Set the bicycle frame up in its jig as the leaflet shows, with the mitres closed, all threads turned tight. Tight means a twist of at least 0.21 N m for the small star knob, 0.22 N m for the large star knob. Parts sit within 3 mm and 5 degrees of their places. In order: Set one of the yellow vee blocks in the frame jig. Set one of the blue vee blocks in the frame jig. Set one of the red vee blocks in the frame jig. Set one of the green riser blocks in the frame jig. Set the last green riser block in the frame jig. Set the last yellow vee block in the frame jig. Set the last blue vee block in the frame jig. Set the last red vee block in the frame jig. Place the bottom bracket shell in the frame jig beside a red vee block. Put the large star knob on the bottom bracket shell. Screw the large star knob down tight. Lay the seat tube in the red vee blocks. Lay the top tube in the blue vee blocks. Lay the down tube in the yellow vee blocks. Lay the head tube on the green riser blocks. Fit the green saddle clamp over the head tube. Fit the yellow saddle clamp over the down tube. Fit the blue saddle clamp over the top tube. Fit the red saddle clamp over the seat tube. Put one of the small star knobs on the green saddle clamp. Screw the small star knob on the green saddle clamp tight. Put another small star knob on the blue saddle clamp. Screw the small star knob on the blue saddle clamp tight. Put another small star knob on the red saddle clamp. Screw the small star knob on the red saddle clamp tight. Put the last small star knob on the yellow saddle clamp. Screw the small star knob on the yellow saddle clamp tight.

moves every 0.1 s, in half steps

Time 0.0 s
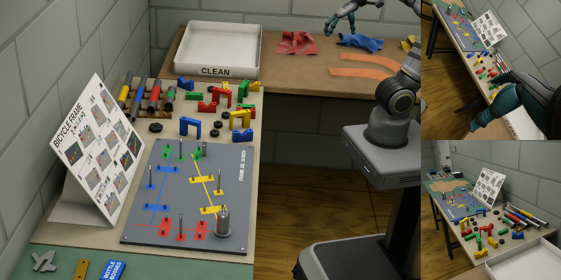C532 R619685724500600500403500478081t513490603i518589604m503590605e679651664

R498500499
Rt500499500i500502500
Rt500493497i500508496m500505498
Rt500487493i500514492m500511494
Rt499483489i500518487m500516489
Rt499485489i500515489m500516488
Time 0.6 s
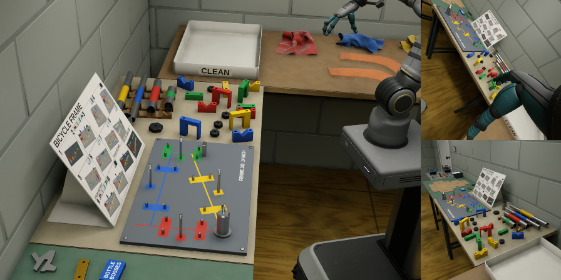C532 R619685724500600500403500478081t512478597i518600599m503599600e679651664

Ri500510491
Rt500496495m500506495
hold
hold
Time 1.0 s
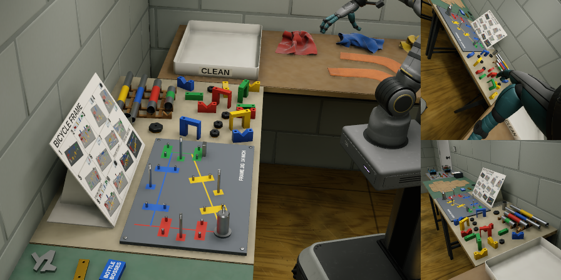C532 R619685724500600500403500478081t512469590i518610590m503610591e679651664

R496498500t501499499
R490488502505502498500
R481474507513506495500e478488485
R467458509521510492500e461480475
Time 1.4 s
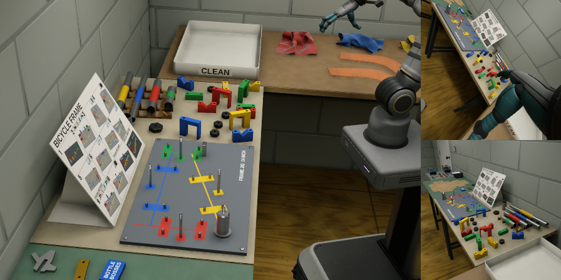C532 R619684724500600501402500478081t513469589i518610590m503611591e678650663

R448444511530514488500e441472465
R428436512538516485500e422470463
R402438515542516482500e404472465
R374454518540514481500e384478474
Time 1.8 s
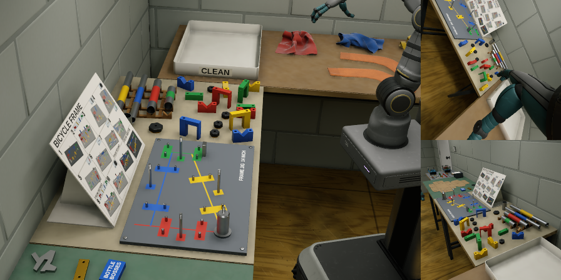C532 R609674727509597521401512488081t513469589i518610590m503611591e667645658

R349482523536512480500e367486490
R330520532529508481500e360500511
R319562540518506484500e358516537
R319604549507504490500e365532560
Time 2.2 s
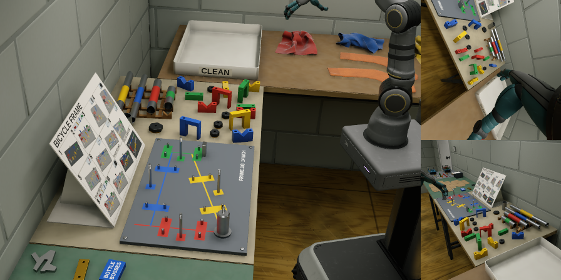C532 R588672731520591536403523496081t513469589i518610590m503611591e644644658

R330638554495502497500e379548582
R348660558484504506500e400562598
R372668559475508515500e424572608
R397664557467512522500e449578611
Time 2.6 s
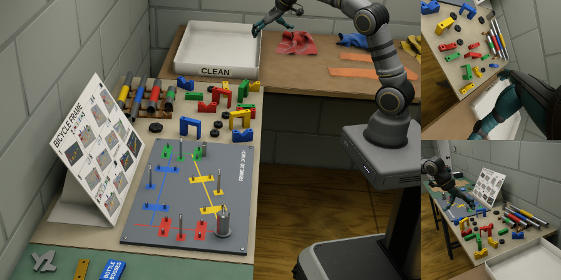C532 R558697741523592531403525498081t513469589i518610590m503611591e626653673

R421646555464516529500e472578606
R442622552465518532500e489574597
R460596547467518531500e502566583
R474572541474518527500e510554567
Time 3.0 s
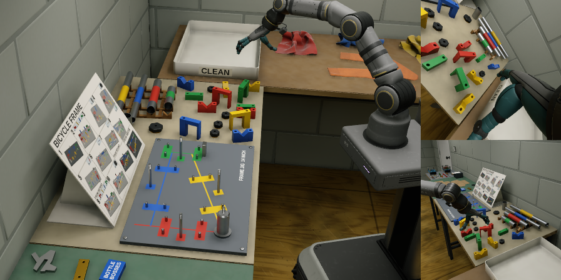C532 R547719748510599510401510504081t513469589i518610590m503611591e622666689

R483548532479514521500e513542548
R490528522486510515500
hold
R498504504
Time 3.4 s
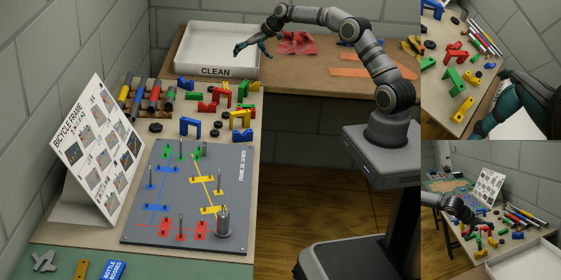C532 R544725753500600500400500510081t513469589i518610590m503611591e623671696

hold
hold
hold
R500518500t500503503i500495504m500497503
R498542499503502499500t500509507i500489508m500491507
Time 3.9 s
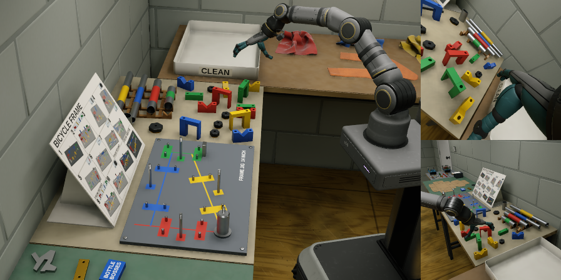C532 R544726753500600500401500510081t513469589i518609591m503610591e624672696

R499568497t500511509i500486510m500488509
R499580497t500510508i500487509m500488509
R501574498i500488507m500488507
R500558500t500504502i500493504m500490506
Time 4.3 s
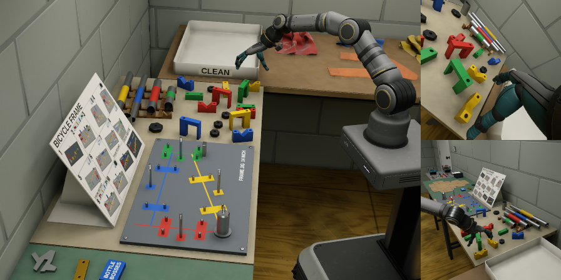C532 R544737752500600500401500511081t513481599i518594602m503596602e623673697

R498536499t500504502i500495503m500494503
Rt500506503m500496502
Rm500499500
Rt500503501i500494502m500496501
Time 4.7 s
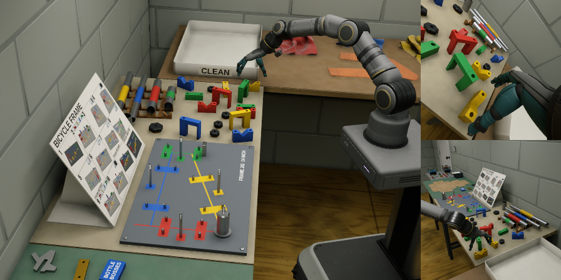C532 R544742753500600501401500511081t513486602i518589604m503590605e623675698

Rt500500499i500500501m500499500
Rt500505501i500499500m500499500
R500506500t500503501i500502499m500501499
R502520501500498500500t500503502m500501500
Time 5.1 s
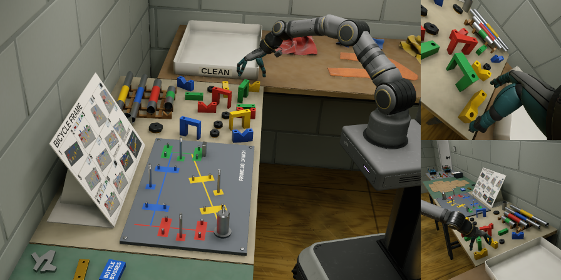C532 R544742753500600501401500511081t513490603i518585605m503588605e623675698

R502536501
R502546501t500500501
R500544500t500502501i500502500m500498500
R500540500t500504501i500499500
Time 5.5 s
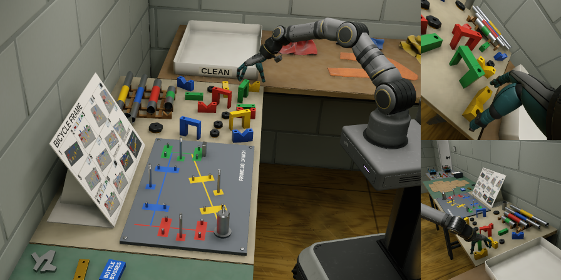C532 R545749753500600500400500510081t513491604i518585606m503589605e623677700

R500528500t500501501i500501500m500498500
hold
hold
hold
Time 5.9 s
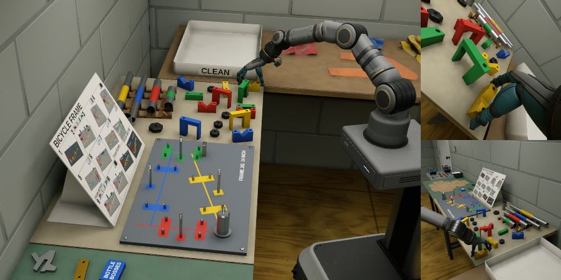C532 R545752753500600501401500510081t513492604i518586605m503587605e623679700

Rt500506500i500495500m500494500
Ri500489500m500489500
Rt500506500i500494500m500490500
Rt500505500i500497500m500495500
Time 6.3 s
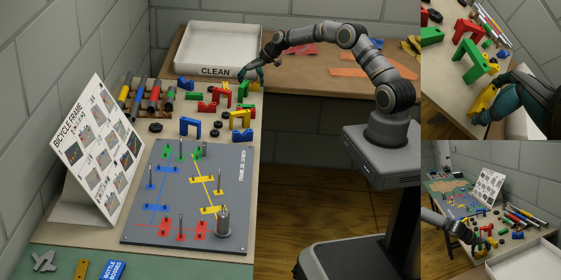C532 R545752753500600501401500510068t513497604i518578605m503578605e623679700

Rt500505501m500501500
Rt500513501i500493501m500498500
Rt500521501i500488501m500494500
Rt500522500i500486500m500492499
Rt501521500i500485500m500491500
hold
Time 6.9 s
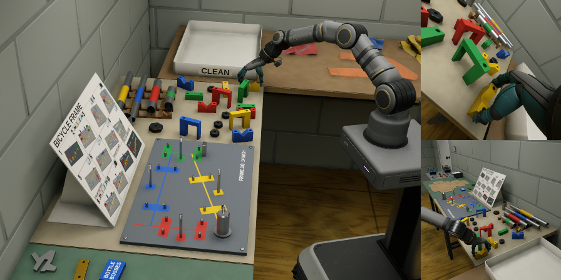C532 R545752753500600501401500510065t513501605i518578606m503578605e623679700

hold
Ri499486500
R499494497
R499468497
R499434493
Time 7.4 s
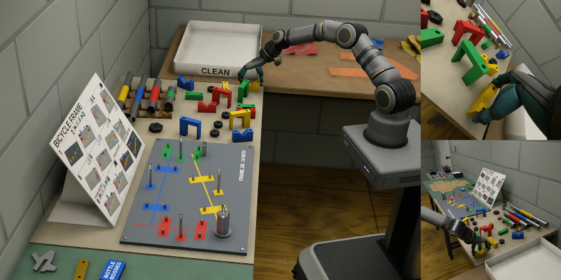C532 R545750753500600501400500510065t513501605i517577606m503578606e623678700

R498398481498498499500
R498376466
R498374439500496500500
R497388414500494500500
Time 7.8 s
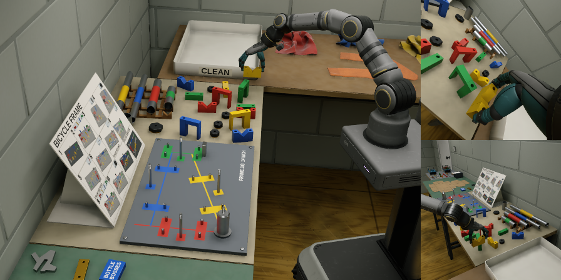C532 R545732747500600500400500509065t513500605i517577606m503578606e625670695

R494418386500492500500
R492448368498492499500
R491476356498492499500
R488492353500492500500
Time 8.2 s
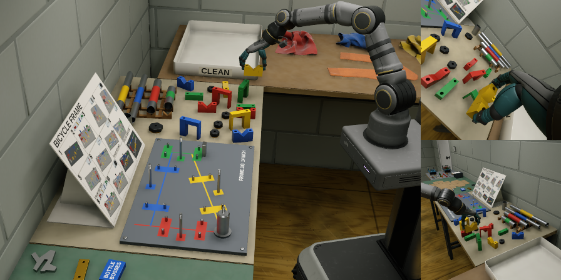C532 R543723726500600500400500504065t513500605i517577606m503578606e629657683

R482502352500490500500
R475506353500490500500
R468506354498490499500
R463506354498490499500
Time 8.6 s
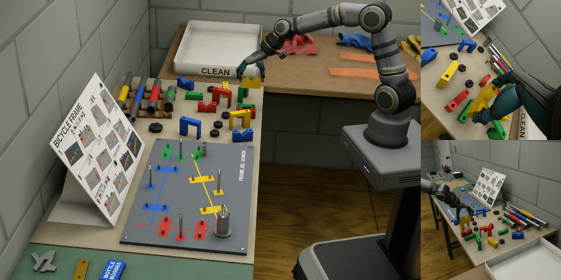C532 R539724702500600500400500499065t513500605i517577606m503578606e631651673

R460506357498492499500
R455506357500492500500
R450506359500492500500
R447506360500490500500
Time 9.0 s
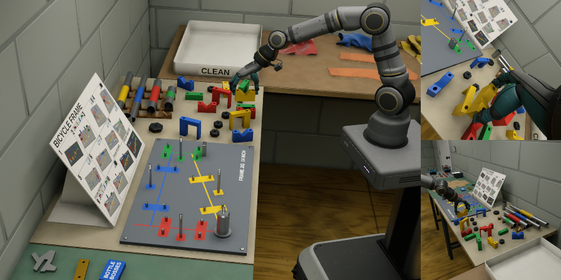C532 R532725679500600500400500495065t513500605i517577606m503578606e629650666

R445506361500490500500
R443506360498490499500
R442506362500492500500
R442504362499492502500
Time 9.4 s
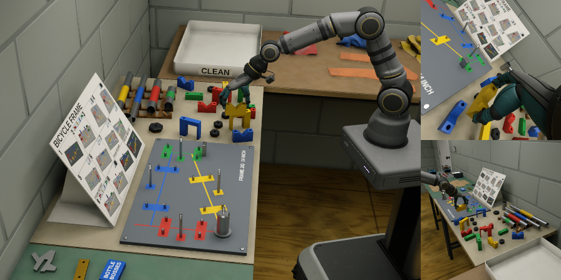C532 R523726657501600500401501489065t513500605i517577606m503578606e622651660

R442504362499492502500
R444506362499492502500
R444506362500492500500
R444506362500490500500
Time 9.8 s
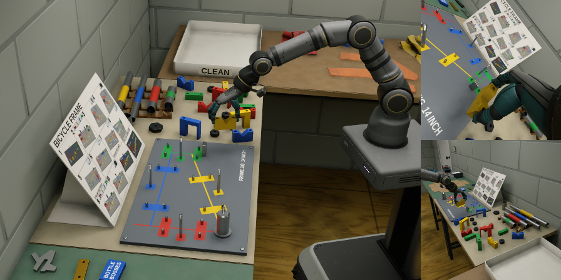C532 R514727634501600500401501485065t513500605i517577606m503578606e614656653

R442506362500490500500
R441506363499490502500
R443512364499492502500
R444520367499492502500
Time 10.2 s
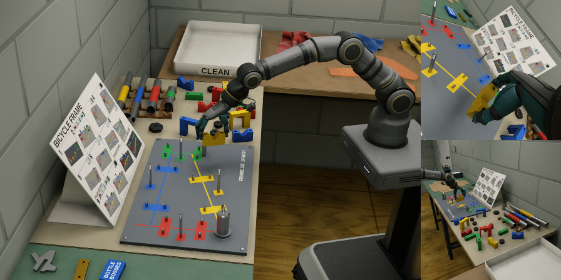C532 R504729612501600500402501480065t513500605i517577606m503578606e604665643

R449538378499492502500
R457556395
R472566429499496502500
R484564459
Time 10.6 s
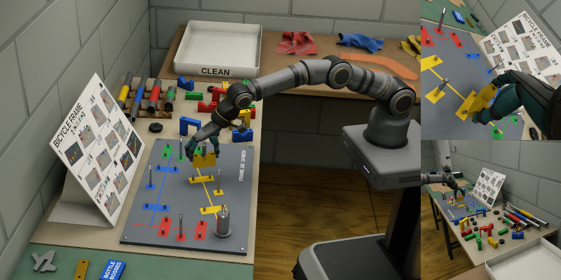C532 R498736597501600500403501477065t513500605i517577606m503578606e596681633

R492544485
hold
hold
hold
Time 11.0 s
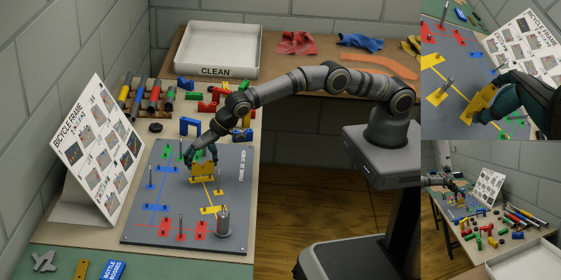C532 R497742595500600500403500476065t513500605i517577606m503578606e594685632

hold
hold
hold
R501496503
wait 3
R500500504503498499500
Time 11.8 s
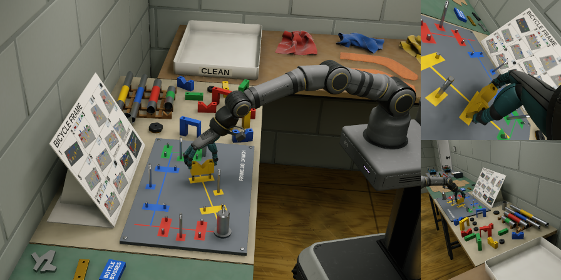C532 R497742595500600500403500476065t513500605i517577606m503578606e594685632

R498504508
R498508508
R499510506
R501516503
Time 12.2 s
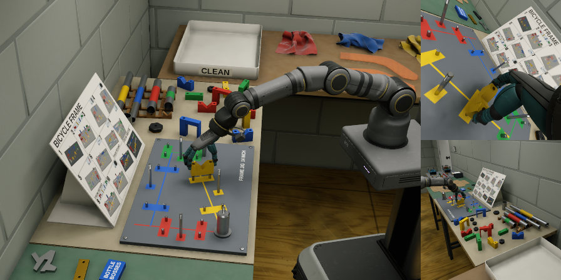C532 R497743596500600501403500476065t513500605i517577606m503578606e594685632

R501522503
R499530502
R500530500
R500524500
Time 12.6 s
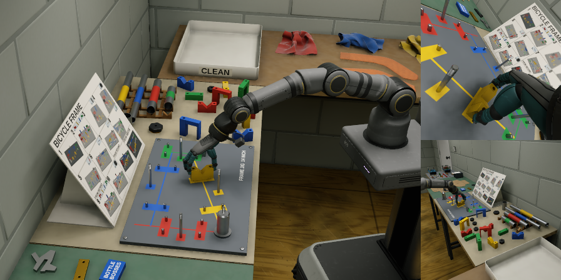C532 R497748596500600501403501476065t513500605i517577606m503578606e593687632

hold
hold
Rt500521499m500493499
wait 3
Rt500516501i500489501m500495500
Rt500505500i500496500m500498500
Rt500499500i500501500m500501500
Rt500499500i500501500m500501500
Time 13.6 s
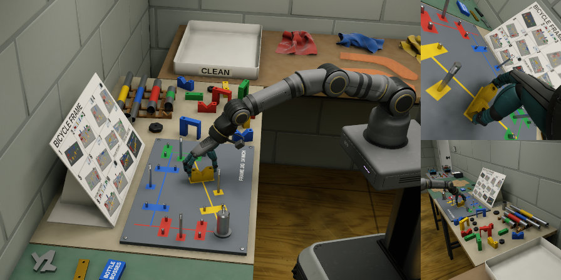C532 R497749596500600501403500476068t513498604i518579605m503579605e593687632

Rt500499500i500502500m500502500
Rt500498500i500502500m500503500
Rt500496500i500505500m500506500
Rt500494499m500507500
Ri500504500
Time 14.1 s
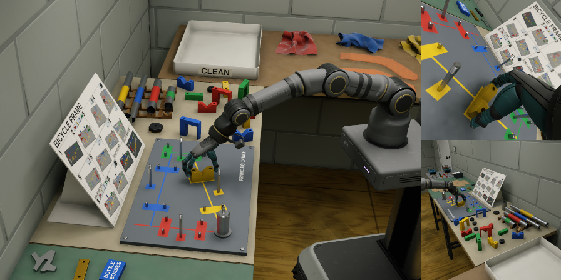C532 R497749596500600501403500476079t513493604i518584605m503586605e593687632

Ri500503500
Rt500499500
hold
hold
Ri500502499
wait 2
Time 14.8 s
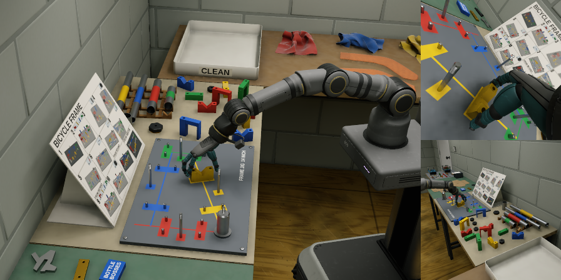C532 R497749596500600501403500476081t513491604i518585606m503587605e593687632

R502476505i500503499
R507452512t500499500i500505499m500502500
R522436542t500498500i500505498
R539438572500502500500
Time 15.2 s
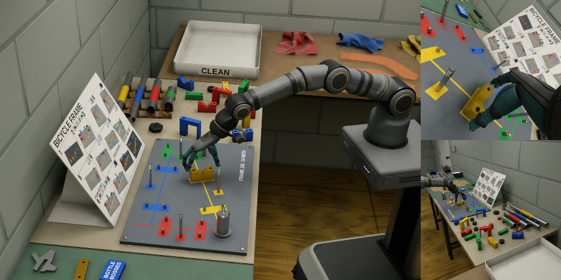C532 R498744598500600501403500475081t513491604i518588605m503588605e595683633

R556452602500504500500i500501500
R568468619
R572480627501504498500
R572486632
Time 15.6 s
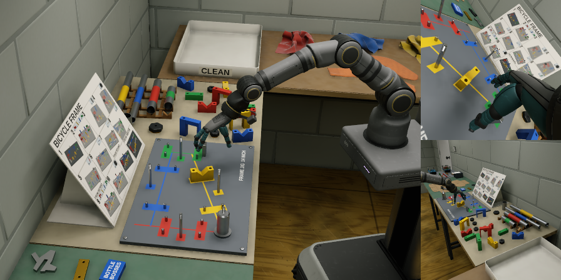C532 R507737615499600501403500477081t513490603i518589604m503589605e604666643

R572490632501504498500
R572490632
R572490632499504497500
R572492632
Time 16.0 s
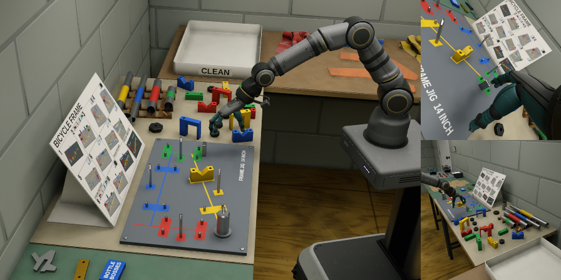C532 R519736636500600501402500479081t513490603i518589604m503589605e614656654

R570500627499504497500
R564512617
R547530587
R529540556
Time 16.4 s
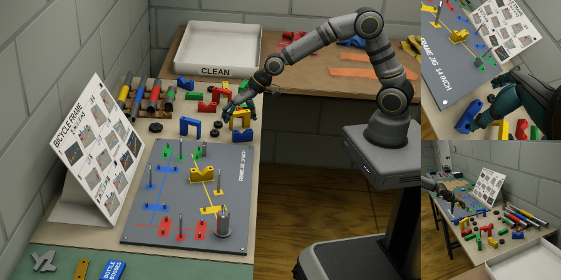C532 R528736654500600500402500481081t513490603i518589604m503589605e623652663

R515536525
hold
hold
hold
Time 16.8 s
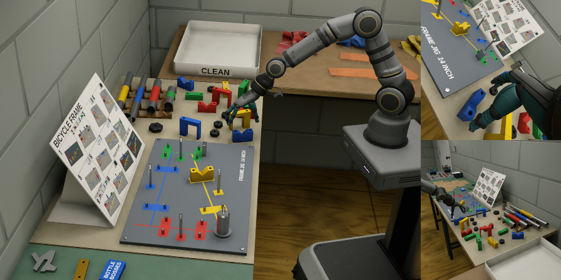C532 R531741658501600500402501481081t513490603i518589604m503589605e622653666

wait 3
R498500499
R496500498
hold
hold
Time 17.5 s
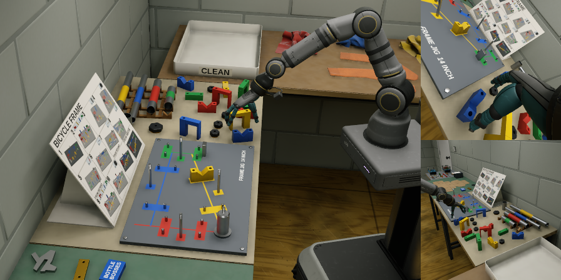C532 R531741658501600500402501481081t513490603i518589604m503589605e622653665

hold
R502514496499500502500
R503530495
R503544495499498502500
R501548498t500502501i500498501m500498500
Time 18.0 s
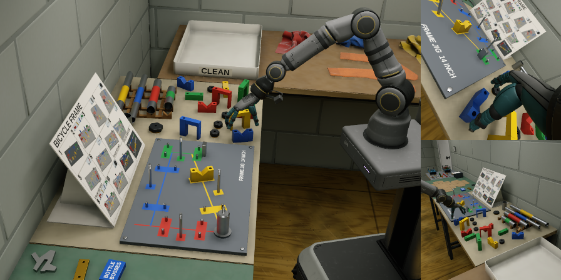C532 R531745658500600500402500481081t513490603i518589604m503589605e621654666

R501544498
R500534500
R500522500
hold
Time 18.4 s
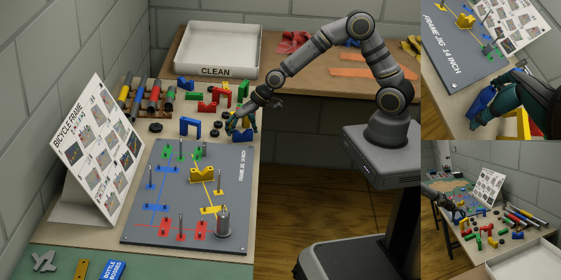C532 R531751657500600500402500480081t513492604i518586605m503587605e618656668

hold
Rt500502500i500499500m500497500
Rt500508500i500493500m500492500
Rt500508501i500493500m500498500
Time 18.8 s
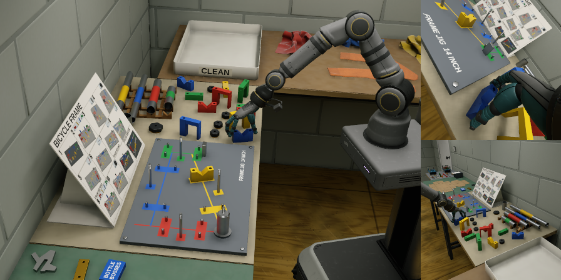C532 R531752657500600500402500480077t513494605i517583606m503584605e618656668

Rt500504501i501500500
Rt500509502i500498502m500499501
Rt500517502i500492502m500495500
Rt501520500i499486501m500491500
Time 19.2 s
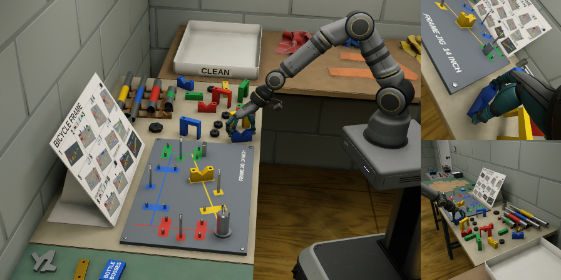C532 R531751657500600500402500480070t512500606i518582606m503581606e618656668

Ri499486501
Rt501518500i499486501
Ri500487501m500497500
Rt501520501i500488501
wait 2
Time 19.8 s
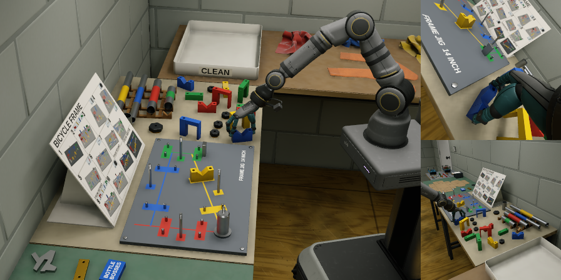C532 R531751657499600500402499480067t512499605i518580607m503578606e618656668

R502480501
R502454501
R500422500i500489501
R500398500
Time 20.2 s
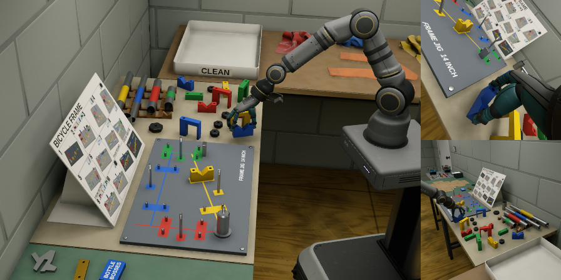C532 R531744657500600500402500480067t512499605i518580607m503578606e620654667

R500388500e548470479
R500388500e544474481
R500408500t502521501i499490500
R500432500500500500500
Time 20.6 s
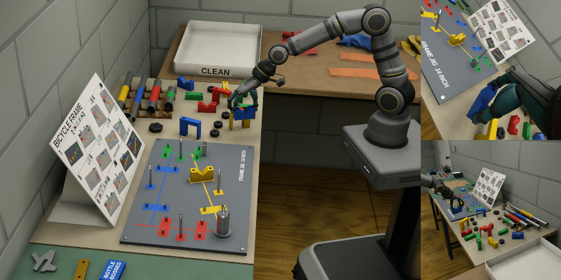C532 R531727657500600500402500480066t512500606i518579607m503579606e628650664

R498460499
Rt501518500m500495500
hold
hold
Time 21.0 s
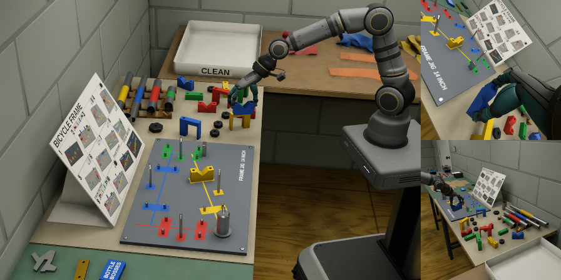C532 R531724657500600500402500480065t513502606i517580606m503580605e629649662

R499498502
hold
B503501498
R500500500 B511504492
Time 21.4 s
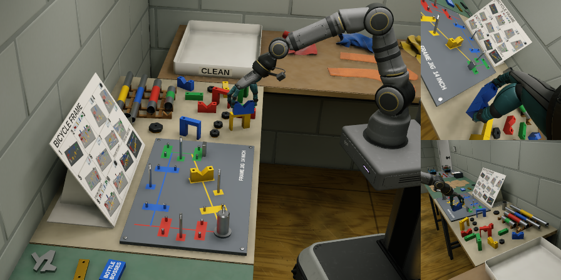C532 R531723658500600500402500480065t513502606i517580606m503580605e629649662

B523509482
B535514473
B546517465
B554520460
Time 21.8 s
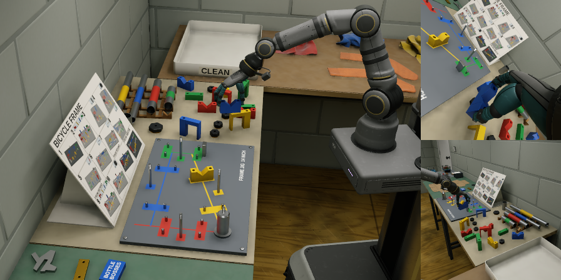C532 R517724660499600500401499489065t513502606i517580606m503580605e618649657

Rt499516500i500489501m500494500 B559521455
B562522453
B562522452
B560522454
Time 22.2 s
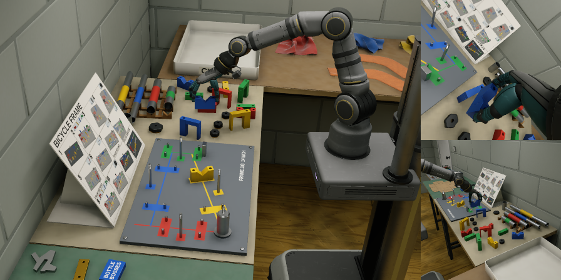C532 R496724666500600500400500502065t512502606i518580606m503580605e596649650

B554520458
B546517465
B536513472
B525509481
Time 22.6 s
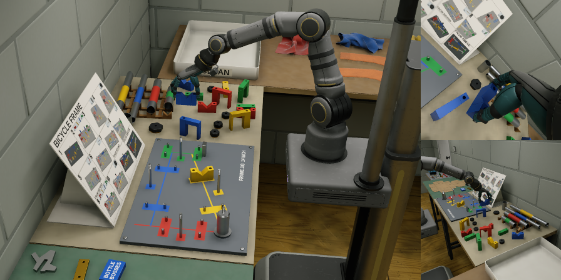C532 R481724672500600500401500512065t512502606i518580606m503580605e578649646

B513505490
hold
hold
hold
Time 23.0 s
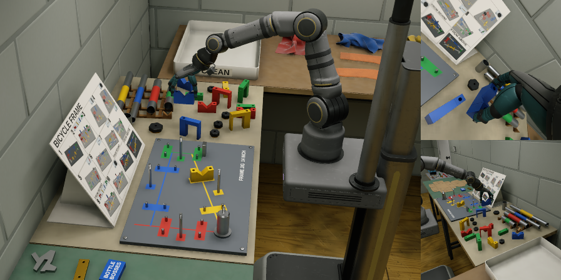C532 R481724673500600500401500513065t512502606i518580606m503580605e575649646

Rt502516500
hold
hold
R495496473
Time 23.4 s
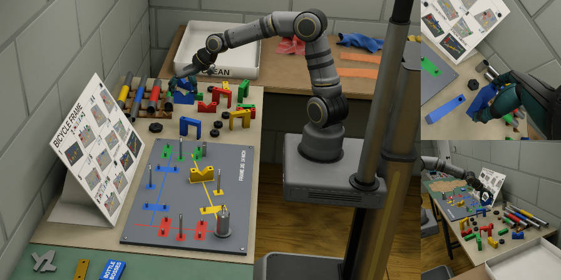C532 R480724673500600500401500513065t513502605i518580606m503580605e575649646

R490494442
R483490405
R480486384
R477486372
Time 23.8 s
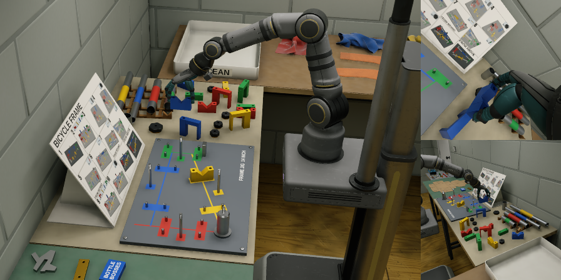C532 R478722658500600500401500513065t513502605i518580606m503580605e575647641

R475486366
R475488366497498501500t499516500
R476494364
R475500366
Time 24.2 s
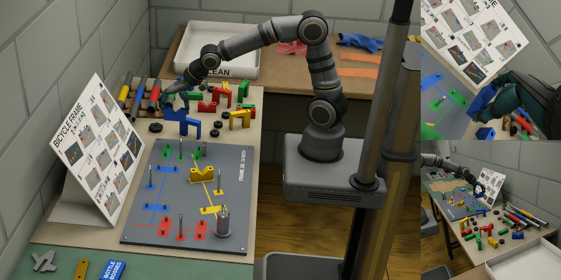C532 R474721639500600500401500512065t513502605i518580606m503580605e574647635

R475512366
R477528372
R479546377
R482570398
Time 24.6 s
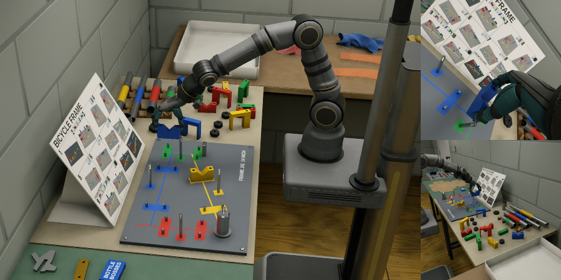C532 R470726616500600499401500512065t512502605i518579606m503580605e569648630

R487590421
R492590452
R497574474
R500546491
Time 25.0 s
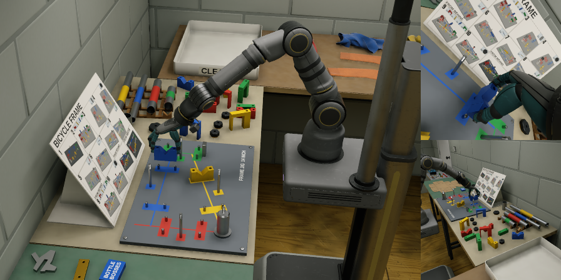C532 R469738608500600499401500512065t512502605i518579606m503580605e561652626

hold
Rt501516500
R499500502
hold
hold
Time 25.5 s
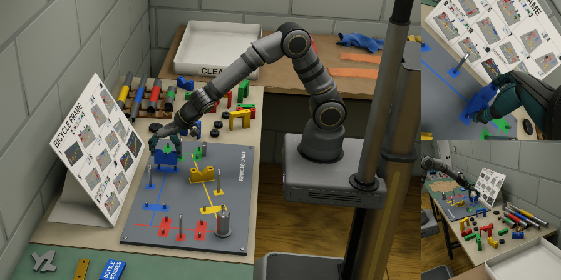C532 R469741607499600499401499512065t512502605i518579606m503580605e559653625

R499500502509498500500
R501504503518498500500
R501508503518498500500
R502512501
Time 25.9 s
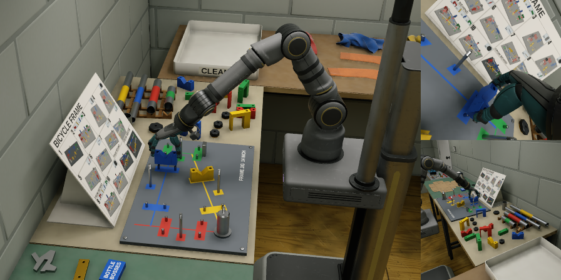C532 R469742608499600507401499511065t512502605i518579606m503580605e559653623

R501518503
R502526501501500498500
R501530503e485510499
R500532500e483510499
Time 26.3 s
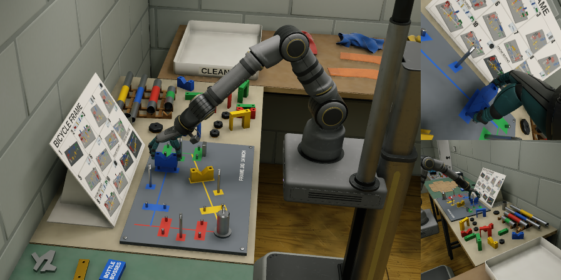C532 R469745608499600508401498511065t512502605i518579606m503580605e558654622

R501532503e485510499
Rt502517501
hold
hold
R501514503
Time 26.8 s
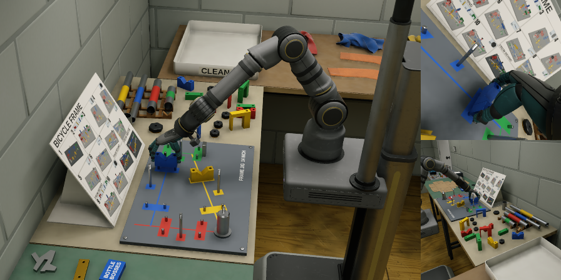C532 R469747607499600507401498511066t512501605i518580606m503580605e556655622

R501514503501500498500
hold
hold
R501498503
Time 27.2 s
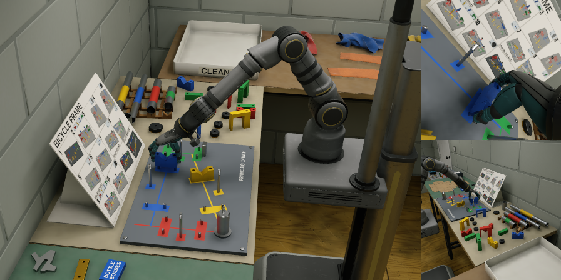C532 R469747607499600508401498511066t512501605i518580606m503580605e556655622

R500482504
R500470504
R499462502
R500468500
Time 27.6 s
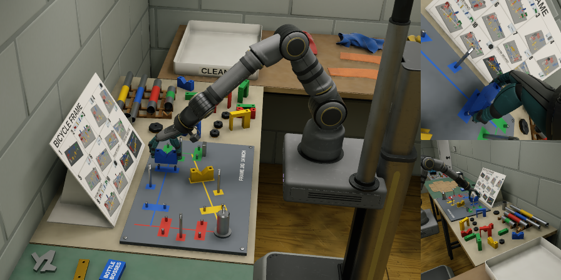C532 R469743608500600508401499511066t513501605i518580606m503580605e558654623

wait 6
R501498503
hold
hold
R501500503
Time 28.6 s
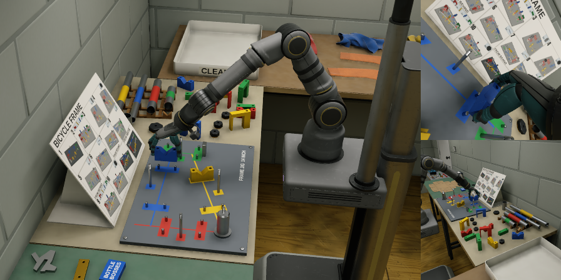C532 R469741608500600508401499511066t513501605i518580606m503580605e559653624

hold
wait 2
R502514501496500500500
R503528499494498499500
R502532501
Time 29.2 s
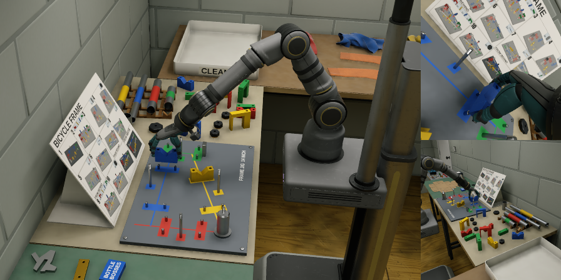C532 R469743608500600506401499511066t513501605i518580606m503580605e558653624

R501524503
R499512502
R497506501
R496502498
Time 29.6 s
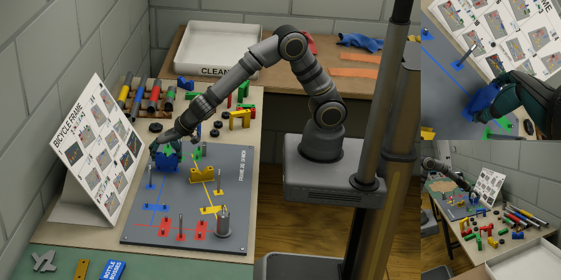C532 R469746608500600505400500510066t513501605i518580606m503580605e557654623

R497502496
R501500498
R503500499
R504500502
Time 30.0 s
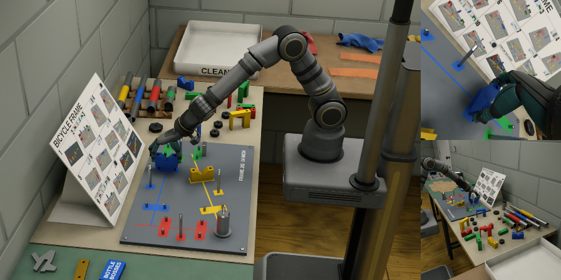C532 R469747607500600505400500510066t513501605i518580606m503580605e557654623

R504500502
R502500505
hold
R499500506
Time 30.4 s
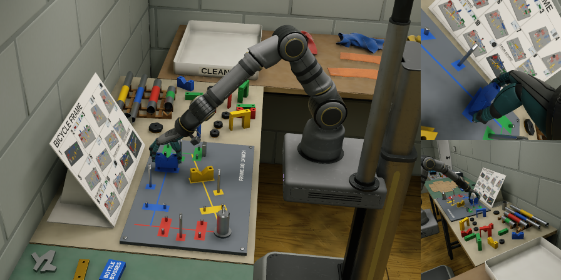C532 R470747607500600505400500510066t513501606i518580606m503580605e557654623

R496500503
R497502501t499517500
R500504500
hold
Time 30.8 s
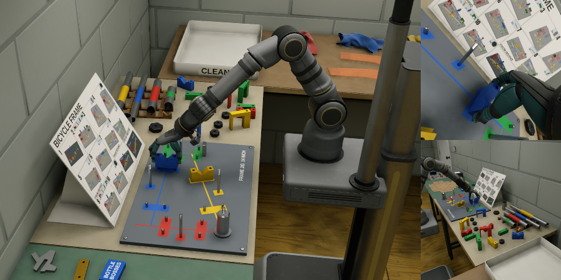C532 R469747608500600505400500510066t514501605i518580606m503580605e557654623

hold
R500500500
hold
hold
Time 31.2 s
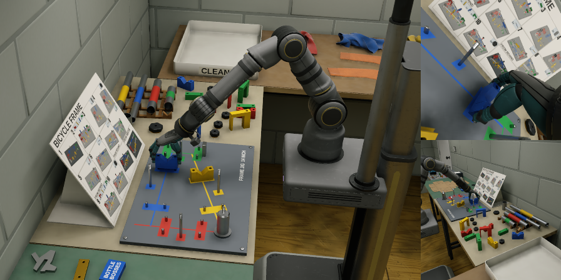C532 R469748607500600505400500510066t513501605i518580606m503580605e556655623

hold
R499504502
R501512503
R501516503
R501516503
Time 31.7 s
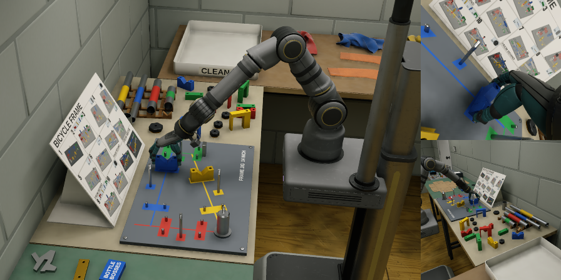C532 R469749607500600505400500510066t513501605i518580606m503580605e556655622

R499512502
hold
hold
hold
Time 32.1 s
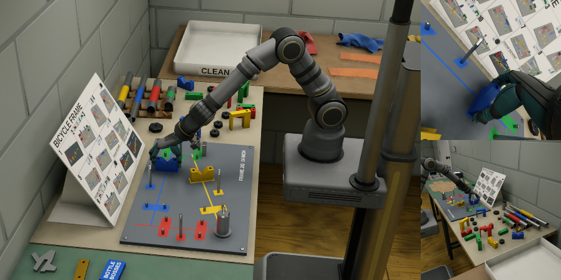C532 R469751607500600505400500510066t513501605i518580606m503580605e555656622

Rt499512501i500491501m500496500
Rt500504500i500497500m500499500
Rt500499500i500501500m500501500
Rt500499500i500502500m500502500
Rt500499500i500502500m500502500
Rt500499500i500502500m500503500
Rt500496500i500502500m500506500
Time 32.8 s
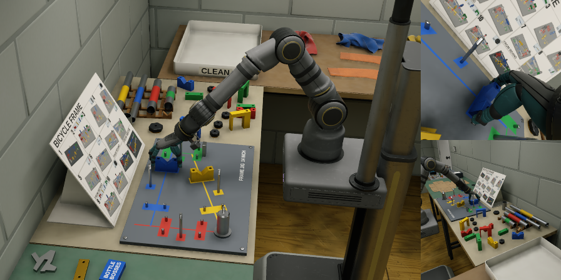C532 R469751608500600505400500510073t513498605i518584605m503583605e555656622

Rt499494499i500503500
Rt499493498i500504499
Rt499495498i500504499
R502500501t500498500i499502499
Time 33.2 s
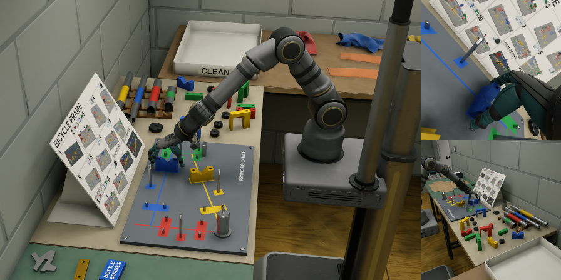C532 R469751608500600505400500510081t512491603i518587605m503587606e555656622

Ri499503499
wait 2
Ri501500500
Ri501498501
hold
R499482502i500498501
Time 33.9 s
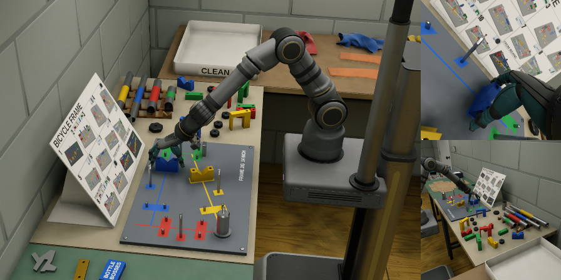C532 R469751607500600505400500510081t513491604i518589604m503587605e555656622

R499454502
R505426518t500499500i499500500m500502500
R515414547498500499500i500501500
R525424583498498499500
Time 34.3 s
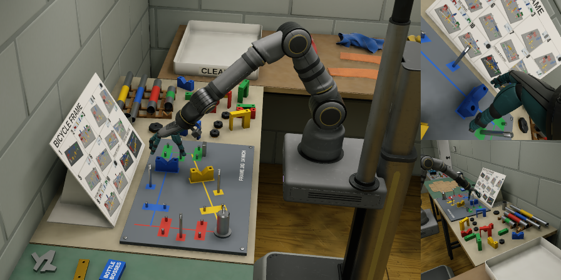C532 R471740611500600505400500510081t513490603i518588605m503589606e560652625

R535444612
R539466632498496499500
R542484640498496499500
R542494644497496501500
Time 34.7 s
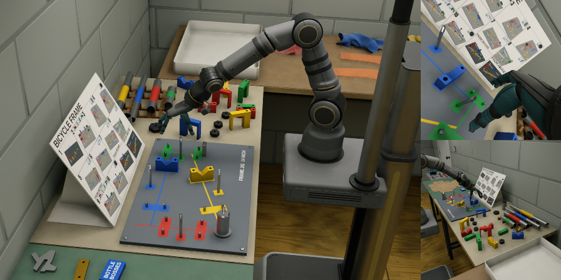C532 R476735629501600504400500508081t513490603i518588605m503589606e569648633

R544500645
R543500647497496501500
R545500648
R545500648498496499500e537512575
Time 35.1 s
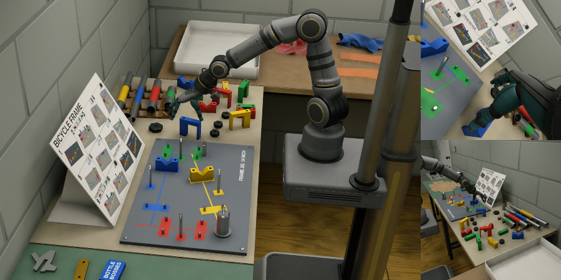C532 R484735654500600502400500506081t513490603i518588605m503589606e575647641

R545500648
R545500648500496500500
R545498648
R545500648497496501500
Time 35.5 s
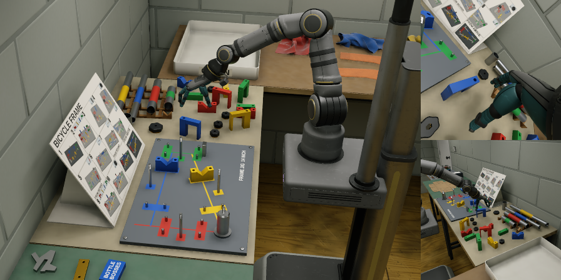C532 R491735678500600502400500504081t513490603i518588605m503589606e581650654

R545500648
R544508645497496501500
R541518637
R534532614
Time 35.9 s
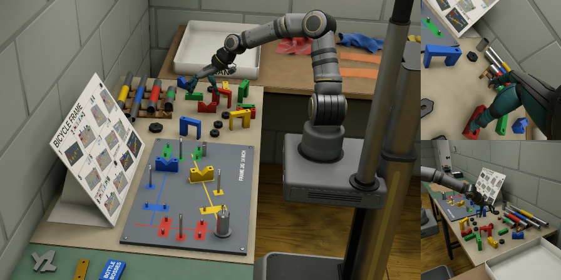C532 R498736701500600500400500502081t513490603i518588605m503589606e586657666

R525544578
R513542542
R506530516
hold
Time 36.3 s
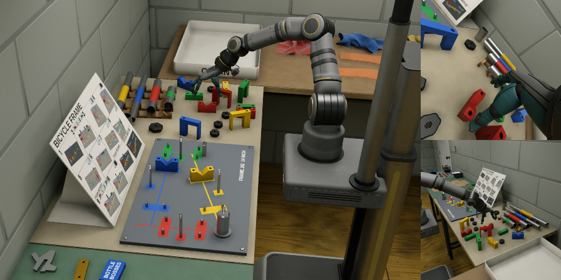C532 R500742708500600500400500502081t513490603i518588605m503589606e587663673

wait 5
R498498499
hold
hold
R500512496498498499500
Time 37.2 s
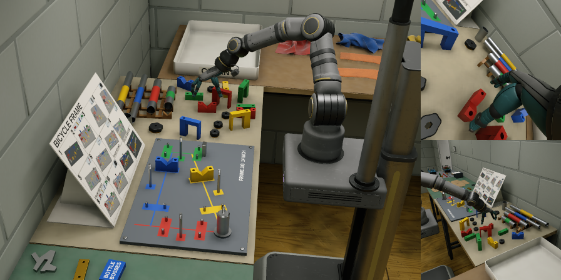C532 R500743708500600500400500502081t513490603i518588605m503589606e587663673

R499528493
R499542493
R499548497t500502501i500499501m500498500
R500542500501500498500t500503501i500498501m500499500
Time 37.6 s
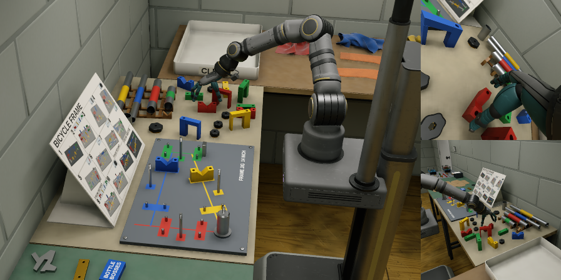C532 R500748707500600500400500501081t513490603i518587605m503589606e586665675

R500536500t500510502i500493502m500497500
Rt500502501i500499501m501500500
Rt500499500i500501500m500499500
Rt500496499i500504499
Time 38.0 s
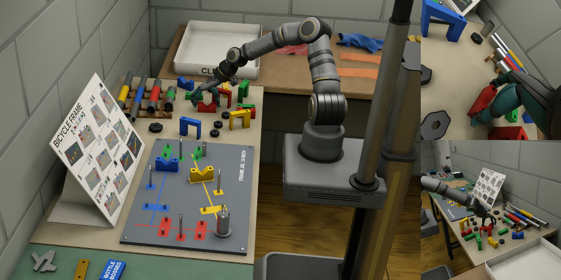C532 R500752707501600500400501501079t513494605i518584606m504587606e585667676

Rt500502500i500500499m500498500
Rt500505500i500493500m500493500
Rt500505500i500490500m500489500
Rt500504500i500496500m500496500
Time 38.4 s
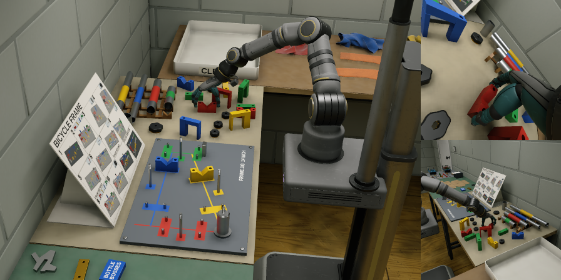C532 R500752707501600500400501501070t513498605i518579606m503581605e585667676

Ri500501500m500495500
Rt500505501i500498500m500500499
R498500499t500513501i500491501m500496500
Rt500521501i499486501m500494500
Rt501522500i499486500m500493500
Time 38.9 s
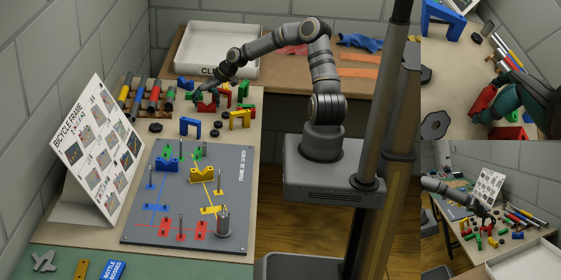C532 R500752707501600500400501501065t513500605i518578606m503578605e585667676

Rm500492500
Ri500486500
R500500500
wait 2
R500470496500498500500
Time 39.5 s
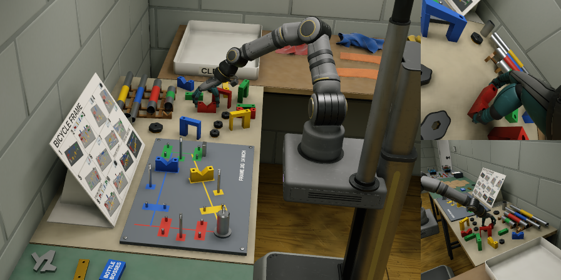C532 R500752707501600500400501501065t513500605i518577605m503578605e585667676

R500440487500496500500
R498410462500490500500
R499398433500484500500
R497408403500476500500
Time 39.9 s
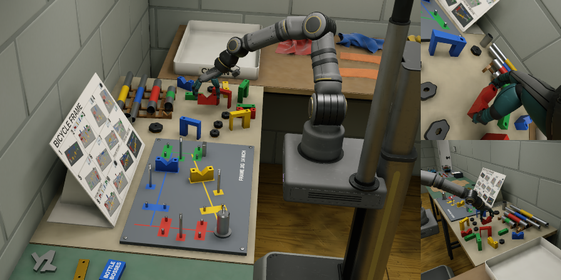C532 R500741702500600500400500497065t513500605i518577605m503578606e588661671

R496426383500470500500e525456448
R497450368498466499500
R497466361498466499500
R497480357498464499500
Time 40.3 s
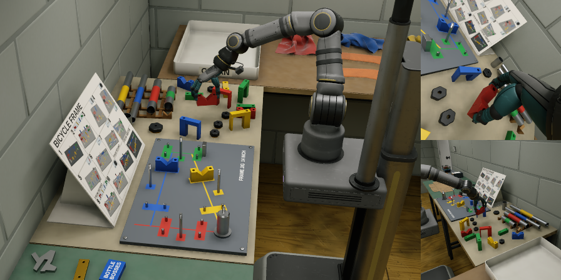C532 R500730680500600500403500478065t513500605i518577605m503578606e591654662

R498488355498464499500
R498494355500462500500
R498498355498464499500
R498500355498464499500
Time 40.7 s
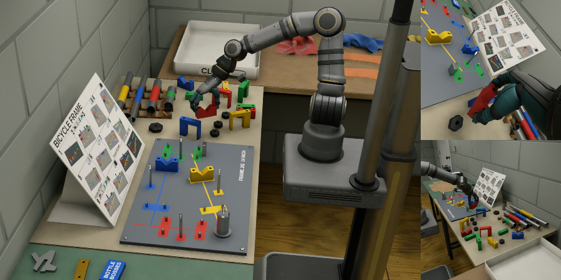C532 R499730656501600500409501458065t513500605i518577605m503578606e592650657

R496500354498464499500
R496500354500462500500
R496500354499462502500
R498498355497464501500
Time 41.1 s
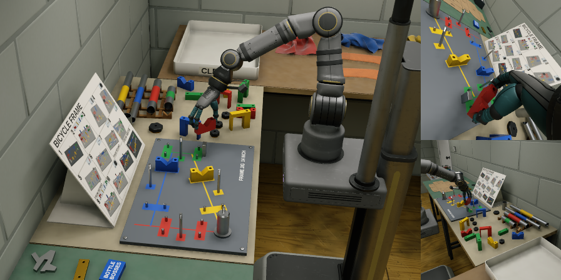C532 R499730636501600501418501442065t513500605i518577605m503578606e589649653

R498498355497464501500
R498498355498464499500
R498500355500464500500
R497500357500464500500
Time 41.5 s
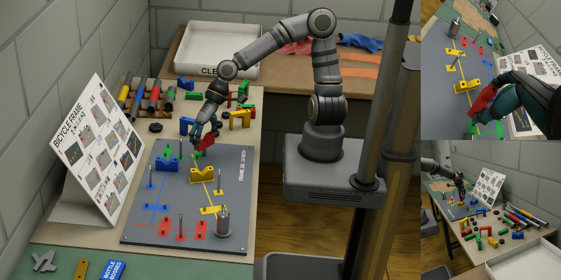C532 R499730609501600500433501425065t513500605i518577605m503578606e582649651

R497500357500464500500
R497498357498462499500
R498498355498462499500
R498498355497464501500
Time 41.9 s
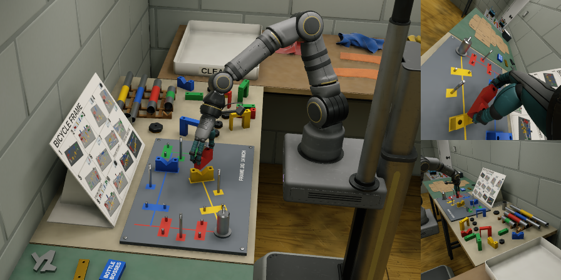C532 R498730586501600500450501413065t513500605i518577605m503578606e572650647

R499500353499464502500
R499500353499464502500
R499500353500464500500
R499504353498464499500
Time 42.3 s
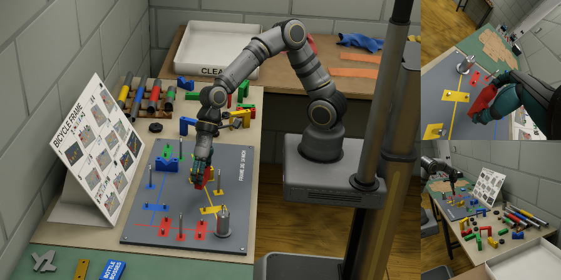C532 R498730562501600500468501405065t513500605i518577605m503578606e558655639

R497514357498464499500
R499534367499466502500
R501554383499470502500
R501562419499478502500
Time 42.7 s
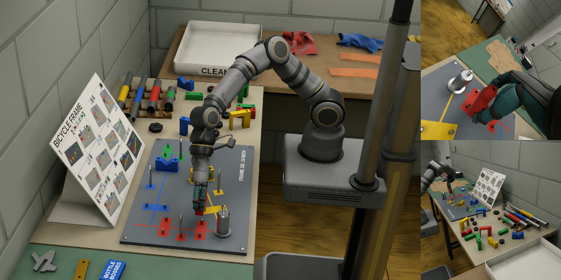C532 R497734543501600500485501401065t513500605i518577605m503578606e545664627

R500562453
R500542482
hold
R502506501
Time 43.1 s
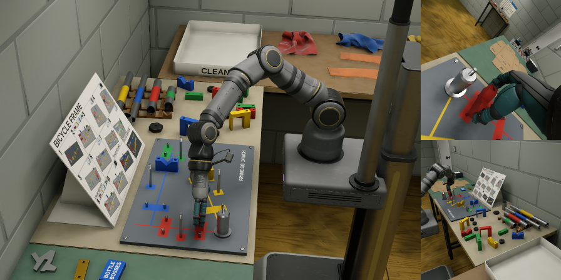C532 R497743537501600500490500400065t513500605i518577605m503578606e541670623

R502500501
hold
hold
R502502501
R503508499499500502500
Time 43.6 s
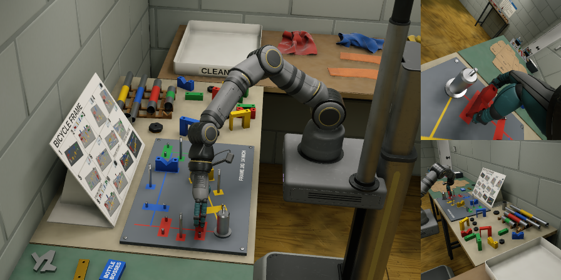C532 R497743537501600500490500401065t513500605i518577605m503578606e541670623

R503518499
R502524501
R501530503
R501530503
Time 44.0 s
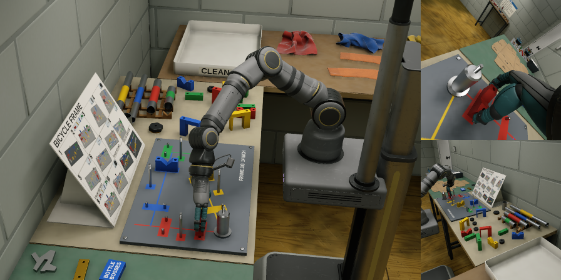C532 R498747537500600500490500401065t513500605i518577605m503578606e540671623

R501524503
hold
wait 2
Rt500515500i500489500m501495499
Rt500505500i500496500m500498500
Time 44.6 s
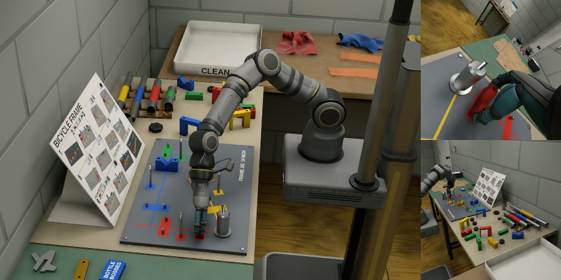C532 R498750537500600500490500401066t512500605i518578605m503578605e539672622

Rt500499500i500501500m500501500
Rt500499500i500501500m500501500
Rt500499500i500502500m500502500
Rt501498500i500502500m500502500
Rt501495500i500507500m500507500
Rt500493499i500504500m500507500
Rt500496500i500504500
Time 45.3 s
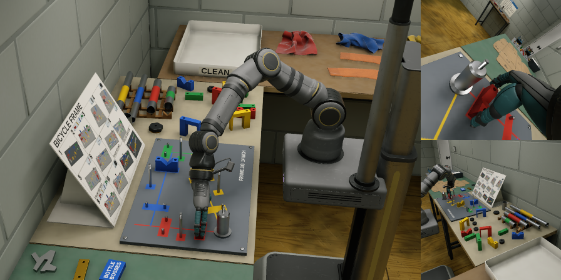C532 R498750537500600500490500401079t513493604i518585605m503585606e539672623

Rt500498500i500502500
hold
hold
hold
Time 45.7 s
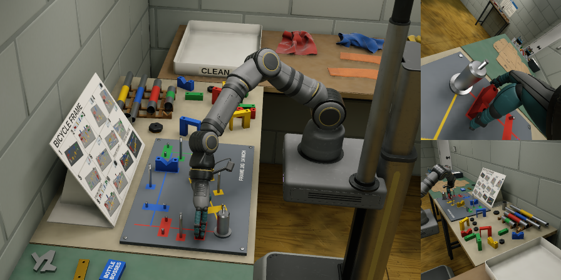C532 R498750537500600500490500401081t513492604i518586605m503587605e539672623

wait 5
R499474506
R501450516500504500500t500498500i500503499m500502500
R502436547500510500500
R504442584500518500500
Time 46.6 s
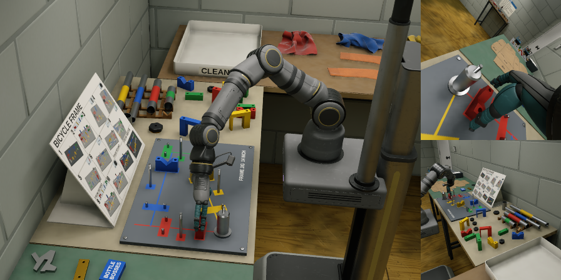C532 R498744539500600500488500401081t513490603i518587605m503589605e541669625

R505458615500526500500
R507474634500530500500
R507488643500532500500
R505494647501532498500
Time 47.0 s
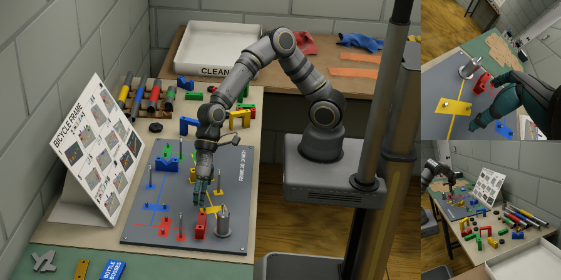C532 R499738558499600499473499404081t513490603i518588605m503589605e552659637

R505496647501532498500
R505494647501534498500
R505494647501534498500
R505494647501534498500
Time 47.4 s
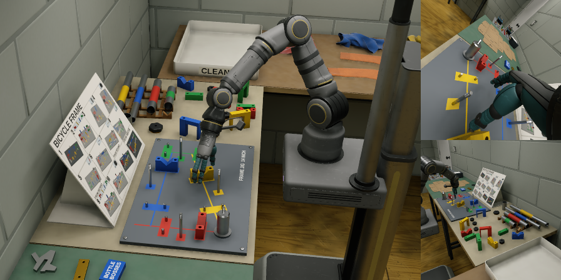C532 R499738579499600499458499409081t513490603i518588605m503589605e565654647

R505496647501532498500
R505496647500532500500
R505496647500534500500
R505494647500534500500
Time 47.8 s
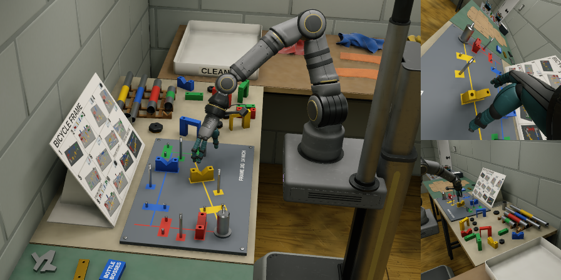C532 R500737602499600499442499418081t513490603i518588605m503589605e577652655

R505494647501534498500
R507494647501532498500
R505494647501532498500
R505494647500534500500
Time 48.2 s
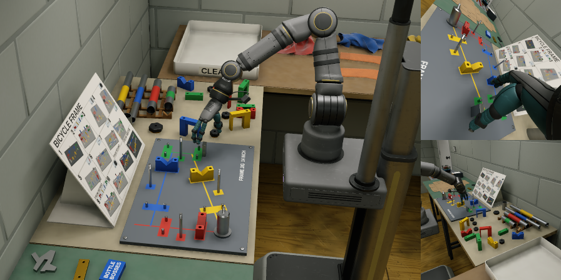C532 R502736629500600499427499432081t513490603i518588605m503589605e587652659

R503494648500534500500
R501496647500534500500
R497496645503532499500
R496496644503532499500
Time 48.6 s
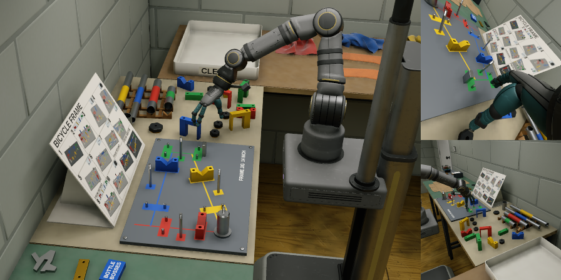C532 R502735652499600499415499447081t513490603i518588605m503589605e592654662

R493494645501532498500
R488494645500534500500
R484496645500534500500
R480496643502532501500
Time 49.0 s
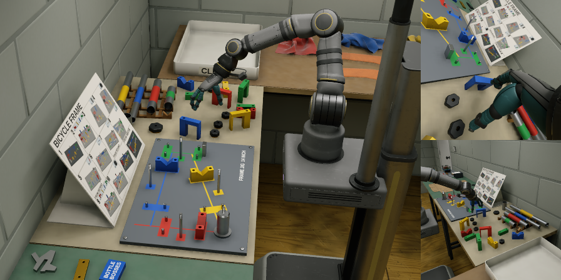C532 R500734676500600499407499464081t513490603i518588605m503589605e592656666

R476496644503532499500
R472496642503532499500
R468496642501532498500
R466496641500532500500
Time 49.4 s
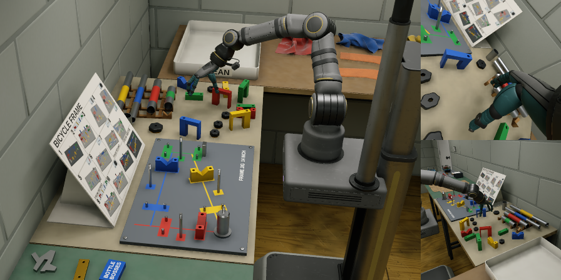C532 R496734699500600499402500481081t513490603i518588605m503589605e587662672

R464500640500532500500
R463508638502530501500
R466530628502528501500
R469550612502526501500
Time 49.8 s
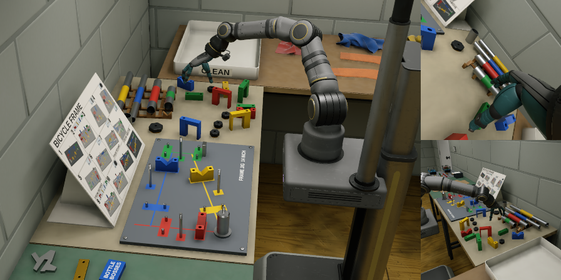C532 R491735721500600499400500497081t513490603i518588605m503589605e578672679

R478562578
R486562544502510501500
R493544519
R497524505
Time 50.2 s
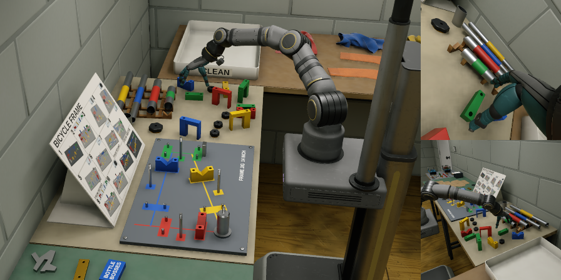C532 R488744731500600499400500505081t513490603i518588605m503589605e572682683

hold
hold
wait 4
R499500497
hold
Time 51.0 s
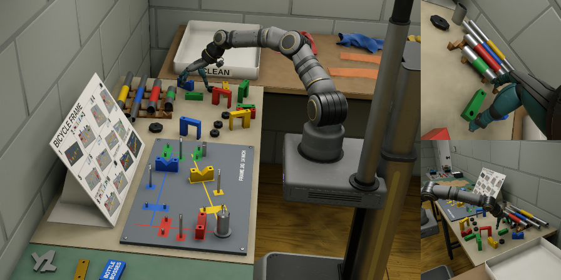C532 R488745732499600500400500505081t513490603i518588605m503589605e572682683

hold
hold
R499514497501498498500
R497530496501494498500
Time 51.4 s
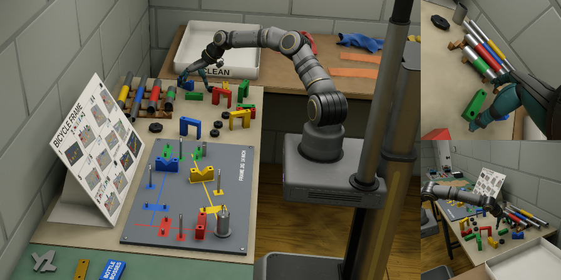C532 R488746731500600500400500505081t513490603i518588605m503589605e572682683

R497544496
R499548497t500502501i500499501m500498500
R500542500i500498501m500499500
R500534500t500509502i500493502m500497500
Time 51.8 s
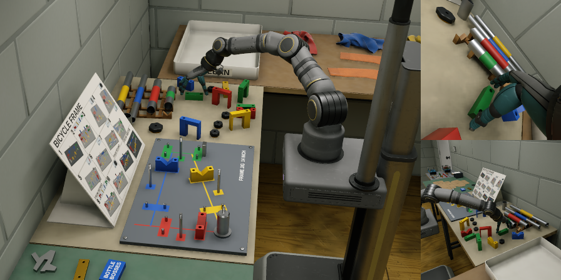C532 R488754731500600500400500503081t513491604i518586605m503588605e571685684

R500522500t500502500i500499500m501500500
Rt500499500i500501500m500499500
hold
Rt500503500i500498500m500498500
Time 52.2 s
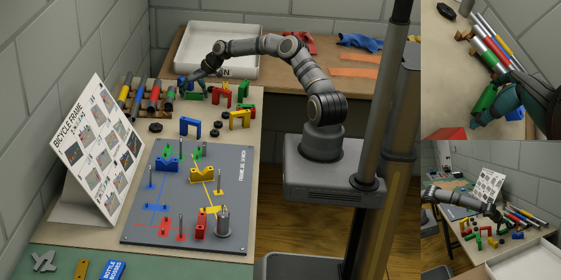C532 R488756731500600500400500503081t513492604i518586605m503587605e571687685

Rt500506500i500491500m500492500
Rt500506500i500490500m500489500
Rt500505500i500497500m500495500
Rt500501500i500503500m500496500
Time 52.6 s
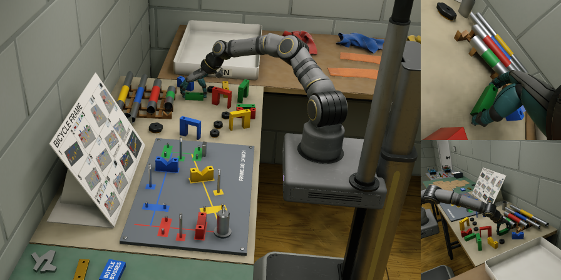C532 R488756731500600500400500503068t513498604i518579606m503579605e571687685

Rt500509501i500496500m500499500
Rt500517501i500489501m500496500
Rt500523500i499485500m500493500
hold
Rt501522499i499486500m500492499
Ri500486500
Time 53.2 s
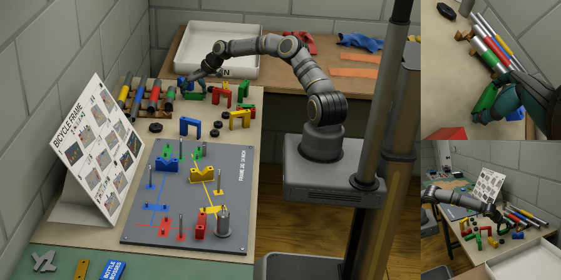C532 R488756731500600500400500503065t513501605i517578606m503578605e571687685

hold
hold
R497474488500506500500
R493452472500512500500
R486438445500524500500
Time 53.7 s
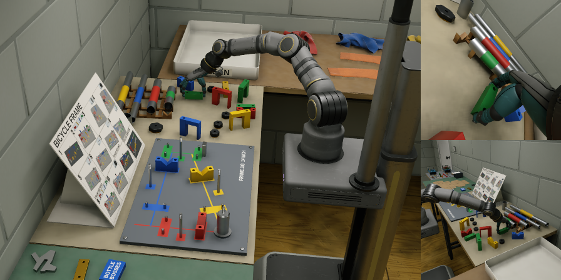C532 R487753730500600500400500505065t513501605i518578606m503578605e572683683

R482440423500536500500e506404445
R478450407500544500500
R478460401498548499500
R479468399498548499500
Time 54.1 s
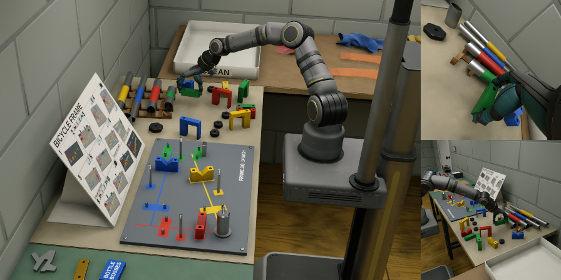C532 R484744716500600500404500527065t513501605i518578606m503578605e571668673

R479470399498548499500
R479470399500548500500
R479470399500550500500
R478470401500550500500
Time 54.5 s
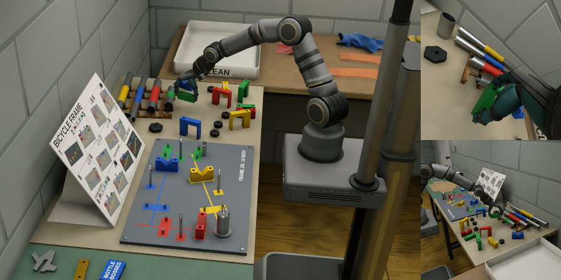C532 R481740700501600500414501551065t513501605i518578606m503578605e565657655

R478468401499550502500
R477468400499550502500
R477468400499550502500
R477470400502550501500
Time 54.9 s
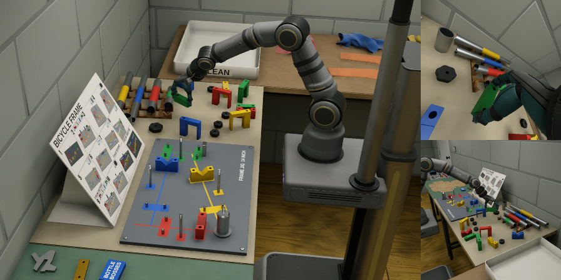C532 R478735684500600499431501573065t513501605i518578606m503578605e561653638

R477470400502550501500
R476472398502550501500
R478474398500550500500
R478478398500550500500
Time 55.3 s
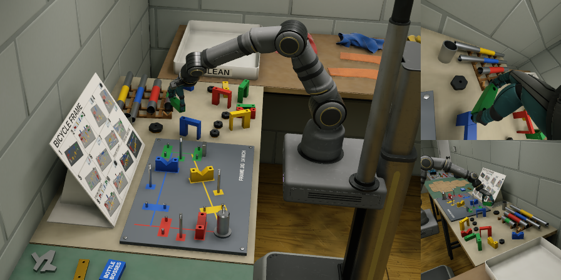C532 R474731668500600500454500589065t513501605i518578606m503578605e559653628

R478482398500548500500
R478488398500548500500
R479496399500548500500
R478510401500548500500
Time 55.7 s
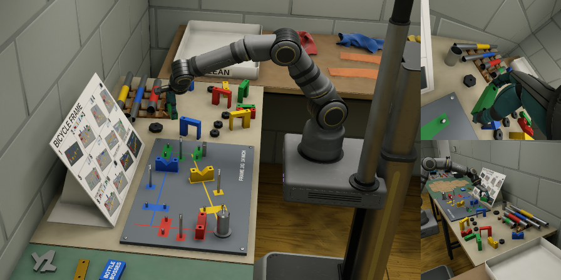C532 R470729652499600500480500598065t513501605i518578606m503578605e553657620

R480524402500548500500
R480552411500544500500
R483576423500538500500
R488584450498524499500
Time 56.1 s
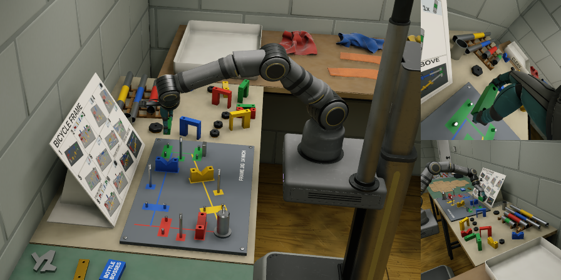C532 R467735637499600500505500600065t513501605i518578606m503578605e544667614

R495574473498514499500
R498548490
R501524498499502502500
hold
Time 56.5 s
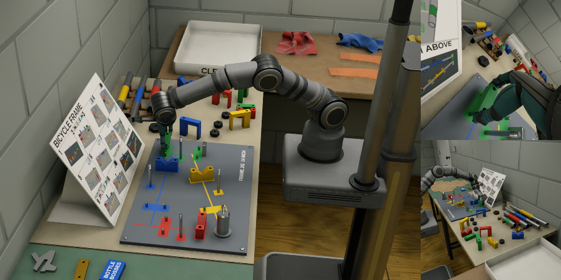C532 R466745633500600500511500599065t513501605i518578606m503578605e541673612

hold
hold
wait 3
R500498504
hold
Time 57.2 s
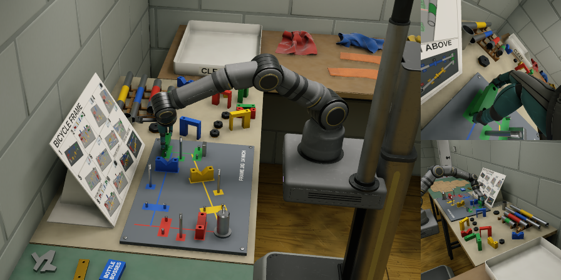C532 R466745633499600500511500599065t513501605i518578606m503578605e541672612

hold
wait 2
R502506501501500498500
R501514503
R501522503502502496500
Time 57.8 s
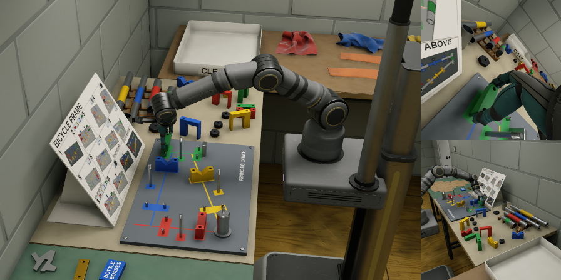C532 R467746633499600500511500599065t513501605i518578606m503578605e540673612

R501528503
R501532503
R502532501
R501524503
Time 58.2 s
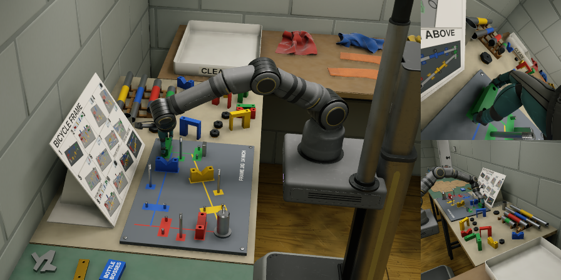C532 R467751634501600501512499599065t513500604i518577606m503578605e539676611

hold
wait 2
Rt501516500i499490500m500495500
Rt500505500i500497500m500498500
Rt500499500i500501500m500501500
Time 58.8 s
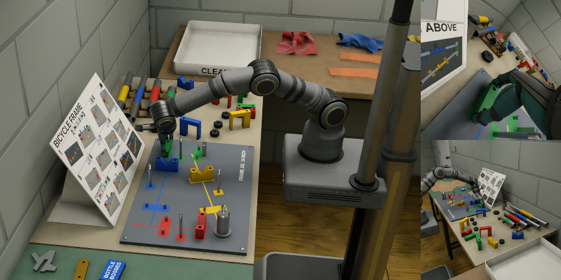C532 R467753634501600501512499599066t513499604i518578605m503578605e539676611

Rt500499500i500501500m500502500
Rt500499500i500502500m500502500
Rt500499500i500503500m500503500
Rt500495500i500506500m500506500
Rt500493499i500504500m500507500
Rt500495500i500503500
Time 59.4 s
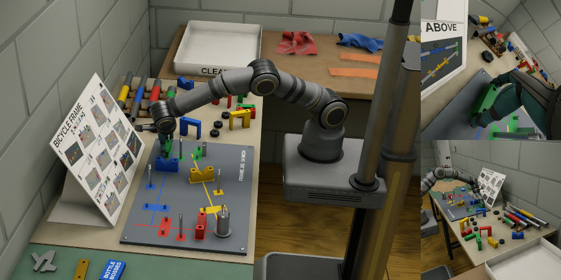C532 R467753634501600501512499599079t512493604i518584605m503585605e539676611

Ri500503500
hold
hold
hold
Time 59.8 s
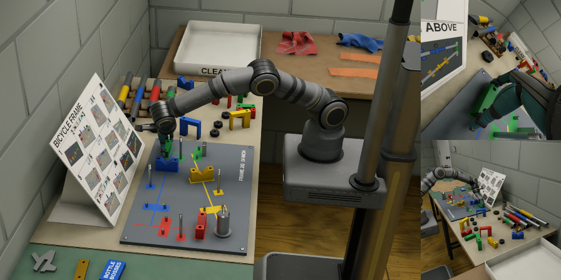C532 R467753634501600501512499599081t512491604i518587605m503587605e539676611

hold
R503468504
R509436509500504500500t500499500i500503499m500502500
R527412531500514500500
R548408554500528500500e535442530
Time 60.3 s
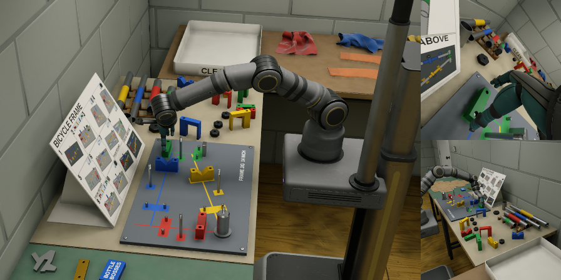C532 R468745635500600501514499599081t512490603i518587605m503589605e541672612

R568426577500540500500
R579448589500546500500
R585472596500550500500
R589486598498552499500
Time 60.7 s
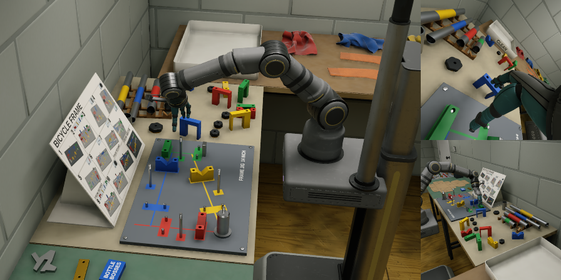C532 R480735648500600501537499593081t512490603i518588604m503589605e547663618

R589496598498552499500
R589500598500552500500
R589504598501552498500
R587504597501550498500
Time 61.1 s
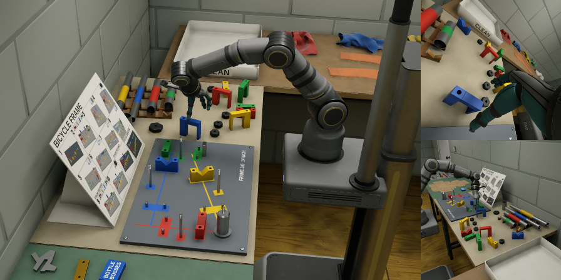C532 R494735664500600500562500579081t512490603i518588604m503589605e550659623

R587506597501550498500
R587506597500550500500
R587506597500552500500
R589504598500552500500
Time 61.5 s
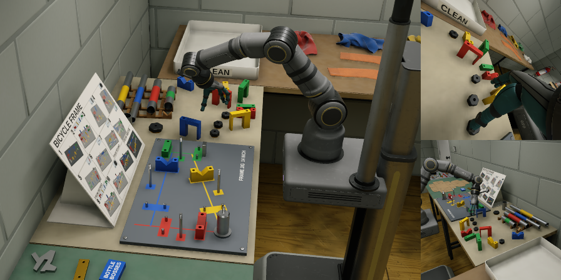C532 R508736679500600500581500558081t512490603i518588604m503589605e552658629

R589504598500552500500
R589504598500552500500
R587506597500550500500
R587508597501550498500
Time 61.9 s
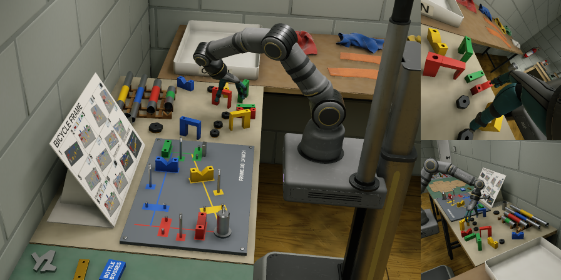C532 R522737695500600500595500532081t512490603i518588604m503589605e551659636

R586516594501550498500
R579526589500546500500
R561540567500536500500
R539546543500522500500
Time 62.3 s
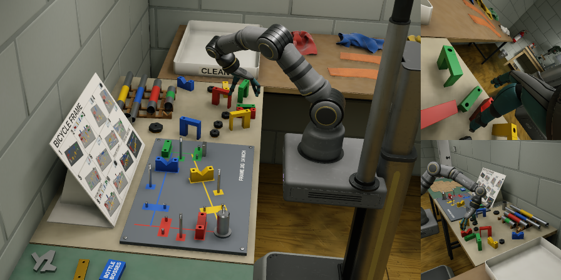C532 R535741709500600500600500507081t512490603i518588604m503589605e549663645

R517538519
hold
hold
hold
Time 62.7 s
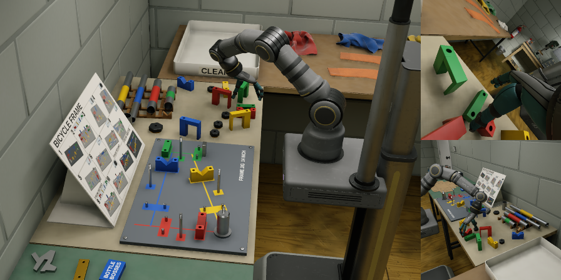C532 R537745712500600500600500502081t512490603i518588604m503589605e548666648

hold
hold
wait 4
R500512496
R501528494
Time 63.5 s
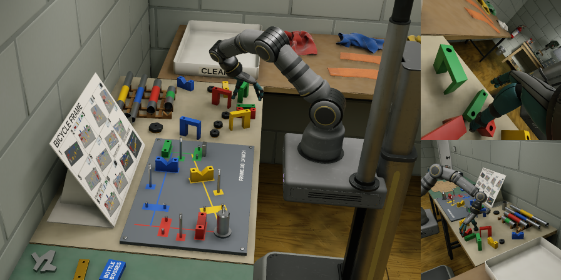C532 R537746711500600500600500502081t512490603i518588604m503589605e548666647

R501542494
R502546496t500502501i500498501m501498500
R501542498t500506502i500497501
R500534500t500502500i500498500m500498500
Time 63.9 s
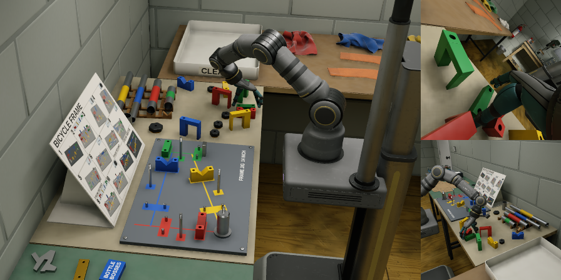C532 R538753711500600500600500502081t512493604i518586605m504587605e546668648

R500522500m500499500
Ri500501500
hold
Rt500501501i500495500m500497500
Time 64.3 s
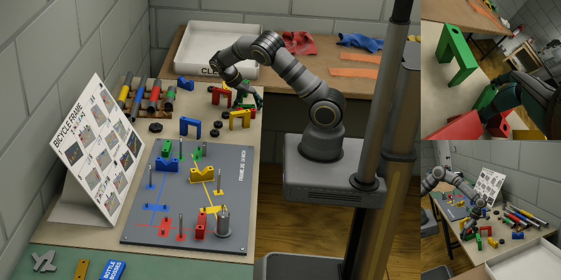C532 R538755711500600500600500502081t512492604i518587605m504587605e545670649

Rt500507501i500491500m500491500
Rt500508501i500493500m500498500
Rt500505502i500499501m500498501
Rt501511503i500495502m500498500
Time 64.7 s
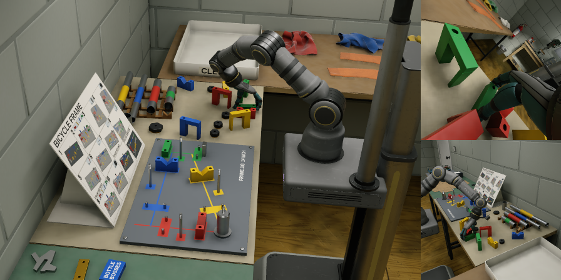C532 R538755711500600500600500502072t512497605i518582606m504583606e545669649

Rt501518503i499488502m500494500
Ri499486502m500494500
Rt500516501i500485501m500493500
Ri500485501
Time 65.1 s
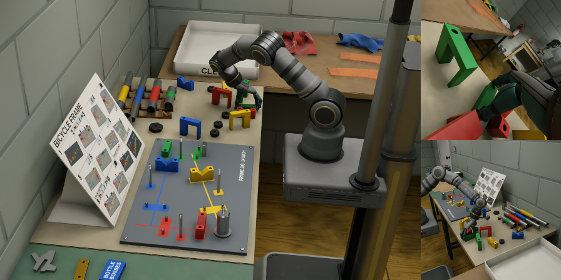C532 R538755711500600500600500502066t513501606i518580606m504580605e545669648

hold
hold
R499468497
R496436494500498500500
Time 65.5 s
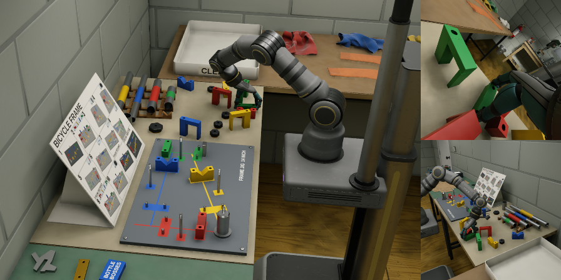C532 R538755710500600500600500502066t512501606i518579606m504579605e545669648

R493398481502492501500
R490378466500484500500
R484374446500472500500
R477384427500462500500
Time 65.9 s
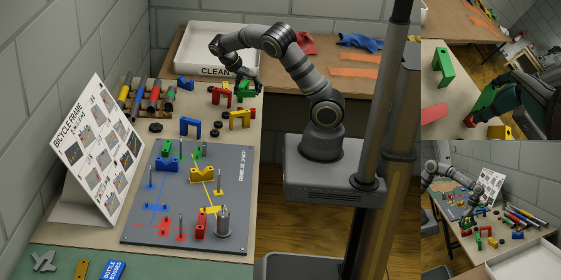C532 R535735705500600500599500512066t512500606i518579606m504579605e552660642

R471406413500456500500
R468428405500452500500
R468448400500450500500
R468464400500450500500
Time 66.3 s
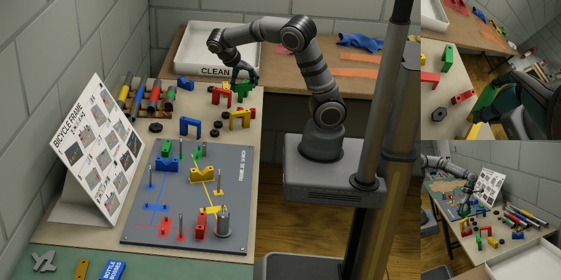C532 R531723689499600501592500538066t512500606i518579606m504579605e564650632

R468474400498450499500
R466482400498450499500
R463484400498450499500
R461486400500450500500
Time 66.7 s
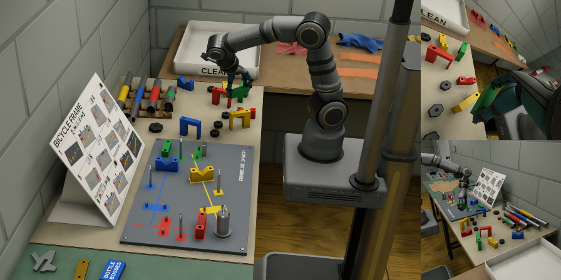C532 R525720673499600500578500563066t512500606i518579606m504579605e574646628

R459486401500450500500
R454486401500448500500
R449486403500448500500
R443486402500448500500
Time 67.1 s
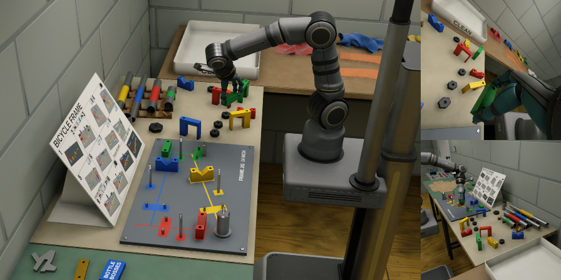C532 R518718657499600501557500582066t512500606i518579606m504579605e578645626

R434486402500450500500
R426488405498450499500
R414500406498450499500
R410518410497452501500
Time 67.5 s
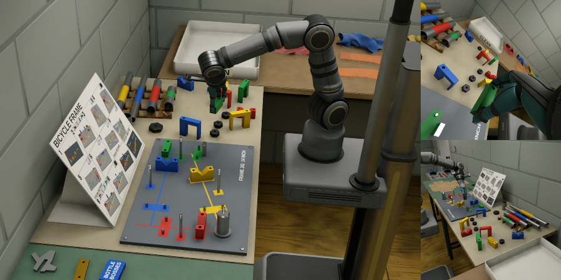C532 R505716641500600500532500595066t512500606i518579606m504579605e575646622

R415554422499458502500
R430590438499466502500
R451618459499476502500
R469630476499484502500
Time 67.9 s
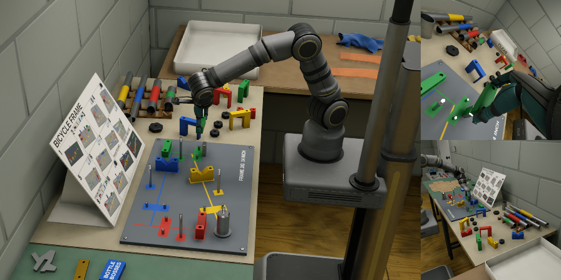C532 R494731631499600500514500599066t512500606i518579606m504579605e566650616

R485618489
R495592497
R498556499
hold
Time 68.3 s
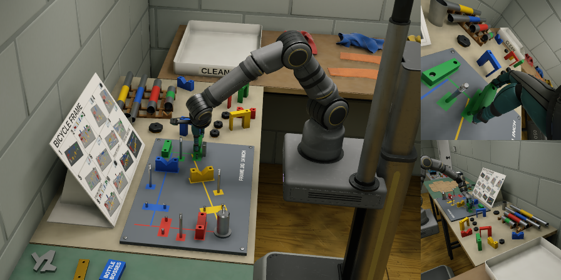C532 R493745630499600500511500599066t512500606i518579606m504579605e559655613

hold
R501502503
hold
hold
R501504503
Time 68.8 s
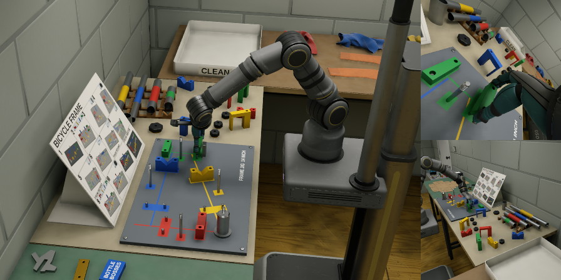C532 R493746630499600500511500599066t512500606i518579606m504579605e558655612

R500510504
R502520505
R501526503
R501530503
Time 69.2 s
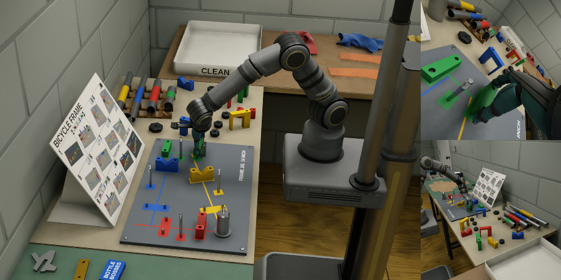C532 R493749631499600500511500599066t512500606i518578606m504579605e557656612

R500530500
R501524503t501515501i499488501m500495501
hold
hold
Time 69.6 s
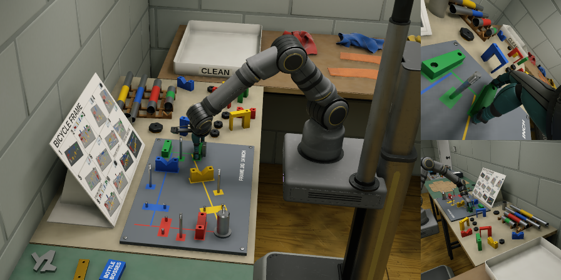C532 R493752631499600500511500599066t512500606i518578606m504579606e555657611

hold
Rt500512501i499492501m500497500
Rt500504500i500497500m500499500
Rt500499500i500501500m500501500
Rt500499500i500501500m500502500
Rt500499500i500502500m500502500
Rt500499500i500502500m500503500
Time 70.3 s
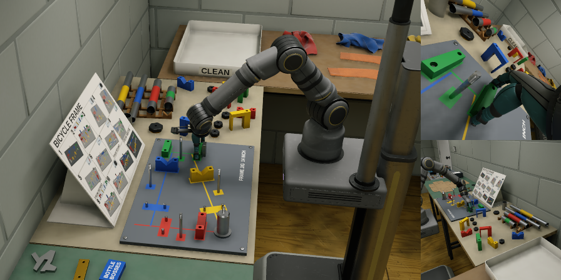C532 R493753631499600500511500599071t513497605i518580606m504581606e555657611

R499500502t500498500i500503500m500503500
hold
hold
Ri500499500
hold
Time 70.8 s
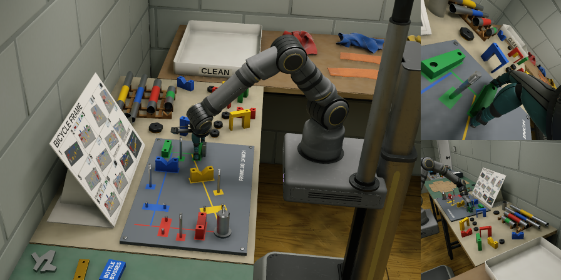C532 R493753631499600500511500599076t513495605i518583606m504583606e555658611

Rt500501500
Ri500501500m500501500
Rt500499500i500503500m500504500
Rt500497499i500503499m500504499
Rt500496499i500503499
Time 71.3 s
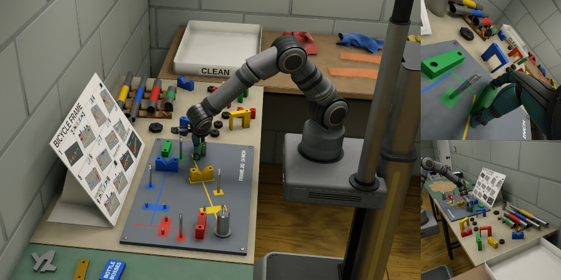C532 R493753631499600500511500599078t513495605i518584606m503586606e555658611

hold
R500496500i500504499
R500476500
R500452500
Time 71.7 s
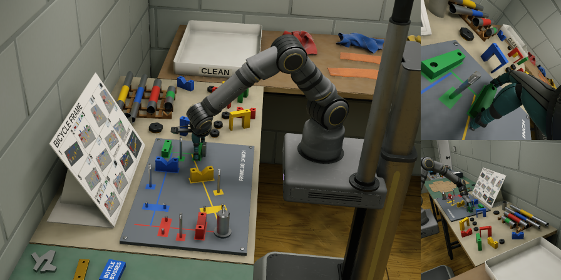C532 R493752631499600500511500599081t513492604i518587605m503587605e556657611

R500426500
R502410501
R502416501
R501434503
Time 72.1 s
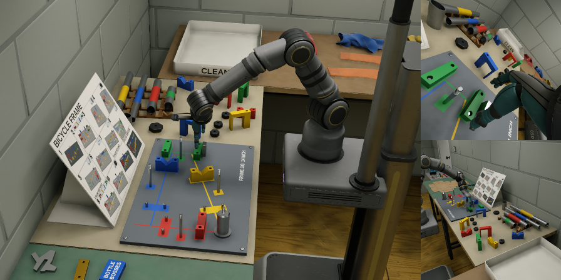C532 R494739630499600500511500599081t513492604i518587605m503587605e561653614

R501460503
hold
hold
hold
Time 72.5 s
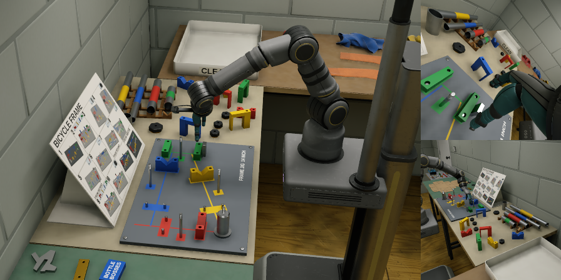C532 R494734631499600500511500599081t513492604i518587605m503587605e563652615

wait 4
R499502502
hold
hold
hold
B500499500
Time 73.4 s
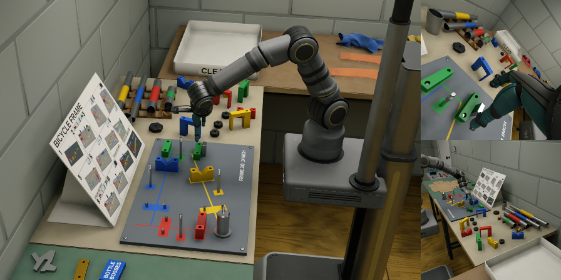C532 R494735631499600500511500599081t513492604i518587605m503587605e563652615

B500492500
B499479500
B499464500
B498451499
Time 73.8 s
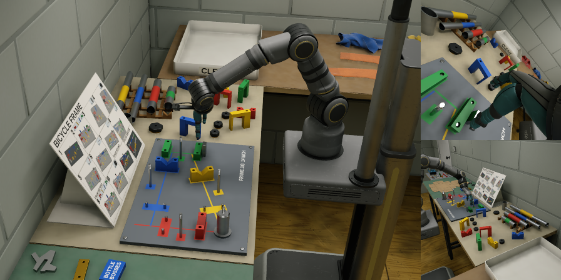C532 R495735638499600500511500599081t513492604i518587605m503587605e564652622

R500498504 B498442499
B498438500
B498439500
B498444500
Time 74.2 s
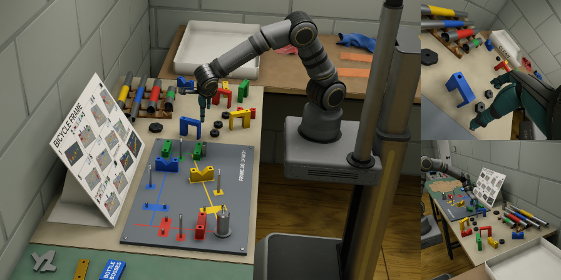C532 R498735660499600500511500599081t513492604i518587605m503587605e568652647

B499452499
B499465500
B499480500
hold
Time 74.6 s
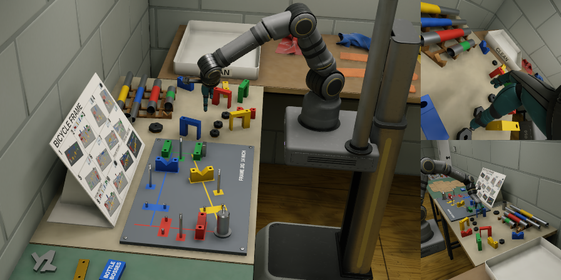C532 R500735679499600500511501599081t513492604i518587605m503587605e570652662

hold
hold
hold
hold
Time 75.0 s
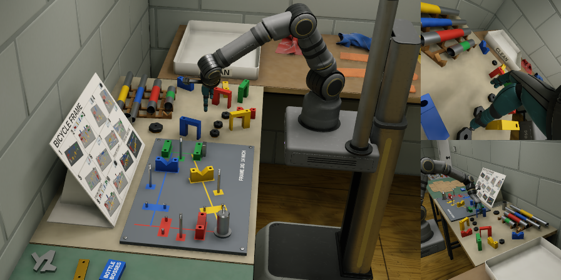C532 R500735678499600500511500599081t513492604i518587605m503587605e570652662

R509500533500498500500t500498500i500501500m500502500
R517500566500496500500
R528498604500492500500
R534498625500490500500
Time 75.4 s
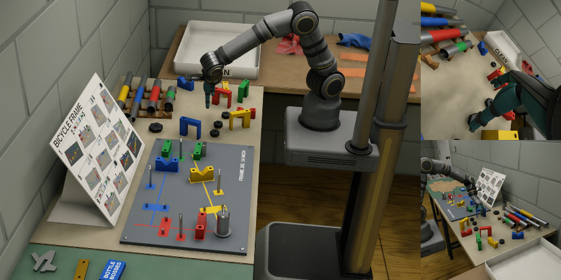C532 R503735686499600500510500600081t513490603i518587605m503589605e572650665

R538498638500490500500
R540500643501490498500
R539500645501490498500
R539500645501490498500
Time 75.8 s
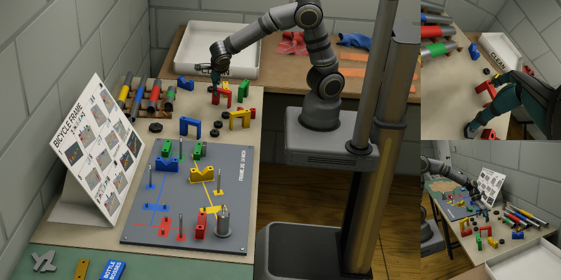C532 R509735709499600500504500600081t513490603i518587605m503589605e577647671

R539500645500490500500
R540502643500490500500
R540510639500490500500
R536522628501490498500
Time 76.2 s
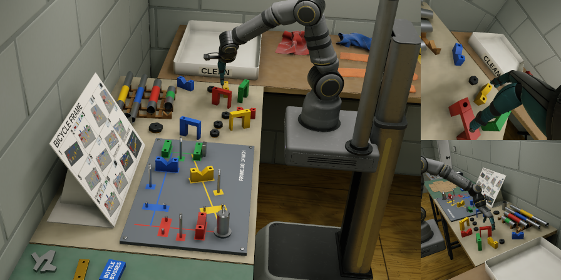C532 R514735729500600499499501600081t513490603i518587605m503589605e578647676

R527536597
R515544561
R507534528502498501500
R504520511
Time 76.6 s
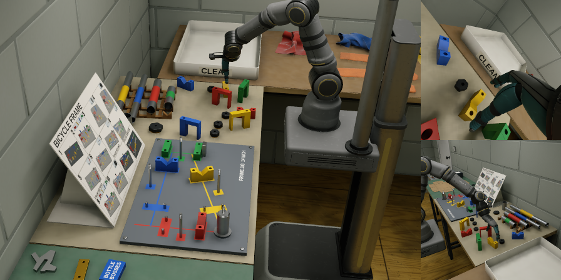C532 R519740744501600499495501600081t513490603i518587605m503589605e573649679

hold
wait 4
R498500499
hold
hold
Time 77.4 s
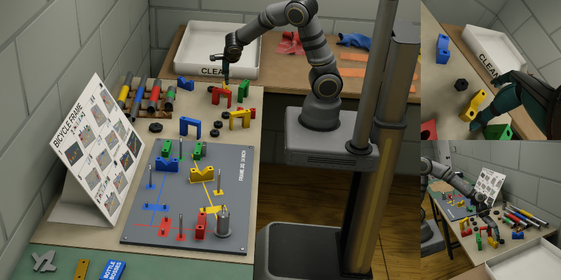C532 R519742745500600500495500600081t513490603i518587605m503589605e573649679

R496512498
R496526498
R496540498
R499546502t500502501i500499500m500497500
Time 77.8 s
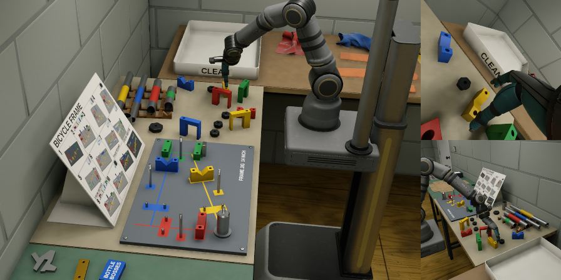C532 R518745744500600500495500600081t513490603i518587605m503589605e571650679

R499544502t500505502i500497501m500499500
R499536502t500502501i500499500m500498500
R500522500t500504501i500499500m500499500
Rt500499500i500503499
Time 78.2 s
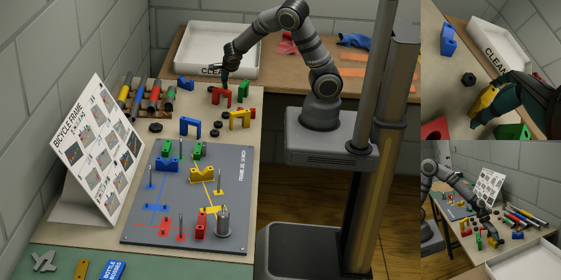C532 R518751744500600500495500600079t513494605i518583606m503587605e566653679

hold
Rt500502500i500506498m500497500
Rt500505500i500504499m500492500
Rt500509500m500494500
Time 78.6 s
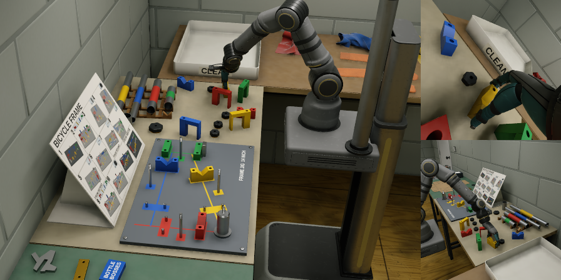C532 R518752744500600500495500600077t513494604i517585606m504584605e566653679

Rt500504501i500498500m500500501
Rt500509502i500492502m500500501
Rt500516502i500487503m500496501
Rt501519501i500487502m500493500
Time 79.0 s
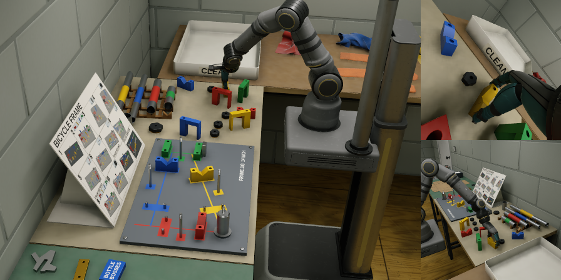C532 R518752744500600500495500600069t513501606i518582606m503582606e566653679

hold
hold
Rt501516500
R500496500
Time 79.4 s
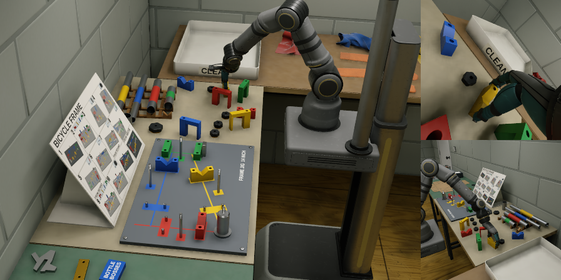C532 R518752744500600500495500600066t513502606i518581606m504581606e566653679

R499470497500498500500
R500440491500496500500
R504408473500492500500
R509394449500486500500
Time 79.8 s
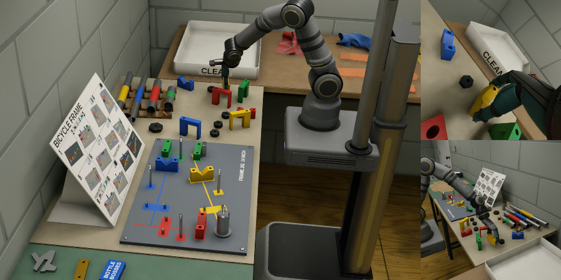C532 R518745743500600500493500600066t513502606i518581606m504581606e572650679

R514398420498478499500
R515416399498472499500
R508440391498470499500
R495460389500470500500
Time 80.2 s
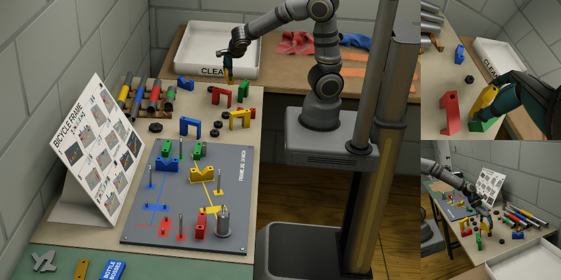C532 R520730729500600500479500598066t513502606i518581606m504581606e591644678

R476476387500468500500
R463486378501466498500
R458490369501464498500
R461492364500466500500
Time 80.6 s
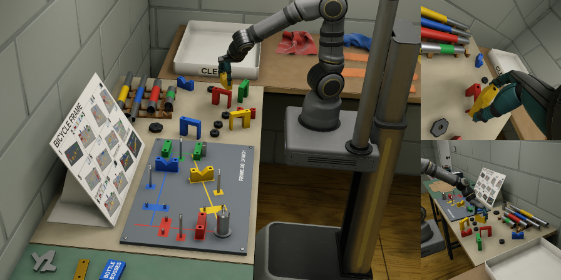C532 R516727709500600501462500592066t513502606i518581606m504581606e597643677

R471492362498466499500
R480492360498468499500
R490492358498468499500
R499492358498468499500
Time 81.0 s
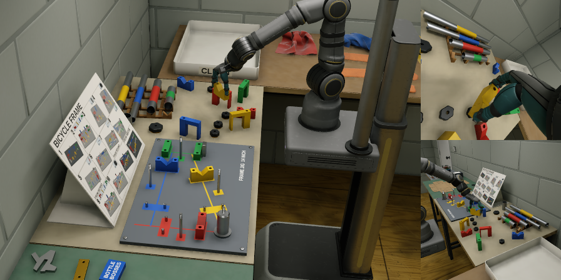C532 R512726690500600500447500585066t513502606i518581606m504581606e598643676

R507492359500466500500
R516492359500464500500
R524490361498462499500
R531490364498460499500
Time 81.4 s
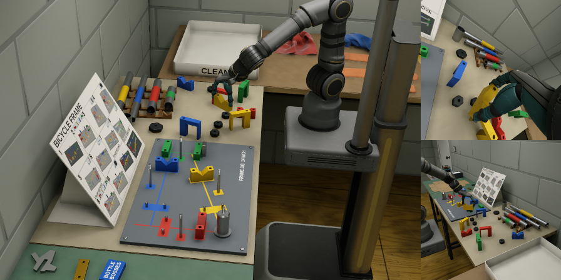C532 R513725666500600501432499574066t513502606i518581606m504581606e599643675

R535490371498458499500
R534490377498458499500
R518490378498460499500
R499490376500462500500
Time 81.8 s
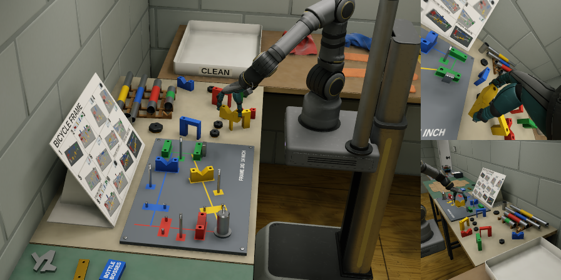C532 R519723643500600500416500554066t513502606i518581606m504581606e600643674

R485492369500462500500
R479492364500462500500
R477492363498462499500
R478490361498462499500
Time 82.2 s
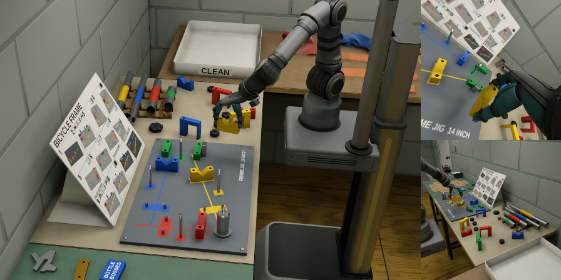C532 R516722621500600501406500535066t513502606i518581606m504581606e592644667

R478490361497462501500
R478490361497460501500
R475494362499460502500
R475498362500460500500
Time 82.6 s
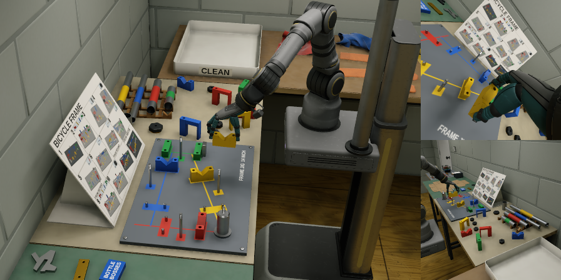C532 R513720598500600501401500514066t513502606i518581606m504581606e583648657

R475506362500462500500
R477514363497462501500
R477530367497462501500
R477548376497464501500
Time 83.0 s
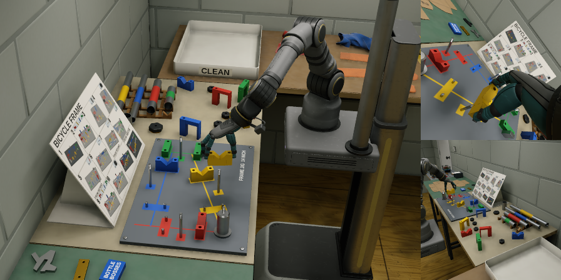C532 R509722575500600501400500492066t513502606i518581606m504581606e574656646

R481574396497470501500
R484594417497476501500
R489592448
R492578474499492502500
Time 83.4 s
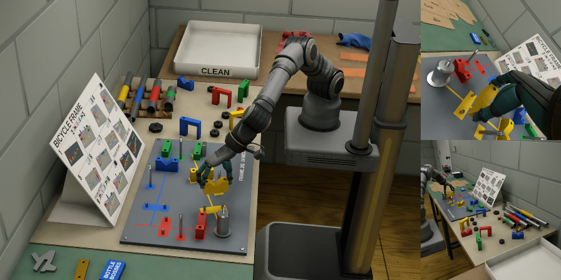C532 R507736560500600501402500478066t513502606i518581606m504581606e567667636

R497550492
hold
hold
hold
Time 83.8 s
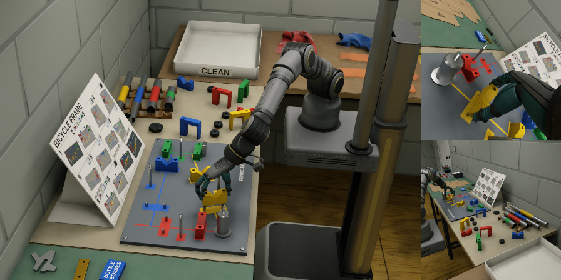C532 R507742559500600501403500476066t513502606i518581606m504581606e567670633

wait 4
R500496504
hold
hold
hold
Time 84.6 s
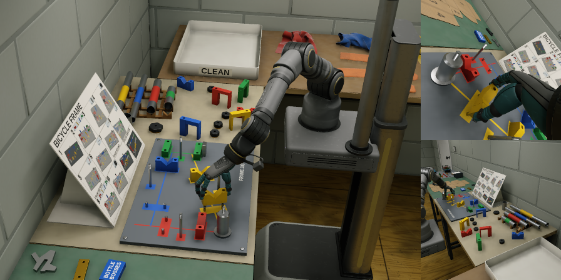C532 R507742559499600500403500477066t513502606i518581606m504581606e567670634

hold
R499504502
R497512501i499490501
R497520501
R499526502
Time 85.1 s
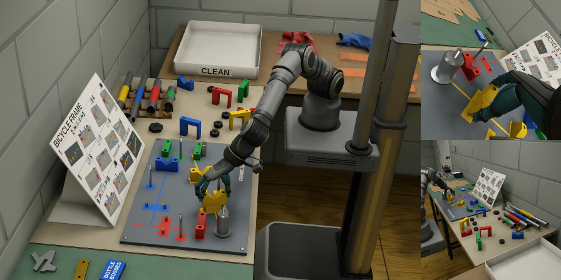C532 R506744559500600501403500477066t513502606i517581606m503581606e566670633

R499528502
R501530503
R499522502
hold
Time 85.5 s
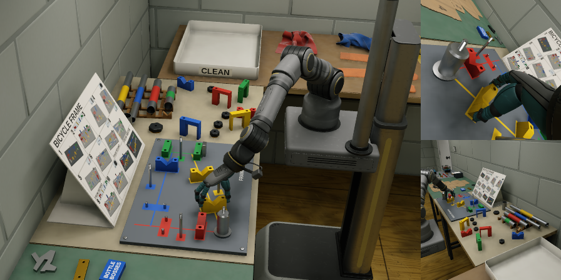C532 R506749559499600501403500477066t513502606i517581606m503581606e566672632

R499502502
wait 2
Rt500508501i500495501m500497500
Rt499500500i500499500m500499500
Rt500499500i500501500m500501500
Rt500499500i500502500m500502500
Rt500499500i500502500m500503500
R499500502t500499500i500502500m500503500
Rt500499500
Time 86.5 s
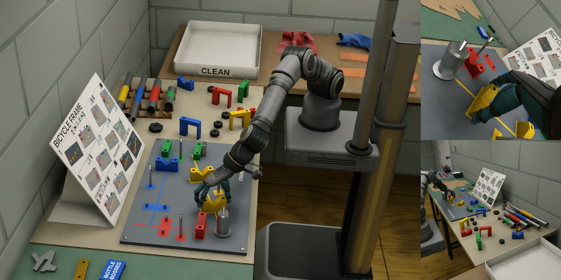C532 R506749559499600501403500477073t513499606i518585606m503584606e566672632

hold
hold
R501500503i499500500
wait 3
R499474506
R499452515500502500500t500499500i500501500m500502500
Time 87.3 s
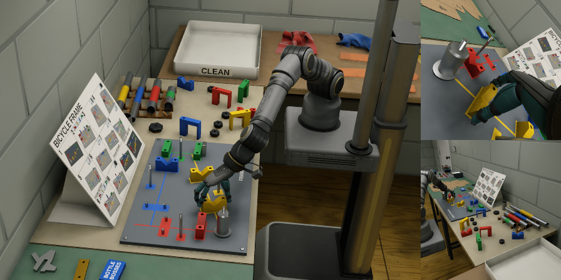C532 R506748559499600501403500477074t513498606i517585606m503585606e566672632

R498438546500506500500
R499442581500512500500t500496499m500503500
R498458616500516500500t500494498i501502499
R497474636500518500500i501503499m500502499
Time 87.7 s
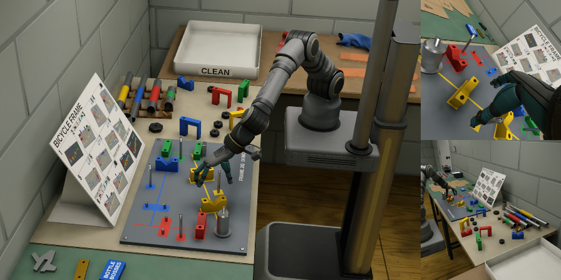C532 R506739572499600500402499483080t513494605i517585606m503588606e569663639

R497488645501518498500t500495499
R496494647501518498500
R498496648501520498500
R498496648501520498500
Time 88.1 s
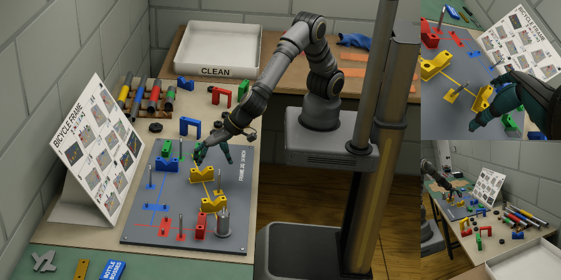C532 R506738595499600500400499493081t513490603i518587605m503589605e575653651

R498496648501520498500i500502499
R496496649500518500500
R496494647500518500500
R496494647500518500500
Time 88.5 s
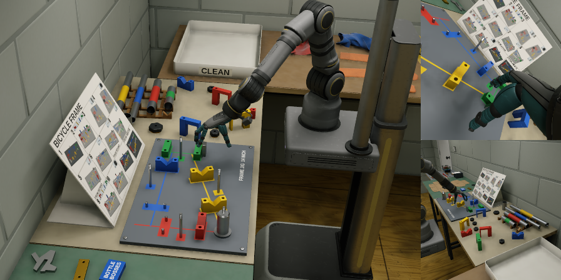C532 R505737619499600500400499503081t513490604i518585606m503589605e582647661

R495496646501520498500
R490496646501520498500
R484496645501520498500
R475496645500518500500
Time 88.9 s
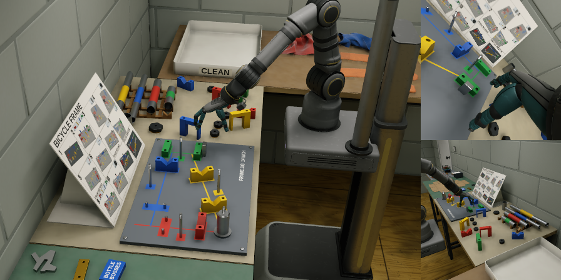C532 R504737642500600500401500514081t513490603i517585606m503589605e587645668

R471496644500518500500
R470496643500518500500
R475496645502518501500
R479496645502518501500
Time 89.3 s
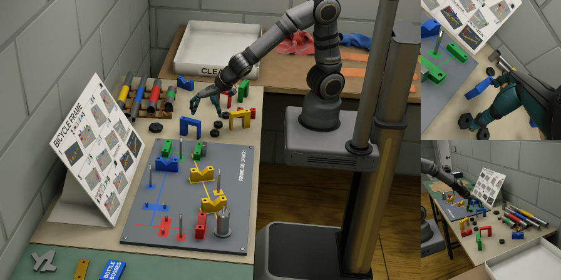C532 R499736665500600500403500524081t513490603i517585606m503589605e589644672

R481496646500518500500
R479494645500518500500
R475494645500518500500
R470496643502518501500
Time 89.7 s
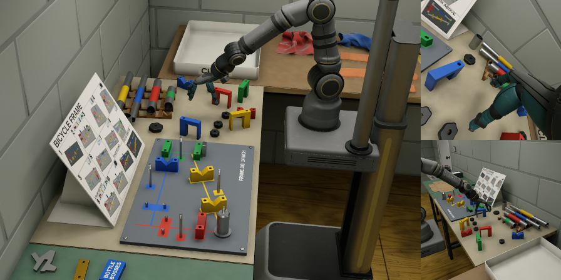C532 R496735688500600499406500533081t513490603i517585606m503589605e587645675

R465496643502518501500
R462496644502518501500
R462496644500518500500
R462496644500518500500
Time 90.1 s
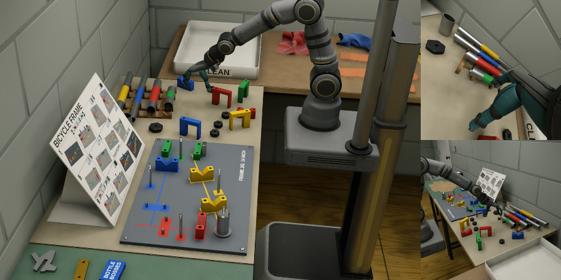C532 R490735711500600500410500543081t513490603i517585606m503589605e579647679

R463496642500516500500
R463496642500516500500
R461496641500518500500
R462498639502518501500
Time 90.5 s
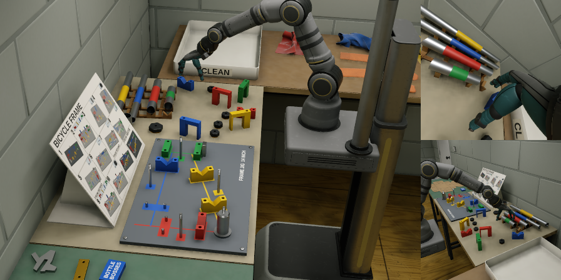C532 R484734734501600499414501551081t513490603i517585606m503589605e570652688

R464508636502518501500
R467520624502516501500
R476536593
R486544558
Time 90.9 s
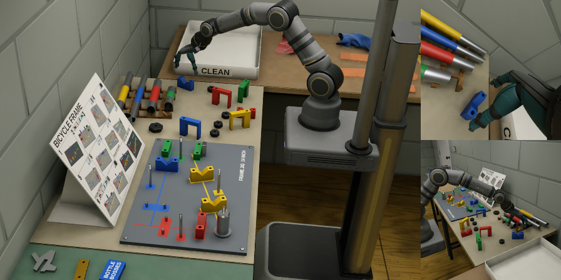C532 R479738753501600499419501558081t513490603i517585606m503589605e562661697

R494534526502504501500
R498520508
hold
R500502500
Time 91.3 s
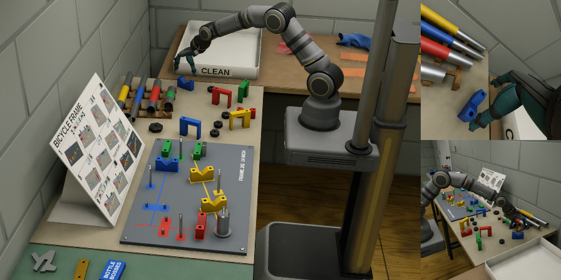C532 R478741755500600500419500559081t513490603i517585606m503589605e559663699

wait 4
R501500498
hold
hold
hold
R499514497
R499528497497498501500
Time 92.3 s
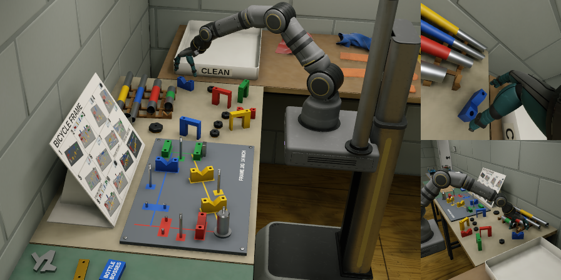C532 R479742755500600500419500559081t513490603i517585606m503589605e559663699

R499542497
R500546500t500502500i500502499m500498500
R500542500
R501534498
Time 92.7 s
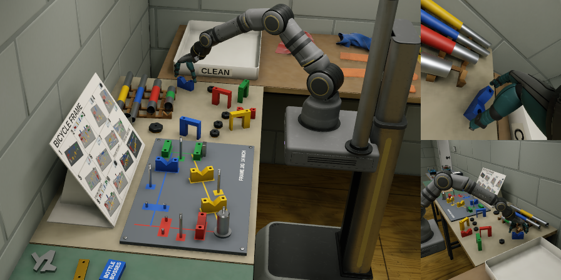C532 R479749754500600499419501558081t513492604i517584606m503587605e558666701

R500522500t499500500
Ri500503499
R500504500
Rt500506501i500504499m500497500
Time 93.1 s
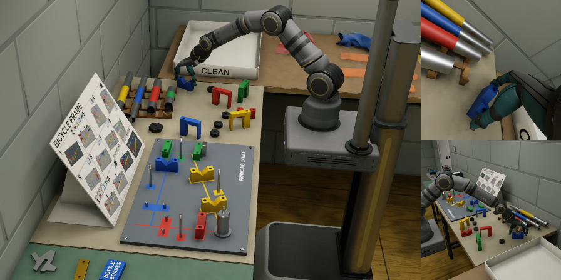C532 R478751754500600499419500558081t512492604i517584606m503587605e557667702

Rt500508501m500491500
Rm500489500
Rt500506500i500501500m500495500
Rt500501500i500499500m500499500
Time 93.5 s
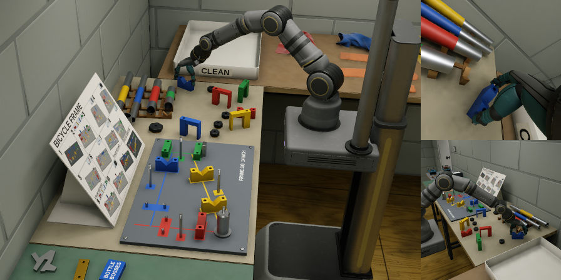C532 R479752754500600499419501558072t513499604i517588605m503579605e557667702

Rt500508501i500494502m500498500
Rt500516501i500489503m500494500
Rt501522500i500487503m500492500
Rm500491500
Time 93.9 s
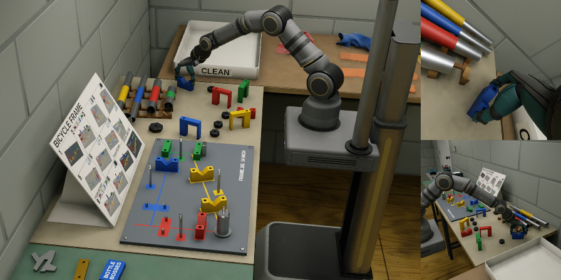C532 R479751754500600499419500558067t513502605i518582606m503579605e557667702

Ri500490502m500491500
hold
Rt500521499
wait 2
Rt500510500i500495501m500495500
Rt501500500i500499500m500499500
Rt500499500i500501500m500501500
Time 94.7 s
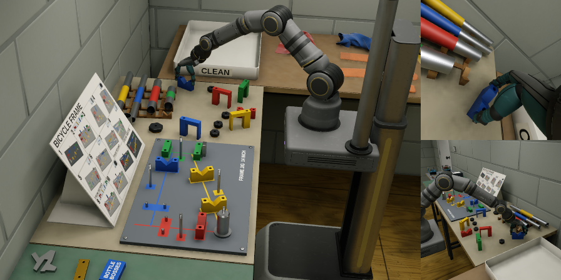C532 R478751754500600499419500558068t513500605i518582606m503579605e557667702

Rt500499501i500502500m500502500
Rt500500501i500503499m500503500
Rt500499500i500503499m500504500
Rt500493498i500508496m500509500
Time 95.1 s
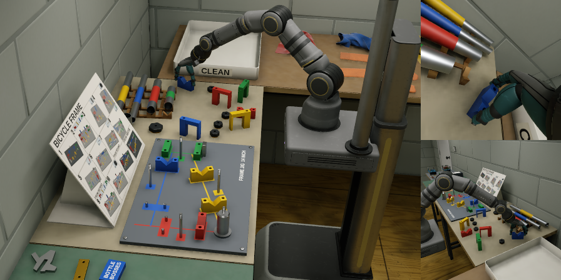C532 R479752754500600499419500558073t513498605i518584606m503582605e557667702

hold
Rt500494499i500505498
Ri500501501
Rt500498500i500498502
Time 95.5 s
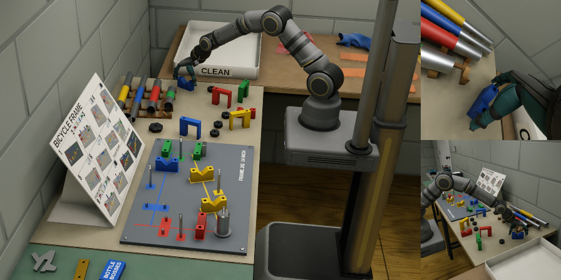C532 R479752754500600499419501558081t512490603i518591603m503589605e557667702

hold
R499500502502502501500t500502501i500496502m500497500
R500500504503504499500t500505501m500498500
R500500504503504499500t500502501i500499501
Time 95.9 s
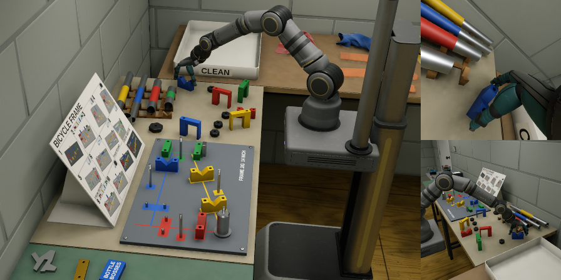C532 R478752754500600500419500559081t513492604i518587605m503587605e557667701

Rt500506501i500495501m500494500
Rt500506500i500489500m500489500
Ri500490500m500489500
Rt500499500i500503499m500495500
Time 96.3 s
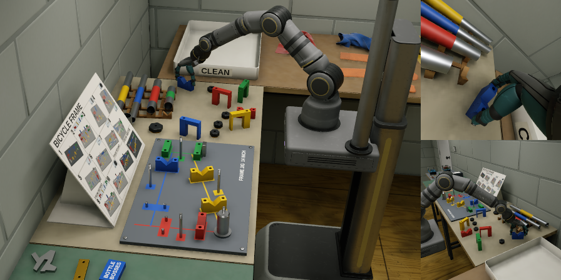C532 R479752755500600500420500560070t513497605i518579607m503580605e556667701

Rt500504501i500504500m500501500
Rt500513502i500497501m500499500
Rt500521501i500488502m500495500
Rt500520500i500488501m500492499
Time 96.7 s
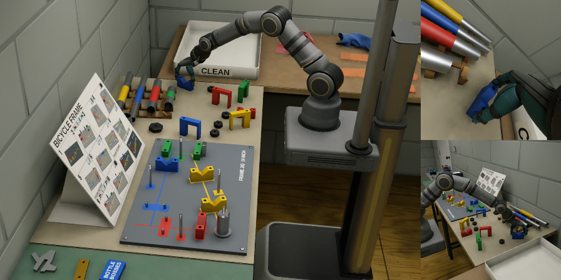C532 R479752755500600500420500560066t513501605i518580606m503579605e556667701

Rm500490499
Rt501518500
hold
Rm501492500
hold
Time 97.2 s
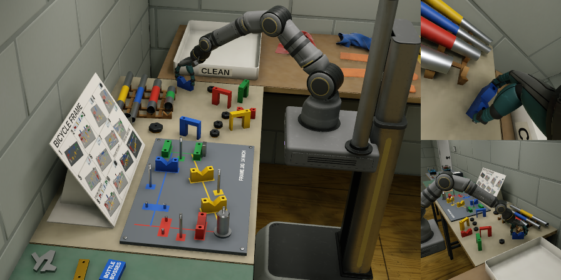C532 R479752755500600500420500560065t513501605i518579606m503579605e556667701

R500496500
R500478500
R500452500
R500420500
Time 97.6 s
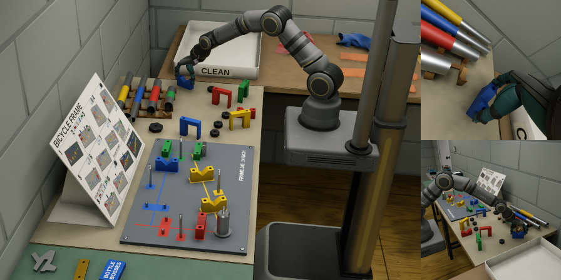C532 R479749755500600500420500560065t513501605i518579606m504579605e557666700

R500398500
R500388500
R500390500
R500408500
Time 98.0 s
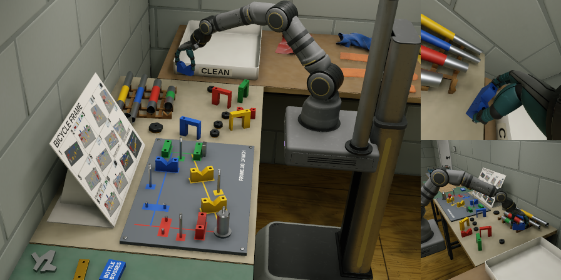C532 R479733755500600500420500560065t513501605i518579606m504579605e561661697

R500430500
R500458500
hold
hold
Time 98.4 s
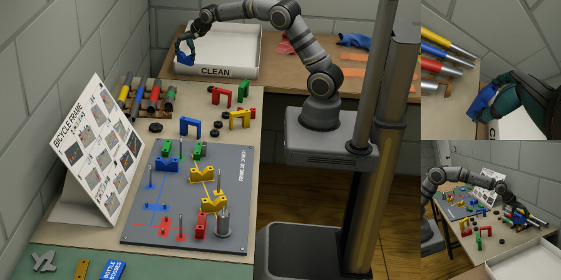C532 R479724755500600500420500560065t513501605i518579606m504579605e563659696

hold
hold
B500502500
B500509500
B500518500
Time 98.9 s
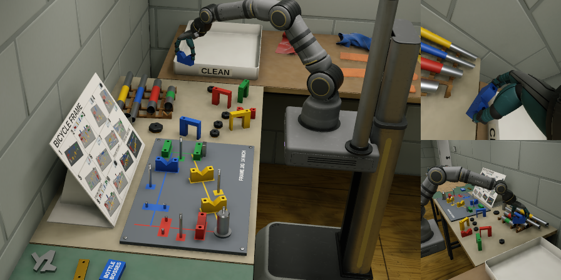C532 R478724754500600500420500560065t513501605i518579606m504579605e563659695

B500529500
B501538501
B501546501
B501553500
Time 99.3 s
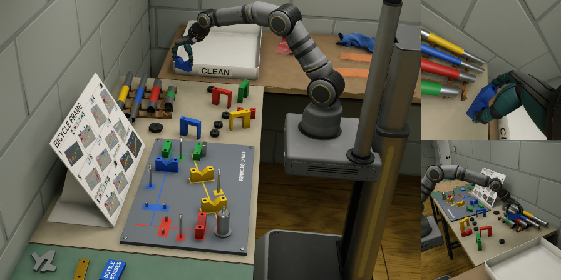C532 R476724739500600500420500560065t513501605i518579606m504579605e561659680

B500560500
B501565501
B501569501
B501571500
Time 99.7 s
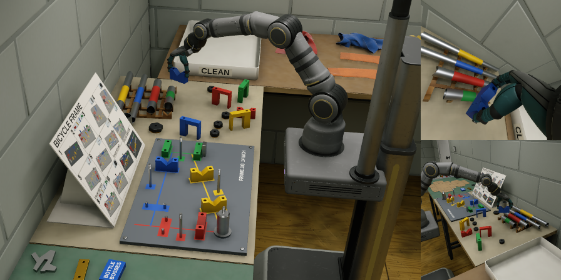C532 R473724712500600500420500560065t513501605i518579606m504579605e558659654

B501572500
B501571501
B501570501
B501566501
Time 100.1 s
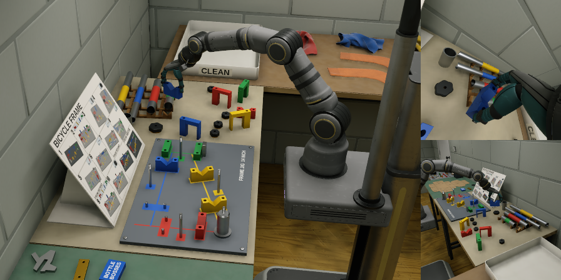C532 R470724682500600500420500560065t513501605i518579606m504579605e554659624

Rt502518500i499490501m499491500 B500562500
B500555500
B500548500
B501540501
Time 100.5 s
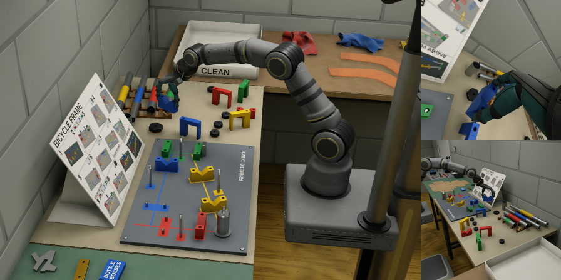C532 R467724658500600501420500560065t515501605i517579606m503578606e552659601

B501532501
B500522500
Rt499518500m501492499 B500512500
hold
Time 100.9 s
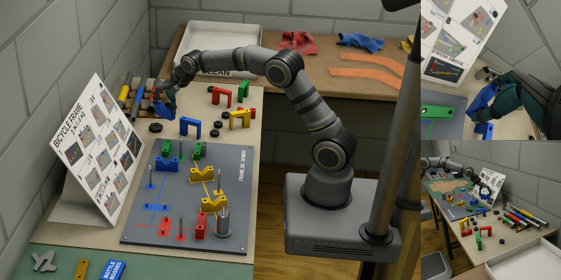C532 R466724649500600501420500560065t515501605i517579606m502578606e550659591

hold
hold
hold
hold
R500496471500496500500t498518500i500490501
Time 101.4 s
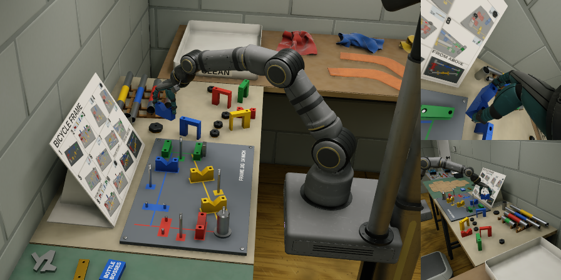C532 R466724649500600500420500559065t514501605i517579606m503578605e550659591

R499494442500490500500
R499492404500484500500
R499490382500480500500
R498488369500478500500
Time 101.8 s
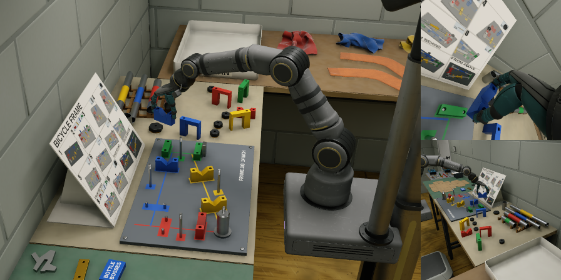C532 R465723636500600501416500554065t512501605i518579606m503579605e554655586

R498488364500476500500
R498488364498476499500
R498490364498476499500
R498490364498476499500
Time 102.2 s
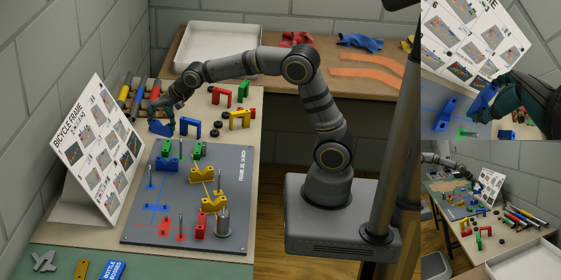C532 R465721615500600501409500542065t512501605i518579606m503579605e559650578

R497490363500476500500
R498492364500476500500
R498496364500476500500
R498506364498476499500
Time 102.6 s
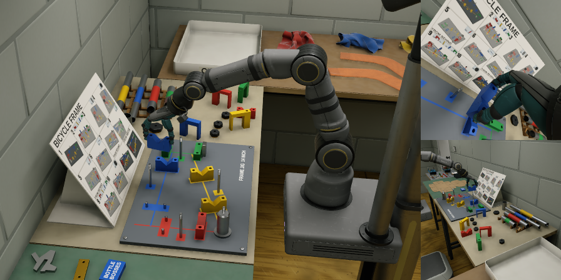C532 R465720595500600501405500531065t512501605i518579606m503579605e563648573

R498516366498476499500
R498532370498478499500
R499550377500480500500
R500574398500482500500t501518500m500491500
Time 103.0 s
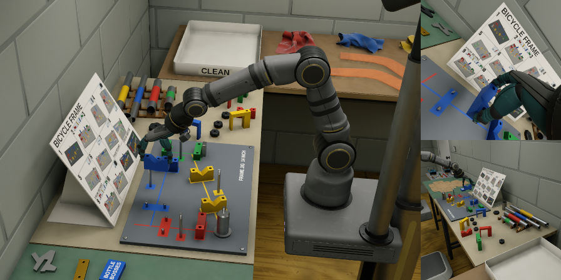C532 R464723574500600500402500519065t512501605i518579606m503579605e563648569

R499590422500486500500
R499590451
R500574476
R500546491
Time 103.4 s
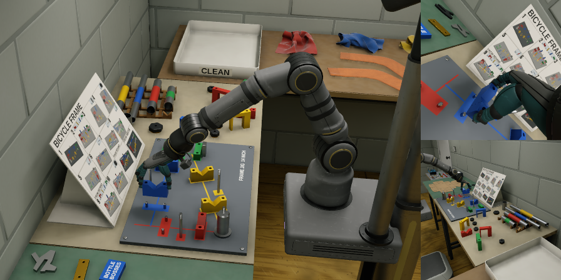C532 R464738561500600501401500511065t513501605i518579606m503579606e557651565

hold
hold
hold
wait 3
R500498504
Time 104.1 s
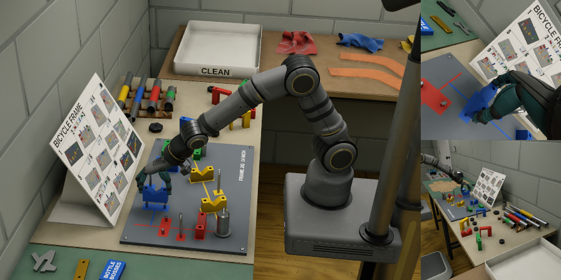C532 R464741560500600501401500511065t513501605i518579606m503579606e556651564

hold
hold
hold
hold
R499506502500498500500
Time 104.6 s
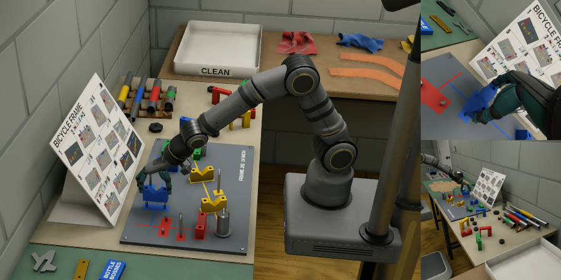C532 R464741561500600501401500511065t513501605i518579606m503579606e556651565

R499514502
R499522502
R499526502
R500530500
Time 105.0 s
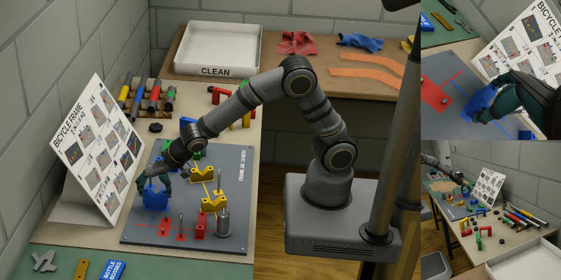C532 R464745561500600501401500510065t513501605i518579606m503579606e554652564

R500532500
R501524503
hold
hold
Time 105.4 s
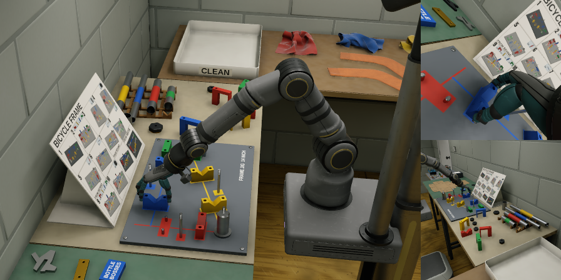C532 R464749561500600501401500510065t513501605i518579606m503579606e552654563

hold
Rt501513501i500492501m500493500
Rt500504500i500497500m500498500
Rt500499500i500501500m500501500
hold
Rt500499500i500502500m500502500
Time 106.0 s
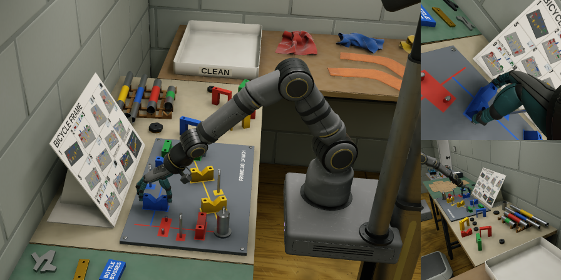C532 R464749561500600501401500510069t513499605i518580606m503580606e552654563

Rt500498500m500502500
R500500500t499495499i500505499m500507500
Rt499494499i500506499
hold
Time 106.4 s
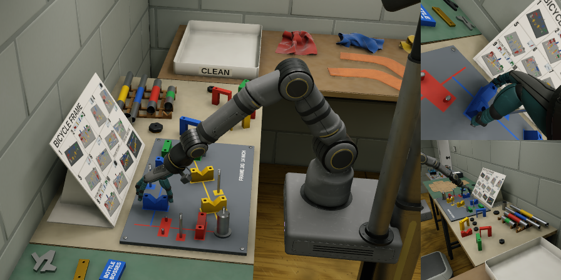C532 R464749561500600501401500510078t513495604i518585605m503586606e552654563

hold
Rt500498500
hold
hold
hold
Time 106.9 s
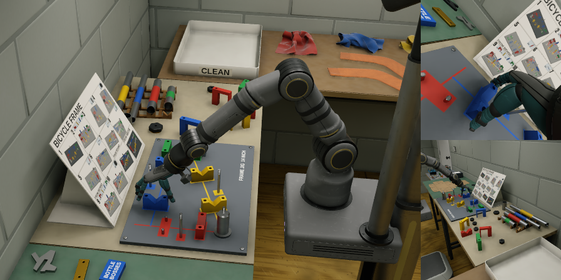C532 R464749561500600501401500510081t512491604i518587605m503587606e552654563

R502474505
R509450513t500499500i500501500m500502500
R528438540
R551444571
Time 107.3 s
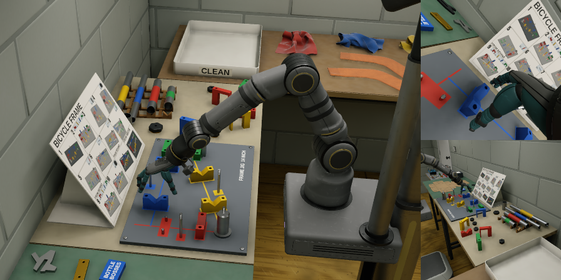C532 R467742564500600501401500511081t512491604i518587605m503589606e556651565

R570462600
R581476614
R585488620
R586494621
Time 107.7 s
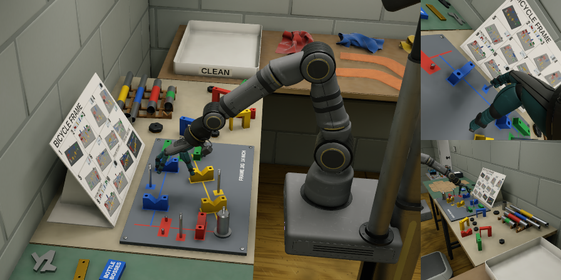C532 R477738579500600500401500510081t512490603i518587605m503589606e568646573

R585496625500500500500
R583496628
R578496633
R577496632
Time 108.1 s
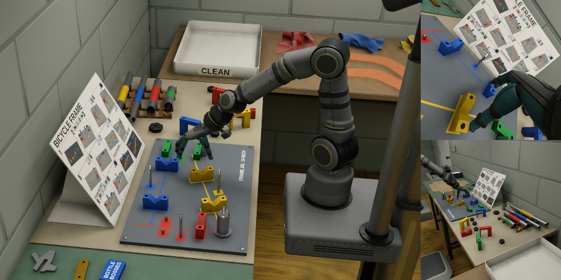C532 R493737602500600500401500511081t512490603i518587605m503589606e576644576

R580498629
R584496626
R585496625
R581496627
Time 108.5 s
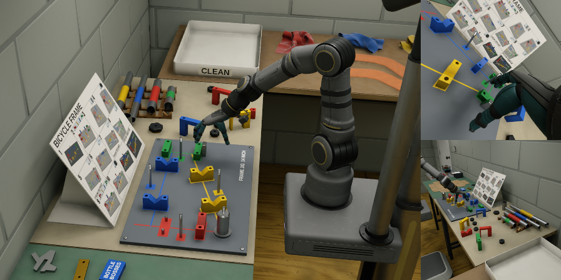C532 R506737622499600500401499511081t512490603i518587605m503589606e579644579

R573498630
R569498635
R563498637
R561496638
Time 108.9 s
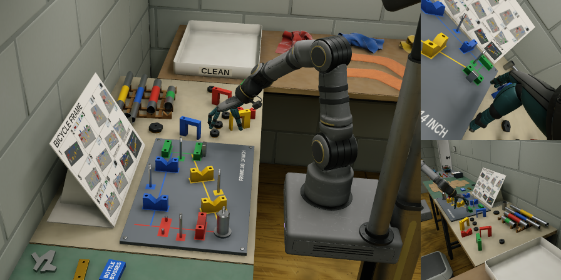C532 R517736643500600500401500510081t512490603i518587605m503589606e579646587

R558498638
R555496639e503538586
R552498642
R550496641
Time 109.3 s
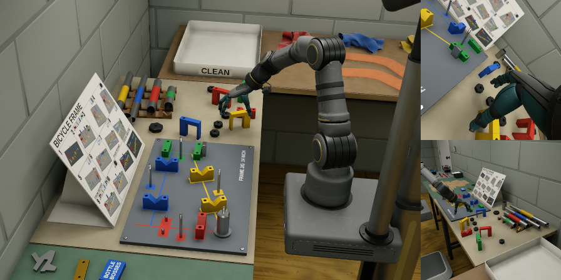C532 R526736666500600500401500510081t512490603i518587605m503589606e579652601

R548496640500502500500
R548498640
R547508638
R544520627
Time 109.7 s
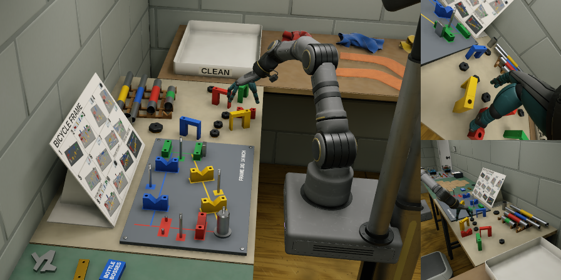C532 R534736689500600499401500511081t512490603i518587605m503589606e579663616

R530534594
R519542558
R508534526
R502520510
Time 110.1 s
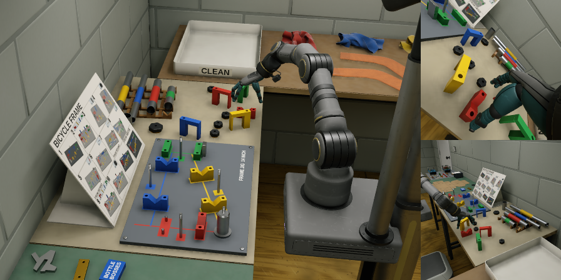C532 R537742698500600499401500511081t512490603i518587605m503589606e579675625

hold
hold
hold
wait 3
R499498497
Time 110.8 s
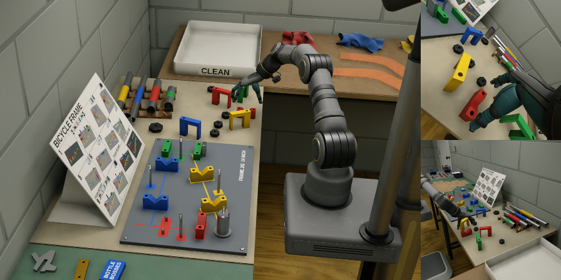C532 R537743699500600500401500511081t512490603i518587605m503589606e579675625

hold
hold
R498500499
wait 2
R498512499500498500500
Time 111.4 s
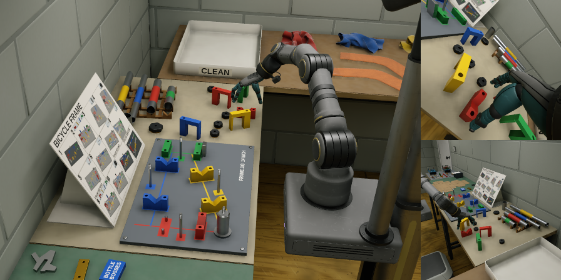C532 R537743698500600500401500511081t512490603i518587605m503589606e579675625

R496526498
R496542498
R496546498t500502500i500499500m500498499
R498544499t500503501i500498501m500499500
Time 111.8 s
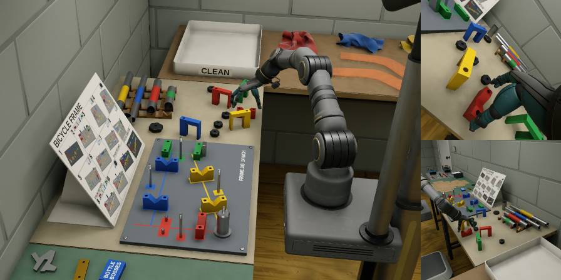C532 R537749698500600500401500510081t512491604i518585605m503588605e579677626

R498534499t500511503i499493502m500495500
R500522500t500501500i500502499m500499500
Rt500499500
Rt500495499
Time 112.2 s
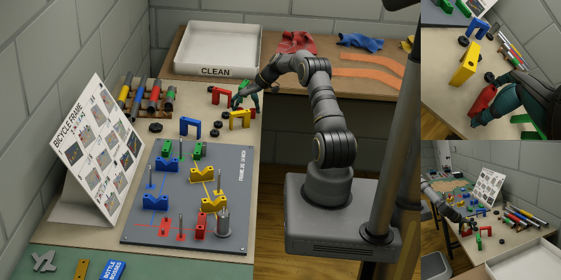C532 R537752698500600500401500510077t512495605i518583606m503586605e579679627

Rt500502500i500504499m500497500
Rt500505500m500491500
Rt500510500m500494500
Rt501500500m500495500
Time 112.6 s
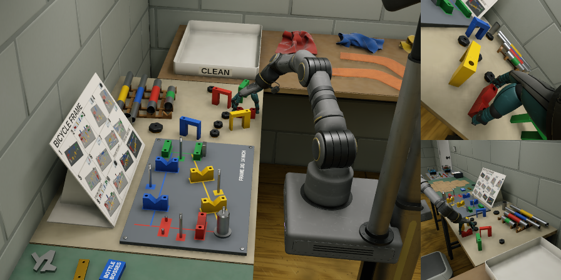C532 R537753698500600500401500510072t513499605i518587605m503580605e579679627

Rt500499500i500499500m500499500
Rt500507502i500493502m500496500
Rt500519502i500487503m500493500
Rt501521501i500487503m500492500
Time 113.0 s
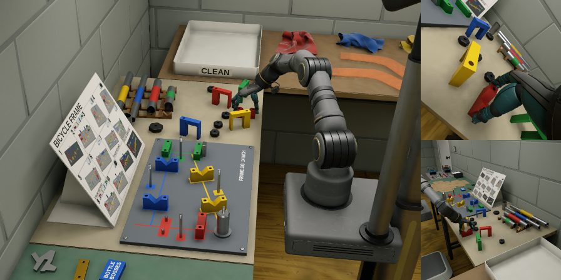C532 R537753698500600500401500510067t513500606i518582607m503579605e579679627

Rm501491499
R498500499t500517500
hold
R498500499501500498500
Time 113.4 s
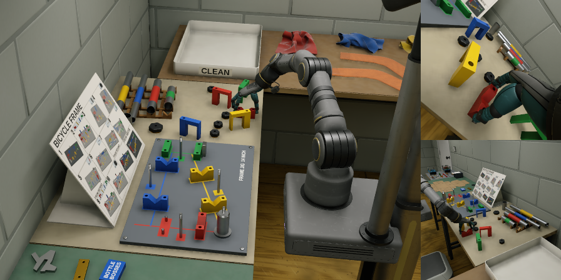C532 R537752698499600500401499510067t513500606i518581607m504578605e579679627

hold
hold
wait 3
R500502500
hold
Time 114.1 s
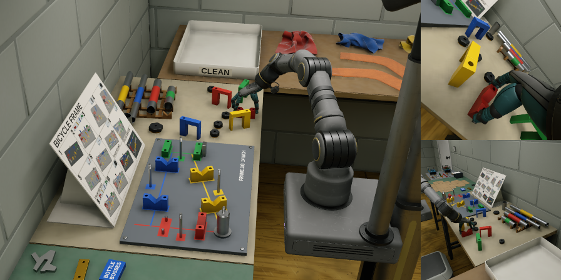C532 R536752698500600500401500510067t513500605i518581607m504578605e579679627

hold
R500470496500498500500
R496438489500496500500
R488404470500492500500
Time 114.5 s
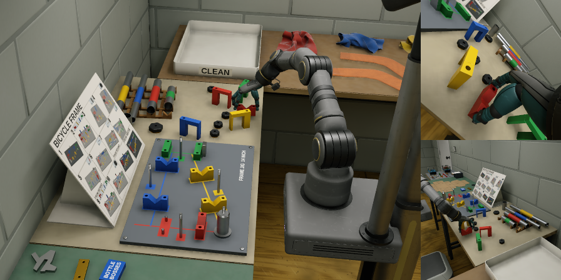C532 R536747698500600500400500509067t513500605i518580607m504578605e579677626

R478388448500486500500
R466392422500478500500t501518501i499492501m500493500
R459408401500472500500
R451432384498466499500
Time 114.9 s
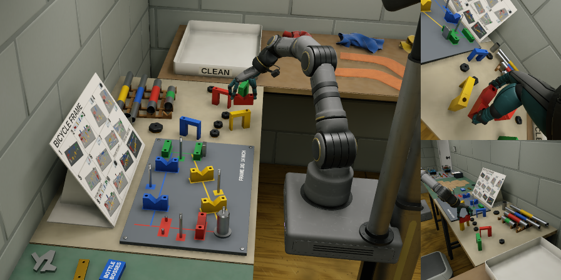C532 R531731685500600500400500497067t512499605i518580607m503577605e579665618

R448452373498464499500
R446468368498462499500t502520501i499493501
R446482363500462500500
R444492362500460500500
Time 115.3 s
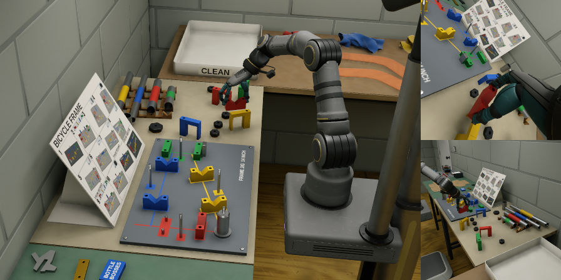C532 R523726664500600500403500477067t513499605i517580607m503577605e578656607

R444500362498460499500
R443504364498460499500
R446508363498462499500
R446508363498462499500
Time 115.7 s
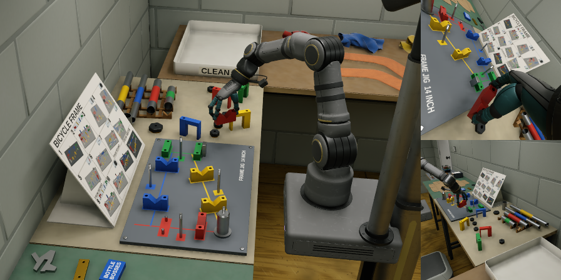C532 R514727642500600500410500456067t513499605i517580607m503577605e577651598

R446510363498462499500
R445510365500460500500
R445510365500460500500
R445510365500462500500
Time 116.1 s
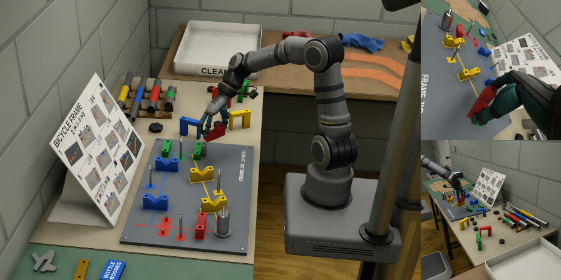C532 R505729620500600500422500438067t513499605i517580607m503577605e575648591

R446510363498462499500
R446510363498462499500
R445510365498462499500
R445510365498462499500
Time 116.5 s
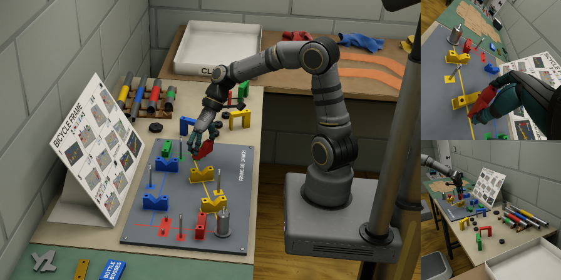C532 R496730598501600500437501423067t513499605i517580607m503577605e572648588

R445510365499462502500
R446510363499460502500
R445508365499462502500
R446510363498462499500
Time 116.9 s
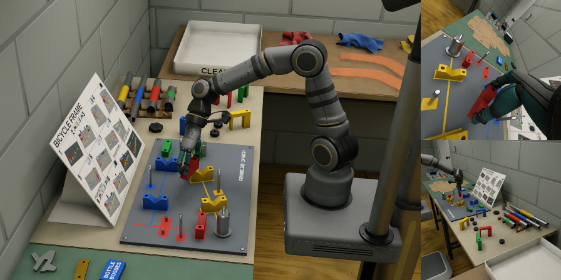C532 R487732576501600500455500411067t513499605i517580607m503577605e565650588

R445510365498462499500
R445510365500462500500t500520501i500494501
R447512366499462502500
R449520369499462502500
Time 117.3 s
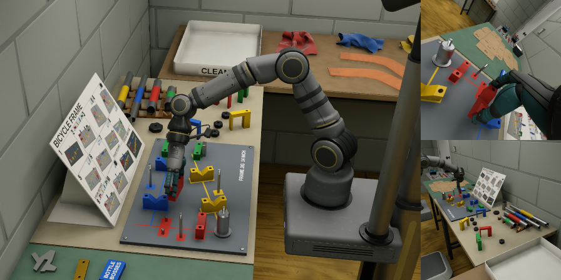C532 R478734554501600500475500403067t513499605i518580607m503577605e554655587

R453530380499466502500
R464542412500476500500
R478548445500486500500
R490536475
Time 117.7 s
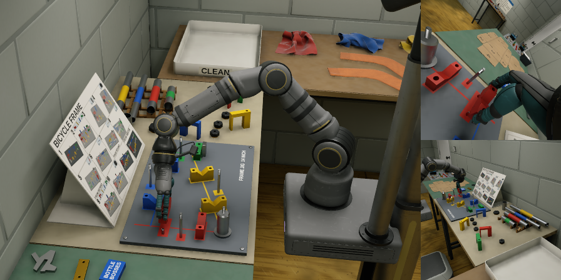C532 R473740541502600500488500401067t513499605i518580607m503577605e543663584

R497520492
hold
hold
hold
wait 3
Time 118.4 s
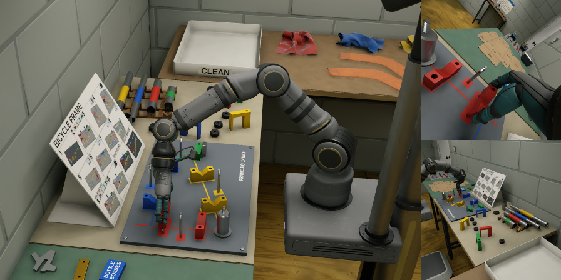C532 R473743540501600500489500401067t513499605i518580607m503577605e541665584

R501496503
hold
hold
R499498502
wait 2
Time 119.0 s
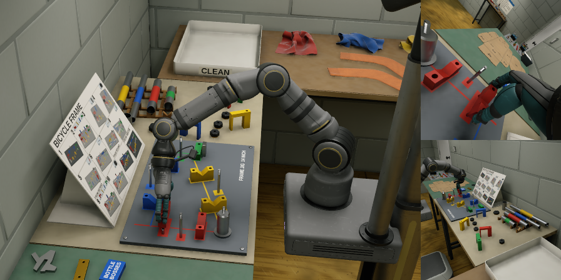C532 R473742540501600500489500401067t513499605i518580607m503577605e541664584

R500500500497498496500
R500504500495500491500
R500506500
R500510500
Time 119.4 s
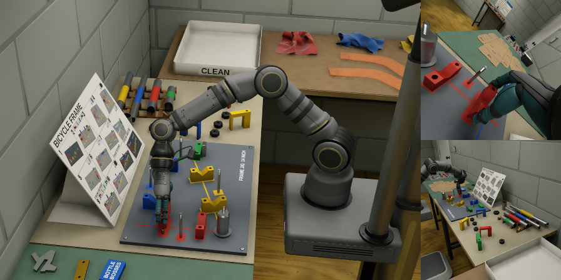C532 R473743540505600498489499401067t513500605i518580607m503578605e540666584

R499514502499500497500
R499522502
R499528502
R500532500
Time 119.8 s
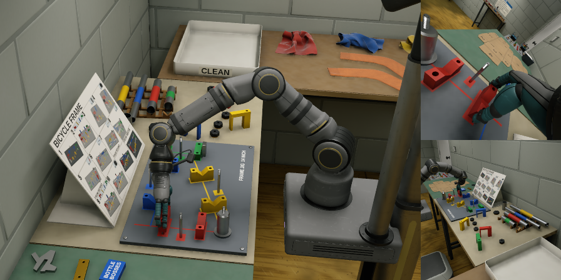C532 R472746540506600498489498401067t513500606i518581607m503578605e539668585

R502524501
hold
Rt502519501
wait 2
R499500502t501509501i500497501m500496500
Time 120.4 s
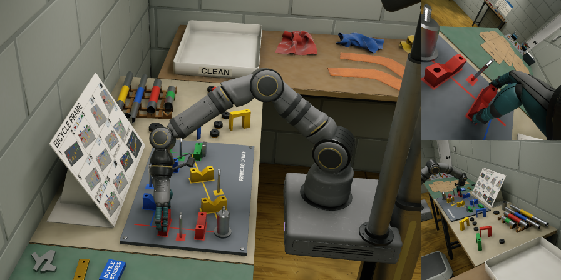C532 R473749540506600498489499401067t513500606i518581607m503578605e538669585

Rt499500500i500501500m500499500
Rt500499500m500501500
Rt500498500i500501500m500501500
Rt500498500i500502499m500502500
Rt500498500i500503499m500503500
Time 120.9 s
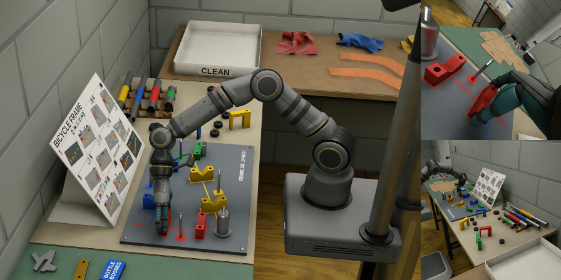C532 R473749540506600498489499401073t513496605i518583606m503580605e538669585

Ri500503499
hold
Ri500504498
Ri500504498
Ri500504498
Ri500504498
Ri500504497
Ri500503498
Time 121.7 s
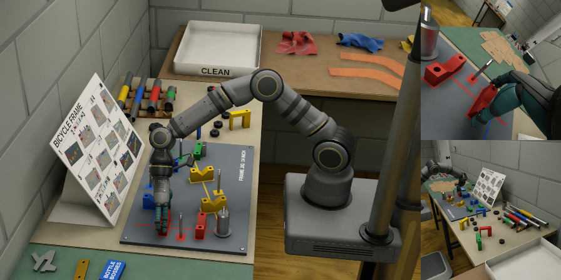C532 R473749540506600498489499401076t513496605i518585605m503582605e538669585

Rt500499500i500502499m500503500
Rt500497499m500505500
Rt500497499i500499501
Rt500497499i500499501
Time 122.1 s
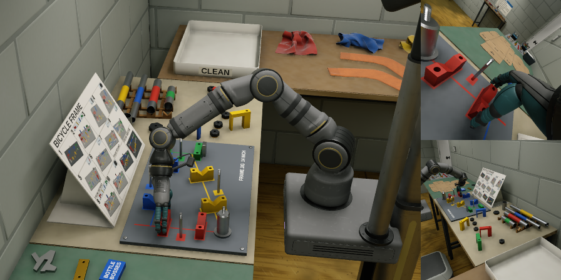C532 R473749540506600498489499401081t513493604i518587605m503587605e538669585

hold
Ri500501500
Rt500499500
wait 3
R499476502
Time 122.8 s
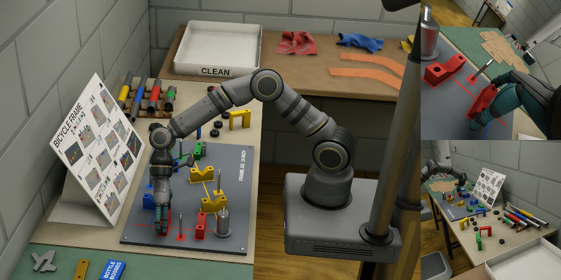C532 R473749540506600498489499401081t513491604i518587605m503587605e538669585

R499452502
R496422503
R496410503
R495416502
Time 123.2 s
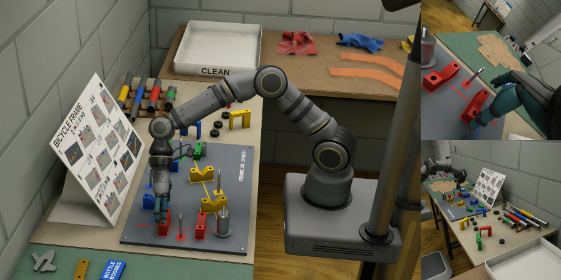C532 R472740540506600498489499401081t513491604i518587605m503587605e540666584

R496434503
R497460501
hold
hold
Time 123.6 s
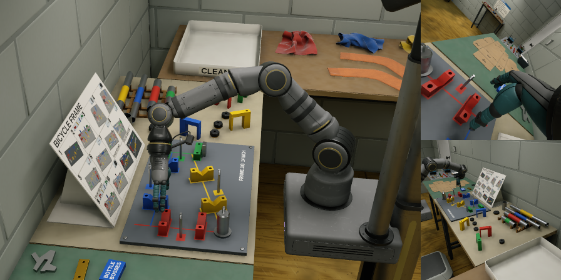C532 R472732540506600498489499401081t513491604i518587605m503587605e542663583

hold
hold
B500497500
B502488500
R501498503 B504474499
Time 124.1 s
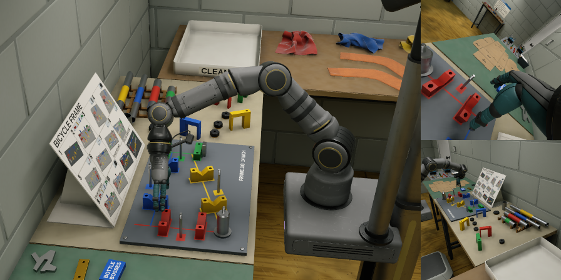C532 R472731541506600498489499401081t513491604i518587605m503587605e542663585

B507461499
B508450499
B510442499
B510437498
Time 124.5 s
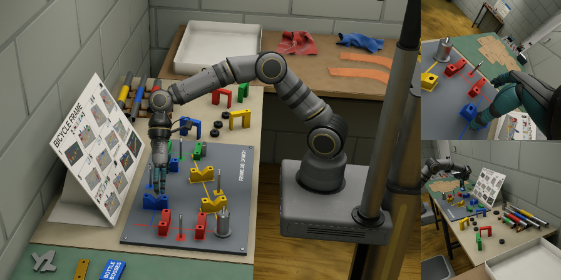C532 R470731562506600498489499401081t513491604i518587605m503587605e541663605

B510436498
B510439498
B509444499
B508452499
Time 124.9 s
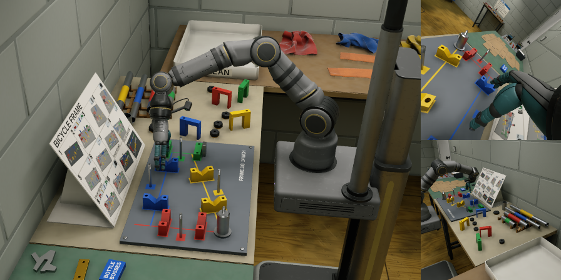C532 R469731588506600498488499401081t513491604i518587605m503587605e540663631

B506463499
B504476499
hold
hold
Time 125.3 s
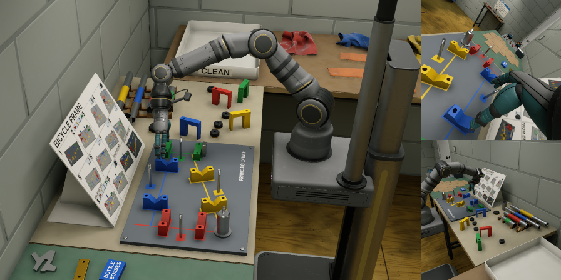C532 R468731600506600498488498401081t513491604i518587605m503587605e539663642

hold
hold
hold
hold
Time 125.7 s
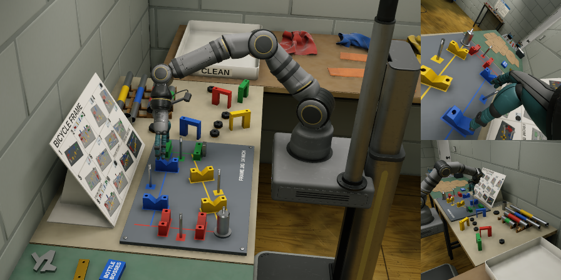C532 R468731599506600498488499401081t513491604i518587605m503587605e539663642

hold
R494496517500510500500t500505501i500495501m500495500
R488492534500522500500t500511501i500489501m500489500
R480488555502534501500t500504501i500498501m500499500
R476486568501542503500t500509501i500495501m500498500
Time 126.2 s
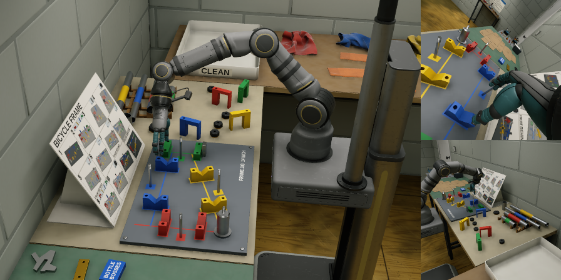C532 R467730602506600498482499402069t513498605i518580606m503580605e541662643

R473484576501546503500t500501499i500499499m500497500
R473484580501548503500t500501499i500495499m500496500
R473484580502548501500t500500499i500497498m500495500
R472484577502548501500t500502500i500500499
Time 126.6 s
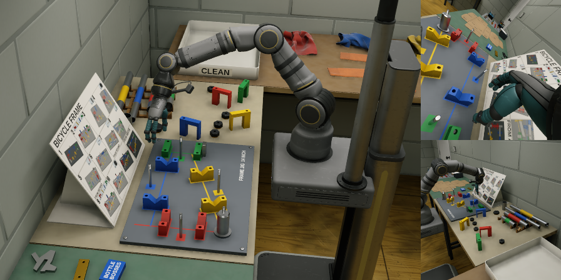C532 R462728616504600497455499411064t513501605i518577606m503578606e545659645

R472484577502548501500t500504500m500499500
R471484579501548503500t500513500i500494500m500496499
R471484579501550503500t500502500i500498500m500499500
R468484580502550501500t500498500i500500499
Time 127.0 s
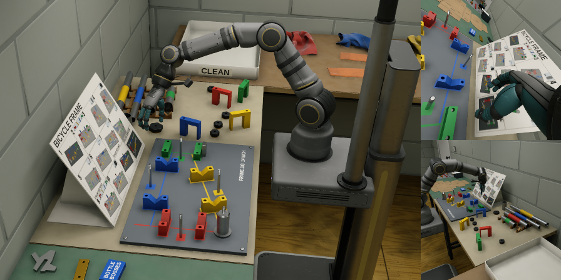C532 R457725628502600497432499426052t513509605i518573605m503574605e547658646

R467484578502548501500i500503500
R466484577502548501500
R465484578502548501500
R462484579504550502500
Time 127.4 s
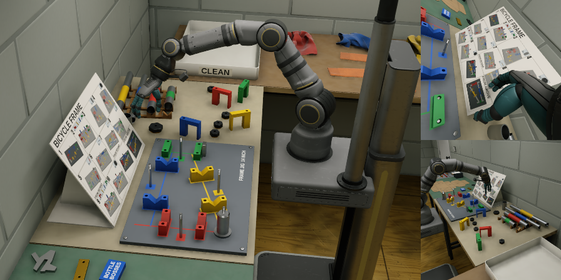C532 R452723641501600497415500447059t513504605i518576605m503575605e547658646

R459484580504548502500
R456484579504548502500
R447484579502548501500
R438486579502548501500
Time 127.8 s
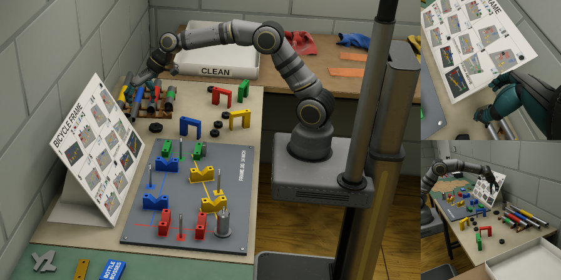C532 R445720654500600499404500472059t513504605i518576605m503575605e544660646

R427498574502544501500
R422516565503536499500
R434552546503526499500
R451580532502518501500
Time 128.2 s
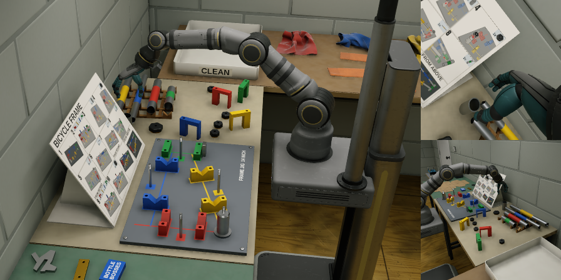C532 R433722664501600499400501494059t513504605i518576605m503575605e534671646

R471586519
R484574510
R491548505
hold
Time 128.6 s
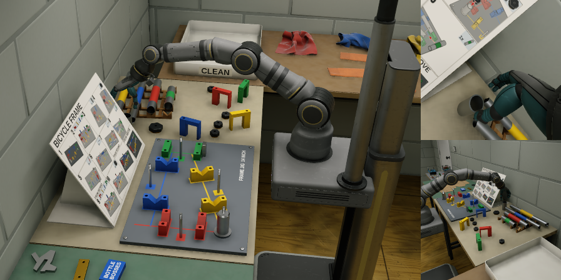C532 R430734667500600500400500498059t513504605i518576605m503575605e530678647

hold
R500502500500502500500
hold
hold
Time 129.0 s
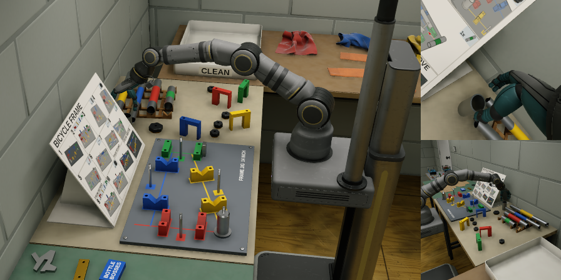C532 R429736667500600500400500499059t513504605i518576605m503575605e529678647

hold
R504512500
R507526499500498500500
R507540499
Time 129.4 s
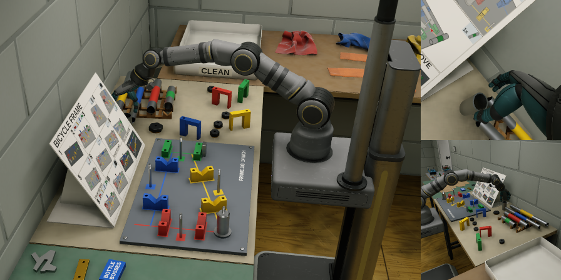C532 R430738667500600500400500498059t513504605i518576605m503575605e530678647

R505544498t500502500i500498500m500498500
R503542499t500503500m500499500
R500534500t500511500i500493500m500496499
R500522500t500501500i500499500m500499500
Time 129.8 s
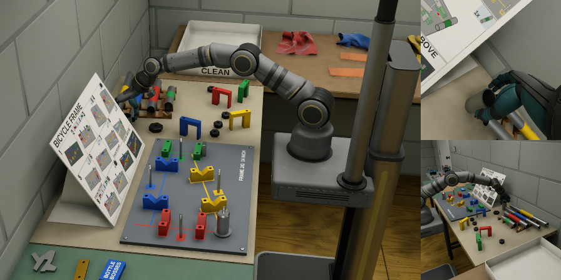C532 R430745667500600500400500498050t513509605i518572605m503573605e529679648

Rt500509500i500494500m500496500
Rt500496500i500502500m500501500
Rt500501500i500498500m500498500
Rt500503500i500494500m500493500
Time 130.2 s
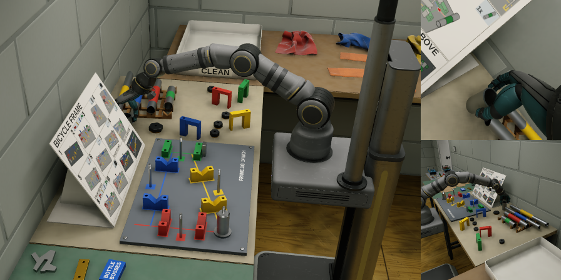C532 R430746666500600500400500498049t513510605i518571606m503571605e529680648

Rt500509500i500489500m500488500
Rt500501500i500499500m500499500
Rt500511498i500494499m500497499
Rt501519495i500489497m500496498
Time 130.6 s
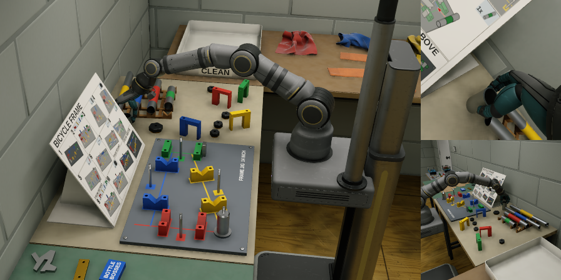C532 R430746666500600500400500498036t513516605i518564605m503565605e529680648

Rt502527492i500483496m500490498
Rt502524493i499483496
Rt502524493i499482496m501490498
hold
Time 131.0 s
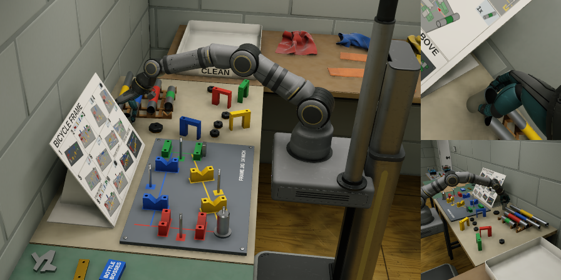C532 R430746666500600500400500498033t513518604i518563605m503563605e529680648

Rm501491498
Ri499484496
hold
R500482500t502522494i499486497m500493498
R502452501t502521494
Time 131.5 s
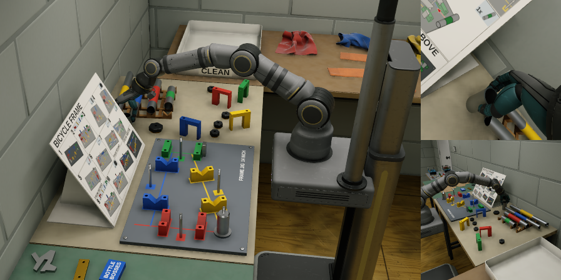C532 R430745666500600500400500498033t513518604i518563605m503563605e529680648

R508414497
R519382493502498501500t502520494i499486497
R536380484500496500500t502520495i499487497
R559402473500492500500
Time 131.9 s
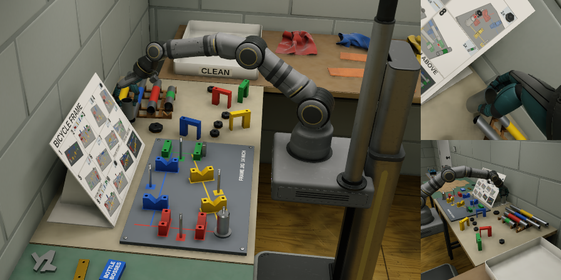C532 R433728665500600500400500497033t513517604i518563605m503563605e533672647

R579434451500486500500
R591462426501478498500
R594478401501470498500
R590486386501464498500
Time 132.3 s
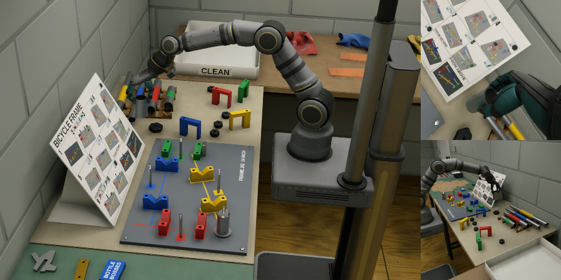C532 R447721653500600501401500485033t513517604i518563605m503563605e545658643

R585488377500462500500
R581488372500460500500
R575488370498458499500
R574488369499456497500
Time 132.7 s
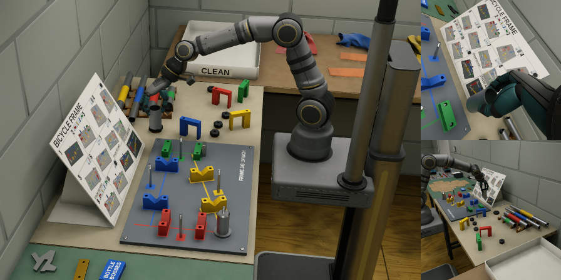C532 R460719633499600501407499463033t513517604i518563605m503563605e557650638

R571488370499456497500
R572488368500456500500
R572486368500458500500
R571486370500458500500
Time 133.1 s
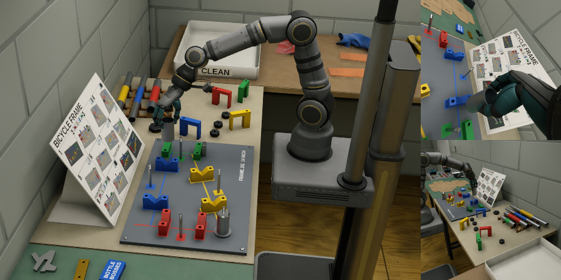C532 R472718611499600501418500442033t513517604i518563605m503563605e565646633

R571486370500458500500
R571486370498458499500
R571486370498458499500t501521494i499486497m501493498
R569486369498458499500
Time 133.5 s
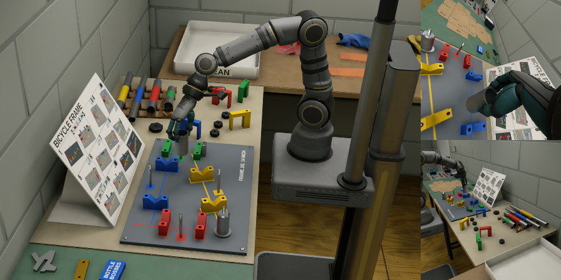C532 R483716590499600501434500425033t513517604i518563605m503563605e571645628

R569486369500456500500
R571486370500456500500
R571486370500458500500t501522494i500485497
R570486372500458500500
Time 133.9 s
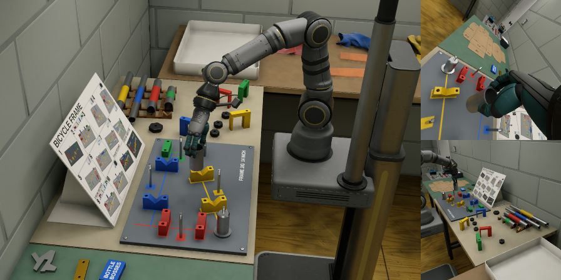C532 R495714569498600501454500411033t513517604i518563605m503563605e573644625

R570486372498458499500
R570486372498458499500
R569492373498458499500
R566502376500460500500t501520495i498486497
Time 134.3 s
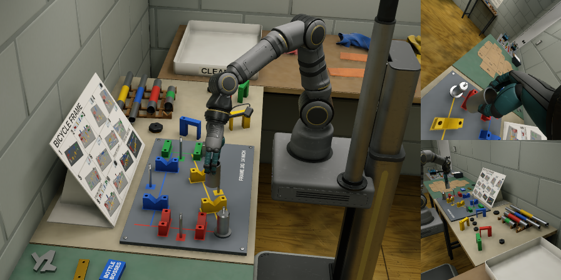C532 R506712548499600501476500403033t513517604i519562605m503563605e569645623

R555518398500466500500i498487497
R537534431498478499500
R520536463498488499500
hold
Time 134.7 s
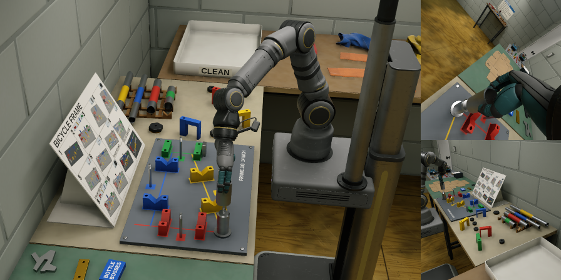C532 R512717536499600500489500401033t513517604i517563605m503563605e561648620

R504512497
R499502502
hold
hold
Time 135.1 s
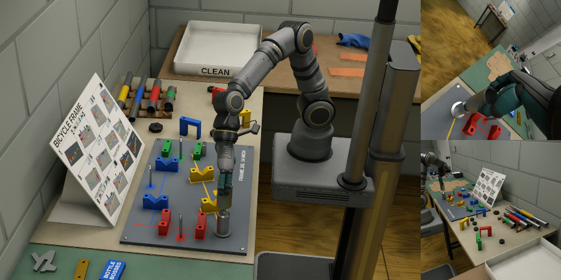C532 R512718536499600500489500401033t513517604i517563605m503563605e560648620

hold
hold
R499514502
R499530502497500501500
R499540502
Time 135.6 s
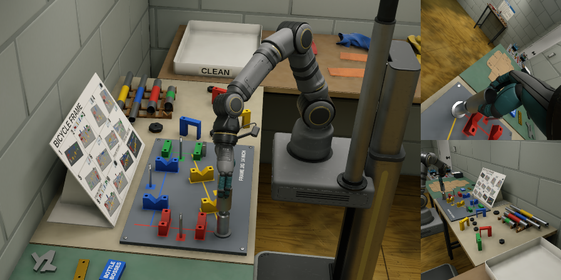C532 R512721536499600500489499401033t513517604i517563605m503563605e559649620

R499540502
R501540503
R501542503
R501554503
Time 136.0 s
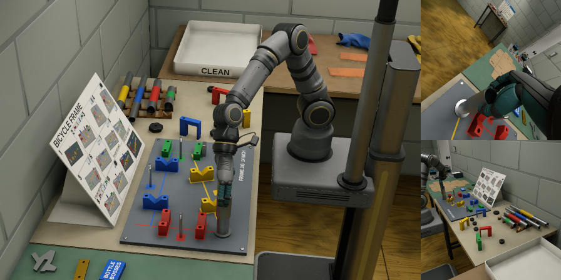C532 R512728536498600499489499401033t513517604i517563605m503563605e556650620

R499562502
R499566502
R499560502
R499544502
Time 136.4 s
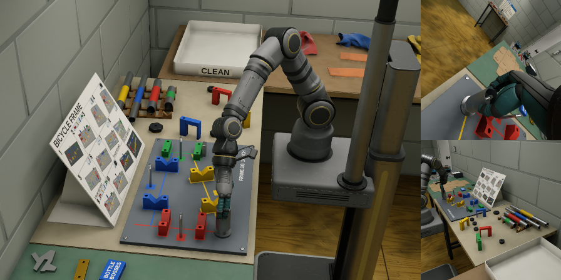C532 R512739536499600499489499401033t513517604i517563605m503563605e551653619

R501530503
hold
hold
R499500502
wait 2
Rt501511498i500493499m500496499
Rt499500500i500499500m500499500
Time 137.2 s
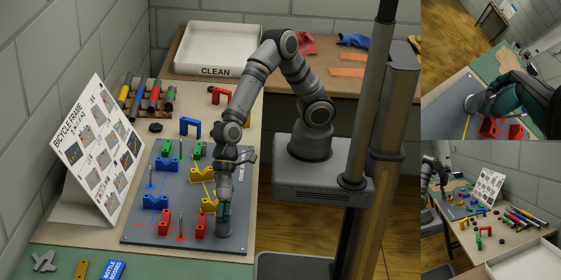C532 R512741536498600499489499401033t513517605i517563605m503563605e549654619

Rt500499500i500501500m500501500
Rt500499500i500502500m500502500
Rt500499500i500502500m500503500
Rt500498500i500503500m500503500
R499500502t500490500i500508500m500508500
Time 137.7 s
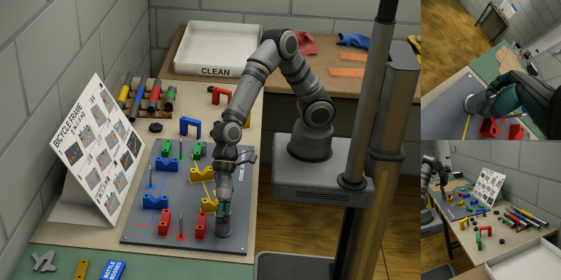C532 R512741536498600499489499401039t512514605i518566606m503566605e549654619

hold
Rt500493500
Rt500498500
hold
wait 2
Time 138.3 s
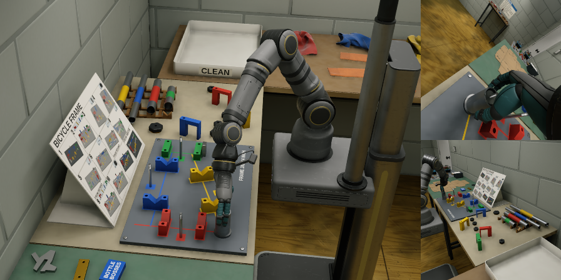C532 R512742536498600499489499401054t512506605i518573606m503573605e549654619

R500470504
R497440510t500496500i500504500m501504500
R485420535500504500500
R475422566500508500500m500503500
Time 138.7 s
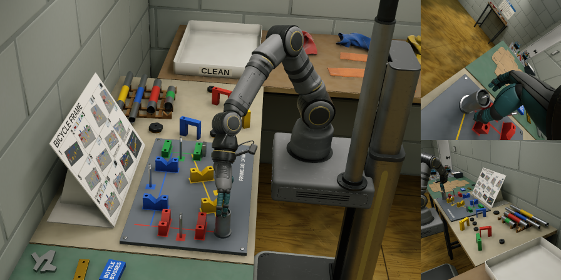C532 R511733538498600499488499401061t512503605i518576606m504576605e553651620

R460442598500512500500m500501500
R453464617501516498500
R447484630501518498500
R445498633501518498500
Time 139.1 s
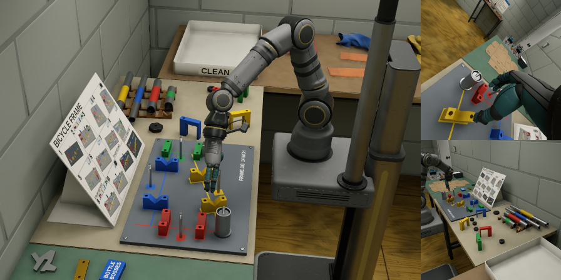C532 R505727554498600499481499402062t512502605i518576606m504576605e561647627

R444504635500518500500
R443506634500518500500
R442506636500518500500
R444508635501518498500
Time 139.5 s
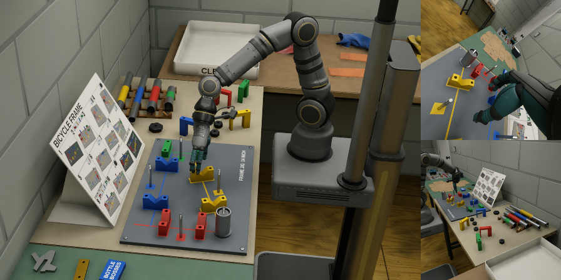C532 R494728578498600499469499405062t512502605i518576606m504576605e565646631

R443508637501518498500
R444508635501518498500
R443506634502518501500
R443508634502518501500
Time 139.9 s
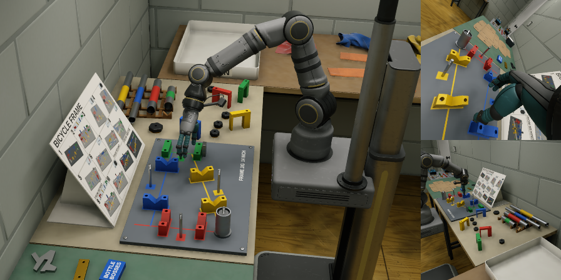C532 R487729597499600499461499408062t512502605i518576606m504576605e563647636

R442508636502518501500
R443508637500520500500
R443508637500520500500
R444508635500520500500
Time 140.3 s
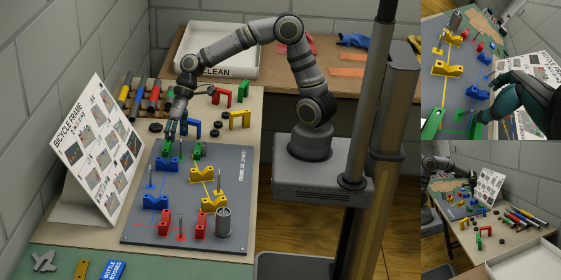C532 R476731621499600499451499413062t512502605i518577606m504576605e558651643

R444508635501518498500
R445508633501518498500
R444508635500518500500
R443508634502518501500
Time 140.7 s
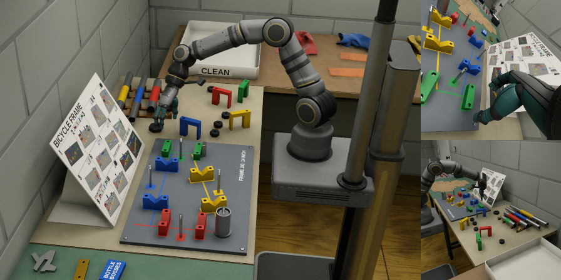C532 R467732643500600499442499418062t512502605i518577606m504576605e552656651

R443514633502518501500
R444522631502518501500
R449542622500518500500
R455560607500516500500
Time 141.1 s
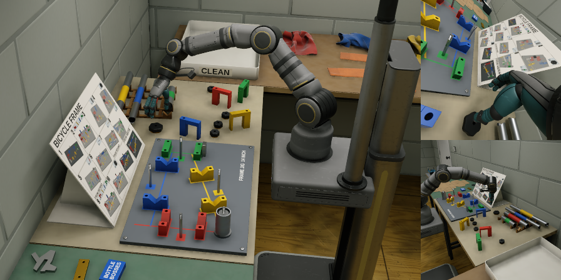C532 R458736664500600499434499425062t512502605i518577606m504576605e545667659

R471568575
R482564542502506501500
R494544517
R497524505
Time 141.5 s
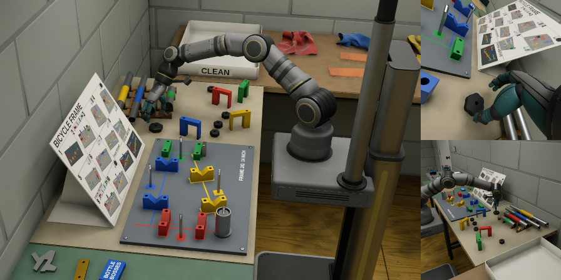C532 R455746671500600500432500427062t512502605i518577606m504576605e540676664

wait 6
R501500498
hold
hold
hold
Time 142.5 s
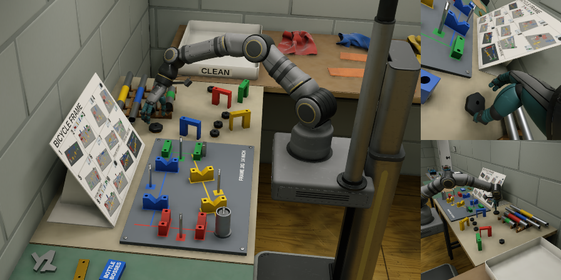C532 R455746671500600500432500427062t512502605i518577606m504576605e540676664

R500514500
R500528500
R500542500
R500546500501500498500t500501500i500498500m500498500
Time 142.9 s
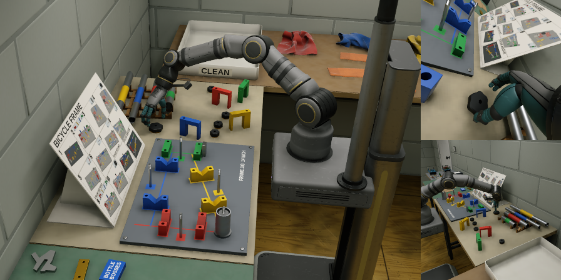C532 R455750671500600500432500427062t512502605i518577606m504576605e540678664

R500542500i500499500m500499500
R500534500t501506500i500497500m500497500
R500520500500500500500t500502500i500499500m500499500
Rt500503500i500498500m500498500
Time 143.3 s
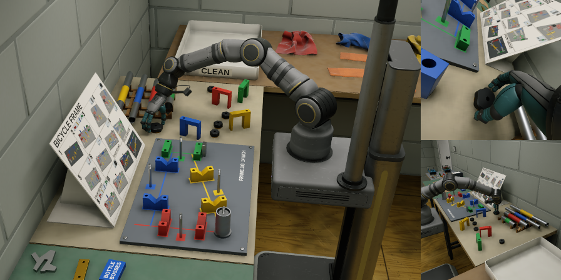C532 R455756671500600500432501427056t513505605i518574606m504574605e538680665

Rt500499500i500500499m500500501
R500500500t500501500i500498500m500497500
R500500500t500506500i500493500m500492500
Rt500510500i500494501m500489500
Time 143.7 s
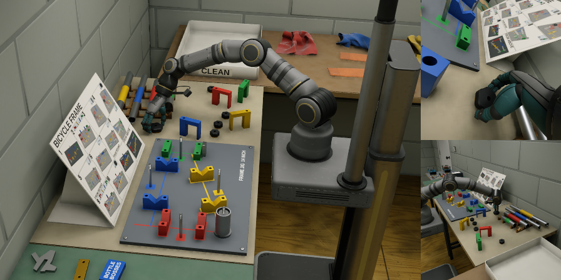C532 R455756671500600500432500427049t513508605i518570605m504569605e538681665

Ri500495500m500495500
Rt500498500i500495500m500498500
Rm500500499
Rt500502499i500498499m500497499
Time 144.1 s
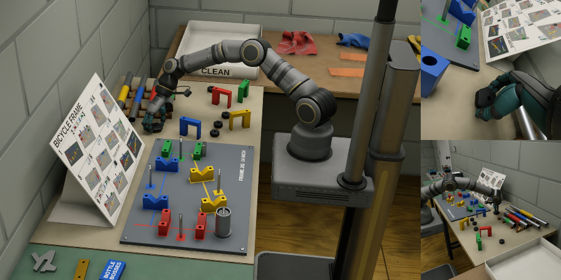C532 R455756671500600500432500427045t512508605i518566606m504566605e538681665

Rt501510498i500498499m500496499
Rt501516498i500495499m500495499
Rt501513499
Rt500513498i500492499m500494499
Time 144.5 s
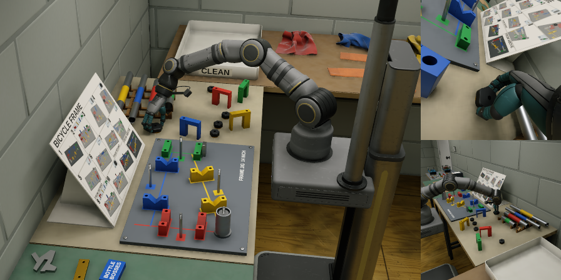C532 R455757671500600500432500427042t513512604i518566605m503566605e538681665

hold
Rt500512498
hold
hold
R502468496
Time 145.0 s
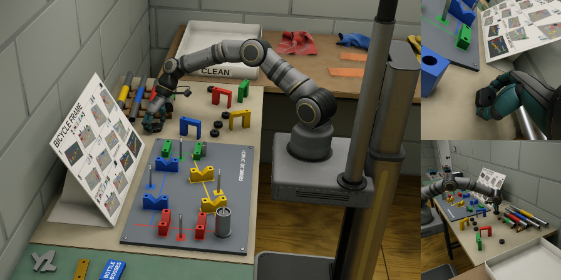C532 R455756671500600500432500427041t513512604i518566605m503565605e538681665

R506436487
R515404465
R526394441
R536400415
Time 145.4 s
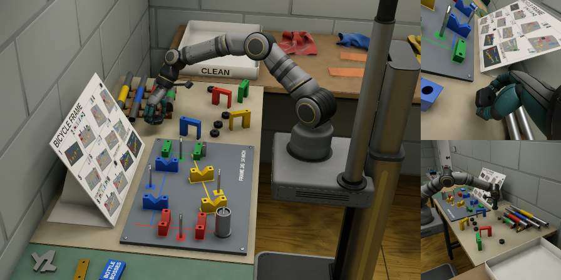C532 R457744667500600500432500427041t513512604i518566605m503565605e542672662

R543414396
R550432382
R553448375498502499500
R556462369
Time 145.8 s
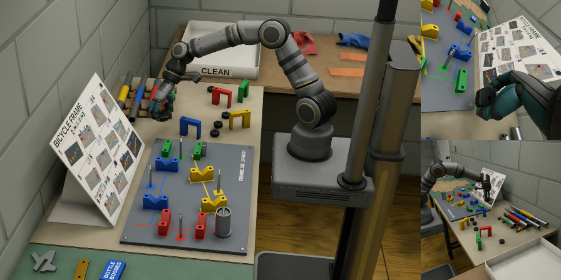C532 R463733652500600501431500427041t513512604i518566605m503565605e551658653

R557472367
R557478366
R557480366
R557482366500502500500
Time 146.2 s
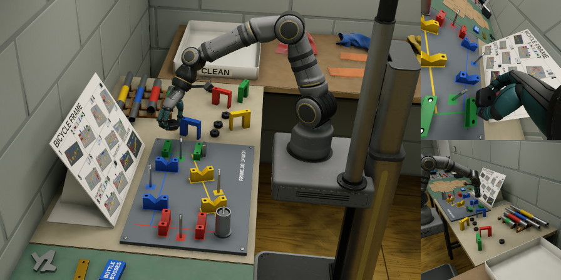C532 R472728630500600500431500428041t513512604i518565605m503565605e561649642

R557482366
R557482366
R556482365
R555482367
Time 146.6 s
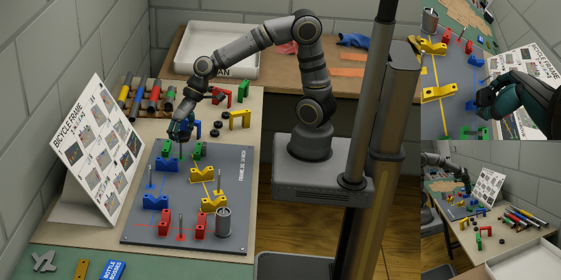C532 R481725608499600500430500429041t513512604i518565605m503565605e570645632

R555482367
R557482367498502499500
R557482366
R557482366
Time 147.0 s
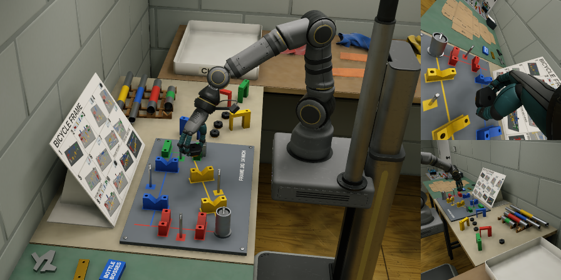C532 R492722583500600500429500429041t513512604i518565605m503565605e577644625

R557482367
R555482367500502500500
R556482365
R556486365
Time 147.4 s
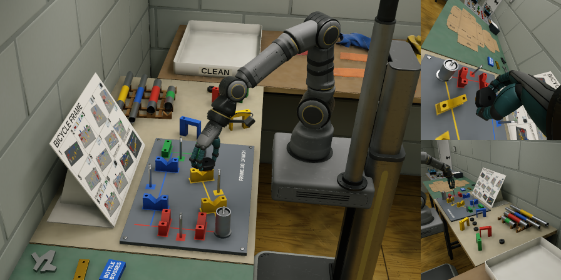C532 R501720562500600501429501430041t513512604i518565605m503565605e578644623

R555494367m501493499
R550514376
R544536388
R532554420
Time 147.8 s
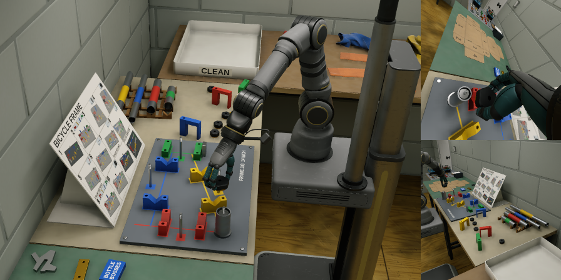C532 R509720543500600501429501430041t513511604i518565605m504565605e568646621

R518558453
R509544482
hold
hold
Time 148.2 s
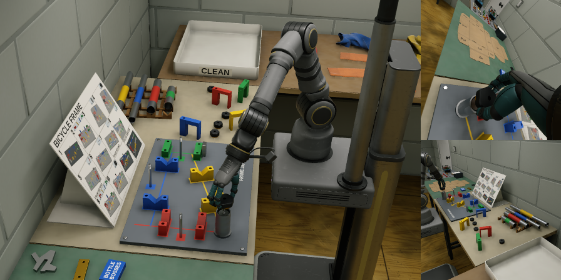C532 R512729535500600500429500430041t513511604i518565605m504565605e563648617

hold
hold
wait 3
R497498505
hold
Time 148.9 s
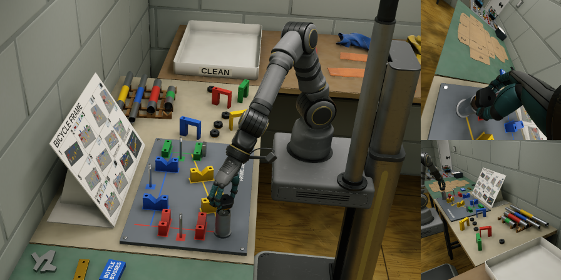C532 R512729535500600500429500430041t513511604i518565605m504565605e563648617

R496498505500502500500
hold
R499498502
Rt501513499i499494500m500493498
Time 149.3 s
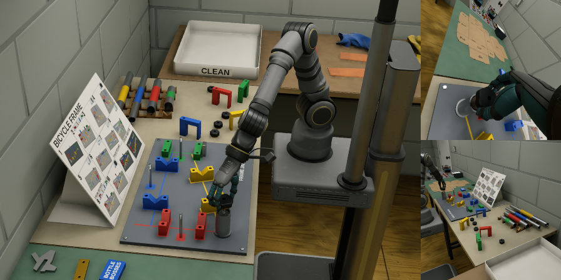C532 R512729535500600500428500430041t513511604i518565605m504565605e563648617

hold
R499500502
R500504500
R500510500502502501500
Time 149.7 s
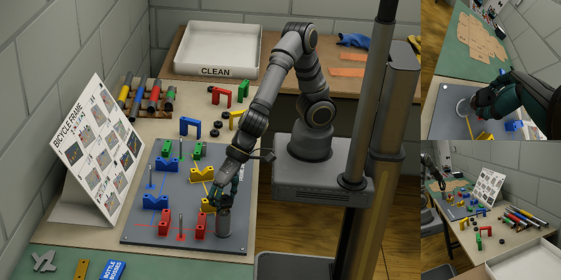C532 R512730535500600501428500430041t513511605i518565606m504565605e563648617

R502514501
R501514503
hold
hold
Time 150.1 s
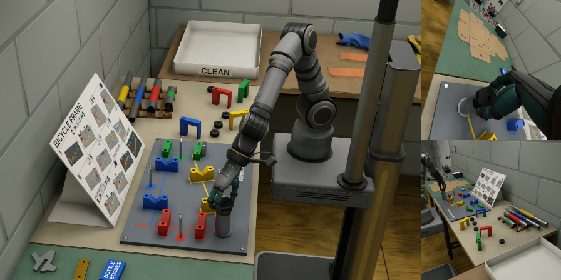C532 R512732535499600501428500431041t513511605i518565606m504565605e562648616

hold
hold
R499502502
R499508502
R499510502
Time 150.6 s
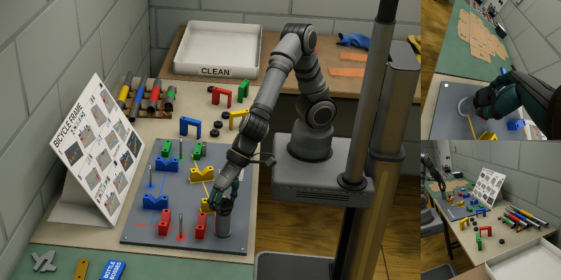C532 R512732535499600501428500431041t513511605i518565606m504565605e562648616

R499510502
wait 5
R501500503
hold
hold
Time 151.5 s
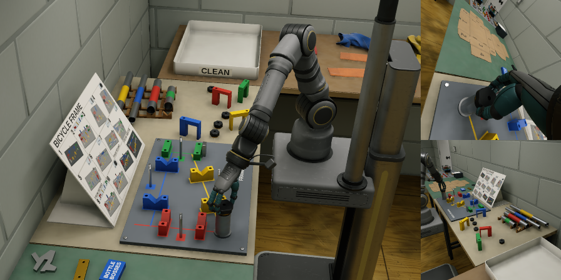C532 R512734535499600501428500431043t513511605i518566606m504566605e561648615

Rt500510499i500495499m500495498
Rt500503500i500498500m500498500
Rt500499500i500501500m500501500
Rt500498500i500501500m500501500
Rt500498500i500502500m500502500
R499500502t500497500i500502500m500502500
Rt500495500i500506500m500506500
R499500502t500490500i500511500m500511500
Rt500492500
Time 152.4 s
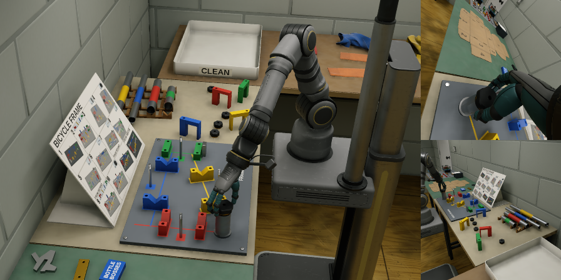C532 R512734535499600501428500431060t513503605i518576606m503575605e561649615

hold
Ri500501500
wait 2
R504496473498500499500
R504494444496500498500
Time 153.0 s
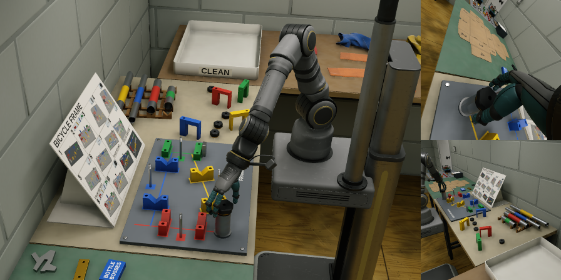C532 R512734535499600501428500431067t513499605i518578606m503579605e561649615

R484494431
R459496438
R439498460498500499500
R431498482t499502500
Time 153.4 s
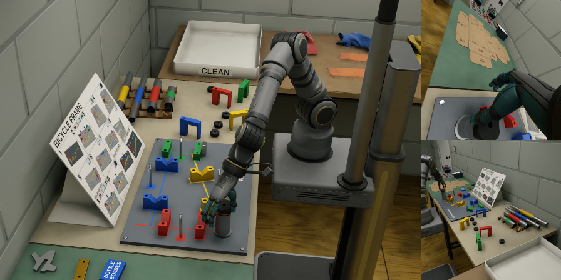C532 R508733524500600500428500431070t517496604i518578606m503579605e554654610

R434500508t495504500
R442500534t492504500
R461502554
R486502566t488497499
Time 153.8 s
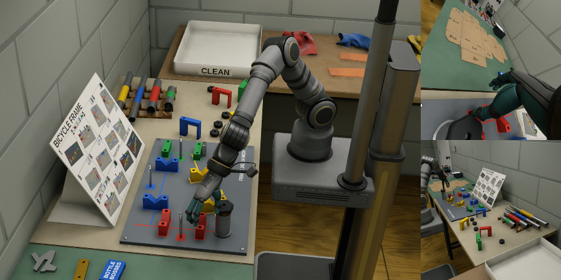C532 R499733526501600500427500432059t517507605i518578606m503579605e550656611

R517502561t490493499
R541500548t494491499
R555500524t498491499
R558500499t501493499
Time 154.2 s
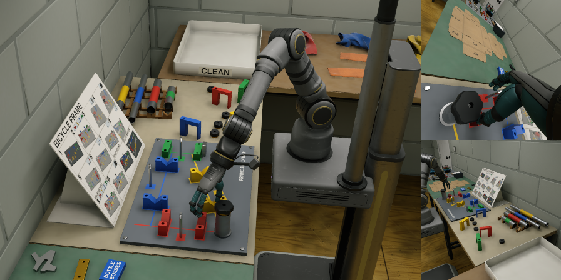C532 R503734534500600500428500431065t505501604i518578606m503579605e555651615

R550500473t504494500
R535498455t507497500
R509498444t509500501
R484498441t509505502
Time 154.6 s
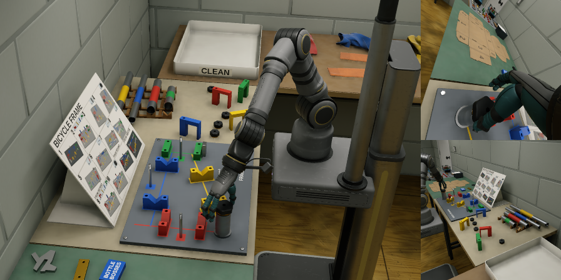C532 R510734529500600500428500431075t510491603i518578606m503579605e557651612

R457498455t505508502
R441500479t500510501
R437500507t496511501
R442500532t494508501e472510522
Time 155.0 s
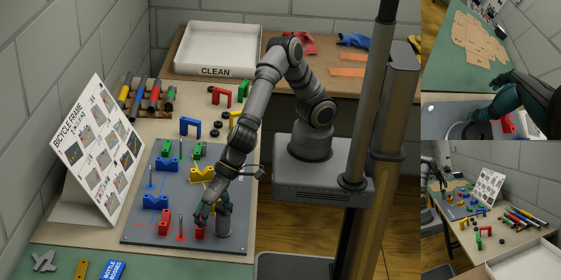C532 R503733523501600500427500431066t523500604i518578606m503579605e551655609

R461502554t490504500
R485502564t489498500
R515504561t490494499
R538502549t493490499
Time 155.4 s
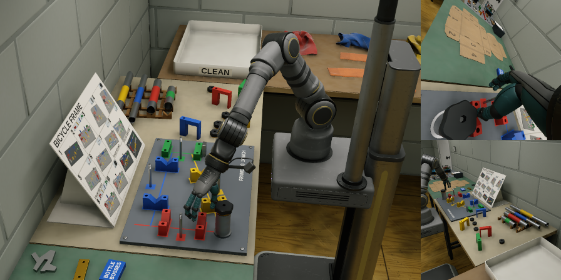C532 R499734531500600500427500431056t511510605i518578606m503579605e551654614

R555502524t497489499
R557500501t501489499
R550500473t504491500
R536498453t507495500
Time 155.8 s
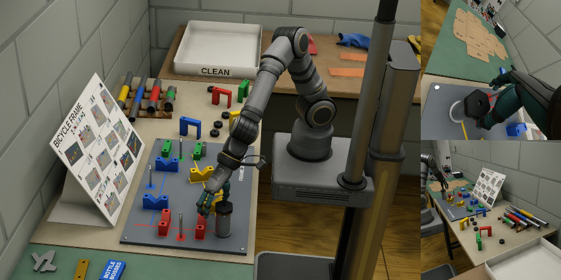C532 R507734533500600500428500431070t504496603i518578606m503579605e557651615

R510498443t509499501
R486498442t510504502
R456500457t506508502
R441500479t501510502
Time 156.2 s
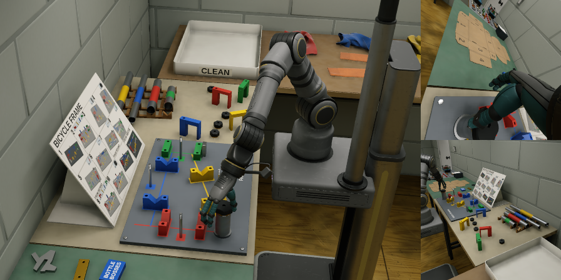C532 R508734524500600500428500431075t518491603i518578606m503579605e553654610

R437500506t497511501
R442500532t495509501
R461500554t493505500
R485500564t491499500
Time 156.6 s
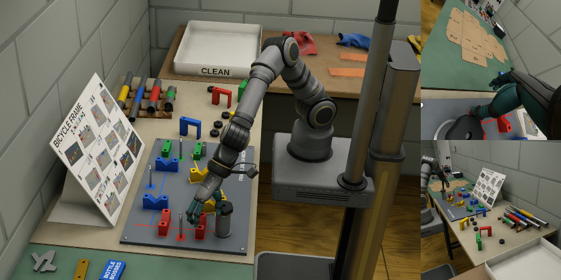C532 R499734526501600500427500431057t522509605i518578606m503579605e549656611

R515502562t489494500
R538502549t489489499
R555502524t494486499
R560500500t498487499
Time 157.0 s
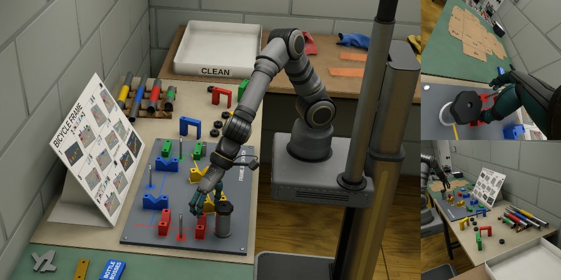C532 R503734534500600500428500431061t506505604i518578606m503579605e554651615

R550500473t503489499
R538500454t506494500
R509498444t508499501
R486498442t509503501
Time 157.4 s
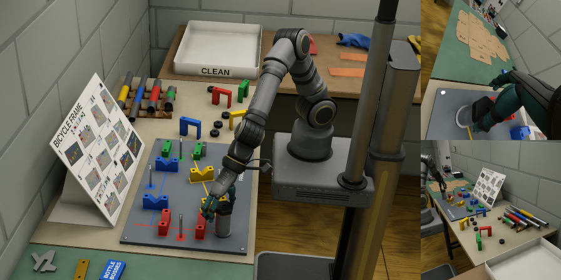C532 R510734529500600500428500431076t508490603i518578606m503579605e556651612

R457498455t507507502
R441500476t501510501e452532488
R437500507t497510501
R442500532t495510501
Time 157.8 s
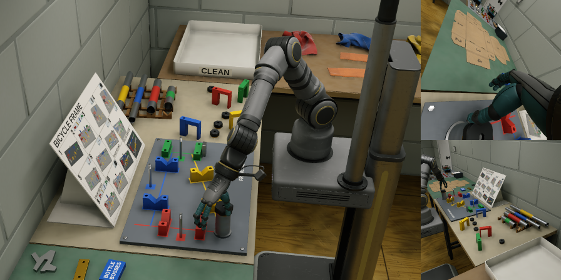C532 R505734523501600500427500431071t521495604i518578606m503579605e550656609

R461502554t493506501
R482502565t491499500
R513502561t489494500
R540502550t489489499
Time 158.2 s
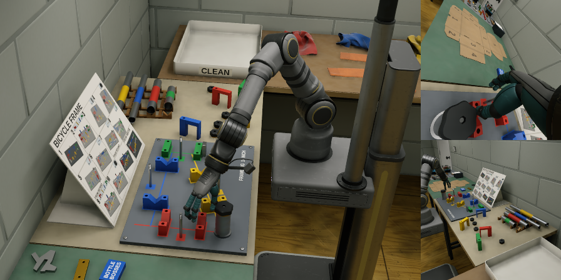C532 R498734530500600500427500431054t516512605i518578606m503579605e550654614

R569500533501498503500t493487499
R583498517t498487499
R567496508t503490499
R538496505502500501500t505495500
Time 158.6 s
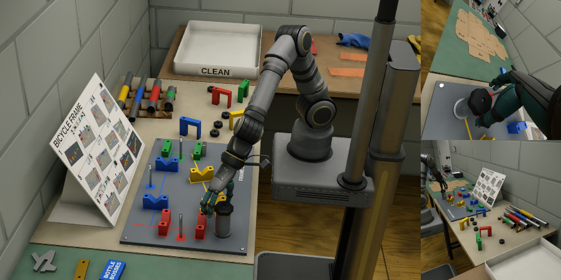C532 R510734535499600500428499431069t507497604i518578606m503579605e559649616

Rt505501501
Rt504504501
R501500503
hold
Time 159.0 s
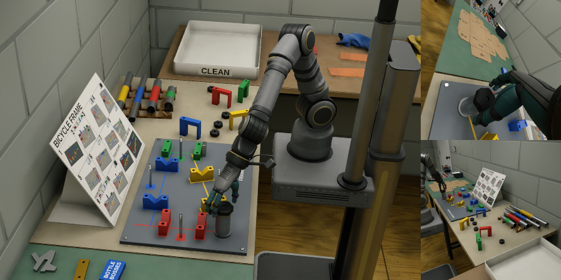C532 R512734535499600501428500431067t512499604i518578606m503579605e561649616

Rt501501500
R499502502500492500500
R501506503499476497500
R501508503500454496500
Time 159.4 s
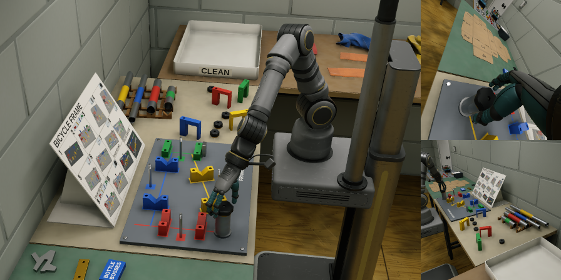C532 R512734535499600501431500428066t512500604i518578606m503579605e560649617

R500506504500430496500
R499502502499412497500e382566585
R497494501497400501500
R495490502496414500500
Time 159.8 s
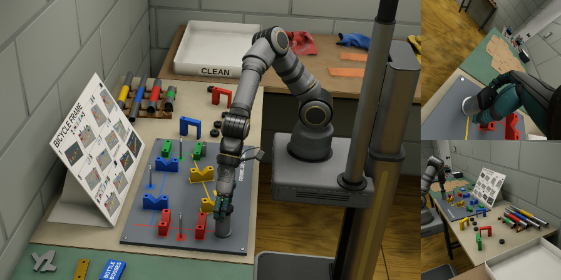C532 R513736535501600502474502403066t513500604i518578606m503579605e544657627

R494490504496444500500
hold
hold
Rt500506500i500496500m500494500
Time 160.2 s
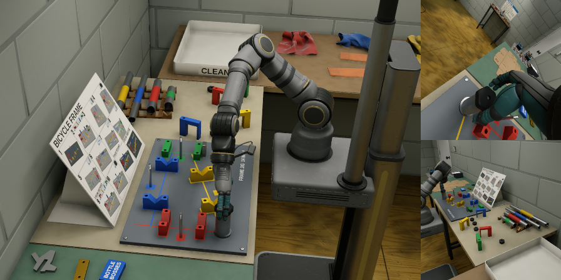C532 R512735535501600500491500400066t513500604i518578606m503579605e535666633

Rt500511500i500491500m500489500
Rt500512500i500490500m500488500
Rt500511500i500490500m500489500
Rt500504500i500495500m500495500
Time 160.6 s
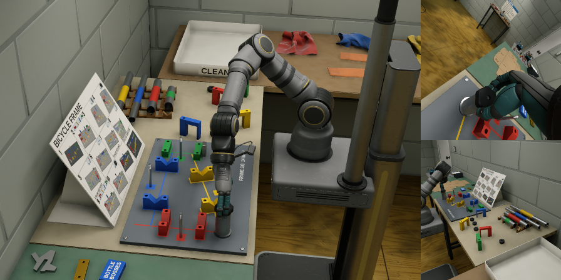C532 R512735535501600500491500400043t513511605i518568606m503566605e535666633

Rt500498500i500495500m500500499
Rt501509499i500495499m500497499
Rt501520496i500488497m500493498
Rt502530493i499483496m500490498
Rt502528493
R500498500500518500500t502529492i499481496m500488497
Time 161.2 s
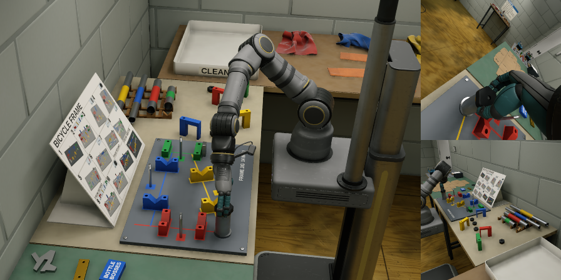C532 R512735535501600500491500400040t513513604i518566605m503565605e535666633

R500500500502554501500
R500502500502586501500
R502502501502608501500t502528493i499483497m501489498
R499500502500614500500t502526494i499484497m501490498
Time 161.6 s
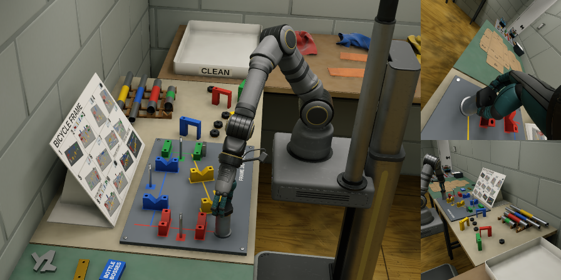C532 R512735535501600502449502414040t511513604i518565605m503565605e549654624

R499498502497618501500t503524494i499485497
R496498503496618503500t503522495i500486497m501491498
R496498503498620504500t503521496i500487498e524506441
R497498501499620502500t503520496
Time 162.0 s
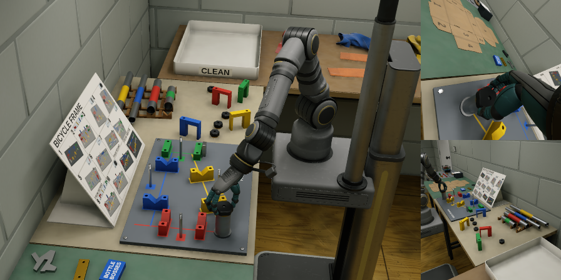C532 R512735535502600500411502455040t511513604i518565605m504566605e563649611

R497498501501620503500i499488498
R497498501501620503500t504520496
R498500504502620501500
R499500506502618501500t510520496m499491498
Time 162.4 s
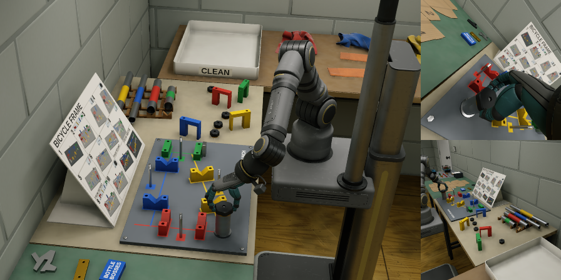C532 R511735535501600499404501527040t506512604i519564605m505566605e559655601

R499498506502618501500
R502498505502600501500t514520497i497490498
R502498505502566501500
Rt515520496
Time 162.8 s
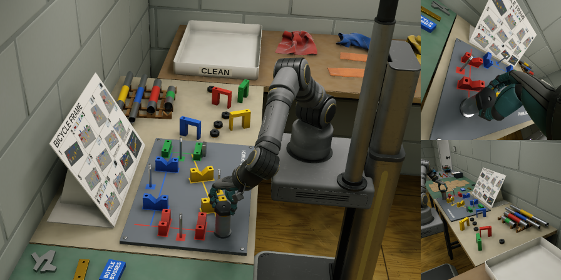C532 R511735535500600500427500568040t508513604i520564605m503566605e556663590

hold
Rt514521496i498488498
Rt513523495i498487497m500491498
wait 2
R499498502498526499500t514523495i498486498
R499498502498546499500
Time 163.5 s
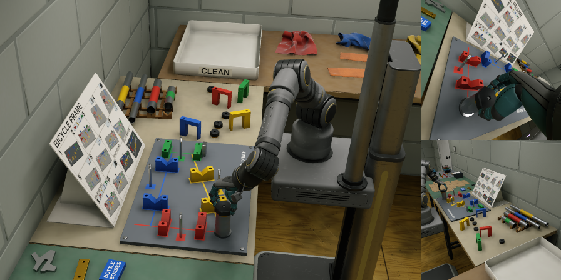C532 R511735535500600500431500572040t509513604i519565605m503565605e555664589

R499500502500546500500
R498500499500530500500
Rt515520496i497488497m500492498
Rt515519497i497489498
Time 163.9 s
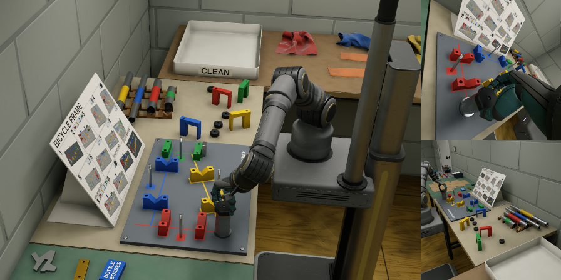C532 R511735535500600500445500584039t506513604i519565605m503565605e554668586

Rt515518497
Rt515517497i497490498
Rt508509499i498495499m500496499
Rt501500500i501500500m500499500
Rt500499500i500501500m500501500
Rt501498500i500501500m500501500
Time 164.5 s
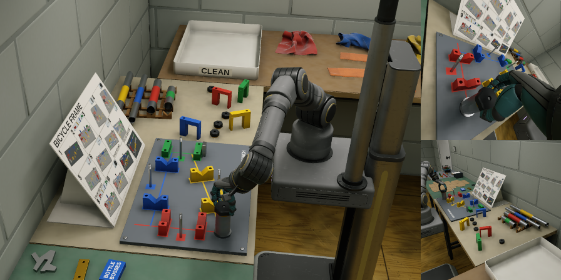C532 R511735535500600500446500584042t505512604i519566605m503567605e554668586

Rt501498500i500502500m500502500
Rt501497500i500502500m500502500
Rt503492501i499509500m500508500
Rt505491501i499510500m500509500
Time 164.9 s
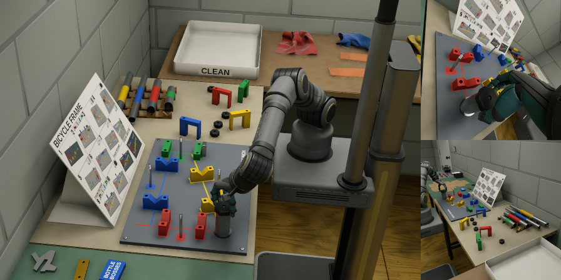C532 R511735535500600500447500585054t507506604i519572605m503572606e554668586

Rt505494501i499507500m500506500
Rt504497500
hold
Rt502500500
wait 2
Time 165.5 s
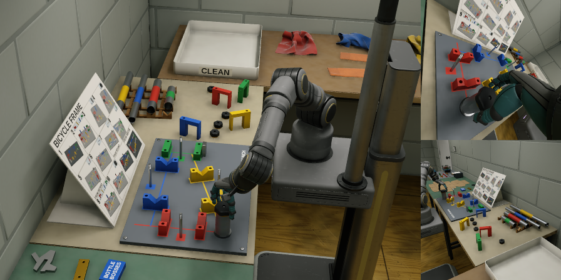C532 R511735535500600500447500585062t512502605i518577605m503576605e554668586

R498472508
R495450515500498500500t500503500i500498500m500497500
R486438549502494501500t500508500i500492500m500495500
R475448581502488501500t500510500i500490500
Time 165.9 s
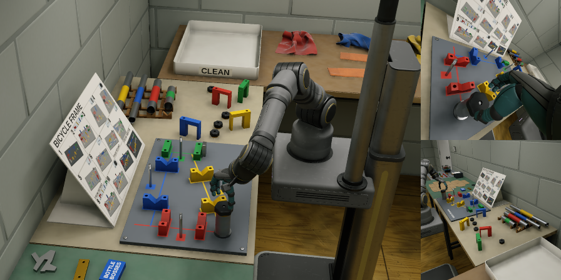C532 R510728539500600500445500584054t512506605i518572605m503573605e555665588

R465466616504482502500t500504500i500495500m500495500
R459484633504480502500t500504500i500496500m500495500
R457496641505478503500t500501500m500499500
R458502644505478504500t501511499i499492499m500497499
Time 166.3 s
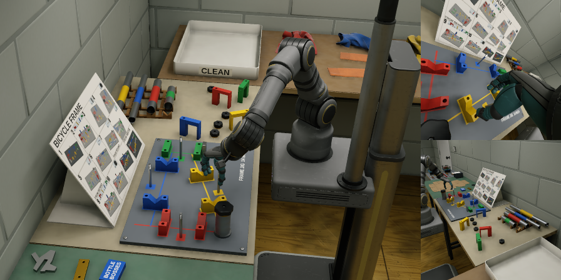C532 R504726559498600502436498577044t513511605i518567605m503569606e559654602

R457504646505478504500t500501500i500498500m500499500
R456506648505480504500t501511499i500493499m500494499
R457506646504480502500t500497500i500503500m500499500
R457506646504480502500
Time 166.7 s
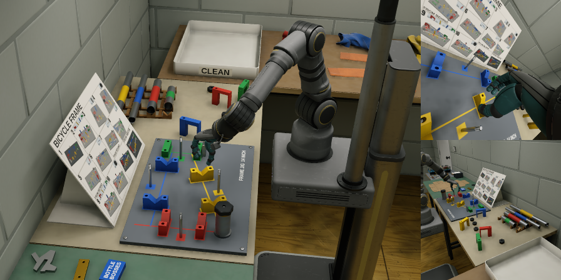C532 R497727583496600503428495569035t513517604i518563605m504565605e567647615

R457506646503478504500
R457506646505478504500
R457506646505478504500t500498500
R457504646505478504500
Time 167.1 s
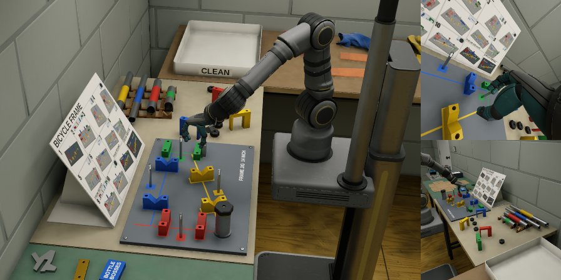C532 R490728606494600505420492559041t513513604i518566605m503567605e574644622

R455506645505478504500
R453504644502478505500
R455506645502478505500
R460506645502478505500
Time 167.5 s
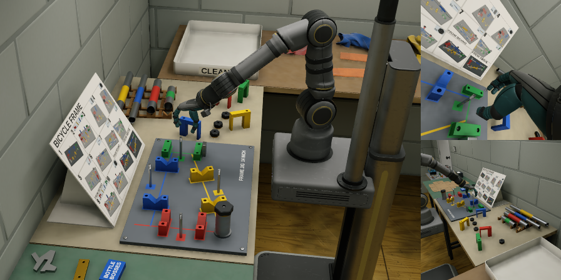C532 R482729629491599505413489549042t513512604i518566605m503567605e577644626

R460506645504478506500
R459506642502480505500
R461504632502480505500
R463504624503482504500
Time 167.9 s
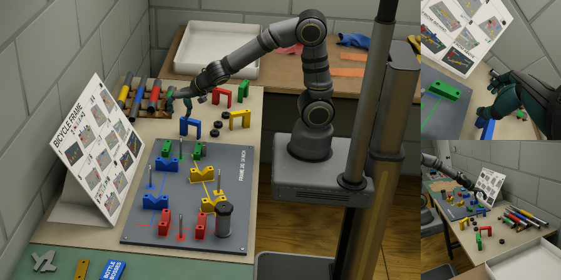C532 R476730651488599504408487538042t513512604i518566605m503567605e572644629

R465502614505484504500
R466502608504484506500
R470502605502484505500
R470502610502484505500
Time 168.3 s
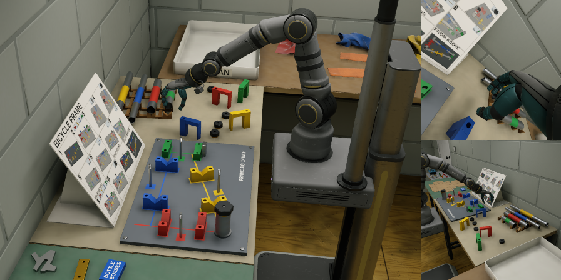C532 R471731668486599505406485530042t513512604i518566605m503567605e566647638

R465500621502482505500
R461502632501480507500
R459502642501480507500e494570634
R458502648501480507500e493584627
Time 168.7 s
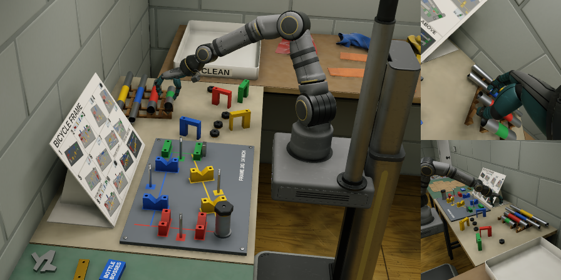C532 R465731686483598504404483521042t513512604i518566605m503567605e565654659

R458504648501478507500e485596615
R457510646501478507500e475610603
R457520641501480507500e462622588
R459534622502482505500
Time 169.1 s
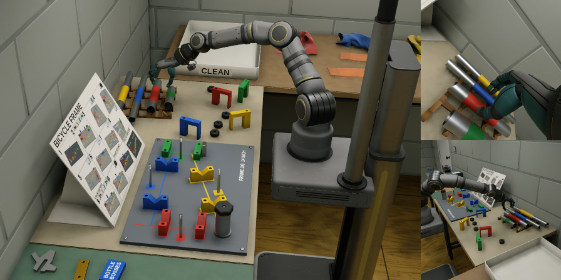C532 R457733711479598501403479507042t513512604i518566605m503567605e561671676

R469546587
R479548552501494503500
R489534523
R494516508
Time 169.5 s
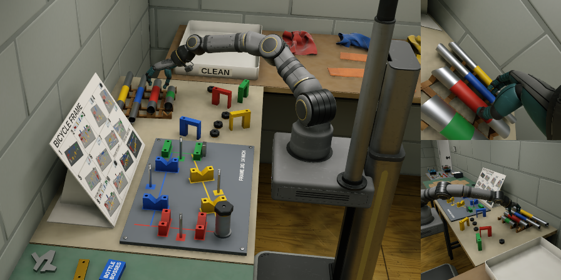C532 R453740720478597501403478503042t513512604i518566605m503567605e555685682

hold
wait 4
R498498499
R499498497
hold
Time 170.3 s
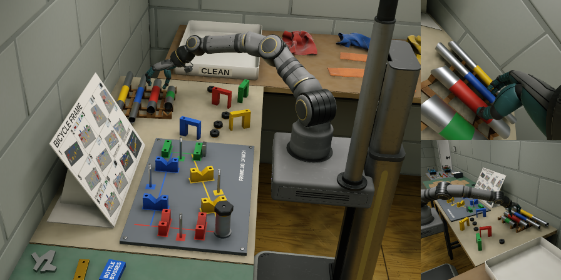C532 R453740720477597501403477503042t513512604i518566605m503567605e555686682

hold
hold
R496514500
R492528498
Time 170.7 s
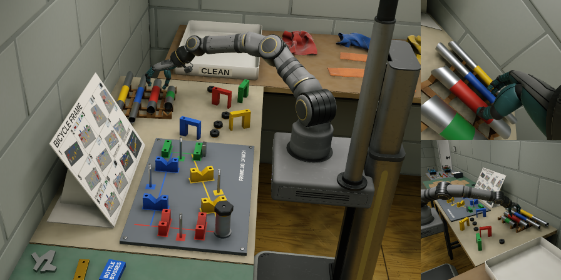C532 R453741720477597501403477503042t513512604i518566605m503567605e555686682

R487546498
R486554498t500503500i500498500m500498500
R487552498t500507500i500496500
R489540499t500502500i500498500
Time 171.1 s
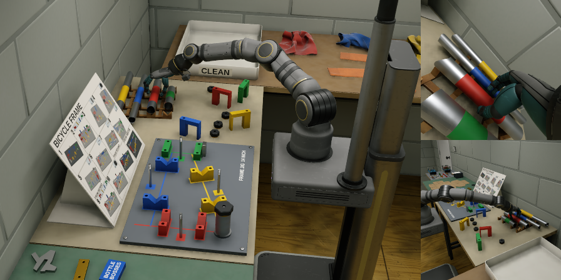C532 R451749720478597501403478503036t513516604i517564605m504565605e552690682

Rt500507499i500496500m500498500
R497510501t500498500i500501500m500499500
R500502500t500498500
Rt500498500i500498500m500498500
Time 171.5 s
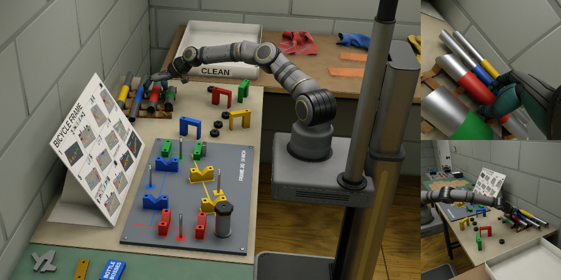C532 R450751720477597501403477503035t513516604i518563605m504564605e551693682

Ri500496500m500496500
Rm500496500
Ri500496500m500496500
Ri500496500m500496500
Rt500506500m500499500
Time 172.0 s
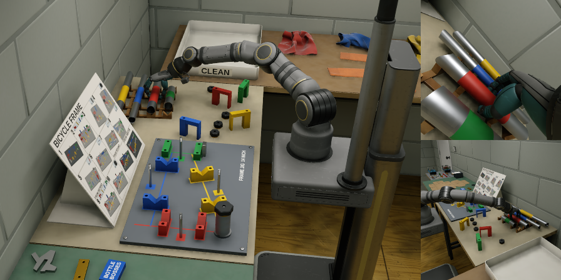C532 R450751720477597501403477503031t513515604i518559605m504559605e551692682

Rt501516497i500491498m500496499
Rt502525493i500485495m500493497
Rt502526492i499483494m500492497
Rt502526492i499481494m500489497
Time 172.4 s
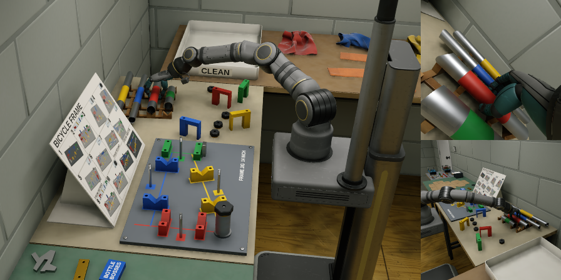C532 R450751720478597501403478503026t513520604i517557605m503558605e552693682

Rt502526491i499482494m500490497
hold
Rt503526491
hold
Rt502524492i500484495m501492497
R500482500t502521494i500486496m501493498
R500452500t502519495i500488497
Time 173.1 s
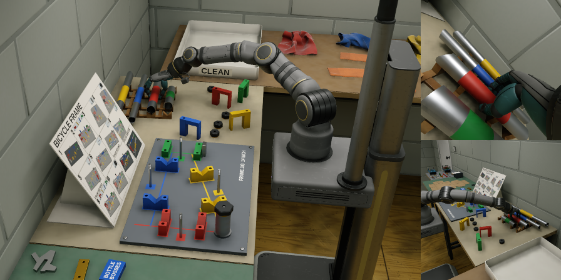C532 R450751720478597501403478503026t513519604i518557605m504558605e552692682

R502416487500496500500t502518495m500494498
R505390467500492500500t501517496i499489497
R510390436500486500500t501516496m500494498
R514408405500478500500t501517496
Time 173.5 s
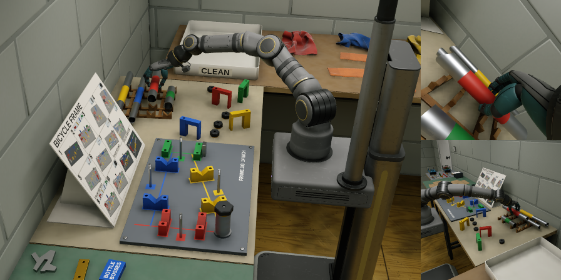C532 R451736716477597500403477500026t513519604i517557605m504558605e554683680

R519434381501472498500t502519495i500488497
R522458366501468498500t502521494i500486496m500493498
R523476358501466498500t502522493
R523488354500464500500
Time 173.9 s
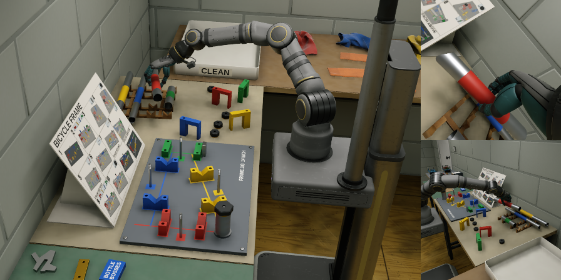C532 R454728696478598497404478484026t513519604i518557605m504558605e561672677

R522494351500464500500m500493497
R522496351500464500500
R521498353500464500500
R521498353500464500500
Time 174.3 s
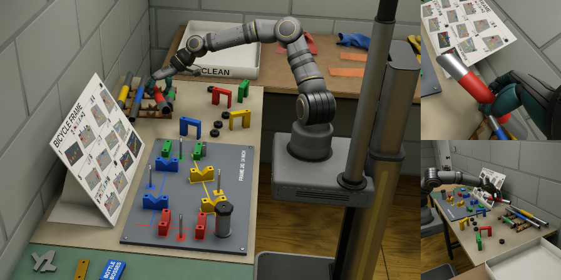C532 R458727672479598494409478465026t513519604i518557605m503558605e565666674

R523498354500464500500
R523498354500464500500
R523498354500464500500
R521498353498464499500
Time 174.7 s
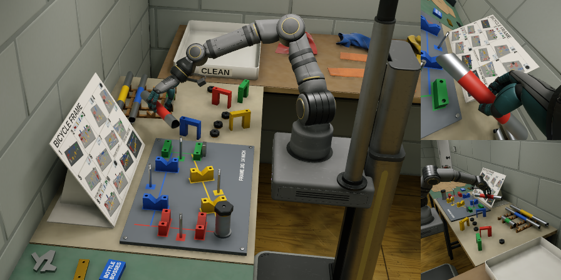C532 R461727648480598490418478448026t513519604i518557605m503558605e565663671

R521496353498464499500
R522496356500464500500
R522496356500466500500
R523498354500466500500
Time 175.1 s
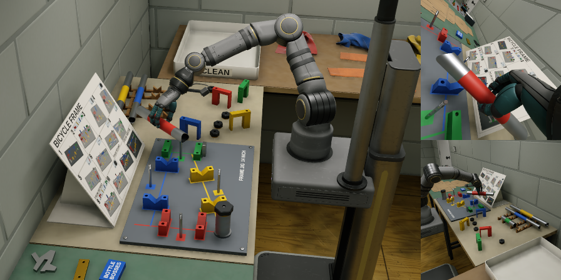C532 R465727624483598486429478433026t513519604i518557605m503558605e562662668

R523498354500466500500
R523498354500464500500
R521496353500464500500
R521496355500464500500
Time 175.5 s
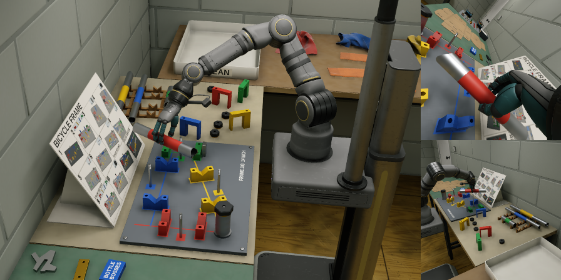C532 R469726600486598484444478420026t513519604i518557605m503558605e555662663

R522496356499464502500
R522498356499466502500
R522498356499466502500
R523496354500466500500
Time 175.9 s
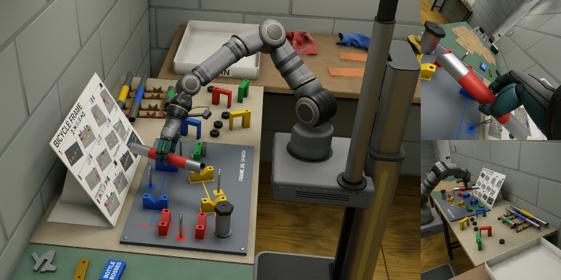C532 R472726577489598481461478411026t513519604i518557605m503558605e545663655

R523500354500464500500
R523504354500464500500
R520520361499466502500
R519540372499470502500
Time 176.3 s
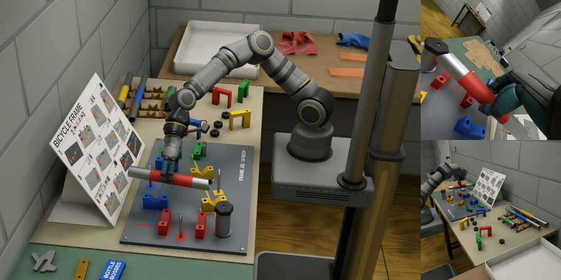C532 R476727553493598480479479405026t513519604i518557605m503558605e535668642

R517556399499476502500
R511564434
R506554469
R503532490
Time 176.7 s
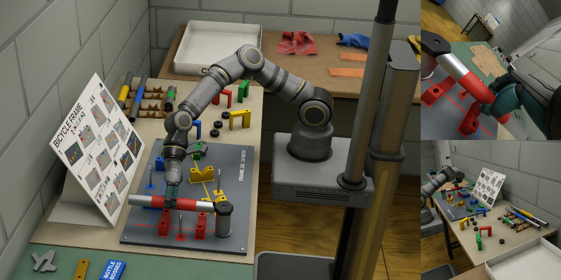C532 R478737539495598479489479403026t513519604i518557605m503558605e528675634

hold
R502502501500498500500
hold
hold
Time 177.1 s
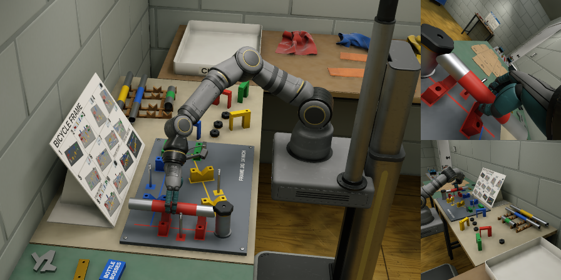C532 R478739539495598479490479403026t513519604i518557605m503558605e527677633

hold
hold
hold
R500498504
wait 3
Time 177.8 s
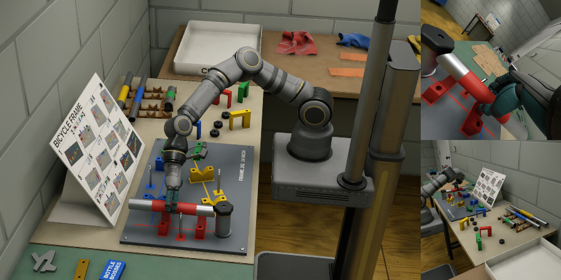C532 R478739539495598479490479403026t513519604i518557605m503558605e527677634

hold
R501508503498500499500
R501520503
R501532503
R502534501498500499500
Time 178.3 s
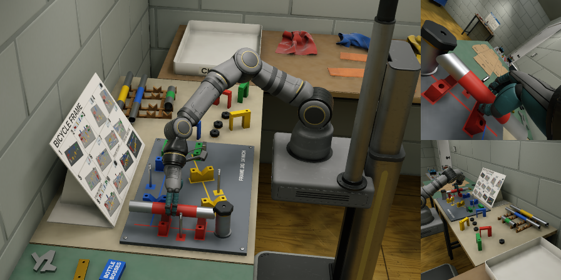C532 R478741539495598478490478403026t513519604i518557605m503558605e526678634

R502532501
R502526501
R506516501
R513506502
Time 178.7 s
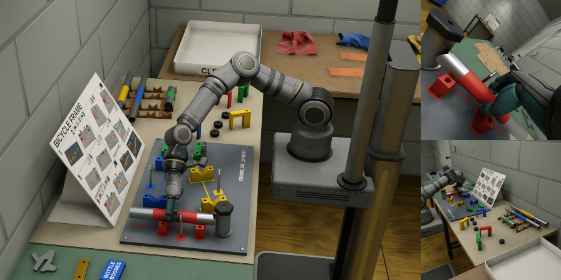C532 R478746539496597478490477403026t513519604i518557605m503558605e525681634

R515500501
R515498501
R511498501
hold
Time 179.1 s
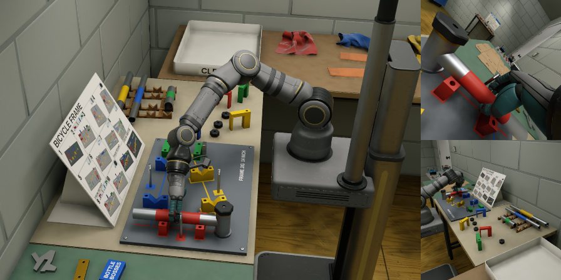C532 R480747539495597478490477403026t513519604i518557605m503558605e526680635

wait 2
Rt501511497i500493498m500496499
Rt501500500i500499500m500499500
Rt500499500i500501500m500501500
Rt500499500i500501500m500502500
Rt500499500i500502500m500502500
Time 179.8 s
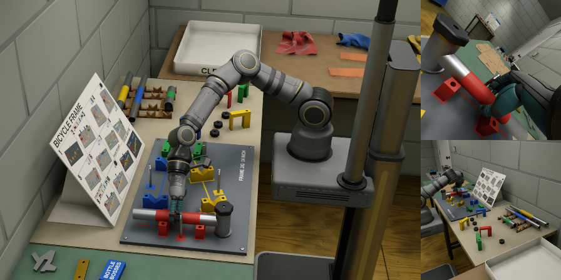C532 R481747539496597478490477403030t512517604i518560606m503560605e526680635

Rt500498500i500502500m500503500
Rt500493500i500508500m500506500
Rt500495500i500506500
Ri500505500
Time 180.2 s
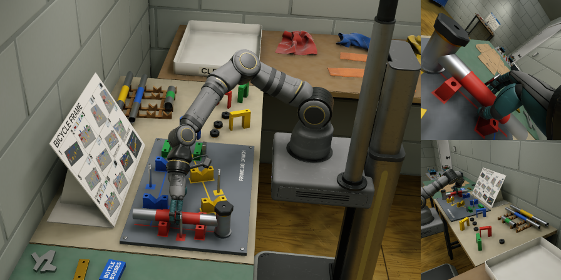C532 R481747539496597478490477403040t512513604i517565606m503565605e526680635

Ri500503500
Ri500503499
hold
Ri501503499
Ri501503500
hold
Ri501503500
R503496499i501503500
R503478504
R505454509
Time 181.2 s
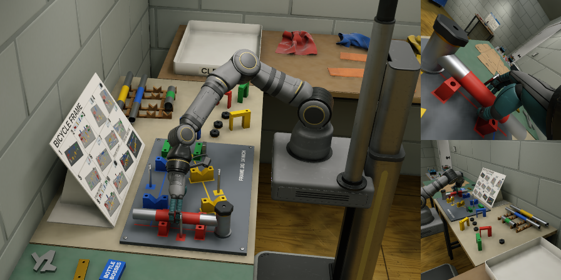C532 R481745539496597478490477403043t512512604i518567605m503567605e526679635

R507428514
R507414519
R504422520i500500501
R503438517i500498500
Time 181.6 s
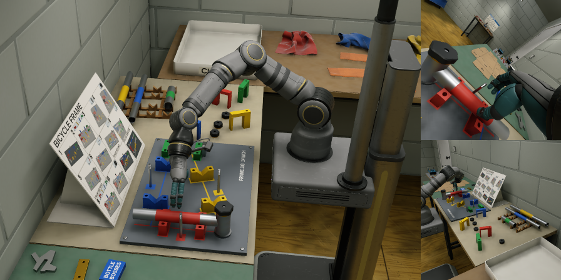C532 R482733542495597478490477403044t512512604i518569605m503567605e530673637

R502462510
Ri499498500
hold
hold
hold
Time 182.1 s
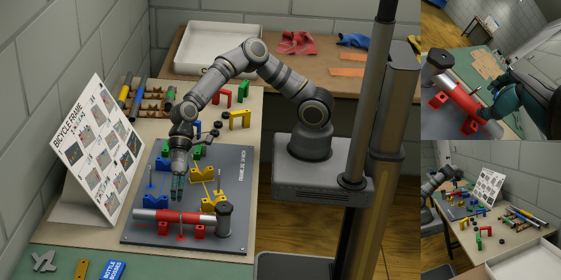C532 R482730543496597478490477403042t512512604i517567605m503567605e532671638

B500497500
B500486500
B500472501
R500496509 B500457501
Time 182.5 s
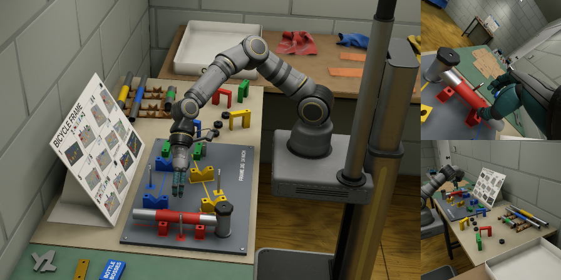C532 R483730550496597478490478403042t512512604i517567605m503567605e532671643

B500447501
B500440501
B500438501
B500440501
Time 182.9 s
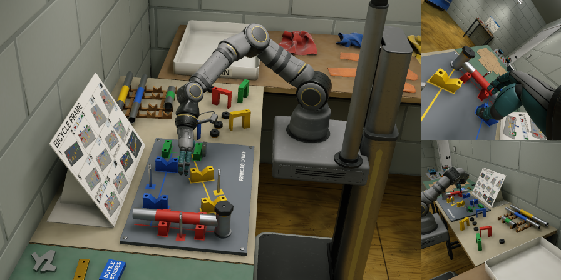C532 R486730575496597478490477403042t512512604i517567605m503567605e535671667

B500447501
B500458501
B500471501
B500486500
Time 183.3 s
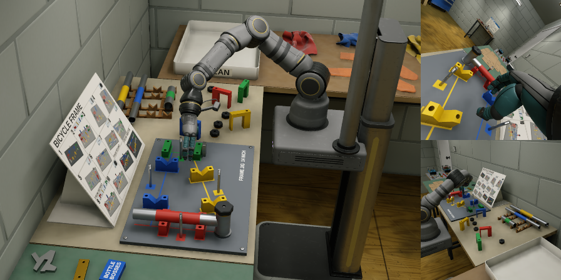C532 R488729590496597477491477403042t512512604i517567605m503567605e537671685

hold
hold
hold
hold
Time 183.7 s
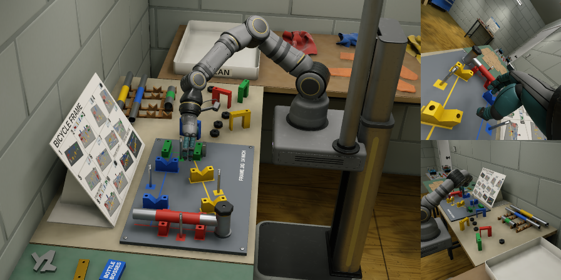C532 R488730590496597478491477403042t512512604i517567605m503567605e537671686

R495500533498510499500
R490502566498522499500
R483502605497534501500
R481502628497542501500
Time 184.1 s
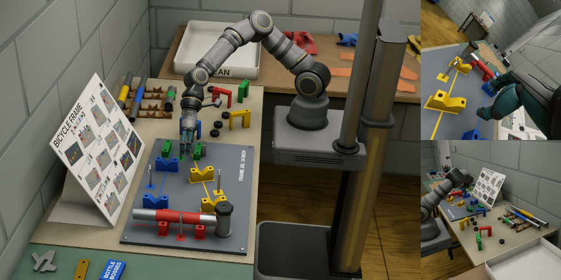C532 R486730600493597477479476405042t512512604i517567605m503567605e540668691

R479504641496548500500
R478506644496550500500
R477506646496548500500
R472506646497548501500
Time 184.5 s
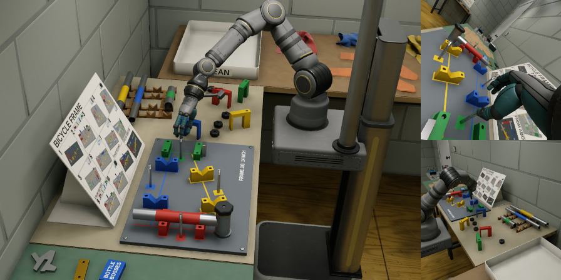C532 R482731624486596477454474415042t512512604i517567605m503567605e551663704

R470506645497548501500
R467506644497548501500
R463506642497548501500
R459506642497548501500
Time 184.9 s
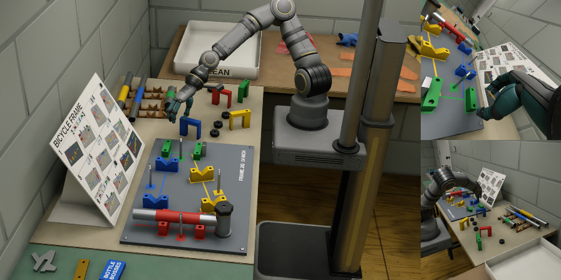C532 R476732647480596480434472431042t512512604i517567605m503567605e561661712

R453504640498546504500
R450504638498546504500
R446504636498544504500
R444504635499546502500
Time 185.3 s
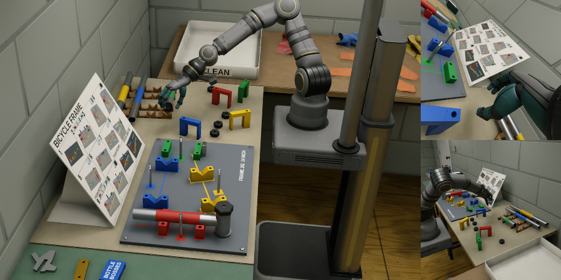C532 R468733669474595485419470450042t512512604i517567605m503567605e566662715

R441506633499544502500
R436504634498544504500
R434504630498544504500
R432504629498544504500
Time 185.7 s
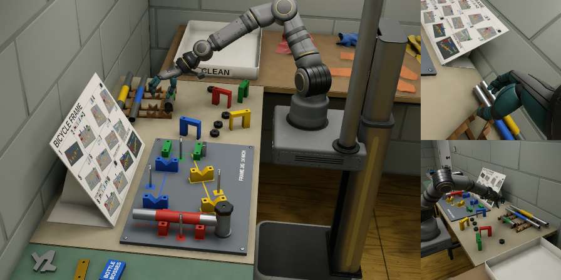C532 R458733691470595490409468472042t512512604i517567605m503567605e565663716

R432506629500542504500
R432506629500542504500
R430516624501540503500
R431524613501538503500
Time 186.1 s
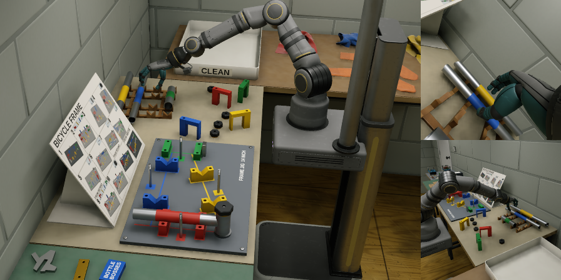C532 R446735711467594497406467493042t512512604i517567605m503567605e558666714

R442538585501528503500
R457544553501518503500
R475536524
hold
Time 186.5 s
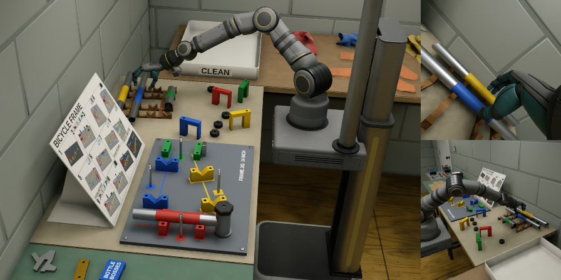C532 R440741720466594501406466503042t512512604i517567605m503567605e551672714

hold
hold
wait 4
R499500497
hold
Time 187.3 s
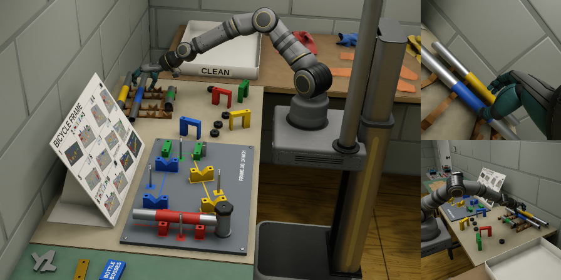C532 R439742720466594501406466503042t512512604i517567605m503567605e550672714

hold
hold
hold
R496512500500502500500
R491526500
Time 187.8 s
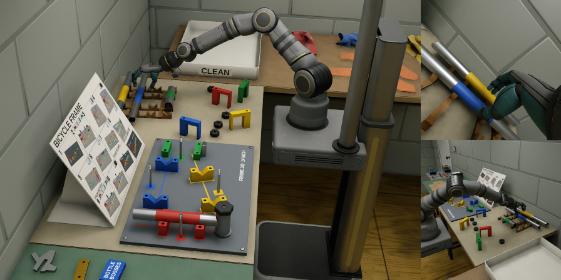C532 R439742720466594501406466503042t512512604i517567605m503567605e550673713

R484542501
R481552502t501502500i500498500m500498500
R481548502t501506500i500496500
R487538500t500502500i500498500
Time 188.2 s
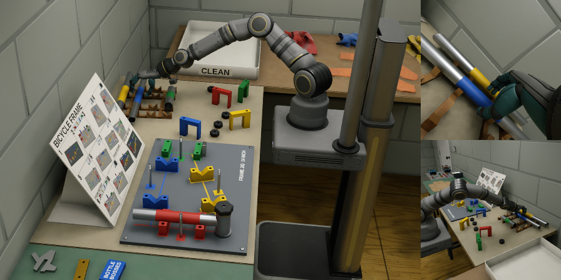C532 R436749720466594501406466504039t513513604i517565606m503565605e546678714

R493522501t500507499i500495499m501497499
Rt500499500i500501500m501500500
R498502499
Rt500501500i500498500m500498500
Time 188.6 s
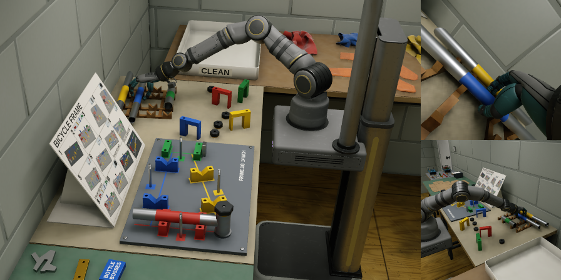C532 R435752720466594501406466504036t513516604i517564605m504564605e545680715

Rt500508500i500491500m500492500
R500500500t500502500i500497500m500498500
Rt501511498i500494498m500497499
Rt500498500i500497500m500497500
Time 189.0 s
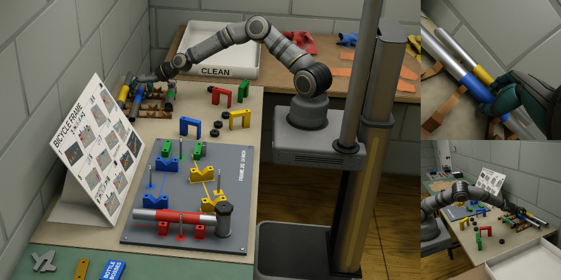C532 R435752720466594501406466504026t513520604i517558605m504560605e545680715

Ri500496500m500496500
Ri500503501m500496501
Rt500500501i501500500
Rt501511498i500493498m500498499
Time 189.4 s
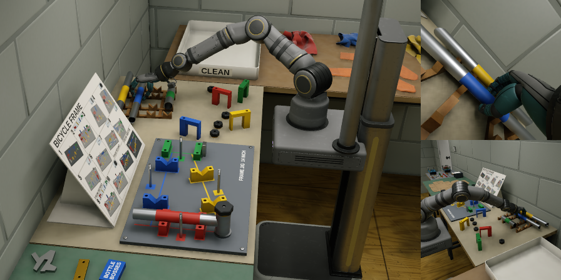C532 R435752720466594501406466504026t513518604i518557605m504556606e545680715

Rt502522494i500485496m500494497
Rt503527490i499483494m500492496
Rt502525491
Rt502526490i499482493m500491497
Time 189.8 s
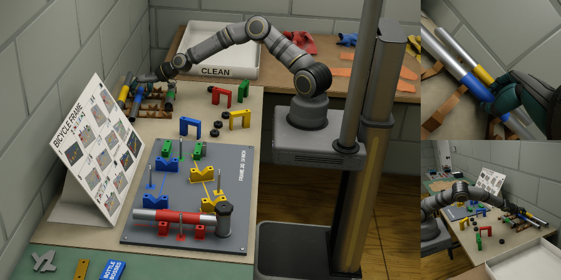C532 R435752720466594501406466504019t513523604i517554605m504555604e545680715

hold
hold
hold
hold
R500466500
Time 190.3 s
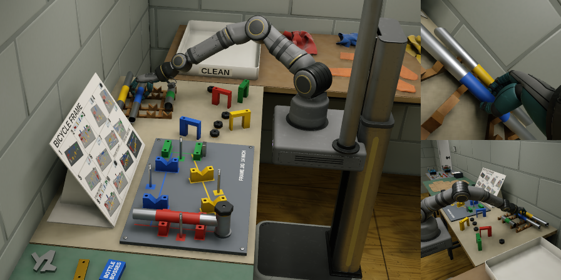C532 R435752720466594501406466504019t513523604i518554605m504555605e545680715

R502434496t503525491i499483494m500492497
R510406478
R521400452t503524491i499484494
R536414420t503523492
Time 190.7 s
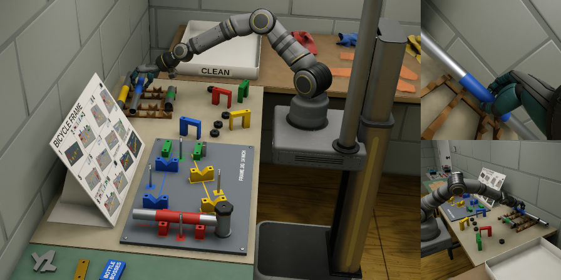C532 R437739716465594502406465504019t512522604i518554605m503555605e547672710

R546434394498502499500t503522493i499485495m500493498
R555460376t502521493i499486495
R557476367m500494498
R557486366t502520493i499487495
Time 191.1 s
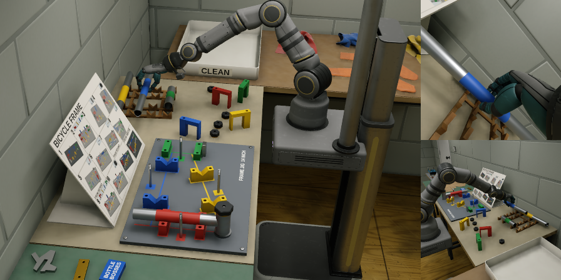C532 R444732699466594501406466505019t513522604i517554605m503554605e553659697

R557490366500502500500t502520494
R556490365i500487496
R554490364t502520493i500487495
R550488362498502499500e535476413
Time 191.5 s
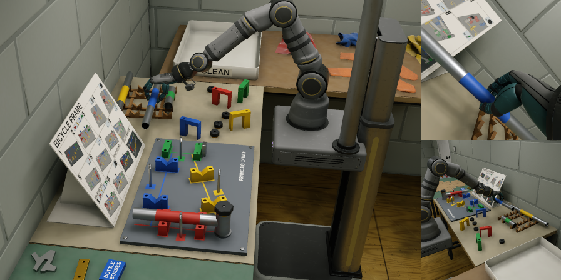C532 R454731674465594501406465505019t513522604i517554605m503554605e558651681

R548490361e534482425
R543490359499502497500t502522492i500486495m501494498e527488438
R539492357t502523492i500485495
R535492357500502500500t502524492
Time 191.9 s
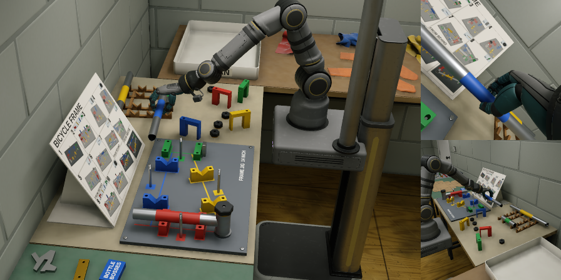C532 R461729651466594502406466507019t512522604i517554605m504554605e563649670

R531492355498502499500
R525492355498502499500t502523492
R521490353
R517490353498502499500t502521493i500486495
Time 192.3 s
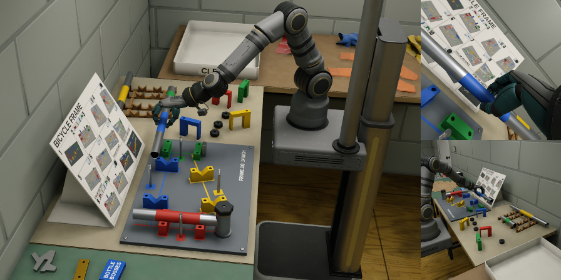C532 R465728628466594502406466508019t512522604i517554605m504555605e562650663

R512492353
R510496354498502499500t502520493
R509504356i499487495
R509522365498502499500m500494498
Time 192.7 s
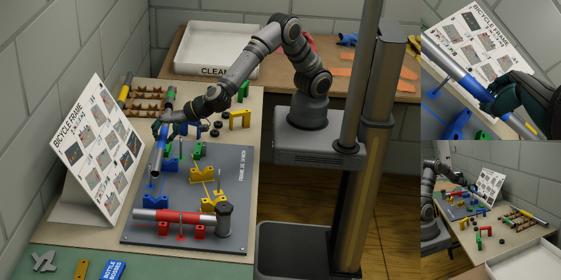C532 R466728604466594502406466509019t512522604i519553605m504555605e557656655

R509542380
R507558417499502502500
R504560451t503522493
R502542481
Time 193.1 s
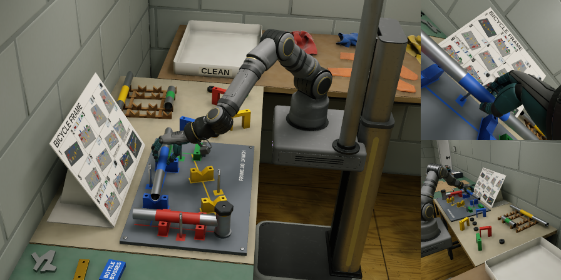C532 R467737590466594502407466510019t512522604i518553605m504555605e551665645

hold
hold
hold
hold
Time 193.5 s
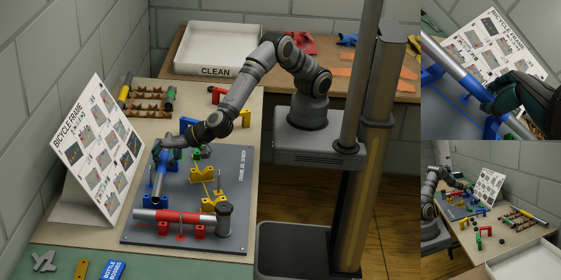C532 R467739590466594502407466510019t512522604i518553605m504555605e551666644

hold
R499498502
R498504504
R498516504497500501500
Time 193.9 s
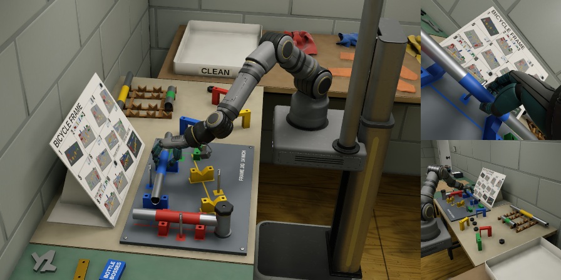C532 R467739590466594502407466510019t512522604i518553605m504555605e551666644

R498526504t504521493
R498534504
R498534504
R500530504
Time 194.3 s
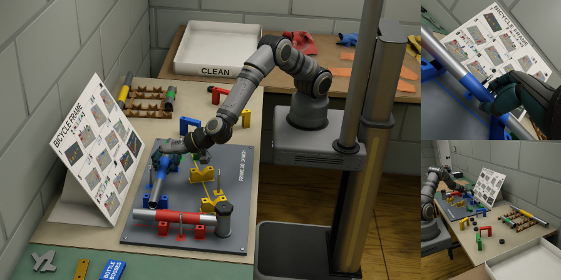C532 R467745590465594501407465510019t513522604i518553605m504554605e550668642

R500520500498500499500
R499510493
R499502488
R500500487
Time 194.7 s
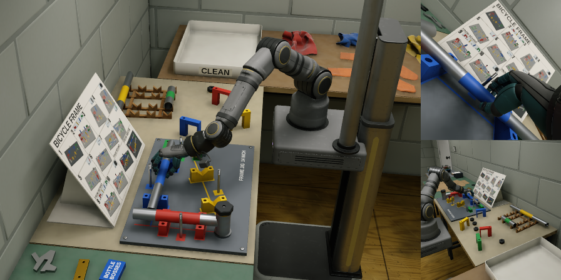C532 R467747589466594500407466510019t513522604i518553605m504554605e549670641

R499498488
hold
hold
hold
hold
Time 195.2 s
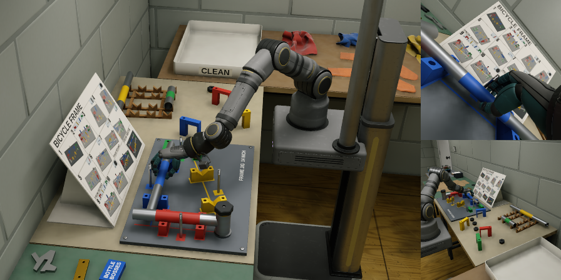C532 R467747587466594500407466511019t513522604i518553605m504554605e549671641

R501500503t502517495i499489497m500496499
Rt501506499i500496499m500499500
Rt500499500i500501500m500501500
Rt500499500i500501500m500501500
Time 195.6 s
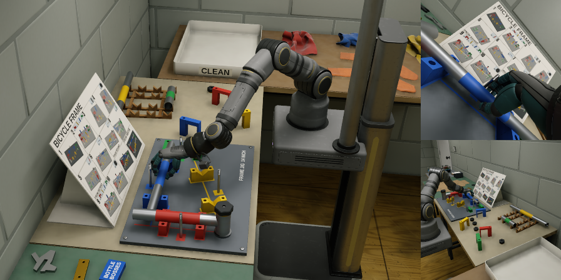C532 R467747587465594500407466510021t513521604i518554605m504555606e549671641

Rt500498500i500502500m500502500
Rt500498500i500502500m500502500
Rt500495500i500506500m500506500
Rt500495500i500506500m500507500
Ri499505500
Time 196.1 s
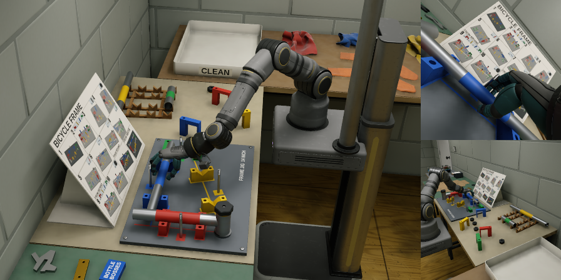C532 R467747587466594500407466510033t513516604i518561605m504562606e549671641

hold
Ri499502500
hold
Ri500501500
Rt500501500
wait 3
Ri501501500
hold
R498498504
hold
hold
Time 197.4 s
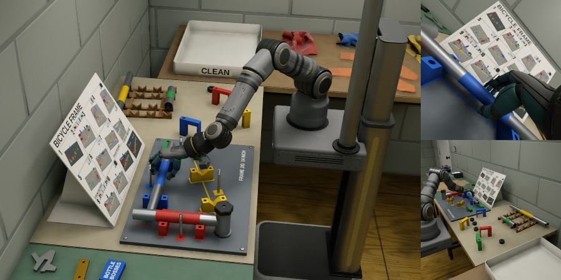C532 R467747588466594500407466510035t513515604i518563605m504564606e549671641

R510470503i500502500
R520444505t499497500i500505500m500502500
R519426525t499495500i500507500m500505500
R511430552501500503500i500504500
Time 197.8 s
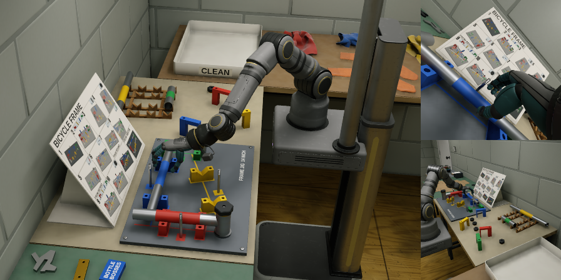C532 R469739589465594500407465510043t513512604i518568605m504567606e551666643

R492448587
R475468617502498505500t500498500
R464486636
R458496644502498505500
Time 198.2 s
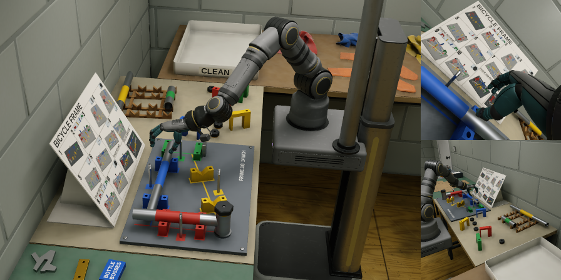C532 R465734607463593500408463509046t512510604i518569605m504569606e555658652

R458500644
R457502646502498505500
R457502646
R454502647502498505500
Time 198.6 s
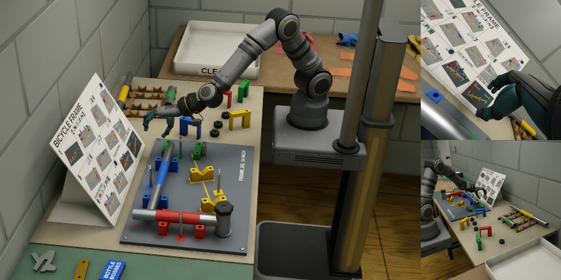C532 R458734630460592501409460508046t512510604i518569605m504569606e556654660

R455502645
R455502645502498505500
R457504646
R457502646502498505500
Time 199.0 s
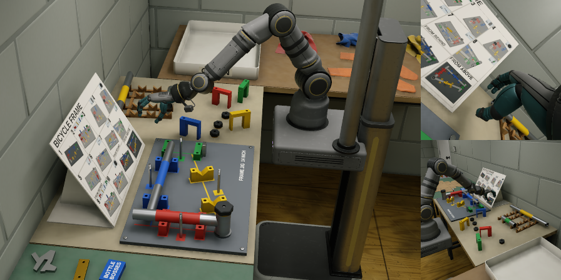C532 R451734653458591501410458507046t512510604i518569605m504569606e554654668

R455502645502498505500
R456502643502498505500
R456502643502498505500
R455502645502498505500
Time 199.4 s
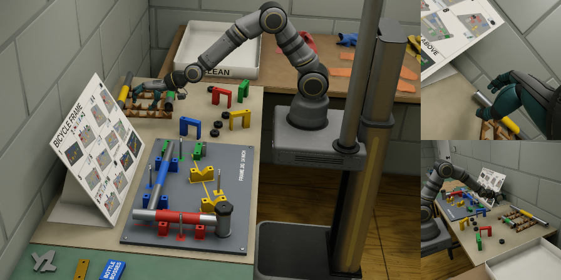C532 R444735676455590502411455505046t512510604i518569605m504569606e550656680

R455502645502498505500
R455502645502498505500
R456502643501498507500
R456502643501498507500
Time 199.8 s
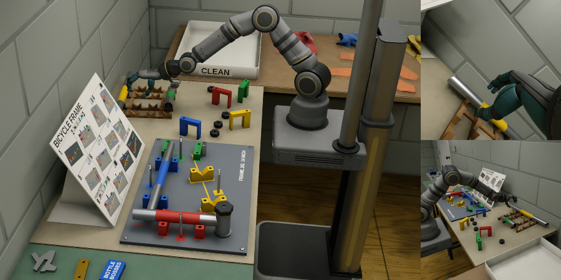C532 R436735699453588502412453504046t512510604i518569605m504569606e547662696

R453510641501498507500
R451518632
R454532602
R462538566501500503500
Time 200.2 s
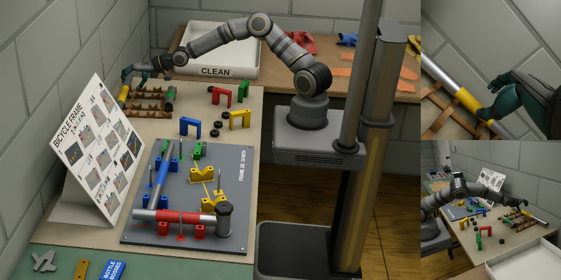C532 R428739719451587501413451503046t512510604i518569605m504569606e546676713

R476532533
hold
hold
R498500499
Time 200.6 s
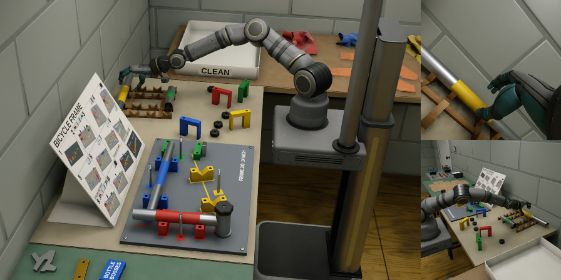C532 R426742721450587502413450503046t512510604i518569605m504569606e544683716

hold
hold
R494510499499500502500
R486524498
R477540498
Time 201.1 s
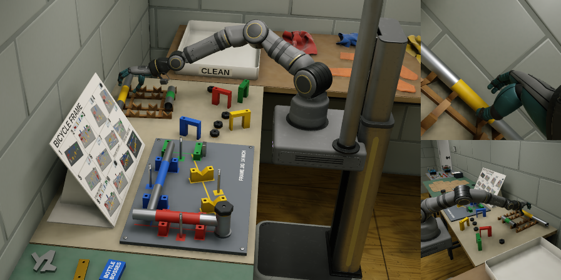C532 R425743721450587502413450503046t512510604i518569605m504569606e543685716

R472548498t500503500i500497500m500497500
R476544500t500506500i499496500
R482534500t500502500i500498500
R488520501t500507499i500496499m500497499
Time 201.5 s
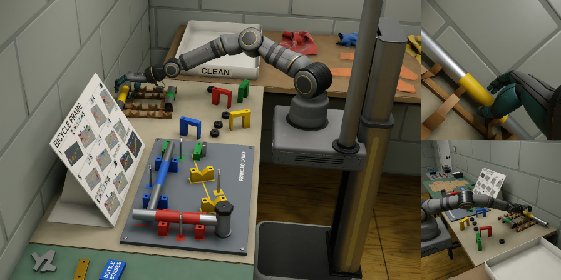C532 R421751721450587501414450503040t513514604i518566605m504566606e539693715

Rt500499500i500501500m500500499
Ri500501500m500501500
R500500500t500501500i500498500m500498500
Rt500508500i500491500m500491500
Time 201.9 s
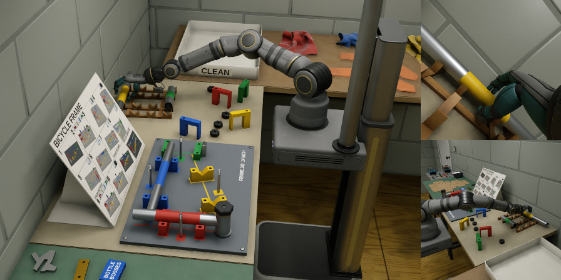C532 R420752721450586502414450503037t513515604i518564605m504565605e539695715

Rt500502500i500498500m500499500
Rt501511498i500494499m500497499
Rt500499500i500497500m500497500
hold
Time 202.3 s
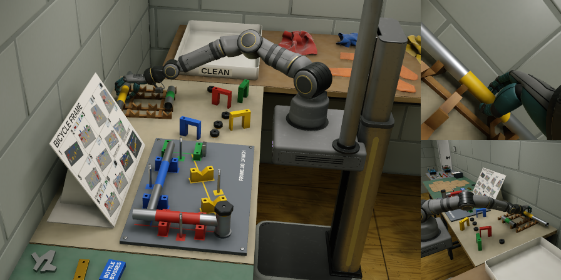C532 R420752721450586502414450503027t513519604i518558605m504559605e539694715

Ri500497501m500496501
Rt500501500i500499500m499500500
Rt501513497i500494498m500497498
Rt502523493i499487495m500494497
Rt503527490i499484494m500492497
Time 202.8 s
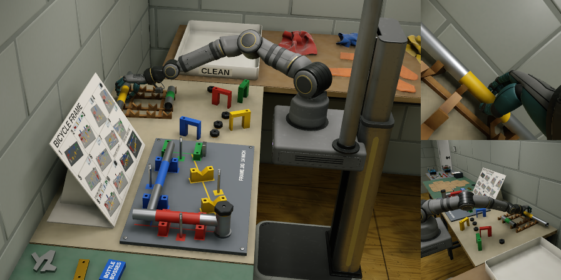C532 R420752721450587502414450503023t513521604i518556605m503557604e539695715

Rt503525491
Rt503525491i500483494m500491497
hold
Rt502525491
Ri499484495
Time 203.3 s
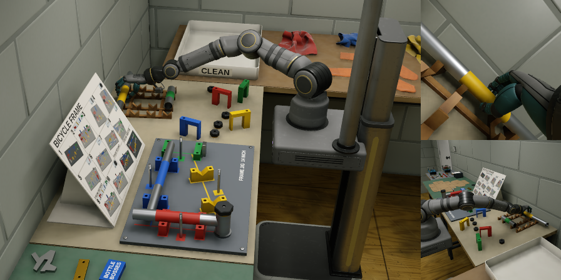C532 R420752721450587502414450503022t513521604i519556604m503556604e539695715

hold
hold
hold
R501496498t502524492i499485495m501493498
hold
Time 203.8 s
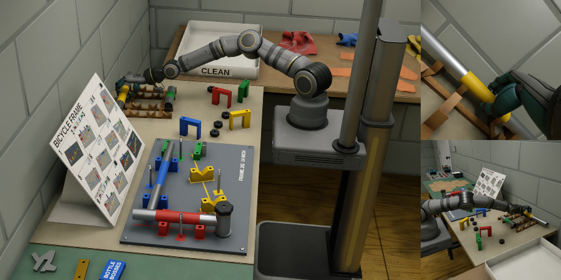C532 R420752721450586502414450503022t513521604i519556605m503557605e539694715

hold
Rt502523492i498486495
Rt502522493
hold
Rm500493498
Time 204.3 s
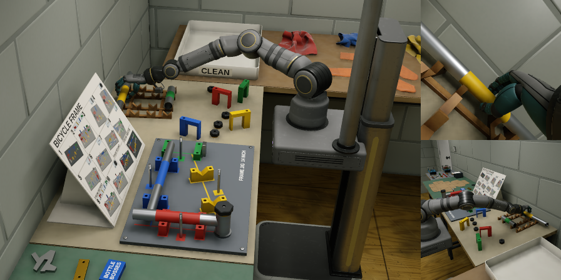C532 R420752720450586502414450503022t513521604i517556605m504556605e539694715

R502480501
R502448501
R507414495t502522493i500487496m500494498
R518386484
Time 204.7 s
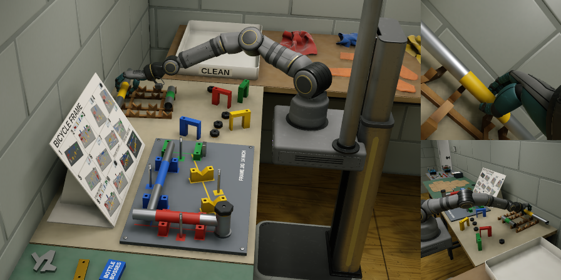C532 R421746720450586502414450503022t513521604i517556605m504556605e540690714

R540382463500498500500
R566400441500496500500t502521493
R587434420500494500500
R598464405500494500500
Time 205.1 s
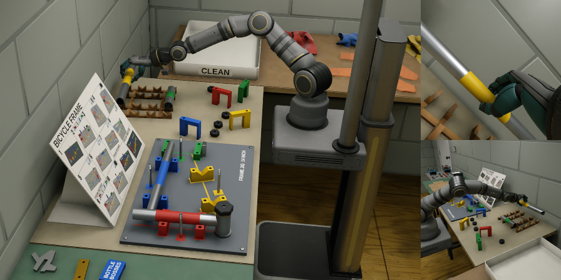C532 R429729712449586501414449501022t513521604i517556605m504556605e547672710

R601486395500494500500
R595496388501494498500
R590498381499494497500
R583498378499494497500
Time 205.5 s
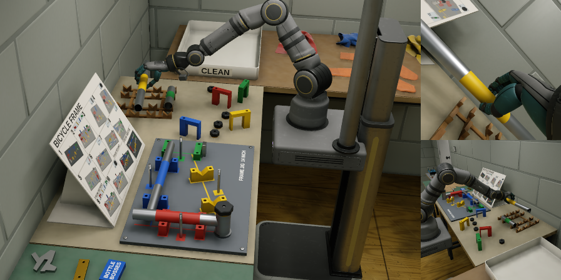C532 R444727695449586499414449498022t513521604i517556605m504556605e556657698

R578498373498492499500
R575498370500492500500
R572498368500492500500
R569498369500492500500
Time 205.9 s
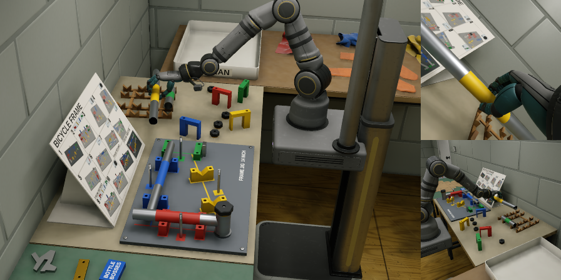C532 R456727674449586497414449495022t513521604i517556605m504556605e562650686

R566496367500492500500
R561496367500492500500
R557496366501492498500
R552498363501492498500
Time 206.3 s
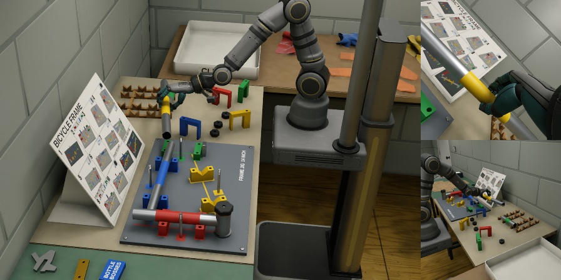C532 R467727652449586495414449491022t513521604i517556605m504556605e567647678

R550496362499492497500
R555496362498492499500
R562496366498492499500
R570496372500492500500
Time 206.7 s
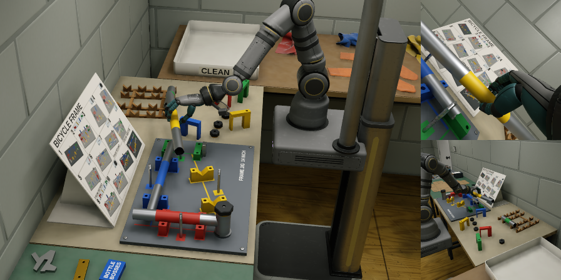C532 R475727630450586493415450488022t513521604i517556605m504556605e569646672

R575496374500492500500
R578496378500492500500
R577498375500490500500e482510474
R574504373500490500500e468518469
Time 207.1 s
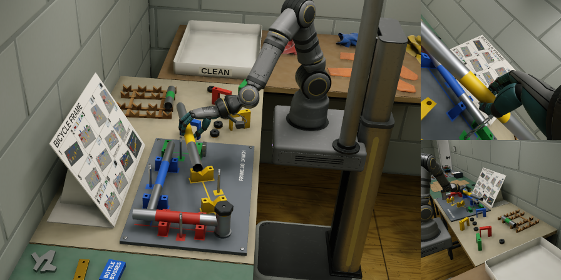C532 R487726609450586491415449484022t513521604i517556605m504556605e568647667

R566518376498492499500
R560540384498492499500
R546556409
R530564441
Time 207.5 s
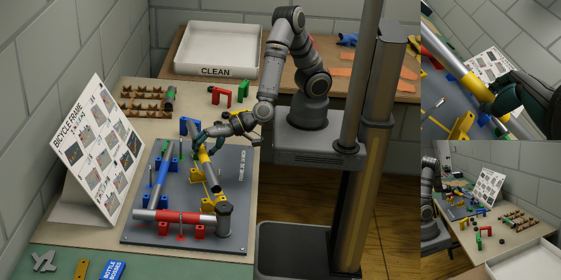C532 R497730592451586489416449481022t513521604i517556605m504556605e559652660

R516554472
hold
R503514499
Rt501522493i500487496
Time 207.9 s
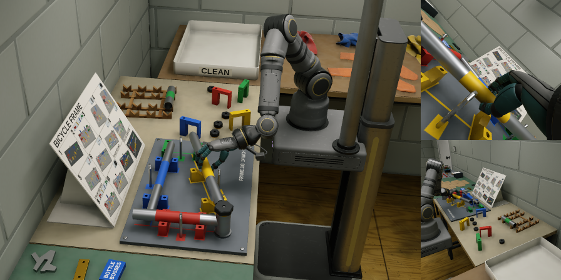C532 R500738586451586488416449480022t513521604i517556605m504556605e554657656

hold
hold
hold
hold
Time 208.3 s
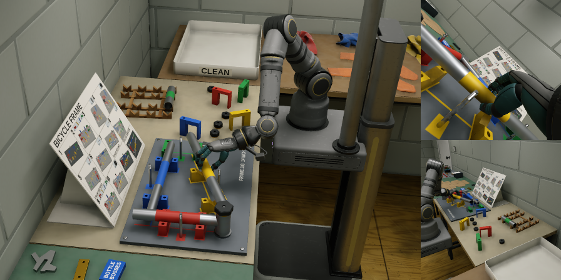C532 R499739586451586488416449480022t512521604i518556605m504557605e554657656

R498498504
R497498505
hold
hold
hold
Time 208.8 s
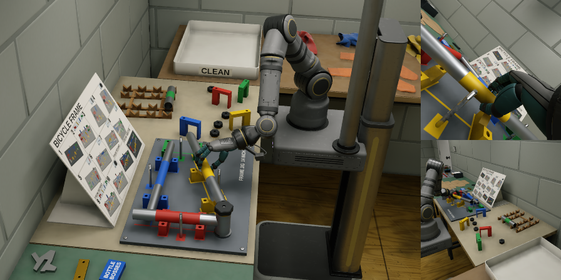C532 R499739586451586488416449480022t512521604i518556605m504557605e554657656

hold
R499510502500502500500
R498522504
R498532504
R498536504499502502500t503521493m500493497
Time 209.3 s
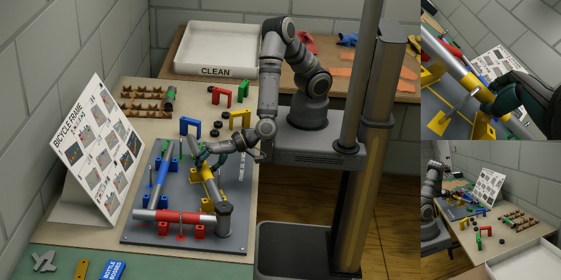C532 R499742587451586488416449481022t512521604i518556605m504557605e552659655

R501532503
R502526501
R503514495500500500500
R503506490t503523493
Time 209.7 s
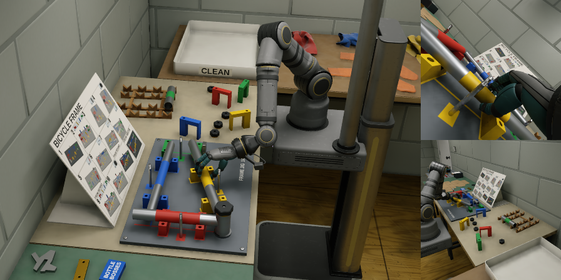C532 R499747586450586488416449481022t512521604i518556605m503557605e550662652

R504500487t503523492
R504500487
hold
hold
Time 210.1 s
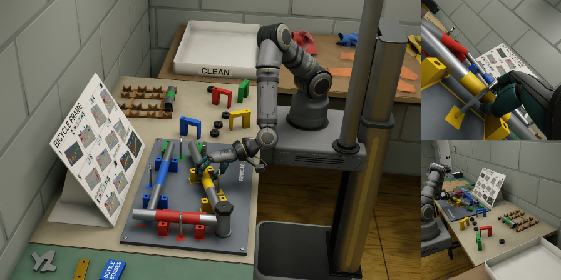C532 R500747584450586489416449481022t512522604i518556605m503557605e550663651

hold
hold
hold
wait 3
Rt502515496i500491497m500495498
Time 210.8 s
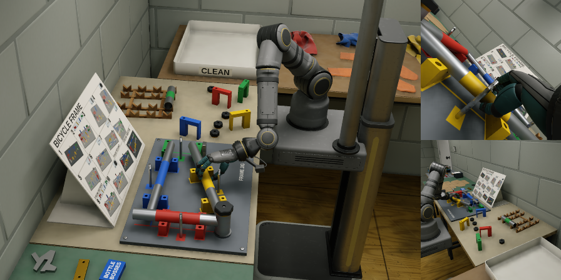C532 R500747584450586488416449481022t512522604i518556605m503557605e549663651

Rt500504500i500498500m500499500
Rt500499500i500501500m500501500
Rt500499500i500501500m500501500
R499500502t500499500i500502500m500502500
Rt500498500i500502500m500503500
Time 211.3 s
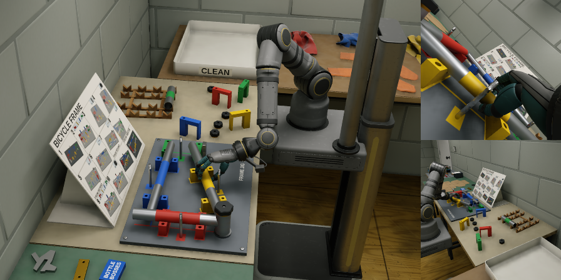C532 R500747584450586488416449481027t512519604i518558605m503559605e550663651

Rt500493500i500507500m500507500
Rt501494500i500506500m500505500
Rt501496500
Rm500501500
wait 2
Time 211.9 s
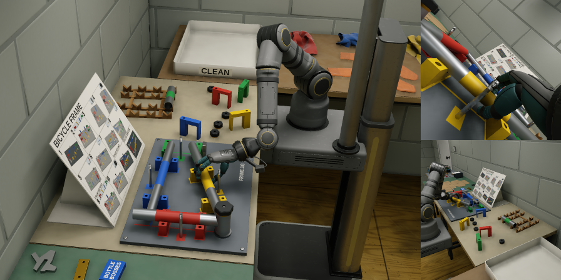C532 R500747584450586488416449481039t513513604i518565605m503565605e549663651

hold
R515472505
R530444512t500498500i500503500m500503500
R536422535501502498500t500495500i500505500m500505500
R530418558501502494500i500505500
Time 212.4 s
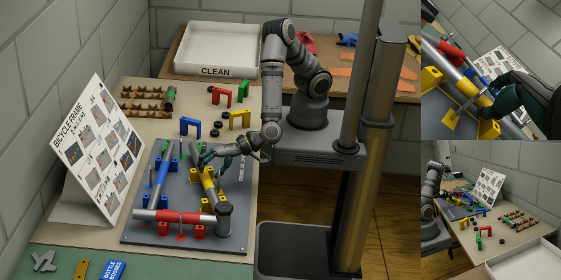C532 R503740585450586488416449481043t513512604i518567605m503567605e554658654

R507434579503504490500t500497500
R481454591503506488500
R451474598504508487500
R426486604503508484500
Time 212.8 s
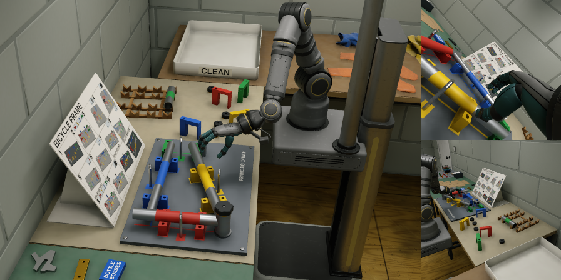C532 R503732597454588490413453482048t513509604i518570605m503570605e567648664

R414494612503508484500
R412498620503508484500
R420498626502508486500
R426498631502508486500
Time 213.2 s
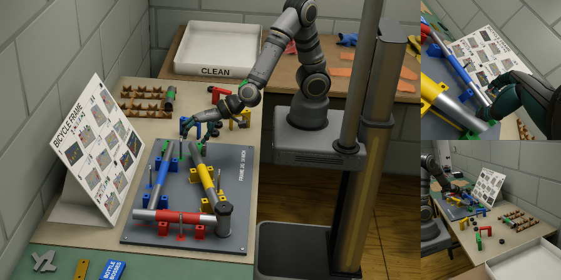C532 R489731617463593494408462486048t513509604i518570605m503570605e571646669

R438500634502508486500
R447500639502506486500
R459500642500506487500
R469500645502506487500
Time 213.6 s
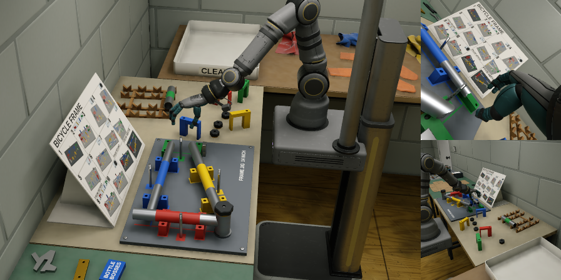C532 R480731639470595496405470489048t513509604i518570605m503570605e573645673

R480500648502508486500
R490500646502508486500
R502500631502508487500
R508502613502506487500e513498528
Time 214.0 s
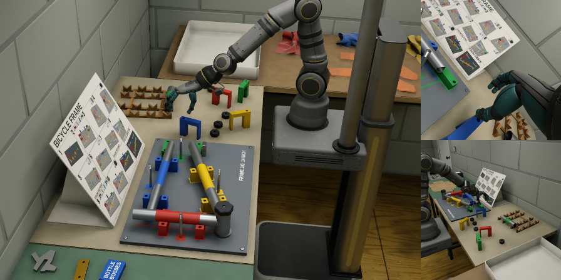C532 R478731659477597498403477492048t513509604i518570605m503570605e575645677

R509502602501506489500e508500535
R496502607499506488500e494504541
R477500618500506487500e479510543
R462500630501508485500e462516546
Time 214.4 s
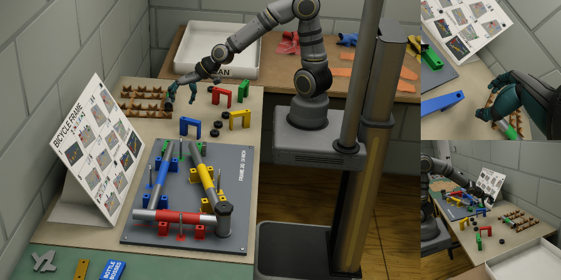C532 R478732678484599499401484495048t513509604i518570605m503570605e575645683

R456502639501508483500
R453502641501508483500
R453506641501508485500
R454514638501508485500
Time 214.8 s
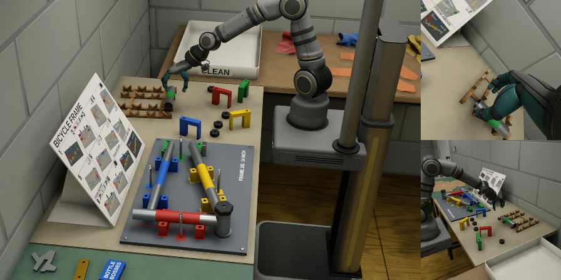C532 R470732700493600499400493499048t513509604i518570605m503570605e567649691

R458526626502508487500
R469538594503506490500
R481546558
R492536527
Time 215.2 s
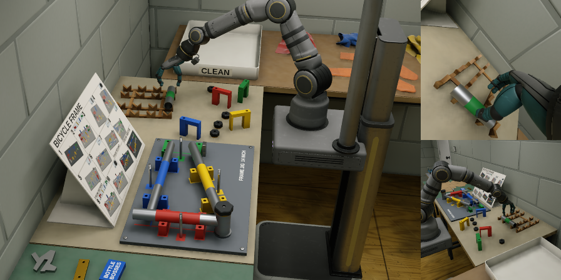C532 R465737717500600500400500503048t513509604i518570605m503570605e559656699

hold
R499506502500500500500
hold
hold
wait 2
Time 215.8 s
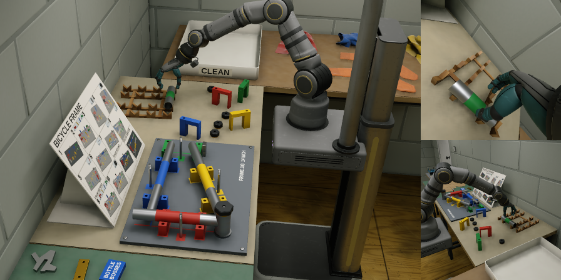C532 R465740718500600500400500503048t513509604i518570605m503570605e558657700

hold
R499500497
hold
hold
R500500500
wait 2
R502514501
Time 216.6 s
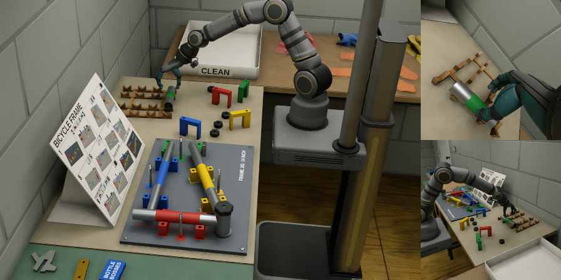C532 R465740718500600500400500503048t513509604i518570605m503570605e558657700

R502528501
R502546501
R500556500t500502500i500498500m500498500
R500552500t500506500i500496500
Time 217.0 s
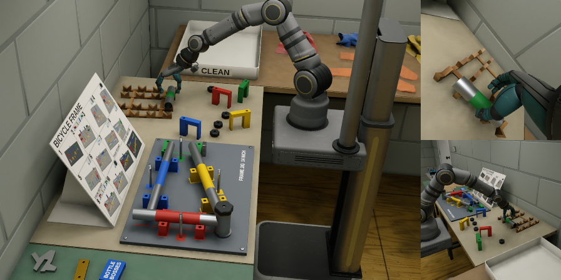C532 R465746718500600500400500503048t513509604i518570605m503569605e556659702

R500540500t500502500i500498500
R500524500t500506500i500496500m500498500
Rt500499500i500501500m501500500
Ri500501500
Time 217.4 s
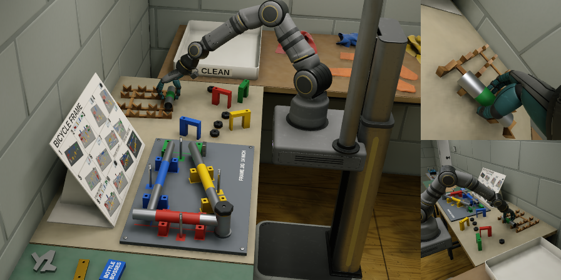C532 R465751718500600500400500503040t513514604i518566605m503567605e554661704

Rt500502500i500497500m500498500
Rt500508500i500491500m500492500
Rt500502500i500498500m500499500
Rt501511498i500494499m500496499
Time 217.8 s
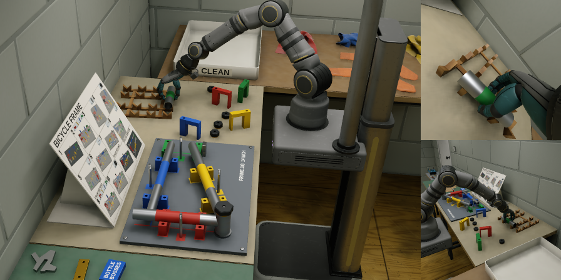C532 R465751718500600500400500503033t513517605i518561605m504563605e554661704

Rt500503500i500496500m500497500
Rt500499500
Ri500501500m500496500
Rm500496500
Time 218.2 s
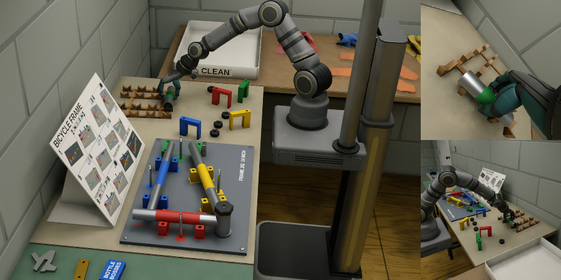C532 R465751718500600500400500503030t513517604i518560605m504560605e554661704

Rt500509499i499494499m500498500
Rt501520495i499486497m500495498
Rt503528491i499481495m500492497
Rm500491497
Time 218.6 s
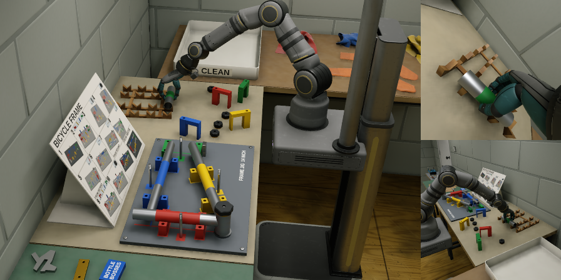C532 R465751718500600500400500503026t513520604i517558605m504559605e554661704

Rt503527491i500481494m500491497
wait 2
Rt502525491i499483494
Rt502523492i498484495m500492497
Rt502521493i498485496m500493498
Rt502520494i499486496
R500482500m500494498
R500454500t502519495i500487496
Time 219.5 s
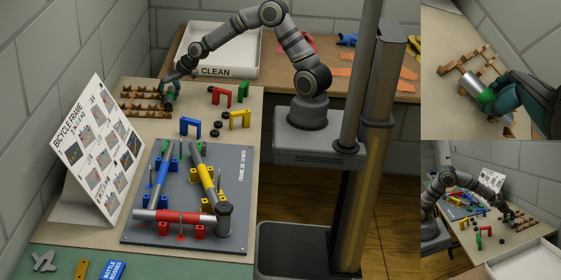C532 R465751718500600500400500503026t513520604i518558605m503559605e554661703

R503430490499494502500
R507422468500484504500t501518495
R512432446500472509500
R516450425499460511500
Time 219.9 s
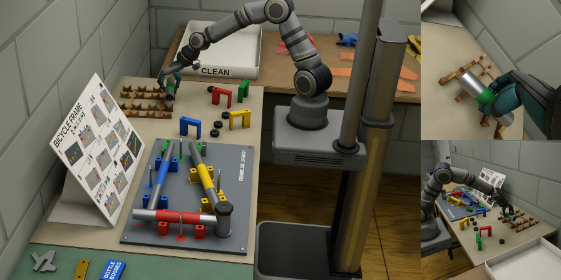C532 R466740714498600500400498496026t512520604i518558605m503559605e559656701

R517468413498454513500t502522493i500486496
R517480408496452513500t502523493i499485496m501493498
R518488407496450513500i499485495
R520492407494450513500
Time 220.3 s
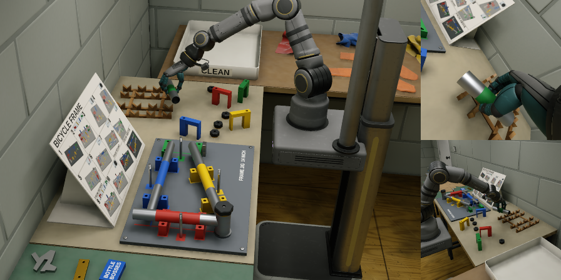C532 R468736700491600498405491471026t512520604i517558605m504559605e565655704

R520492407494450513500
R519492409492450512500
R517490408491450514500
R517492408491450514500
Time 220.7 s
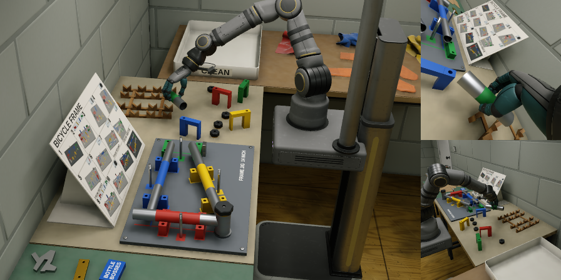C532 R471735685486599491418483446026t512520604i517558605m504558605e567657710

R517492408490452511500t503522493i500486496m500494498
R517492408490452511500
R517492408489452510500
R517492408487450509500
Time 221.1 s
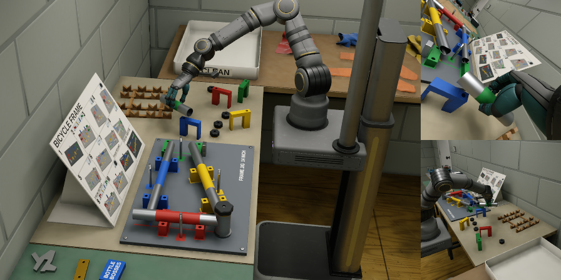C532 R474734671483597483434476429026t512520604i518558605m504559605e566662715

R517492408488450507500t502521494
R516492410488450507500
R517494408488450507500
R516496410486450507500
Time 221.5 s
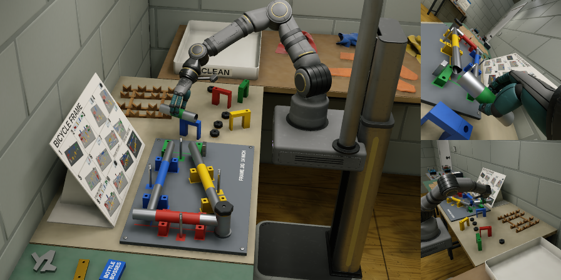C532 R477733654485595471460467414026t512520604i518558605m504559605e559669718

R516502410485452504500t502520494i499487496
R515510412486454502500
R512522424488460501500t503519494
R508536446492472503500
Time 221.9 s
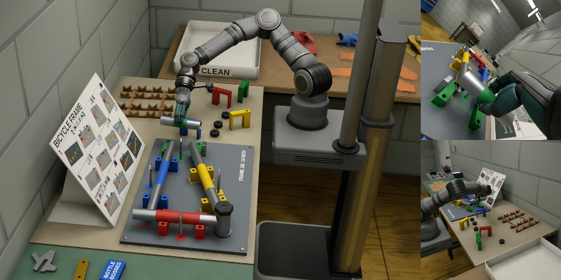C532 R479733641492592462481461410026t512520604i517558605m504558605e550677717

R505538471495484502500t502520494
R503526488t502522493i500485495
R502512496t502524492i500484495
Rm500493498
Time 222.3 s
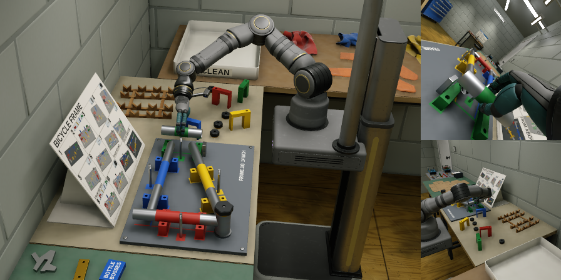C532 R480739636495591458491458410026t513520604i517558605m504558605e546681716

hold
hold
hold
Rt502522493i500485495m500494498
R500504500t502521494i500486496
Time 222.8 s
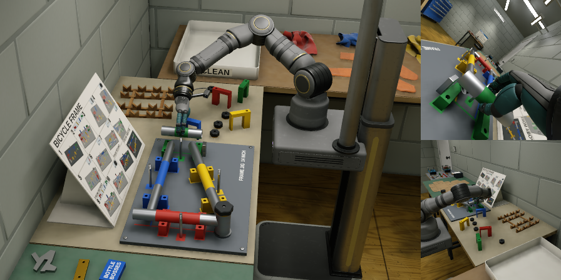C532 R480739636495591458491458410026t513520604i518558605m504558605e546681716

R500516500499498497500
R501526498t502520494i499487496m500495498
R500534500t501519495i499488497
R500534500m500495499
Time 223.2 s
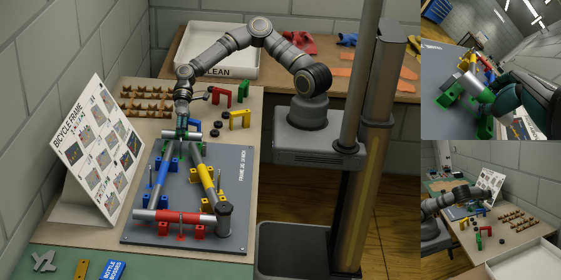C532 R480742635496591458491458410026t513520604i518558605m504559605e544684716

R500530500
R502522496
R503512488
R502504481t503517495
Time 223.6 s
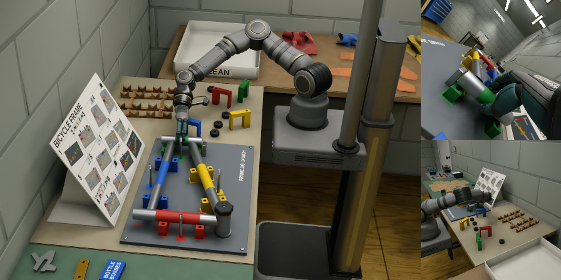C532 R480747635496591458491458410026t512520604i518558605m504559605e543686716

R504500478
R502498481
Rt502519494i499487496
Rt502521494i499486496m500494498
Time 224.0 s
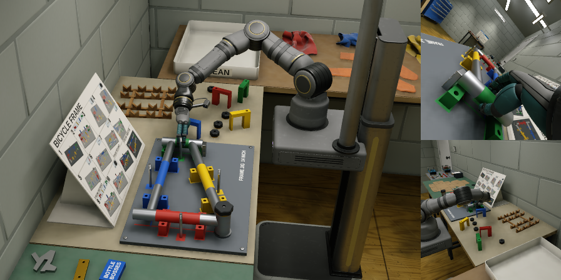C532 R481747632496591458491458410026t513520604i518558605m504559605e542686715

hold
Rt502522493i499486495
hold
Ri499486496
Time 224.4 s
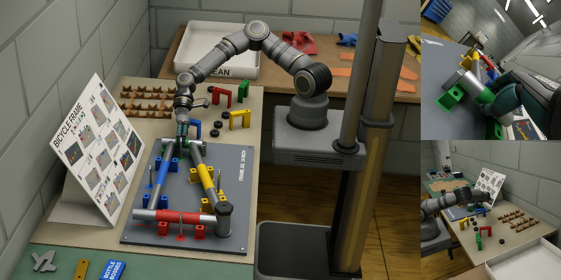C532 R481747631496591458491458410026t513519604i518557605m504558605e542686715

Rt502516496i500490498m500496499
Rt501506499i500496499m500499499
Rt500499500i500501500m500501500
Rt500499500
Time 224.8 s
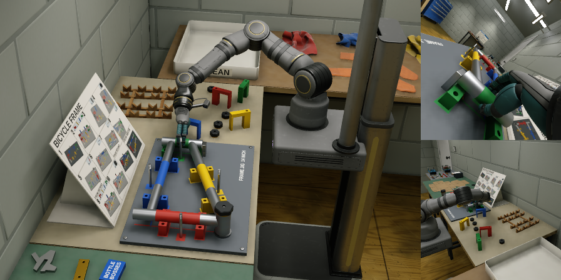C532 R481747631496591458491458410029t513517605i518559605m504558605e542686715

Rt500499500i500502500m500502500
Rt500498500i500502500m500504500
Rt500497500i500503500m500505500
Rm501506501
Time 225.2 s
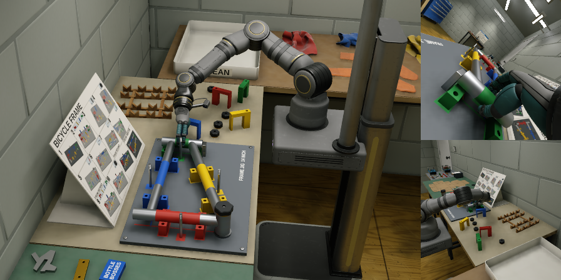C532 R481747631496591458491458410033t513515605i518561605m503560605e542686715

Rt500499500m501506501
hold
Rm501506500
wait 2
R504470506m501506501
R507442517t500498500i500503500m501509501
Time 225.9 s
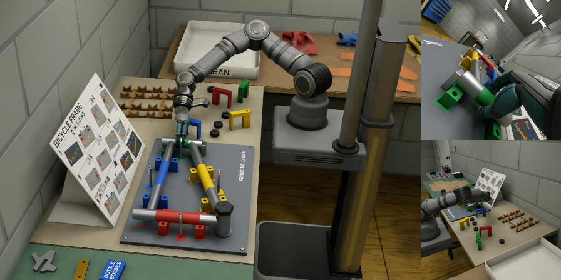C532 R480745632496591458490458410036t513514605i518562605m504564605e543686715

R518422542504502500500t500493500i500509500m501515500
R533422566507504499500t500487500i500514500m500520499
R546440593510506498500t500484500i500517500m500518499
R560460611512508497500t500484500i500515500m499513500
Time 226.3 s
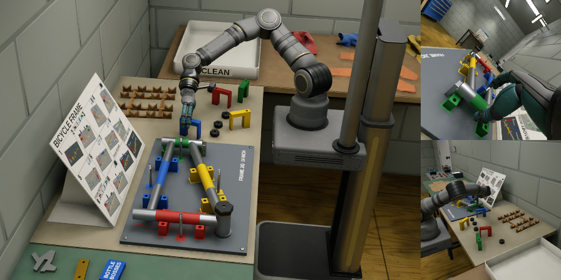C532 R486733643495592461488461409068t513501605i518579606m504585605e552676718

R566476622514508498500t500484497i500516497m499510499
R570486627517510497500t500489497
R572490627517510497500e607450509
R572492627515510496500e602454500
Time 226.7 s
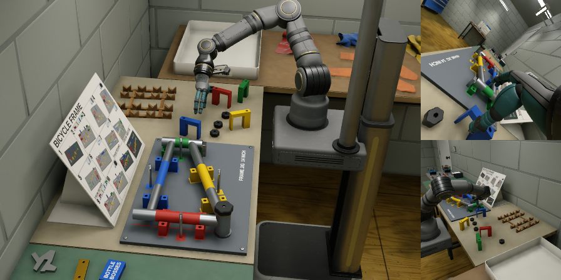C532 R497731663494595470482469406081t513488602i518591603m503592604e569668723

R572492627516510494500e598460494
R572492627516508494500e592468488
R572492627516508494500e586472483
R572492627516510494500
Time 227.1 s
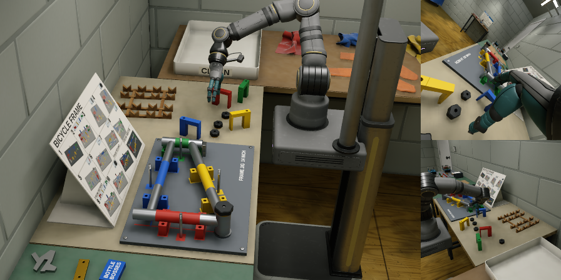C532 R508730684495598479477478405081t513487602i518592603m503592604e585662721

R571492629516510494500
R571492629516510494500
R569492628516510494500
R569492628516510494500
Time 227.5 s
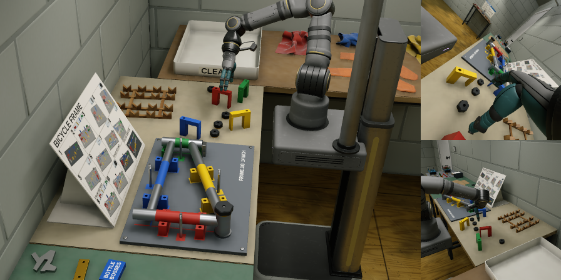C532 R520729705497599487471487405081t513487602i518592603m503592604e596659718

R569492628518510495500
R569494628516510494500
R569504624516510494500
R563516614514508493500
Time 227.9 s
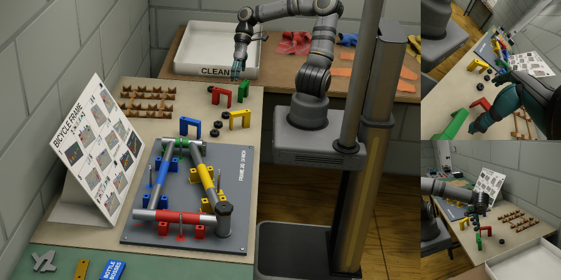C532 R530728723498600495466495406081t513487602i518592603m503592604e602658716

R548532585512506494500
R528542553
R513536524
hold
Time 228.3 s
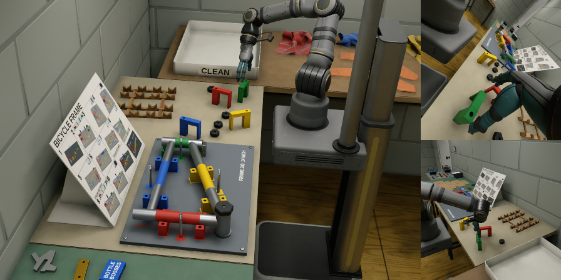C532 R537733734501600499463500407081t513487602i518592603m503592604e604661718

hold
hold
R497500501
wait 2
R497512501502502501500
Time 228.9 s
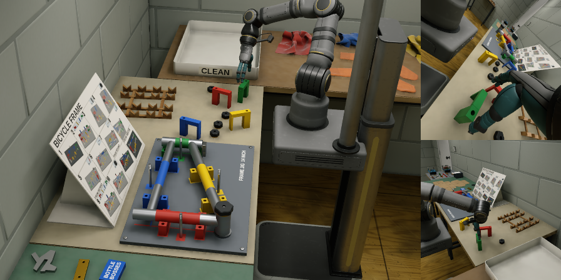C532 R537735734501600500463500407081t513487602i518592603m503592604e604661719

R496526500
R496540500
R496546498t500502501i500498501m500497501
R498544499t500503501m500499500
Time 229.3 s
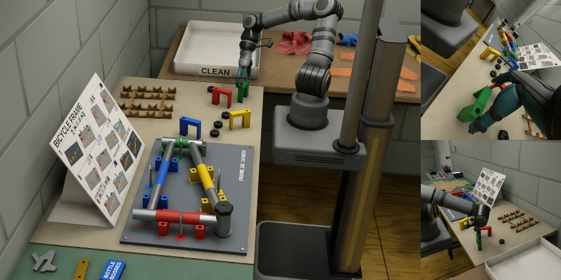C532 R536741734500600501462501407081t512488602i518591603m503591604e603663720

R498536499t500512503i500493502m500496501
R500522500t500502501i500499500m500500501
Rt500509502i500495502m500497501
Rt500498500i500499501m500497501
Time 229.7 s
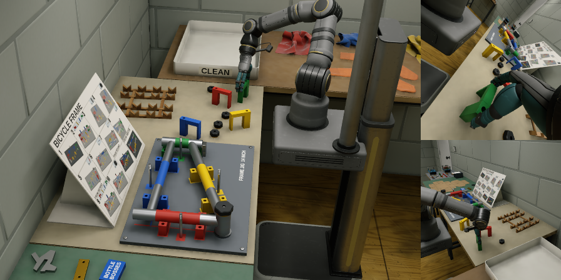C532 R536744734500600501462501407080t513495604i518587605m503589605e603664722

Rt500504500i500494501m500498500
Rt500499500i500494500m500494500
Rm500490500
Rm500495500
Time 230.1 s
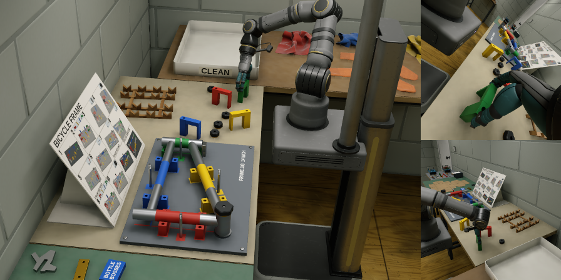C532 R536744734500600501462501407074t513494604i518581605m503581605e603664722

Ri500501500m500495500
Rt500507501i500496501m500499500
Rt500518502i500489501m500496500
Rt501527502i499482501m500493500
Rt501527501i499481500m500491500
Rt501526500m500490499
hold
Ri500481500
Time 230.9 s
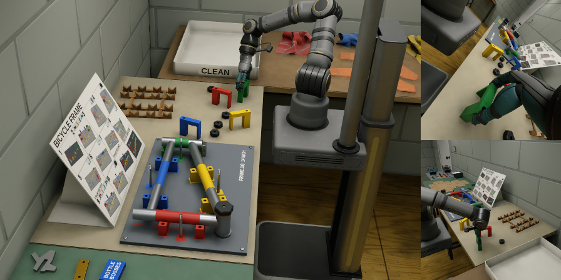C532 R536744734500600501462501407069t513498605i518579605m503580605e603664722

hold
hold
R498478499
R498452499
R497420501
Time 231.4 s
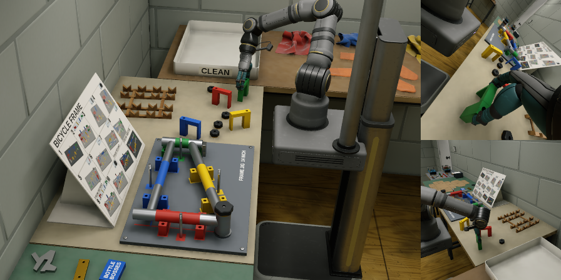C532 R536742734500600500462501407069t513498605i518579606m503580605e603663721

R499398502
R498388499
R498390499
R499410497
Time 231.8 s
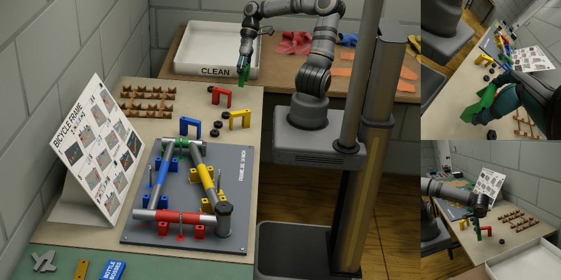C532 R536727734500600501462501407069t513498605i518579606m503580605e604658715

R498432499
R500460500
hold
hold
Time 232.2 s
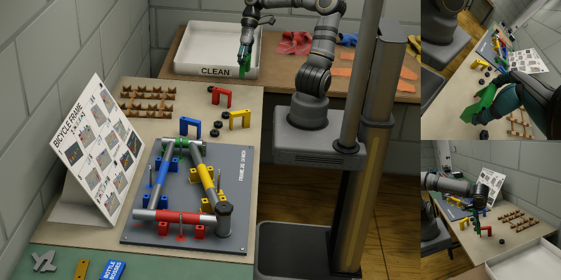C532 R536716734500600501462501407069t513498605i518579606m503580605e603656712

hold
hold
hold
R497500501
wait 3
R498500499
B500505500
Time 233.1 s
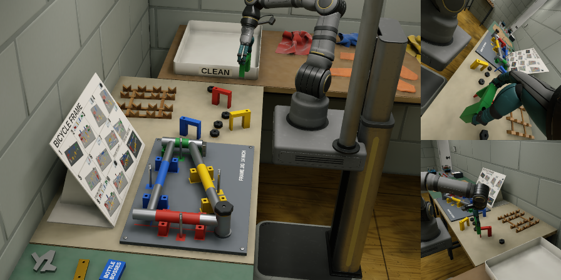C532 R536716734500600501462501407069t513498605i518579606m503580605e603656712

B499512500
B498522500
B497531500
B497540500
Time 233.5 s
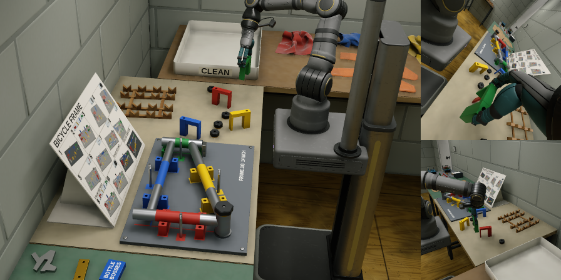C532 R536717727500600500462500407069t513498605i518579606m503580605e603656704

B496547500
B495554499
B495560499
B495565500
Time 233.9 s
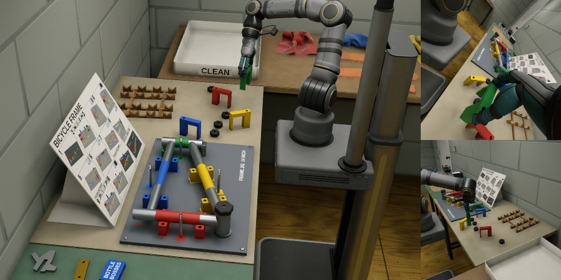C532 R536717708500600500462500407069t513498605i518579606m503580605e603656682

B494568500
B494571499
B494573499
B494573500
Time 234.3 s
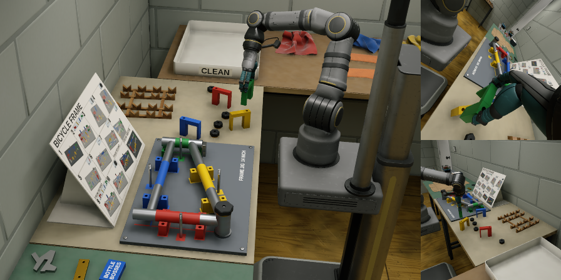C532 R535717675500600501462501407069t513498605i518579606m503580605e602656653

B494572500
B494570500
B494567499
B494562499
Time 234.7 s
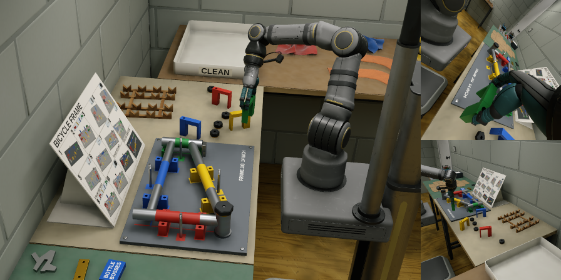C532 R534717646500600501462501408069t513498605i518579606m503580605e601656623

B495557500
B496550500
B497543500
B497535499
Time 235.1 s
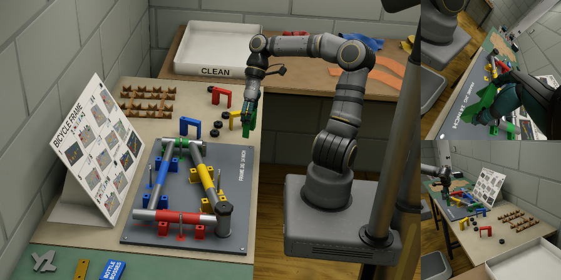C532 R534717624500600501462501408069t513498605i518579606m503580605e601656602

R498500504 B498527500
B498517500
B499508500
hold
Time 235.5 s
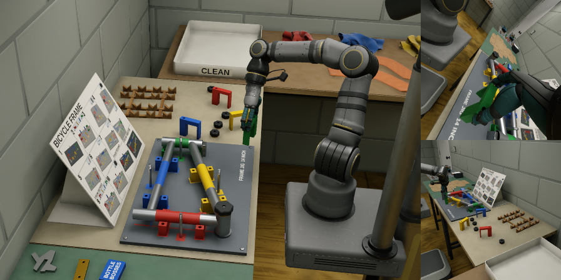C532 R534717616500600501462501408069t513498605i518579606m503580605e601656594

hold
hold
hold
R493498501500510500500
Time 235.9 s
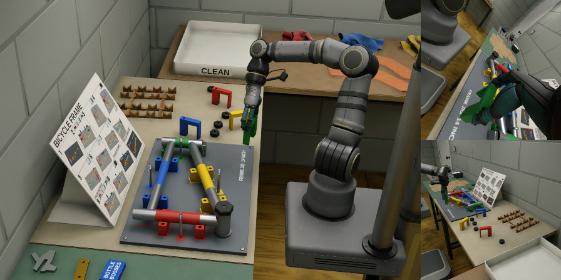C532 R534717616500600501462501408069t513498605i518579606m503580605e601656594

R485498504500522500500
R475496506500536500500
R470496508500544500500
R465494508500550500500
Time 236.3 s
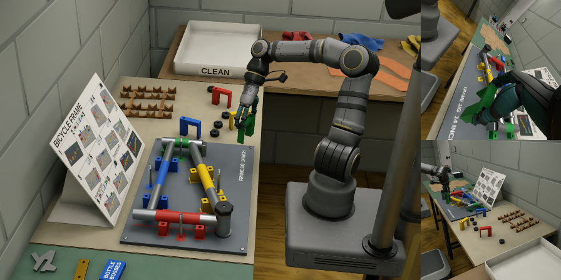C532 R530716617500600501445501417069t513498605i518579606m503580605e600655592

R465494508500550500500
R465496508500552500500
R464496510500550500500
R464496510500552500500
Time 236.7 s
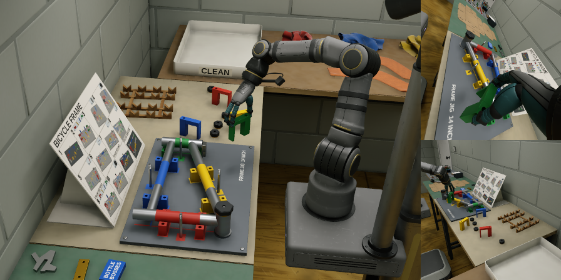C532 R525716619501600500423501436069t513498605i518579606m503580605e599652587

R464496510500552500500
R465494508500552500500
R467496509500550500500
R465494508500550500500
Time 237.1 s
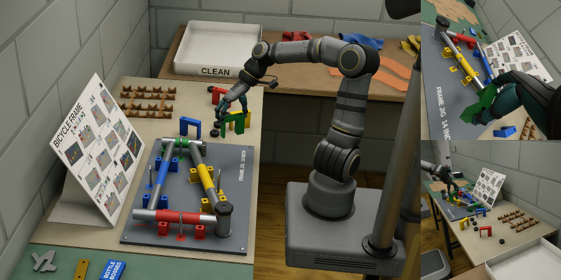C532 R519715620501600500408501460069t513498605i518579606m503580605e596649582

R465496508500550500500
R464494510502552501500
R464496510502552501500
R464496510502552501500
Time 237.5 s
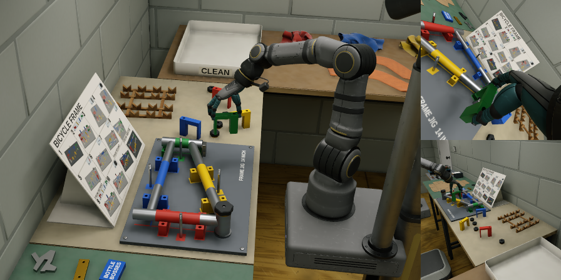C532 R514714621501600500401501488069t513498605i518579606m503580605e592646574

R464496510499550502500
R464496510499550502500e468492460
R465496508500550500500e472494467
R465496508500552500500
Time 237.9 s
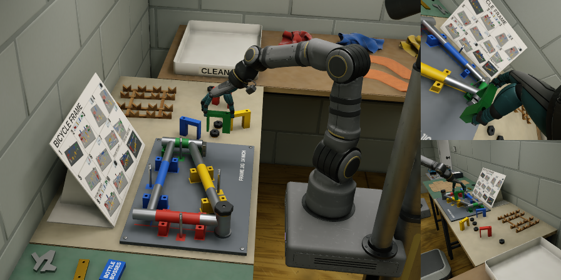C532 R509714623500600500401500513069t513498605i518579606m503580605e586644568

R465496508500552500500
R464496510500550500500t501525500i498481500m501491500
R464496510500550500500
R464496510500550500500
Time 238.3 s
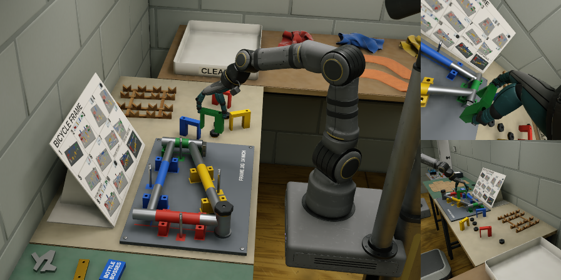C532 R503713624501600499410501544069t513498605i517579605m504580605e582644564

R464496510502552501500
R464494510502552501500e456504472
R464494510502552501500e446508465
R466494510499552502500e435514456
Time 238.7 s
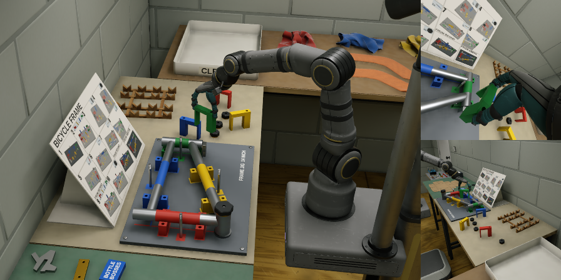C532 R497713626501600500426501567069t513498605i517579605m504580605e575644560

R464496510499550502500e425522449
R465496508500550500500e419528446
R465496508500550500500
R465496508500552500500
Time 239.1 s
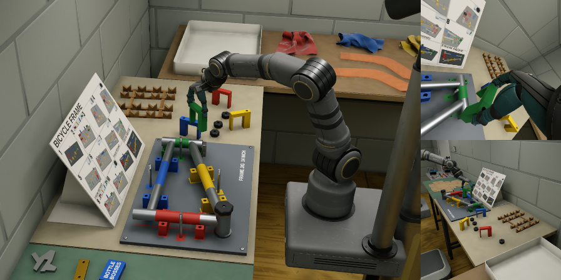C532 R492712627500600499448501585069t513498605i517579605m504580605e562648552

R465496508502552501500
R466496510502552501500
R466496510502550501500
R466498510500550500500
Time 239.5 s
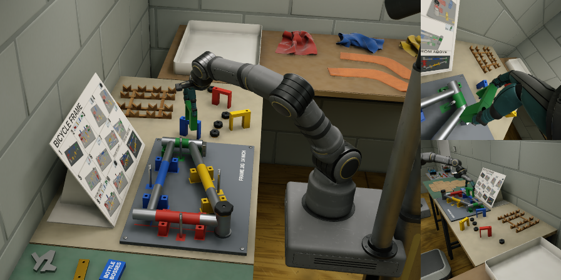C532 R487711628500600500471500596069t513498605i517579605m504580605e549656546

R465502508500550500500
R467510509500550500500
R468518507500546500500
R477532507500536500500
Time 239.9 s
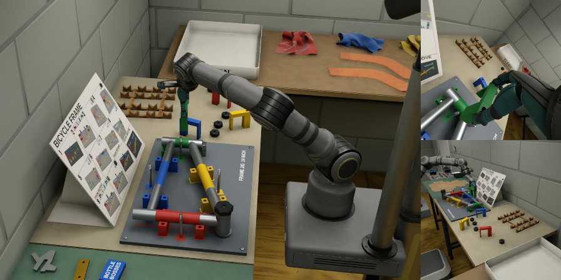C532 R481713629500600500502500600069t513498605i517579605m504580605e538666546

R484540506500524500500
R494534504
Rt500524500i500482500m500490500
hold
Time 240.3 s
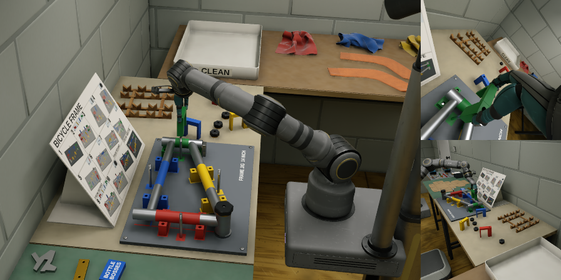C532 R480718630500600500510500600069t512498605i517579605m504579605e534671547

hold
hold
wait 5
R502502501498502499500
R501506503499504497500
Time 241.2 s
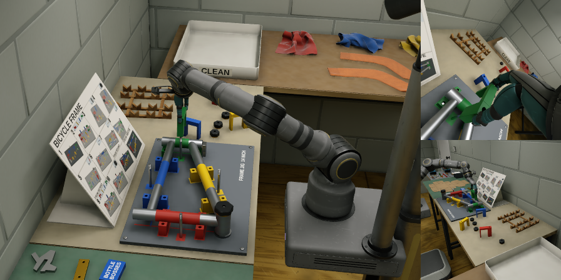C532 R480719630500600500510500600069t512498605i518579605m503579606e534671547

R501510503
R499512502
R502514501500500500500
R502514501
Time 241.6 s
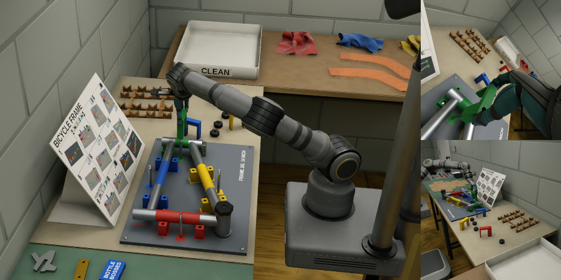C532 R480721630501600500511500599069t512498605i518579605m503579606e533672547

hold
hold
hold
hold
R500506500
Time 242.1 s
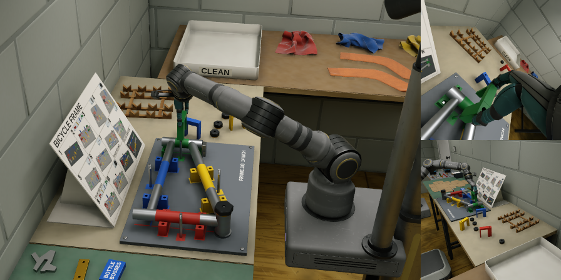C532 R480722630501600500511500599069t512498605i518579605m503579606e533672547

R500514500
R500520500
R500520500
R499514502
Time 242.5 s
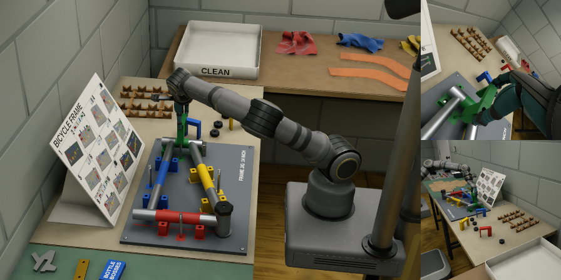C532 R480724630501600500511500599069t512498605i518579605m503579606e533673546

hold
hold
hold
R502518501
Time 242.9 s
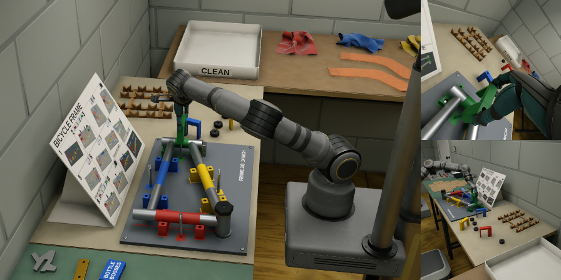C532 R480725630501600500511500599069t512498605i518579605m503579606e532673546

R502538501
R502560501
R500570500
R500568500e489520499
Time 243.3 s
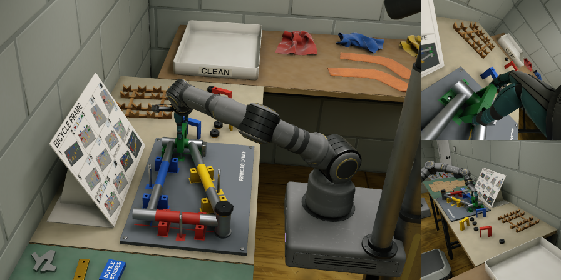C532 R480735630501600500511500599069t512498605i518579605m503579606e531676546

R500560500e491516500
R502540501t502525501i500482500m500491500
hold
hold
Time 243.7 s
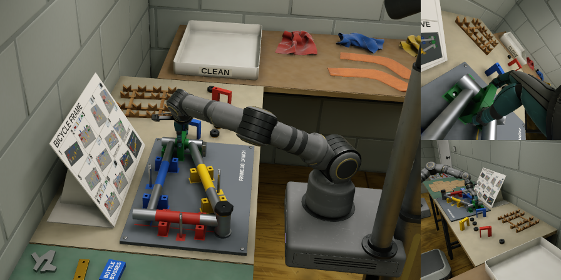C532 R480741630501600500511500599069t513498605i518579606m503579606e530678546

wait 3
Rt500513501i500491500m500496500
Rt499500500i500499500m500499500
Rt500499500i500501500m500501500
Rt500499500i500502500m500502500
R500500500t500499500i500502500m500503500
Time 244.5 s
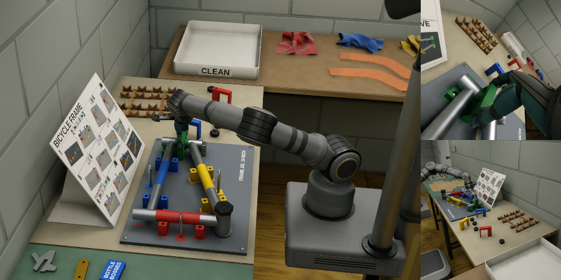C532 R480741630501600500511500599073t513495604i518581605m503581606e530678546

Rt500498500i500503500m500503500
Rt500492497i500509498m500509499
Rt500490496i500511497m500511498
Rt500494497
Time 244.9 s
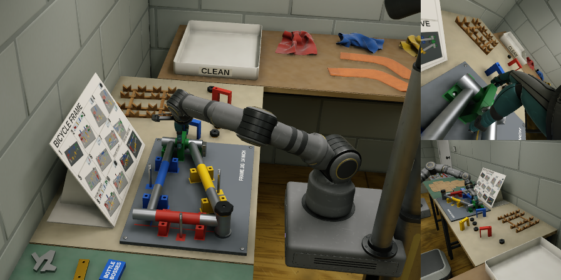C532 R480741630501600500511500599081t513487602i518590603m503591605e530678546

Rm500505498
hold
Rt500499500
Ri499500500
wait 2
R499470502
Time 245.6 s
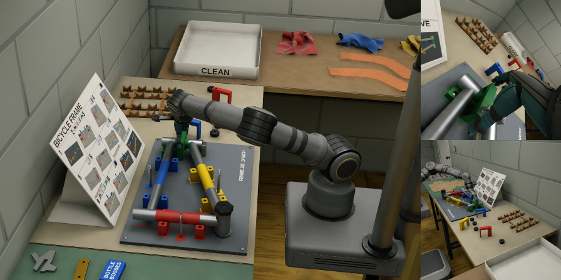C532 R480741630501600500511500599081t513485601i518593602m503594603e530678546

R499440502
R499422502
R500426500
R500450500
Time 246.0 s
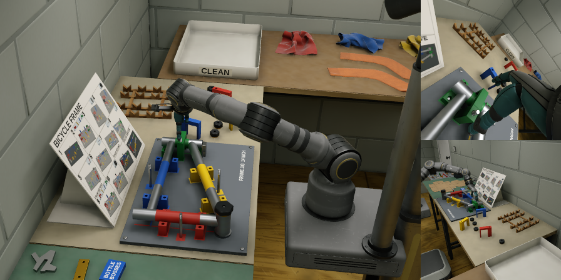C532 R480732630501600500511500599081t513485601i517593602m503594603e532675546

hold
hold
hold
hold
R502498501
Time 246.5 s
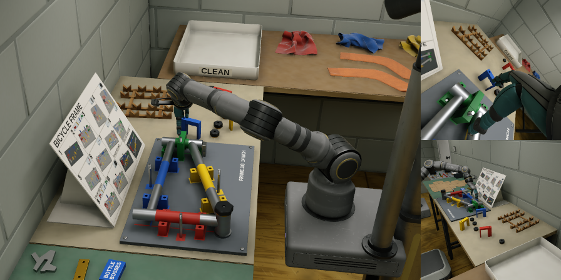C532 R480728630501600500511500599081t513485601i517593602m503594603e532674546

R496482498503500504500
R486442491506498510500
R473380478511498523500
R469308463516496536500
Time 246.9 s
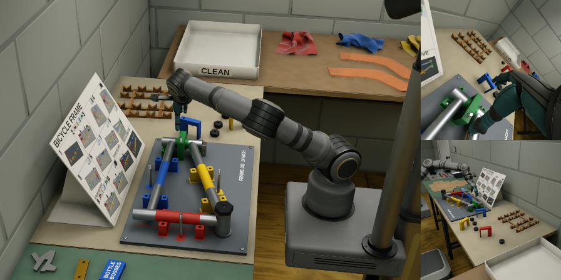C532 R478721629496600503510498599081t513485601i517593602m503594603e534672544

R481244451518498551500
R510198447517500561500e602410471
R553176454513506570500e624404486
R602182478503512577500e641406507
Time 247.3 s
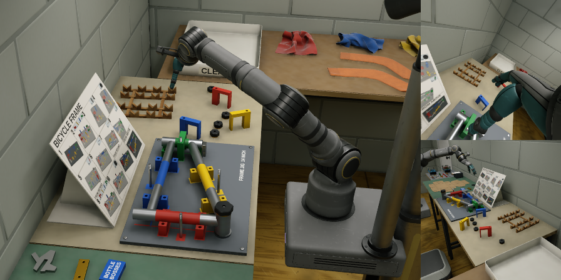C532 R475683622470595512511491599081t513485601i517593602m503594603e548658539

R647218512492518578500e644416533
R675276555479522572500e640430560
R683346594468526562500e625446582
R671416624461528550500e602464597
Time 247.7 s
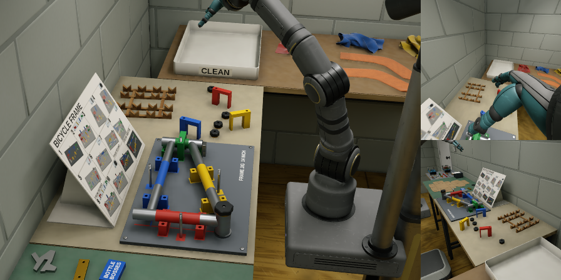C532 R500635625432573512523505597081t513485601i517593602m503594603e571646546

R646476636458528537500e578480601
R613518629459526525500e555492597
R580538607465522517500e535500581
R552540578474516508500
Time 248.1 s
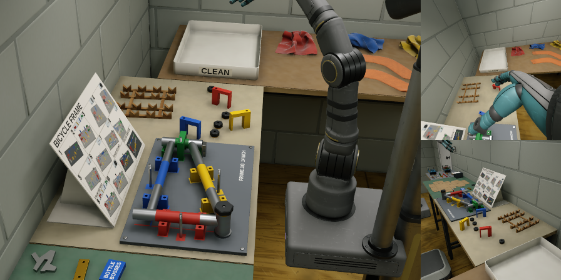C532 R519632643422562508532529590081t513485601i517593602m503594603e582643562

R529528547485510504500
hold
hold
hold
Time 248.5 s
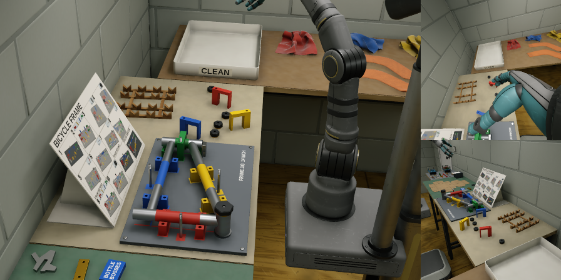C532 R525636651421560507537538585081t513485601i517593602m503594603e583644567

R497500501
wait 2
R501504507497502501500
R509516522493504501500
R522540546484510501500e502506534
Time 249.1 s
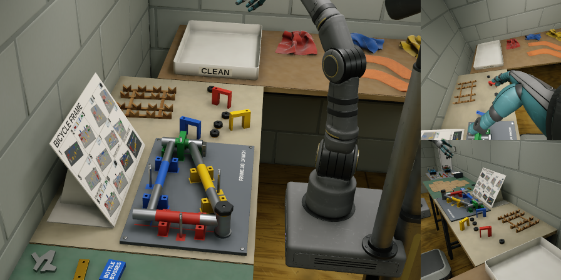C532 R525637653421560507538540584081t513485601i517593602m503594603e583644568

R534572574474516499500e499512557
R538612598463522494500e493522581
R535656612454528485500e480534601
R525698614449532476500e462548613
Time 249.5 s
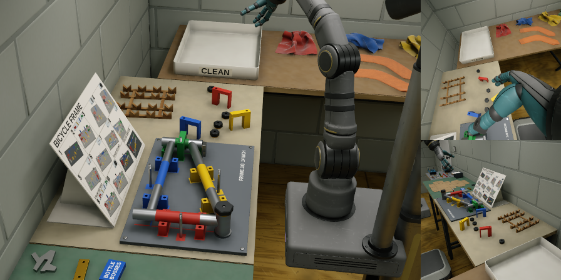C532 R532656668423564503549554568081t513485601i517593602m503594603e583647579

R514730602447534462500e439564613
R501748580452534446500e417578604
R494746555461530433500e397590586
R488726530473526423500e385596565
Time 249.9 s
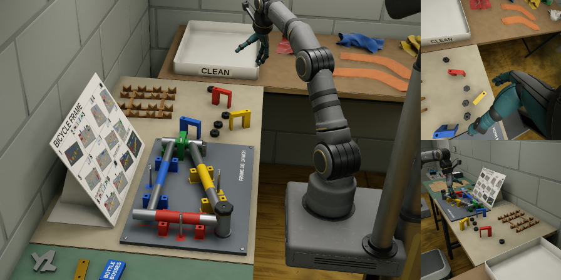C532 R533696681445583496574551543081t513485601i517593602m503594603e572658597

R482692509486520418500e381598541
R478652494496514420500e389594520
R477612487506510427500e402582502
R476576484509504440500e421570493
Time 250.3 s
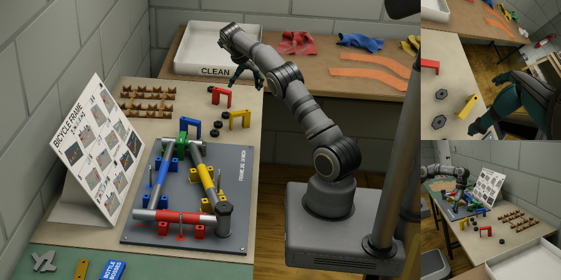C532 R532721681484599496593516534081t513485601i517593602m503594603e554673602

R481546489510502456500e443552490
R486524491506500474500e466532493
Re485516495
R499504497502500496500
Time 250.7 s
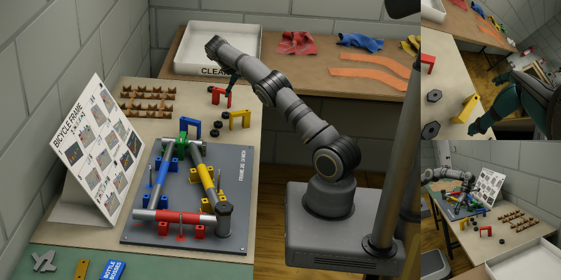C532 R530725680500600500594501534081t513485601i517593602m503594603e546680600

hold
R500500500
hold
R500502500t500502501i500499501m500498501
R498518499
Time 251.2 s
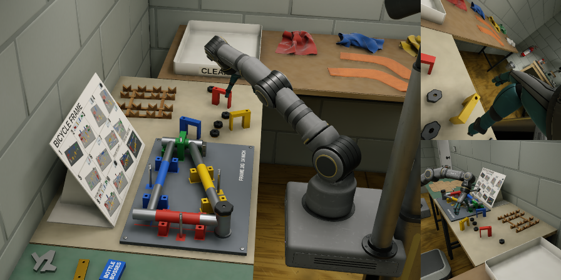C532 R530726680500600500594500534081t513485601i517593602m503594603e546680600

R498536499
R498548499
R498548499
R501534498
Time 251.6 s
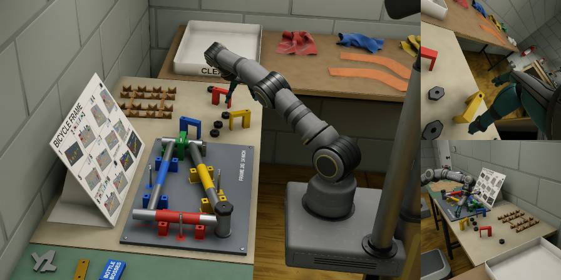C532 R530732679500600500594500534081t513487602i517592603m503592604e545681600

hold
R500506500
hold
hold
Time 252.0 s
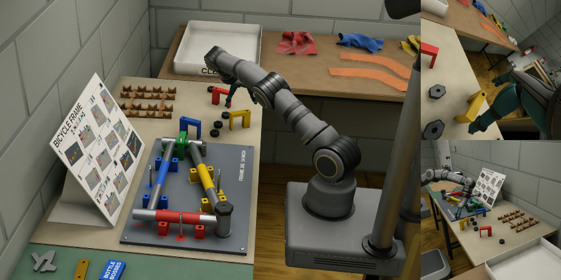C532 R530734679500600500594500534081t513487602i517592603m503592604e545681600

hold
R501512498501498498500
R501526498
R501540498
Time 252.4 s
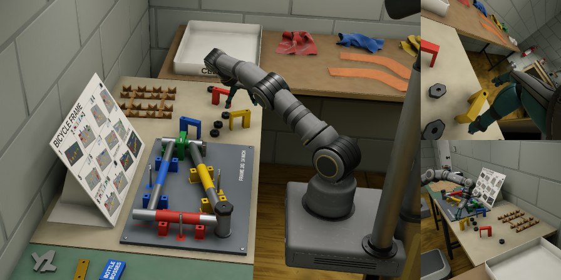C532 R530737679500600500594500535081t513487602i517592603m503592604e544681599

R500546500t500502501i500497501m500498501
R500542500t500505501i500495502m500498500
R498534499t500502501i500498501m500498501
R498522499t500505501i500496501
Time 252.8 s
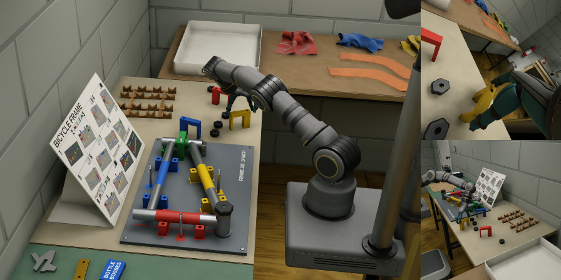C532 R530743679500600500594500535081t513490603i517588604m503590605e543683599

Rt500511503i500493502m500497501
Rt500499500i500501500m500500501
Rt500504500i500497500m500498500
Rt500499500i500501500m500493500
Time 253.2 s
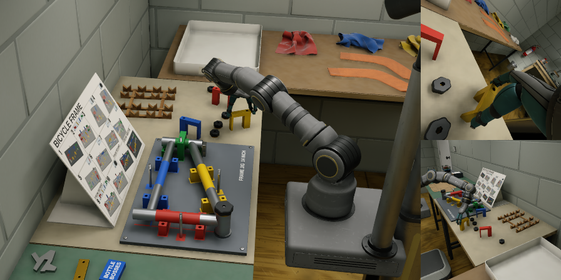C532 R530744679500600500594500535079t513495605i517584605m503588605e543684599

Rm500498500
Rt500511501i500493501m500498500
Rt500502500i500498500m500498500
Rt500498500i500502500m500496500
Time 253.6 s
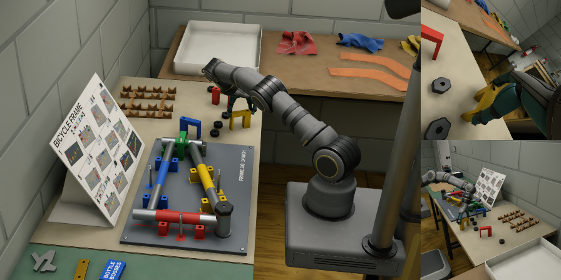C532 R530744679500600500594500535074t513497605i517583606m503584605e543684599

Rm500495500
Rm500495500
Rt500502501i500498501m500500499
Rt500513502i500491502m500497500
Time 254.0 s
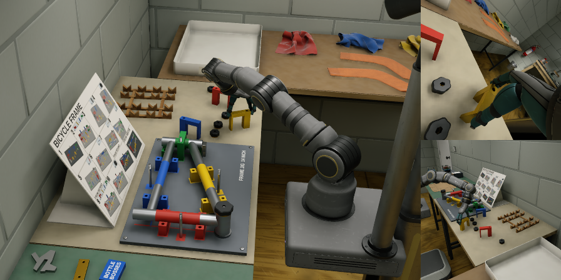C532 R530744679500600500594500535077t512494605i517586605m503581605e543684599

Rt501524502i500484502m500494500
Rt501528501i500482502m500490500
Rm500489500
Rt501524500
hold
Rm500489500
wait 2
R497476488
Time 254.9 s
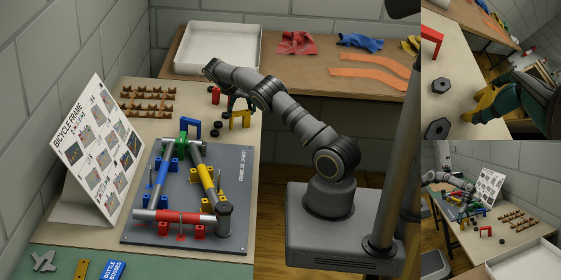C532 R530744679500600500594499535069t513499605i518581606m503580605e543684599

R493452472
R485436439500502500500
R476434407
R468444381498504499500
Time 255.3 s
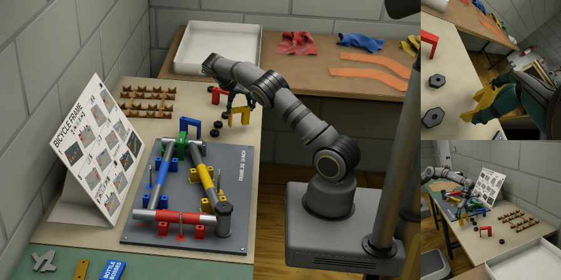C532 R529738674500600501594499535069t513499605i518581606m503580605e543675593

R465452368498504499500
R464460366
R465462364498504499500
R463464363498504499500
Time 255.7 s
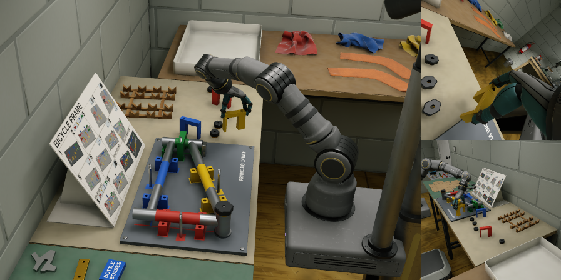C532 R522729651500600500594500533069t513499605i518581606m503580605e544664578

R463464363498504499500
R463464363500504500500
R465464364500504500500t499525500
R465464364498504499500
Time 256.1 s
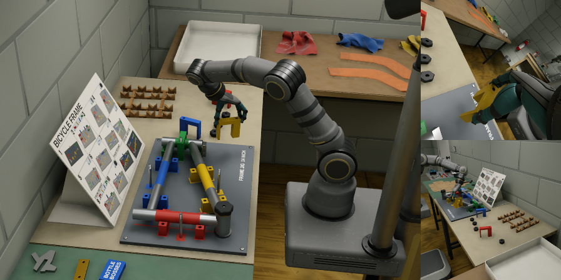C532 R517724629500600501595500531069t513499605i518581606m503580605e548656567

R463464363498504499500
R463464363498504499500e528480465
R463464363498504499500
R465464364498504499500
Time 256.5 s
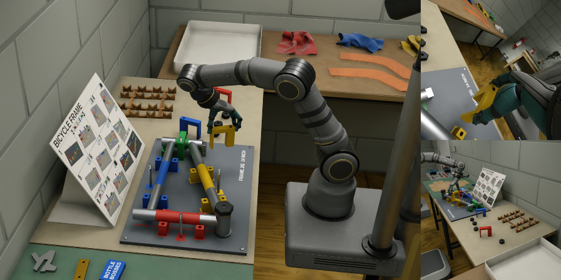C532 R511718607500600500596500529069t512499605i518581606m503581605e553652560

R463466365498504499500
R464476370498504499500t502524500i499485501
R467492383498504499500
R477514414
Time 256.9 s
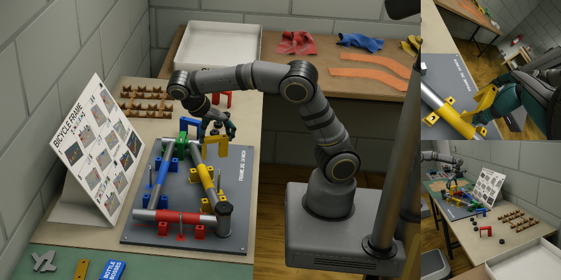C532 R505714586500600500596500527069t512499605i517580606m503580605e554652555

R487530447
R493528477
hold
hold
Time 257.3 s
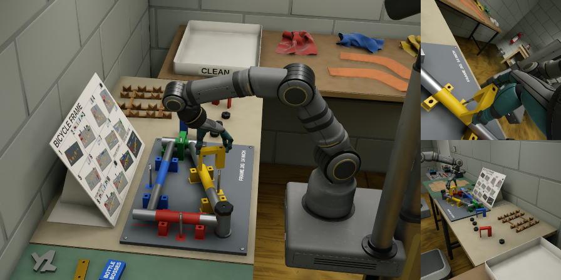C532 R503718579501600500596499526069t513499605i517580606m503580605e553653553

hold
R501500503
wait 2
R499502502500502500500
R499508502
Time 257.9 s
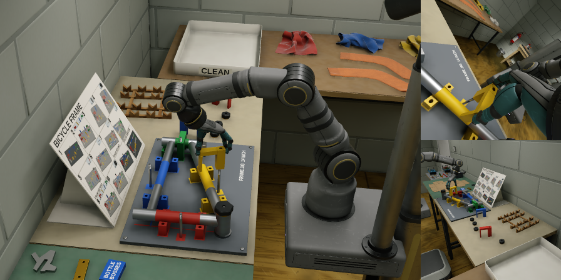C532 R503719579501600499597500526069t513499605i517580606m503580605e553653553

R499510502498502499500
R501512503
R501512503
R500514500
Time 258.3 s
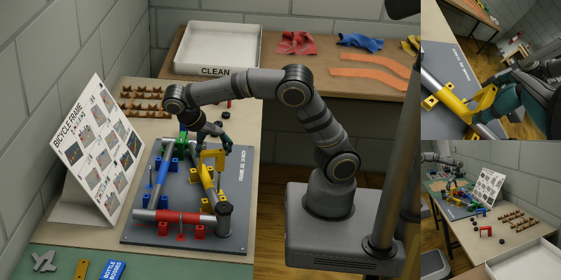C532 R503721579501600499597500525069t513499605i517580606m503580605e552653553

R500510500
hold
hold
hold
R499506502
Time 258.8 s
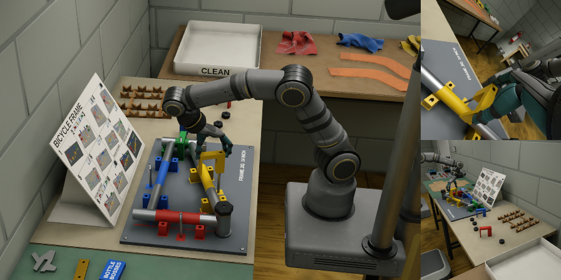C532 R503722579501600499597499525069t513499605i517580606m503580605e551654553

R499512502
R499520502
R500520500
R500514500
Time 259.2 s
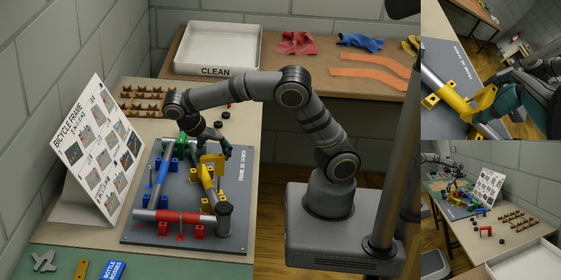C532 R503725579501600499597499525069t513499605i517580606m503580605e551654553

hold
Rt500524500
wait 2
R501518503
R501538503
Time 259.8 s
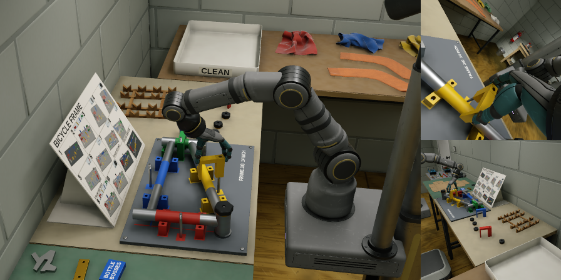C532 R503726579501600499597500525069t512499605i517580606m503580605e550654553

R502560501
R500568500
R500568500
R500560500
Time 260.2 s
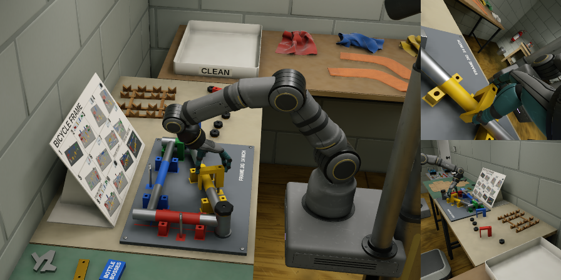C532 R503736579501600499597499525069t512499605i517580606m503580605e547657553

R499540502
hold
R501506503
R502500501
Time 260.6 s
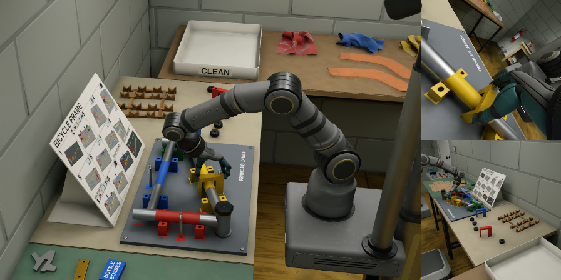C532 R503741579501600499597499525069t512499605i517580606m503580605e545658552

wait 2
Rt500512501i500493501m500495500
Rt500501500i500500501m500500501
Rt500499500i500501500m500501500
Rt500499500i500501500m500502500
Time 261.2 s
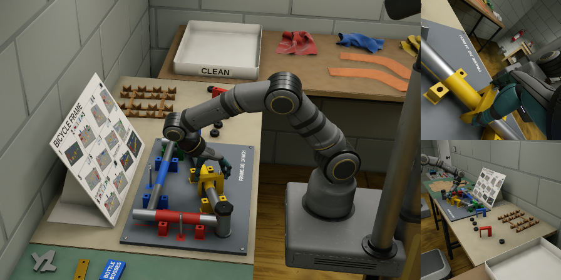C532 R504741579501600499597499525074t512495604i517583606m503581606e545658552

Rt500499500i499500500m500502499
Rt500499501i500502500m500503500
Rt501493498i500510496m500510499
Rt501489496i501515493m500511498
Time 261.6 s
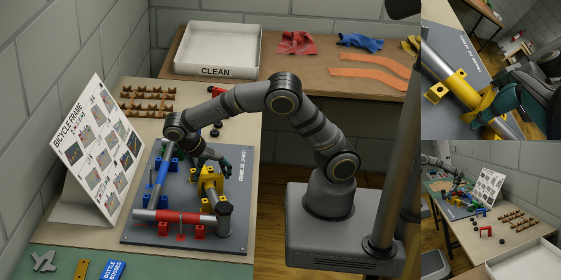C532 R504741579501600499597499525081t512490603i517586605m503588605e545658552

Rt501490496i501515493
Rt500495498i501507496
Rt500500499i501501499
hold
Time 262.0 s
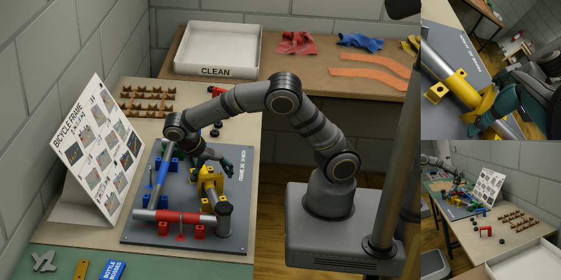C532 R504742579501600499597499525081t513484601i518592603m503594603e545658552

Rt500501500i500501499
hold
Rt500501500
hold
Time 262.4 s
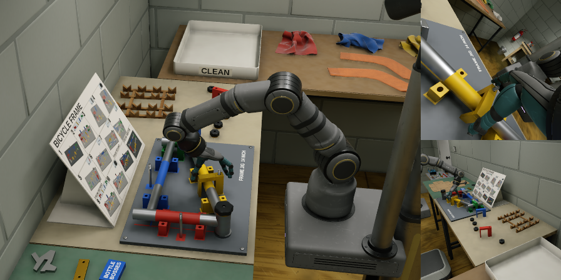C532 R504742579501600499597499525081t513486601i518591603m503594603e545658552

hold
hold
R498476504500498500500
R497452512500492500500t500500501i500501500m500498501
R494442526500480500500t500501500i500499500m500498500
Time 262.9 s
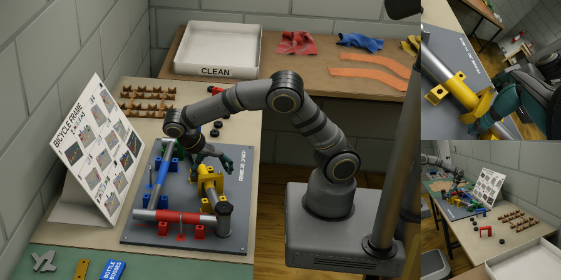C532 R503737580501600499596500528081t513486601i518591603m503593604e546657552

R492448540500468500500t500506502i500496501m500496501
R488464552500458500500t500501500i500501499m500499500
R488476558502452501500t500499500m500501500
R487486560502450501500t500498500
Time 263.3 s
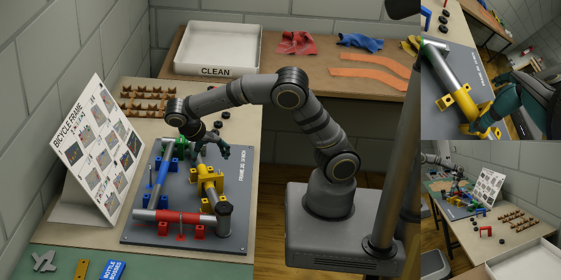C532 R502731588501600499587500549081t513487602i518591603m503592604e549655554

R489490561502448501500
R489494561500448500500
R489494561500450500500
R487496560500450500500
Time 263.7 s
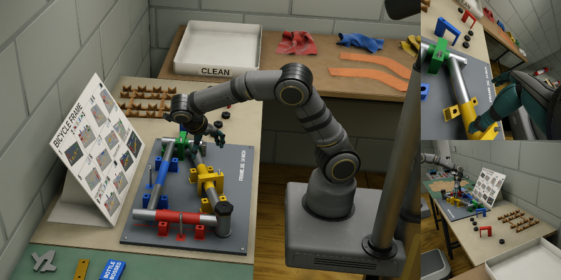C532 R500730597501600499570500571081t513487602i518592603m503592604e551654555

R487496560502450501500
R487496560502450501500
R487496560502448501500
R489496561500448500500
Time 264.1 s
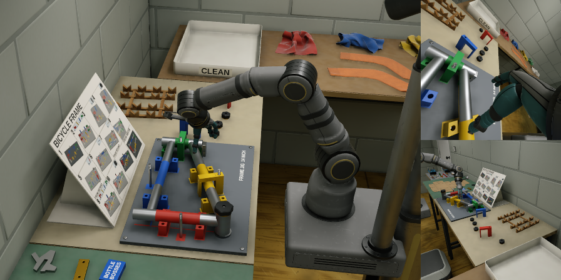C532 R498730607501600500547499588081t513487602i518592603m503592604e554652557

R489496561500448500500
R489496561500450500500
R487496560501450503500
R487496560501450503500
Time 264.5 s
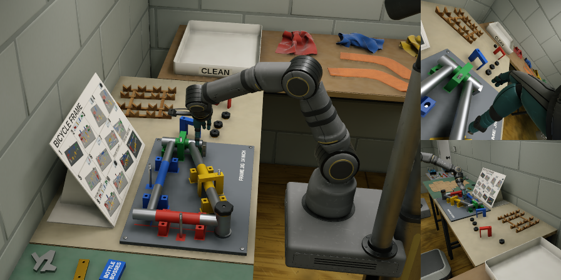C532 R496729617501600500520500598081t513487602i518592603m503592604e557650560

R487496560501450503500
R489496561500450500500
R487496560500450500500
R486496562500448500500
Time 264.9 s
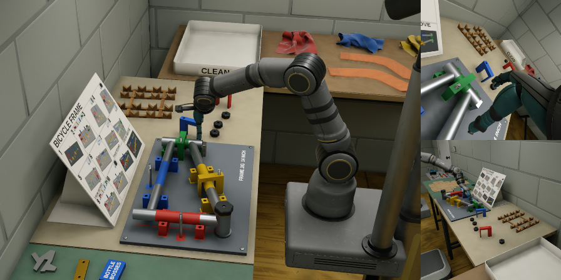C532 R494729626501600500492500600081t513487602i518592603m503592604e559650563

R486496562502448501500
R488496563501450503500
R489496561501450503500
R489496561499450502500
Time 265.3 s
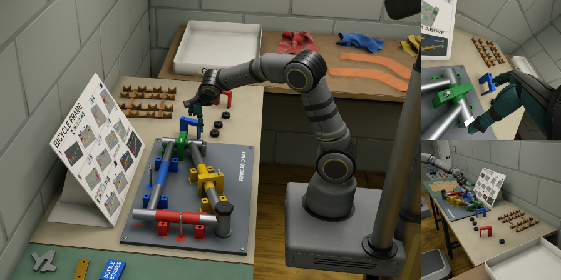C532 R491728636500600500464500593081t513487602i518592603m503592604e560650568

R489496561500448500500
R487496560500448500500
R487496560500448500500
R487496560500448500500
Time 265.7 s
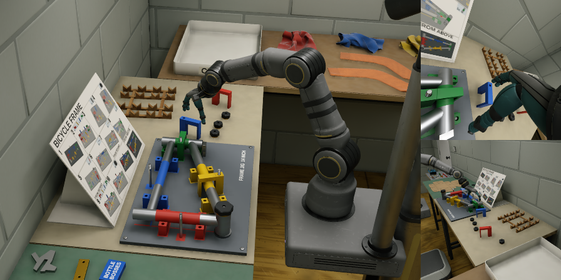C532 R489728646501600500440501580081t513487602i518592603m503592604e561652576

R489496561500448500500
R489498561501448503500
R489502561501450503500
R487510560501450503500
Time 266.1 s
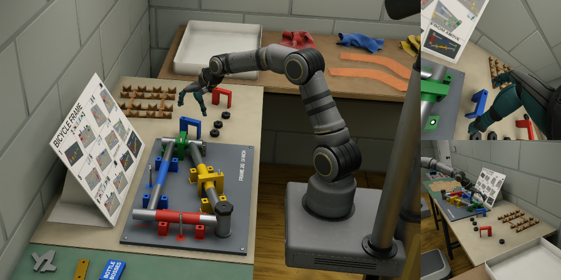C532 R487728655500600500420500559081t513487602i518592603m503592604e563656588

R489518557500454500500
R492532545500464500500
R495540529499476502500
R498534514
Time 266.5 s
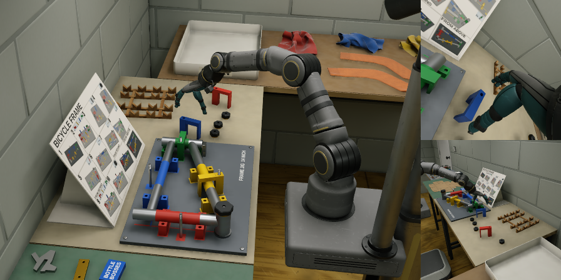C532 R486733662500600499410500543081t513487602i518592603m503592604e563664599

hold
R499506502502498501500
hold
hold
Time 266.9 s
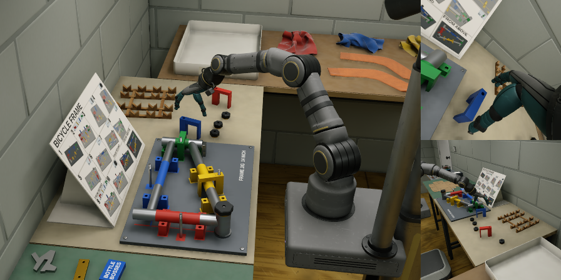C532 R486735663500600500409500541081t513487602i518592603m503592604e564666601

hold
R496512498
R495526497501500498500
R496542498
R498548499t500502501i500498501m500497501
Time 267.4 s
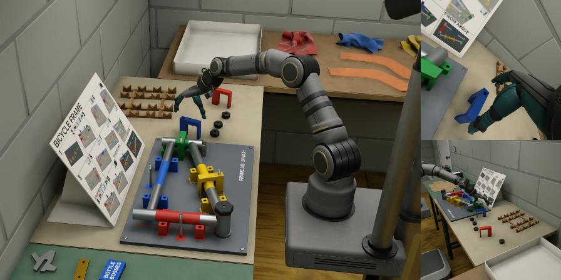C532 R486738663500600500409500541081t513487602i518592603m503592604e563666601

R500544500t500504501m500499500
R500534500t500512503i500493502m500496501
R500522500t500502501i500499501m501500500
Rt500508502i500496501m500497501
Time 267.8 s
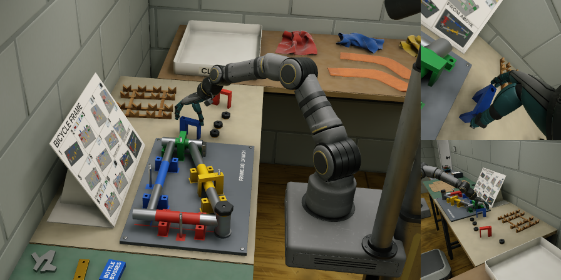C532 R486744663500600500409500541081t513494604i518587604m503590605e562669603

Rt500497500i500500501
Rt500504500i500500501m500499500
Rt500499500i500496501m500494500
Ri500493501m500490500
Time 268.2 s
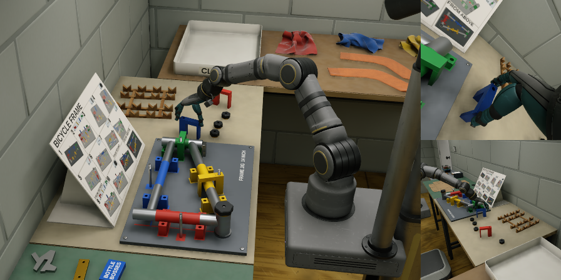C532 R486745663500600500409500541079t513495605i518587605m503587605e562669603

Ri500495500m500494500
Ri500504499m500495500
Rt500511502i500502499m500499500
R498500499
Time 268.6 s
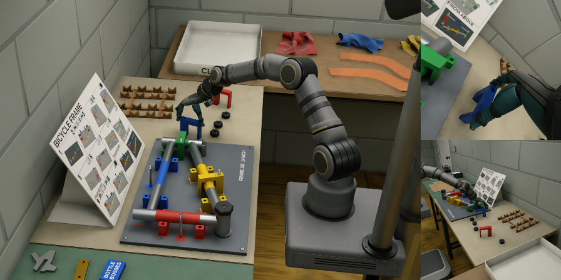C532 R486744663500600500409500541076t513493604i517584606m503580605e562669603

Ri500497501m500499501
Rt500507501i500496501m500494500
Rt500507500i500494501m500493500
Rt500508501m500493500
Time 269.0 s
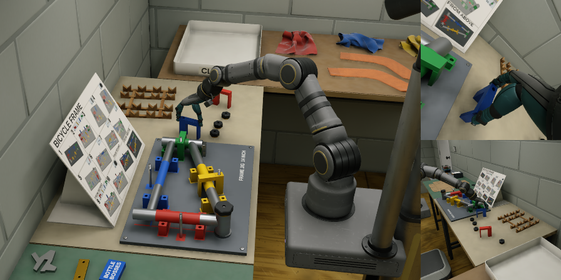C532 R486744663500600501409500541071t513497605i517582606m503581605e562669603

Rt500510501i500494501m500493500
Rt500513501i500494501m500492500
Rt500515501i500494501
hold
Rt499516501i500492501m500491500
Rt499517501
Rt499519501i500491502
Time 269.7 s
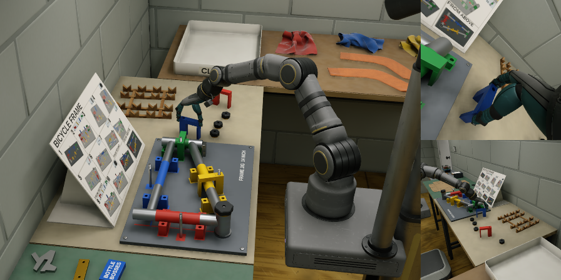C532 R486744663500600500409500541070t513498605i517580606m503580605e562669603

hold
Rt500521500i500489501m501490499
hold
Rt501523500i500487501m500489499
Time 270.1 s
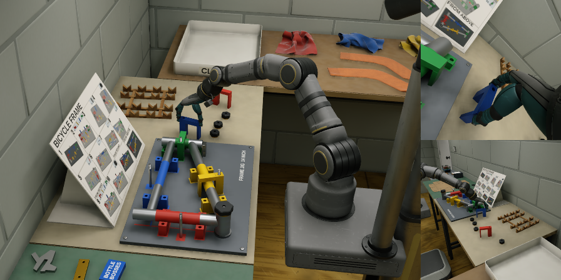C532 R486744663500600500409500541069t512498605i518580606m504579605e562669603

Rt501525500
R499484497
R498456495500498500500t501527500i499487501m500488499
R494424480500496500500
R489400459500494500500
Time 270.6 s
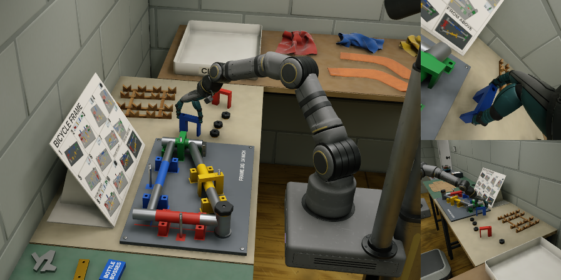C532 R485739662500600500409500541069t512498605i517580606m503579605e563667602

R481392433500492500500
R476400411500490500500
R471414393498488499500
R467430383498486499500
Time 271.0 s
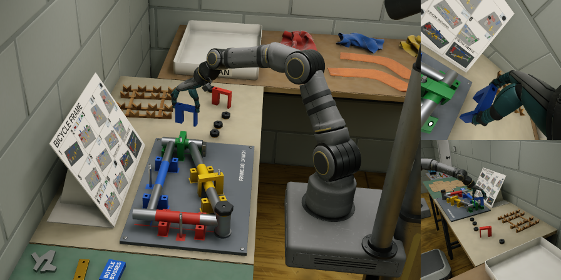C532 R482723650500600501407500536069t512498605i517580606m503579605e565658592

R466442375498484499500
R465452373500484500500
R465460368500484500500
R464466367500484500500
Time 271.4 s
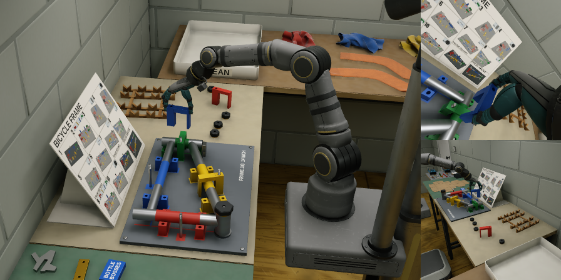C532 R476715629500600500404500528069t512498605i517580606m503579605e566652582

R463470365500482500500
R464472367500482500500
R464476366500482500500
R463480365500484500500
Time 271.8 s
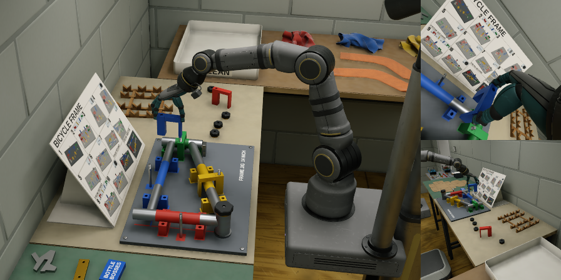C532 R470710608500600501402500518069t512498605i517580606m503579605e567649574

R464498370498484499500
R467520383498486499500
R475540408498488499500
R484552441e485504504
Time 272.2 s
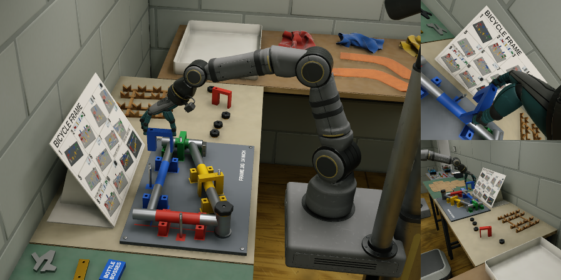C532 R465712588501600500401500510069t512498605i517580606m503579605e566648570

R491546472
R498532490
hold
R500504500
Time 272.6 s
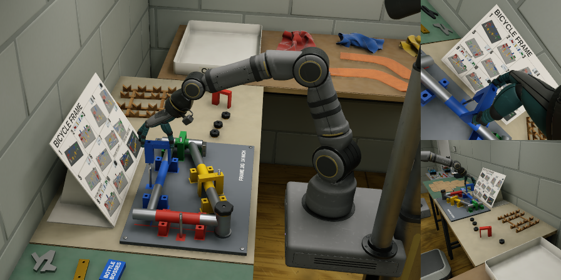C532 R464718584500600500400500509069t512498605i517580606m503579605e564649571

hold
hold
R499502502502500501500
R500508500
R500512500
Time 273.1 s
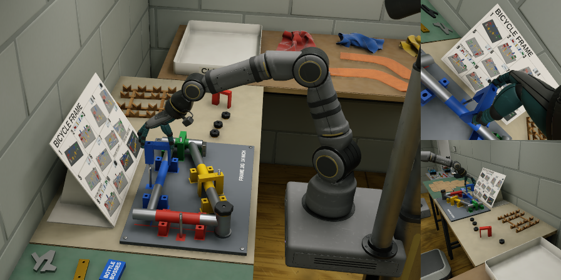C532 R464719584500600501400500509069t512498605i517580606m503579605e564649571

R500512500501500503500
R499512502
R499514502
hold
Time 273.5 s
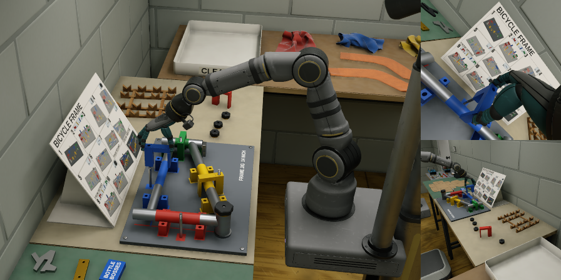C532 R464722584499600501400499509069t512498605i517580606m503579605e564649571

hold
R500500500
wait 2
R500506500
R500514500
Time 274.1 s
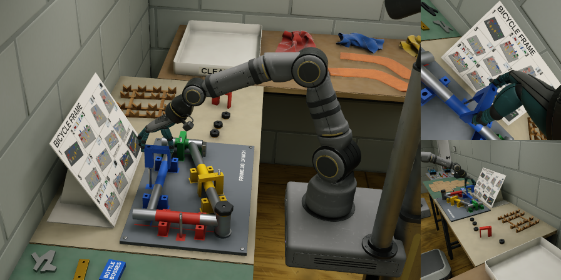C532 R464722584499600501400499509069t512498605i517580606m503579605e563649572

R500520500
R500520500
R500514500
hold
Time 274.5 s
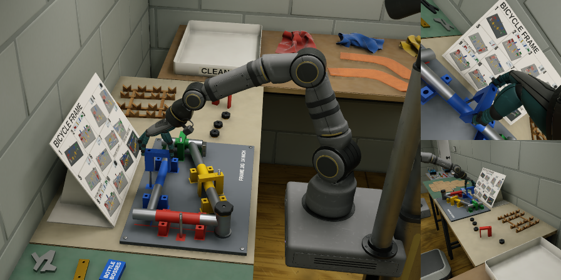C532 R464726584499600501400499509069t512498605i517580606m503579605e562649572

hold
hold
hold
R500518500
R500538500
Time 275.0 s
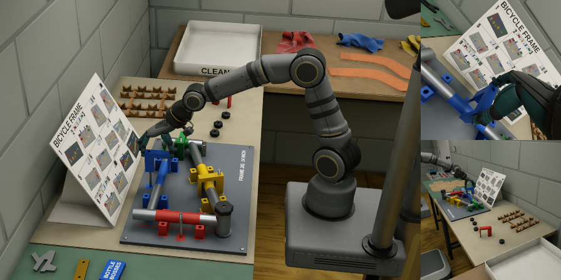C532 R464727584499600501400499509069t512498605i517580606m503579605e562650572

R502560501
R502568501
R502568501
R500560500
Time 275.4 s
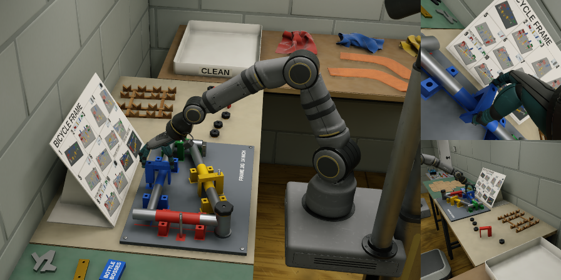C532 R464738584499600501400499509069t512498605i517580606m503579605e559652574

R500542500
hold
hold
hold
Rt501520501i500490501m501491500
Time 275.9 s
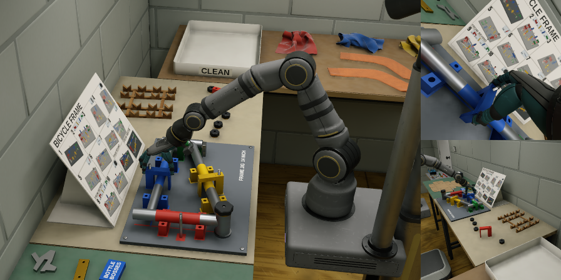C532 R464742584499600501400499509069t512498605i517580606m503579605e556653575

Rt500507501i500497501m500497500
Rt500499500i500501500m500501500
Rt500499500i500501500m500501500
Rt500499500i500501500m500502500
Rt500499500i500502500m500502500
Rt500496499i500506498m500507500
Rt501489496i500512494m500512498
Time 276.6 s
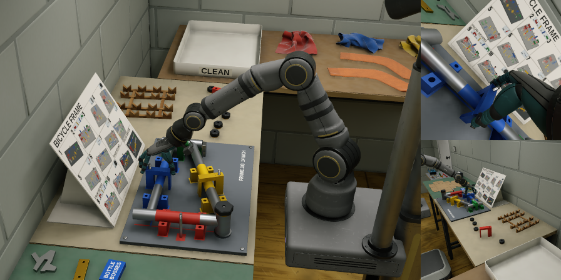C532 R464742584499600501400499509080t512493604i517585605m503585605e556653575

Rt501491497i500513494
Ri501513493
Ri501506497
Ri501501499
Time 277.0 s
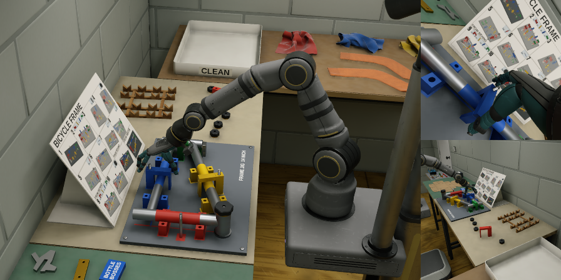C532 R464742584499600501400499509081t513485601i518594602m503593603e556653575

hold
hold
R499470502
R500440500
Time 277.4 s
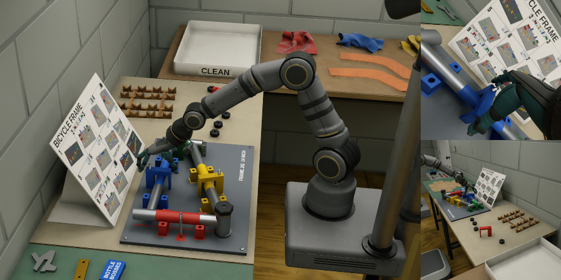C532 R464740584499600501400499509081t513485601i518591603m503594603e557653575

R500422500
R500426500
R500450500
hold
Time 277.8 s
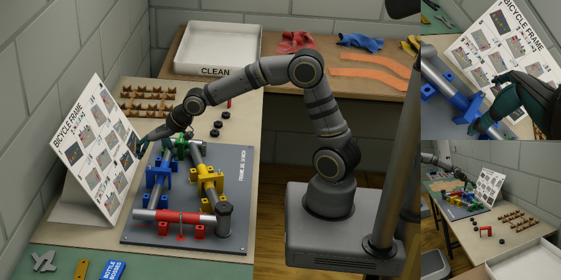C532 R464729584499600501400499509081t513485601i518591603m503594603e561650573

hold
hold
hold
B500499500
B500491500
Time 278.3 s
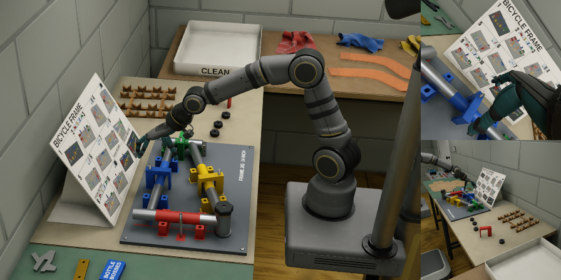C532 R464728584499600501400499509081t513485601i518591603m503594603e562650572

B501477500
B501461500
B501449500
B501444501
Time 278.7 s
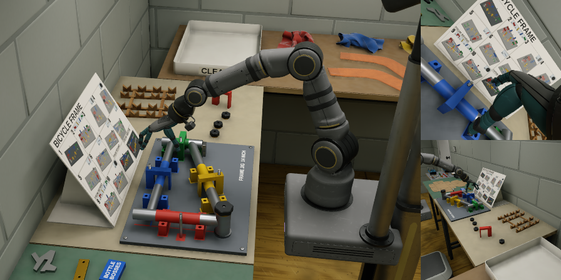C532 R465728598499600501400499509081t513485601i518591603m503594603e563650587

B501446501
B501454500
B501467500
B501483500
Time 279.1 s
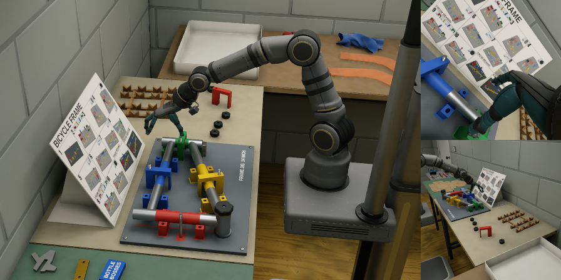C532 R467728618499600501400499509081t513485601i518591603m503594603e564650606

hold
hold
hold
hold
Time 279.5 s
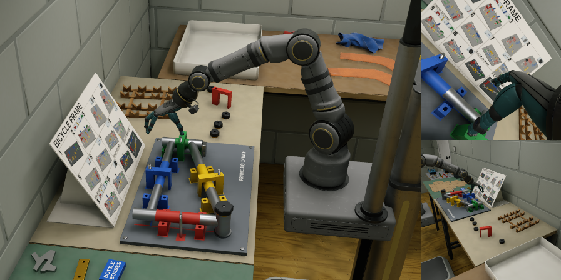C532 R467728618499600501400499509081t513485601i518591603m503594603e564650607

hold
hold
R513500528500504500500t500502501i500500499m500499501
R525498559500506500500
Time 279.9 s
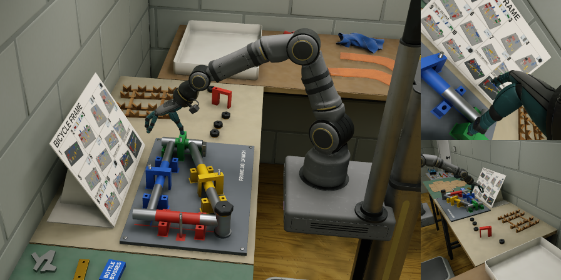C532 R468728620499600501400499509081t513486601i518590604m503593604e565650607

R542498593500510500500
R552498614500512500500
R558498625500514500500
R560498630498514499500
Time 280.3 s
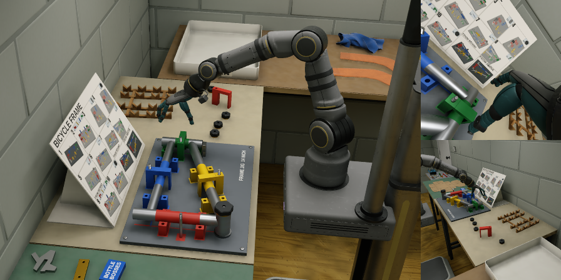C532 R475728635499600501401499515081t513487602i518588605m503593604e569649611

R560498630498514499500
R561498631498516499500
R561498631500516500500
R561498631501516498500
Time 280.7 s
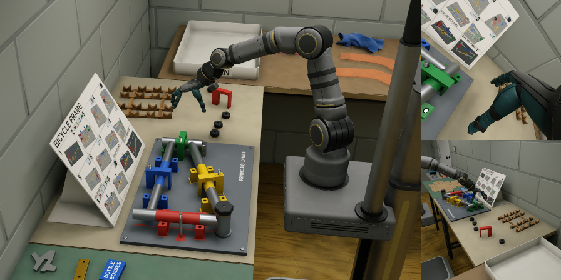C532 R486728659499600500403499524081t513487602i518588605m503593604e573650617

R561498631501514498500
R560498630501514498500
R560498630500514500500
R560498630500516500500
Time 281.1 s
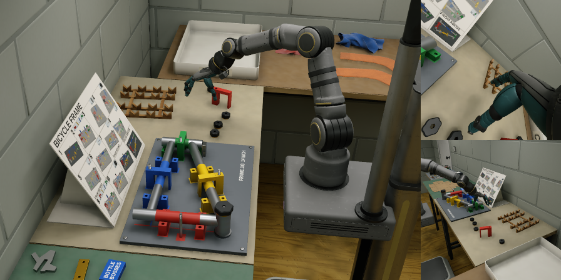C532 R496728680500600500405500532081t513487602i518588605m503593604e576653624

R561498631500516500500
R560498630500516500500
R561498631500514500500
R561500629500514500500
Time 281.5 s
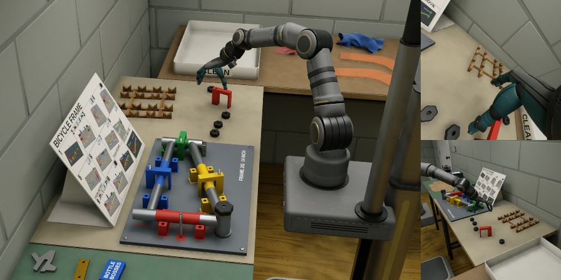C532 R505727701500600500408500540081t513487602i518588605m503593604e577659633

R558510625500514500500
R552522614500514500500
R537536584
R524544551503506499500
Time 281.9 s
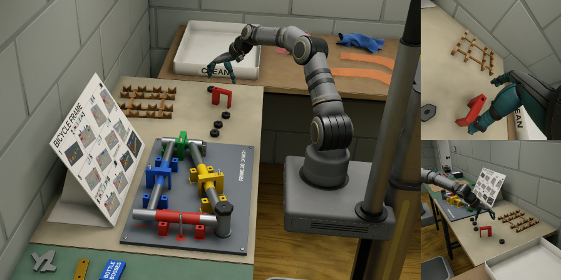C532 R513731718500600499411500546081t513487602i518588605m503593604e577668642

R511534523
hold
R500508500
hold
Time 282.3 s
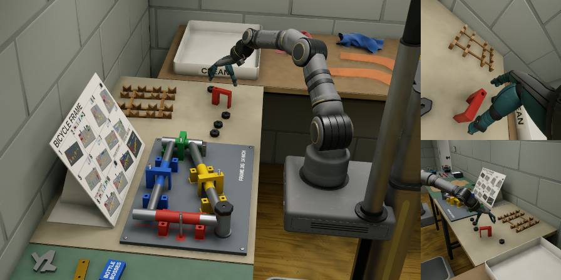C532 R514735720500600500412500547081t513487602i518588605m503593604e577671644

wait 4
R498498499
hold
hold
R496512498
R496526498
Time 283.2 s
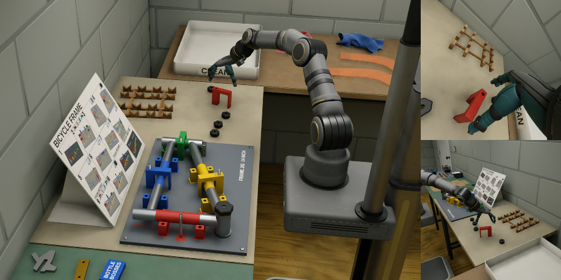C532 R514735720500600500412500547081t513487602i518588605m503593604e577671644

R496542498
R496546498t500503501i500501500m500497501
R498542499t500504501i500499500m500498500
R499536497t500502501i500501500m500498501
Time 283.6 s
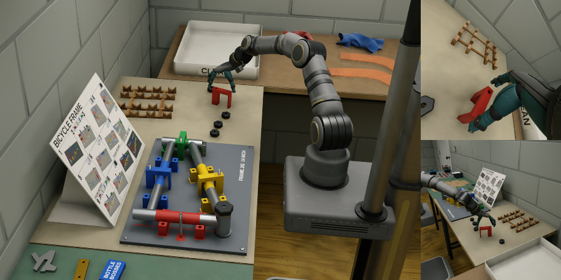C532 R514742720500600500411500547081t513489603i518588605m503591605e577673645

hold
hold
hold
Rt500502501i500498501m500497500
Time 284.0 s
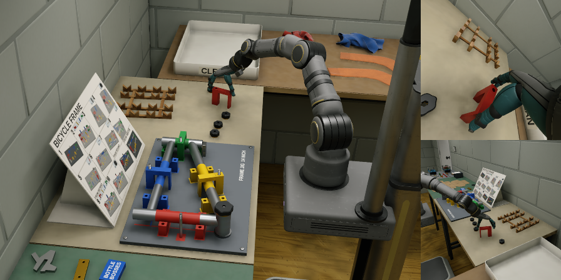C532 R514744720500600500411500547081t513489603i518589604m503590605e577674646

Rt500508501i500493501m500491500
Rt500511501i500489501m500488500
Rt500504501i500498500m500499500
Rt500507503i500501500m500502501
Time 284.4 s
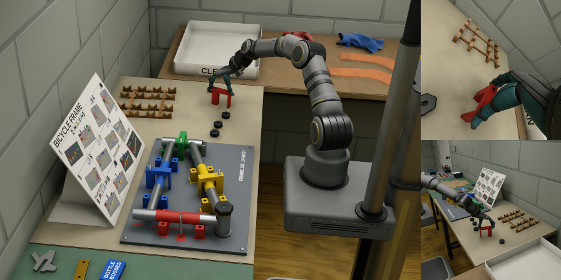C532 R514744720500600500412500547076t513493603i518582606m503582605e577674646

Rt500509503i500499501m501500500
Rt500508502i500495502
Rt500506501i500492502m500497500
Rt500507501i500491502m500497500
Rt500508501i499490502
R500502500498500499500t500510501m500497500
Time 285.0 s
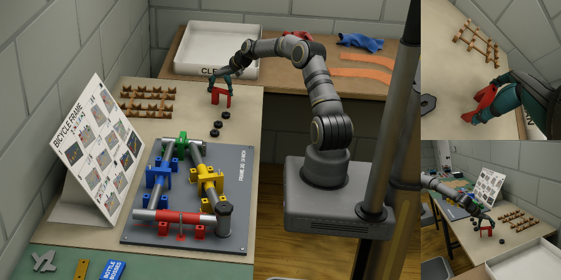C532 R514744720500600500412500547072t513498605i518583606m504582605e577674646

Rt500512501i499491501m500496500
Rt501513501i500490501
Rt501514501i500489502m500495501
R498500499500500500500t501516500i500489501m500494500
Rt501517500i500488501
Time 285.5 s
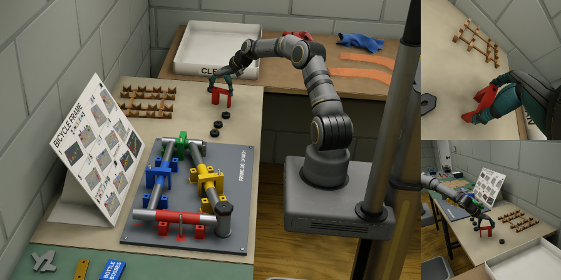C532 R514744720500600500412500547070t513499605i518582606m504582606e577674646

Rt501518500i500487501m500494500
Rt501520500i500487501m500494500
hold
Rt501522500i499486501m500493500
Rt501523500i499485501
Rt501524500i499484501m500492500
R499494497
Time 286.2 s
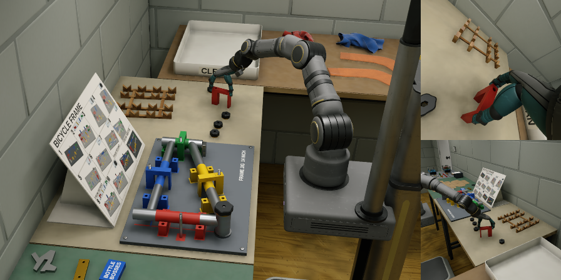C532 R514744720500600500412500547069t513499605i517580606m503581605e577674646

R498472490500498500500
R496446476500494500500
R491428445500484500500
R485426411500472500500e530438457
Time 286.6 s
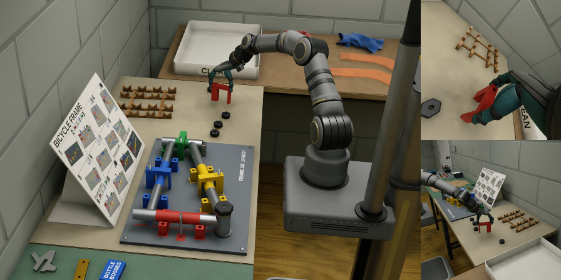C532 R513737715500600500409500542069t513499605i517580606m503581605e578670643

R480440384500464500500
R479456368500460500500
R478470361498458499500
R478478356498456499500
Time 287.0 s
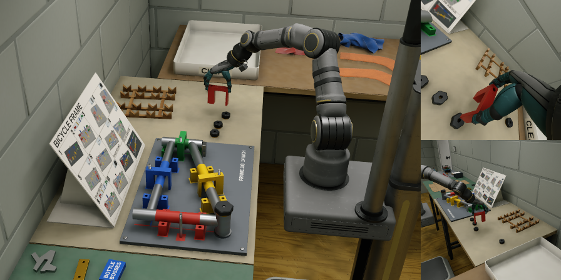C532 R510730694500600500402500522069t513499605i517580606m503581605e583660635

R478480356498456499500
R478482356500456500500
R476482356500456500500
R477484358498456499500
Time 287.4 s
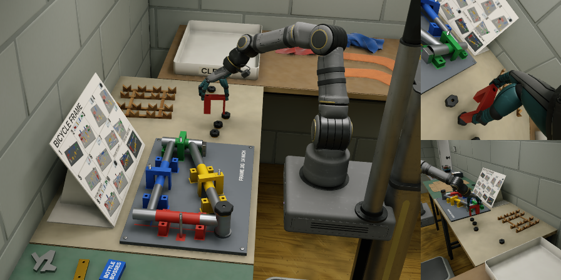C532 R506727671500600500400500498069t513499605i517580606m503581605e585652626

R477484358498456499500
R477484358498454499500
R477482358498456499500
R478482356498456499500
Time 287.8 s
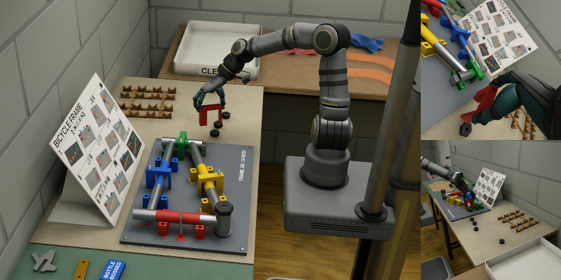C532 R503724651500600500403500476069t513499605i517580606m503581605e585648617

R477482358498456499500
R477482358497456501500
R477482358497456501500t500525500i500484501
R477482358499456502500e492490456
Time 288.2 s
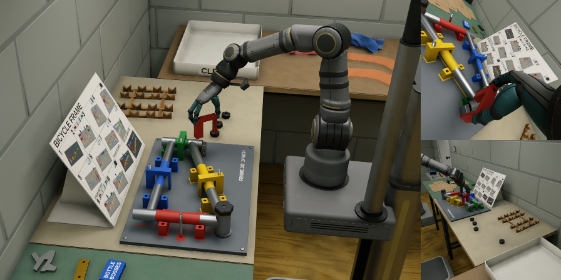C532 R499722628500600500412500453069t513499605i517580606m503581605e583645607

R479484359500456500500
R479482359500456500500
R479482359498456499500
R477482358498456499500
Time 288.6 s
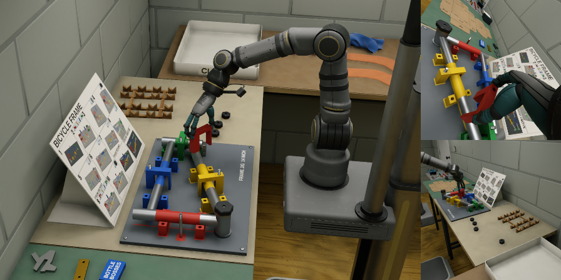C532 R495719602500600500428500431069t512499605i518580606m503581605e582644602

R476482360498458499500
R478482361498458499500
R478482361498458499500
R478482361499456502500
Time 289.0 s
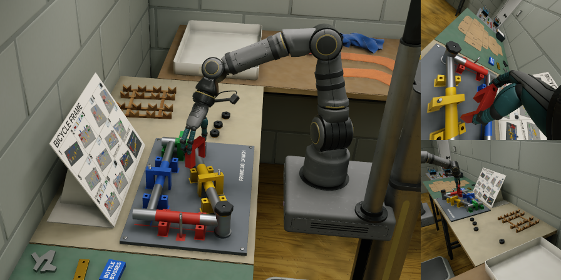C532 R492716580501600500446501416069t512499605i518580606m503581605e578645605

R476482360499456502500
R476482360499456502500
R477482358498458499500
R479486359498458499500
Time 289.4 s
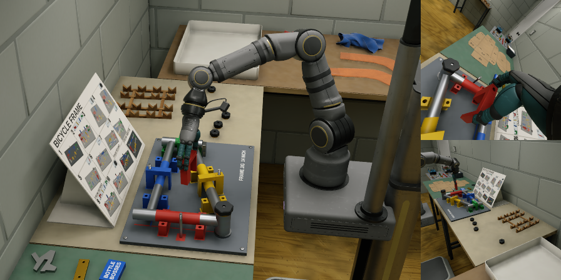C532 R488713557501600500469500405069t512499605i518580606m503581605e567649609

R480496364498458499500
R482510376499462502500
R486526409499472502500
R492536443499484502500
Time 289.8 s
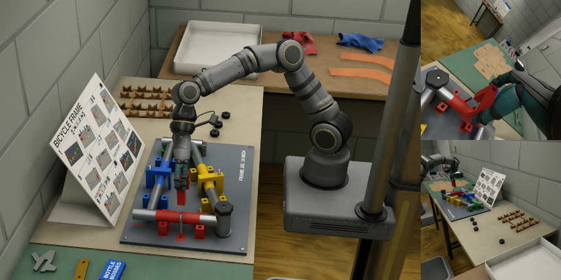C532 R485715538501600500488500401069t512499605i518580606m503581605e552656605

R496530476t502524500
hold
hold
hold
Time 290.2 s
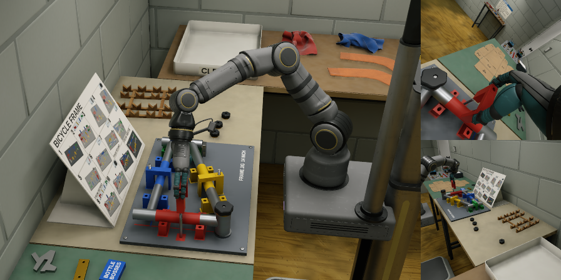C532 R485718536501600500490500401069t513499605i518580606m503581605e549659604

hold
hold
hold
R501498503
R503498504
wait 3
R500504500
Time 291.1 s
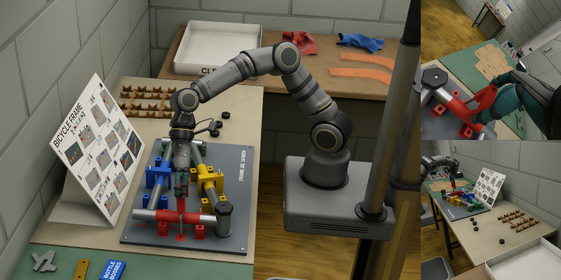C532 R485718536501600500489500401069t513499605i518580606m503581605e549658605

R500508500501498503500
R501512498
R500512500
R500512500
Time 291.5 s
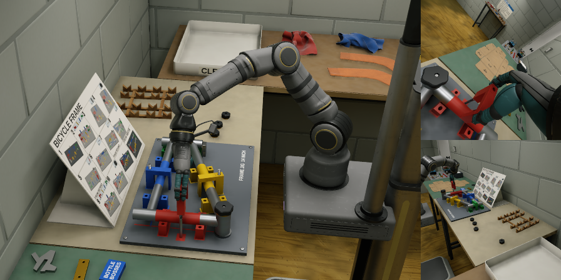C532 R485720536500600500490500400069t513499605i518580606m503581605e549659605

R501512503
R501510503
hold
hold
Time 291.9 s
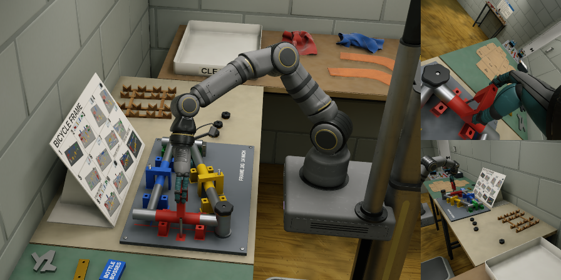C532 R485722536500600500490500400069t513499605i518580606m503581605e549659605

hold
hold
R499504502
R499512502
R502518501
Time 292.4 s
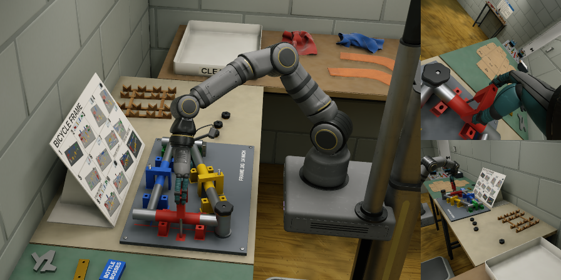C532 R485723536500600500490500400069t513499605i518580606m503581605e548659605

R502520501
R502514501m499492501
hold
R499502502
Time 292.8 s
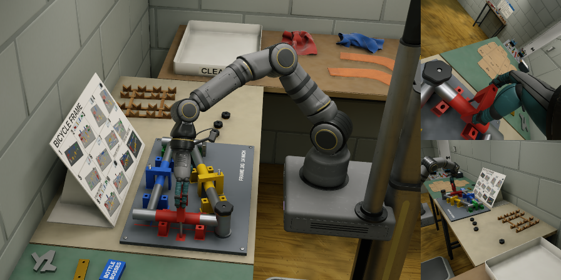C532 R485726536500600500490500400069t513499605i518580606m503581606e548660605

hold
hold
hold
R501516503
R501536503
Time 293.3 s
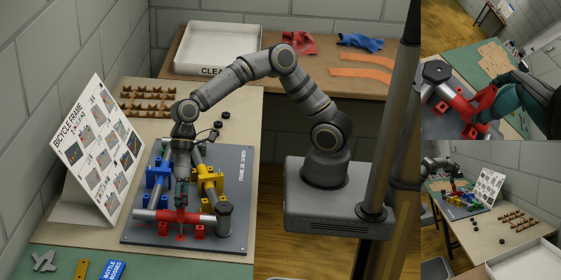C532 R485726536499600500490500400069t513499605i518580606m503581606e547660605

R501558503
R501568503
R501568503
R501562503
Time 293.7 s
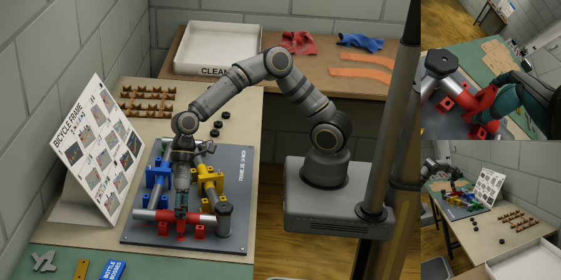C532 R485735536500600500490500400069t513499605i518580606m503581606e544663606

R502540501
R502522501
hold
Rt500523500m501492500
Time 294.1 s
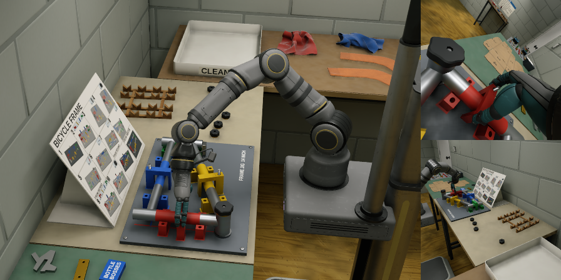C532 R485742536499600500490500400069t513499605i517580606m503581606e543665606

hold
hold
Rt500512501i500492501m500496500
Rt501500500i499500500m499500500
Rt501499500i500501500m499501500
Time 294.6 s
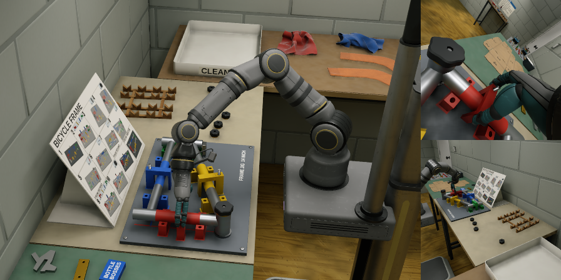C532 R485742536499600500490500400070t512498605i517581606m503581606e543665607

Rt501499500i500501500m500502500
Rt500499500i501502500m500502500
Rt500498500m500503500
Rt500491497i500509497m500509498
Rt500490496i500510496m501510497
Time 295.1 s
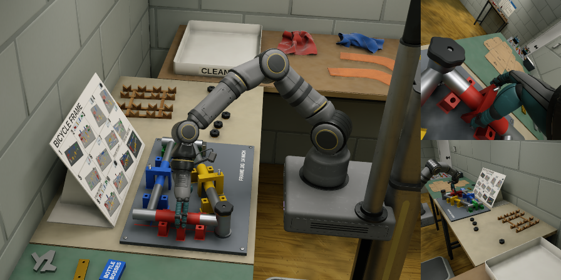C532 R485742536500600500490500400079t513494604i518585605m503586606e543665606

Rt500492497i500508497
hold
hold
hold
R500468504500502500500
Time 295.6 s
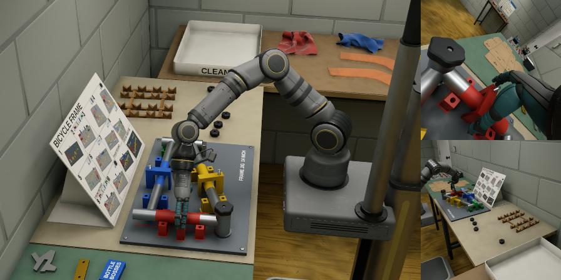C532 R485742536500600500490500400081t513486601i518593602m504593603e543665606

R502436514500504500500t500502501i500496502m500497501
R508412544500510500500t500507503i500490503m500492502
R515412576498516499500t500511503i500487503m500488502
R519434609500524500500t500510502i500489501m500490501
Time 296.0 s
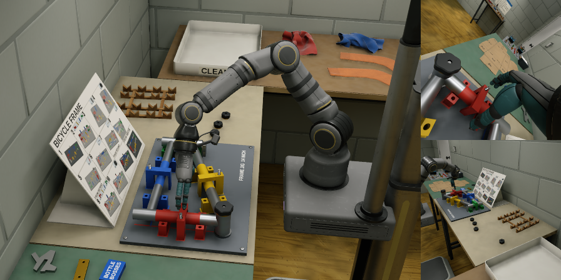C532 R486729543499600500484500401078t513493604i518582605m504584605e550659608

R522460630500528500500t500508501i500491500m500490500
R525486643501532498500t500503500i500489500m500488500
R525502647501532498500i500494500m500488500e583474535
R525512647501532498500t500505500i500494500m500495500
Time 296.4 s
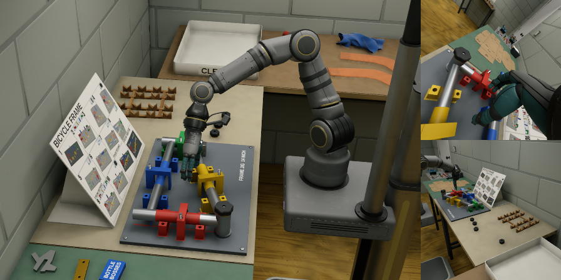C532 R490726566499600500467500405060t513498604i518572605m504571605e564652614

R525516647501532498500t500511500i500496500m500496500
R525518647501534498500t500505501i500497500m500499500
R525520647501534498500t500512500i500491499m500495499
R525520647500534500500t500503500i500499500m500499500
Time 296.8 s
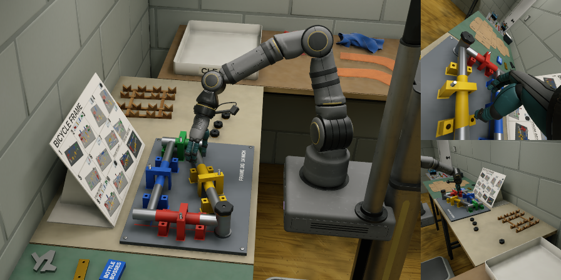C532 R494729589500600500450500413045t513509605i517565605m504568605e575650618

R525518647500532500500i500501500
R527518648500532500500t499500500
R525518647501534498500
R525520647501534498500t500501500
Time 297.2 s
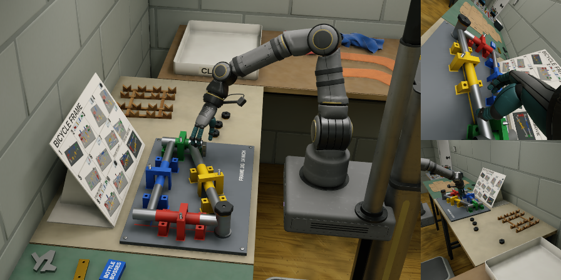C532 R499732613500600500435499424046t512510605i518568605m504568605e582651622

R525520647501534498500
R525520647501532498500
R525518647501532498500
R525518647500532500500
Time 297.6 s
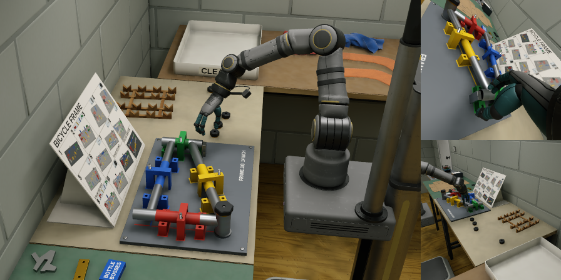C532 R503735637500600500423500437046t513510605i518568605m504568605e585654627

R525520647500534500500
R523530642500532500500
R522540630503530499500
R516550596503522499500
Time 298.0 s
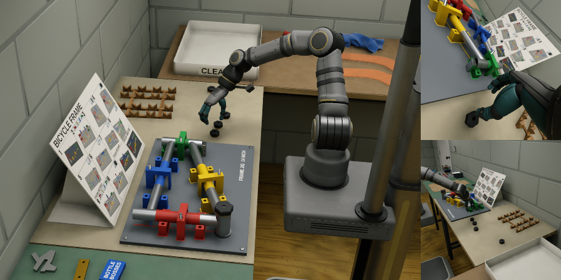C532 R507740659500600499413500451046t513510605i518568605m504568605e586659635

R511554561503514499500
R504540529
hold
R499508502
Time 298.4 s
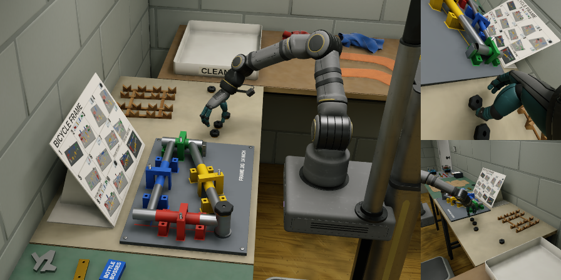C532 R508746665500600500411500455046t513510605i518568605m504568605e586663639

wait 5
R498498499
hold
hold
R497514496
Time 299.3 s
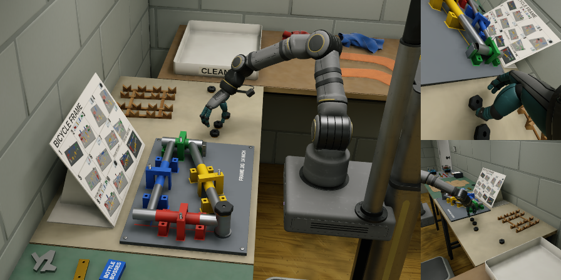C532 R507746665500600500411500455046t513510605i518568605m504568605e586663639

R497528496
R497542496
R497546496t500502500i500498500m500498500
R499542497t500504500m500499500
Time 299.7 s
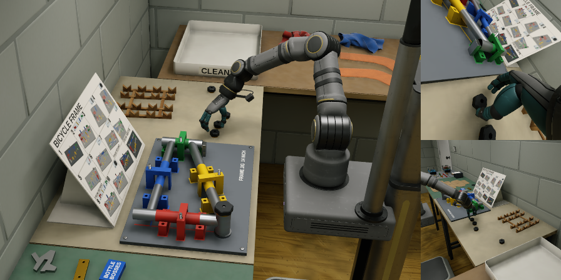C532 R507751664500600500411500455046t513510605i518568605m504568605e585666641

R498534499t500502500m500498500
R500522500t500503500i500498500
Rt500500499i500499500
Rt500499500
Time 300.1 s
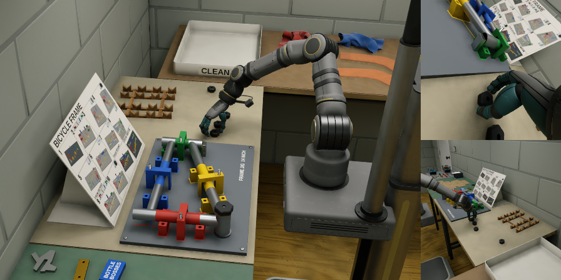C532 R507756664500600500411500455040t513513605i517566605m504567605e585668643

Rt500502500i500498500m500498500
Rt500508500i500492500m500492500
Rt500503500i500497500m500496500
Rt500505500i500497500m500499500
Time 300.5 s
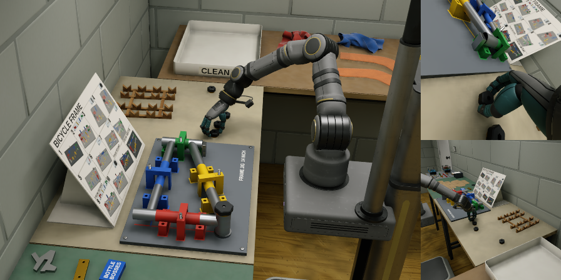C532 R507756664500600500411500455031t513517604i517561605m504561605e585668643

Rt500501500i500499500m500498500
Rt500504500i500496500m500495500
Rt500504500i500496500
Rt499500500i500501500m500495500
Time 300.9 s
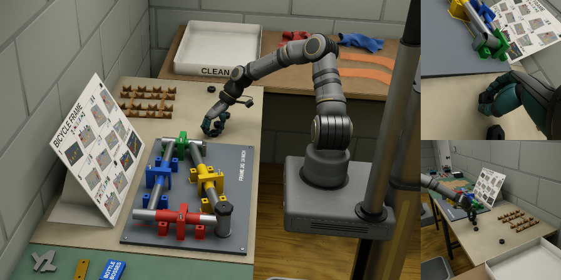C532 R507756664500600500411500455028t513519605i517559605m504558605e585668643

Rt500505499i500498500m500500499
Rt501510498i500495499m500499499
Rt501514497i500492499m500498499
Rt501512497i500493498m500496499
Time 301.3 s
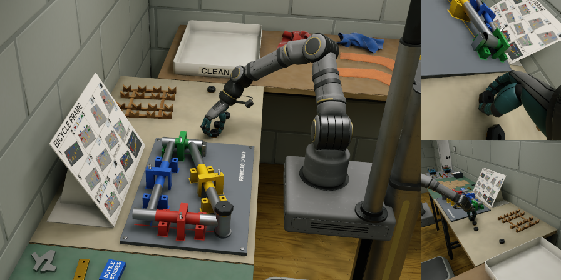C532 R507756664500600500411500455026t513521604i518559606m504559605e585668643

Rt501512497i500492498m500494499
hold
hold
R493474492500502500500i499492498
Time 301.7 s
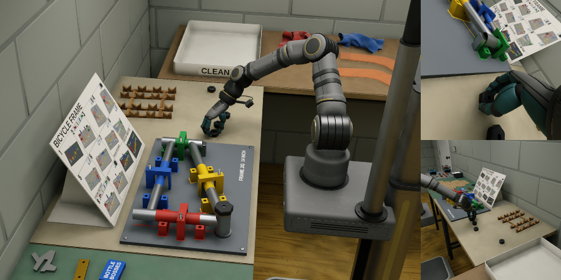C532 R507756664500600500411500455025t513521604i518558605m503559606e585668643

R485448480500506500500
R470426457500512500500
R455420432500518500500
R441424414500524500500
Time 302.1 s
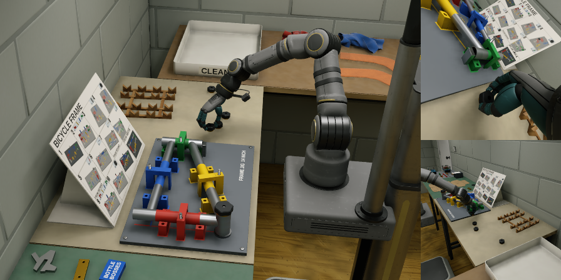C532 R503747659500600500408500460025t513521604i517558605m503558606e584661637

R435428405500528500500
R433434399500530500500
R431436398500530500500
R431438398499530502500
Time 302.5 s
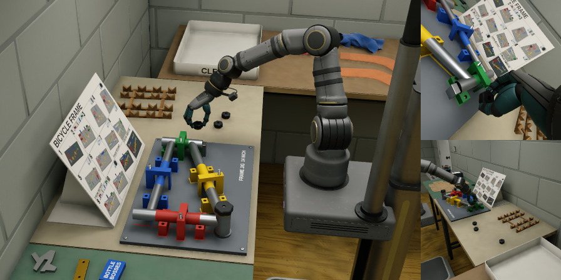C532 R491734641501600500403501477025t513521604i517558605m503558606e580652624

R433440399499530502500
R437454405499528502500
R443472415499524502500
R458498440500518500500
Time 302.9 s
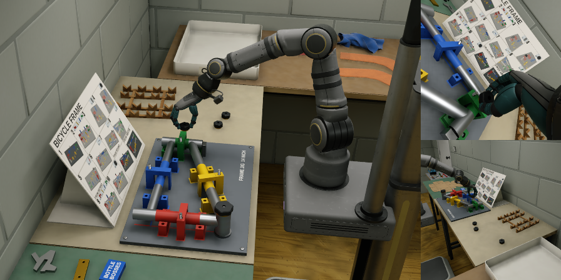C532 R482728626500600500400500492025t513521604i517558605m503558606e576648612

R474518466
R489522486
R495516496
hold
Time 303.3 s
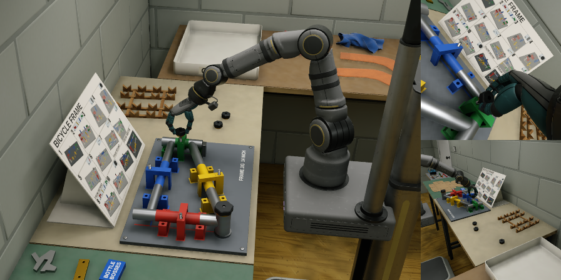C532 R479730623500600500400500495025t513521604i517558605m503558606e573648611

hold
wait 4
R501500503
hold
hold
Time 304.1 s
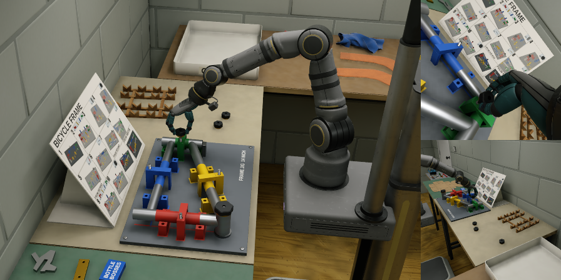C532 R479731623500600500400500495025t513521604i517558605m503558606e573648611

R500500500
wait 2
R500504500t500512497m500495498
R500508500500502500500
R500514500
R498516499
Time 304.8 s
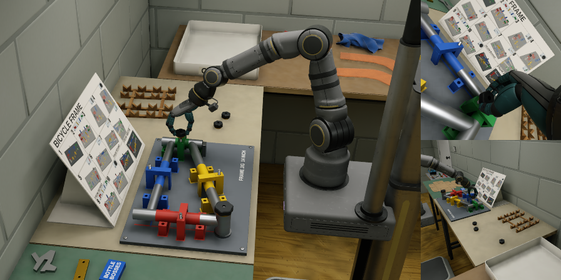C532 R480732623500600500400500496025t513521604i517558605m503558605e573648611

hold
hold
R499502502
hold
hold
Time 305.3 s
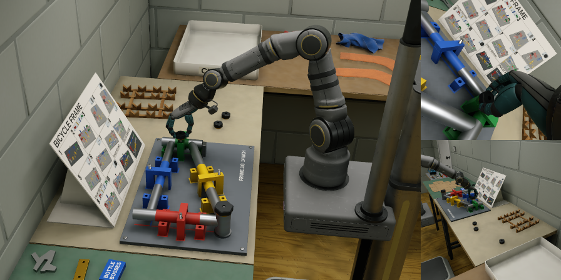C532 R479733623500600500400500496025t513520604i517558605m503558605e572649612

R500504500
R500510500
R500512500
R499510502
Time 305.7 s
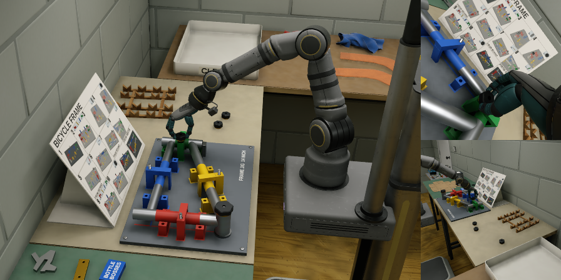C532 R479735623500600500400500496025t513520604i517558605m503558605e572649612

R500506500
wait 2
Rt500509498i500494499m501496499
R499502502t500503500i500498500m500499500
Rt500499500i500501500m500501500
Rt500499500i500501500m500501500
Rt500498500i500502500m500502500
Rt500498500i500503500m500503500
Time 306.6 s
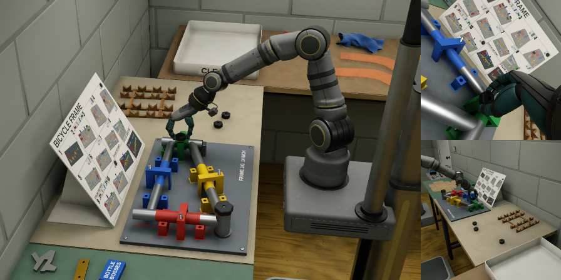C532 R480735623500600500400500496029t513518605i518560605m503560605e571649612

Rt500494500i500506500m500506500
Rt500490500i500511500m500511500
Rt500491500
hold
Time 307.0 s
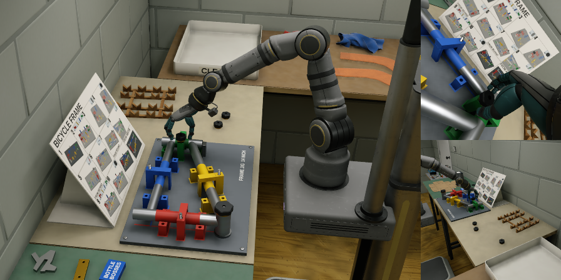C532 R480736623500600500400500496047t513510605i518569605m503569605e571649612

hold
hold
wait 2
R477498487
R458496478
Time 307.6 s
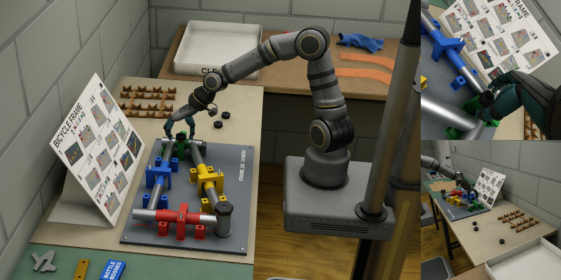C532 R479735623500600500400500496051t513508605i518571605m503571605e571649612

R444496473
R447498481
R451498496
R455500516t499507500
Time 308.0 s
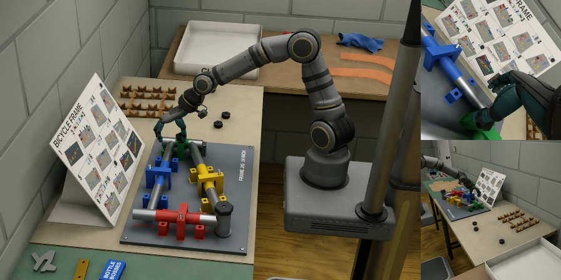C532 R472735619501600500400501496058t515501604i518571605m503571605e565651612

R468500534t496508500
R483500545t493508500
R505500549t491506500
R521502543t490501500
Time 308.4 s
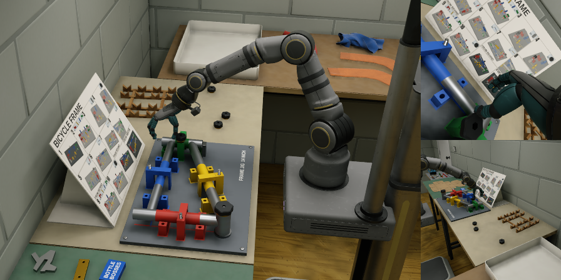C532 R467735624500600500400500496045t516513604i518571605m503571605e562654615

R537502529t492497500
R545502508t494493500
R541500489t497492500
R531500473t500492500
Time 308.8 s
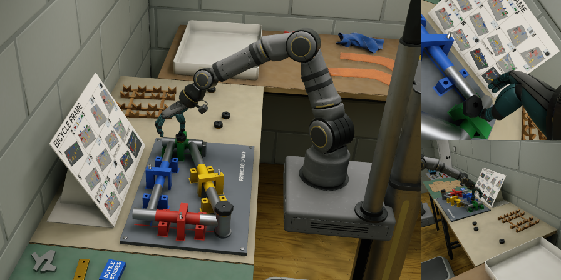C532 R473735627500600500400500496048t506511604i518571605m503571605e567652615

R514500460t503494500
R497500456t506496500
R478500463t508498500
R464500474t510503501
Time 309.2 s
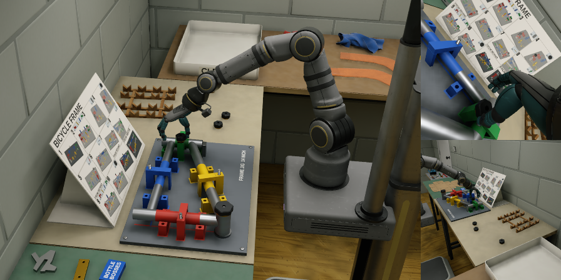C532 R475735622500600500400500496058t505501603i518571605m503571605e567650612

R454500494t509506501
R454500513t504509500
R467500533t500510500
R481500544t497510500
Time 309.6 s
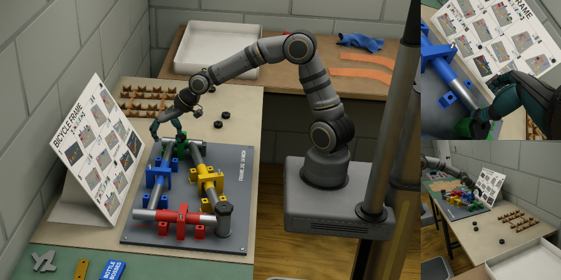C532 R468735620500600500400500496055t522503604i518571605m503571605e563653613

R502500547t495508500
R521502545t493503500
R535502528t491498500
R544502510t490493501
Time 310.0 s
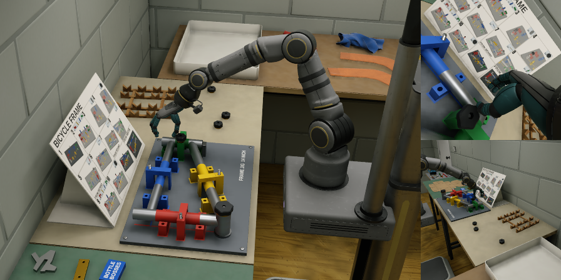C532 R469735627500600500400500496040t517519603i518571605m503571605e564653616

R543504489t491488501
R536504471t496485501
R517502459t500486500
R497500454t504490500
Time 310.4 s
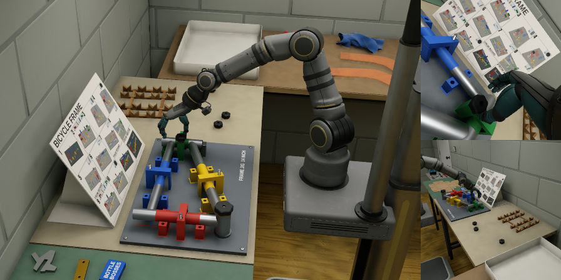C532 R475736624500600500400500496052t504507603i518571605m503571605e568651614

R478500463t507495501
R463500476t509499501
R454500494t510504501
R455500512t506509501
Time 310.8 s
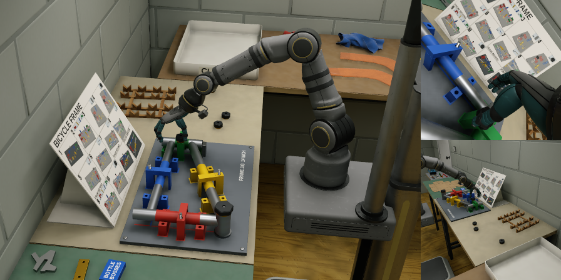C532 R471735619501600500400501496063t515496604i518571605m503571605e565651612

R465502532t501511501
R481500544t497511500
R502500547t493511500
R520502547t489508500
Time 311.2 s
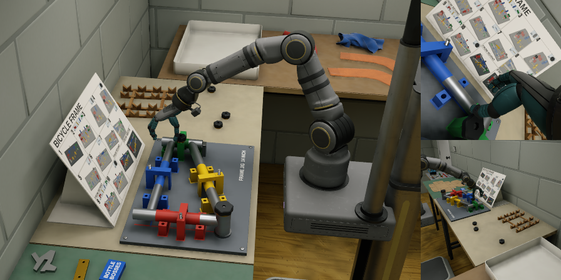C532 R467735623500600500400500497048t524511604i518571605m503571605e562654615

R535502532t488500500
R545504513t489494500
R543504489t492489500
R534502470t496487501
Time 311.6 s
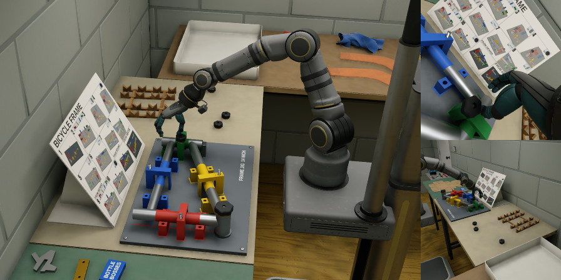C532 R473736627500600500400500496043t508516603i518571605m503571605e566652616

R515502459t500488501
R497500454t504490501
R478502463t507495501
R464500474t510500501
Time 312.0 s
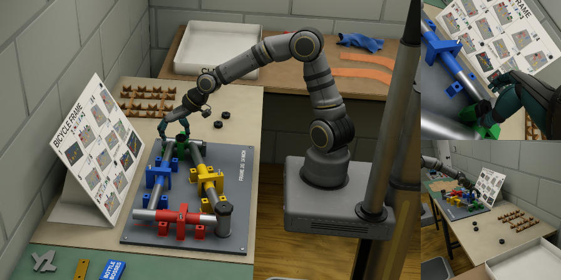C532 R474736621500600500400500496060t505499603i518571605m503571605e567651613

R456500495t510505501
R455500512t507510501
R465502532t502511500
R481500544t497512500
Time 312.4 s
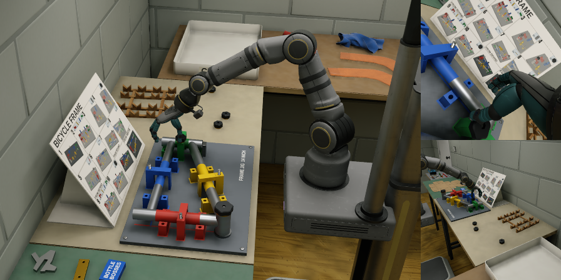C532 R469736620501600500400501496059t520500604i518571605m503571605e562653613

R502500547t493510500
R521502545t489507500
R535502530t488500500
R546502511t489494501
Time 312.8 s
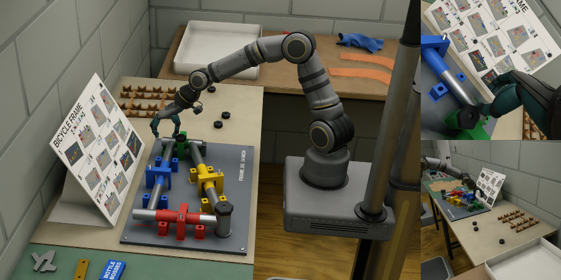C532 R469736627500600500400500497040t516519603i518571605m503571605e564653616

R557502487t492489501
R563500470502498501500t497486501
R550500470t501487500
Rt504491500
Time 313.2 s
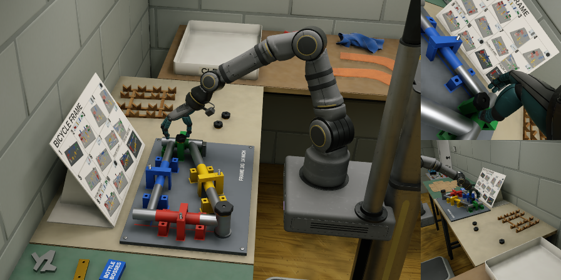C532 R478736624500600501400500496051t507507604i518571605m503571605e570650613

Rt505498500
R502500501t504502501
hold
hold
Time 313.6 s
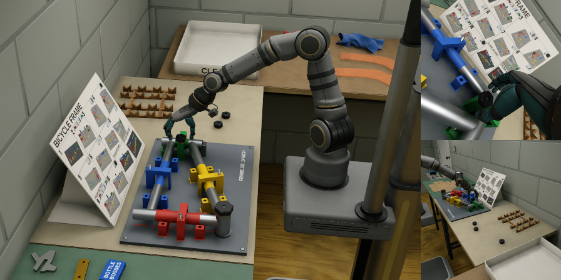C532 R479736623500600501400500496053t512506605i518571605m503571605e571649612

R502502501498484499500t501501500
R502504501496466498500e505520554
R501504503496438498500
R501502503498416499500
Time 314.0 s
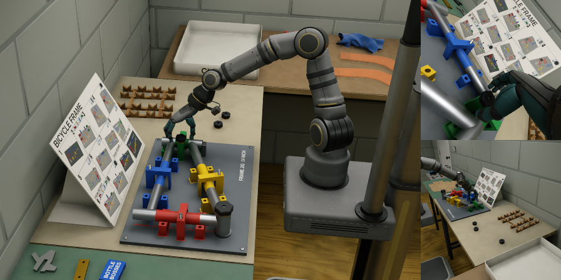C532 R480736623501600500402501480052t513507605i518571605m503571605e572651618

R499498502500400500500
R499498502500398500500
R500498504499424502500
R501500503
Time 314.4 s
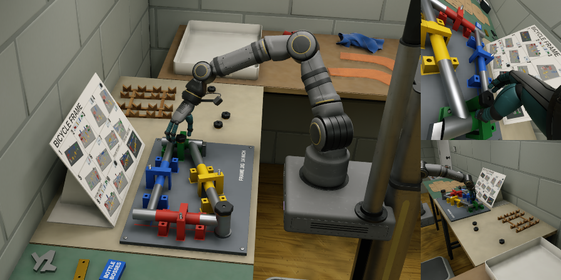C532 R480736623501600500428501431052t513507605i518571605m503571605e569661633

hold
R500500500500496500500t500502500i500497500m500497500
Rt500508500i500492500m500492500
Rt500511500i500488500m500488500
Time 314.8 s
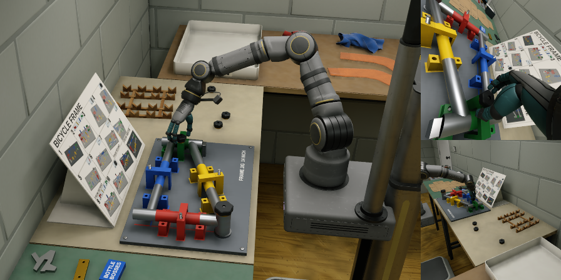C532 R480736623500600500430500428043t513511605i518567605m503567605e569663634

Rt500511500i500488500m500488500
Rt500511500i500495500m500495500
Rt500503500i500495500m500497500
Rt500499500i500499500m500499500
Rt501509497i500492498m500495498
Rt502520494i499486496m500492497
Rt502527490i499481493m500489496
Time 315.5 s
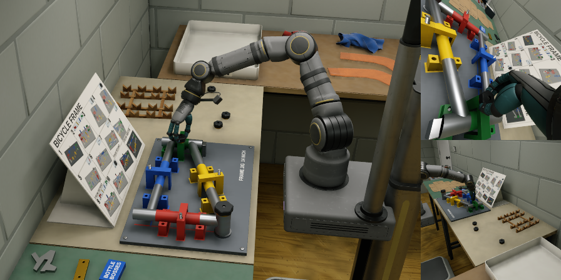C532 R480736623500600500430500428025t513521604i518558605m503558605e569663634

R500500500500506500500
R498498499500534500500t502526491i499481494m501489497
R498498499500568500500
R497498501500596500500
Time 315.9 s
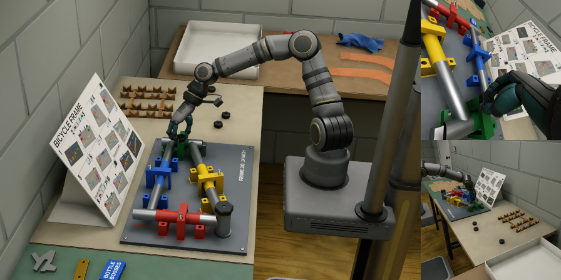C532 R480736623501600500421501439024t513521604i517557605m503558605e570660631

R499502502501608498500t502525491i500483495m501491497
R499502502501608498500t502522493i500485495m500492497
R499502502500604500500t501519494i500487496m500493497
R499500502500598500500t501517495i500488497m500493498
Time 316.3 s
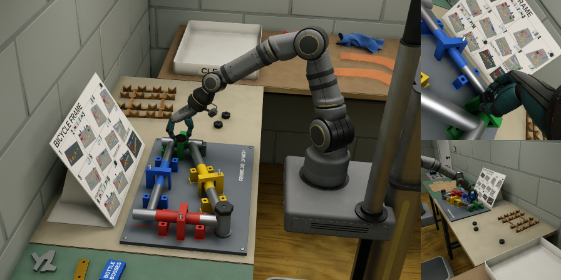C532 R479737623502600500400502501024t512521604i518557605m503558605e571650614

R501500503499590502500t501516495i500489497
R500500500500586500500t502517495i499488496
R500500500500588500500t503518495
R499500502502596501500t503521494i498486496m501491497
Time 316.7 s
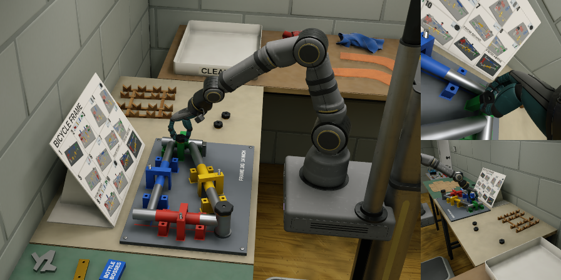C532 R479736623501600498412502548024t511521604i518557605m503559606e568647599

R500500504503604499500t504522493i499484495m501490496
R500500504504610500500t505522493e455516463
R500500504505612498500
R500500504503614499500
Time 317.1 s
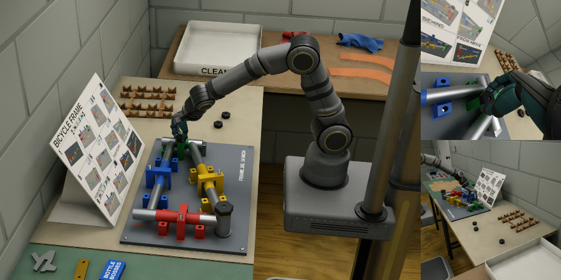C532 R479736623500600498454501589023t509521604i520556605m504559605e562649592

R501500503503590499500t507521493i497486495m500490497
R504500502503556499500t509520494i497487496
Rt511519494i497488496m499491497
Rt512519495i498489497
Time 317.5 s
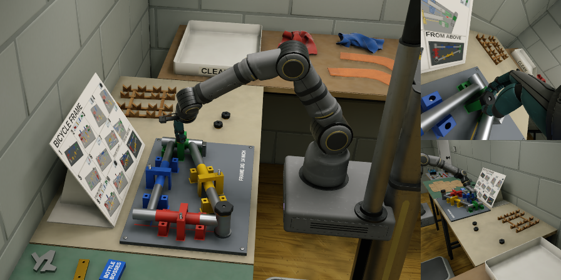C532 R479736623499600500484500599024t507521604i519556605m504559605e555653589

Rt513518495
hold
Rt509512498i498493498m500494499
R504500502t501503500i499498500m500499500
Rt499499500i500501500m500501500
Rt500499500i500501500m500502500
Rt500498500i500502500m500502500
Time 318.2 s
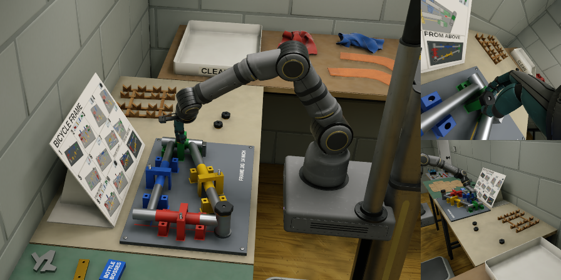C532 R479736623499600500485500599027t507519604i520558606m503560606e555653589

Rt501498500i500502500m500503500
Rt502493500i499506500m500506500
Rt503491500i499511499m500508499
Rt504493500i498508499m501506499
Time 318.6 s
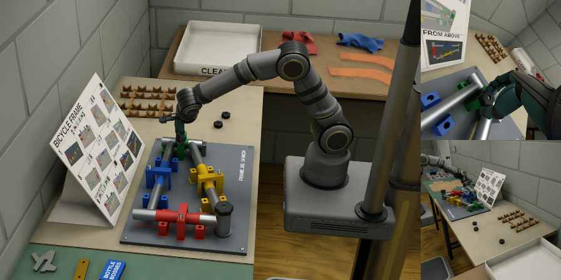C532 R479736623500600500485500599039t509514604i519564606m503566606e555653589

hold
Rt503498500
hold
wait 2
R502476505
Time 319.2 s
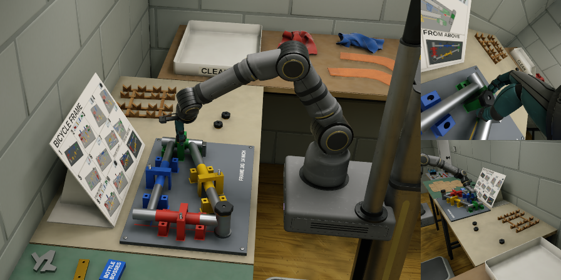C532 R479736623500600500485500599047t513510604i518569605m504569605e555653589

R506454512498498499500
R519446535500490500500
R534458563500480500500
R550482590500472500500
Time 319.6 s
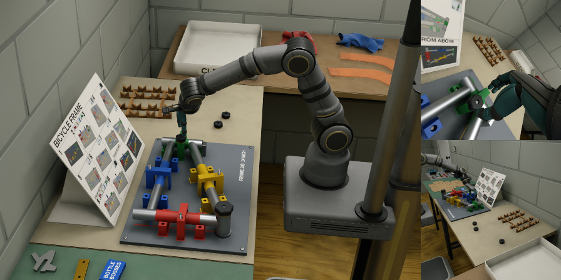C532 R481730627500600500480500598047t513510604i518569605m504569605e560650591

R561502609500466500500
R566516618500464500500
R568524621500462500500
R567526620500462500500
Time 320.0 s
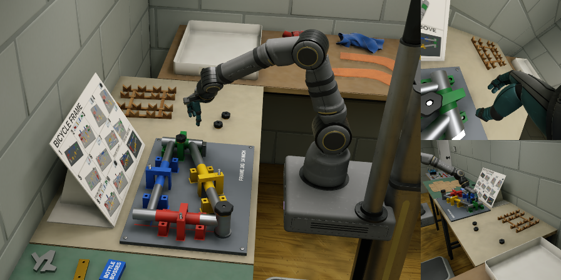C532 R491731645500600499462501592047t513510604i518569605m504569605e568647596

R566528622500462500500
R567528620500464500500
R567530620502464501500
R564538617502464501500
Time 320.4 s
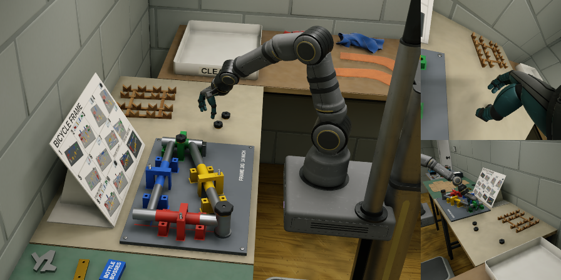C532 R502736664500600498444501583047t513510604i518569605m504569605e570647603

R558546610502466501500
R545552581502476501500
R529552551502486501500
R514538522
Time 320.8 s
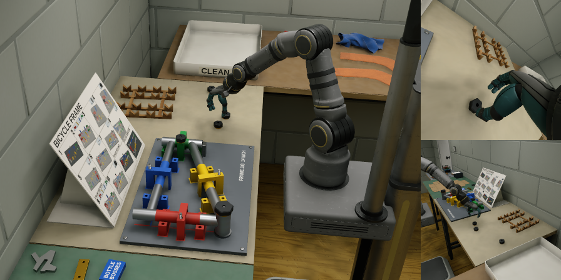C532 R509743678500600499432501574047t513510604i518569605m504569605e572650616

R505522509
hold
hold
hold
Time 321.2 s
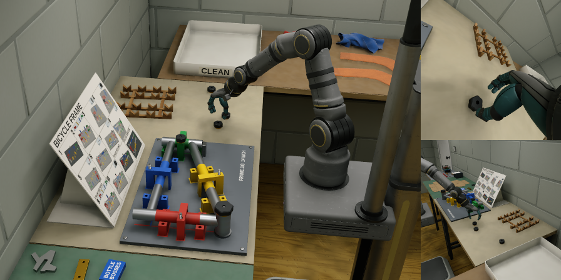C532 R511746680500600500431500572047t513510604i518569605m504569605e572651618

R502514501500498500500
R503528499
R503542499501498498500
R500546500t500503500i500497500m500498500
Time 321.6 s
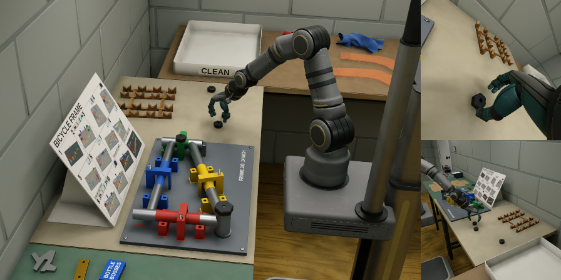C532 R511751680500600500430500572047t513510604i518569605m504569605e572652620

R500542500t500504500i500498500m500499500
R500534500t500509500i500495500m500498500
R500522500t500501500i500500501m500500501
Rt500504500i500497500m500498500
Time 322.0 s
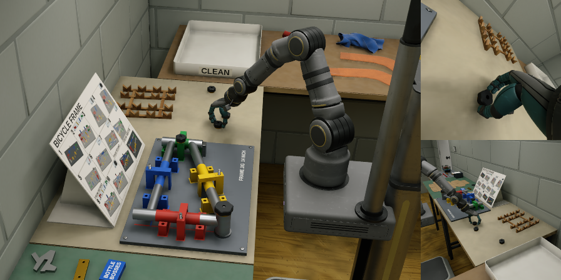C532 R511756680501600500430501572039t513515604i518566605m504568605e569654622

Rt500497500i500501500
Rt500501500i500497500m500497500
Rt500504500i500493500m500493500
Rt500504500i500490500m500489500
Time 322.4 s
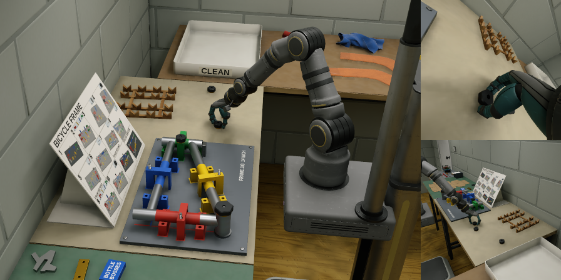C532 R511756680501600500430500572035t513516604i518563605m504564605e569654622

Rt500504500i500495500m500495500
Rt500499500i500499500m500495500
Rt500503500i500498500m500501500
Rt501508499i500495499m500499500
Rt501513498i500492498m500498499
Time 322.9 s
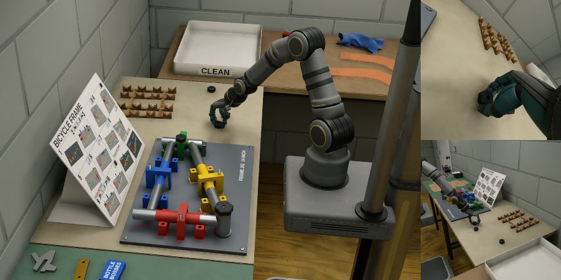C532 R511756680501600500430500572027t513518604i518558606m504558605e569654622

hold
Rt501513497i499490497m500496498
Rm500496499
hold
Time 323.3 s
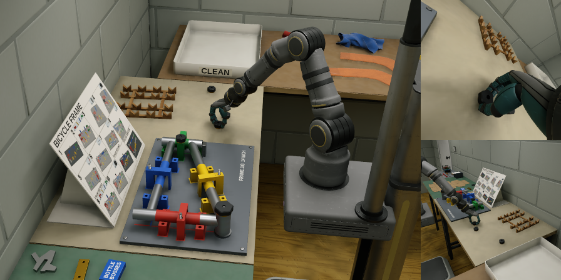C532 R511756680501600500430500572025t513519604i517558605m504557605e569654622

Ri500490498
hold
hold
R497470496500498500500
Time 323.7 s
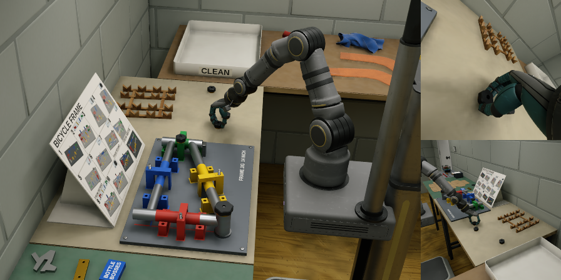C532 R511756680501600500430500572025t513519604i518558606m504557605e569654622

R492438489500496500500
R482408472500490500500
R471394449500486500500
R457400424500480500500
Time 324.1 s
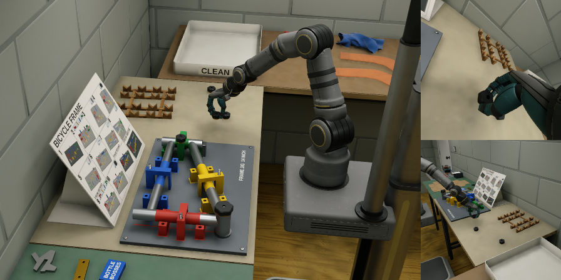C532 R508742675500600500427500568025t513519604i518558606m504557605e573650616

R447412406500474500500
R439430391500470500500
R435444385500468500500
R432456379497468501500
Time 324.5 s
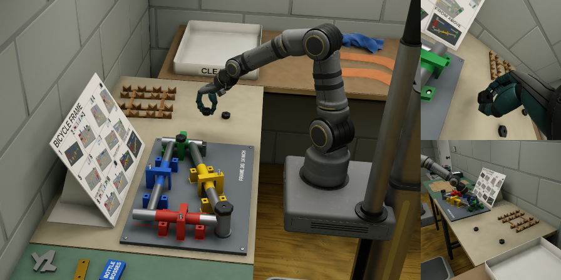C532 R500732660500600501418500557025t513519604i518558606m504557605e577646606

R432466379497466501500
R430472378498466499500
R430476378500466500500
R429478375500466500500
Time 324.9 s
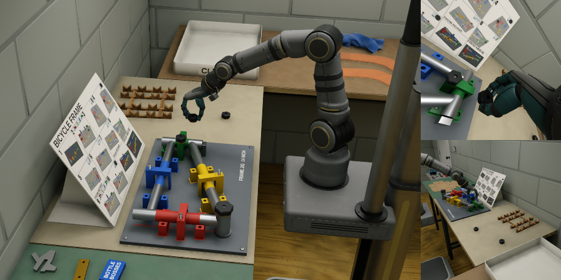C532 R487726638500600500408500539025t513519604i518558606m504557605e577645602

R429478375499466502500
R430480373499466502500
R429478375500466500500
R429480375498466499500
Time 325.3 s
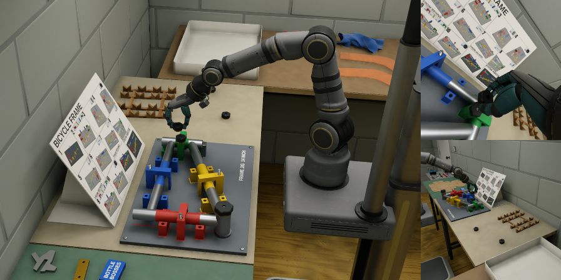C532 R476723618500600501402500520025t513519604i518558606m504557605e574645600

R431480376498466499500
R431484376497466501500e453518511
R431492376499466502500
R435514385499468502500
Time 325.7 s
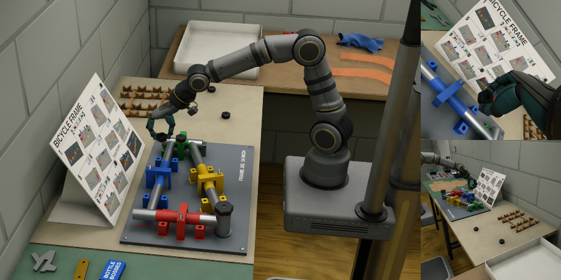C532 R465721597500600500400500501025t513519604i518558606m504557605e566648601

R442536399499472502500
R458552429500480500500
R478556458500488500500
R491542482
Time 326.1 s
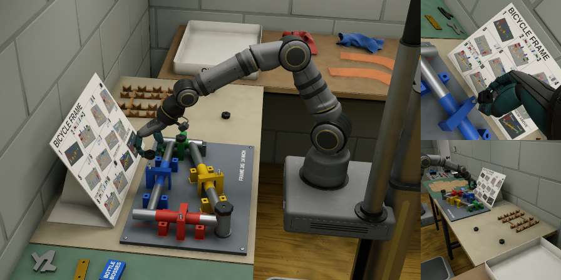C532 R458729586501600500400501490025t513520604i518558606m504557605e557653602

hold
hold
hold
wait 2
R499504502497500501500
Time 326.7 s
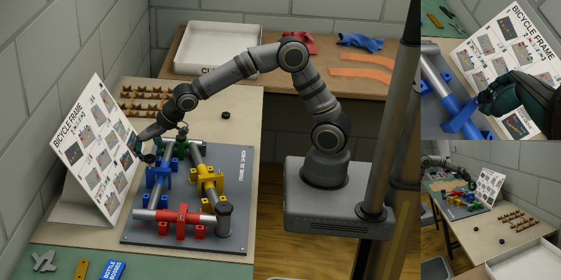C532 R458730585500600500401500490025t513519604i518558606m504557605e555653602

R498508504
R498514504
R499516502
R499512502
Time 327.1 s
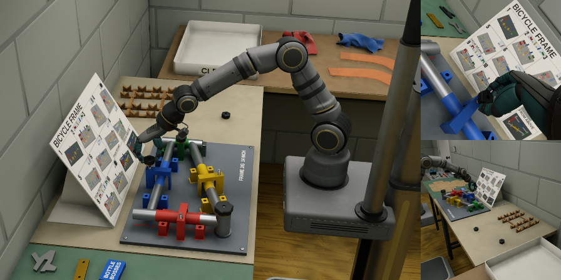C532 R458732586500600499401500490025t513520604i518558606m504557605e555654602

hold
hold
hold
R499504502
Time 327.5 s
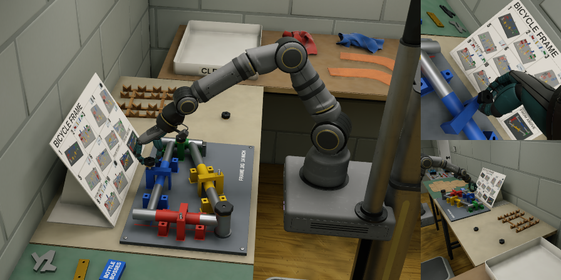C532 R458733586500600499401500490025t513519604i518558606m504556605e554654602

R499510502
R500512500
R500512500
hold
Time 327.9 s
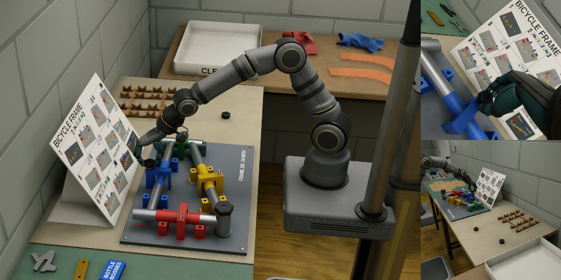C532 R458735586500600499401500490025t513519604i518558606m504556605e554655602

Ri499490497m500498500
hold
Rt501511498i499491498m500499500
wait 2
Rt501506499i500495499m500499500
Rt500501500i500500499m500499500
Rt500499500i500501500m500501500
Rt500499500i500502500m500502500
Rt500498500i500502500m500503500
Rt500497500i500503500m500503500
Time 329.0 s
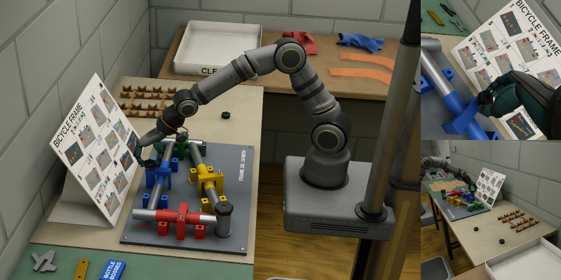C532 R458735586500600499401500490029t513517605i518559606m503558605e554655602

Rt500492500i500508500m500510500
Rt500490500i500511500m500513500
Rt500493500
hold
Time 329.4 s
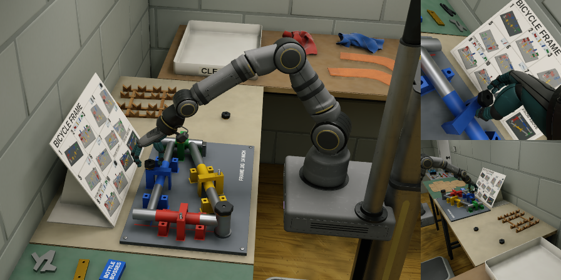C532 R458735586500600499401500490049t512508605i518570606m503570605e554655602

hold
hold
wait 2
R480498486501502498500
R463498471
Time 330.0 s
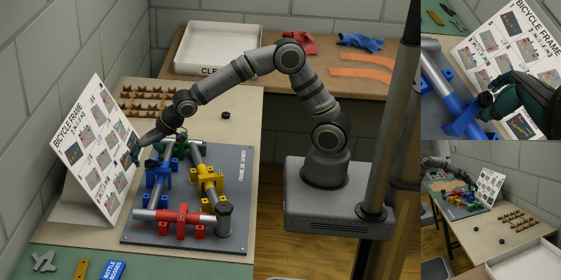C532 R457735585500600499400500490052t512507605i518571606m503572605e553655602

R451498468503500499500
R450498474
R452498493
R455498512t499509500
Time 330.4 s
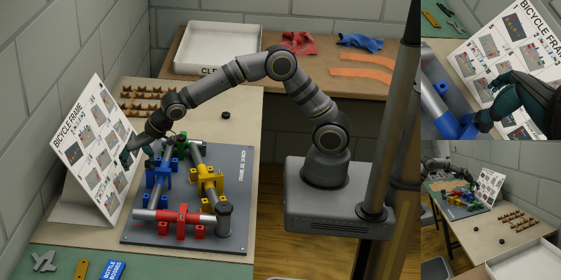C532 R449735580501600500400501490059t517500604i518571606m503572605e547659599

R465498532t497511500
R480500546t493511500
R500500551t492508500
R518502546t490502500
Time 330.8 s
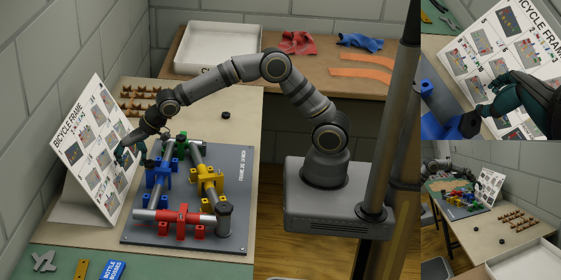C532 R446735586500600500400501491043t516516604i518571606m503572605e545662602

R535502530t491497500
R543502512t493493500
R542498491t496492500
R533498473t499492500
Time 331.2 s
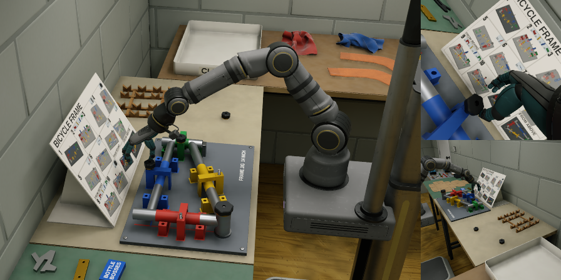C532 R452735588500600500400500490047t507512604i518571606m503572605e549658603

R516500461t502493500
R498500457t504495500
R481500462t507498500
R466500473t509502501
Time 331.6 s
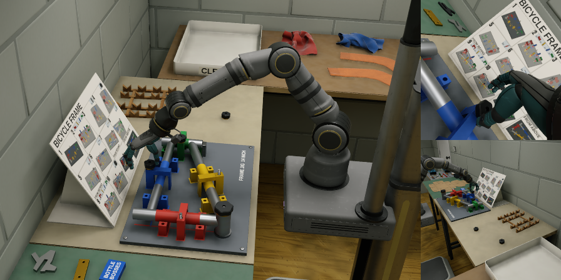C532 R453735582501600500401501490060t508499604i518571606m503572605e550657600

R456498490t509506501
R453500511t505509501
R463500531t501511500
R478500545t497511500
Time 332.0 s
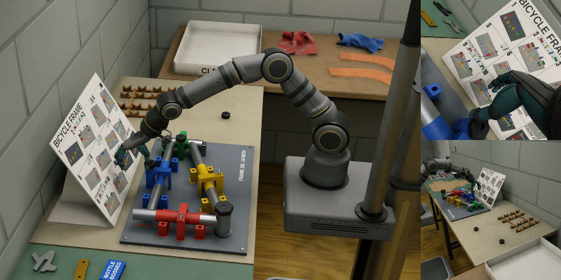C532 R447735582501600500400501490054t523505604i518571606m503572605e545661600

R498500550t495509500
R517502548
R535502532t491498500
R544502514t489493500
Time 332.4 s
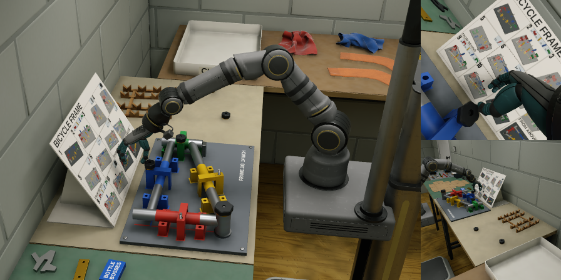C532 R449735589500600500400500490039t515520603i518571606m503572605e546660603

R543504494t490488501
R534502474t495486501
R518502462t499487500
R501500456t503490500
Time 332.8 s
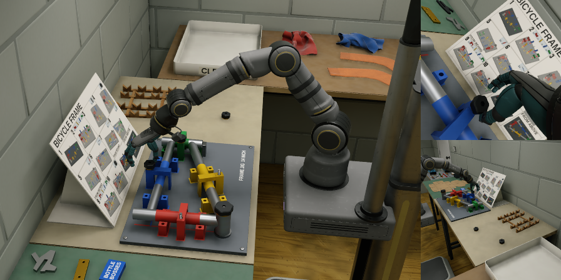C532 R454736585500600500401500490054t503505603i518571606m503572605e550657602

R481500462t506494500
R466500473t509499501
R456500490t511504501
R454500509t507509501
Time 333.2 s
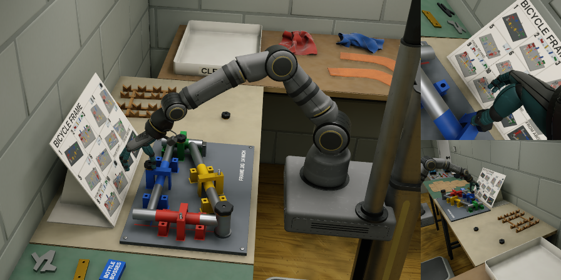C532 R450736580501600500401501490062t517497604i518571606m503572605e547659599

R463500531t502511501
R478500545t497511500
R498500550t493510500
R516502550t489507500
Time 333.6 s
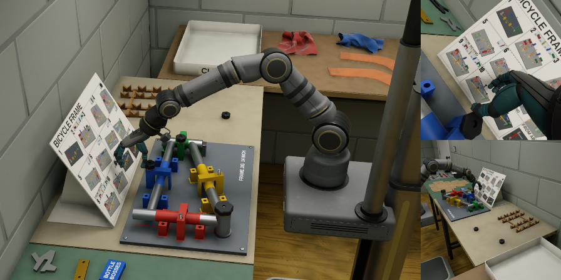C532 R446735585500600500400500490045t523514604i518571606m503572605e545662601

R534502536t487500500
R543504516t489494501
R544502492t491489501
R535502473t496488501
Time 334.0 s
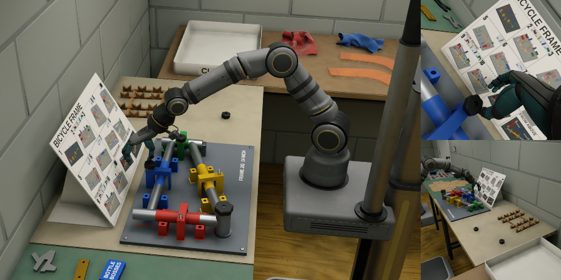C532 R452736588500600500401500490046t507513604i518571606m503572605e549658603

R518502462t500488500
R500500458t504491500
R481500462t506495500e481512489
R466500473t509500501
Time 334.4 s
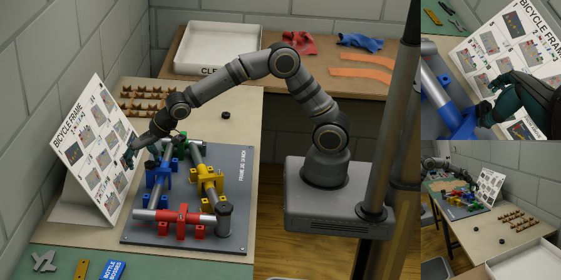C532 R453736582501600501401501490061t506498603i518571606m503572605e549657600

R456500490t510505501
R454500509t507509501
R462500528t501512500
R478500545t497512500
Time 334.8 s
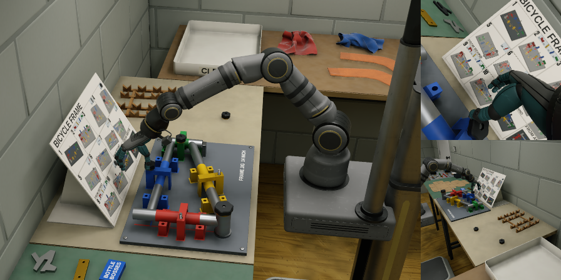C532 R447736582501600500400501490056t523503604i518571606m503572605e545661600

R498500550t493510500
R516502550t489506500
R535502534t489499500
R546504515t489493500
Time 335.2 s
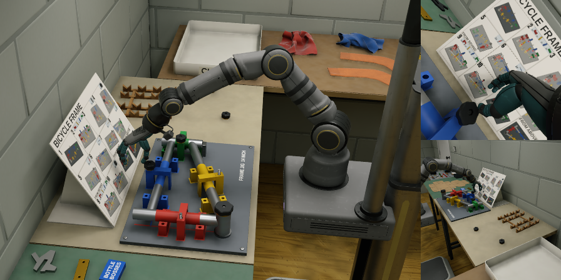C532 R448736588500600500400500490041t515518603i518571606m503572605e546661604

R558502494498500499500t493490501
R561498478t497487501
R549496481t501488501
Rt503493500
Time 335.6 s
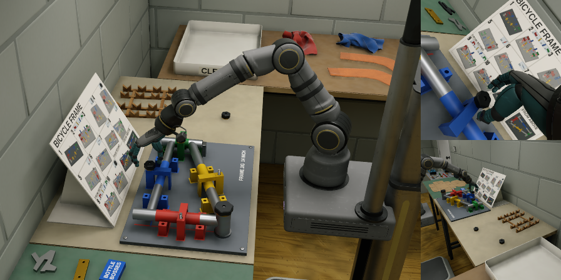C532 R457736586500600500400500490052t508507604i518571606m503572605e553655602

R510500498t504499500
Rt504502500
hold
hold
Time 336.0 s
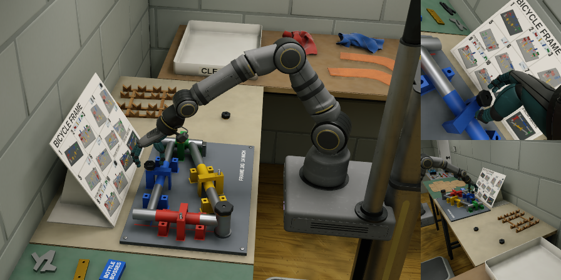C532 R458736586501600500400500490053t512506604i518571606m503572605e554655602

R501504498500486500500
R503506495500466500500
R503508495501430498500
R502502496500406500500
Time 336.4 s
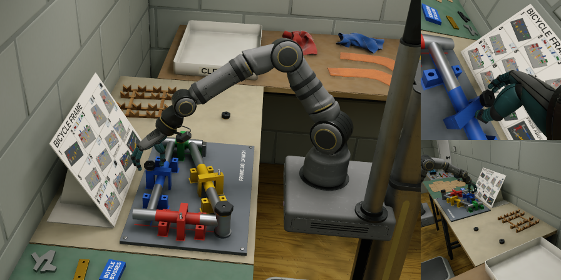C532 R459737585502600501405502468052t513507604i518571606m503572605e552657607

R499496502499420502500
R498492504498450504500
hold
Rt500504500i500498500m500497500
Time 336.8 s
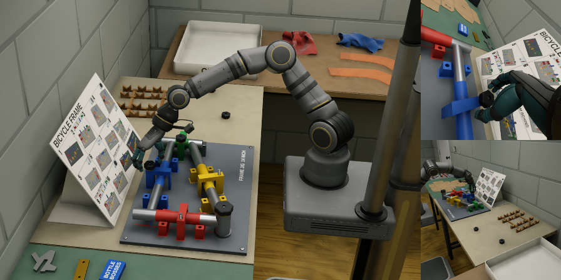C532 R458736585500600501418501443052t513507604i518571606m503572605e550664619

Rt500509500i500492500m500492500
Rt500513500i500489500m500488500
Rt500512500i500488500m500488500
Rt500510500i500494500m500495500
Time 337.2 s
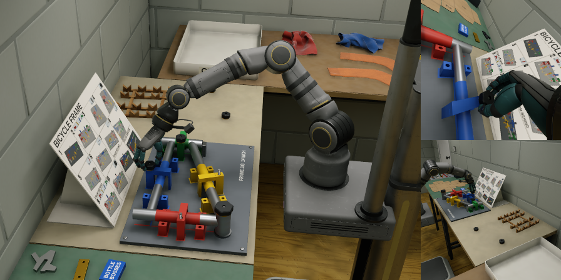C532 R458736585500600501418501442028t513519604i518560606m503560606e550664619

Rt500502500i500494500m500494500
Rt500503499i500496499m500498499
Rt501514496i500489497m500494498
Rt502524491i499484494m500492496
Rt502526491i499483494m500492497
R499498502500506500500t502527491i499481494m501490497
R500500500500536500500t502526491m501490497
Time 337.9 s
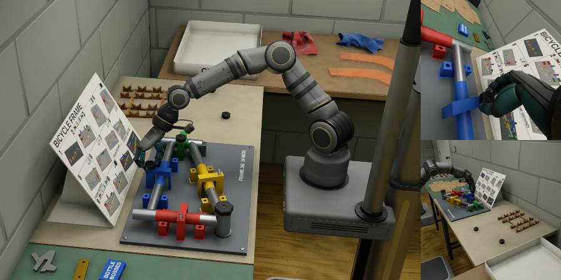C532 R459737585500600501418501443024t513521604i518557605m503558605e550664619

R500502500501572498500
R500502500501602498500t502525491i499483494
R499502502500614500500t503523492i499485495m500491497
R499500502499620502500t504521493i498486495
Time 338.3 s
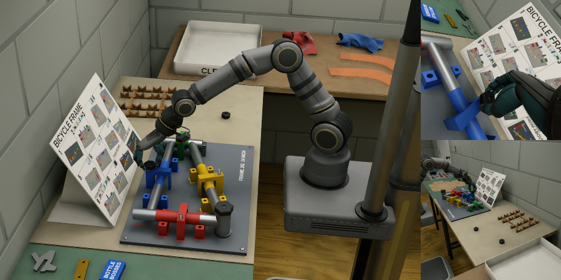C532 R458737584502600501401502485024t511521604i519556605m504558605e552655603

R498498504499620502500t505520494i498487496e504492376
R498498504501622503500m500491497
R500498504503622504500i499486496
R500498504504622502500t504521493
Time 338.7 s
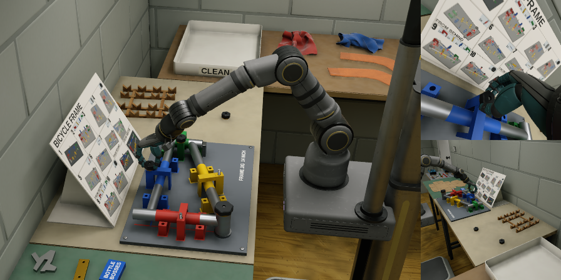C532 R458737585501600498413502549024t512521604i518557605m503558605e552655585

R500498504504622502500
R501500503503622499500
R501500503503614499500
R504500502503582499500
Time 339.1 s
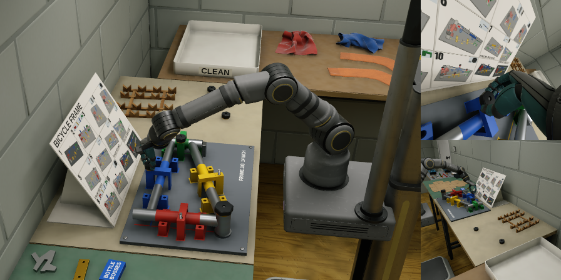C532 R457737585500600499462501592024t508521604i519556605m503558605e544665575

R504500502500548500500t510521494
R505498503500520500500
Rt513519494i498489496
Rt514519495m500492498
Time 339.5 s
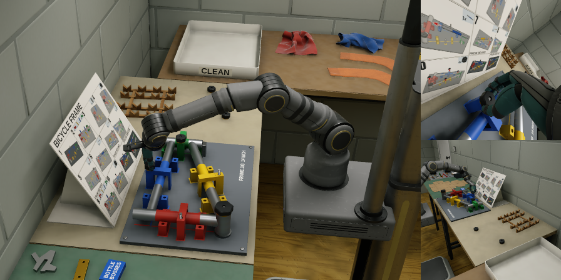C532 R457737585500600500481500598023t506521603i519555605m503558605e540669574

Rt514518495i498489497
Rt507509499i499495499m500496499
Rt499500500i500499500m500500499
Rt499499500i500501500m500501500
Rt499499500i499502500m500502500
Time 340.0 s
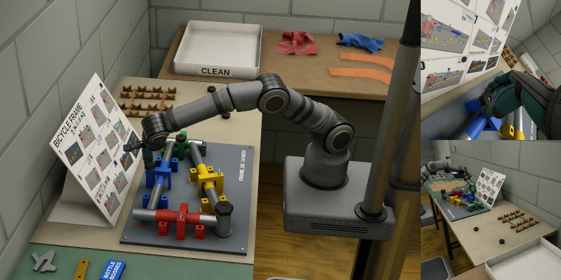C532 R457736585500600500482500598026t507519604i520556605m503559605e540670574

Rt500498500i499502500m500502500
Rt500498500i499502500m500503500
Rt503492500i499509500m500508500
R500500500t504492500i499512499m500508500
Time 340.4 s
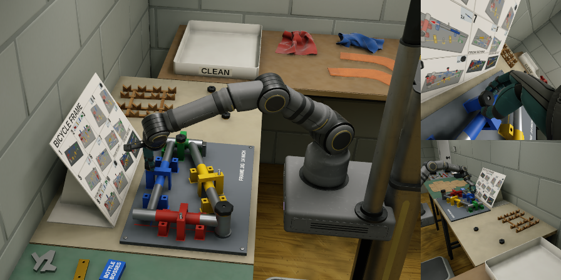C532 R458736585500600500482500598033t507516604i519561606m503563605e540669574

Rt505494501i499508500
Rm500502500
hold
Rt502500500
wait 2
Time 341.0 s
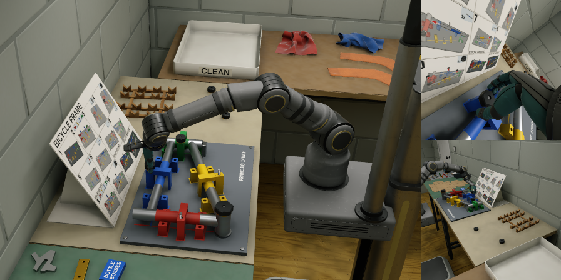C532 R458737585500600500482500598046t512510605i518569606m503569605e540670574

R502474505
R507452514
R520440541500498500500
R538448574
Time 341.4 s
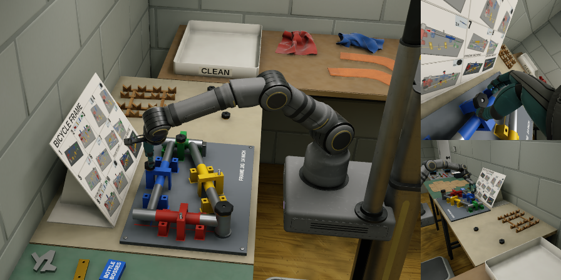C532 R459731587500600500481500598046t513510605i518569606m503569605e542667575

R554468601500498500500
R565486620500496500500
R568500628
R570506631500496500500
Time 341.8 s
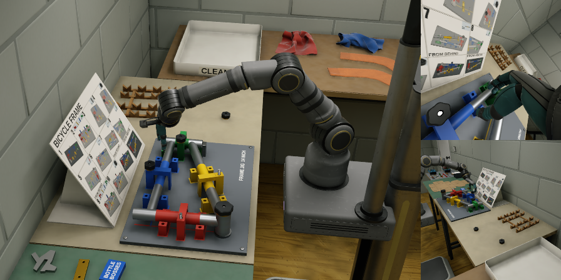C532 R467727601500600500480500598046t513510605i518569606m503569605e551657581

R570508631
R570508631500496500500
R570508631501496498500
R569508630
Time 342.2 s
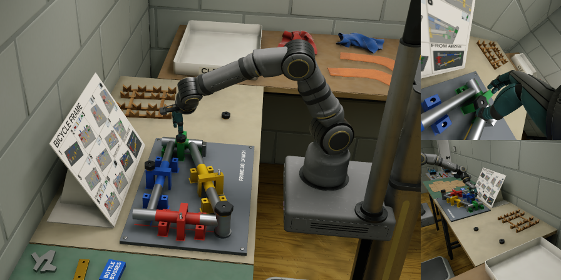C532 R479729625500600500478500597046t513510605i518569606m503569605e559651588

R569508630501496498500
R569508630
R571508629500496500500
R571508629
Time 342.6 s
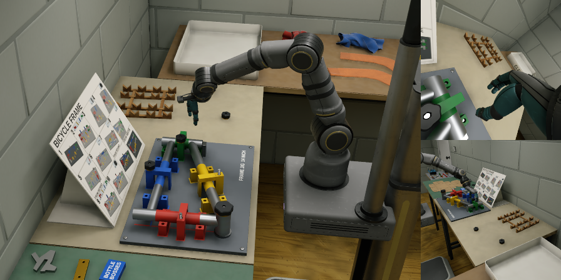C532 R490730646501600500476500597046t513510605i518569606m503569605e564648594

R571508629502496501500
R569508630502496501500
R569510630
R569510630500496500500
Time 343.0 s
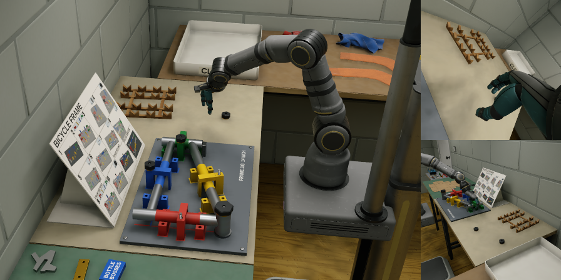C532 R502732667500600500474500596046t513510605i518569606m503569605e565648599

R569514630
R568522628500496500500
R565540620
R557560605502496501500
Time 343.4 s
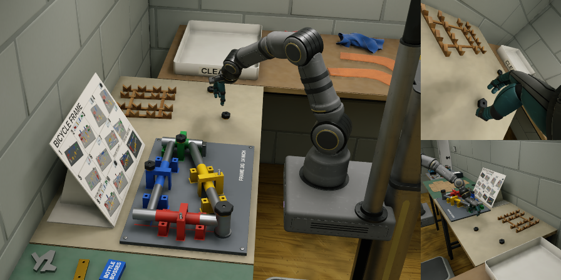C532 R513735687500600499472501596046t513510605i518569606m503569605e564650608

R540568574
R521566543
R509546518
hold
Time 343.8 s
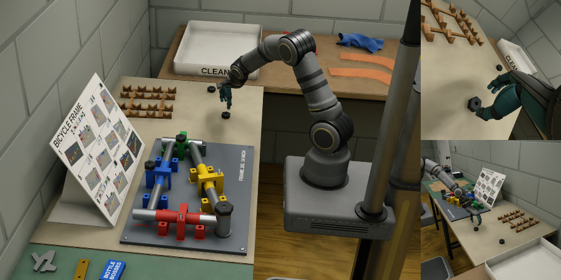C532 R518745697500600500470500596046t513510605i518569606m503569605e561655616

hold
hold
hold
R499514497
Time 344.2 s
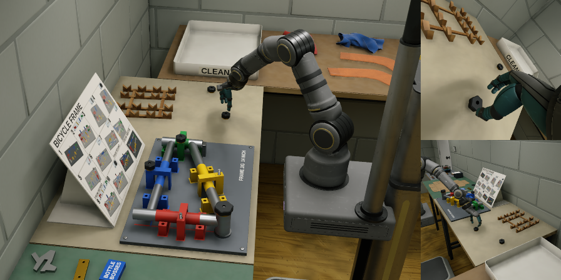C532 R518746697500600500470500596046t513510605i518569606m503569605e561655617

R499528497501502498500
R499542497
R500546500t500502500i500497500m500498500
R500544500t500503500i500498500m500499500
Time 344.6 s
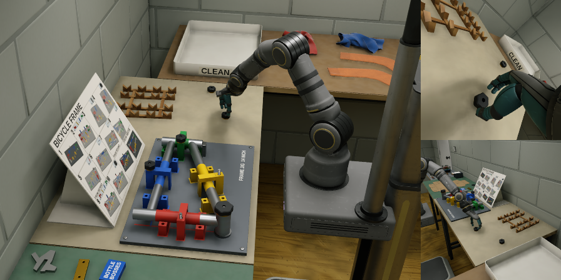C532 R518753697501600501471500596044t513511605i518568606m503568605e558657617

R500536500t500508499i499495499m500497499
R500522500t500502500i500498500m500499500
Rt500499500m500499500
Ri500501500
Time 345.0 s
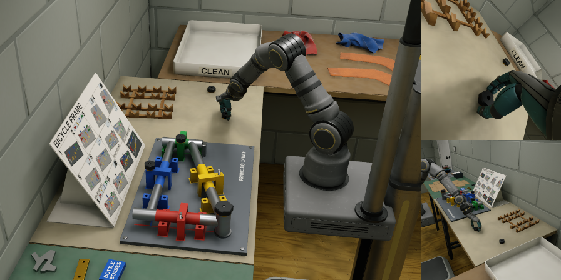C532 R518756697501600501471500596039t513514604i518565606m503566605e555659619

Rt500502500i500497500m500497500
Rt500509500i500494500m500492500
Rt500510500i500495500m500489500
Rt500504500i500494500m500495500
Rt500499500i500499500m500499500
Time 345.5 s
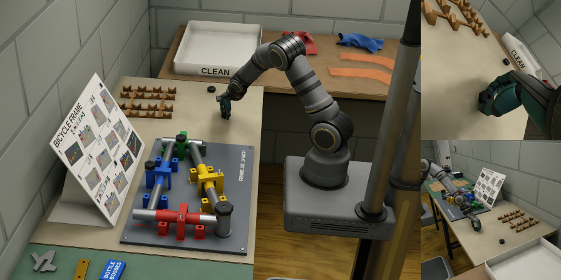C532 R518757697501600501471500596028t513519605i518561606m503559606e555660619

Rt500504499i500496499
Rt501510498i500495499m500498499
Rt501513497i500493498m500497499
Rt501508498i500495499m500498499
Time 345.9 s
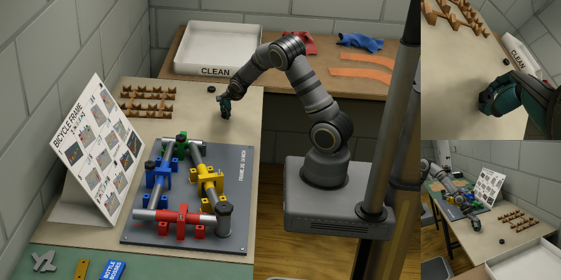C532 R518757697501600501471500596027t513520604i518559605m503559605e555660619

Rt500508498i499494499m500497499
hold
hold
R497470492
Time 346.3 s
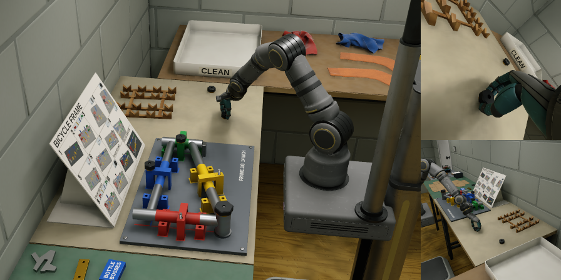C532 R518757697501600501471500596026t513520604i517560605m503559605e555660619

R495440482500496500500
R489416453500490500500t501509498i500493498
R485410424500482500500m500496499
R479424395498476499500t501510498
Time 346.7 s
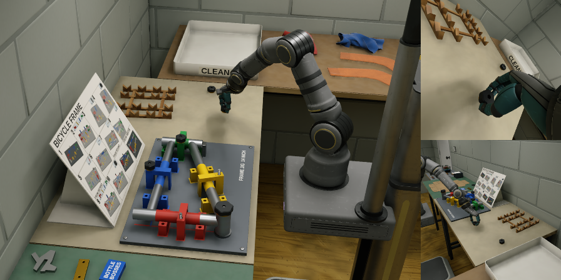C532 R517748693500600501468499595026t513520604i518559605m503558605e561653612

R474440377498472499500t501511498i500492499
R472458367498470499500t501512497
R471470362498468499500i500492498
R470480359498468499500
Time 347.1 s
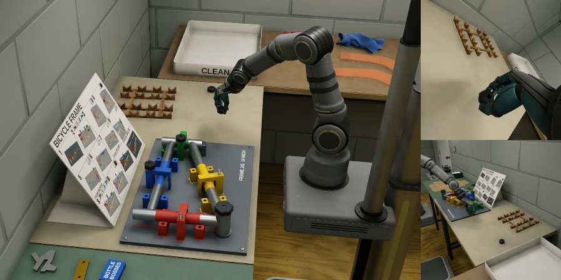C532 R513737671500600501452500588025t513521604i518559606m503558605e571646601

R467484360500468500500
R457486367500468500500
R444486371500468500500
R436488374498468499500
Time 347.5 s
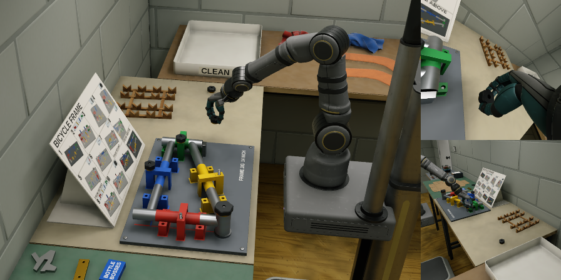C532 R506735649500600501437499578025t513521604i518559605m503558605e580644596

R435488371498468499500
R443486369498468499500
R450486363498468499500
R460486361500470500500
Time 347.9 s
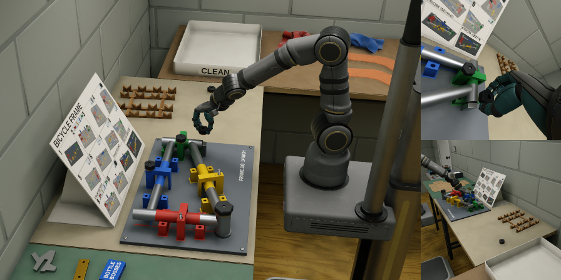C532 R497733628501600501425500566025t513521604i518559605m503558605e581644594

R467488360500470500500
R477488358500470500500
R486488358498470499500
R493486357498468499500
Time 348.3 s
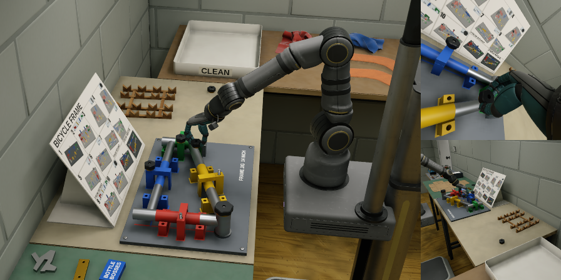C532 R492731605501600501415500552025t513521604i518559605m503558605e583643592

R502486357498468499500
R505484359499468502500
R507486364500468500500
R497486363498468499500
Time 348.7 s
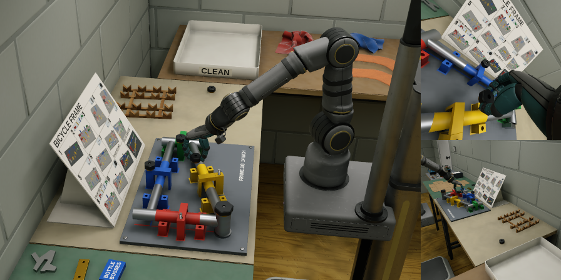C532 R492728582500600501407500536025t513521604i518559605m503558605e584643591

R486486362498468499500
R476486360498466499500
R471486360500466500500
R471486360500466500500
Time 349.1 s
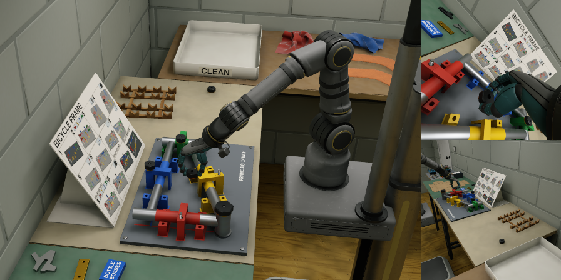C532 R490726559501600502402500518025t513521604i518559605m503558605e579644587

R471488360497468501500
R473498365497470501500
R474510377497472501500e439524464
R480528411500478500500
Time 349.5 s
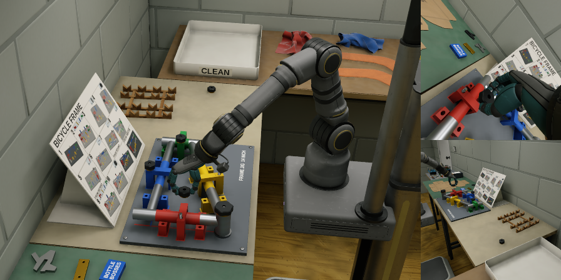C532 R485725537500600501400500501025t513521604i518559605m503558605e570647581

R488538446
R494532475
hold
R498506499497498501500
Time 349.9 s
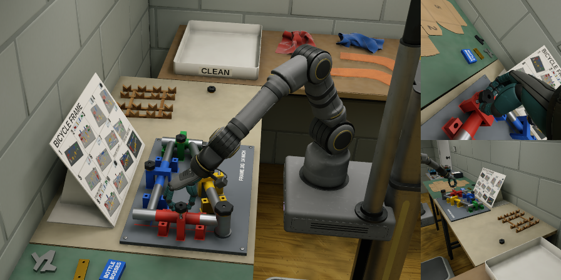C532 R484731530500600502400500495025t513521604i518559605m503558605e565649578

hold
hold
hold
R498504504
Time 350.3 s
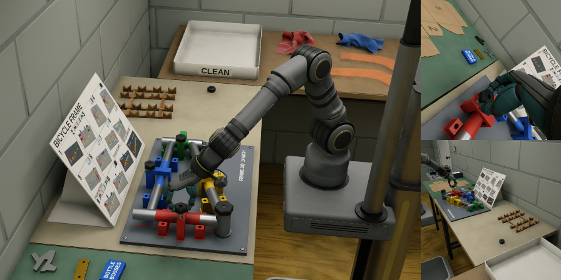C532 R484731530500600501400500495025t513521604i518559605m503558605e565649578

R498510504501500503500
R498514504
R498516504
R498512504
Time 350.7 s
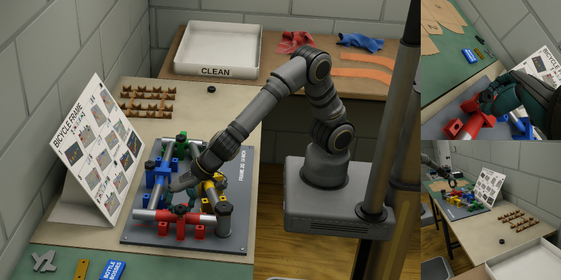C532 R483732530499600501400499495025t513521604i518559605m503558605e564650577

hold
hold
hold
hold
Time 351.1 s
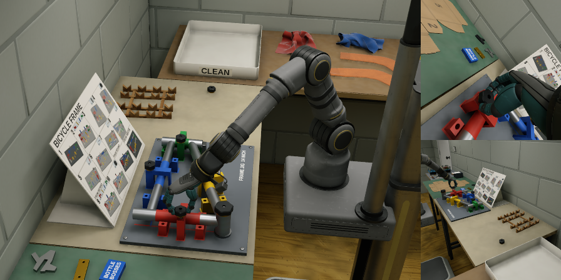C532 R483734530499600501400499495025t513520604i518559605m503558605e564650577

R499504502
R499510502
R499512502
R499512502
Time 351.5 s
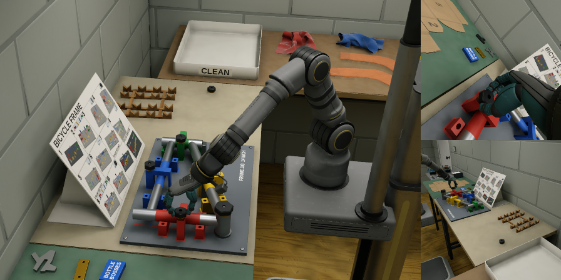C532 R483735530499600501400499495025t513520604i518559605m503558605e564650577

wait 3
Rt500509498i499494499m501497499
Rt500503500i500498500m500499500
Rt500499500i500501500m500501500
Rt500499500i500501500m500502500
Rt500499500i500502500m500502500
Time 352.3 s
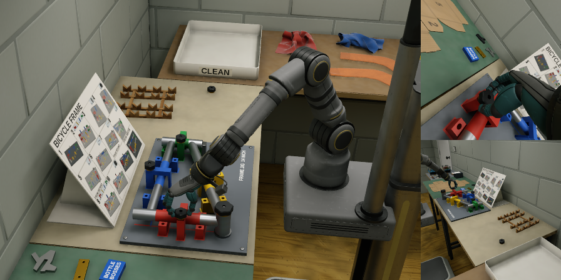C532 R483736530499600501400499495029t512518604i518560605m503559605e563650576

Rt500498500i500503500m500503500
Rt500494500i500506500m500507500
Rt500488500i500511500m500512500
Rt500491500i500509500
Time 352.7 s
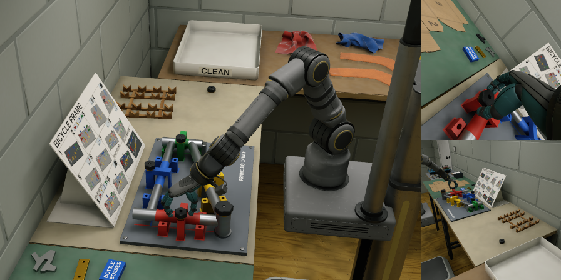C532 R483736530499600501400499495045t512510604i518568605m503568605e563650576

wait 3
Ri499500500
hold
hold
R477496487499500497500
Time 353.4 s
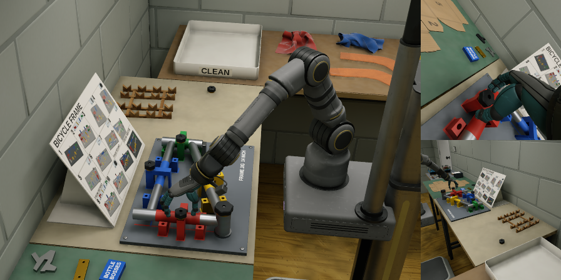C532 R483736530499600501400499495052t512507604i517571605m503572605e563650576

R458492476
R447492472497500496500
R448496479
R450496498
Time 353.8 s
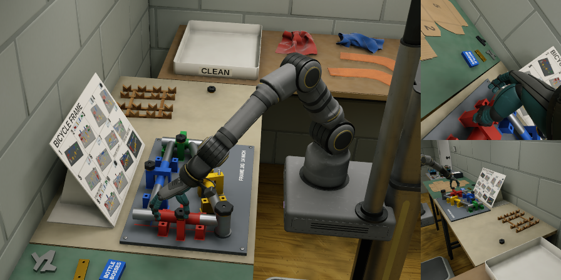C532 R477735526501600501400501495058t513501604i517571605m503572605e558654574

R455498516t499508500
R466498535t497509500
R482500547t494508500
R500500551t492507500
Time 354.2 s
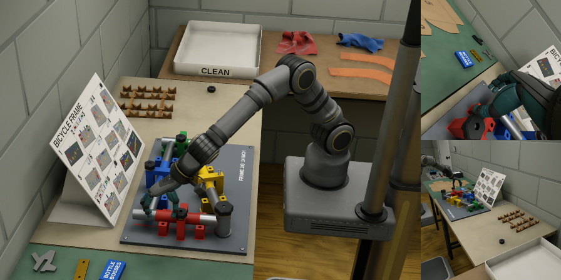C532 R471735530501600500400501495047t519512604i517571605m503572605e555655575

R521500545t490501500
R536502526t490497500
R545502508t492494500
R541500489t496493500
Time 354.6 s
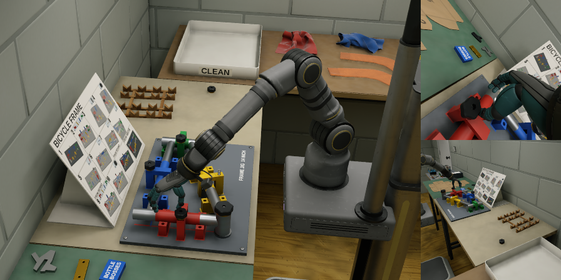C532 R476735534501600500400501495047t507512604i517571605m503572605e559652577

R533500473t499493500
R515498463t503494500
R497500459t505495500
R478500463t507498501
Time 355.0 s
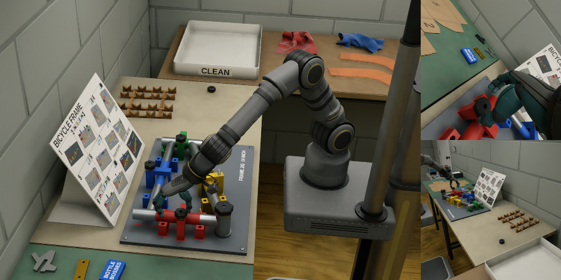C532 R479735529501600501400501495056t504503603i517571605m503572605e560652576

R464500474t510502501
R454500494t510506501
R453500515t506510501
R464500534t501511500
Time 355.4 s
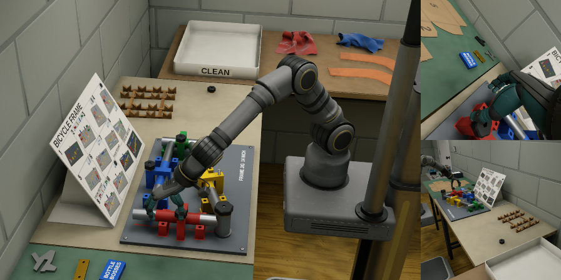C532 R473735526501600500400501495057t520501604i517571605m503572605e556655574

R480500546t497511500
R500500551t493510500
R518500546t490504500
R535502530t489498501
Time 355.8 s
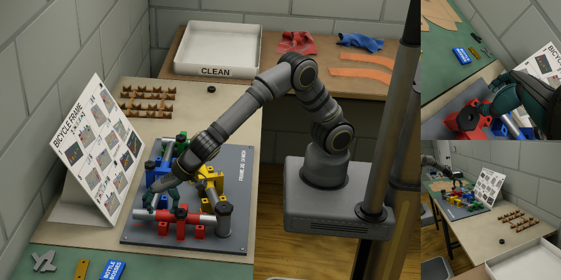C532 R472735533501600500400501495041t517517604i517571605m503572605e556654576

R544502510t491493501
R541502489t493490501
R533502472t498489500
R515500463t501490500
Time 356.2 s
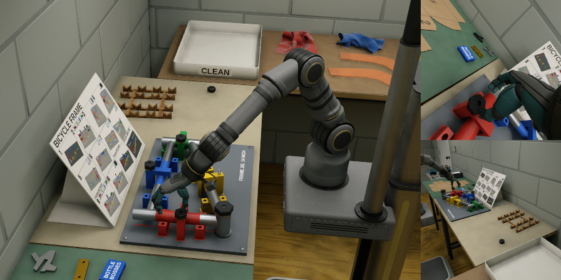C532 R478735532501600500400501495049t504509604i517571605m503572605e560652577

R498500457t505491500
R479500461t508495500
R465500472t510501501
R456500495t510506501
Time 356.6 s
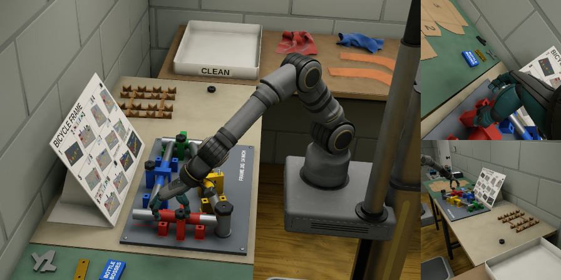C532 R476735526501600500400501494061t513498604i517571605m503572605e558654574

R453500515t506509501
R466500535t501510500
R480500546t497511500
R501500549t496510500
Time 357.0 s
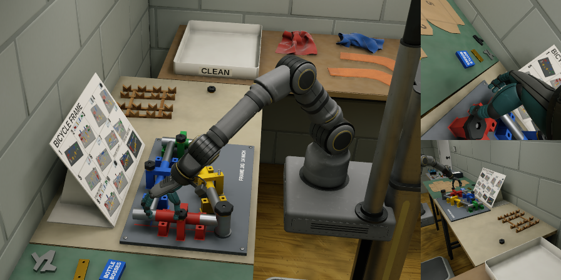C532 R471735529501600500400501495050t526509604i517571605m503572605e555655575

R517500548t491506500
R534502532t489499501
R543502512t489493501
R543502489t489489501
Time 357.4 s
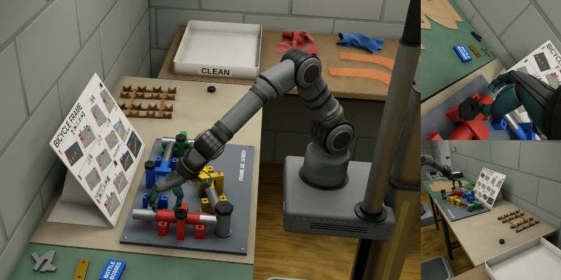C532 R476735534501600500400501495040t511519604i517571605m503572605e559653577

R536502471t493486500
R517502459t497486500
R499500455t502488500
R478500463t506493501
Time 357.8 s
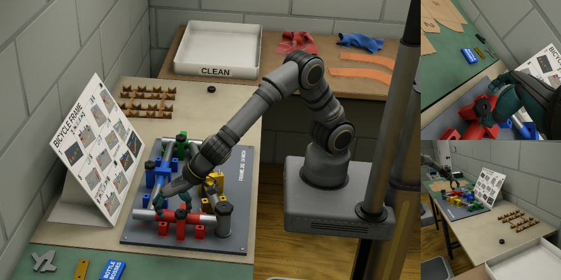C532 R479736529501600501400501495056t502503603i517571605m503572605e560652575

R466500475t508499501
R456500495t511504501
R454500513t509509501
R461500535t504512501
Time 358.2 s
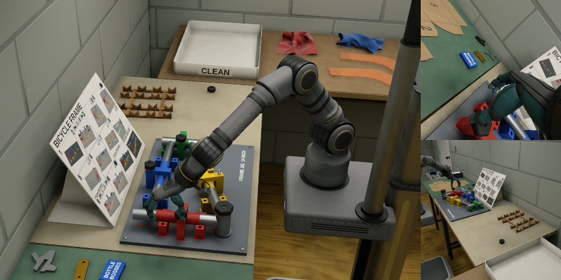C532 R473736526501600500400501495060t520499604i517571605m503572605e556655573

R478500547t498511500
R500500551t493511500
R517502548
R535504532502498501500t487500500
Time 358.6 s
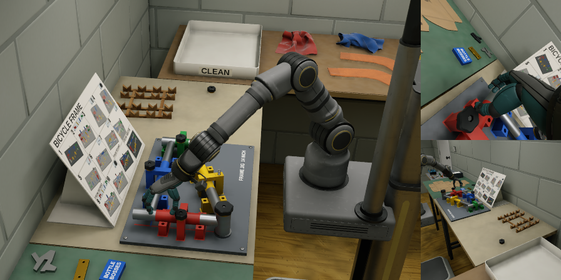C532 R472735533501600500400501496041t519518603i517571605m503572605e556654576

R545504513t489493501
R559502488502498501500t491490501
R563500475504498502500t495487501
R550500475t499488500
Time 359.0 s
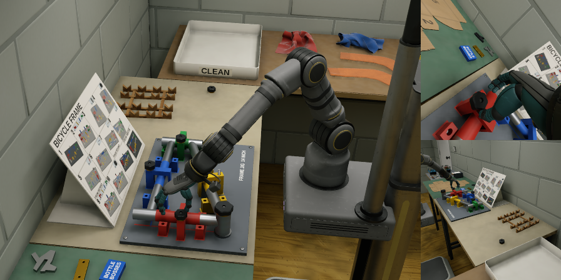C532 R481736531500600501400500494050t507509604i517571605m503572605e562651577

Rt503493500
Rt505499500
hold
Rt503502500
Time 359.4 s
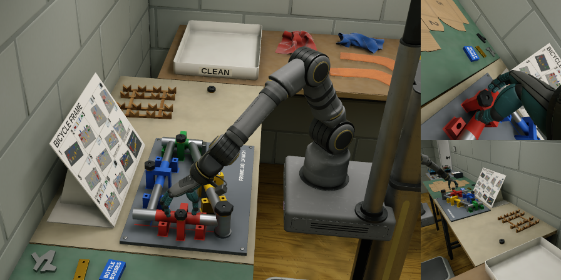C532 R483736530500600502400500494053t512506604i517571605m503572605e563650576

hold
R502500501500492500500
R502502501498476499500
R504504500496452498500
R504504502497426496500
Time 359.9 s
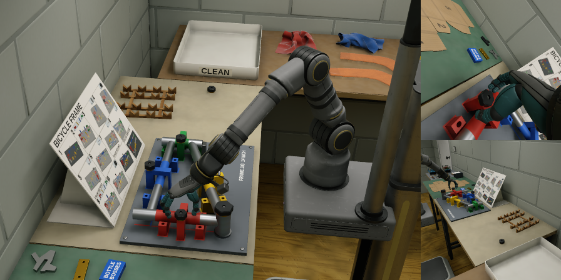C532 R484736530500600502401500483052t512506604i517571605m503572605e563650578

R501502503498406499500e460508585
R498500504498396499500
R496496503497390501500
R497492501496386500500
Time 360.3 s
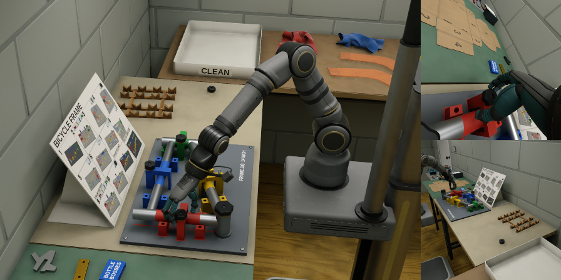C532 R485738530501600503424503435052t512506604i517571605m503572605e555653592

R496488500493382501500
R495488502493380501500
R496490505496386500500
R497494505496420500500
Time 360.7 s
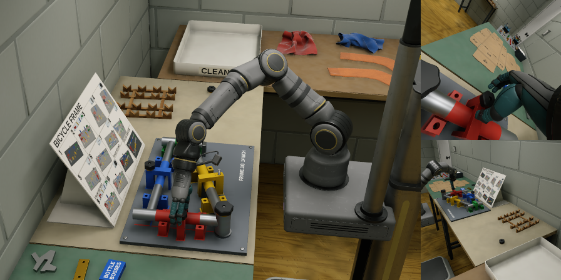C532 R484737530500600501479501402052t512506604i517571605m503572605e540669609

R500498504498456499500
R501500503
Rt501504500i500496500m500497500
Rt501510500i500491500m500491500
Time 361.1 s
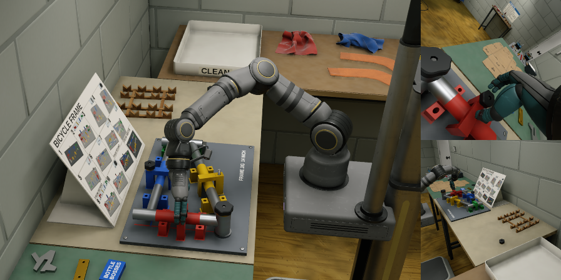C532 R484736530500600500498500400051t512507604i517571605m503571605e537675610

Rt500513500i500488500m500488500
Rt500512500i500488500m500488500
Rt500504500i500498500m500496500
Rt501506499i500496499m500499499
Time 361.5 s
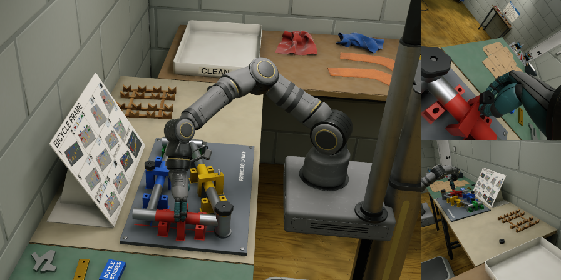C532 R484737530500600500498500400029t513519604i517560605m503560605e536675610

Rt501515496i500490497m501496498
Rt502524492i500483495m501492497
R500498500500508500500t502523492
R500498500500540500500t502525491i499482494m500490497
R500498500500576500500
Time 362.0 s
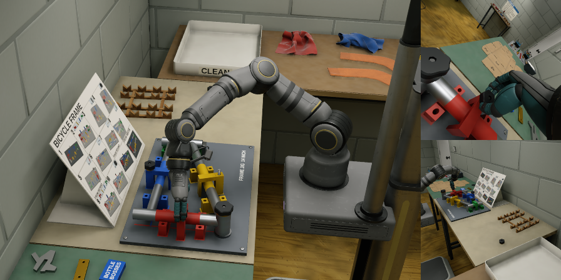C532 R484737530500600500493500400024t513521604i518557605m504559604e537673610

R500500500500602500500i499483495
R500502500500614500500
R500502500500614500500
R499502502499612502500
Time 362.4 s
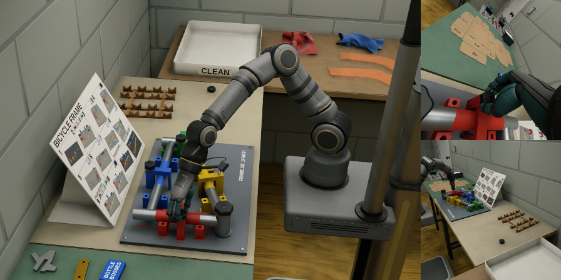C532 R484737529501600501439501421024t511521604i519556605m503558604e550657599

R498500504499610502500
R496498503499608502500
R496498503499610502500
R496498503501614503500t506525491e524506423
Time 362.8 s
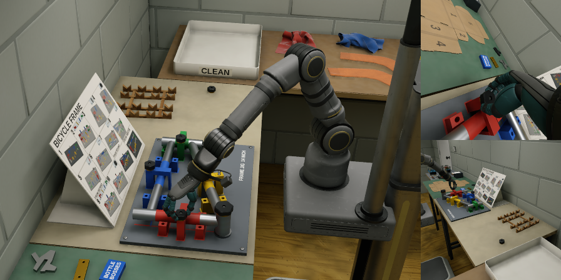C532 R484737529501600500405501469024t510522604i519557605m503559605e562650580

R496498505501618503500
R496498505504620502500t508524492
R497498505504598502500
R499498506502562501500t511523492i497486495m500490497
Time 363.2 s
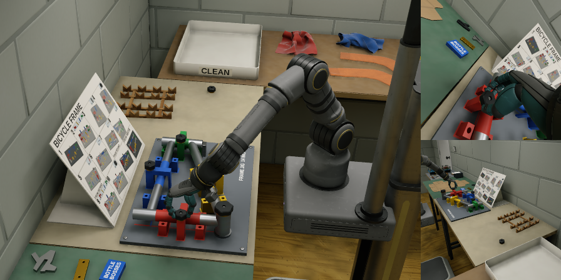C532 R483737529501600500405501531023t507522603i520555605m503559605e562654570

R501498507502530501500t513522493i497487496m500491498
Rt514521493i497488496
hold
Rt514520494i497489496m500492497
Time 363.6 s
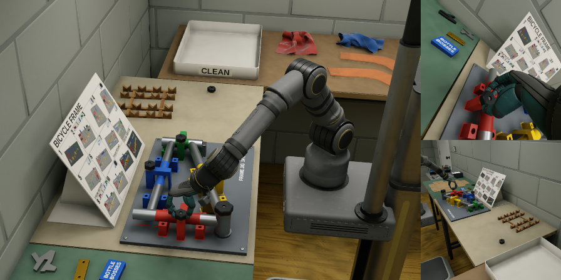C532 R483736529500600500410500543023t507522604i520556605m503559605e561655568

Rt510514497i498492498m500494498
Rt503504500i499498500m500498500
Rt499500500i500501500m500501500
Rt500499500i500501500m500502500
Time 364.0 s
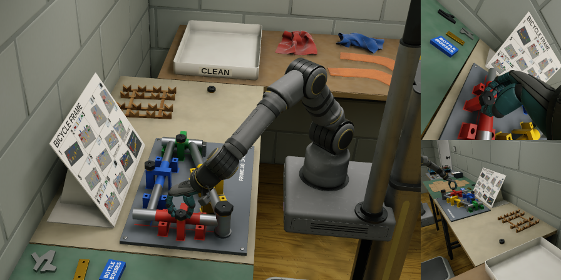C532 R483736529500600500410500543026t507520604i520558605m503560606e561655568

Rt500499500i500502500m500502500
Rt500498500i500501500m500503500
R500500500t501494500i499505500m500506500
Rt503490500i499511500m500509500
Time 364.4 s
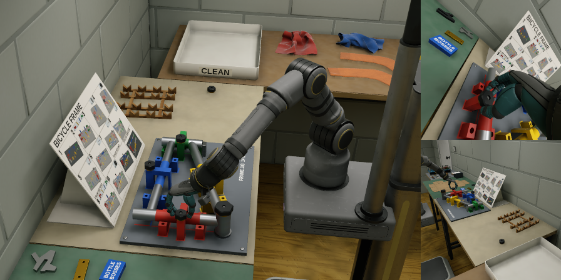C532 R483736530500600501410500544032t507517604i520560606m503563605e561655568

Rt504492500i498509500m500506500
Rt504495501
Ri499501500
Rt502500500i499500500
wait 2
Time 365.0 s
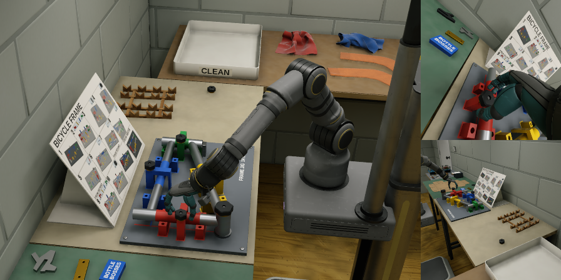C532 R483736530500600501410500543046t512510605i518569606m503569606e561655568

R499480502
R499460502
R499450502
R501452503
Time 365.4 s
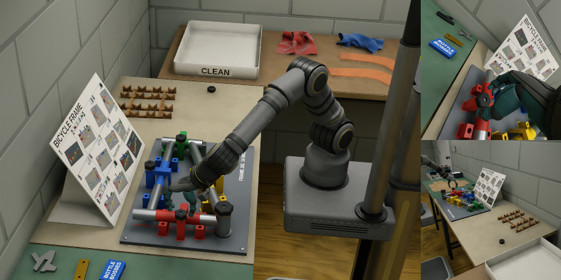C532 R483732529500600501410500543046t512510604i518569606m503569606e562654569

R501468503
hold
hold
hold
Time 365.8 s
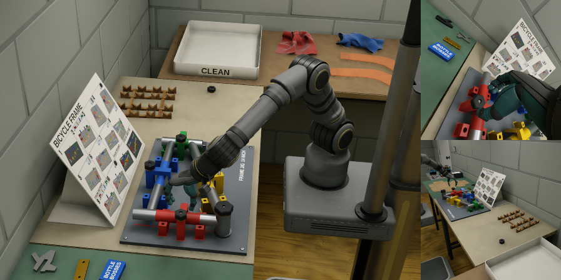C532 R484728530500600501410500543046t512510604i518569606m503569606e563653570

hold
B500497500
B500489500
B499477500
B499464500
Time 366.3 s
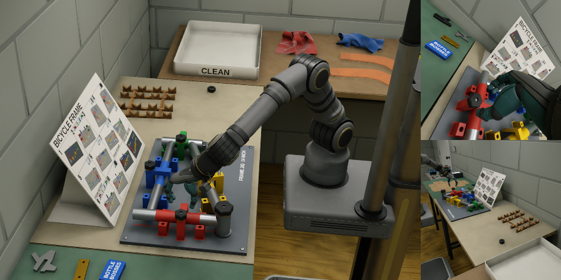C532 R484728533500600501410500543046t512510604i518569606m503569606e563653574

B499453500
B499444500
B499438500
B499434500
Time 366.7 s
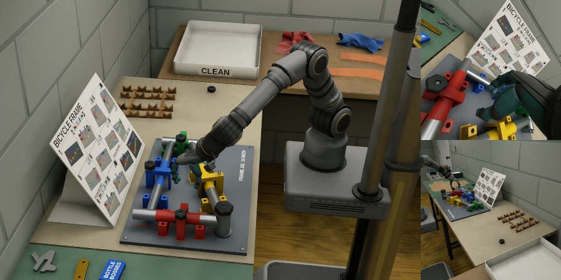C532 R486728552500600501410500544046t512510604i518569606m503569606e566653596

B498432500
B498433500
B498437500
B499443500
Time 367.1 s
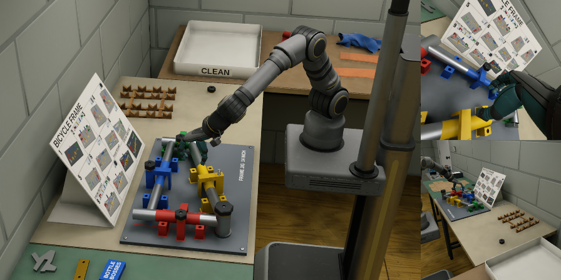C532 R491728583500600501410500543046t512510604i518569606m503569606e570653623

B499450500
B499460500
B499472500
B500485500
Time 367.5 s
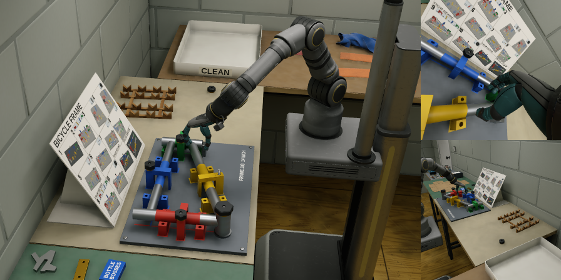C532 R493728600500600500410500543046t512510604i518569606m503569606e572653641

hold
hold
hold
hold
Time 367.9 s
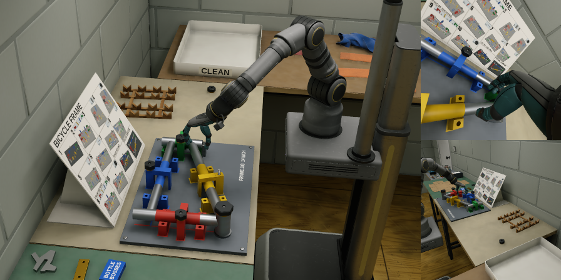C532 R493728601500600501410500543046t512510604i518569606m503569606e572653642

hold
R502502532500506500500
R505504564500514500500
R506506603500524500500
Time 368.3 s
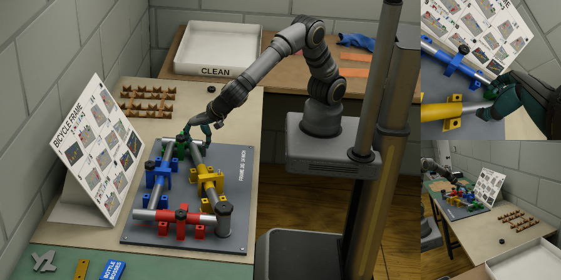C532 R493728605500600501411500546046t512510604i518569606m503569606e573652643

R509506626500530500500
R511508640500532500500
R511510645500532500500
R513510646500532500500
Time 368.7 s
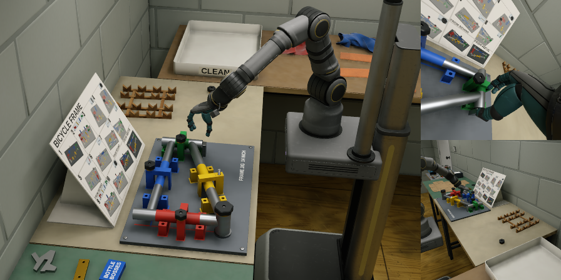C532 R495730626500600500420500560046t512510604i518569606m503569606e577648650

R511510645500534500500
R513510646500534500500
R511510645500534500500
R513510646500534500500
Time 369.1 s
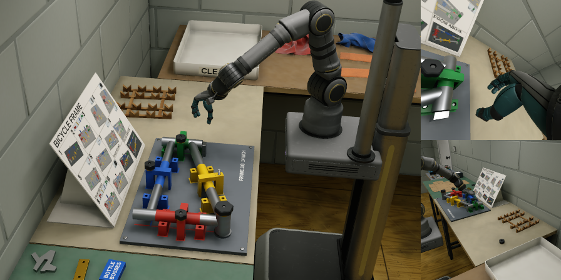C532 R497732649500600500432500574046t512510604i518569606m503569606e581646655

R511510645500534500500
R511510645501534498500
R511510645501532498500
R511510645500532500500
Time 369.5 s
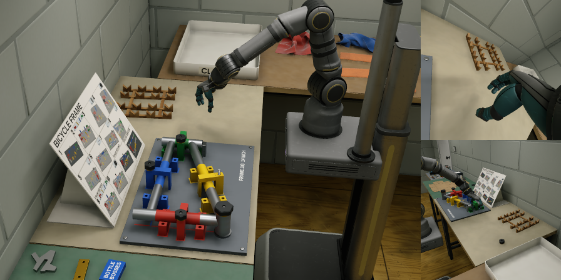C532 R498733672500600500447500585046t512510604i518569606m503569606e581646659

R513510646500532500500
R511510645500534500500
R511510645502534501500
R511510645502534501500
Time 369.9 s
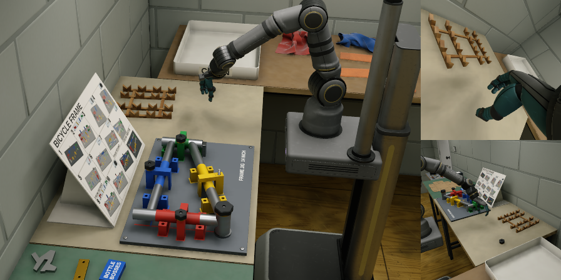C532 R500735695500600499464501593046t512510604i518569606m503569606e578647662

R513510646502532501500
R511510645500532500500
R511510645500532500500
R511512645500534500500
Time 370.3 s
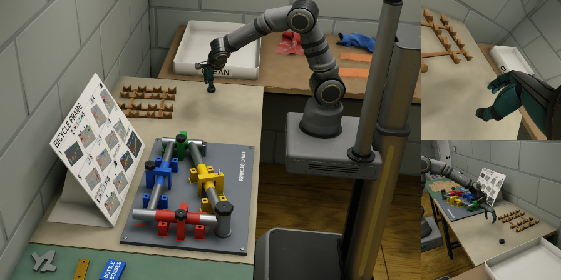C532 R502737719500600499482501598046t512510604i518569606m503569606e571649666

R512512643502534501500
R512522638502532501500
R510532627502528501500
R508544595502520501500
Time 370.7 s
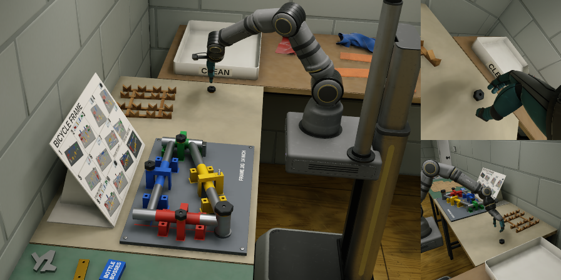C532 R504740741500600500500500600046t512510604i518569606m503569606e562656673

R506548558502512501500
R501538525
hold
R499508502500502500500
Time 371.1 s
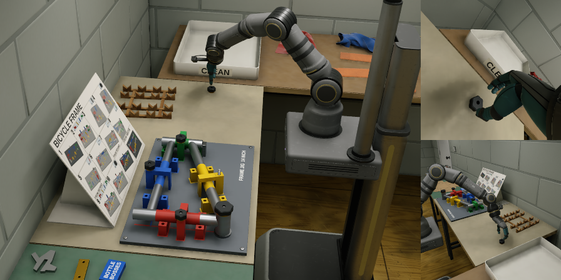C532 R505746748500600500505500600046t512510604i518569606m503569606e557660677

hold
hold
R500498500
R502506501
R502518501
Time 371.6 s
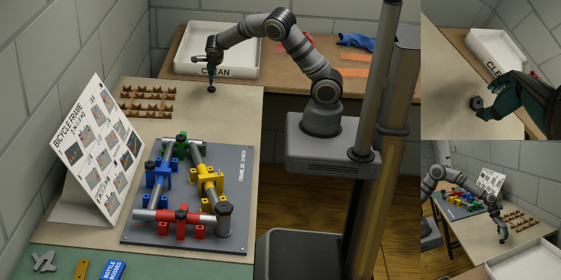C532 R505747748500600500506500600046t512510604i518569606m503569606e556661677

R502534501
R502544501
R500544500t500502500i500499500m500499500
R500538500t500506500i500496500m500498500
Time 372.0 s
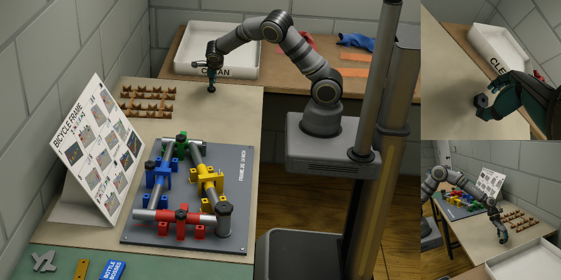C532 R505753749500600500506500600046t512510604i518569606m503569606e554663677

R500528500t500502500i500499500m500499500
R500516500t500506499i500496499m500497499
Rt500499500i500499500m500499500
hold
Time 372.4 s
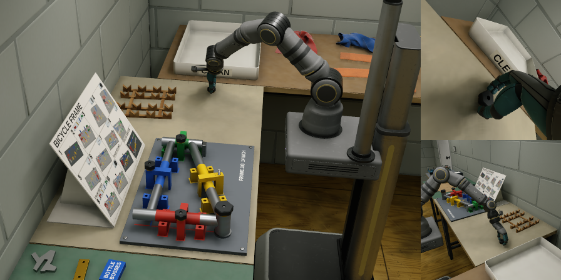C532 R505756749500600500506500600038t513515604i518565605m503566605e552665677

Rt500504500i500495500m500495500
Rt500510500i500490500m500489500
Rt500503500i500498500m500499500
Rt501507499i500496499m500498499
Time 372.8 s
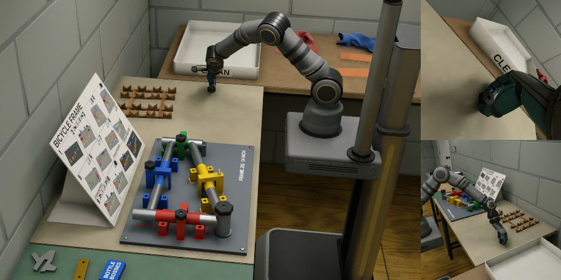C532 R505756749500600500506500600028t512519604i518560606m503560605e552665677

Rt501510498i500494498m500499499
Rt501511498i500493498
Rt501510498i500492499m500497500
Rt501510498m500496500
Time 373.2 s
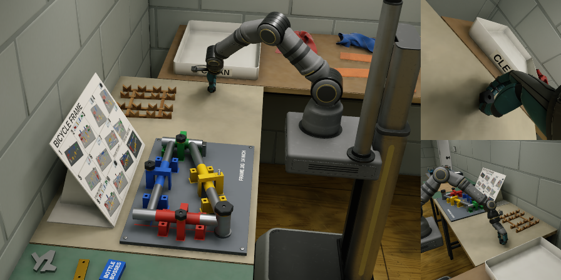C532 R505756749500600500506500600026t513521604i518559605m503560605e552665677

Ri499491498m500496499
Rt501511498i499491498
hold
hold
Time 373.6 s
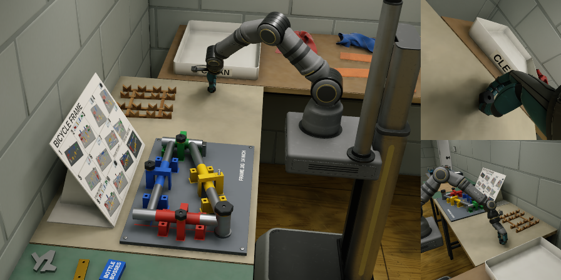C532 R505756749500600500506500600026t513521604i518559605m503559605e552665677

R500476487500496500500
R500454467500488500500
R502442430500476500500
R505444396500464500500
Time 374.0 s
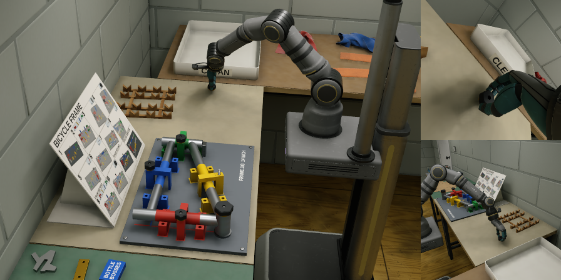C532 R505751744500600500501500600026t513521604i518559605m503559605e556660674

R505456369500456500500
R504468358500452500500
R504476353498450499500
R506478352498448499500
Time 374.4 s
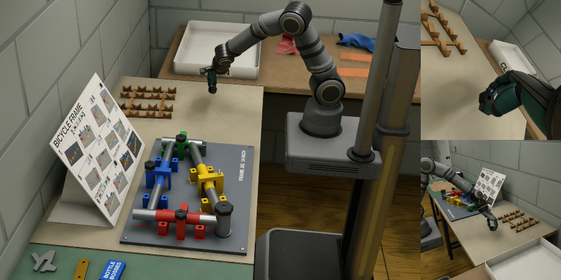C532 R506745722500600501475499597026t513521604i518559605m503559605e568651665

R506478352498448499500
R504478353501448498500
R494478355501450498500
R482478356498450499500
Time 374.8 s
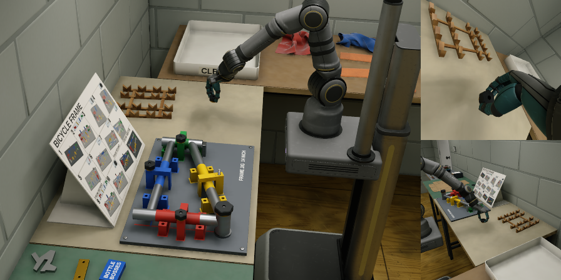C532 R506741699500600501449499586026t513521604i518559605m503559605e581646662

R478478356498450499500
R478478356498450499500
R483478354500452500500
R490478353498452499500
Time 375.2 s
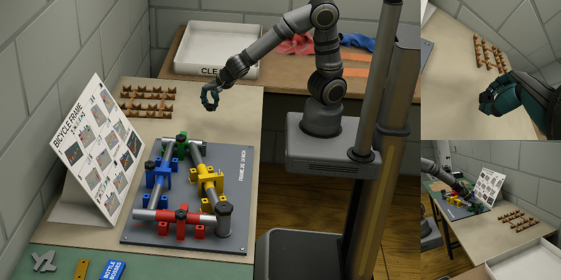C532 R503738675500600501427499568026t513521604i518559605m503559605e587644662

R499478353498452499500
R508478353498450499500
R516478355500450500500
R524478356500450500500
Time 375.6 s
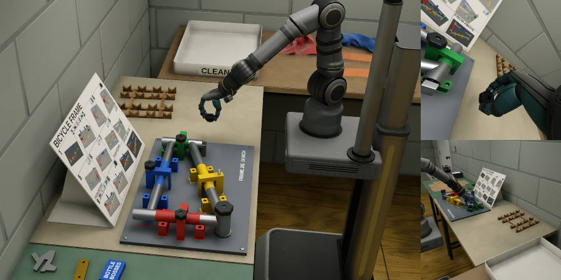C532 R503735654500600501413500549026t513521604i518559605m503559605e590644661

R531478362500450500500
R531478364498448499500
R526476362498448499500
R516476359498448499500
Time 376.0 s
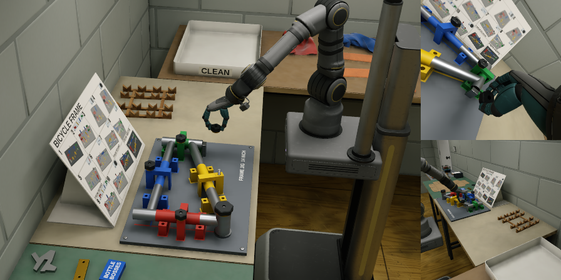C532 R508731629500600501402500519026t513521604i518559605m503559605e592643660

R509478356498448499500
R505478354498450499500
R504478353498448499500
R504478353500450500500
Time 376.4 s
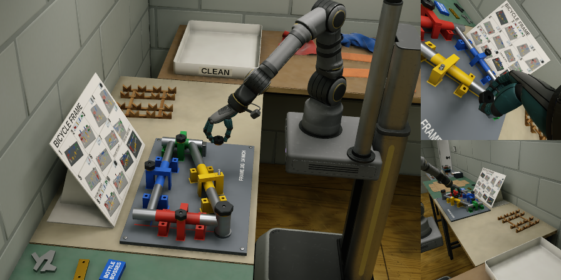C532 R509727605500600501400500491026t513521604i518559605m503559605e589645655

R504488358499450502500
R504502371497454501500
R503522406497466501500
R501534443498478499500
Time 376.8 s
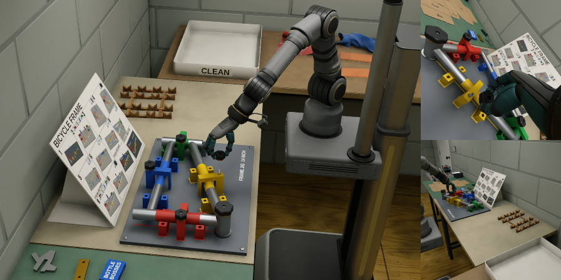C532 R510727583500600501406500466026t513521604i518559605m503559605e582647648

R501532474t500512497m501497499
hold
hold
hold
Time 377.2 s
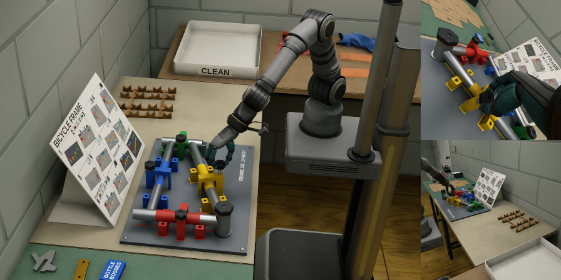C532 R510731580500600501408500461026t512521604i518559605m504559605e580649645

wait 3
R498498504
Rt502512497m500496499
R498498504
hold
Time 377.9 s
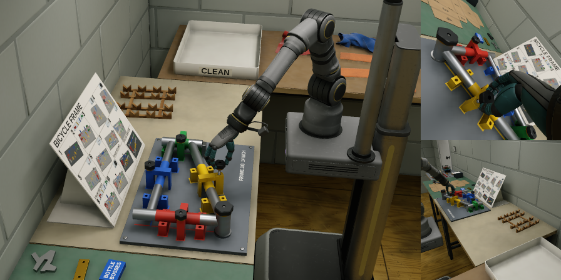C532 R510731580500600501408500461026t512521604i518559605m504559605e580649645

hold
R496502503
R495506502
R496512500
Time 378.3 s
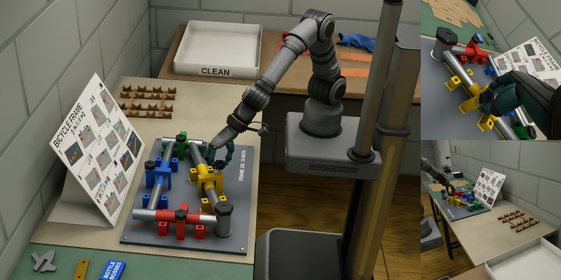C532 R510731580500600500408500461025t512521604i518559605m504559605e580649645

R497514501
R499512502
hold
hold
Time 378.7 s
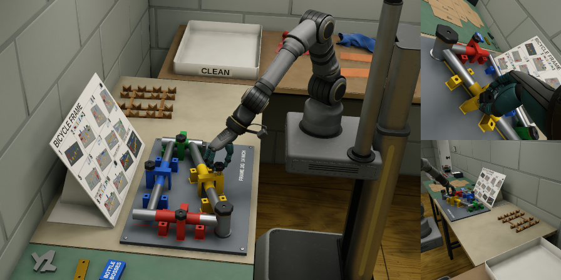C532 R509733580500600500408500461025t512521604i518559605m504559605e579649644

hold
R501500503
R501496503
hold
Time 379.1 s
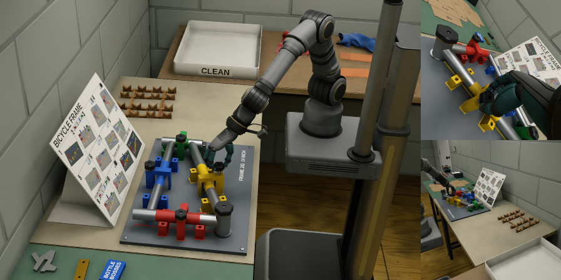C532 R509732580500600500408500461025t512521604i518559605m504559605e579649644

R500500504
R497500505
R496500503t503512497
R496500500
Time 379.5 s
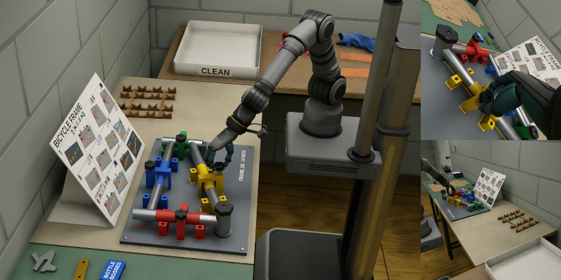C532 R509733580500600500408500461025t513521604i518559605m504559605e579649645

R496500498
R499500497
R501500498
R502500501
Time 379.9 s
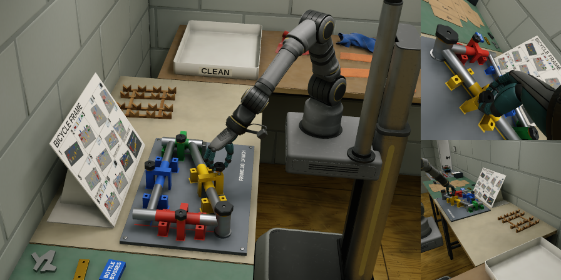C532 R509733580500600501408500461025t514521604i518558605m504558605e579649644

R503500504
R502500505
R499500506t500512497i500492498
R497500505
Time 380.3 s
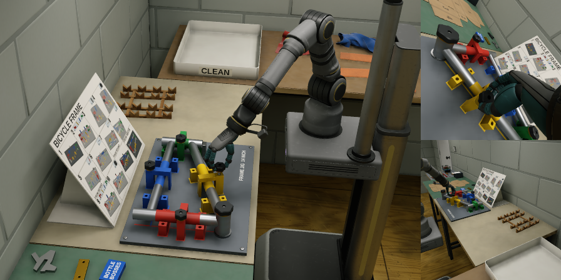C532 R510733580500600501408500461025t514521604i518559605m504559605e579649644

R496500505
R496502503
R497502501
R500502500
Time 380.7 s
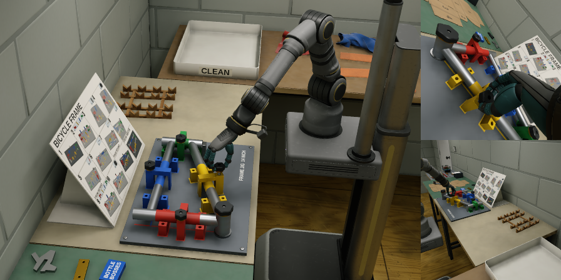C532 R509733580500600501408500461025t513520604i518558605m504559605e579649644

hold
hold
hold
R499504502
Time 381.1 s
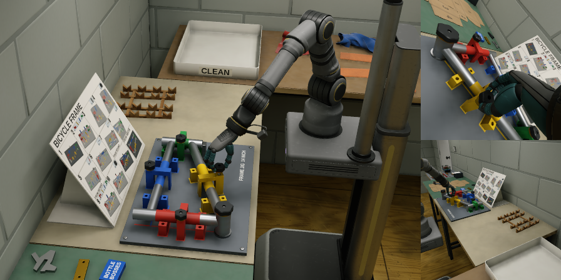C532 R510733580500600501408500461025t513521604i518558605m504559605e579649644

R499508502
R499512502
R499510502
hold
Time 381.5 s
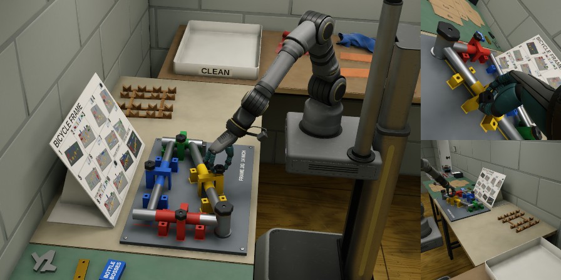C532 R510735580500600500408500461025t513520604i518558605m504559605e579650643

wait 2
Rt500506499i500496500m500498500
Rt499500500i500499500m500500501
Rt500499500i500501500m500501500
R498502504t500499500i500502500m500502500
Rt500498500i500503500m500503500
Rt500498500i500503500m500503500
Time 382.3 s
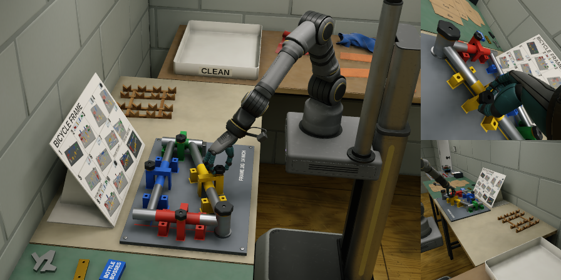C532 R510735580500600501408500461030t513518605i518561606m503561605e579650643

Rt500491500i500508500m500508500
Rt500489500i500510500m500510500
Rt500491500i499508500
hold
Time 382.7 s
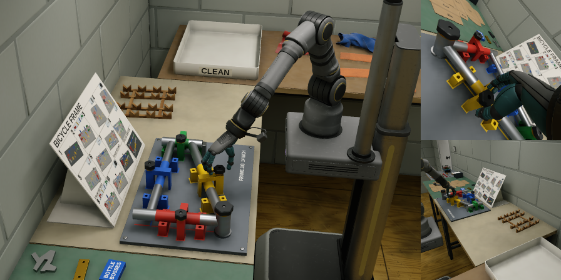C532 R509736580500600501408500461049t513508605i518570606m503570605e578650643

hold
hold
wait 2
R484496482498500499500
R469494463
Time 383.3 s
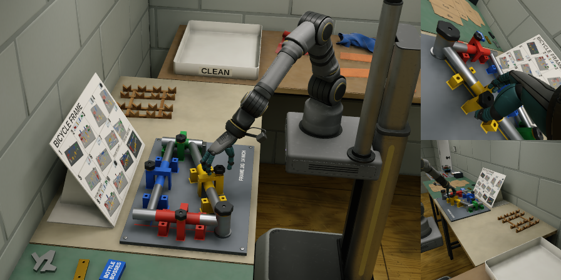C532 R509735579500600500408500461052t513507605i517571606m503571605e578650643

R459494456
R457498464
R456498481t500504500
R452498499t499507500
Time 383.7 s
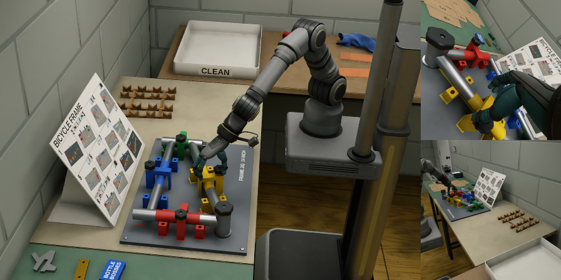C532 R502735573500600500408500461058t517501604i517571606m503571605e573654639

R457498521t497509500
R466498539t494509500
R486500549
R505500549t490501500
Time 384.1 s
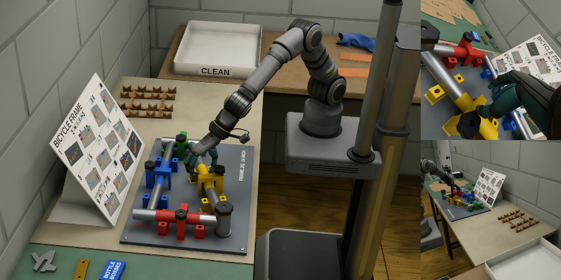C532 R497735577500600500408500462044t515515604i517571606m503571605e571655640

R527502537t491497500
R539502525t494494500
R543500503t497493500
R538500485t500493500
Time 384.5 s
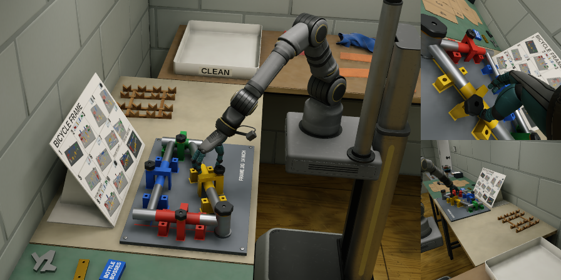C532 R503735581500600500408500461048t506510604i517571606m503571605e574652643

R526500468t503493500
R513498460t506495500
R493498459t508498501
R475498464t511503501
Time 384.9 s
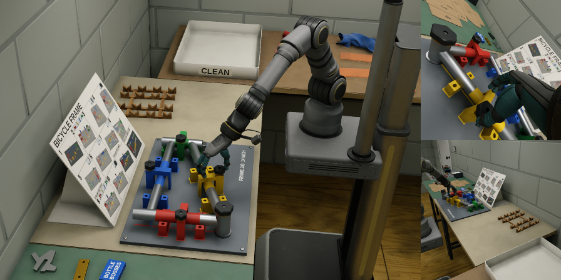C532 R505735575500600500408500461061t508498604i517571606m503571605e575652641

R458498480t510507501
R452500499t506510501
R457500520t501510500
R468500535t497510500
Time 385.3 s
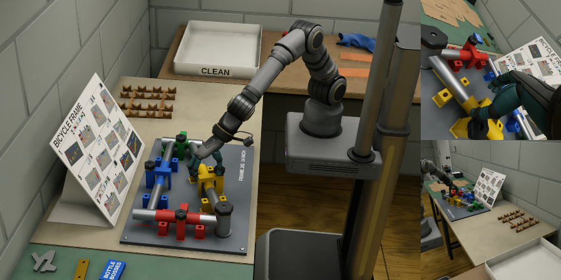C532 R499735574500600500408500461053t523506604i517571606m503571605e571655639

R487500547t493508500
R503502550t490503500
R523502540t489497500
R536502526t491492500
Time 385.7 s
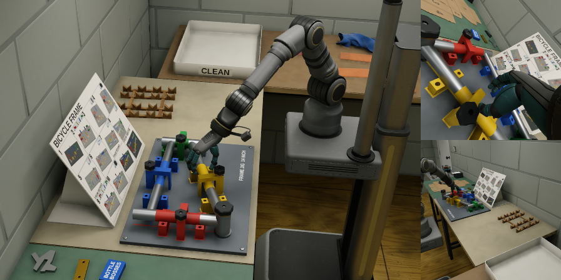C532 R499735580500600500408500462040t513519603i517571606m503571605e572653642

R543502503t494488501
R543502485t498487501
R530500470t501488500
R514500460t505491500
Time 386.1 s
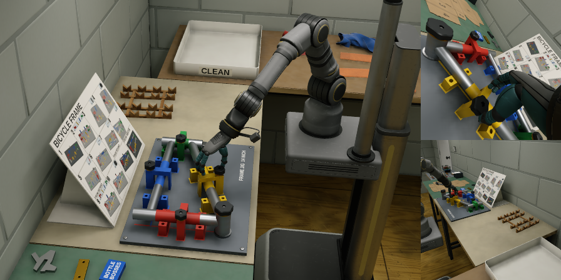C532 R505735578500600500408500461055t504504603i517571606m503571605e575651642

R493500459t508496500
R475500464t509501501
R461498479t509505501
R452500499t505508501
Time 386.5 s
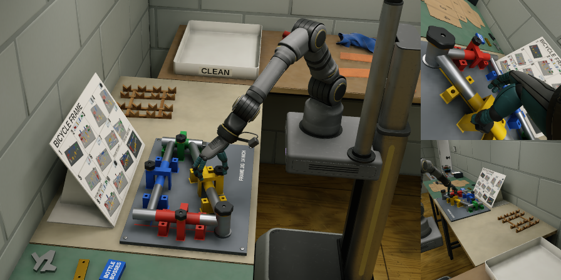C532 R502735573500600500408500461060t517498604i517571606m503571605e573654639

R457498520t501509501
R467498537t497510500
R484500548t493509500
R500502551t489506500
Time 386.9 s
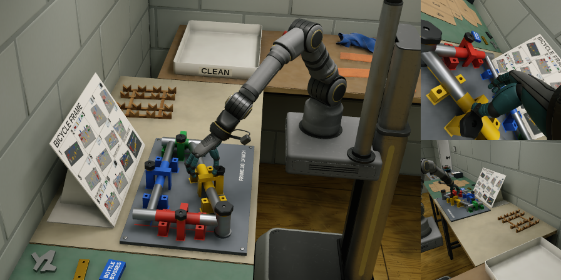C532 R498735577500600499408500462044t523514604i517571606m503571605e571655640

R522502542500498500500t487499500
R538502527t489493500
R545502504t492489500
R541502484t497487501
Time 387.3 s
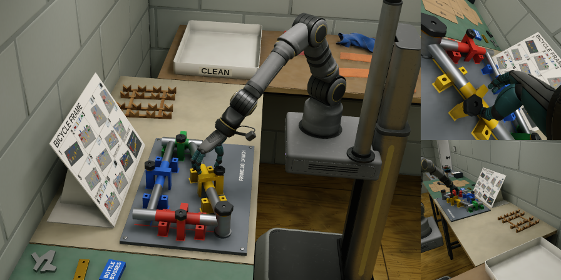C532 R503735581500600499408500461046t507513603i517571606m503571605e574652643

R528500469t500488501
R513500460t504491501
R493500459t507496501
R477500465t509501501
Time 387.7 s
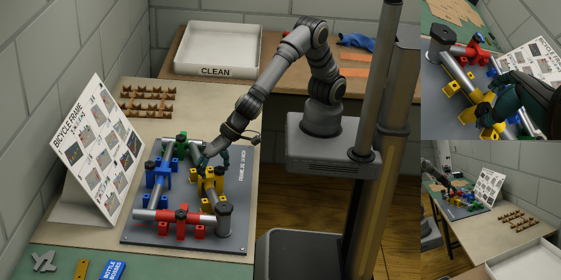C532 R505736575500600500408500461062t507496603i517571606m503571605e575652640

R463498480t510507501
R454500498t507511501
R456500519t502513500
R465500536t497512500
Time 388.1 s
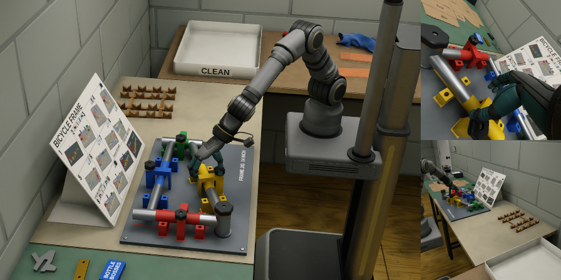C532 R499736573500600499408500461055t523503604i517571606m503571605e571655639

R484500548t496510500
R502502552t492506500
R523502540t491499500
R539502525t490493501
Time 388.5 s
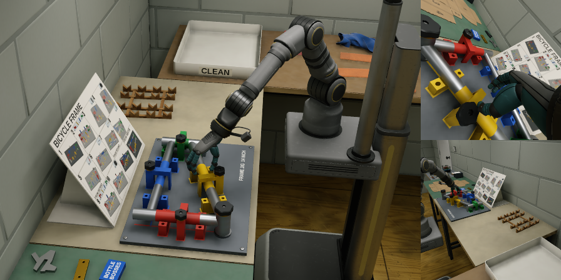C532 R499735580500600499408500461039t518520603i517571606m503571605e572653642

R558500508t490488501
R571500494500498500500t494485501
R558498490t499485501
Rt503490500
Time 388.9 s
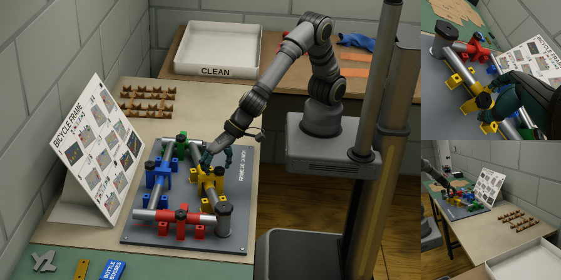C532 R509736580500600499408500460053t507506604i517571606m503571605e578650643

R511498501t505498500
Rt505502500
hold
hold
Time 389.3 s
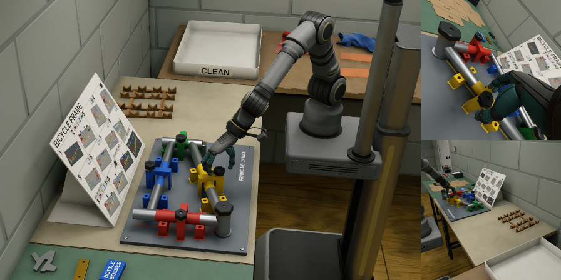C532 R510736580500600499408500461053t512506604i517571606m503571605e579650643

R500502504501484498500t501502500
R502506505503466499500
R501508507503440499500
R500506504500418500500
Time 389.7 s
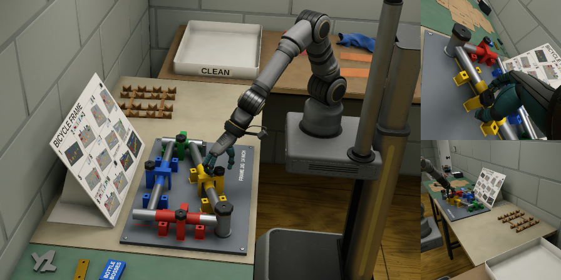C532 R510737580501600501418501443052t513507604i517571606m503571605e576650646

R498502504500402500500
R497496501497392501500
R498494499496386500500e380568607
R498492499495384497500
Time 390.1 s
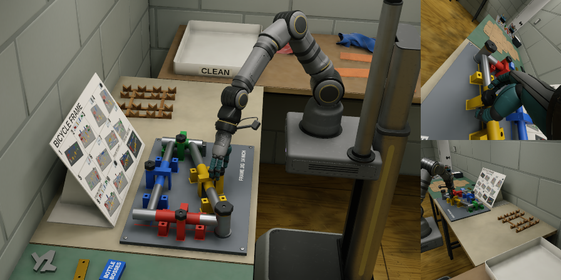C532 R511738580500600503464502407051t513507604i517571606m503571605e562655659

R495490502494382499500
R496490505496386500500
R496496505496412500500
R498498504498448499500
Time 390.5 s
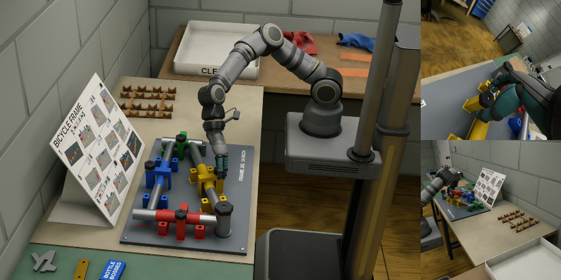C532 R510736580500600500521500402052t513507604i517571606m503571605e546670668

hold
Rt500503500i500499500m500498500
Rt500508500i500494500m500493500
R499500502t500513500i500489500m500488500
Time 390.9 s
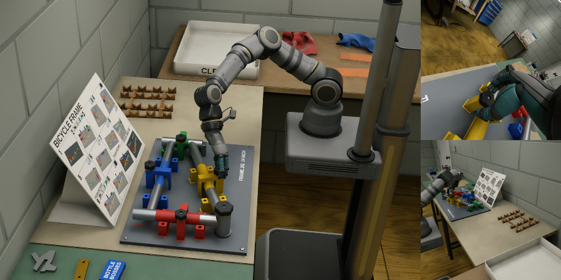C532 R510736580500600500526500404044t513511604i517568606m503567605e544673667

Rt500512500i500489500m500488500
Rt500507500i500491500
Rt500505499i500496499m500498499
Rt501514496i500491497m500496498
Rt502524492i500485495m500492497
R501498503500502500500t502525491i499484495m500491497
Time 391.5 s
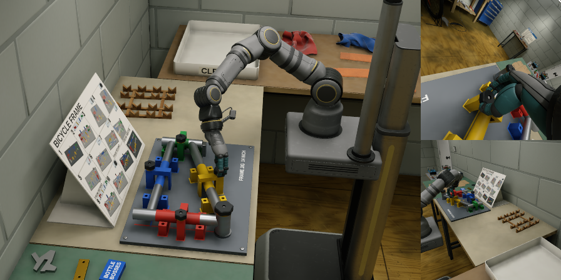C532 R510737580500600500526500404025t513521604i518559605m503559605e544673667

R500498500500532500500t502524492i499484495m500490497
R500498500500572500500t501517495i499488497m501493498
R501498498500606500500
R500500500502622501500
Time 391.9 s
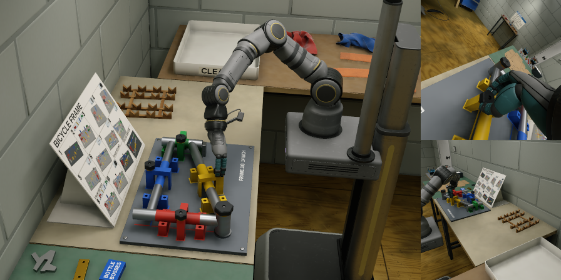C532 R510737580500600501497501400025t513521604i517558605m504558605e550665667

R500500500500620500500
R499500502499614502500t502521494i500487497m500493498
R499500502499606502500t503525491i500485495m500491497
R498498504499602502500t504526491i499484495
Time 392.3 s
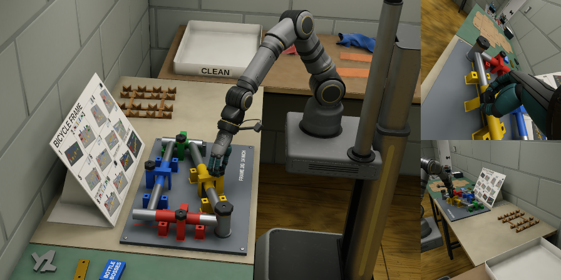C532 R510737580501600502437502422024t511521604i518557605m504559605e568652654

R497498501497600501500m500490497
R496496503499606502500
R496498503501616503500
R496498503501626503500
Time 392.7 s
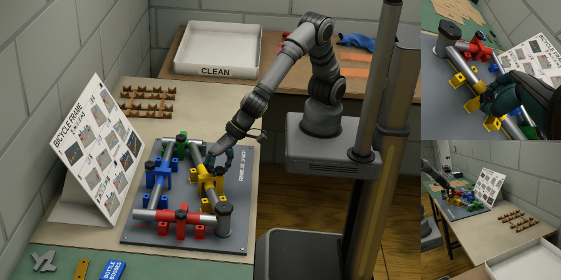C532 R510737579502600500405502469024t512522604i517558605m503559605e579651641

R496498505503630504500
R496498505503632504500
R497498505502632501500
R497498505502632501500
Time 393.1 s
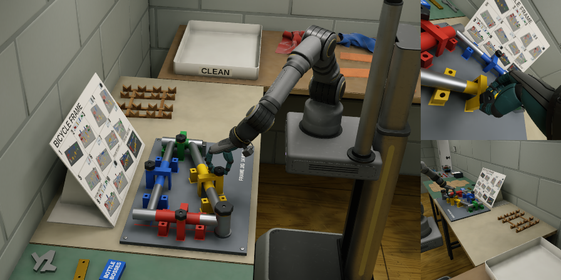C532 R509737579501600499408501540024t511521604i518557605m503558605e579657628

R499498506502630501500t505524492i500486496m500491497
R499498506502606501500t508523492i499488496m500492497
R502498505503566499500t510522493
R502498505501532498500t512520494i498490497
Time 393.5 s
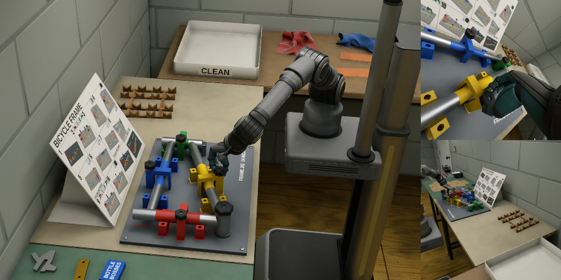C532 R509737579500600500447500585023t506521604i519556605m503559605e573669618

Rt513520494
Rt514519494i498491497m500493498
hold
Rt510514497i498493498m500495499
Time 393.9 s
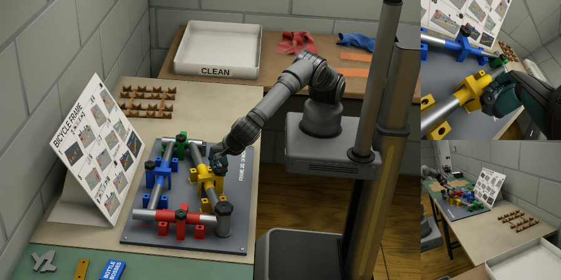C532 R509737579500600500451500587023t507521604i520556605m503559605e572671617

R502498505t503504500i499498500m500498500
Rt499499500i500501500m500501500
Rt499499500i500501500
Rt500499500i500502500m500502500
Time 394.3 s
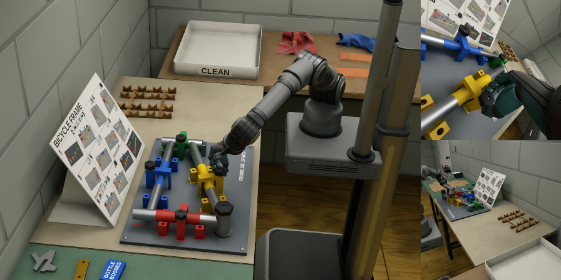C532 R509736580500600500452500588027t506519604i520558605m503559605e572671617

Rt500498500i500502500m500503500
Rt502493500i500506500m500507500
Rt504490500i499510500m500509500
Rt505493500i498508500m500506500
Rt504496500
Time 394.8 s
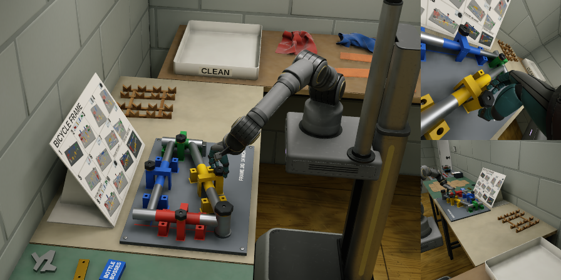C532 R509736580500600500452500588042t509512604i520566605m503567605e572671617

hold
Rt502500500
hold
hold
R499470502
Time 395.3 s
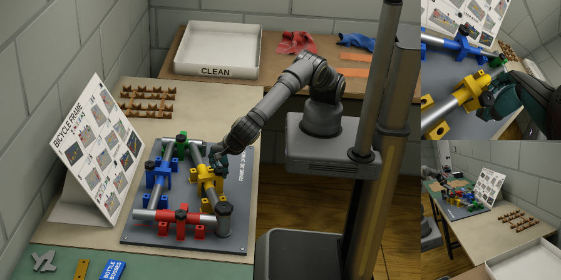C532 R509736580500600500452500588046t513510604i518568605m503568605e572671617

R499438502
R501400503
R508380502t500498500i500502500m500503500
R531380499t500492500i500508500m500508500
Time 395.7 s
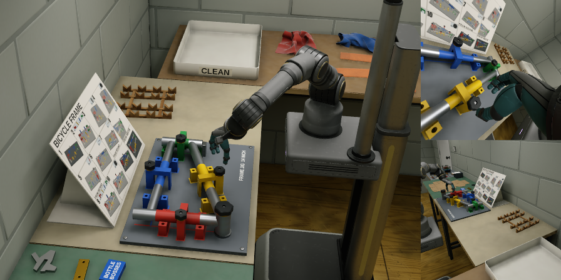C532 R510721580500600500452501588048t513509604i518569605m503570605e573668619

R553392496t500487500i500513500m500513500
R564424495t500484500i500514500m500516500
R562456496t500486499i500511500m500514500
R543480498
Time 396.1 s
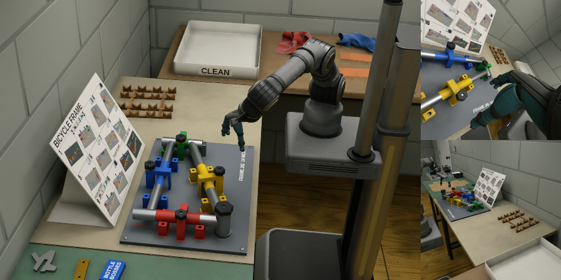C532 R519709579500600500452500588081t512492604i518586605m503587606e578663622

Ri500504499
R508498502
hold
hold
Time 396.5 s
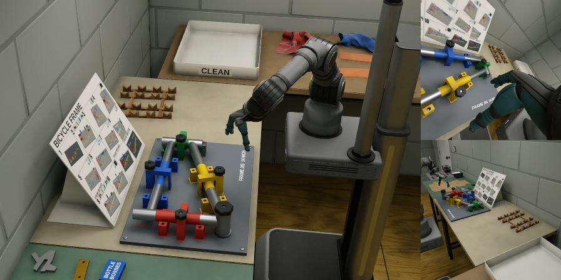C532 R521709579500600500452500588081t512490603i518589604m503589606e580662623

hold
hold
hold
hold
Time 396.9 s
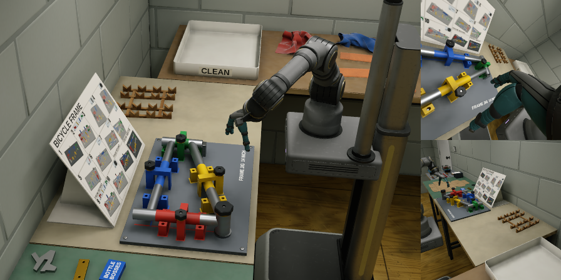C532 R521709579500600500452500588081t512490603i518589604m503589606e580662622

hold
hold
hold
hold
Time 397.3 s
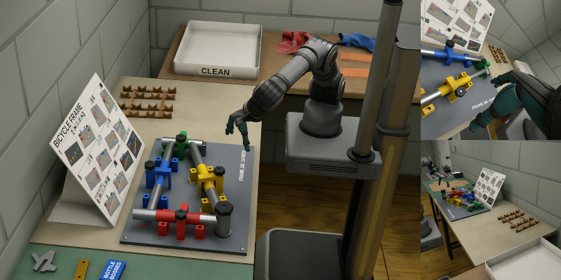C532 R521709579500600500452500588081t512490603i518589604m503589606e580662622

done
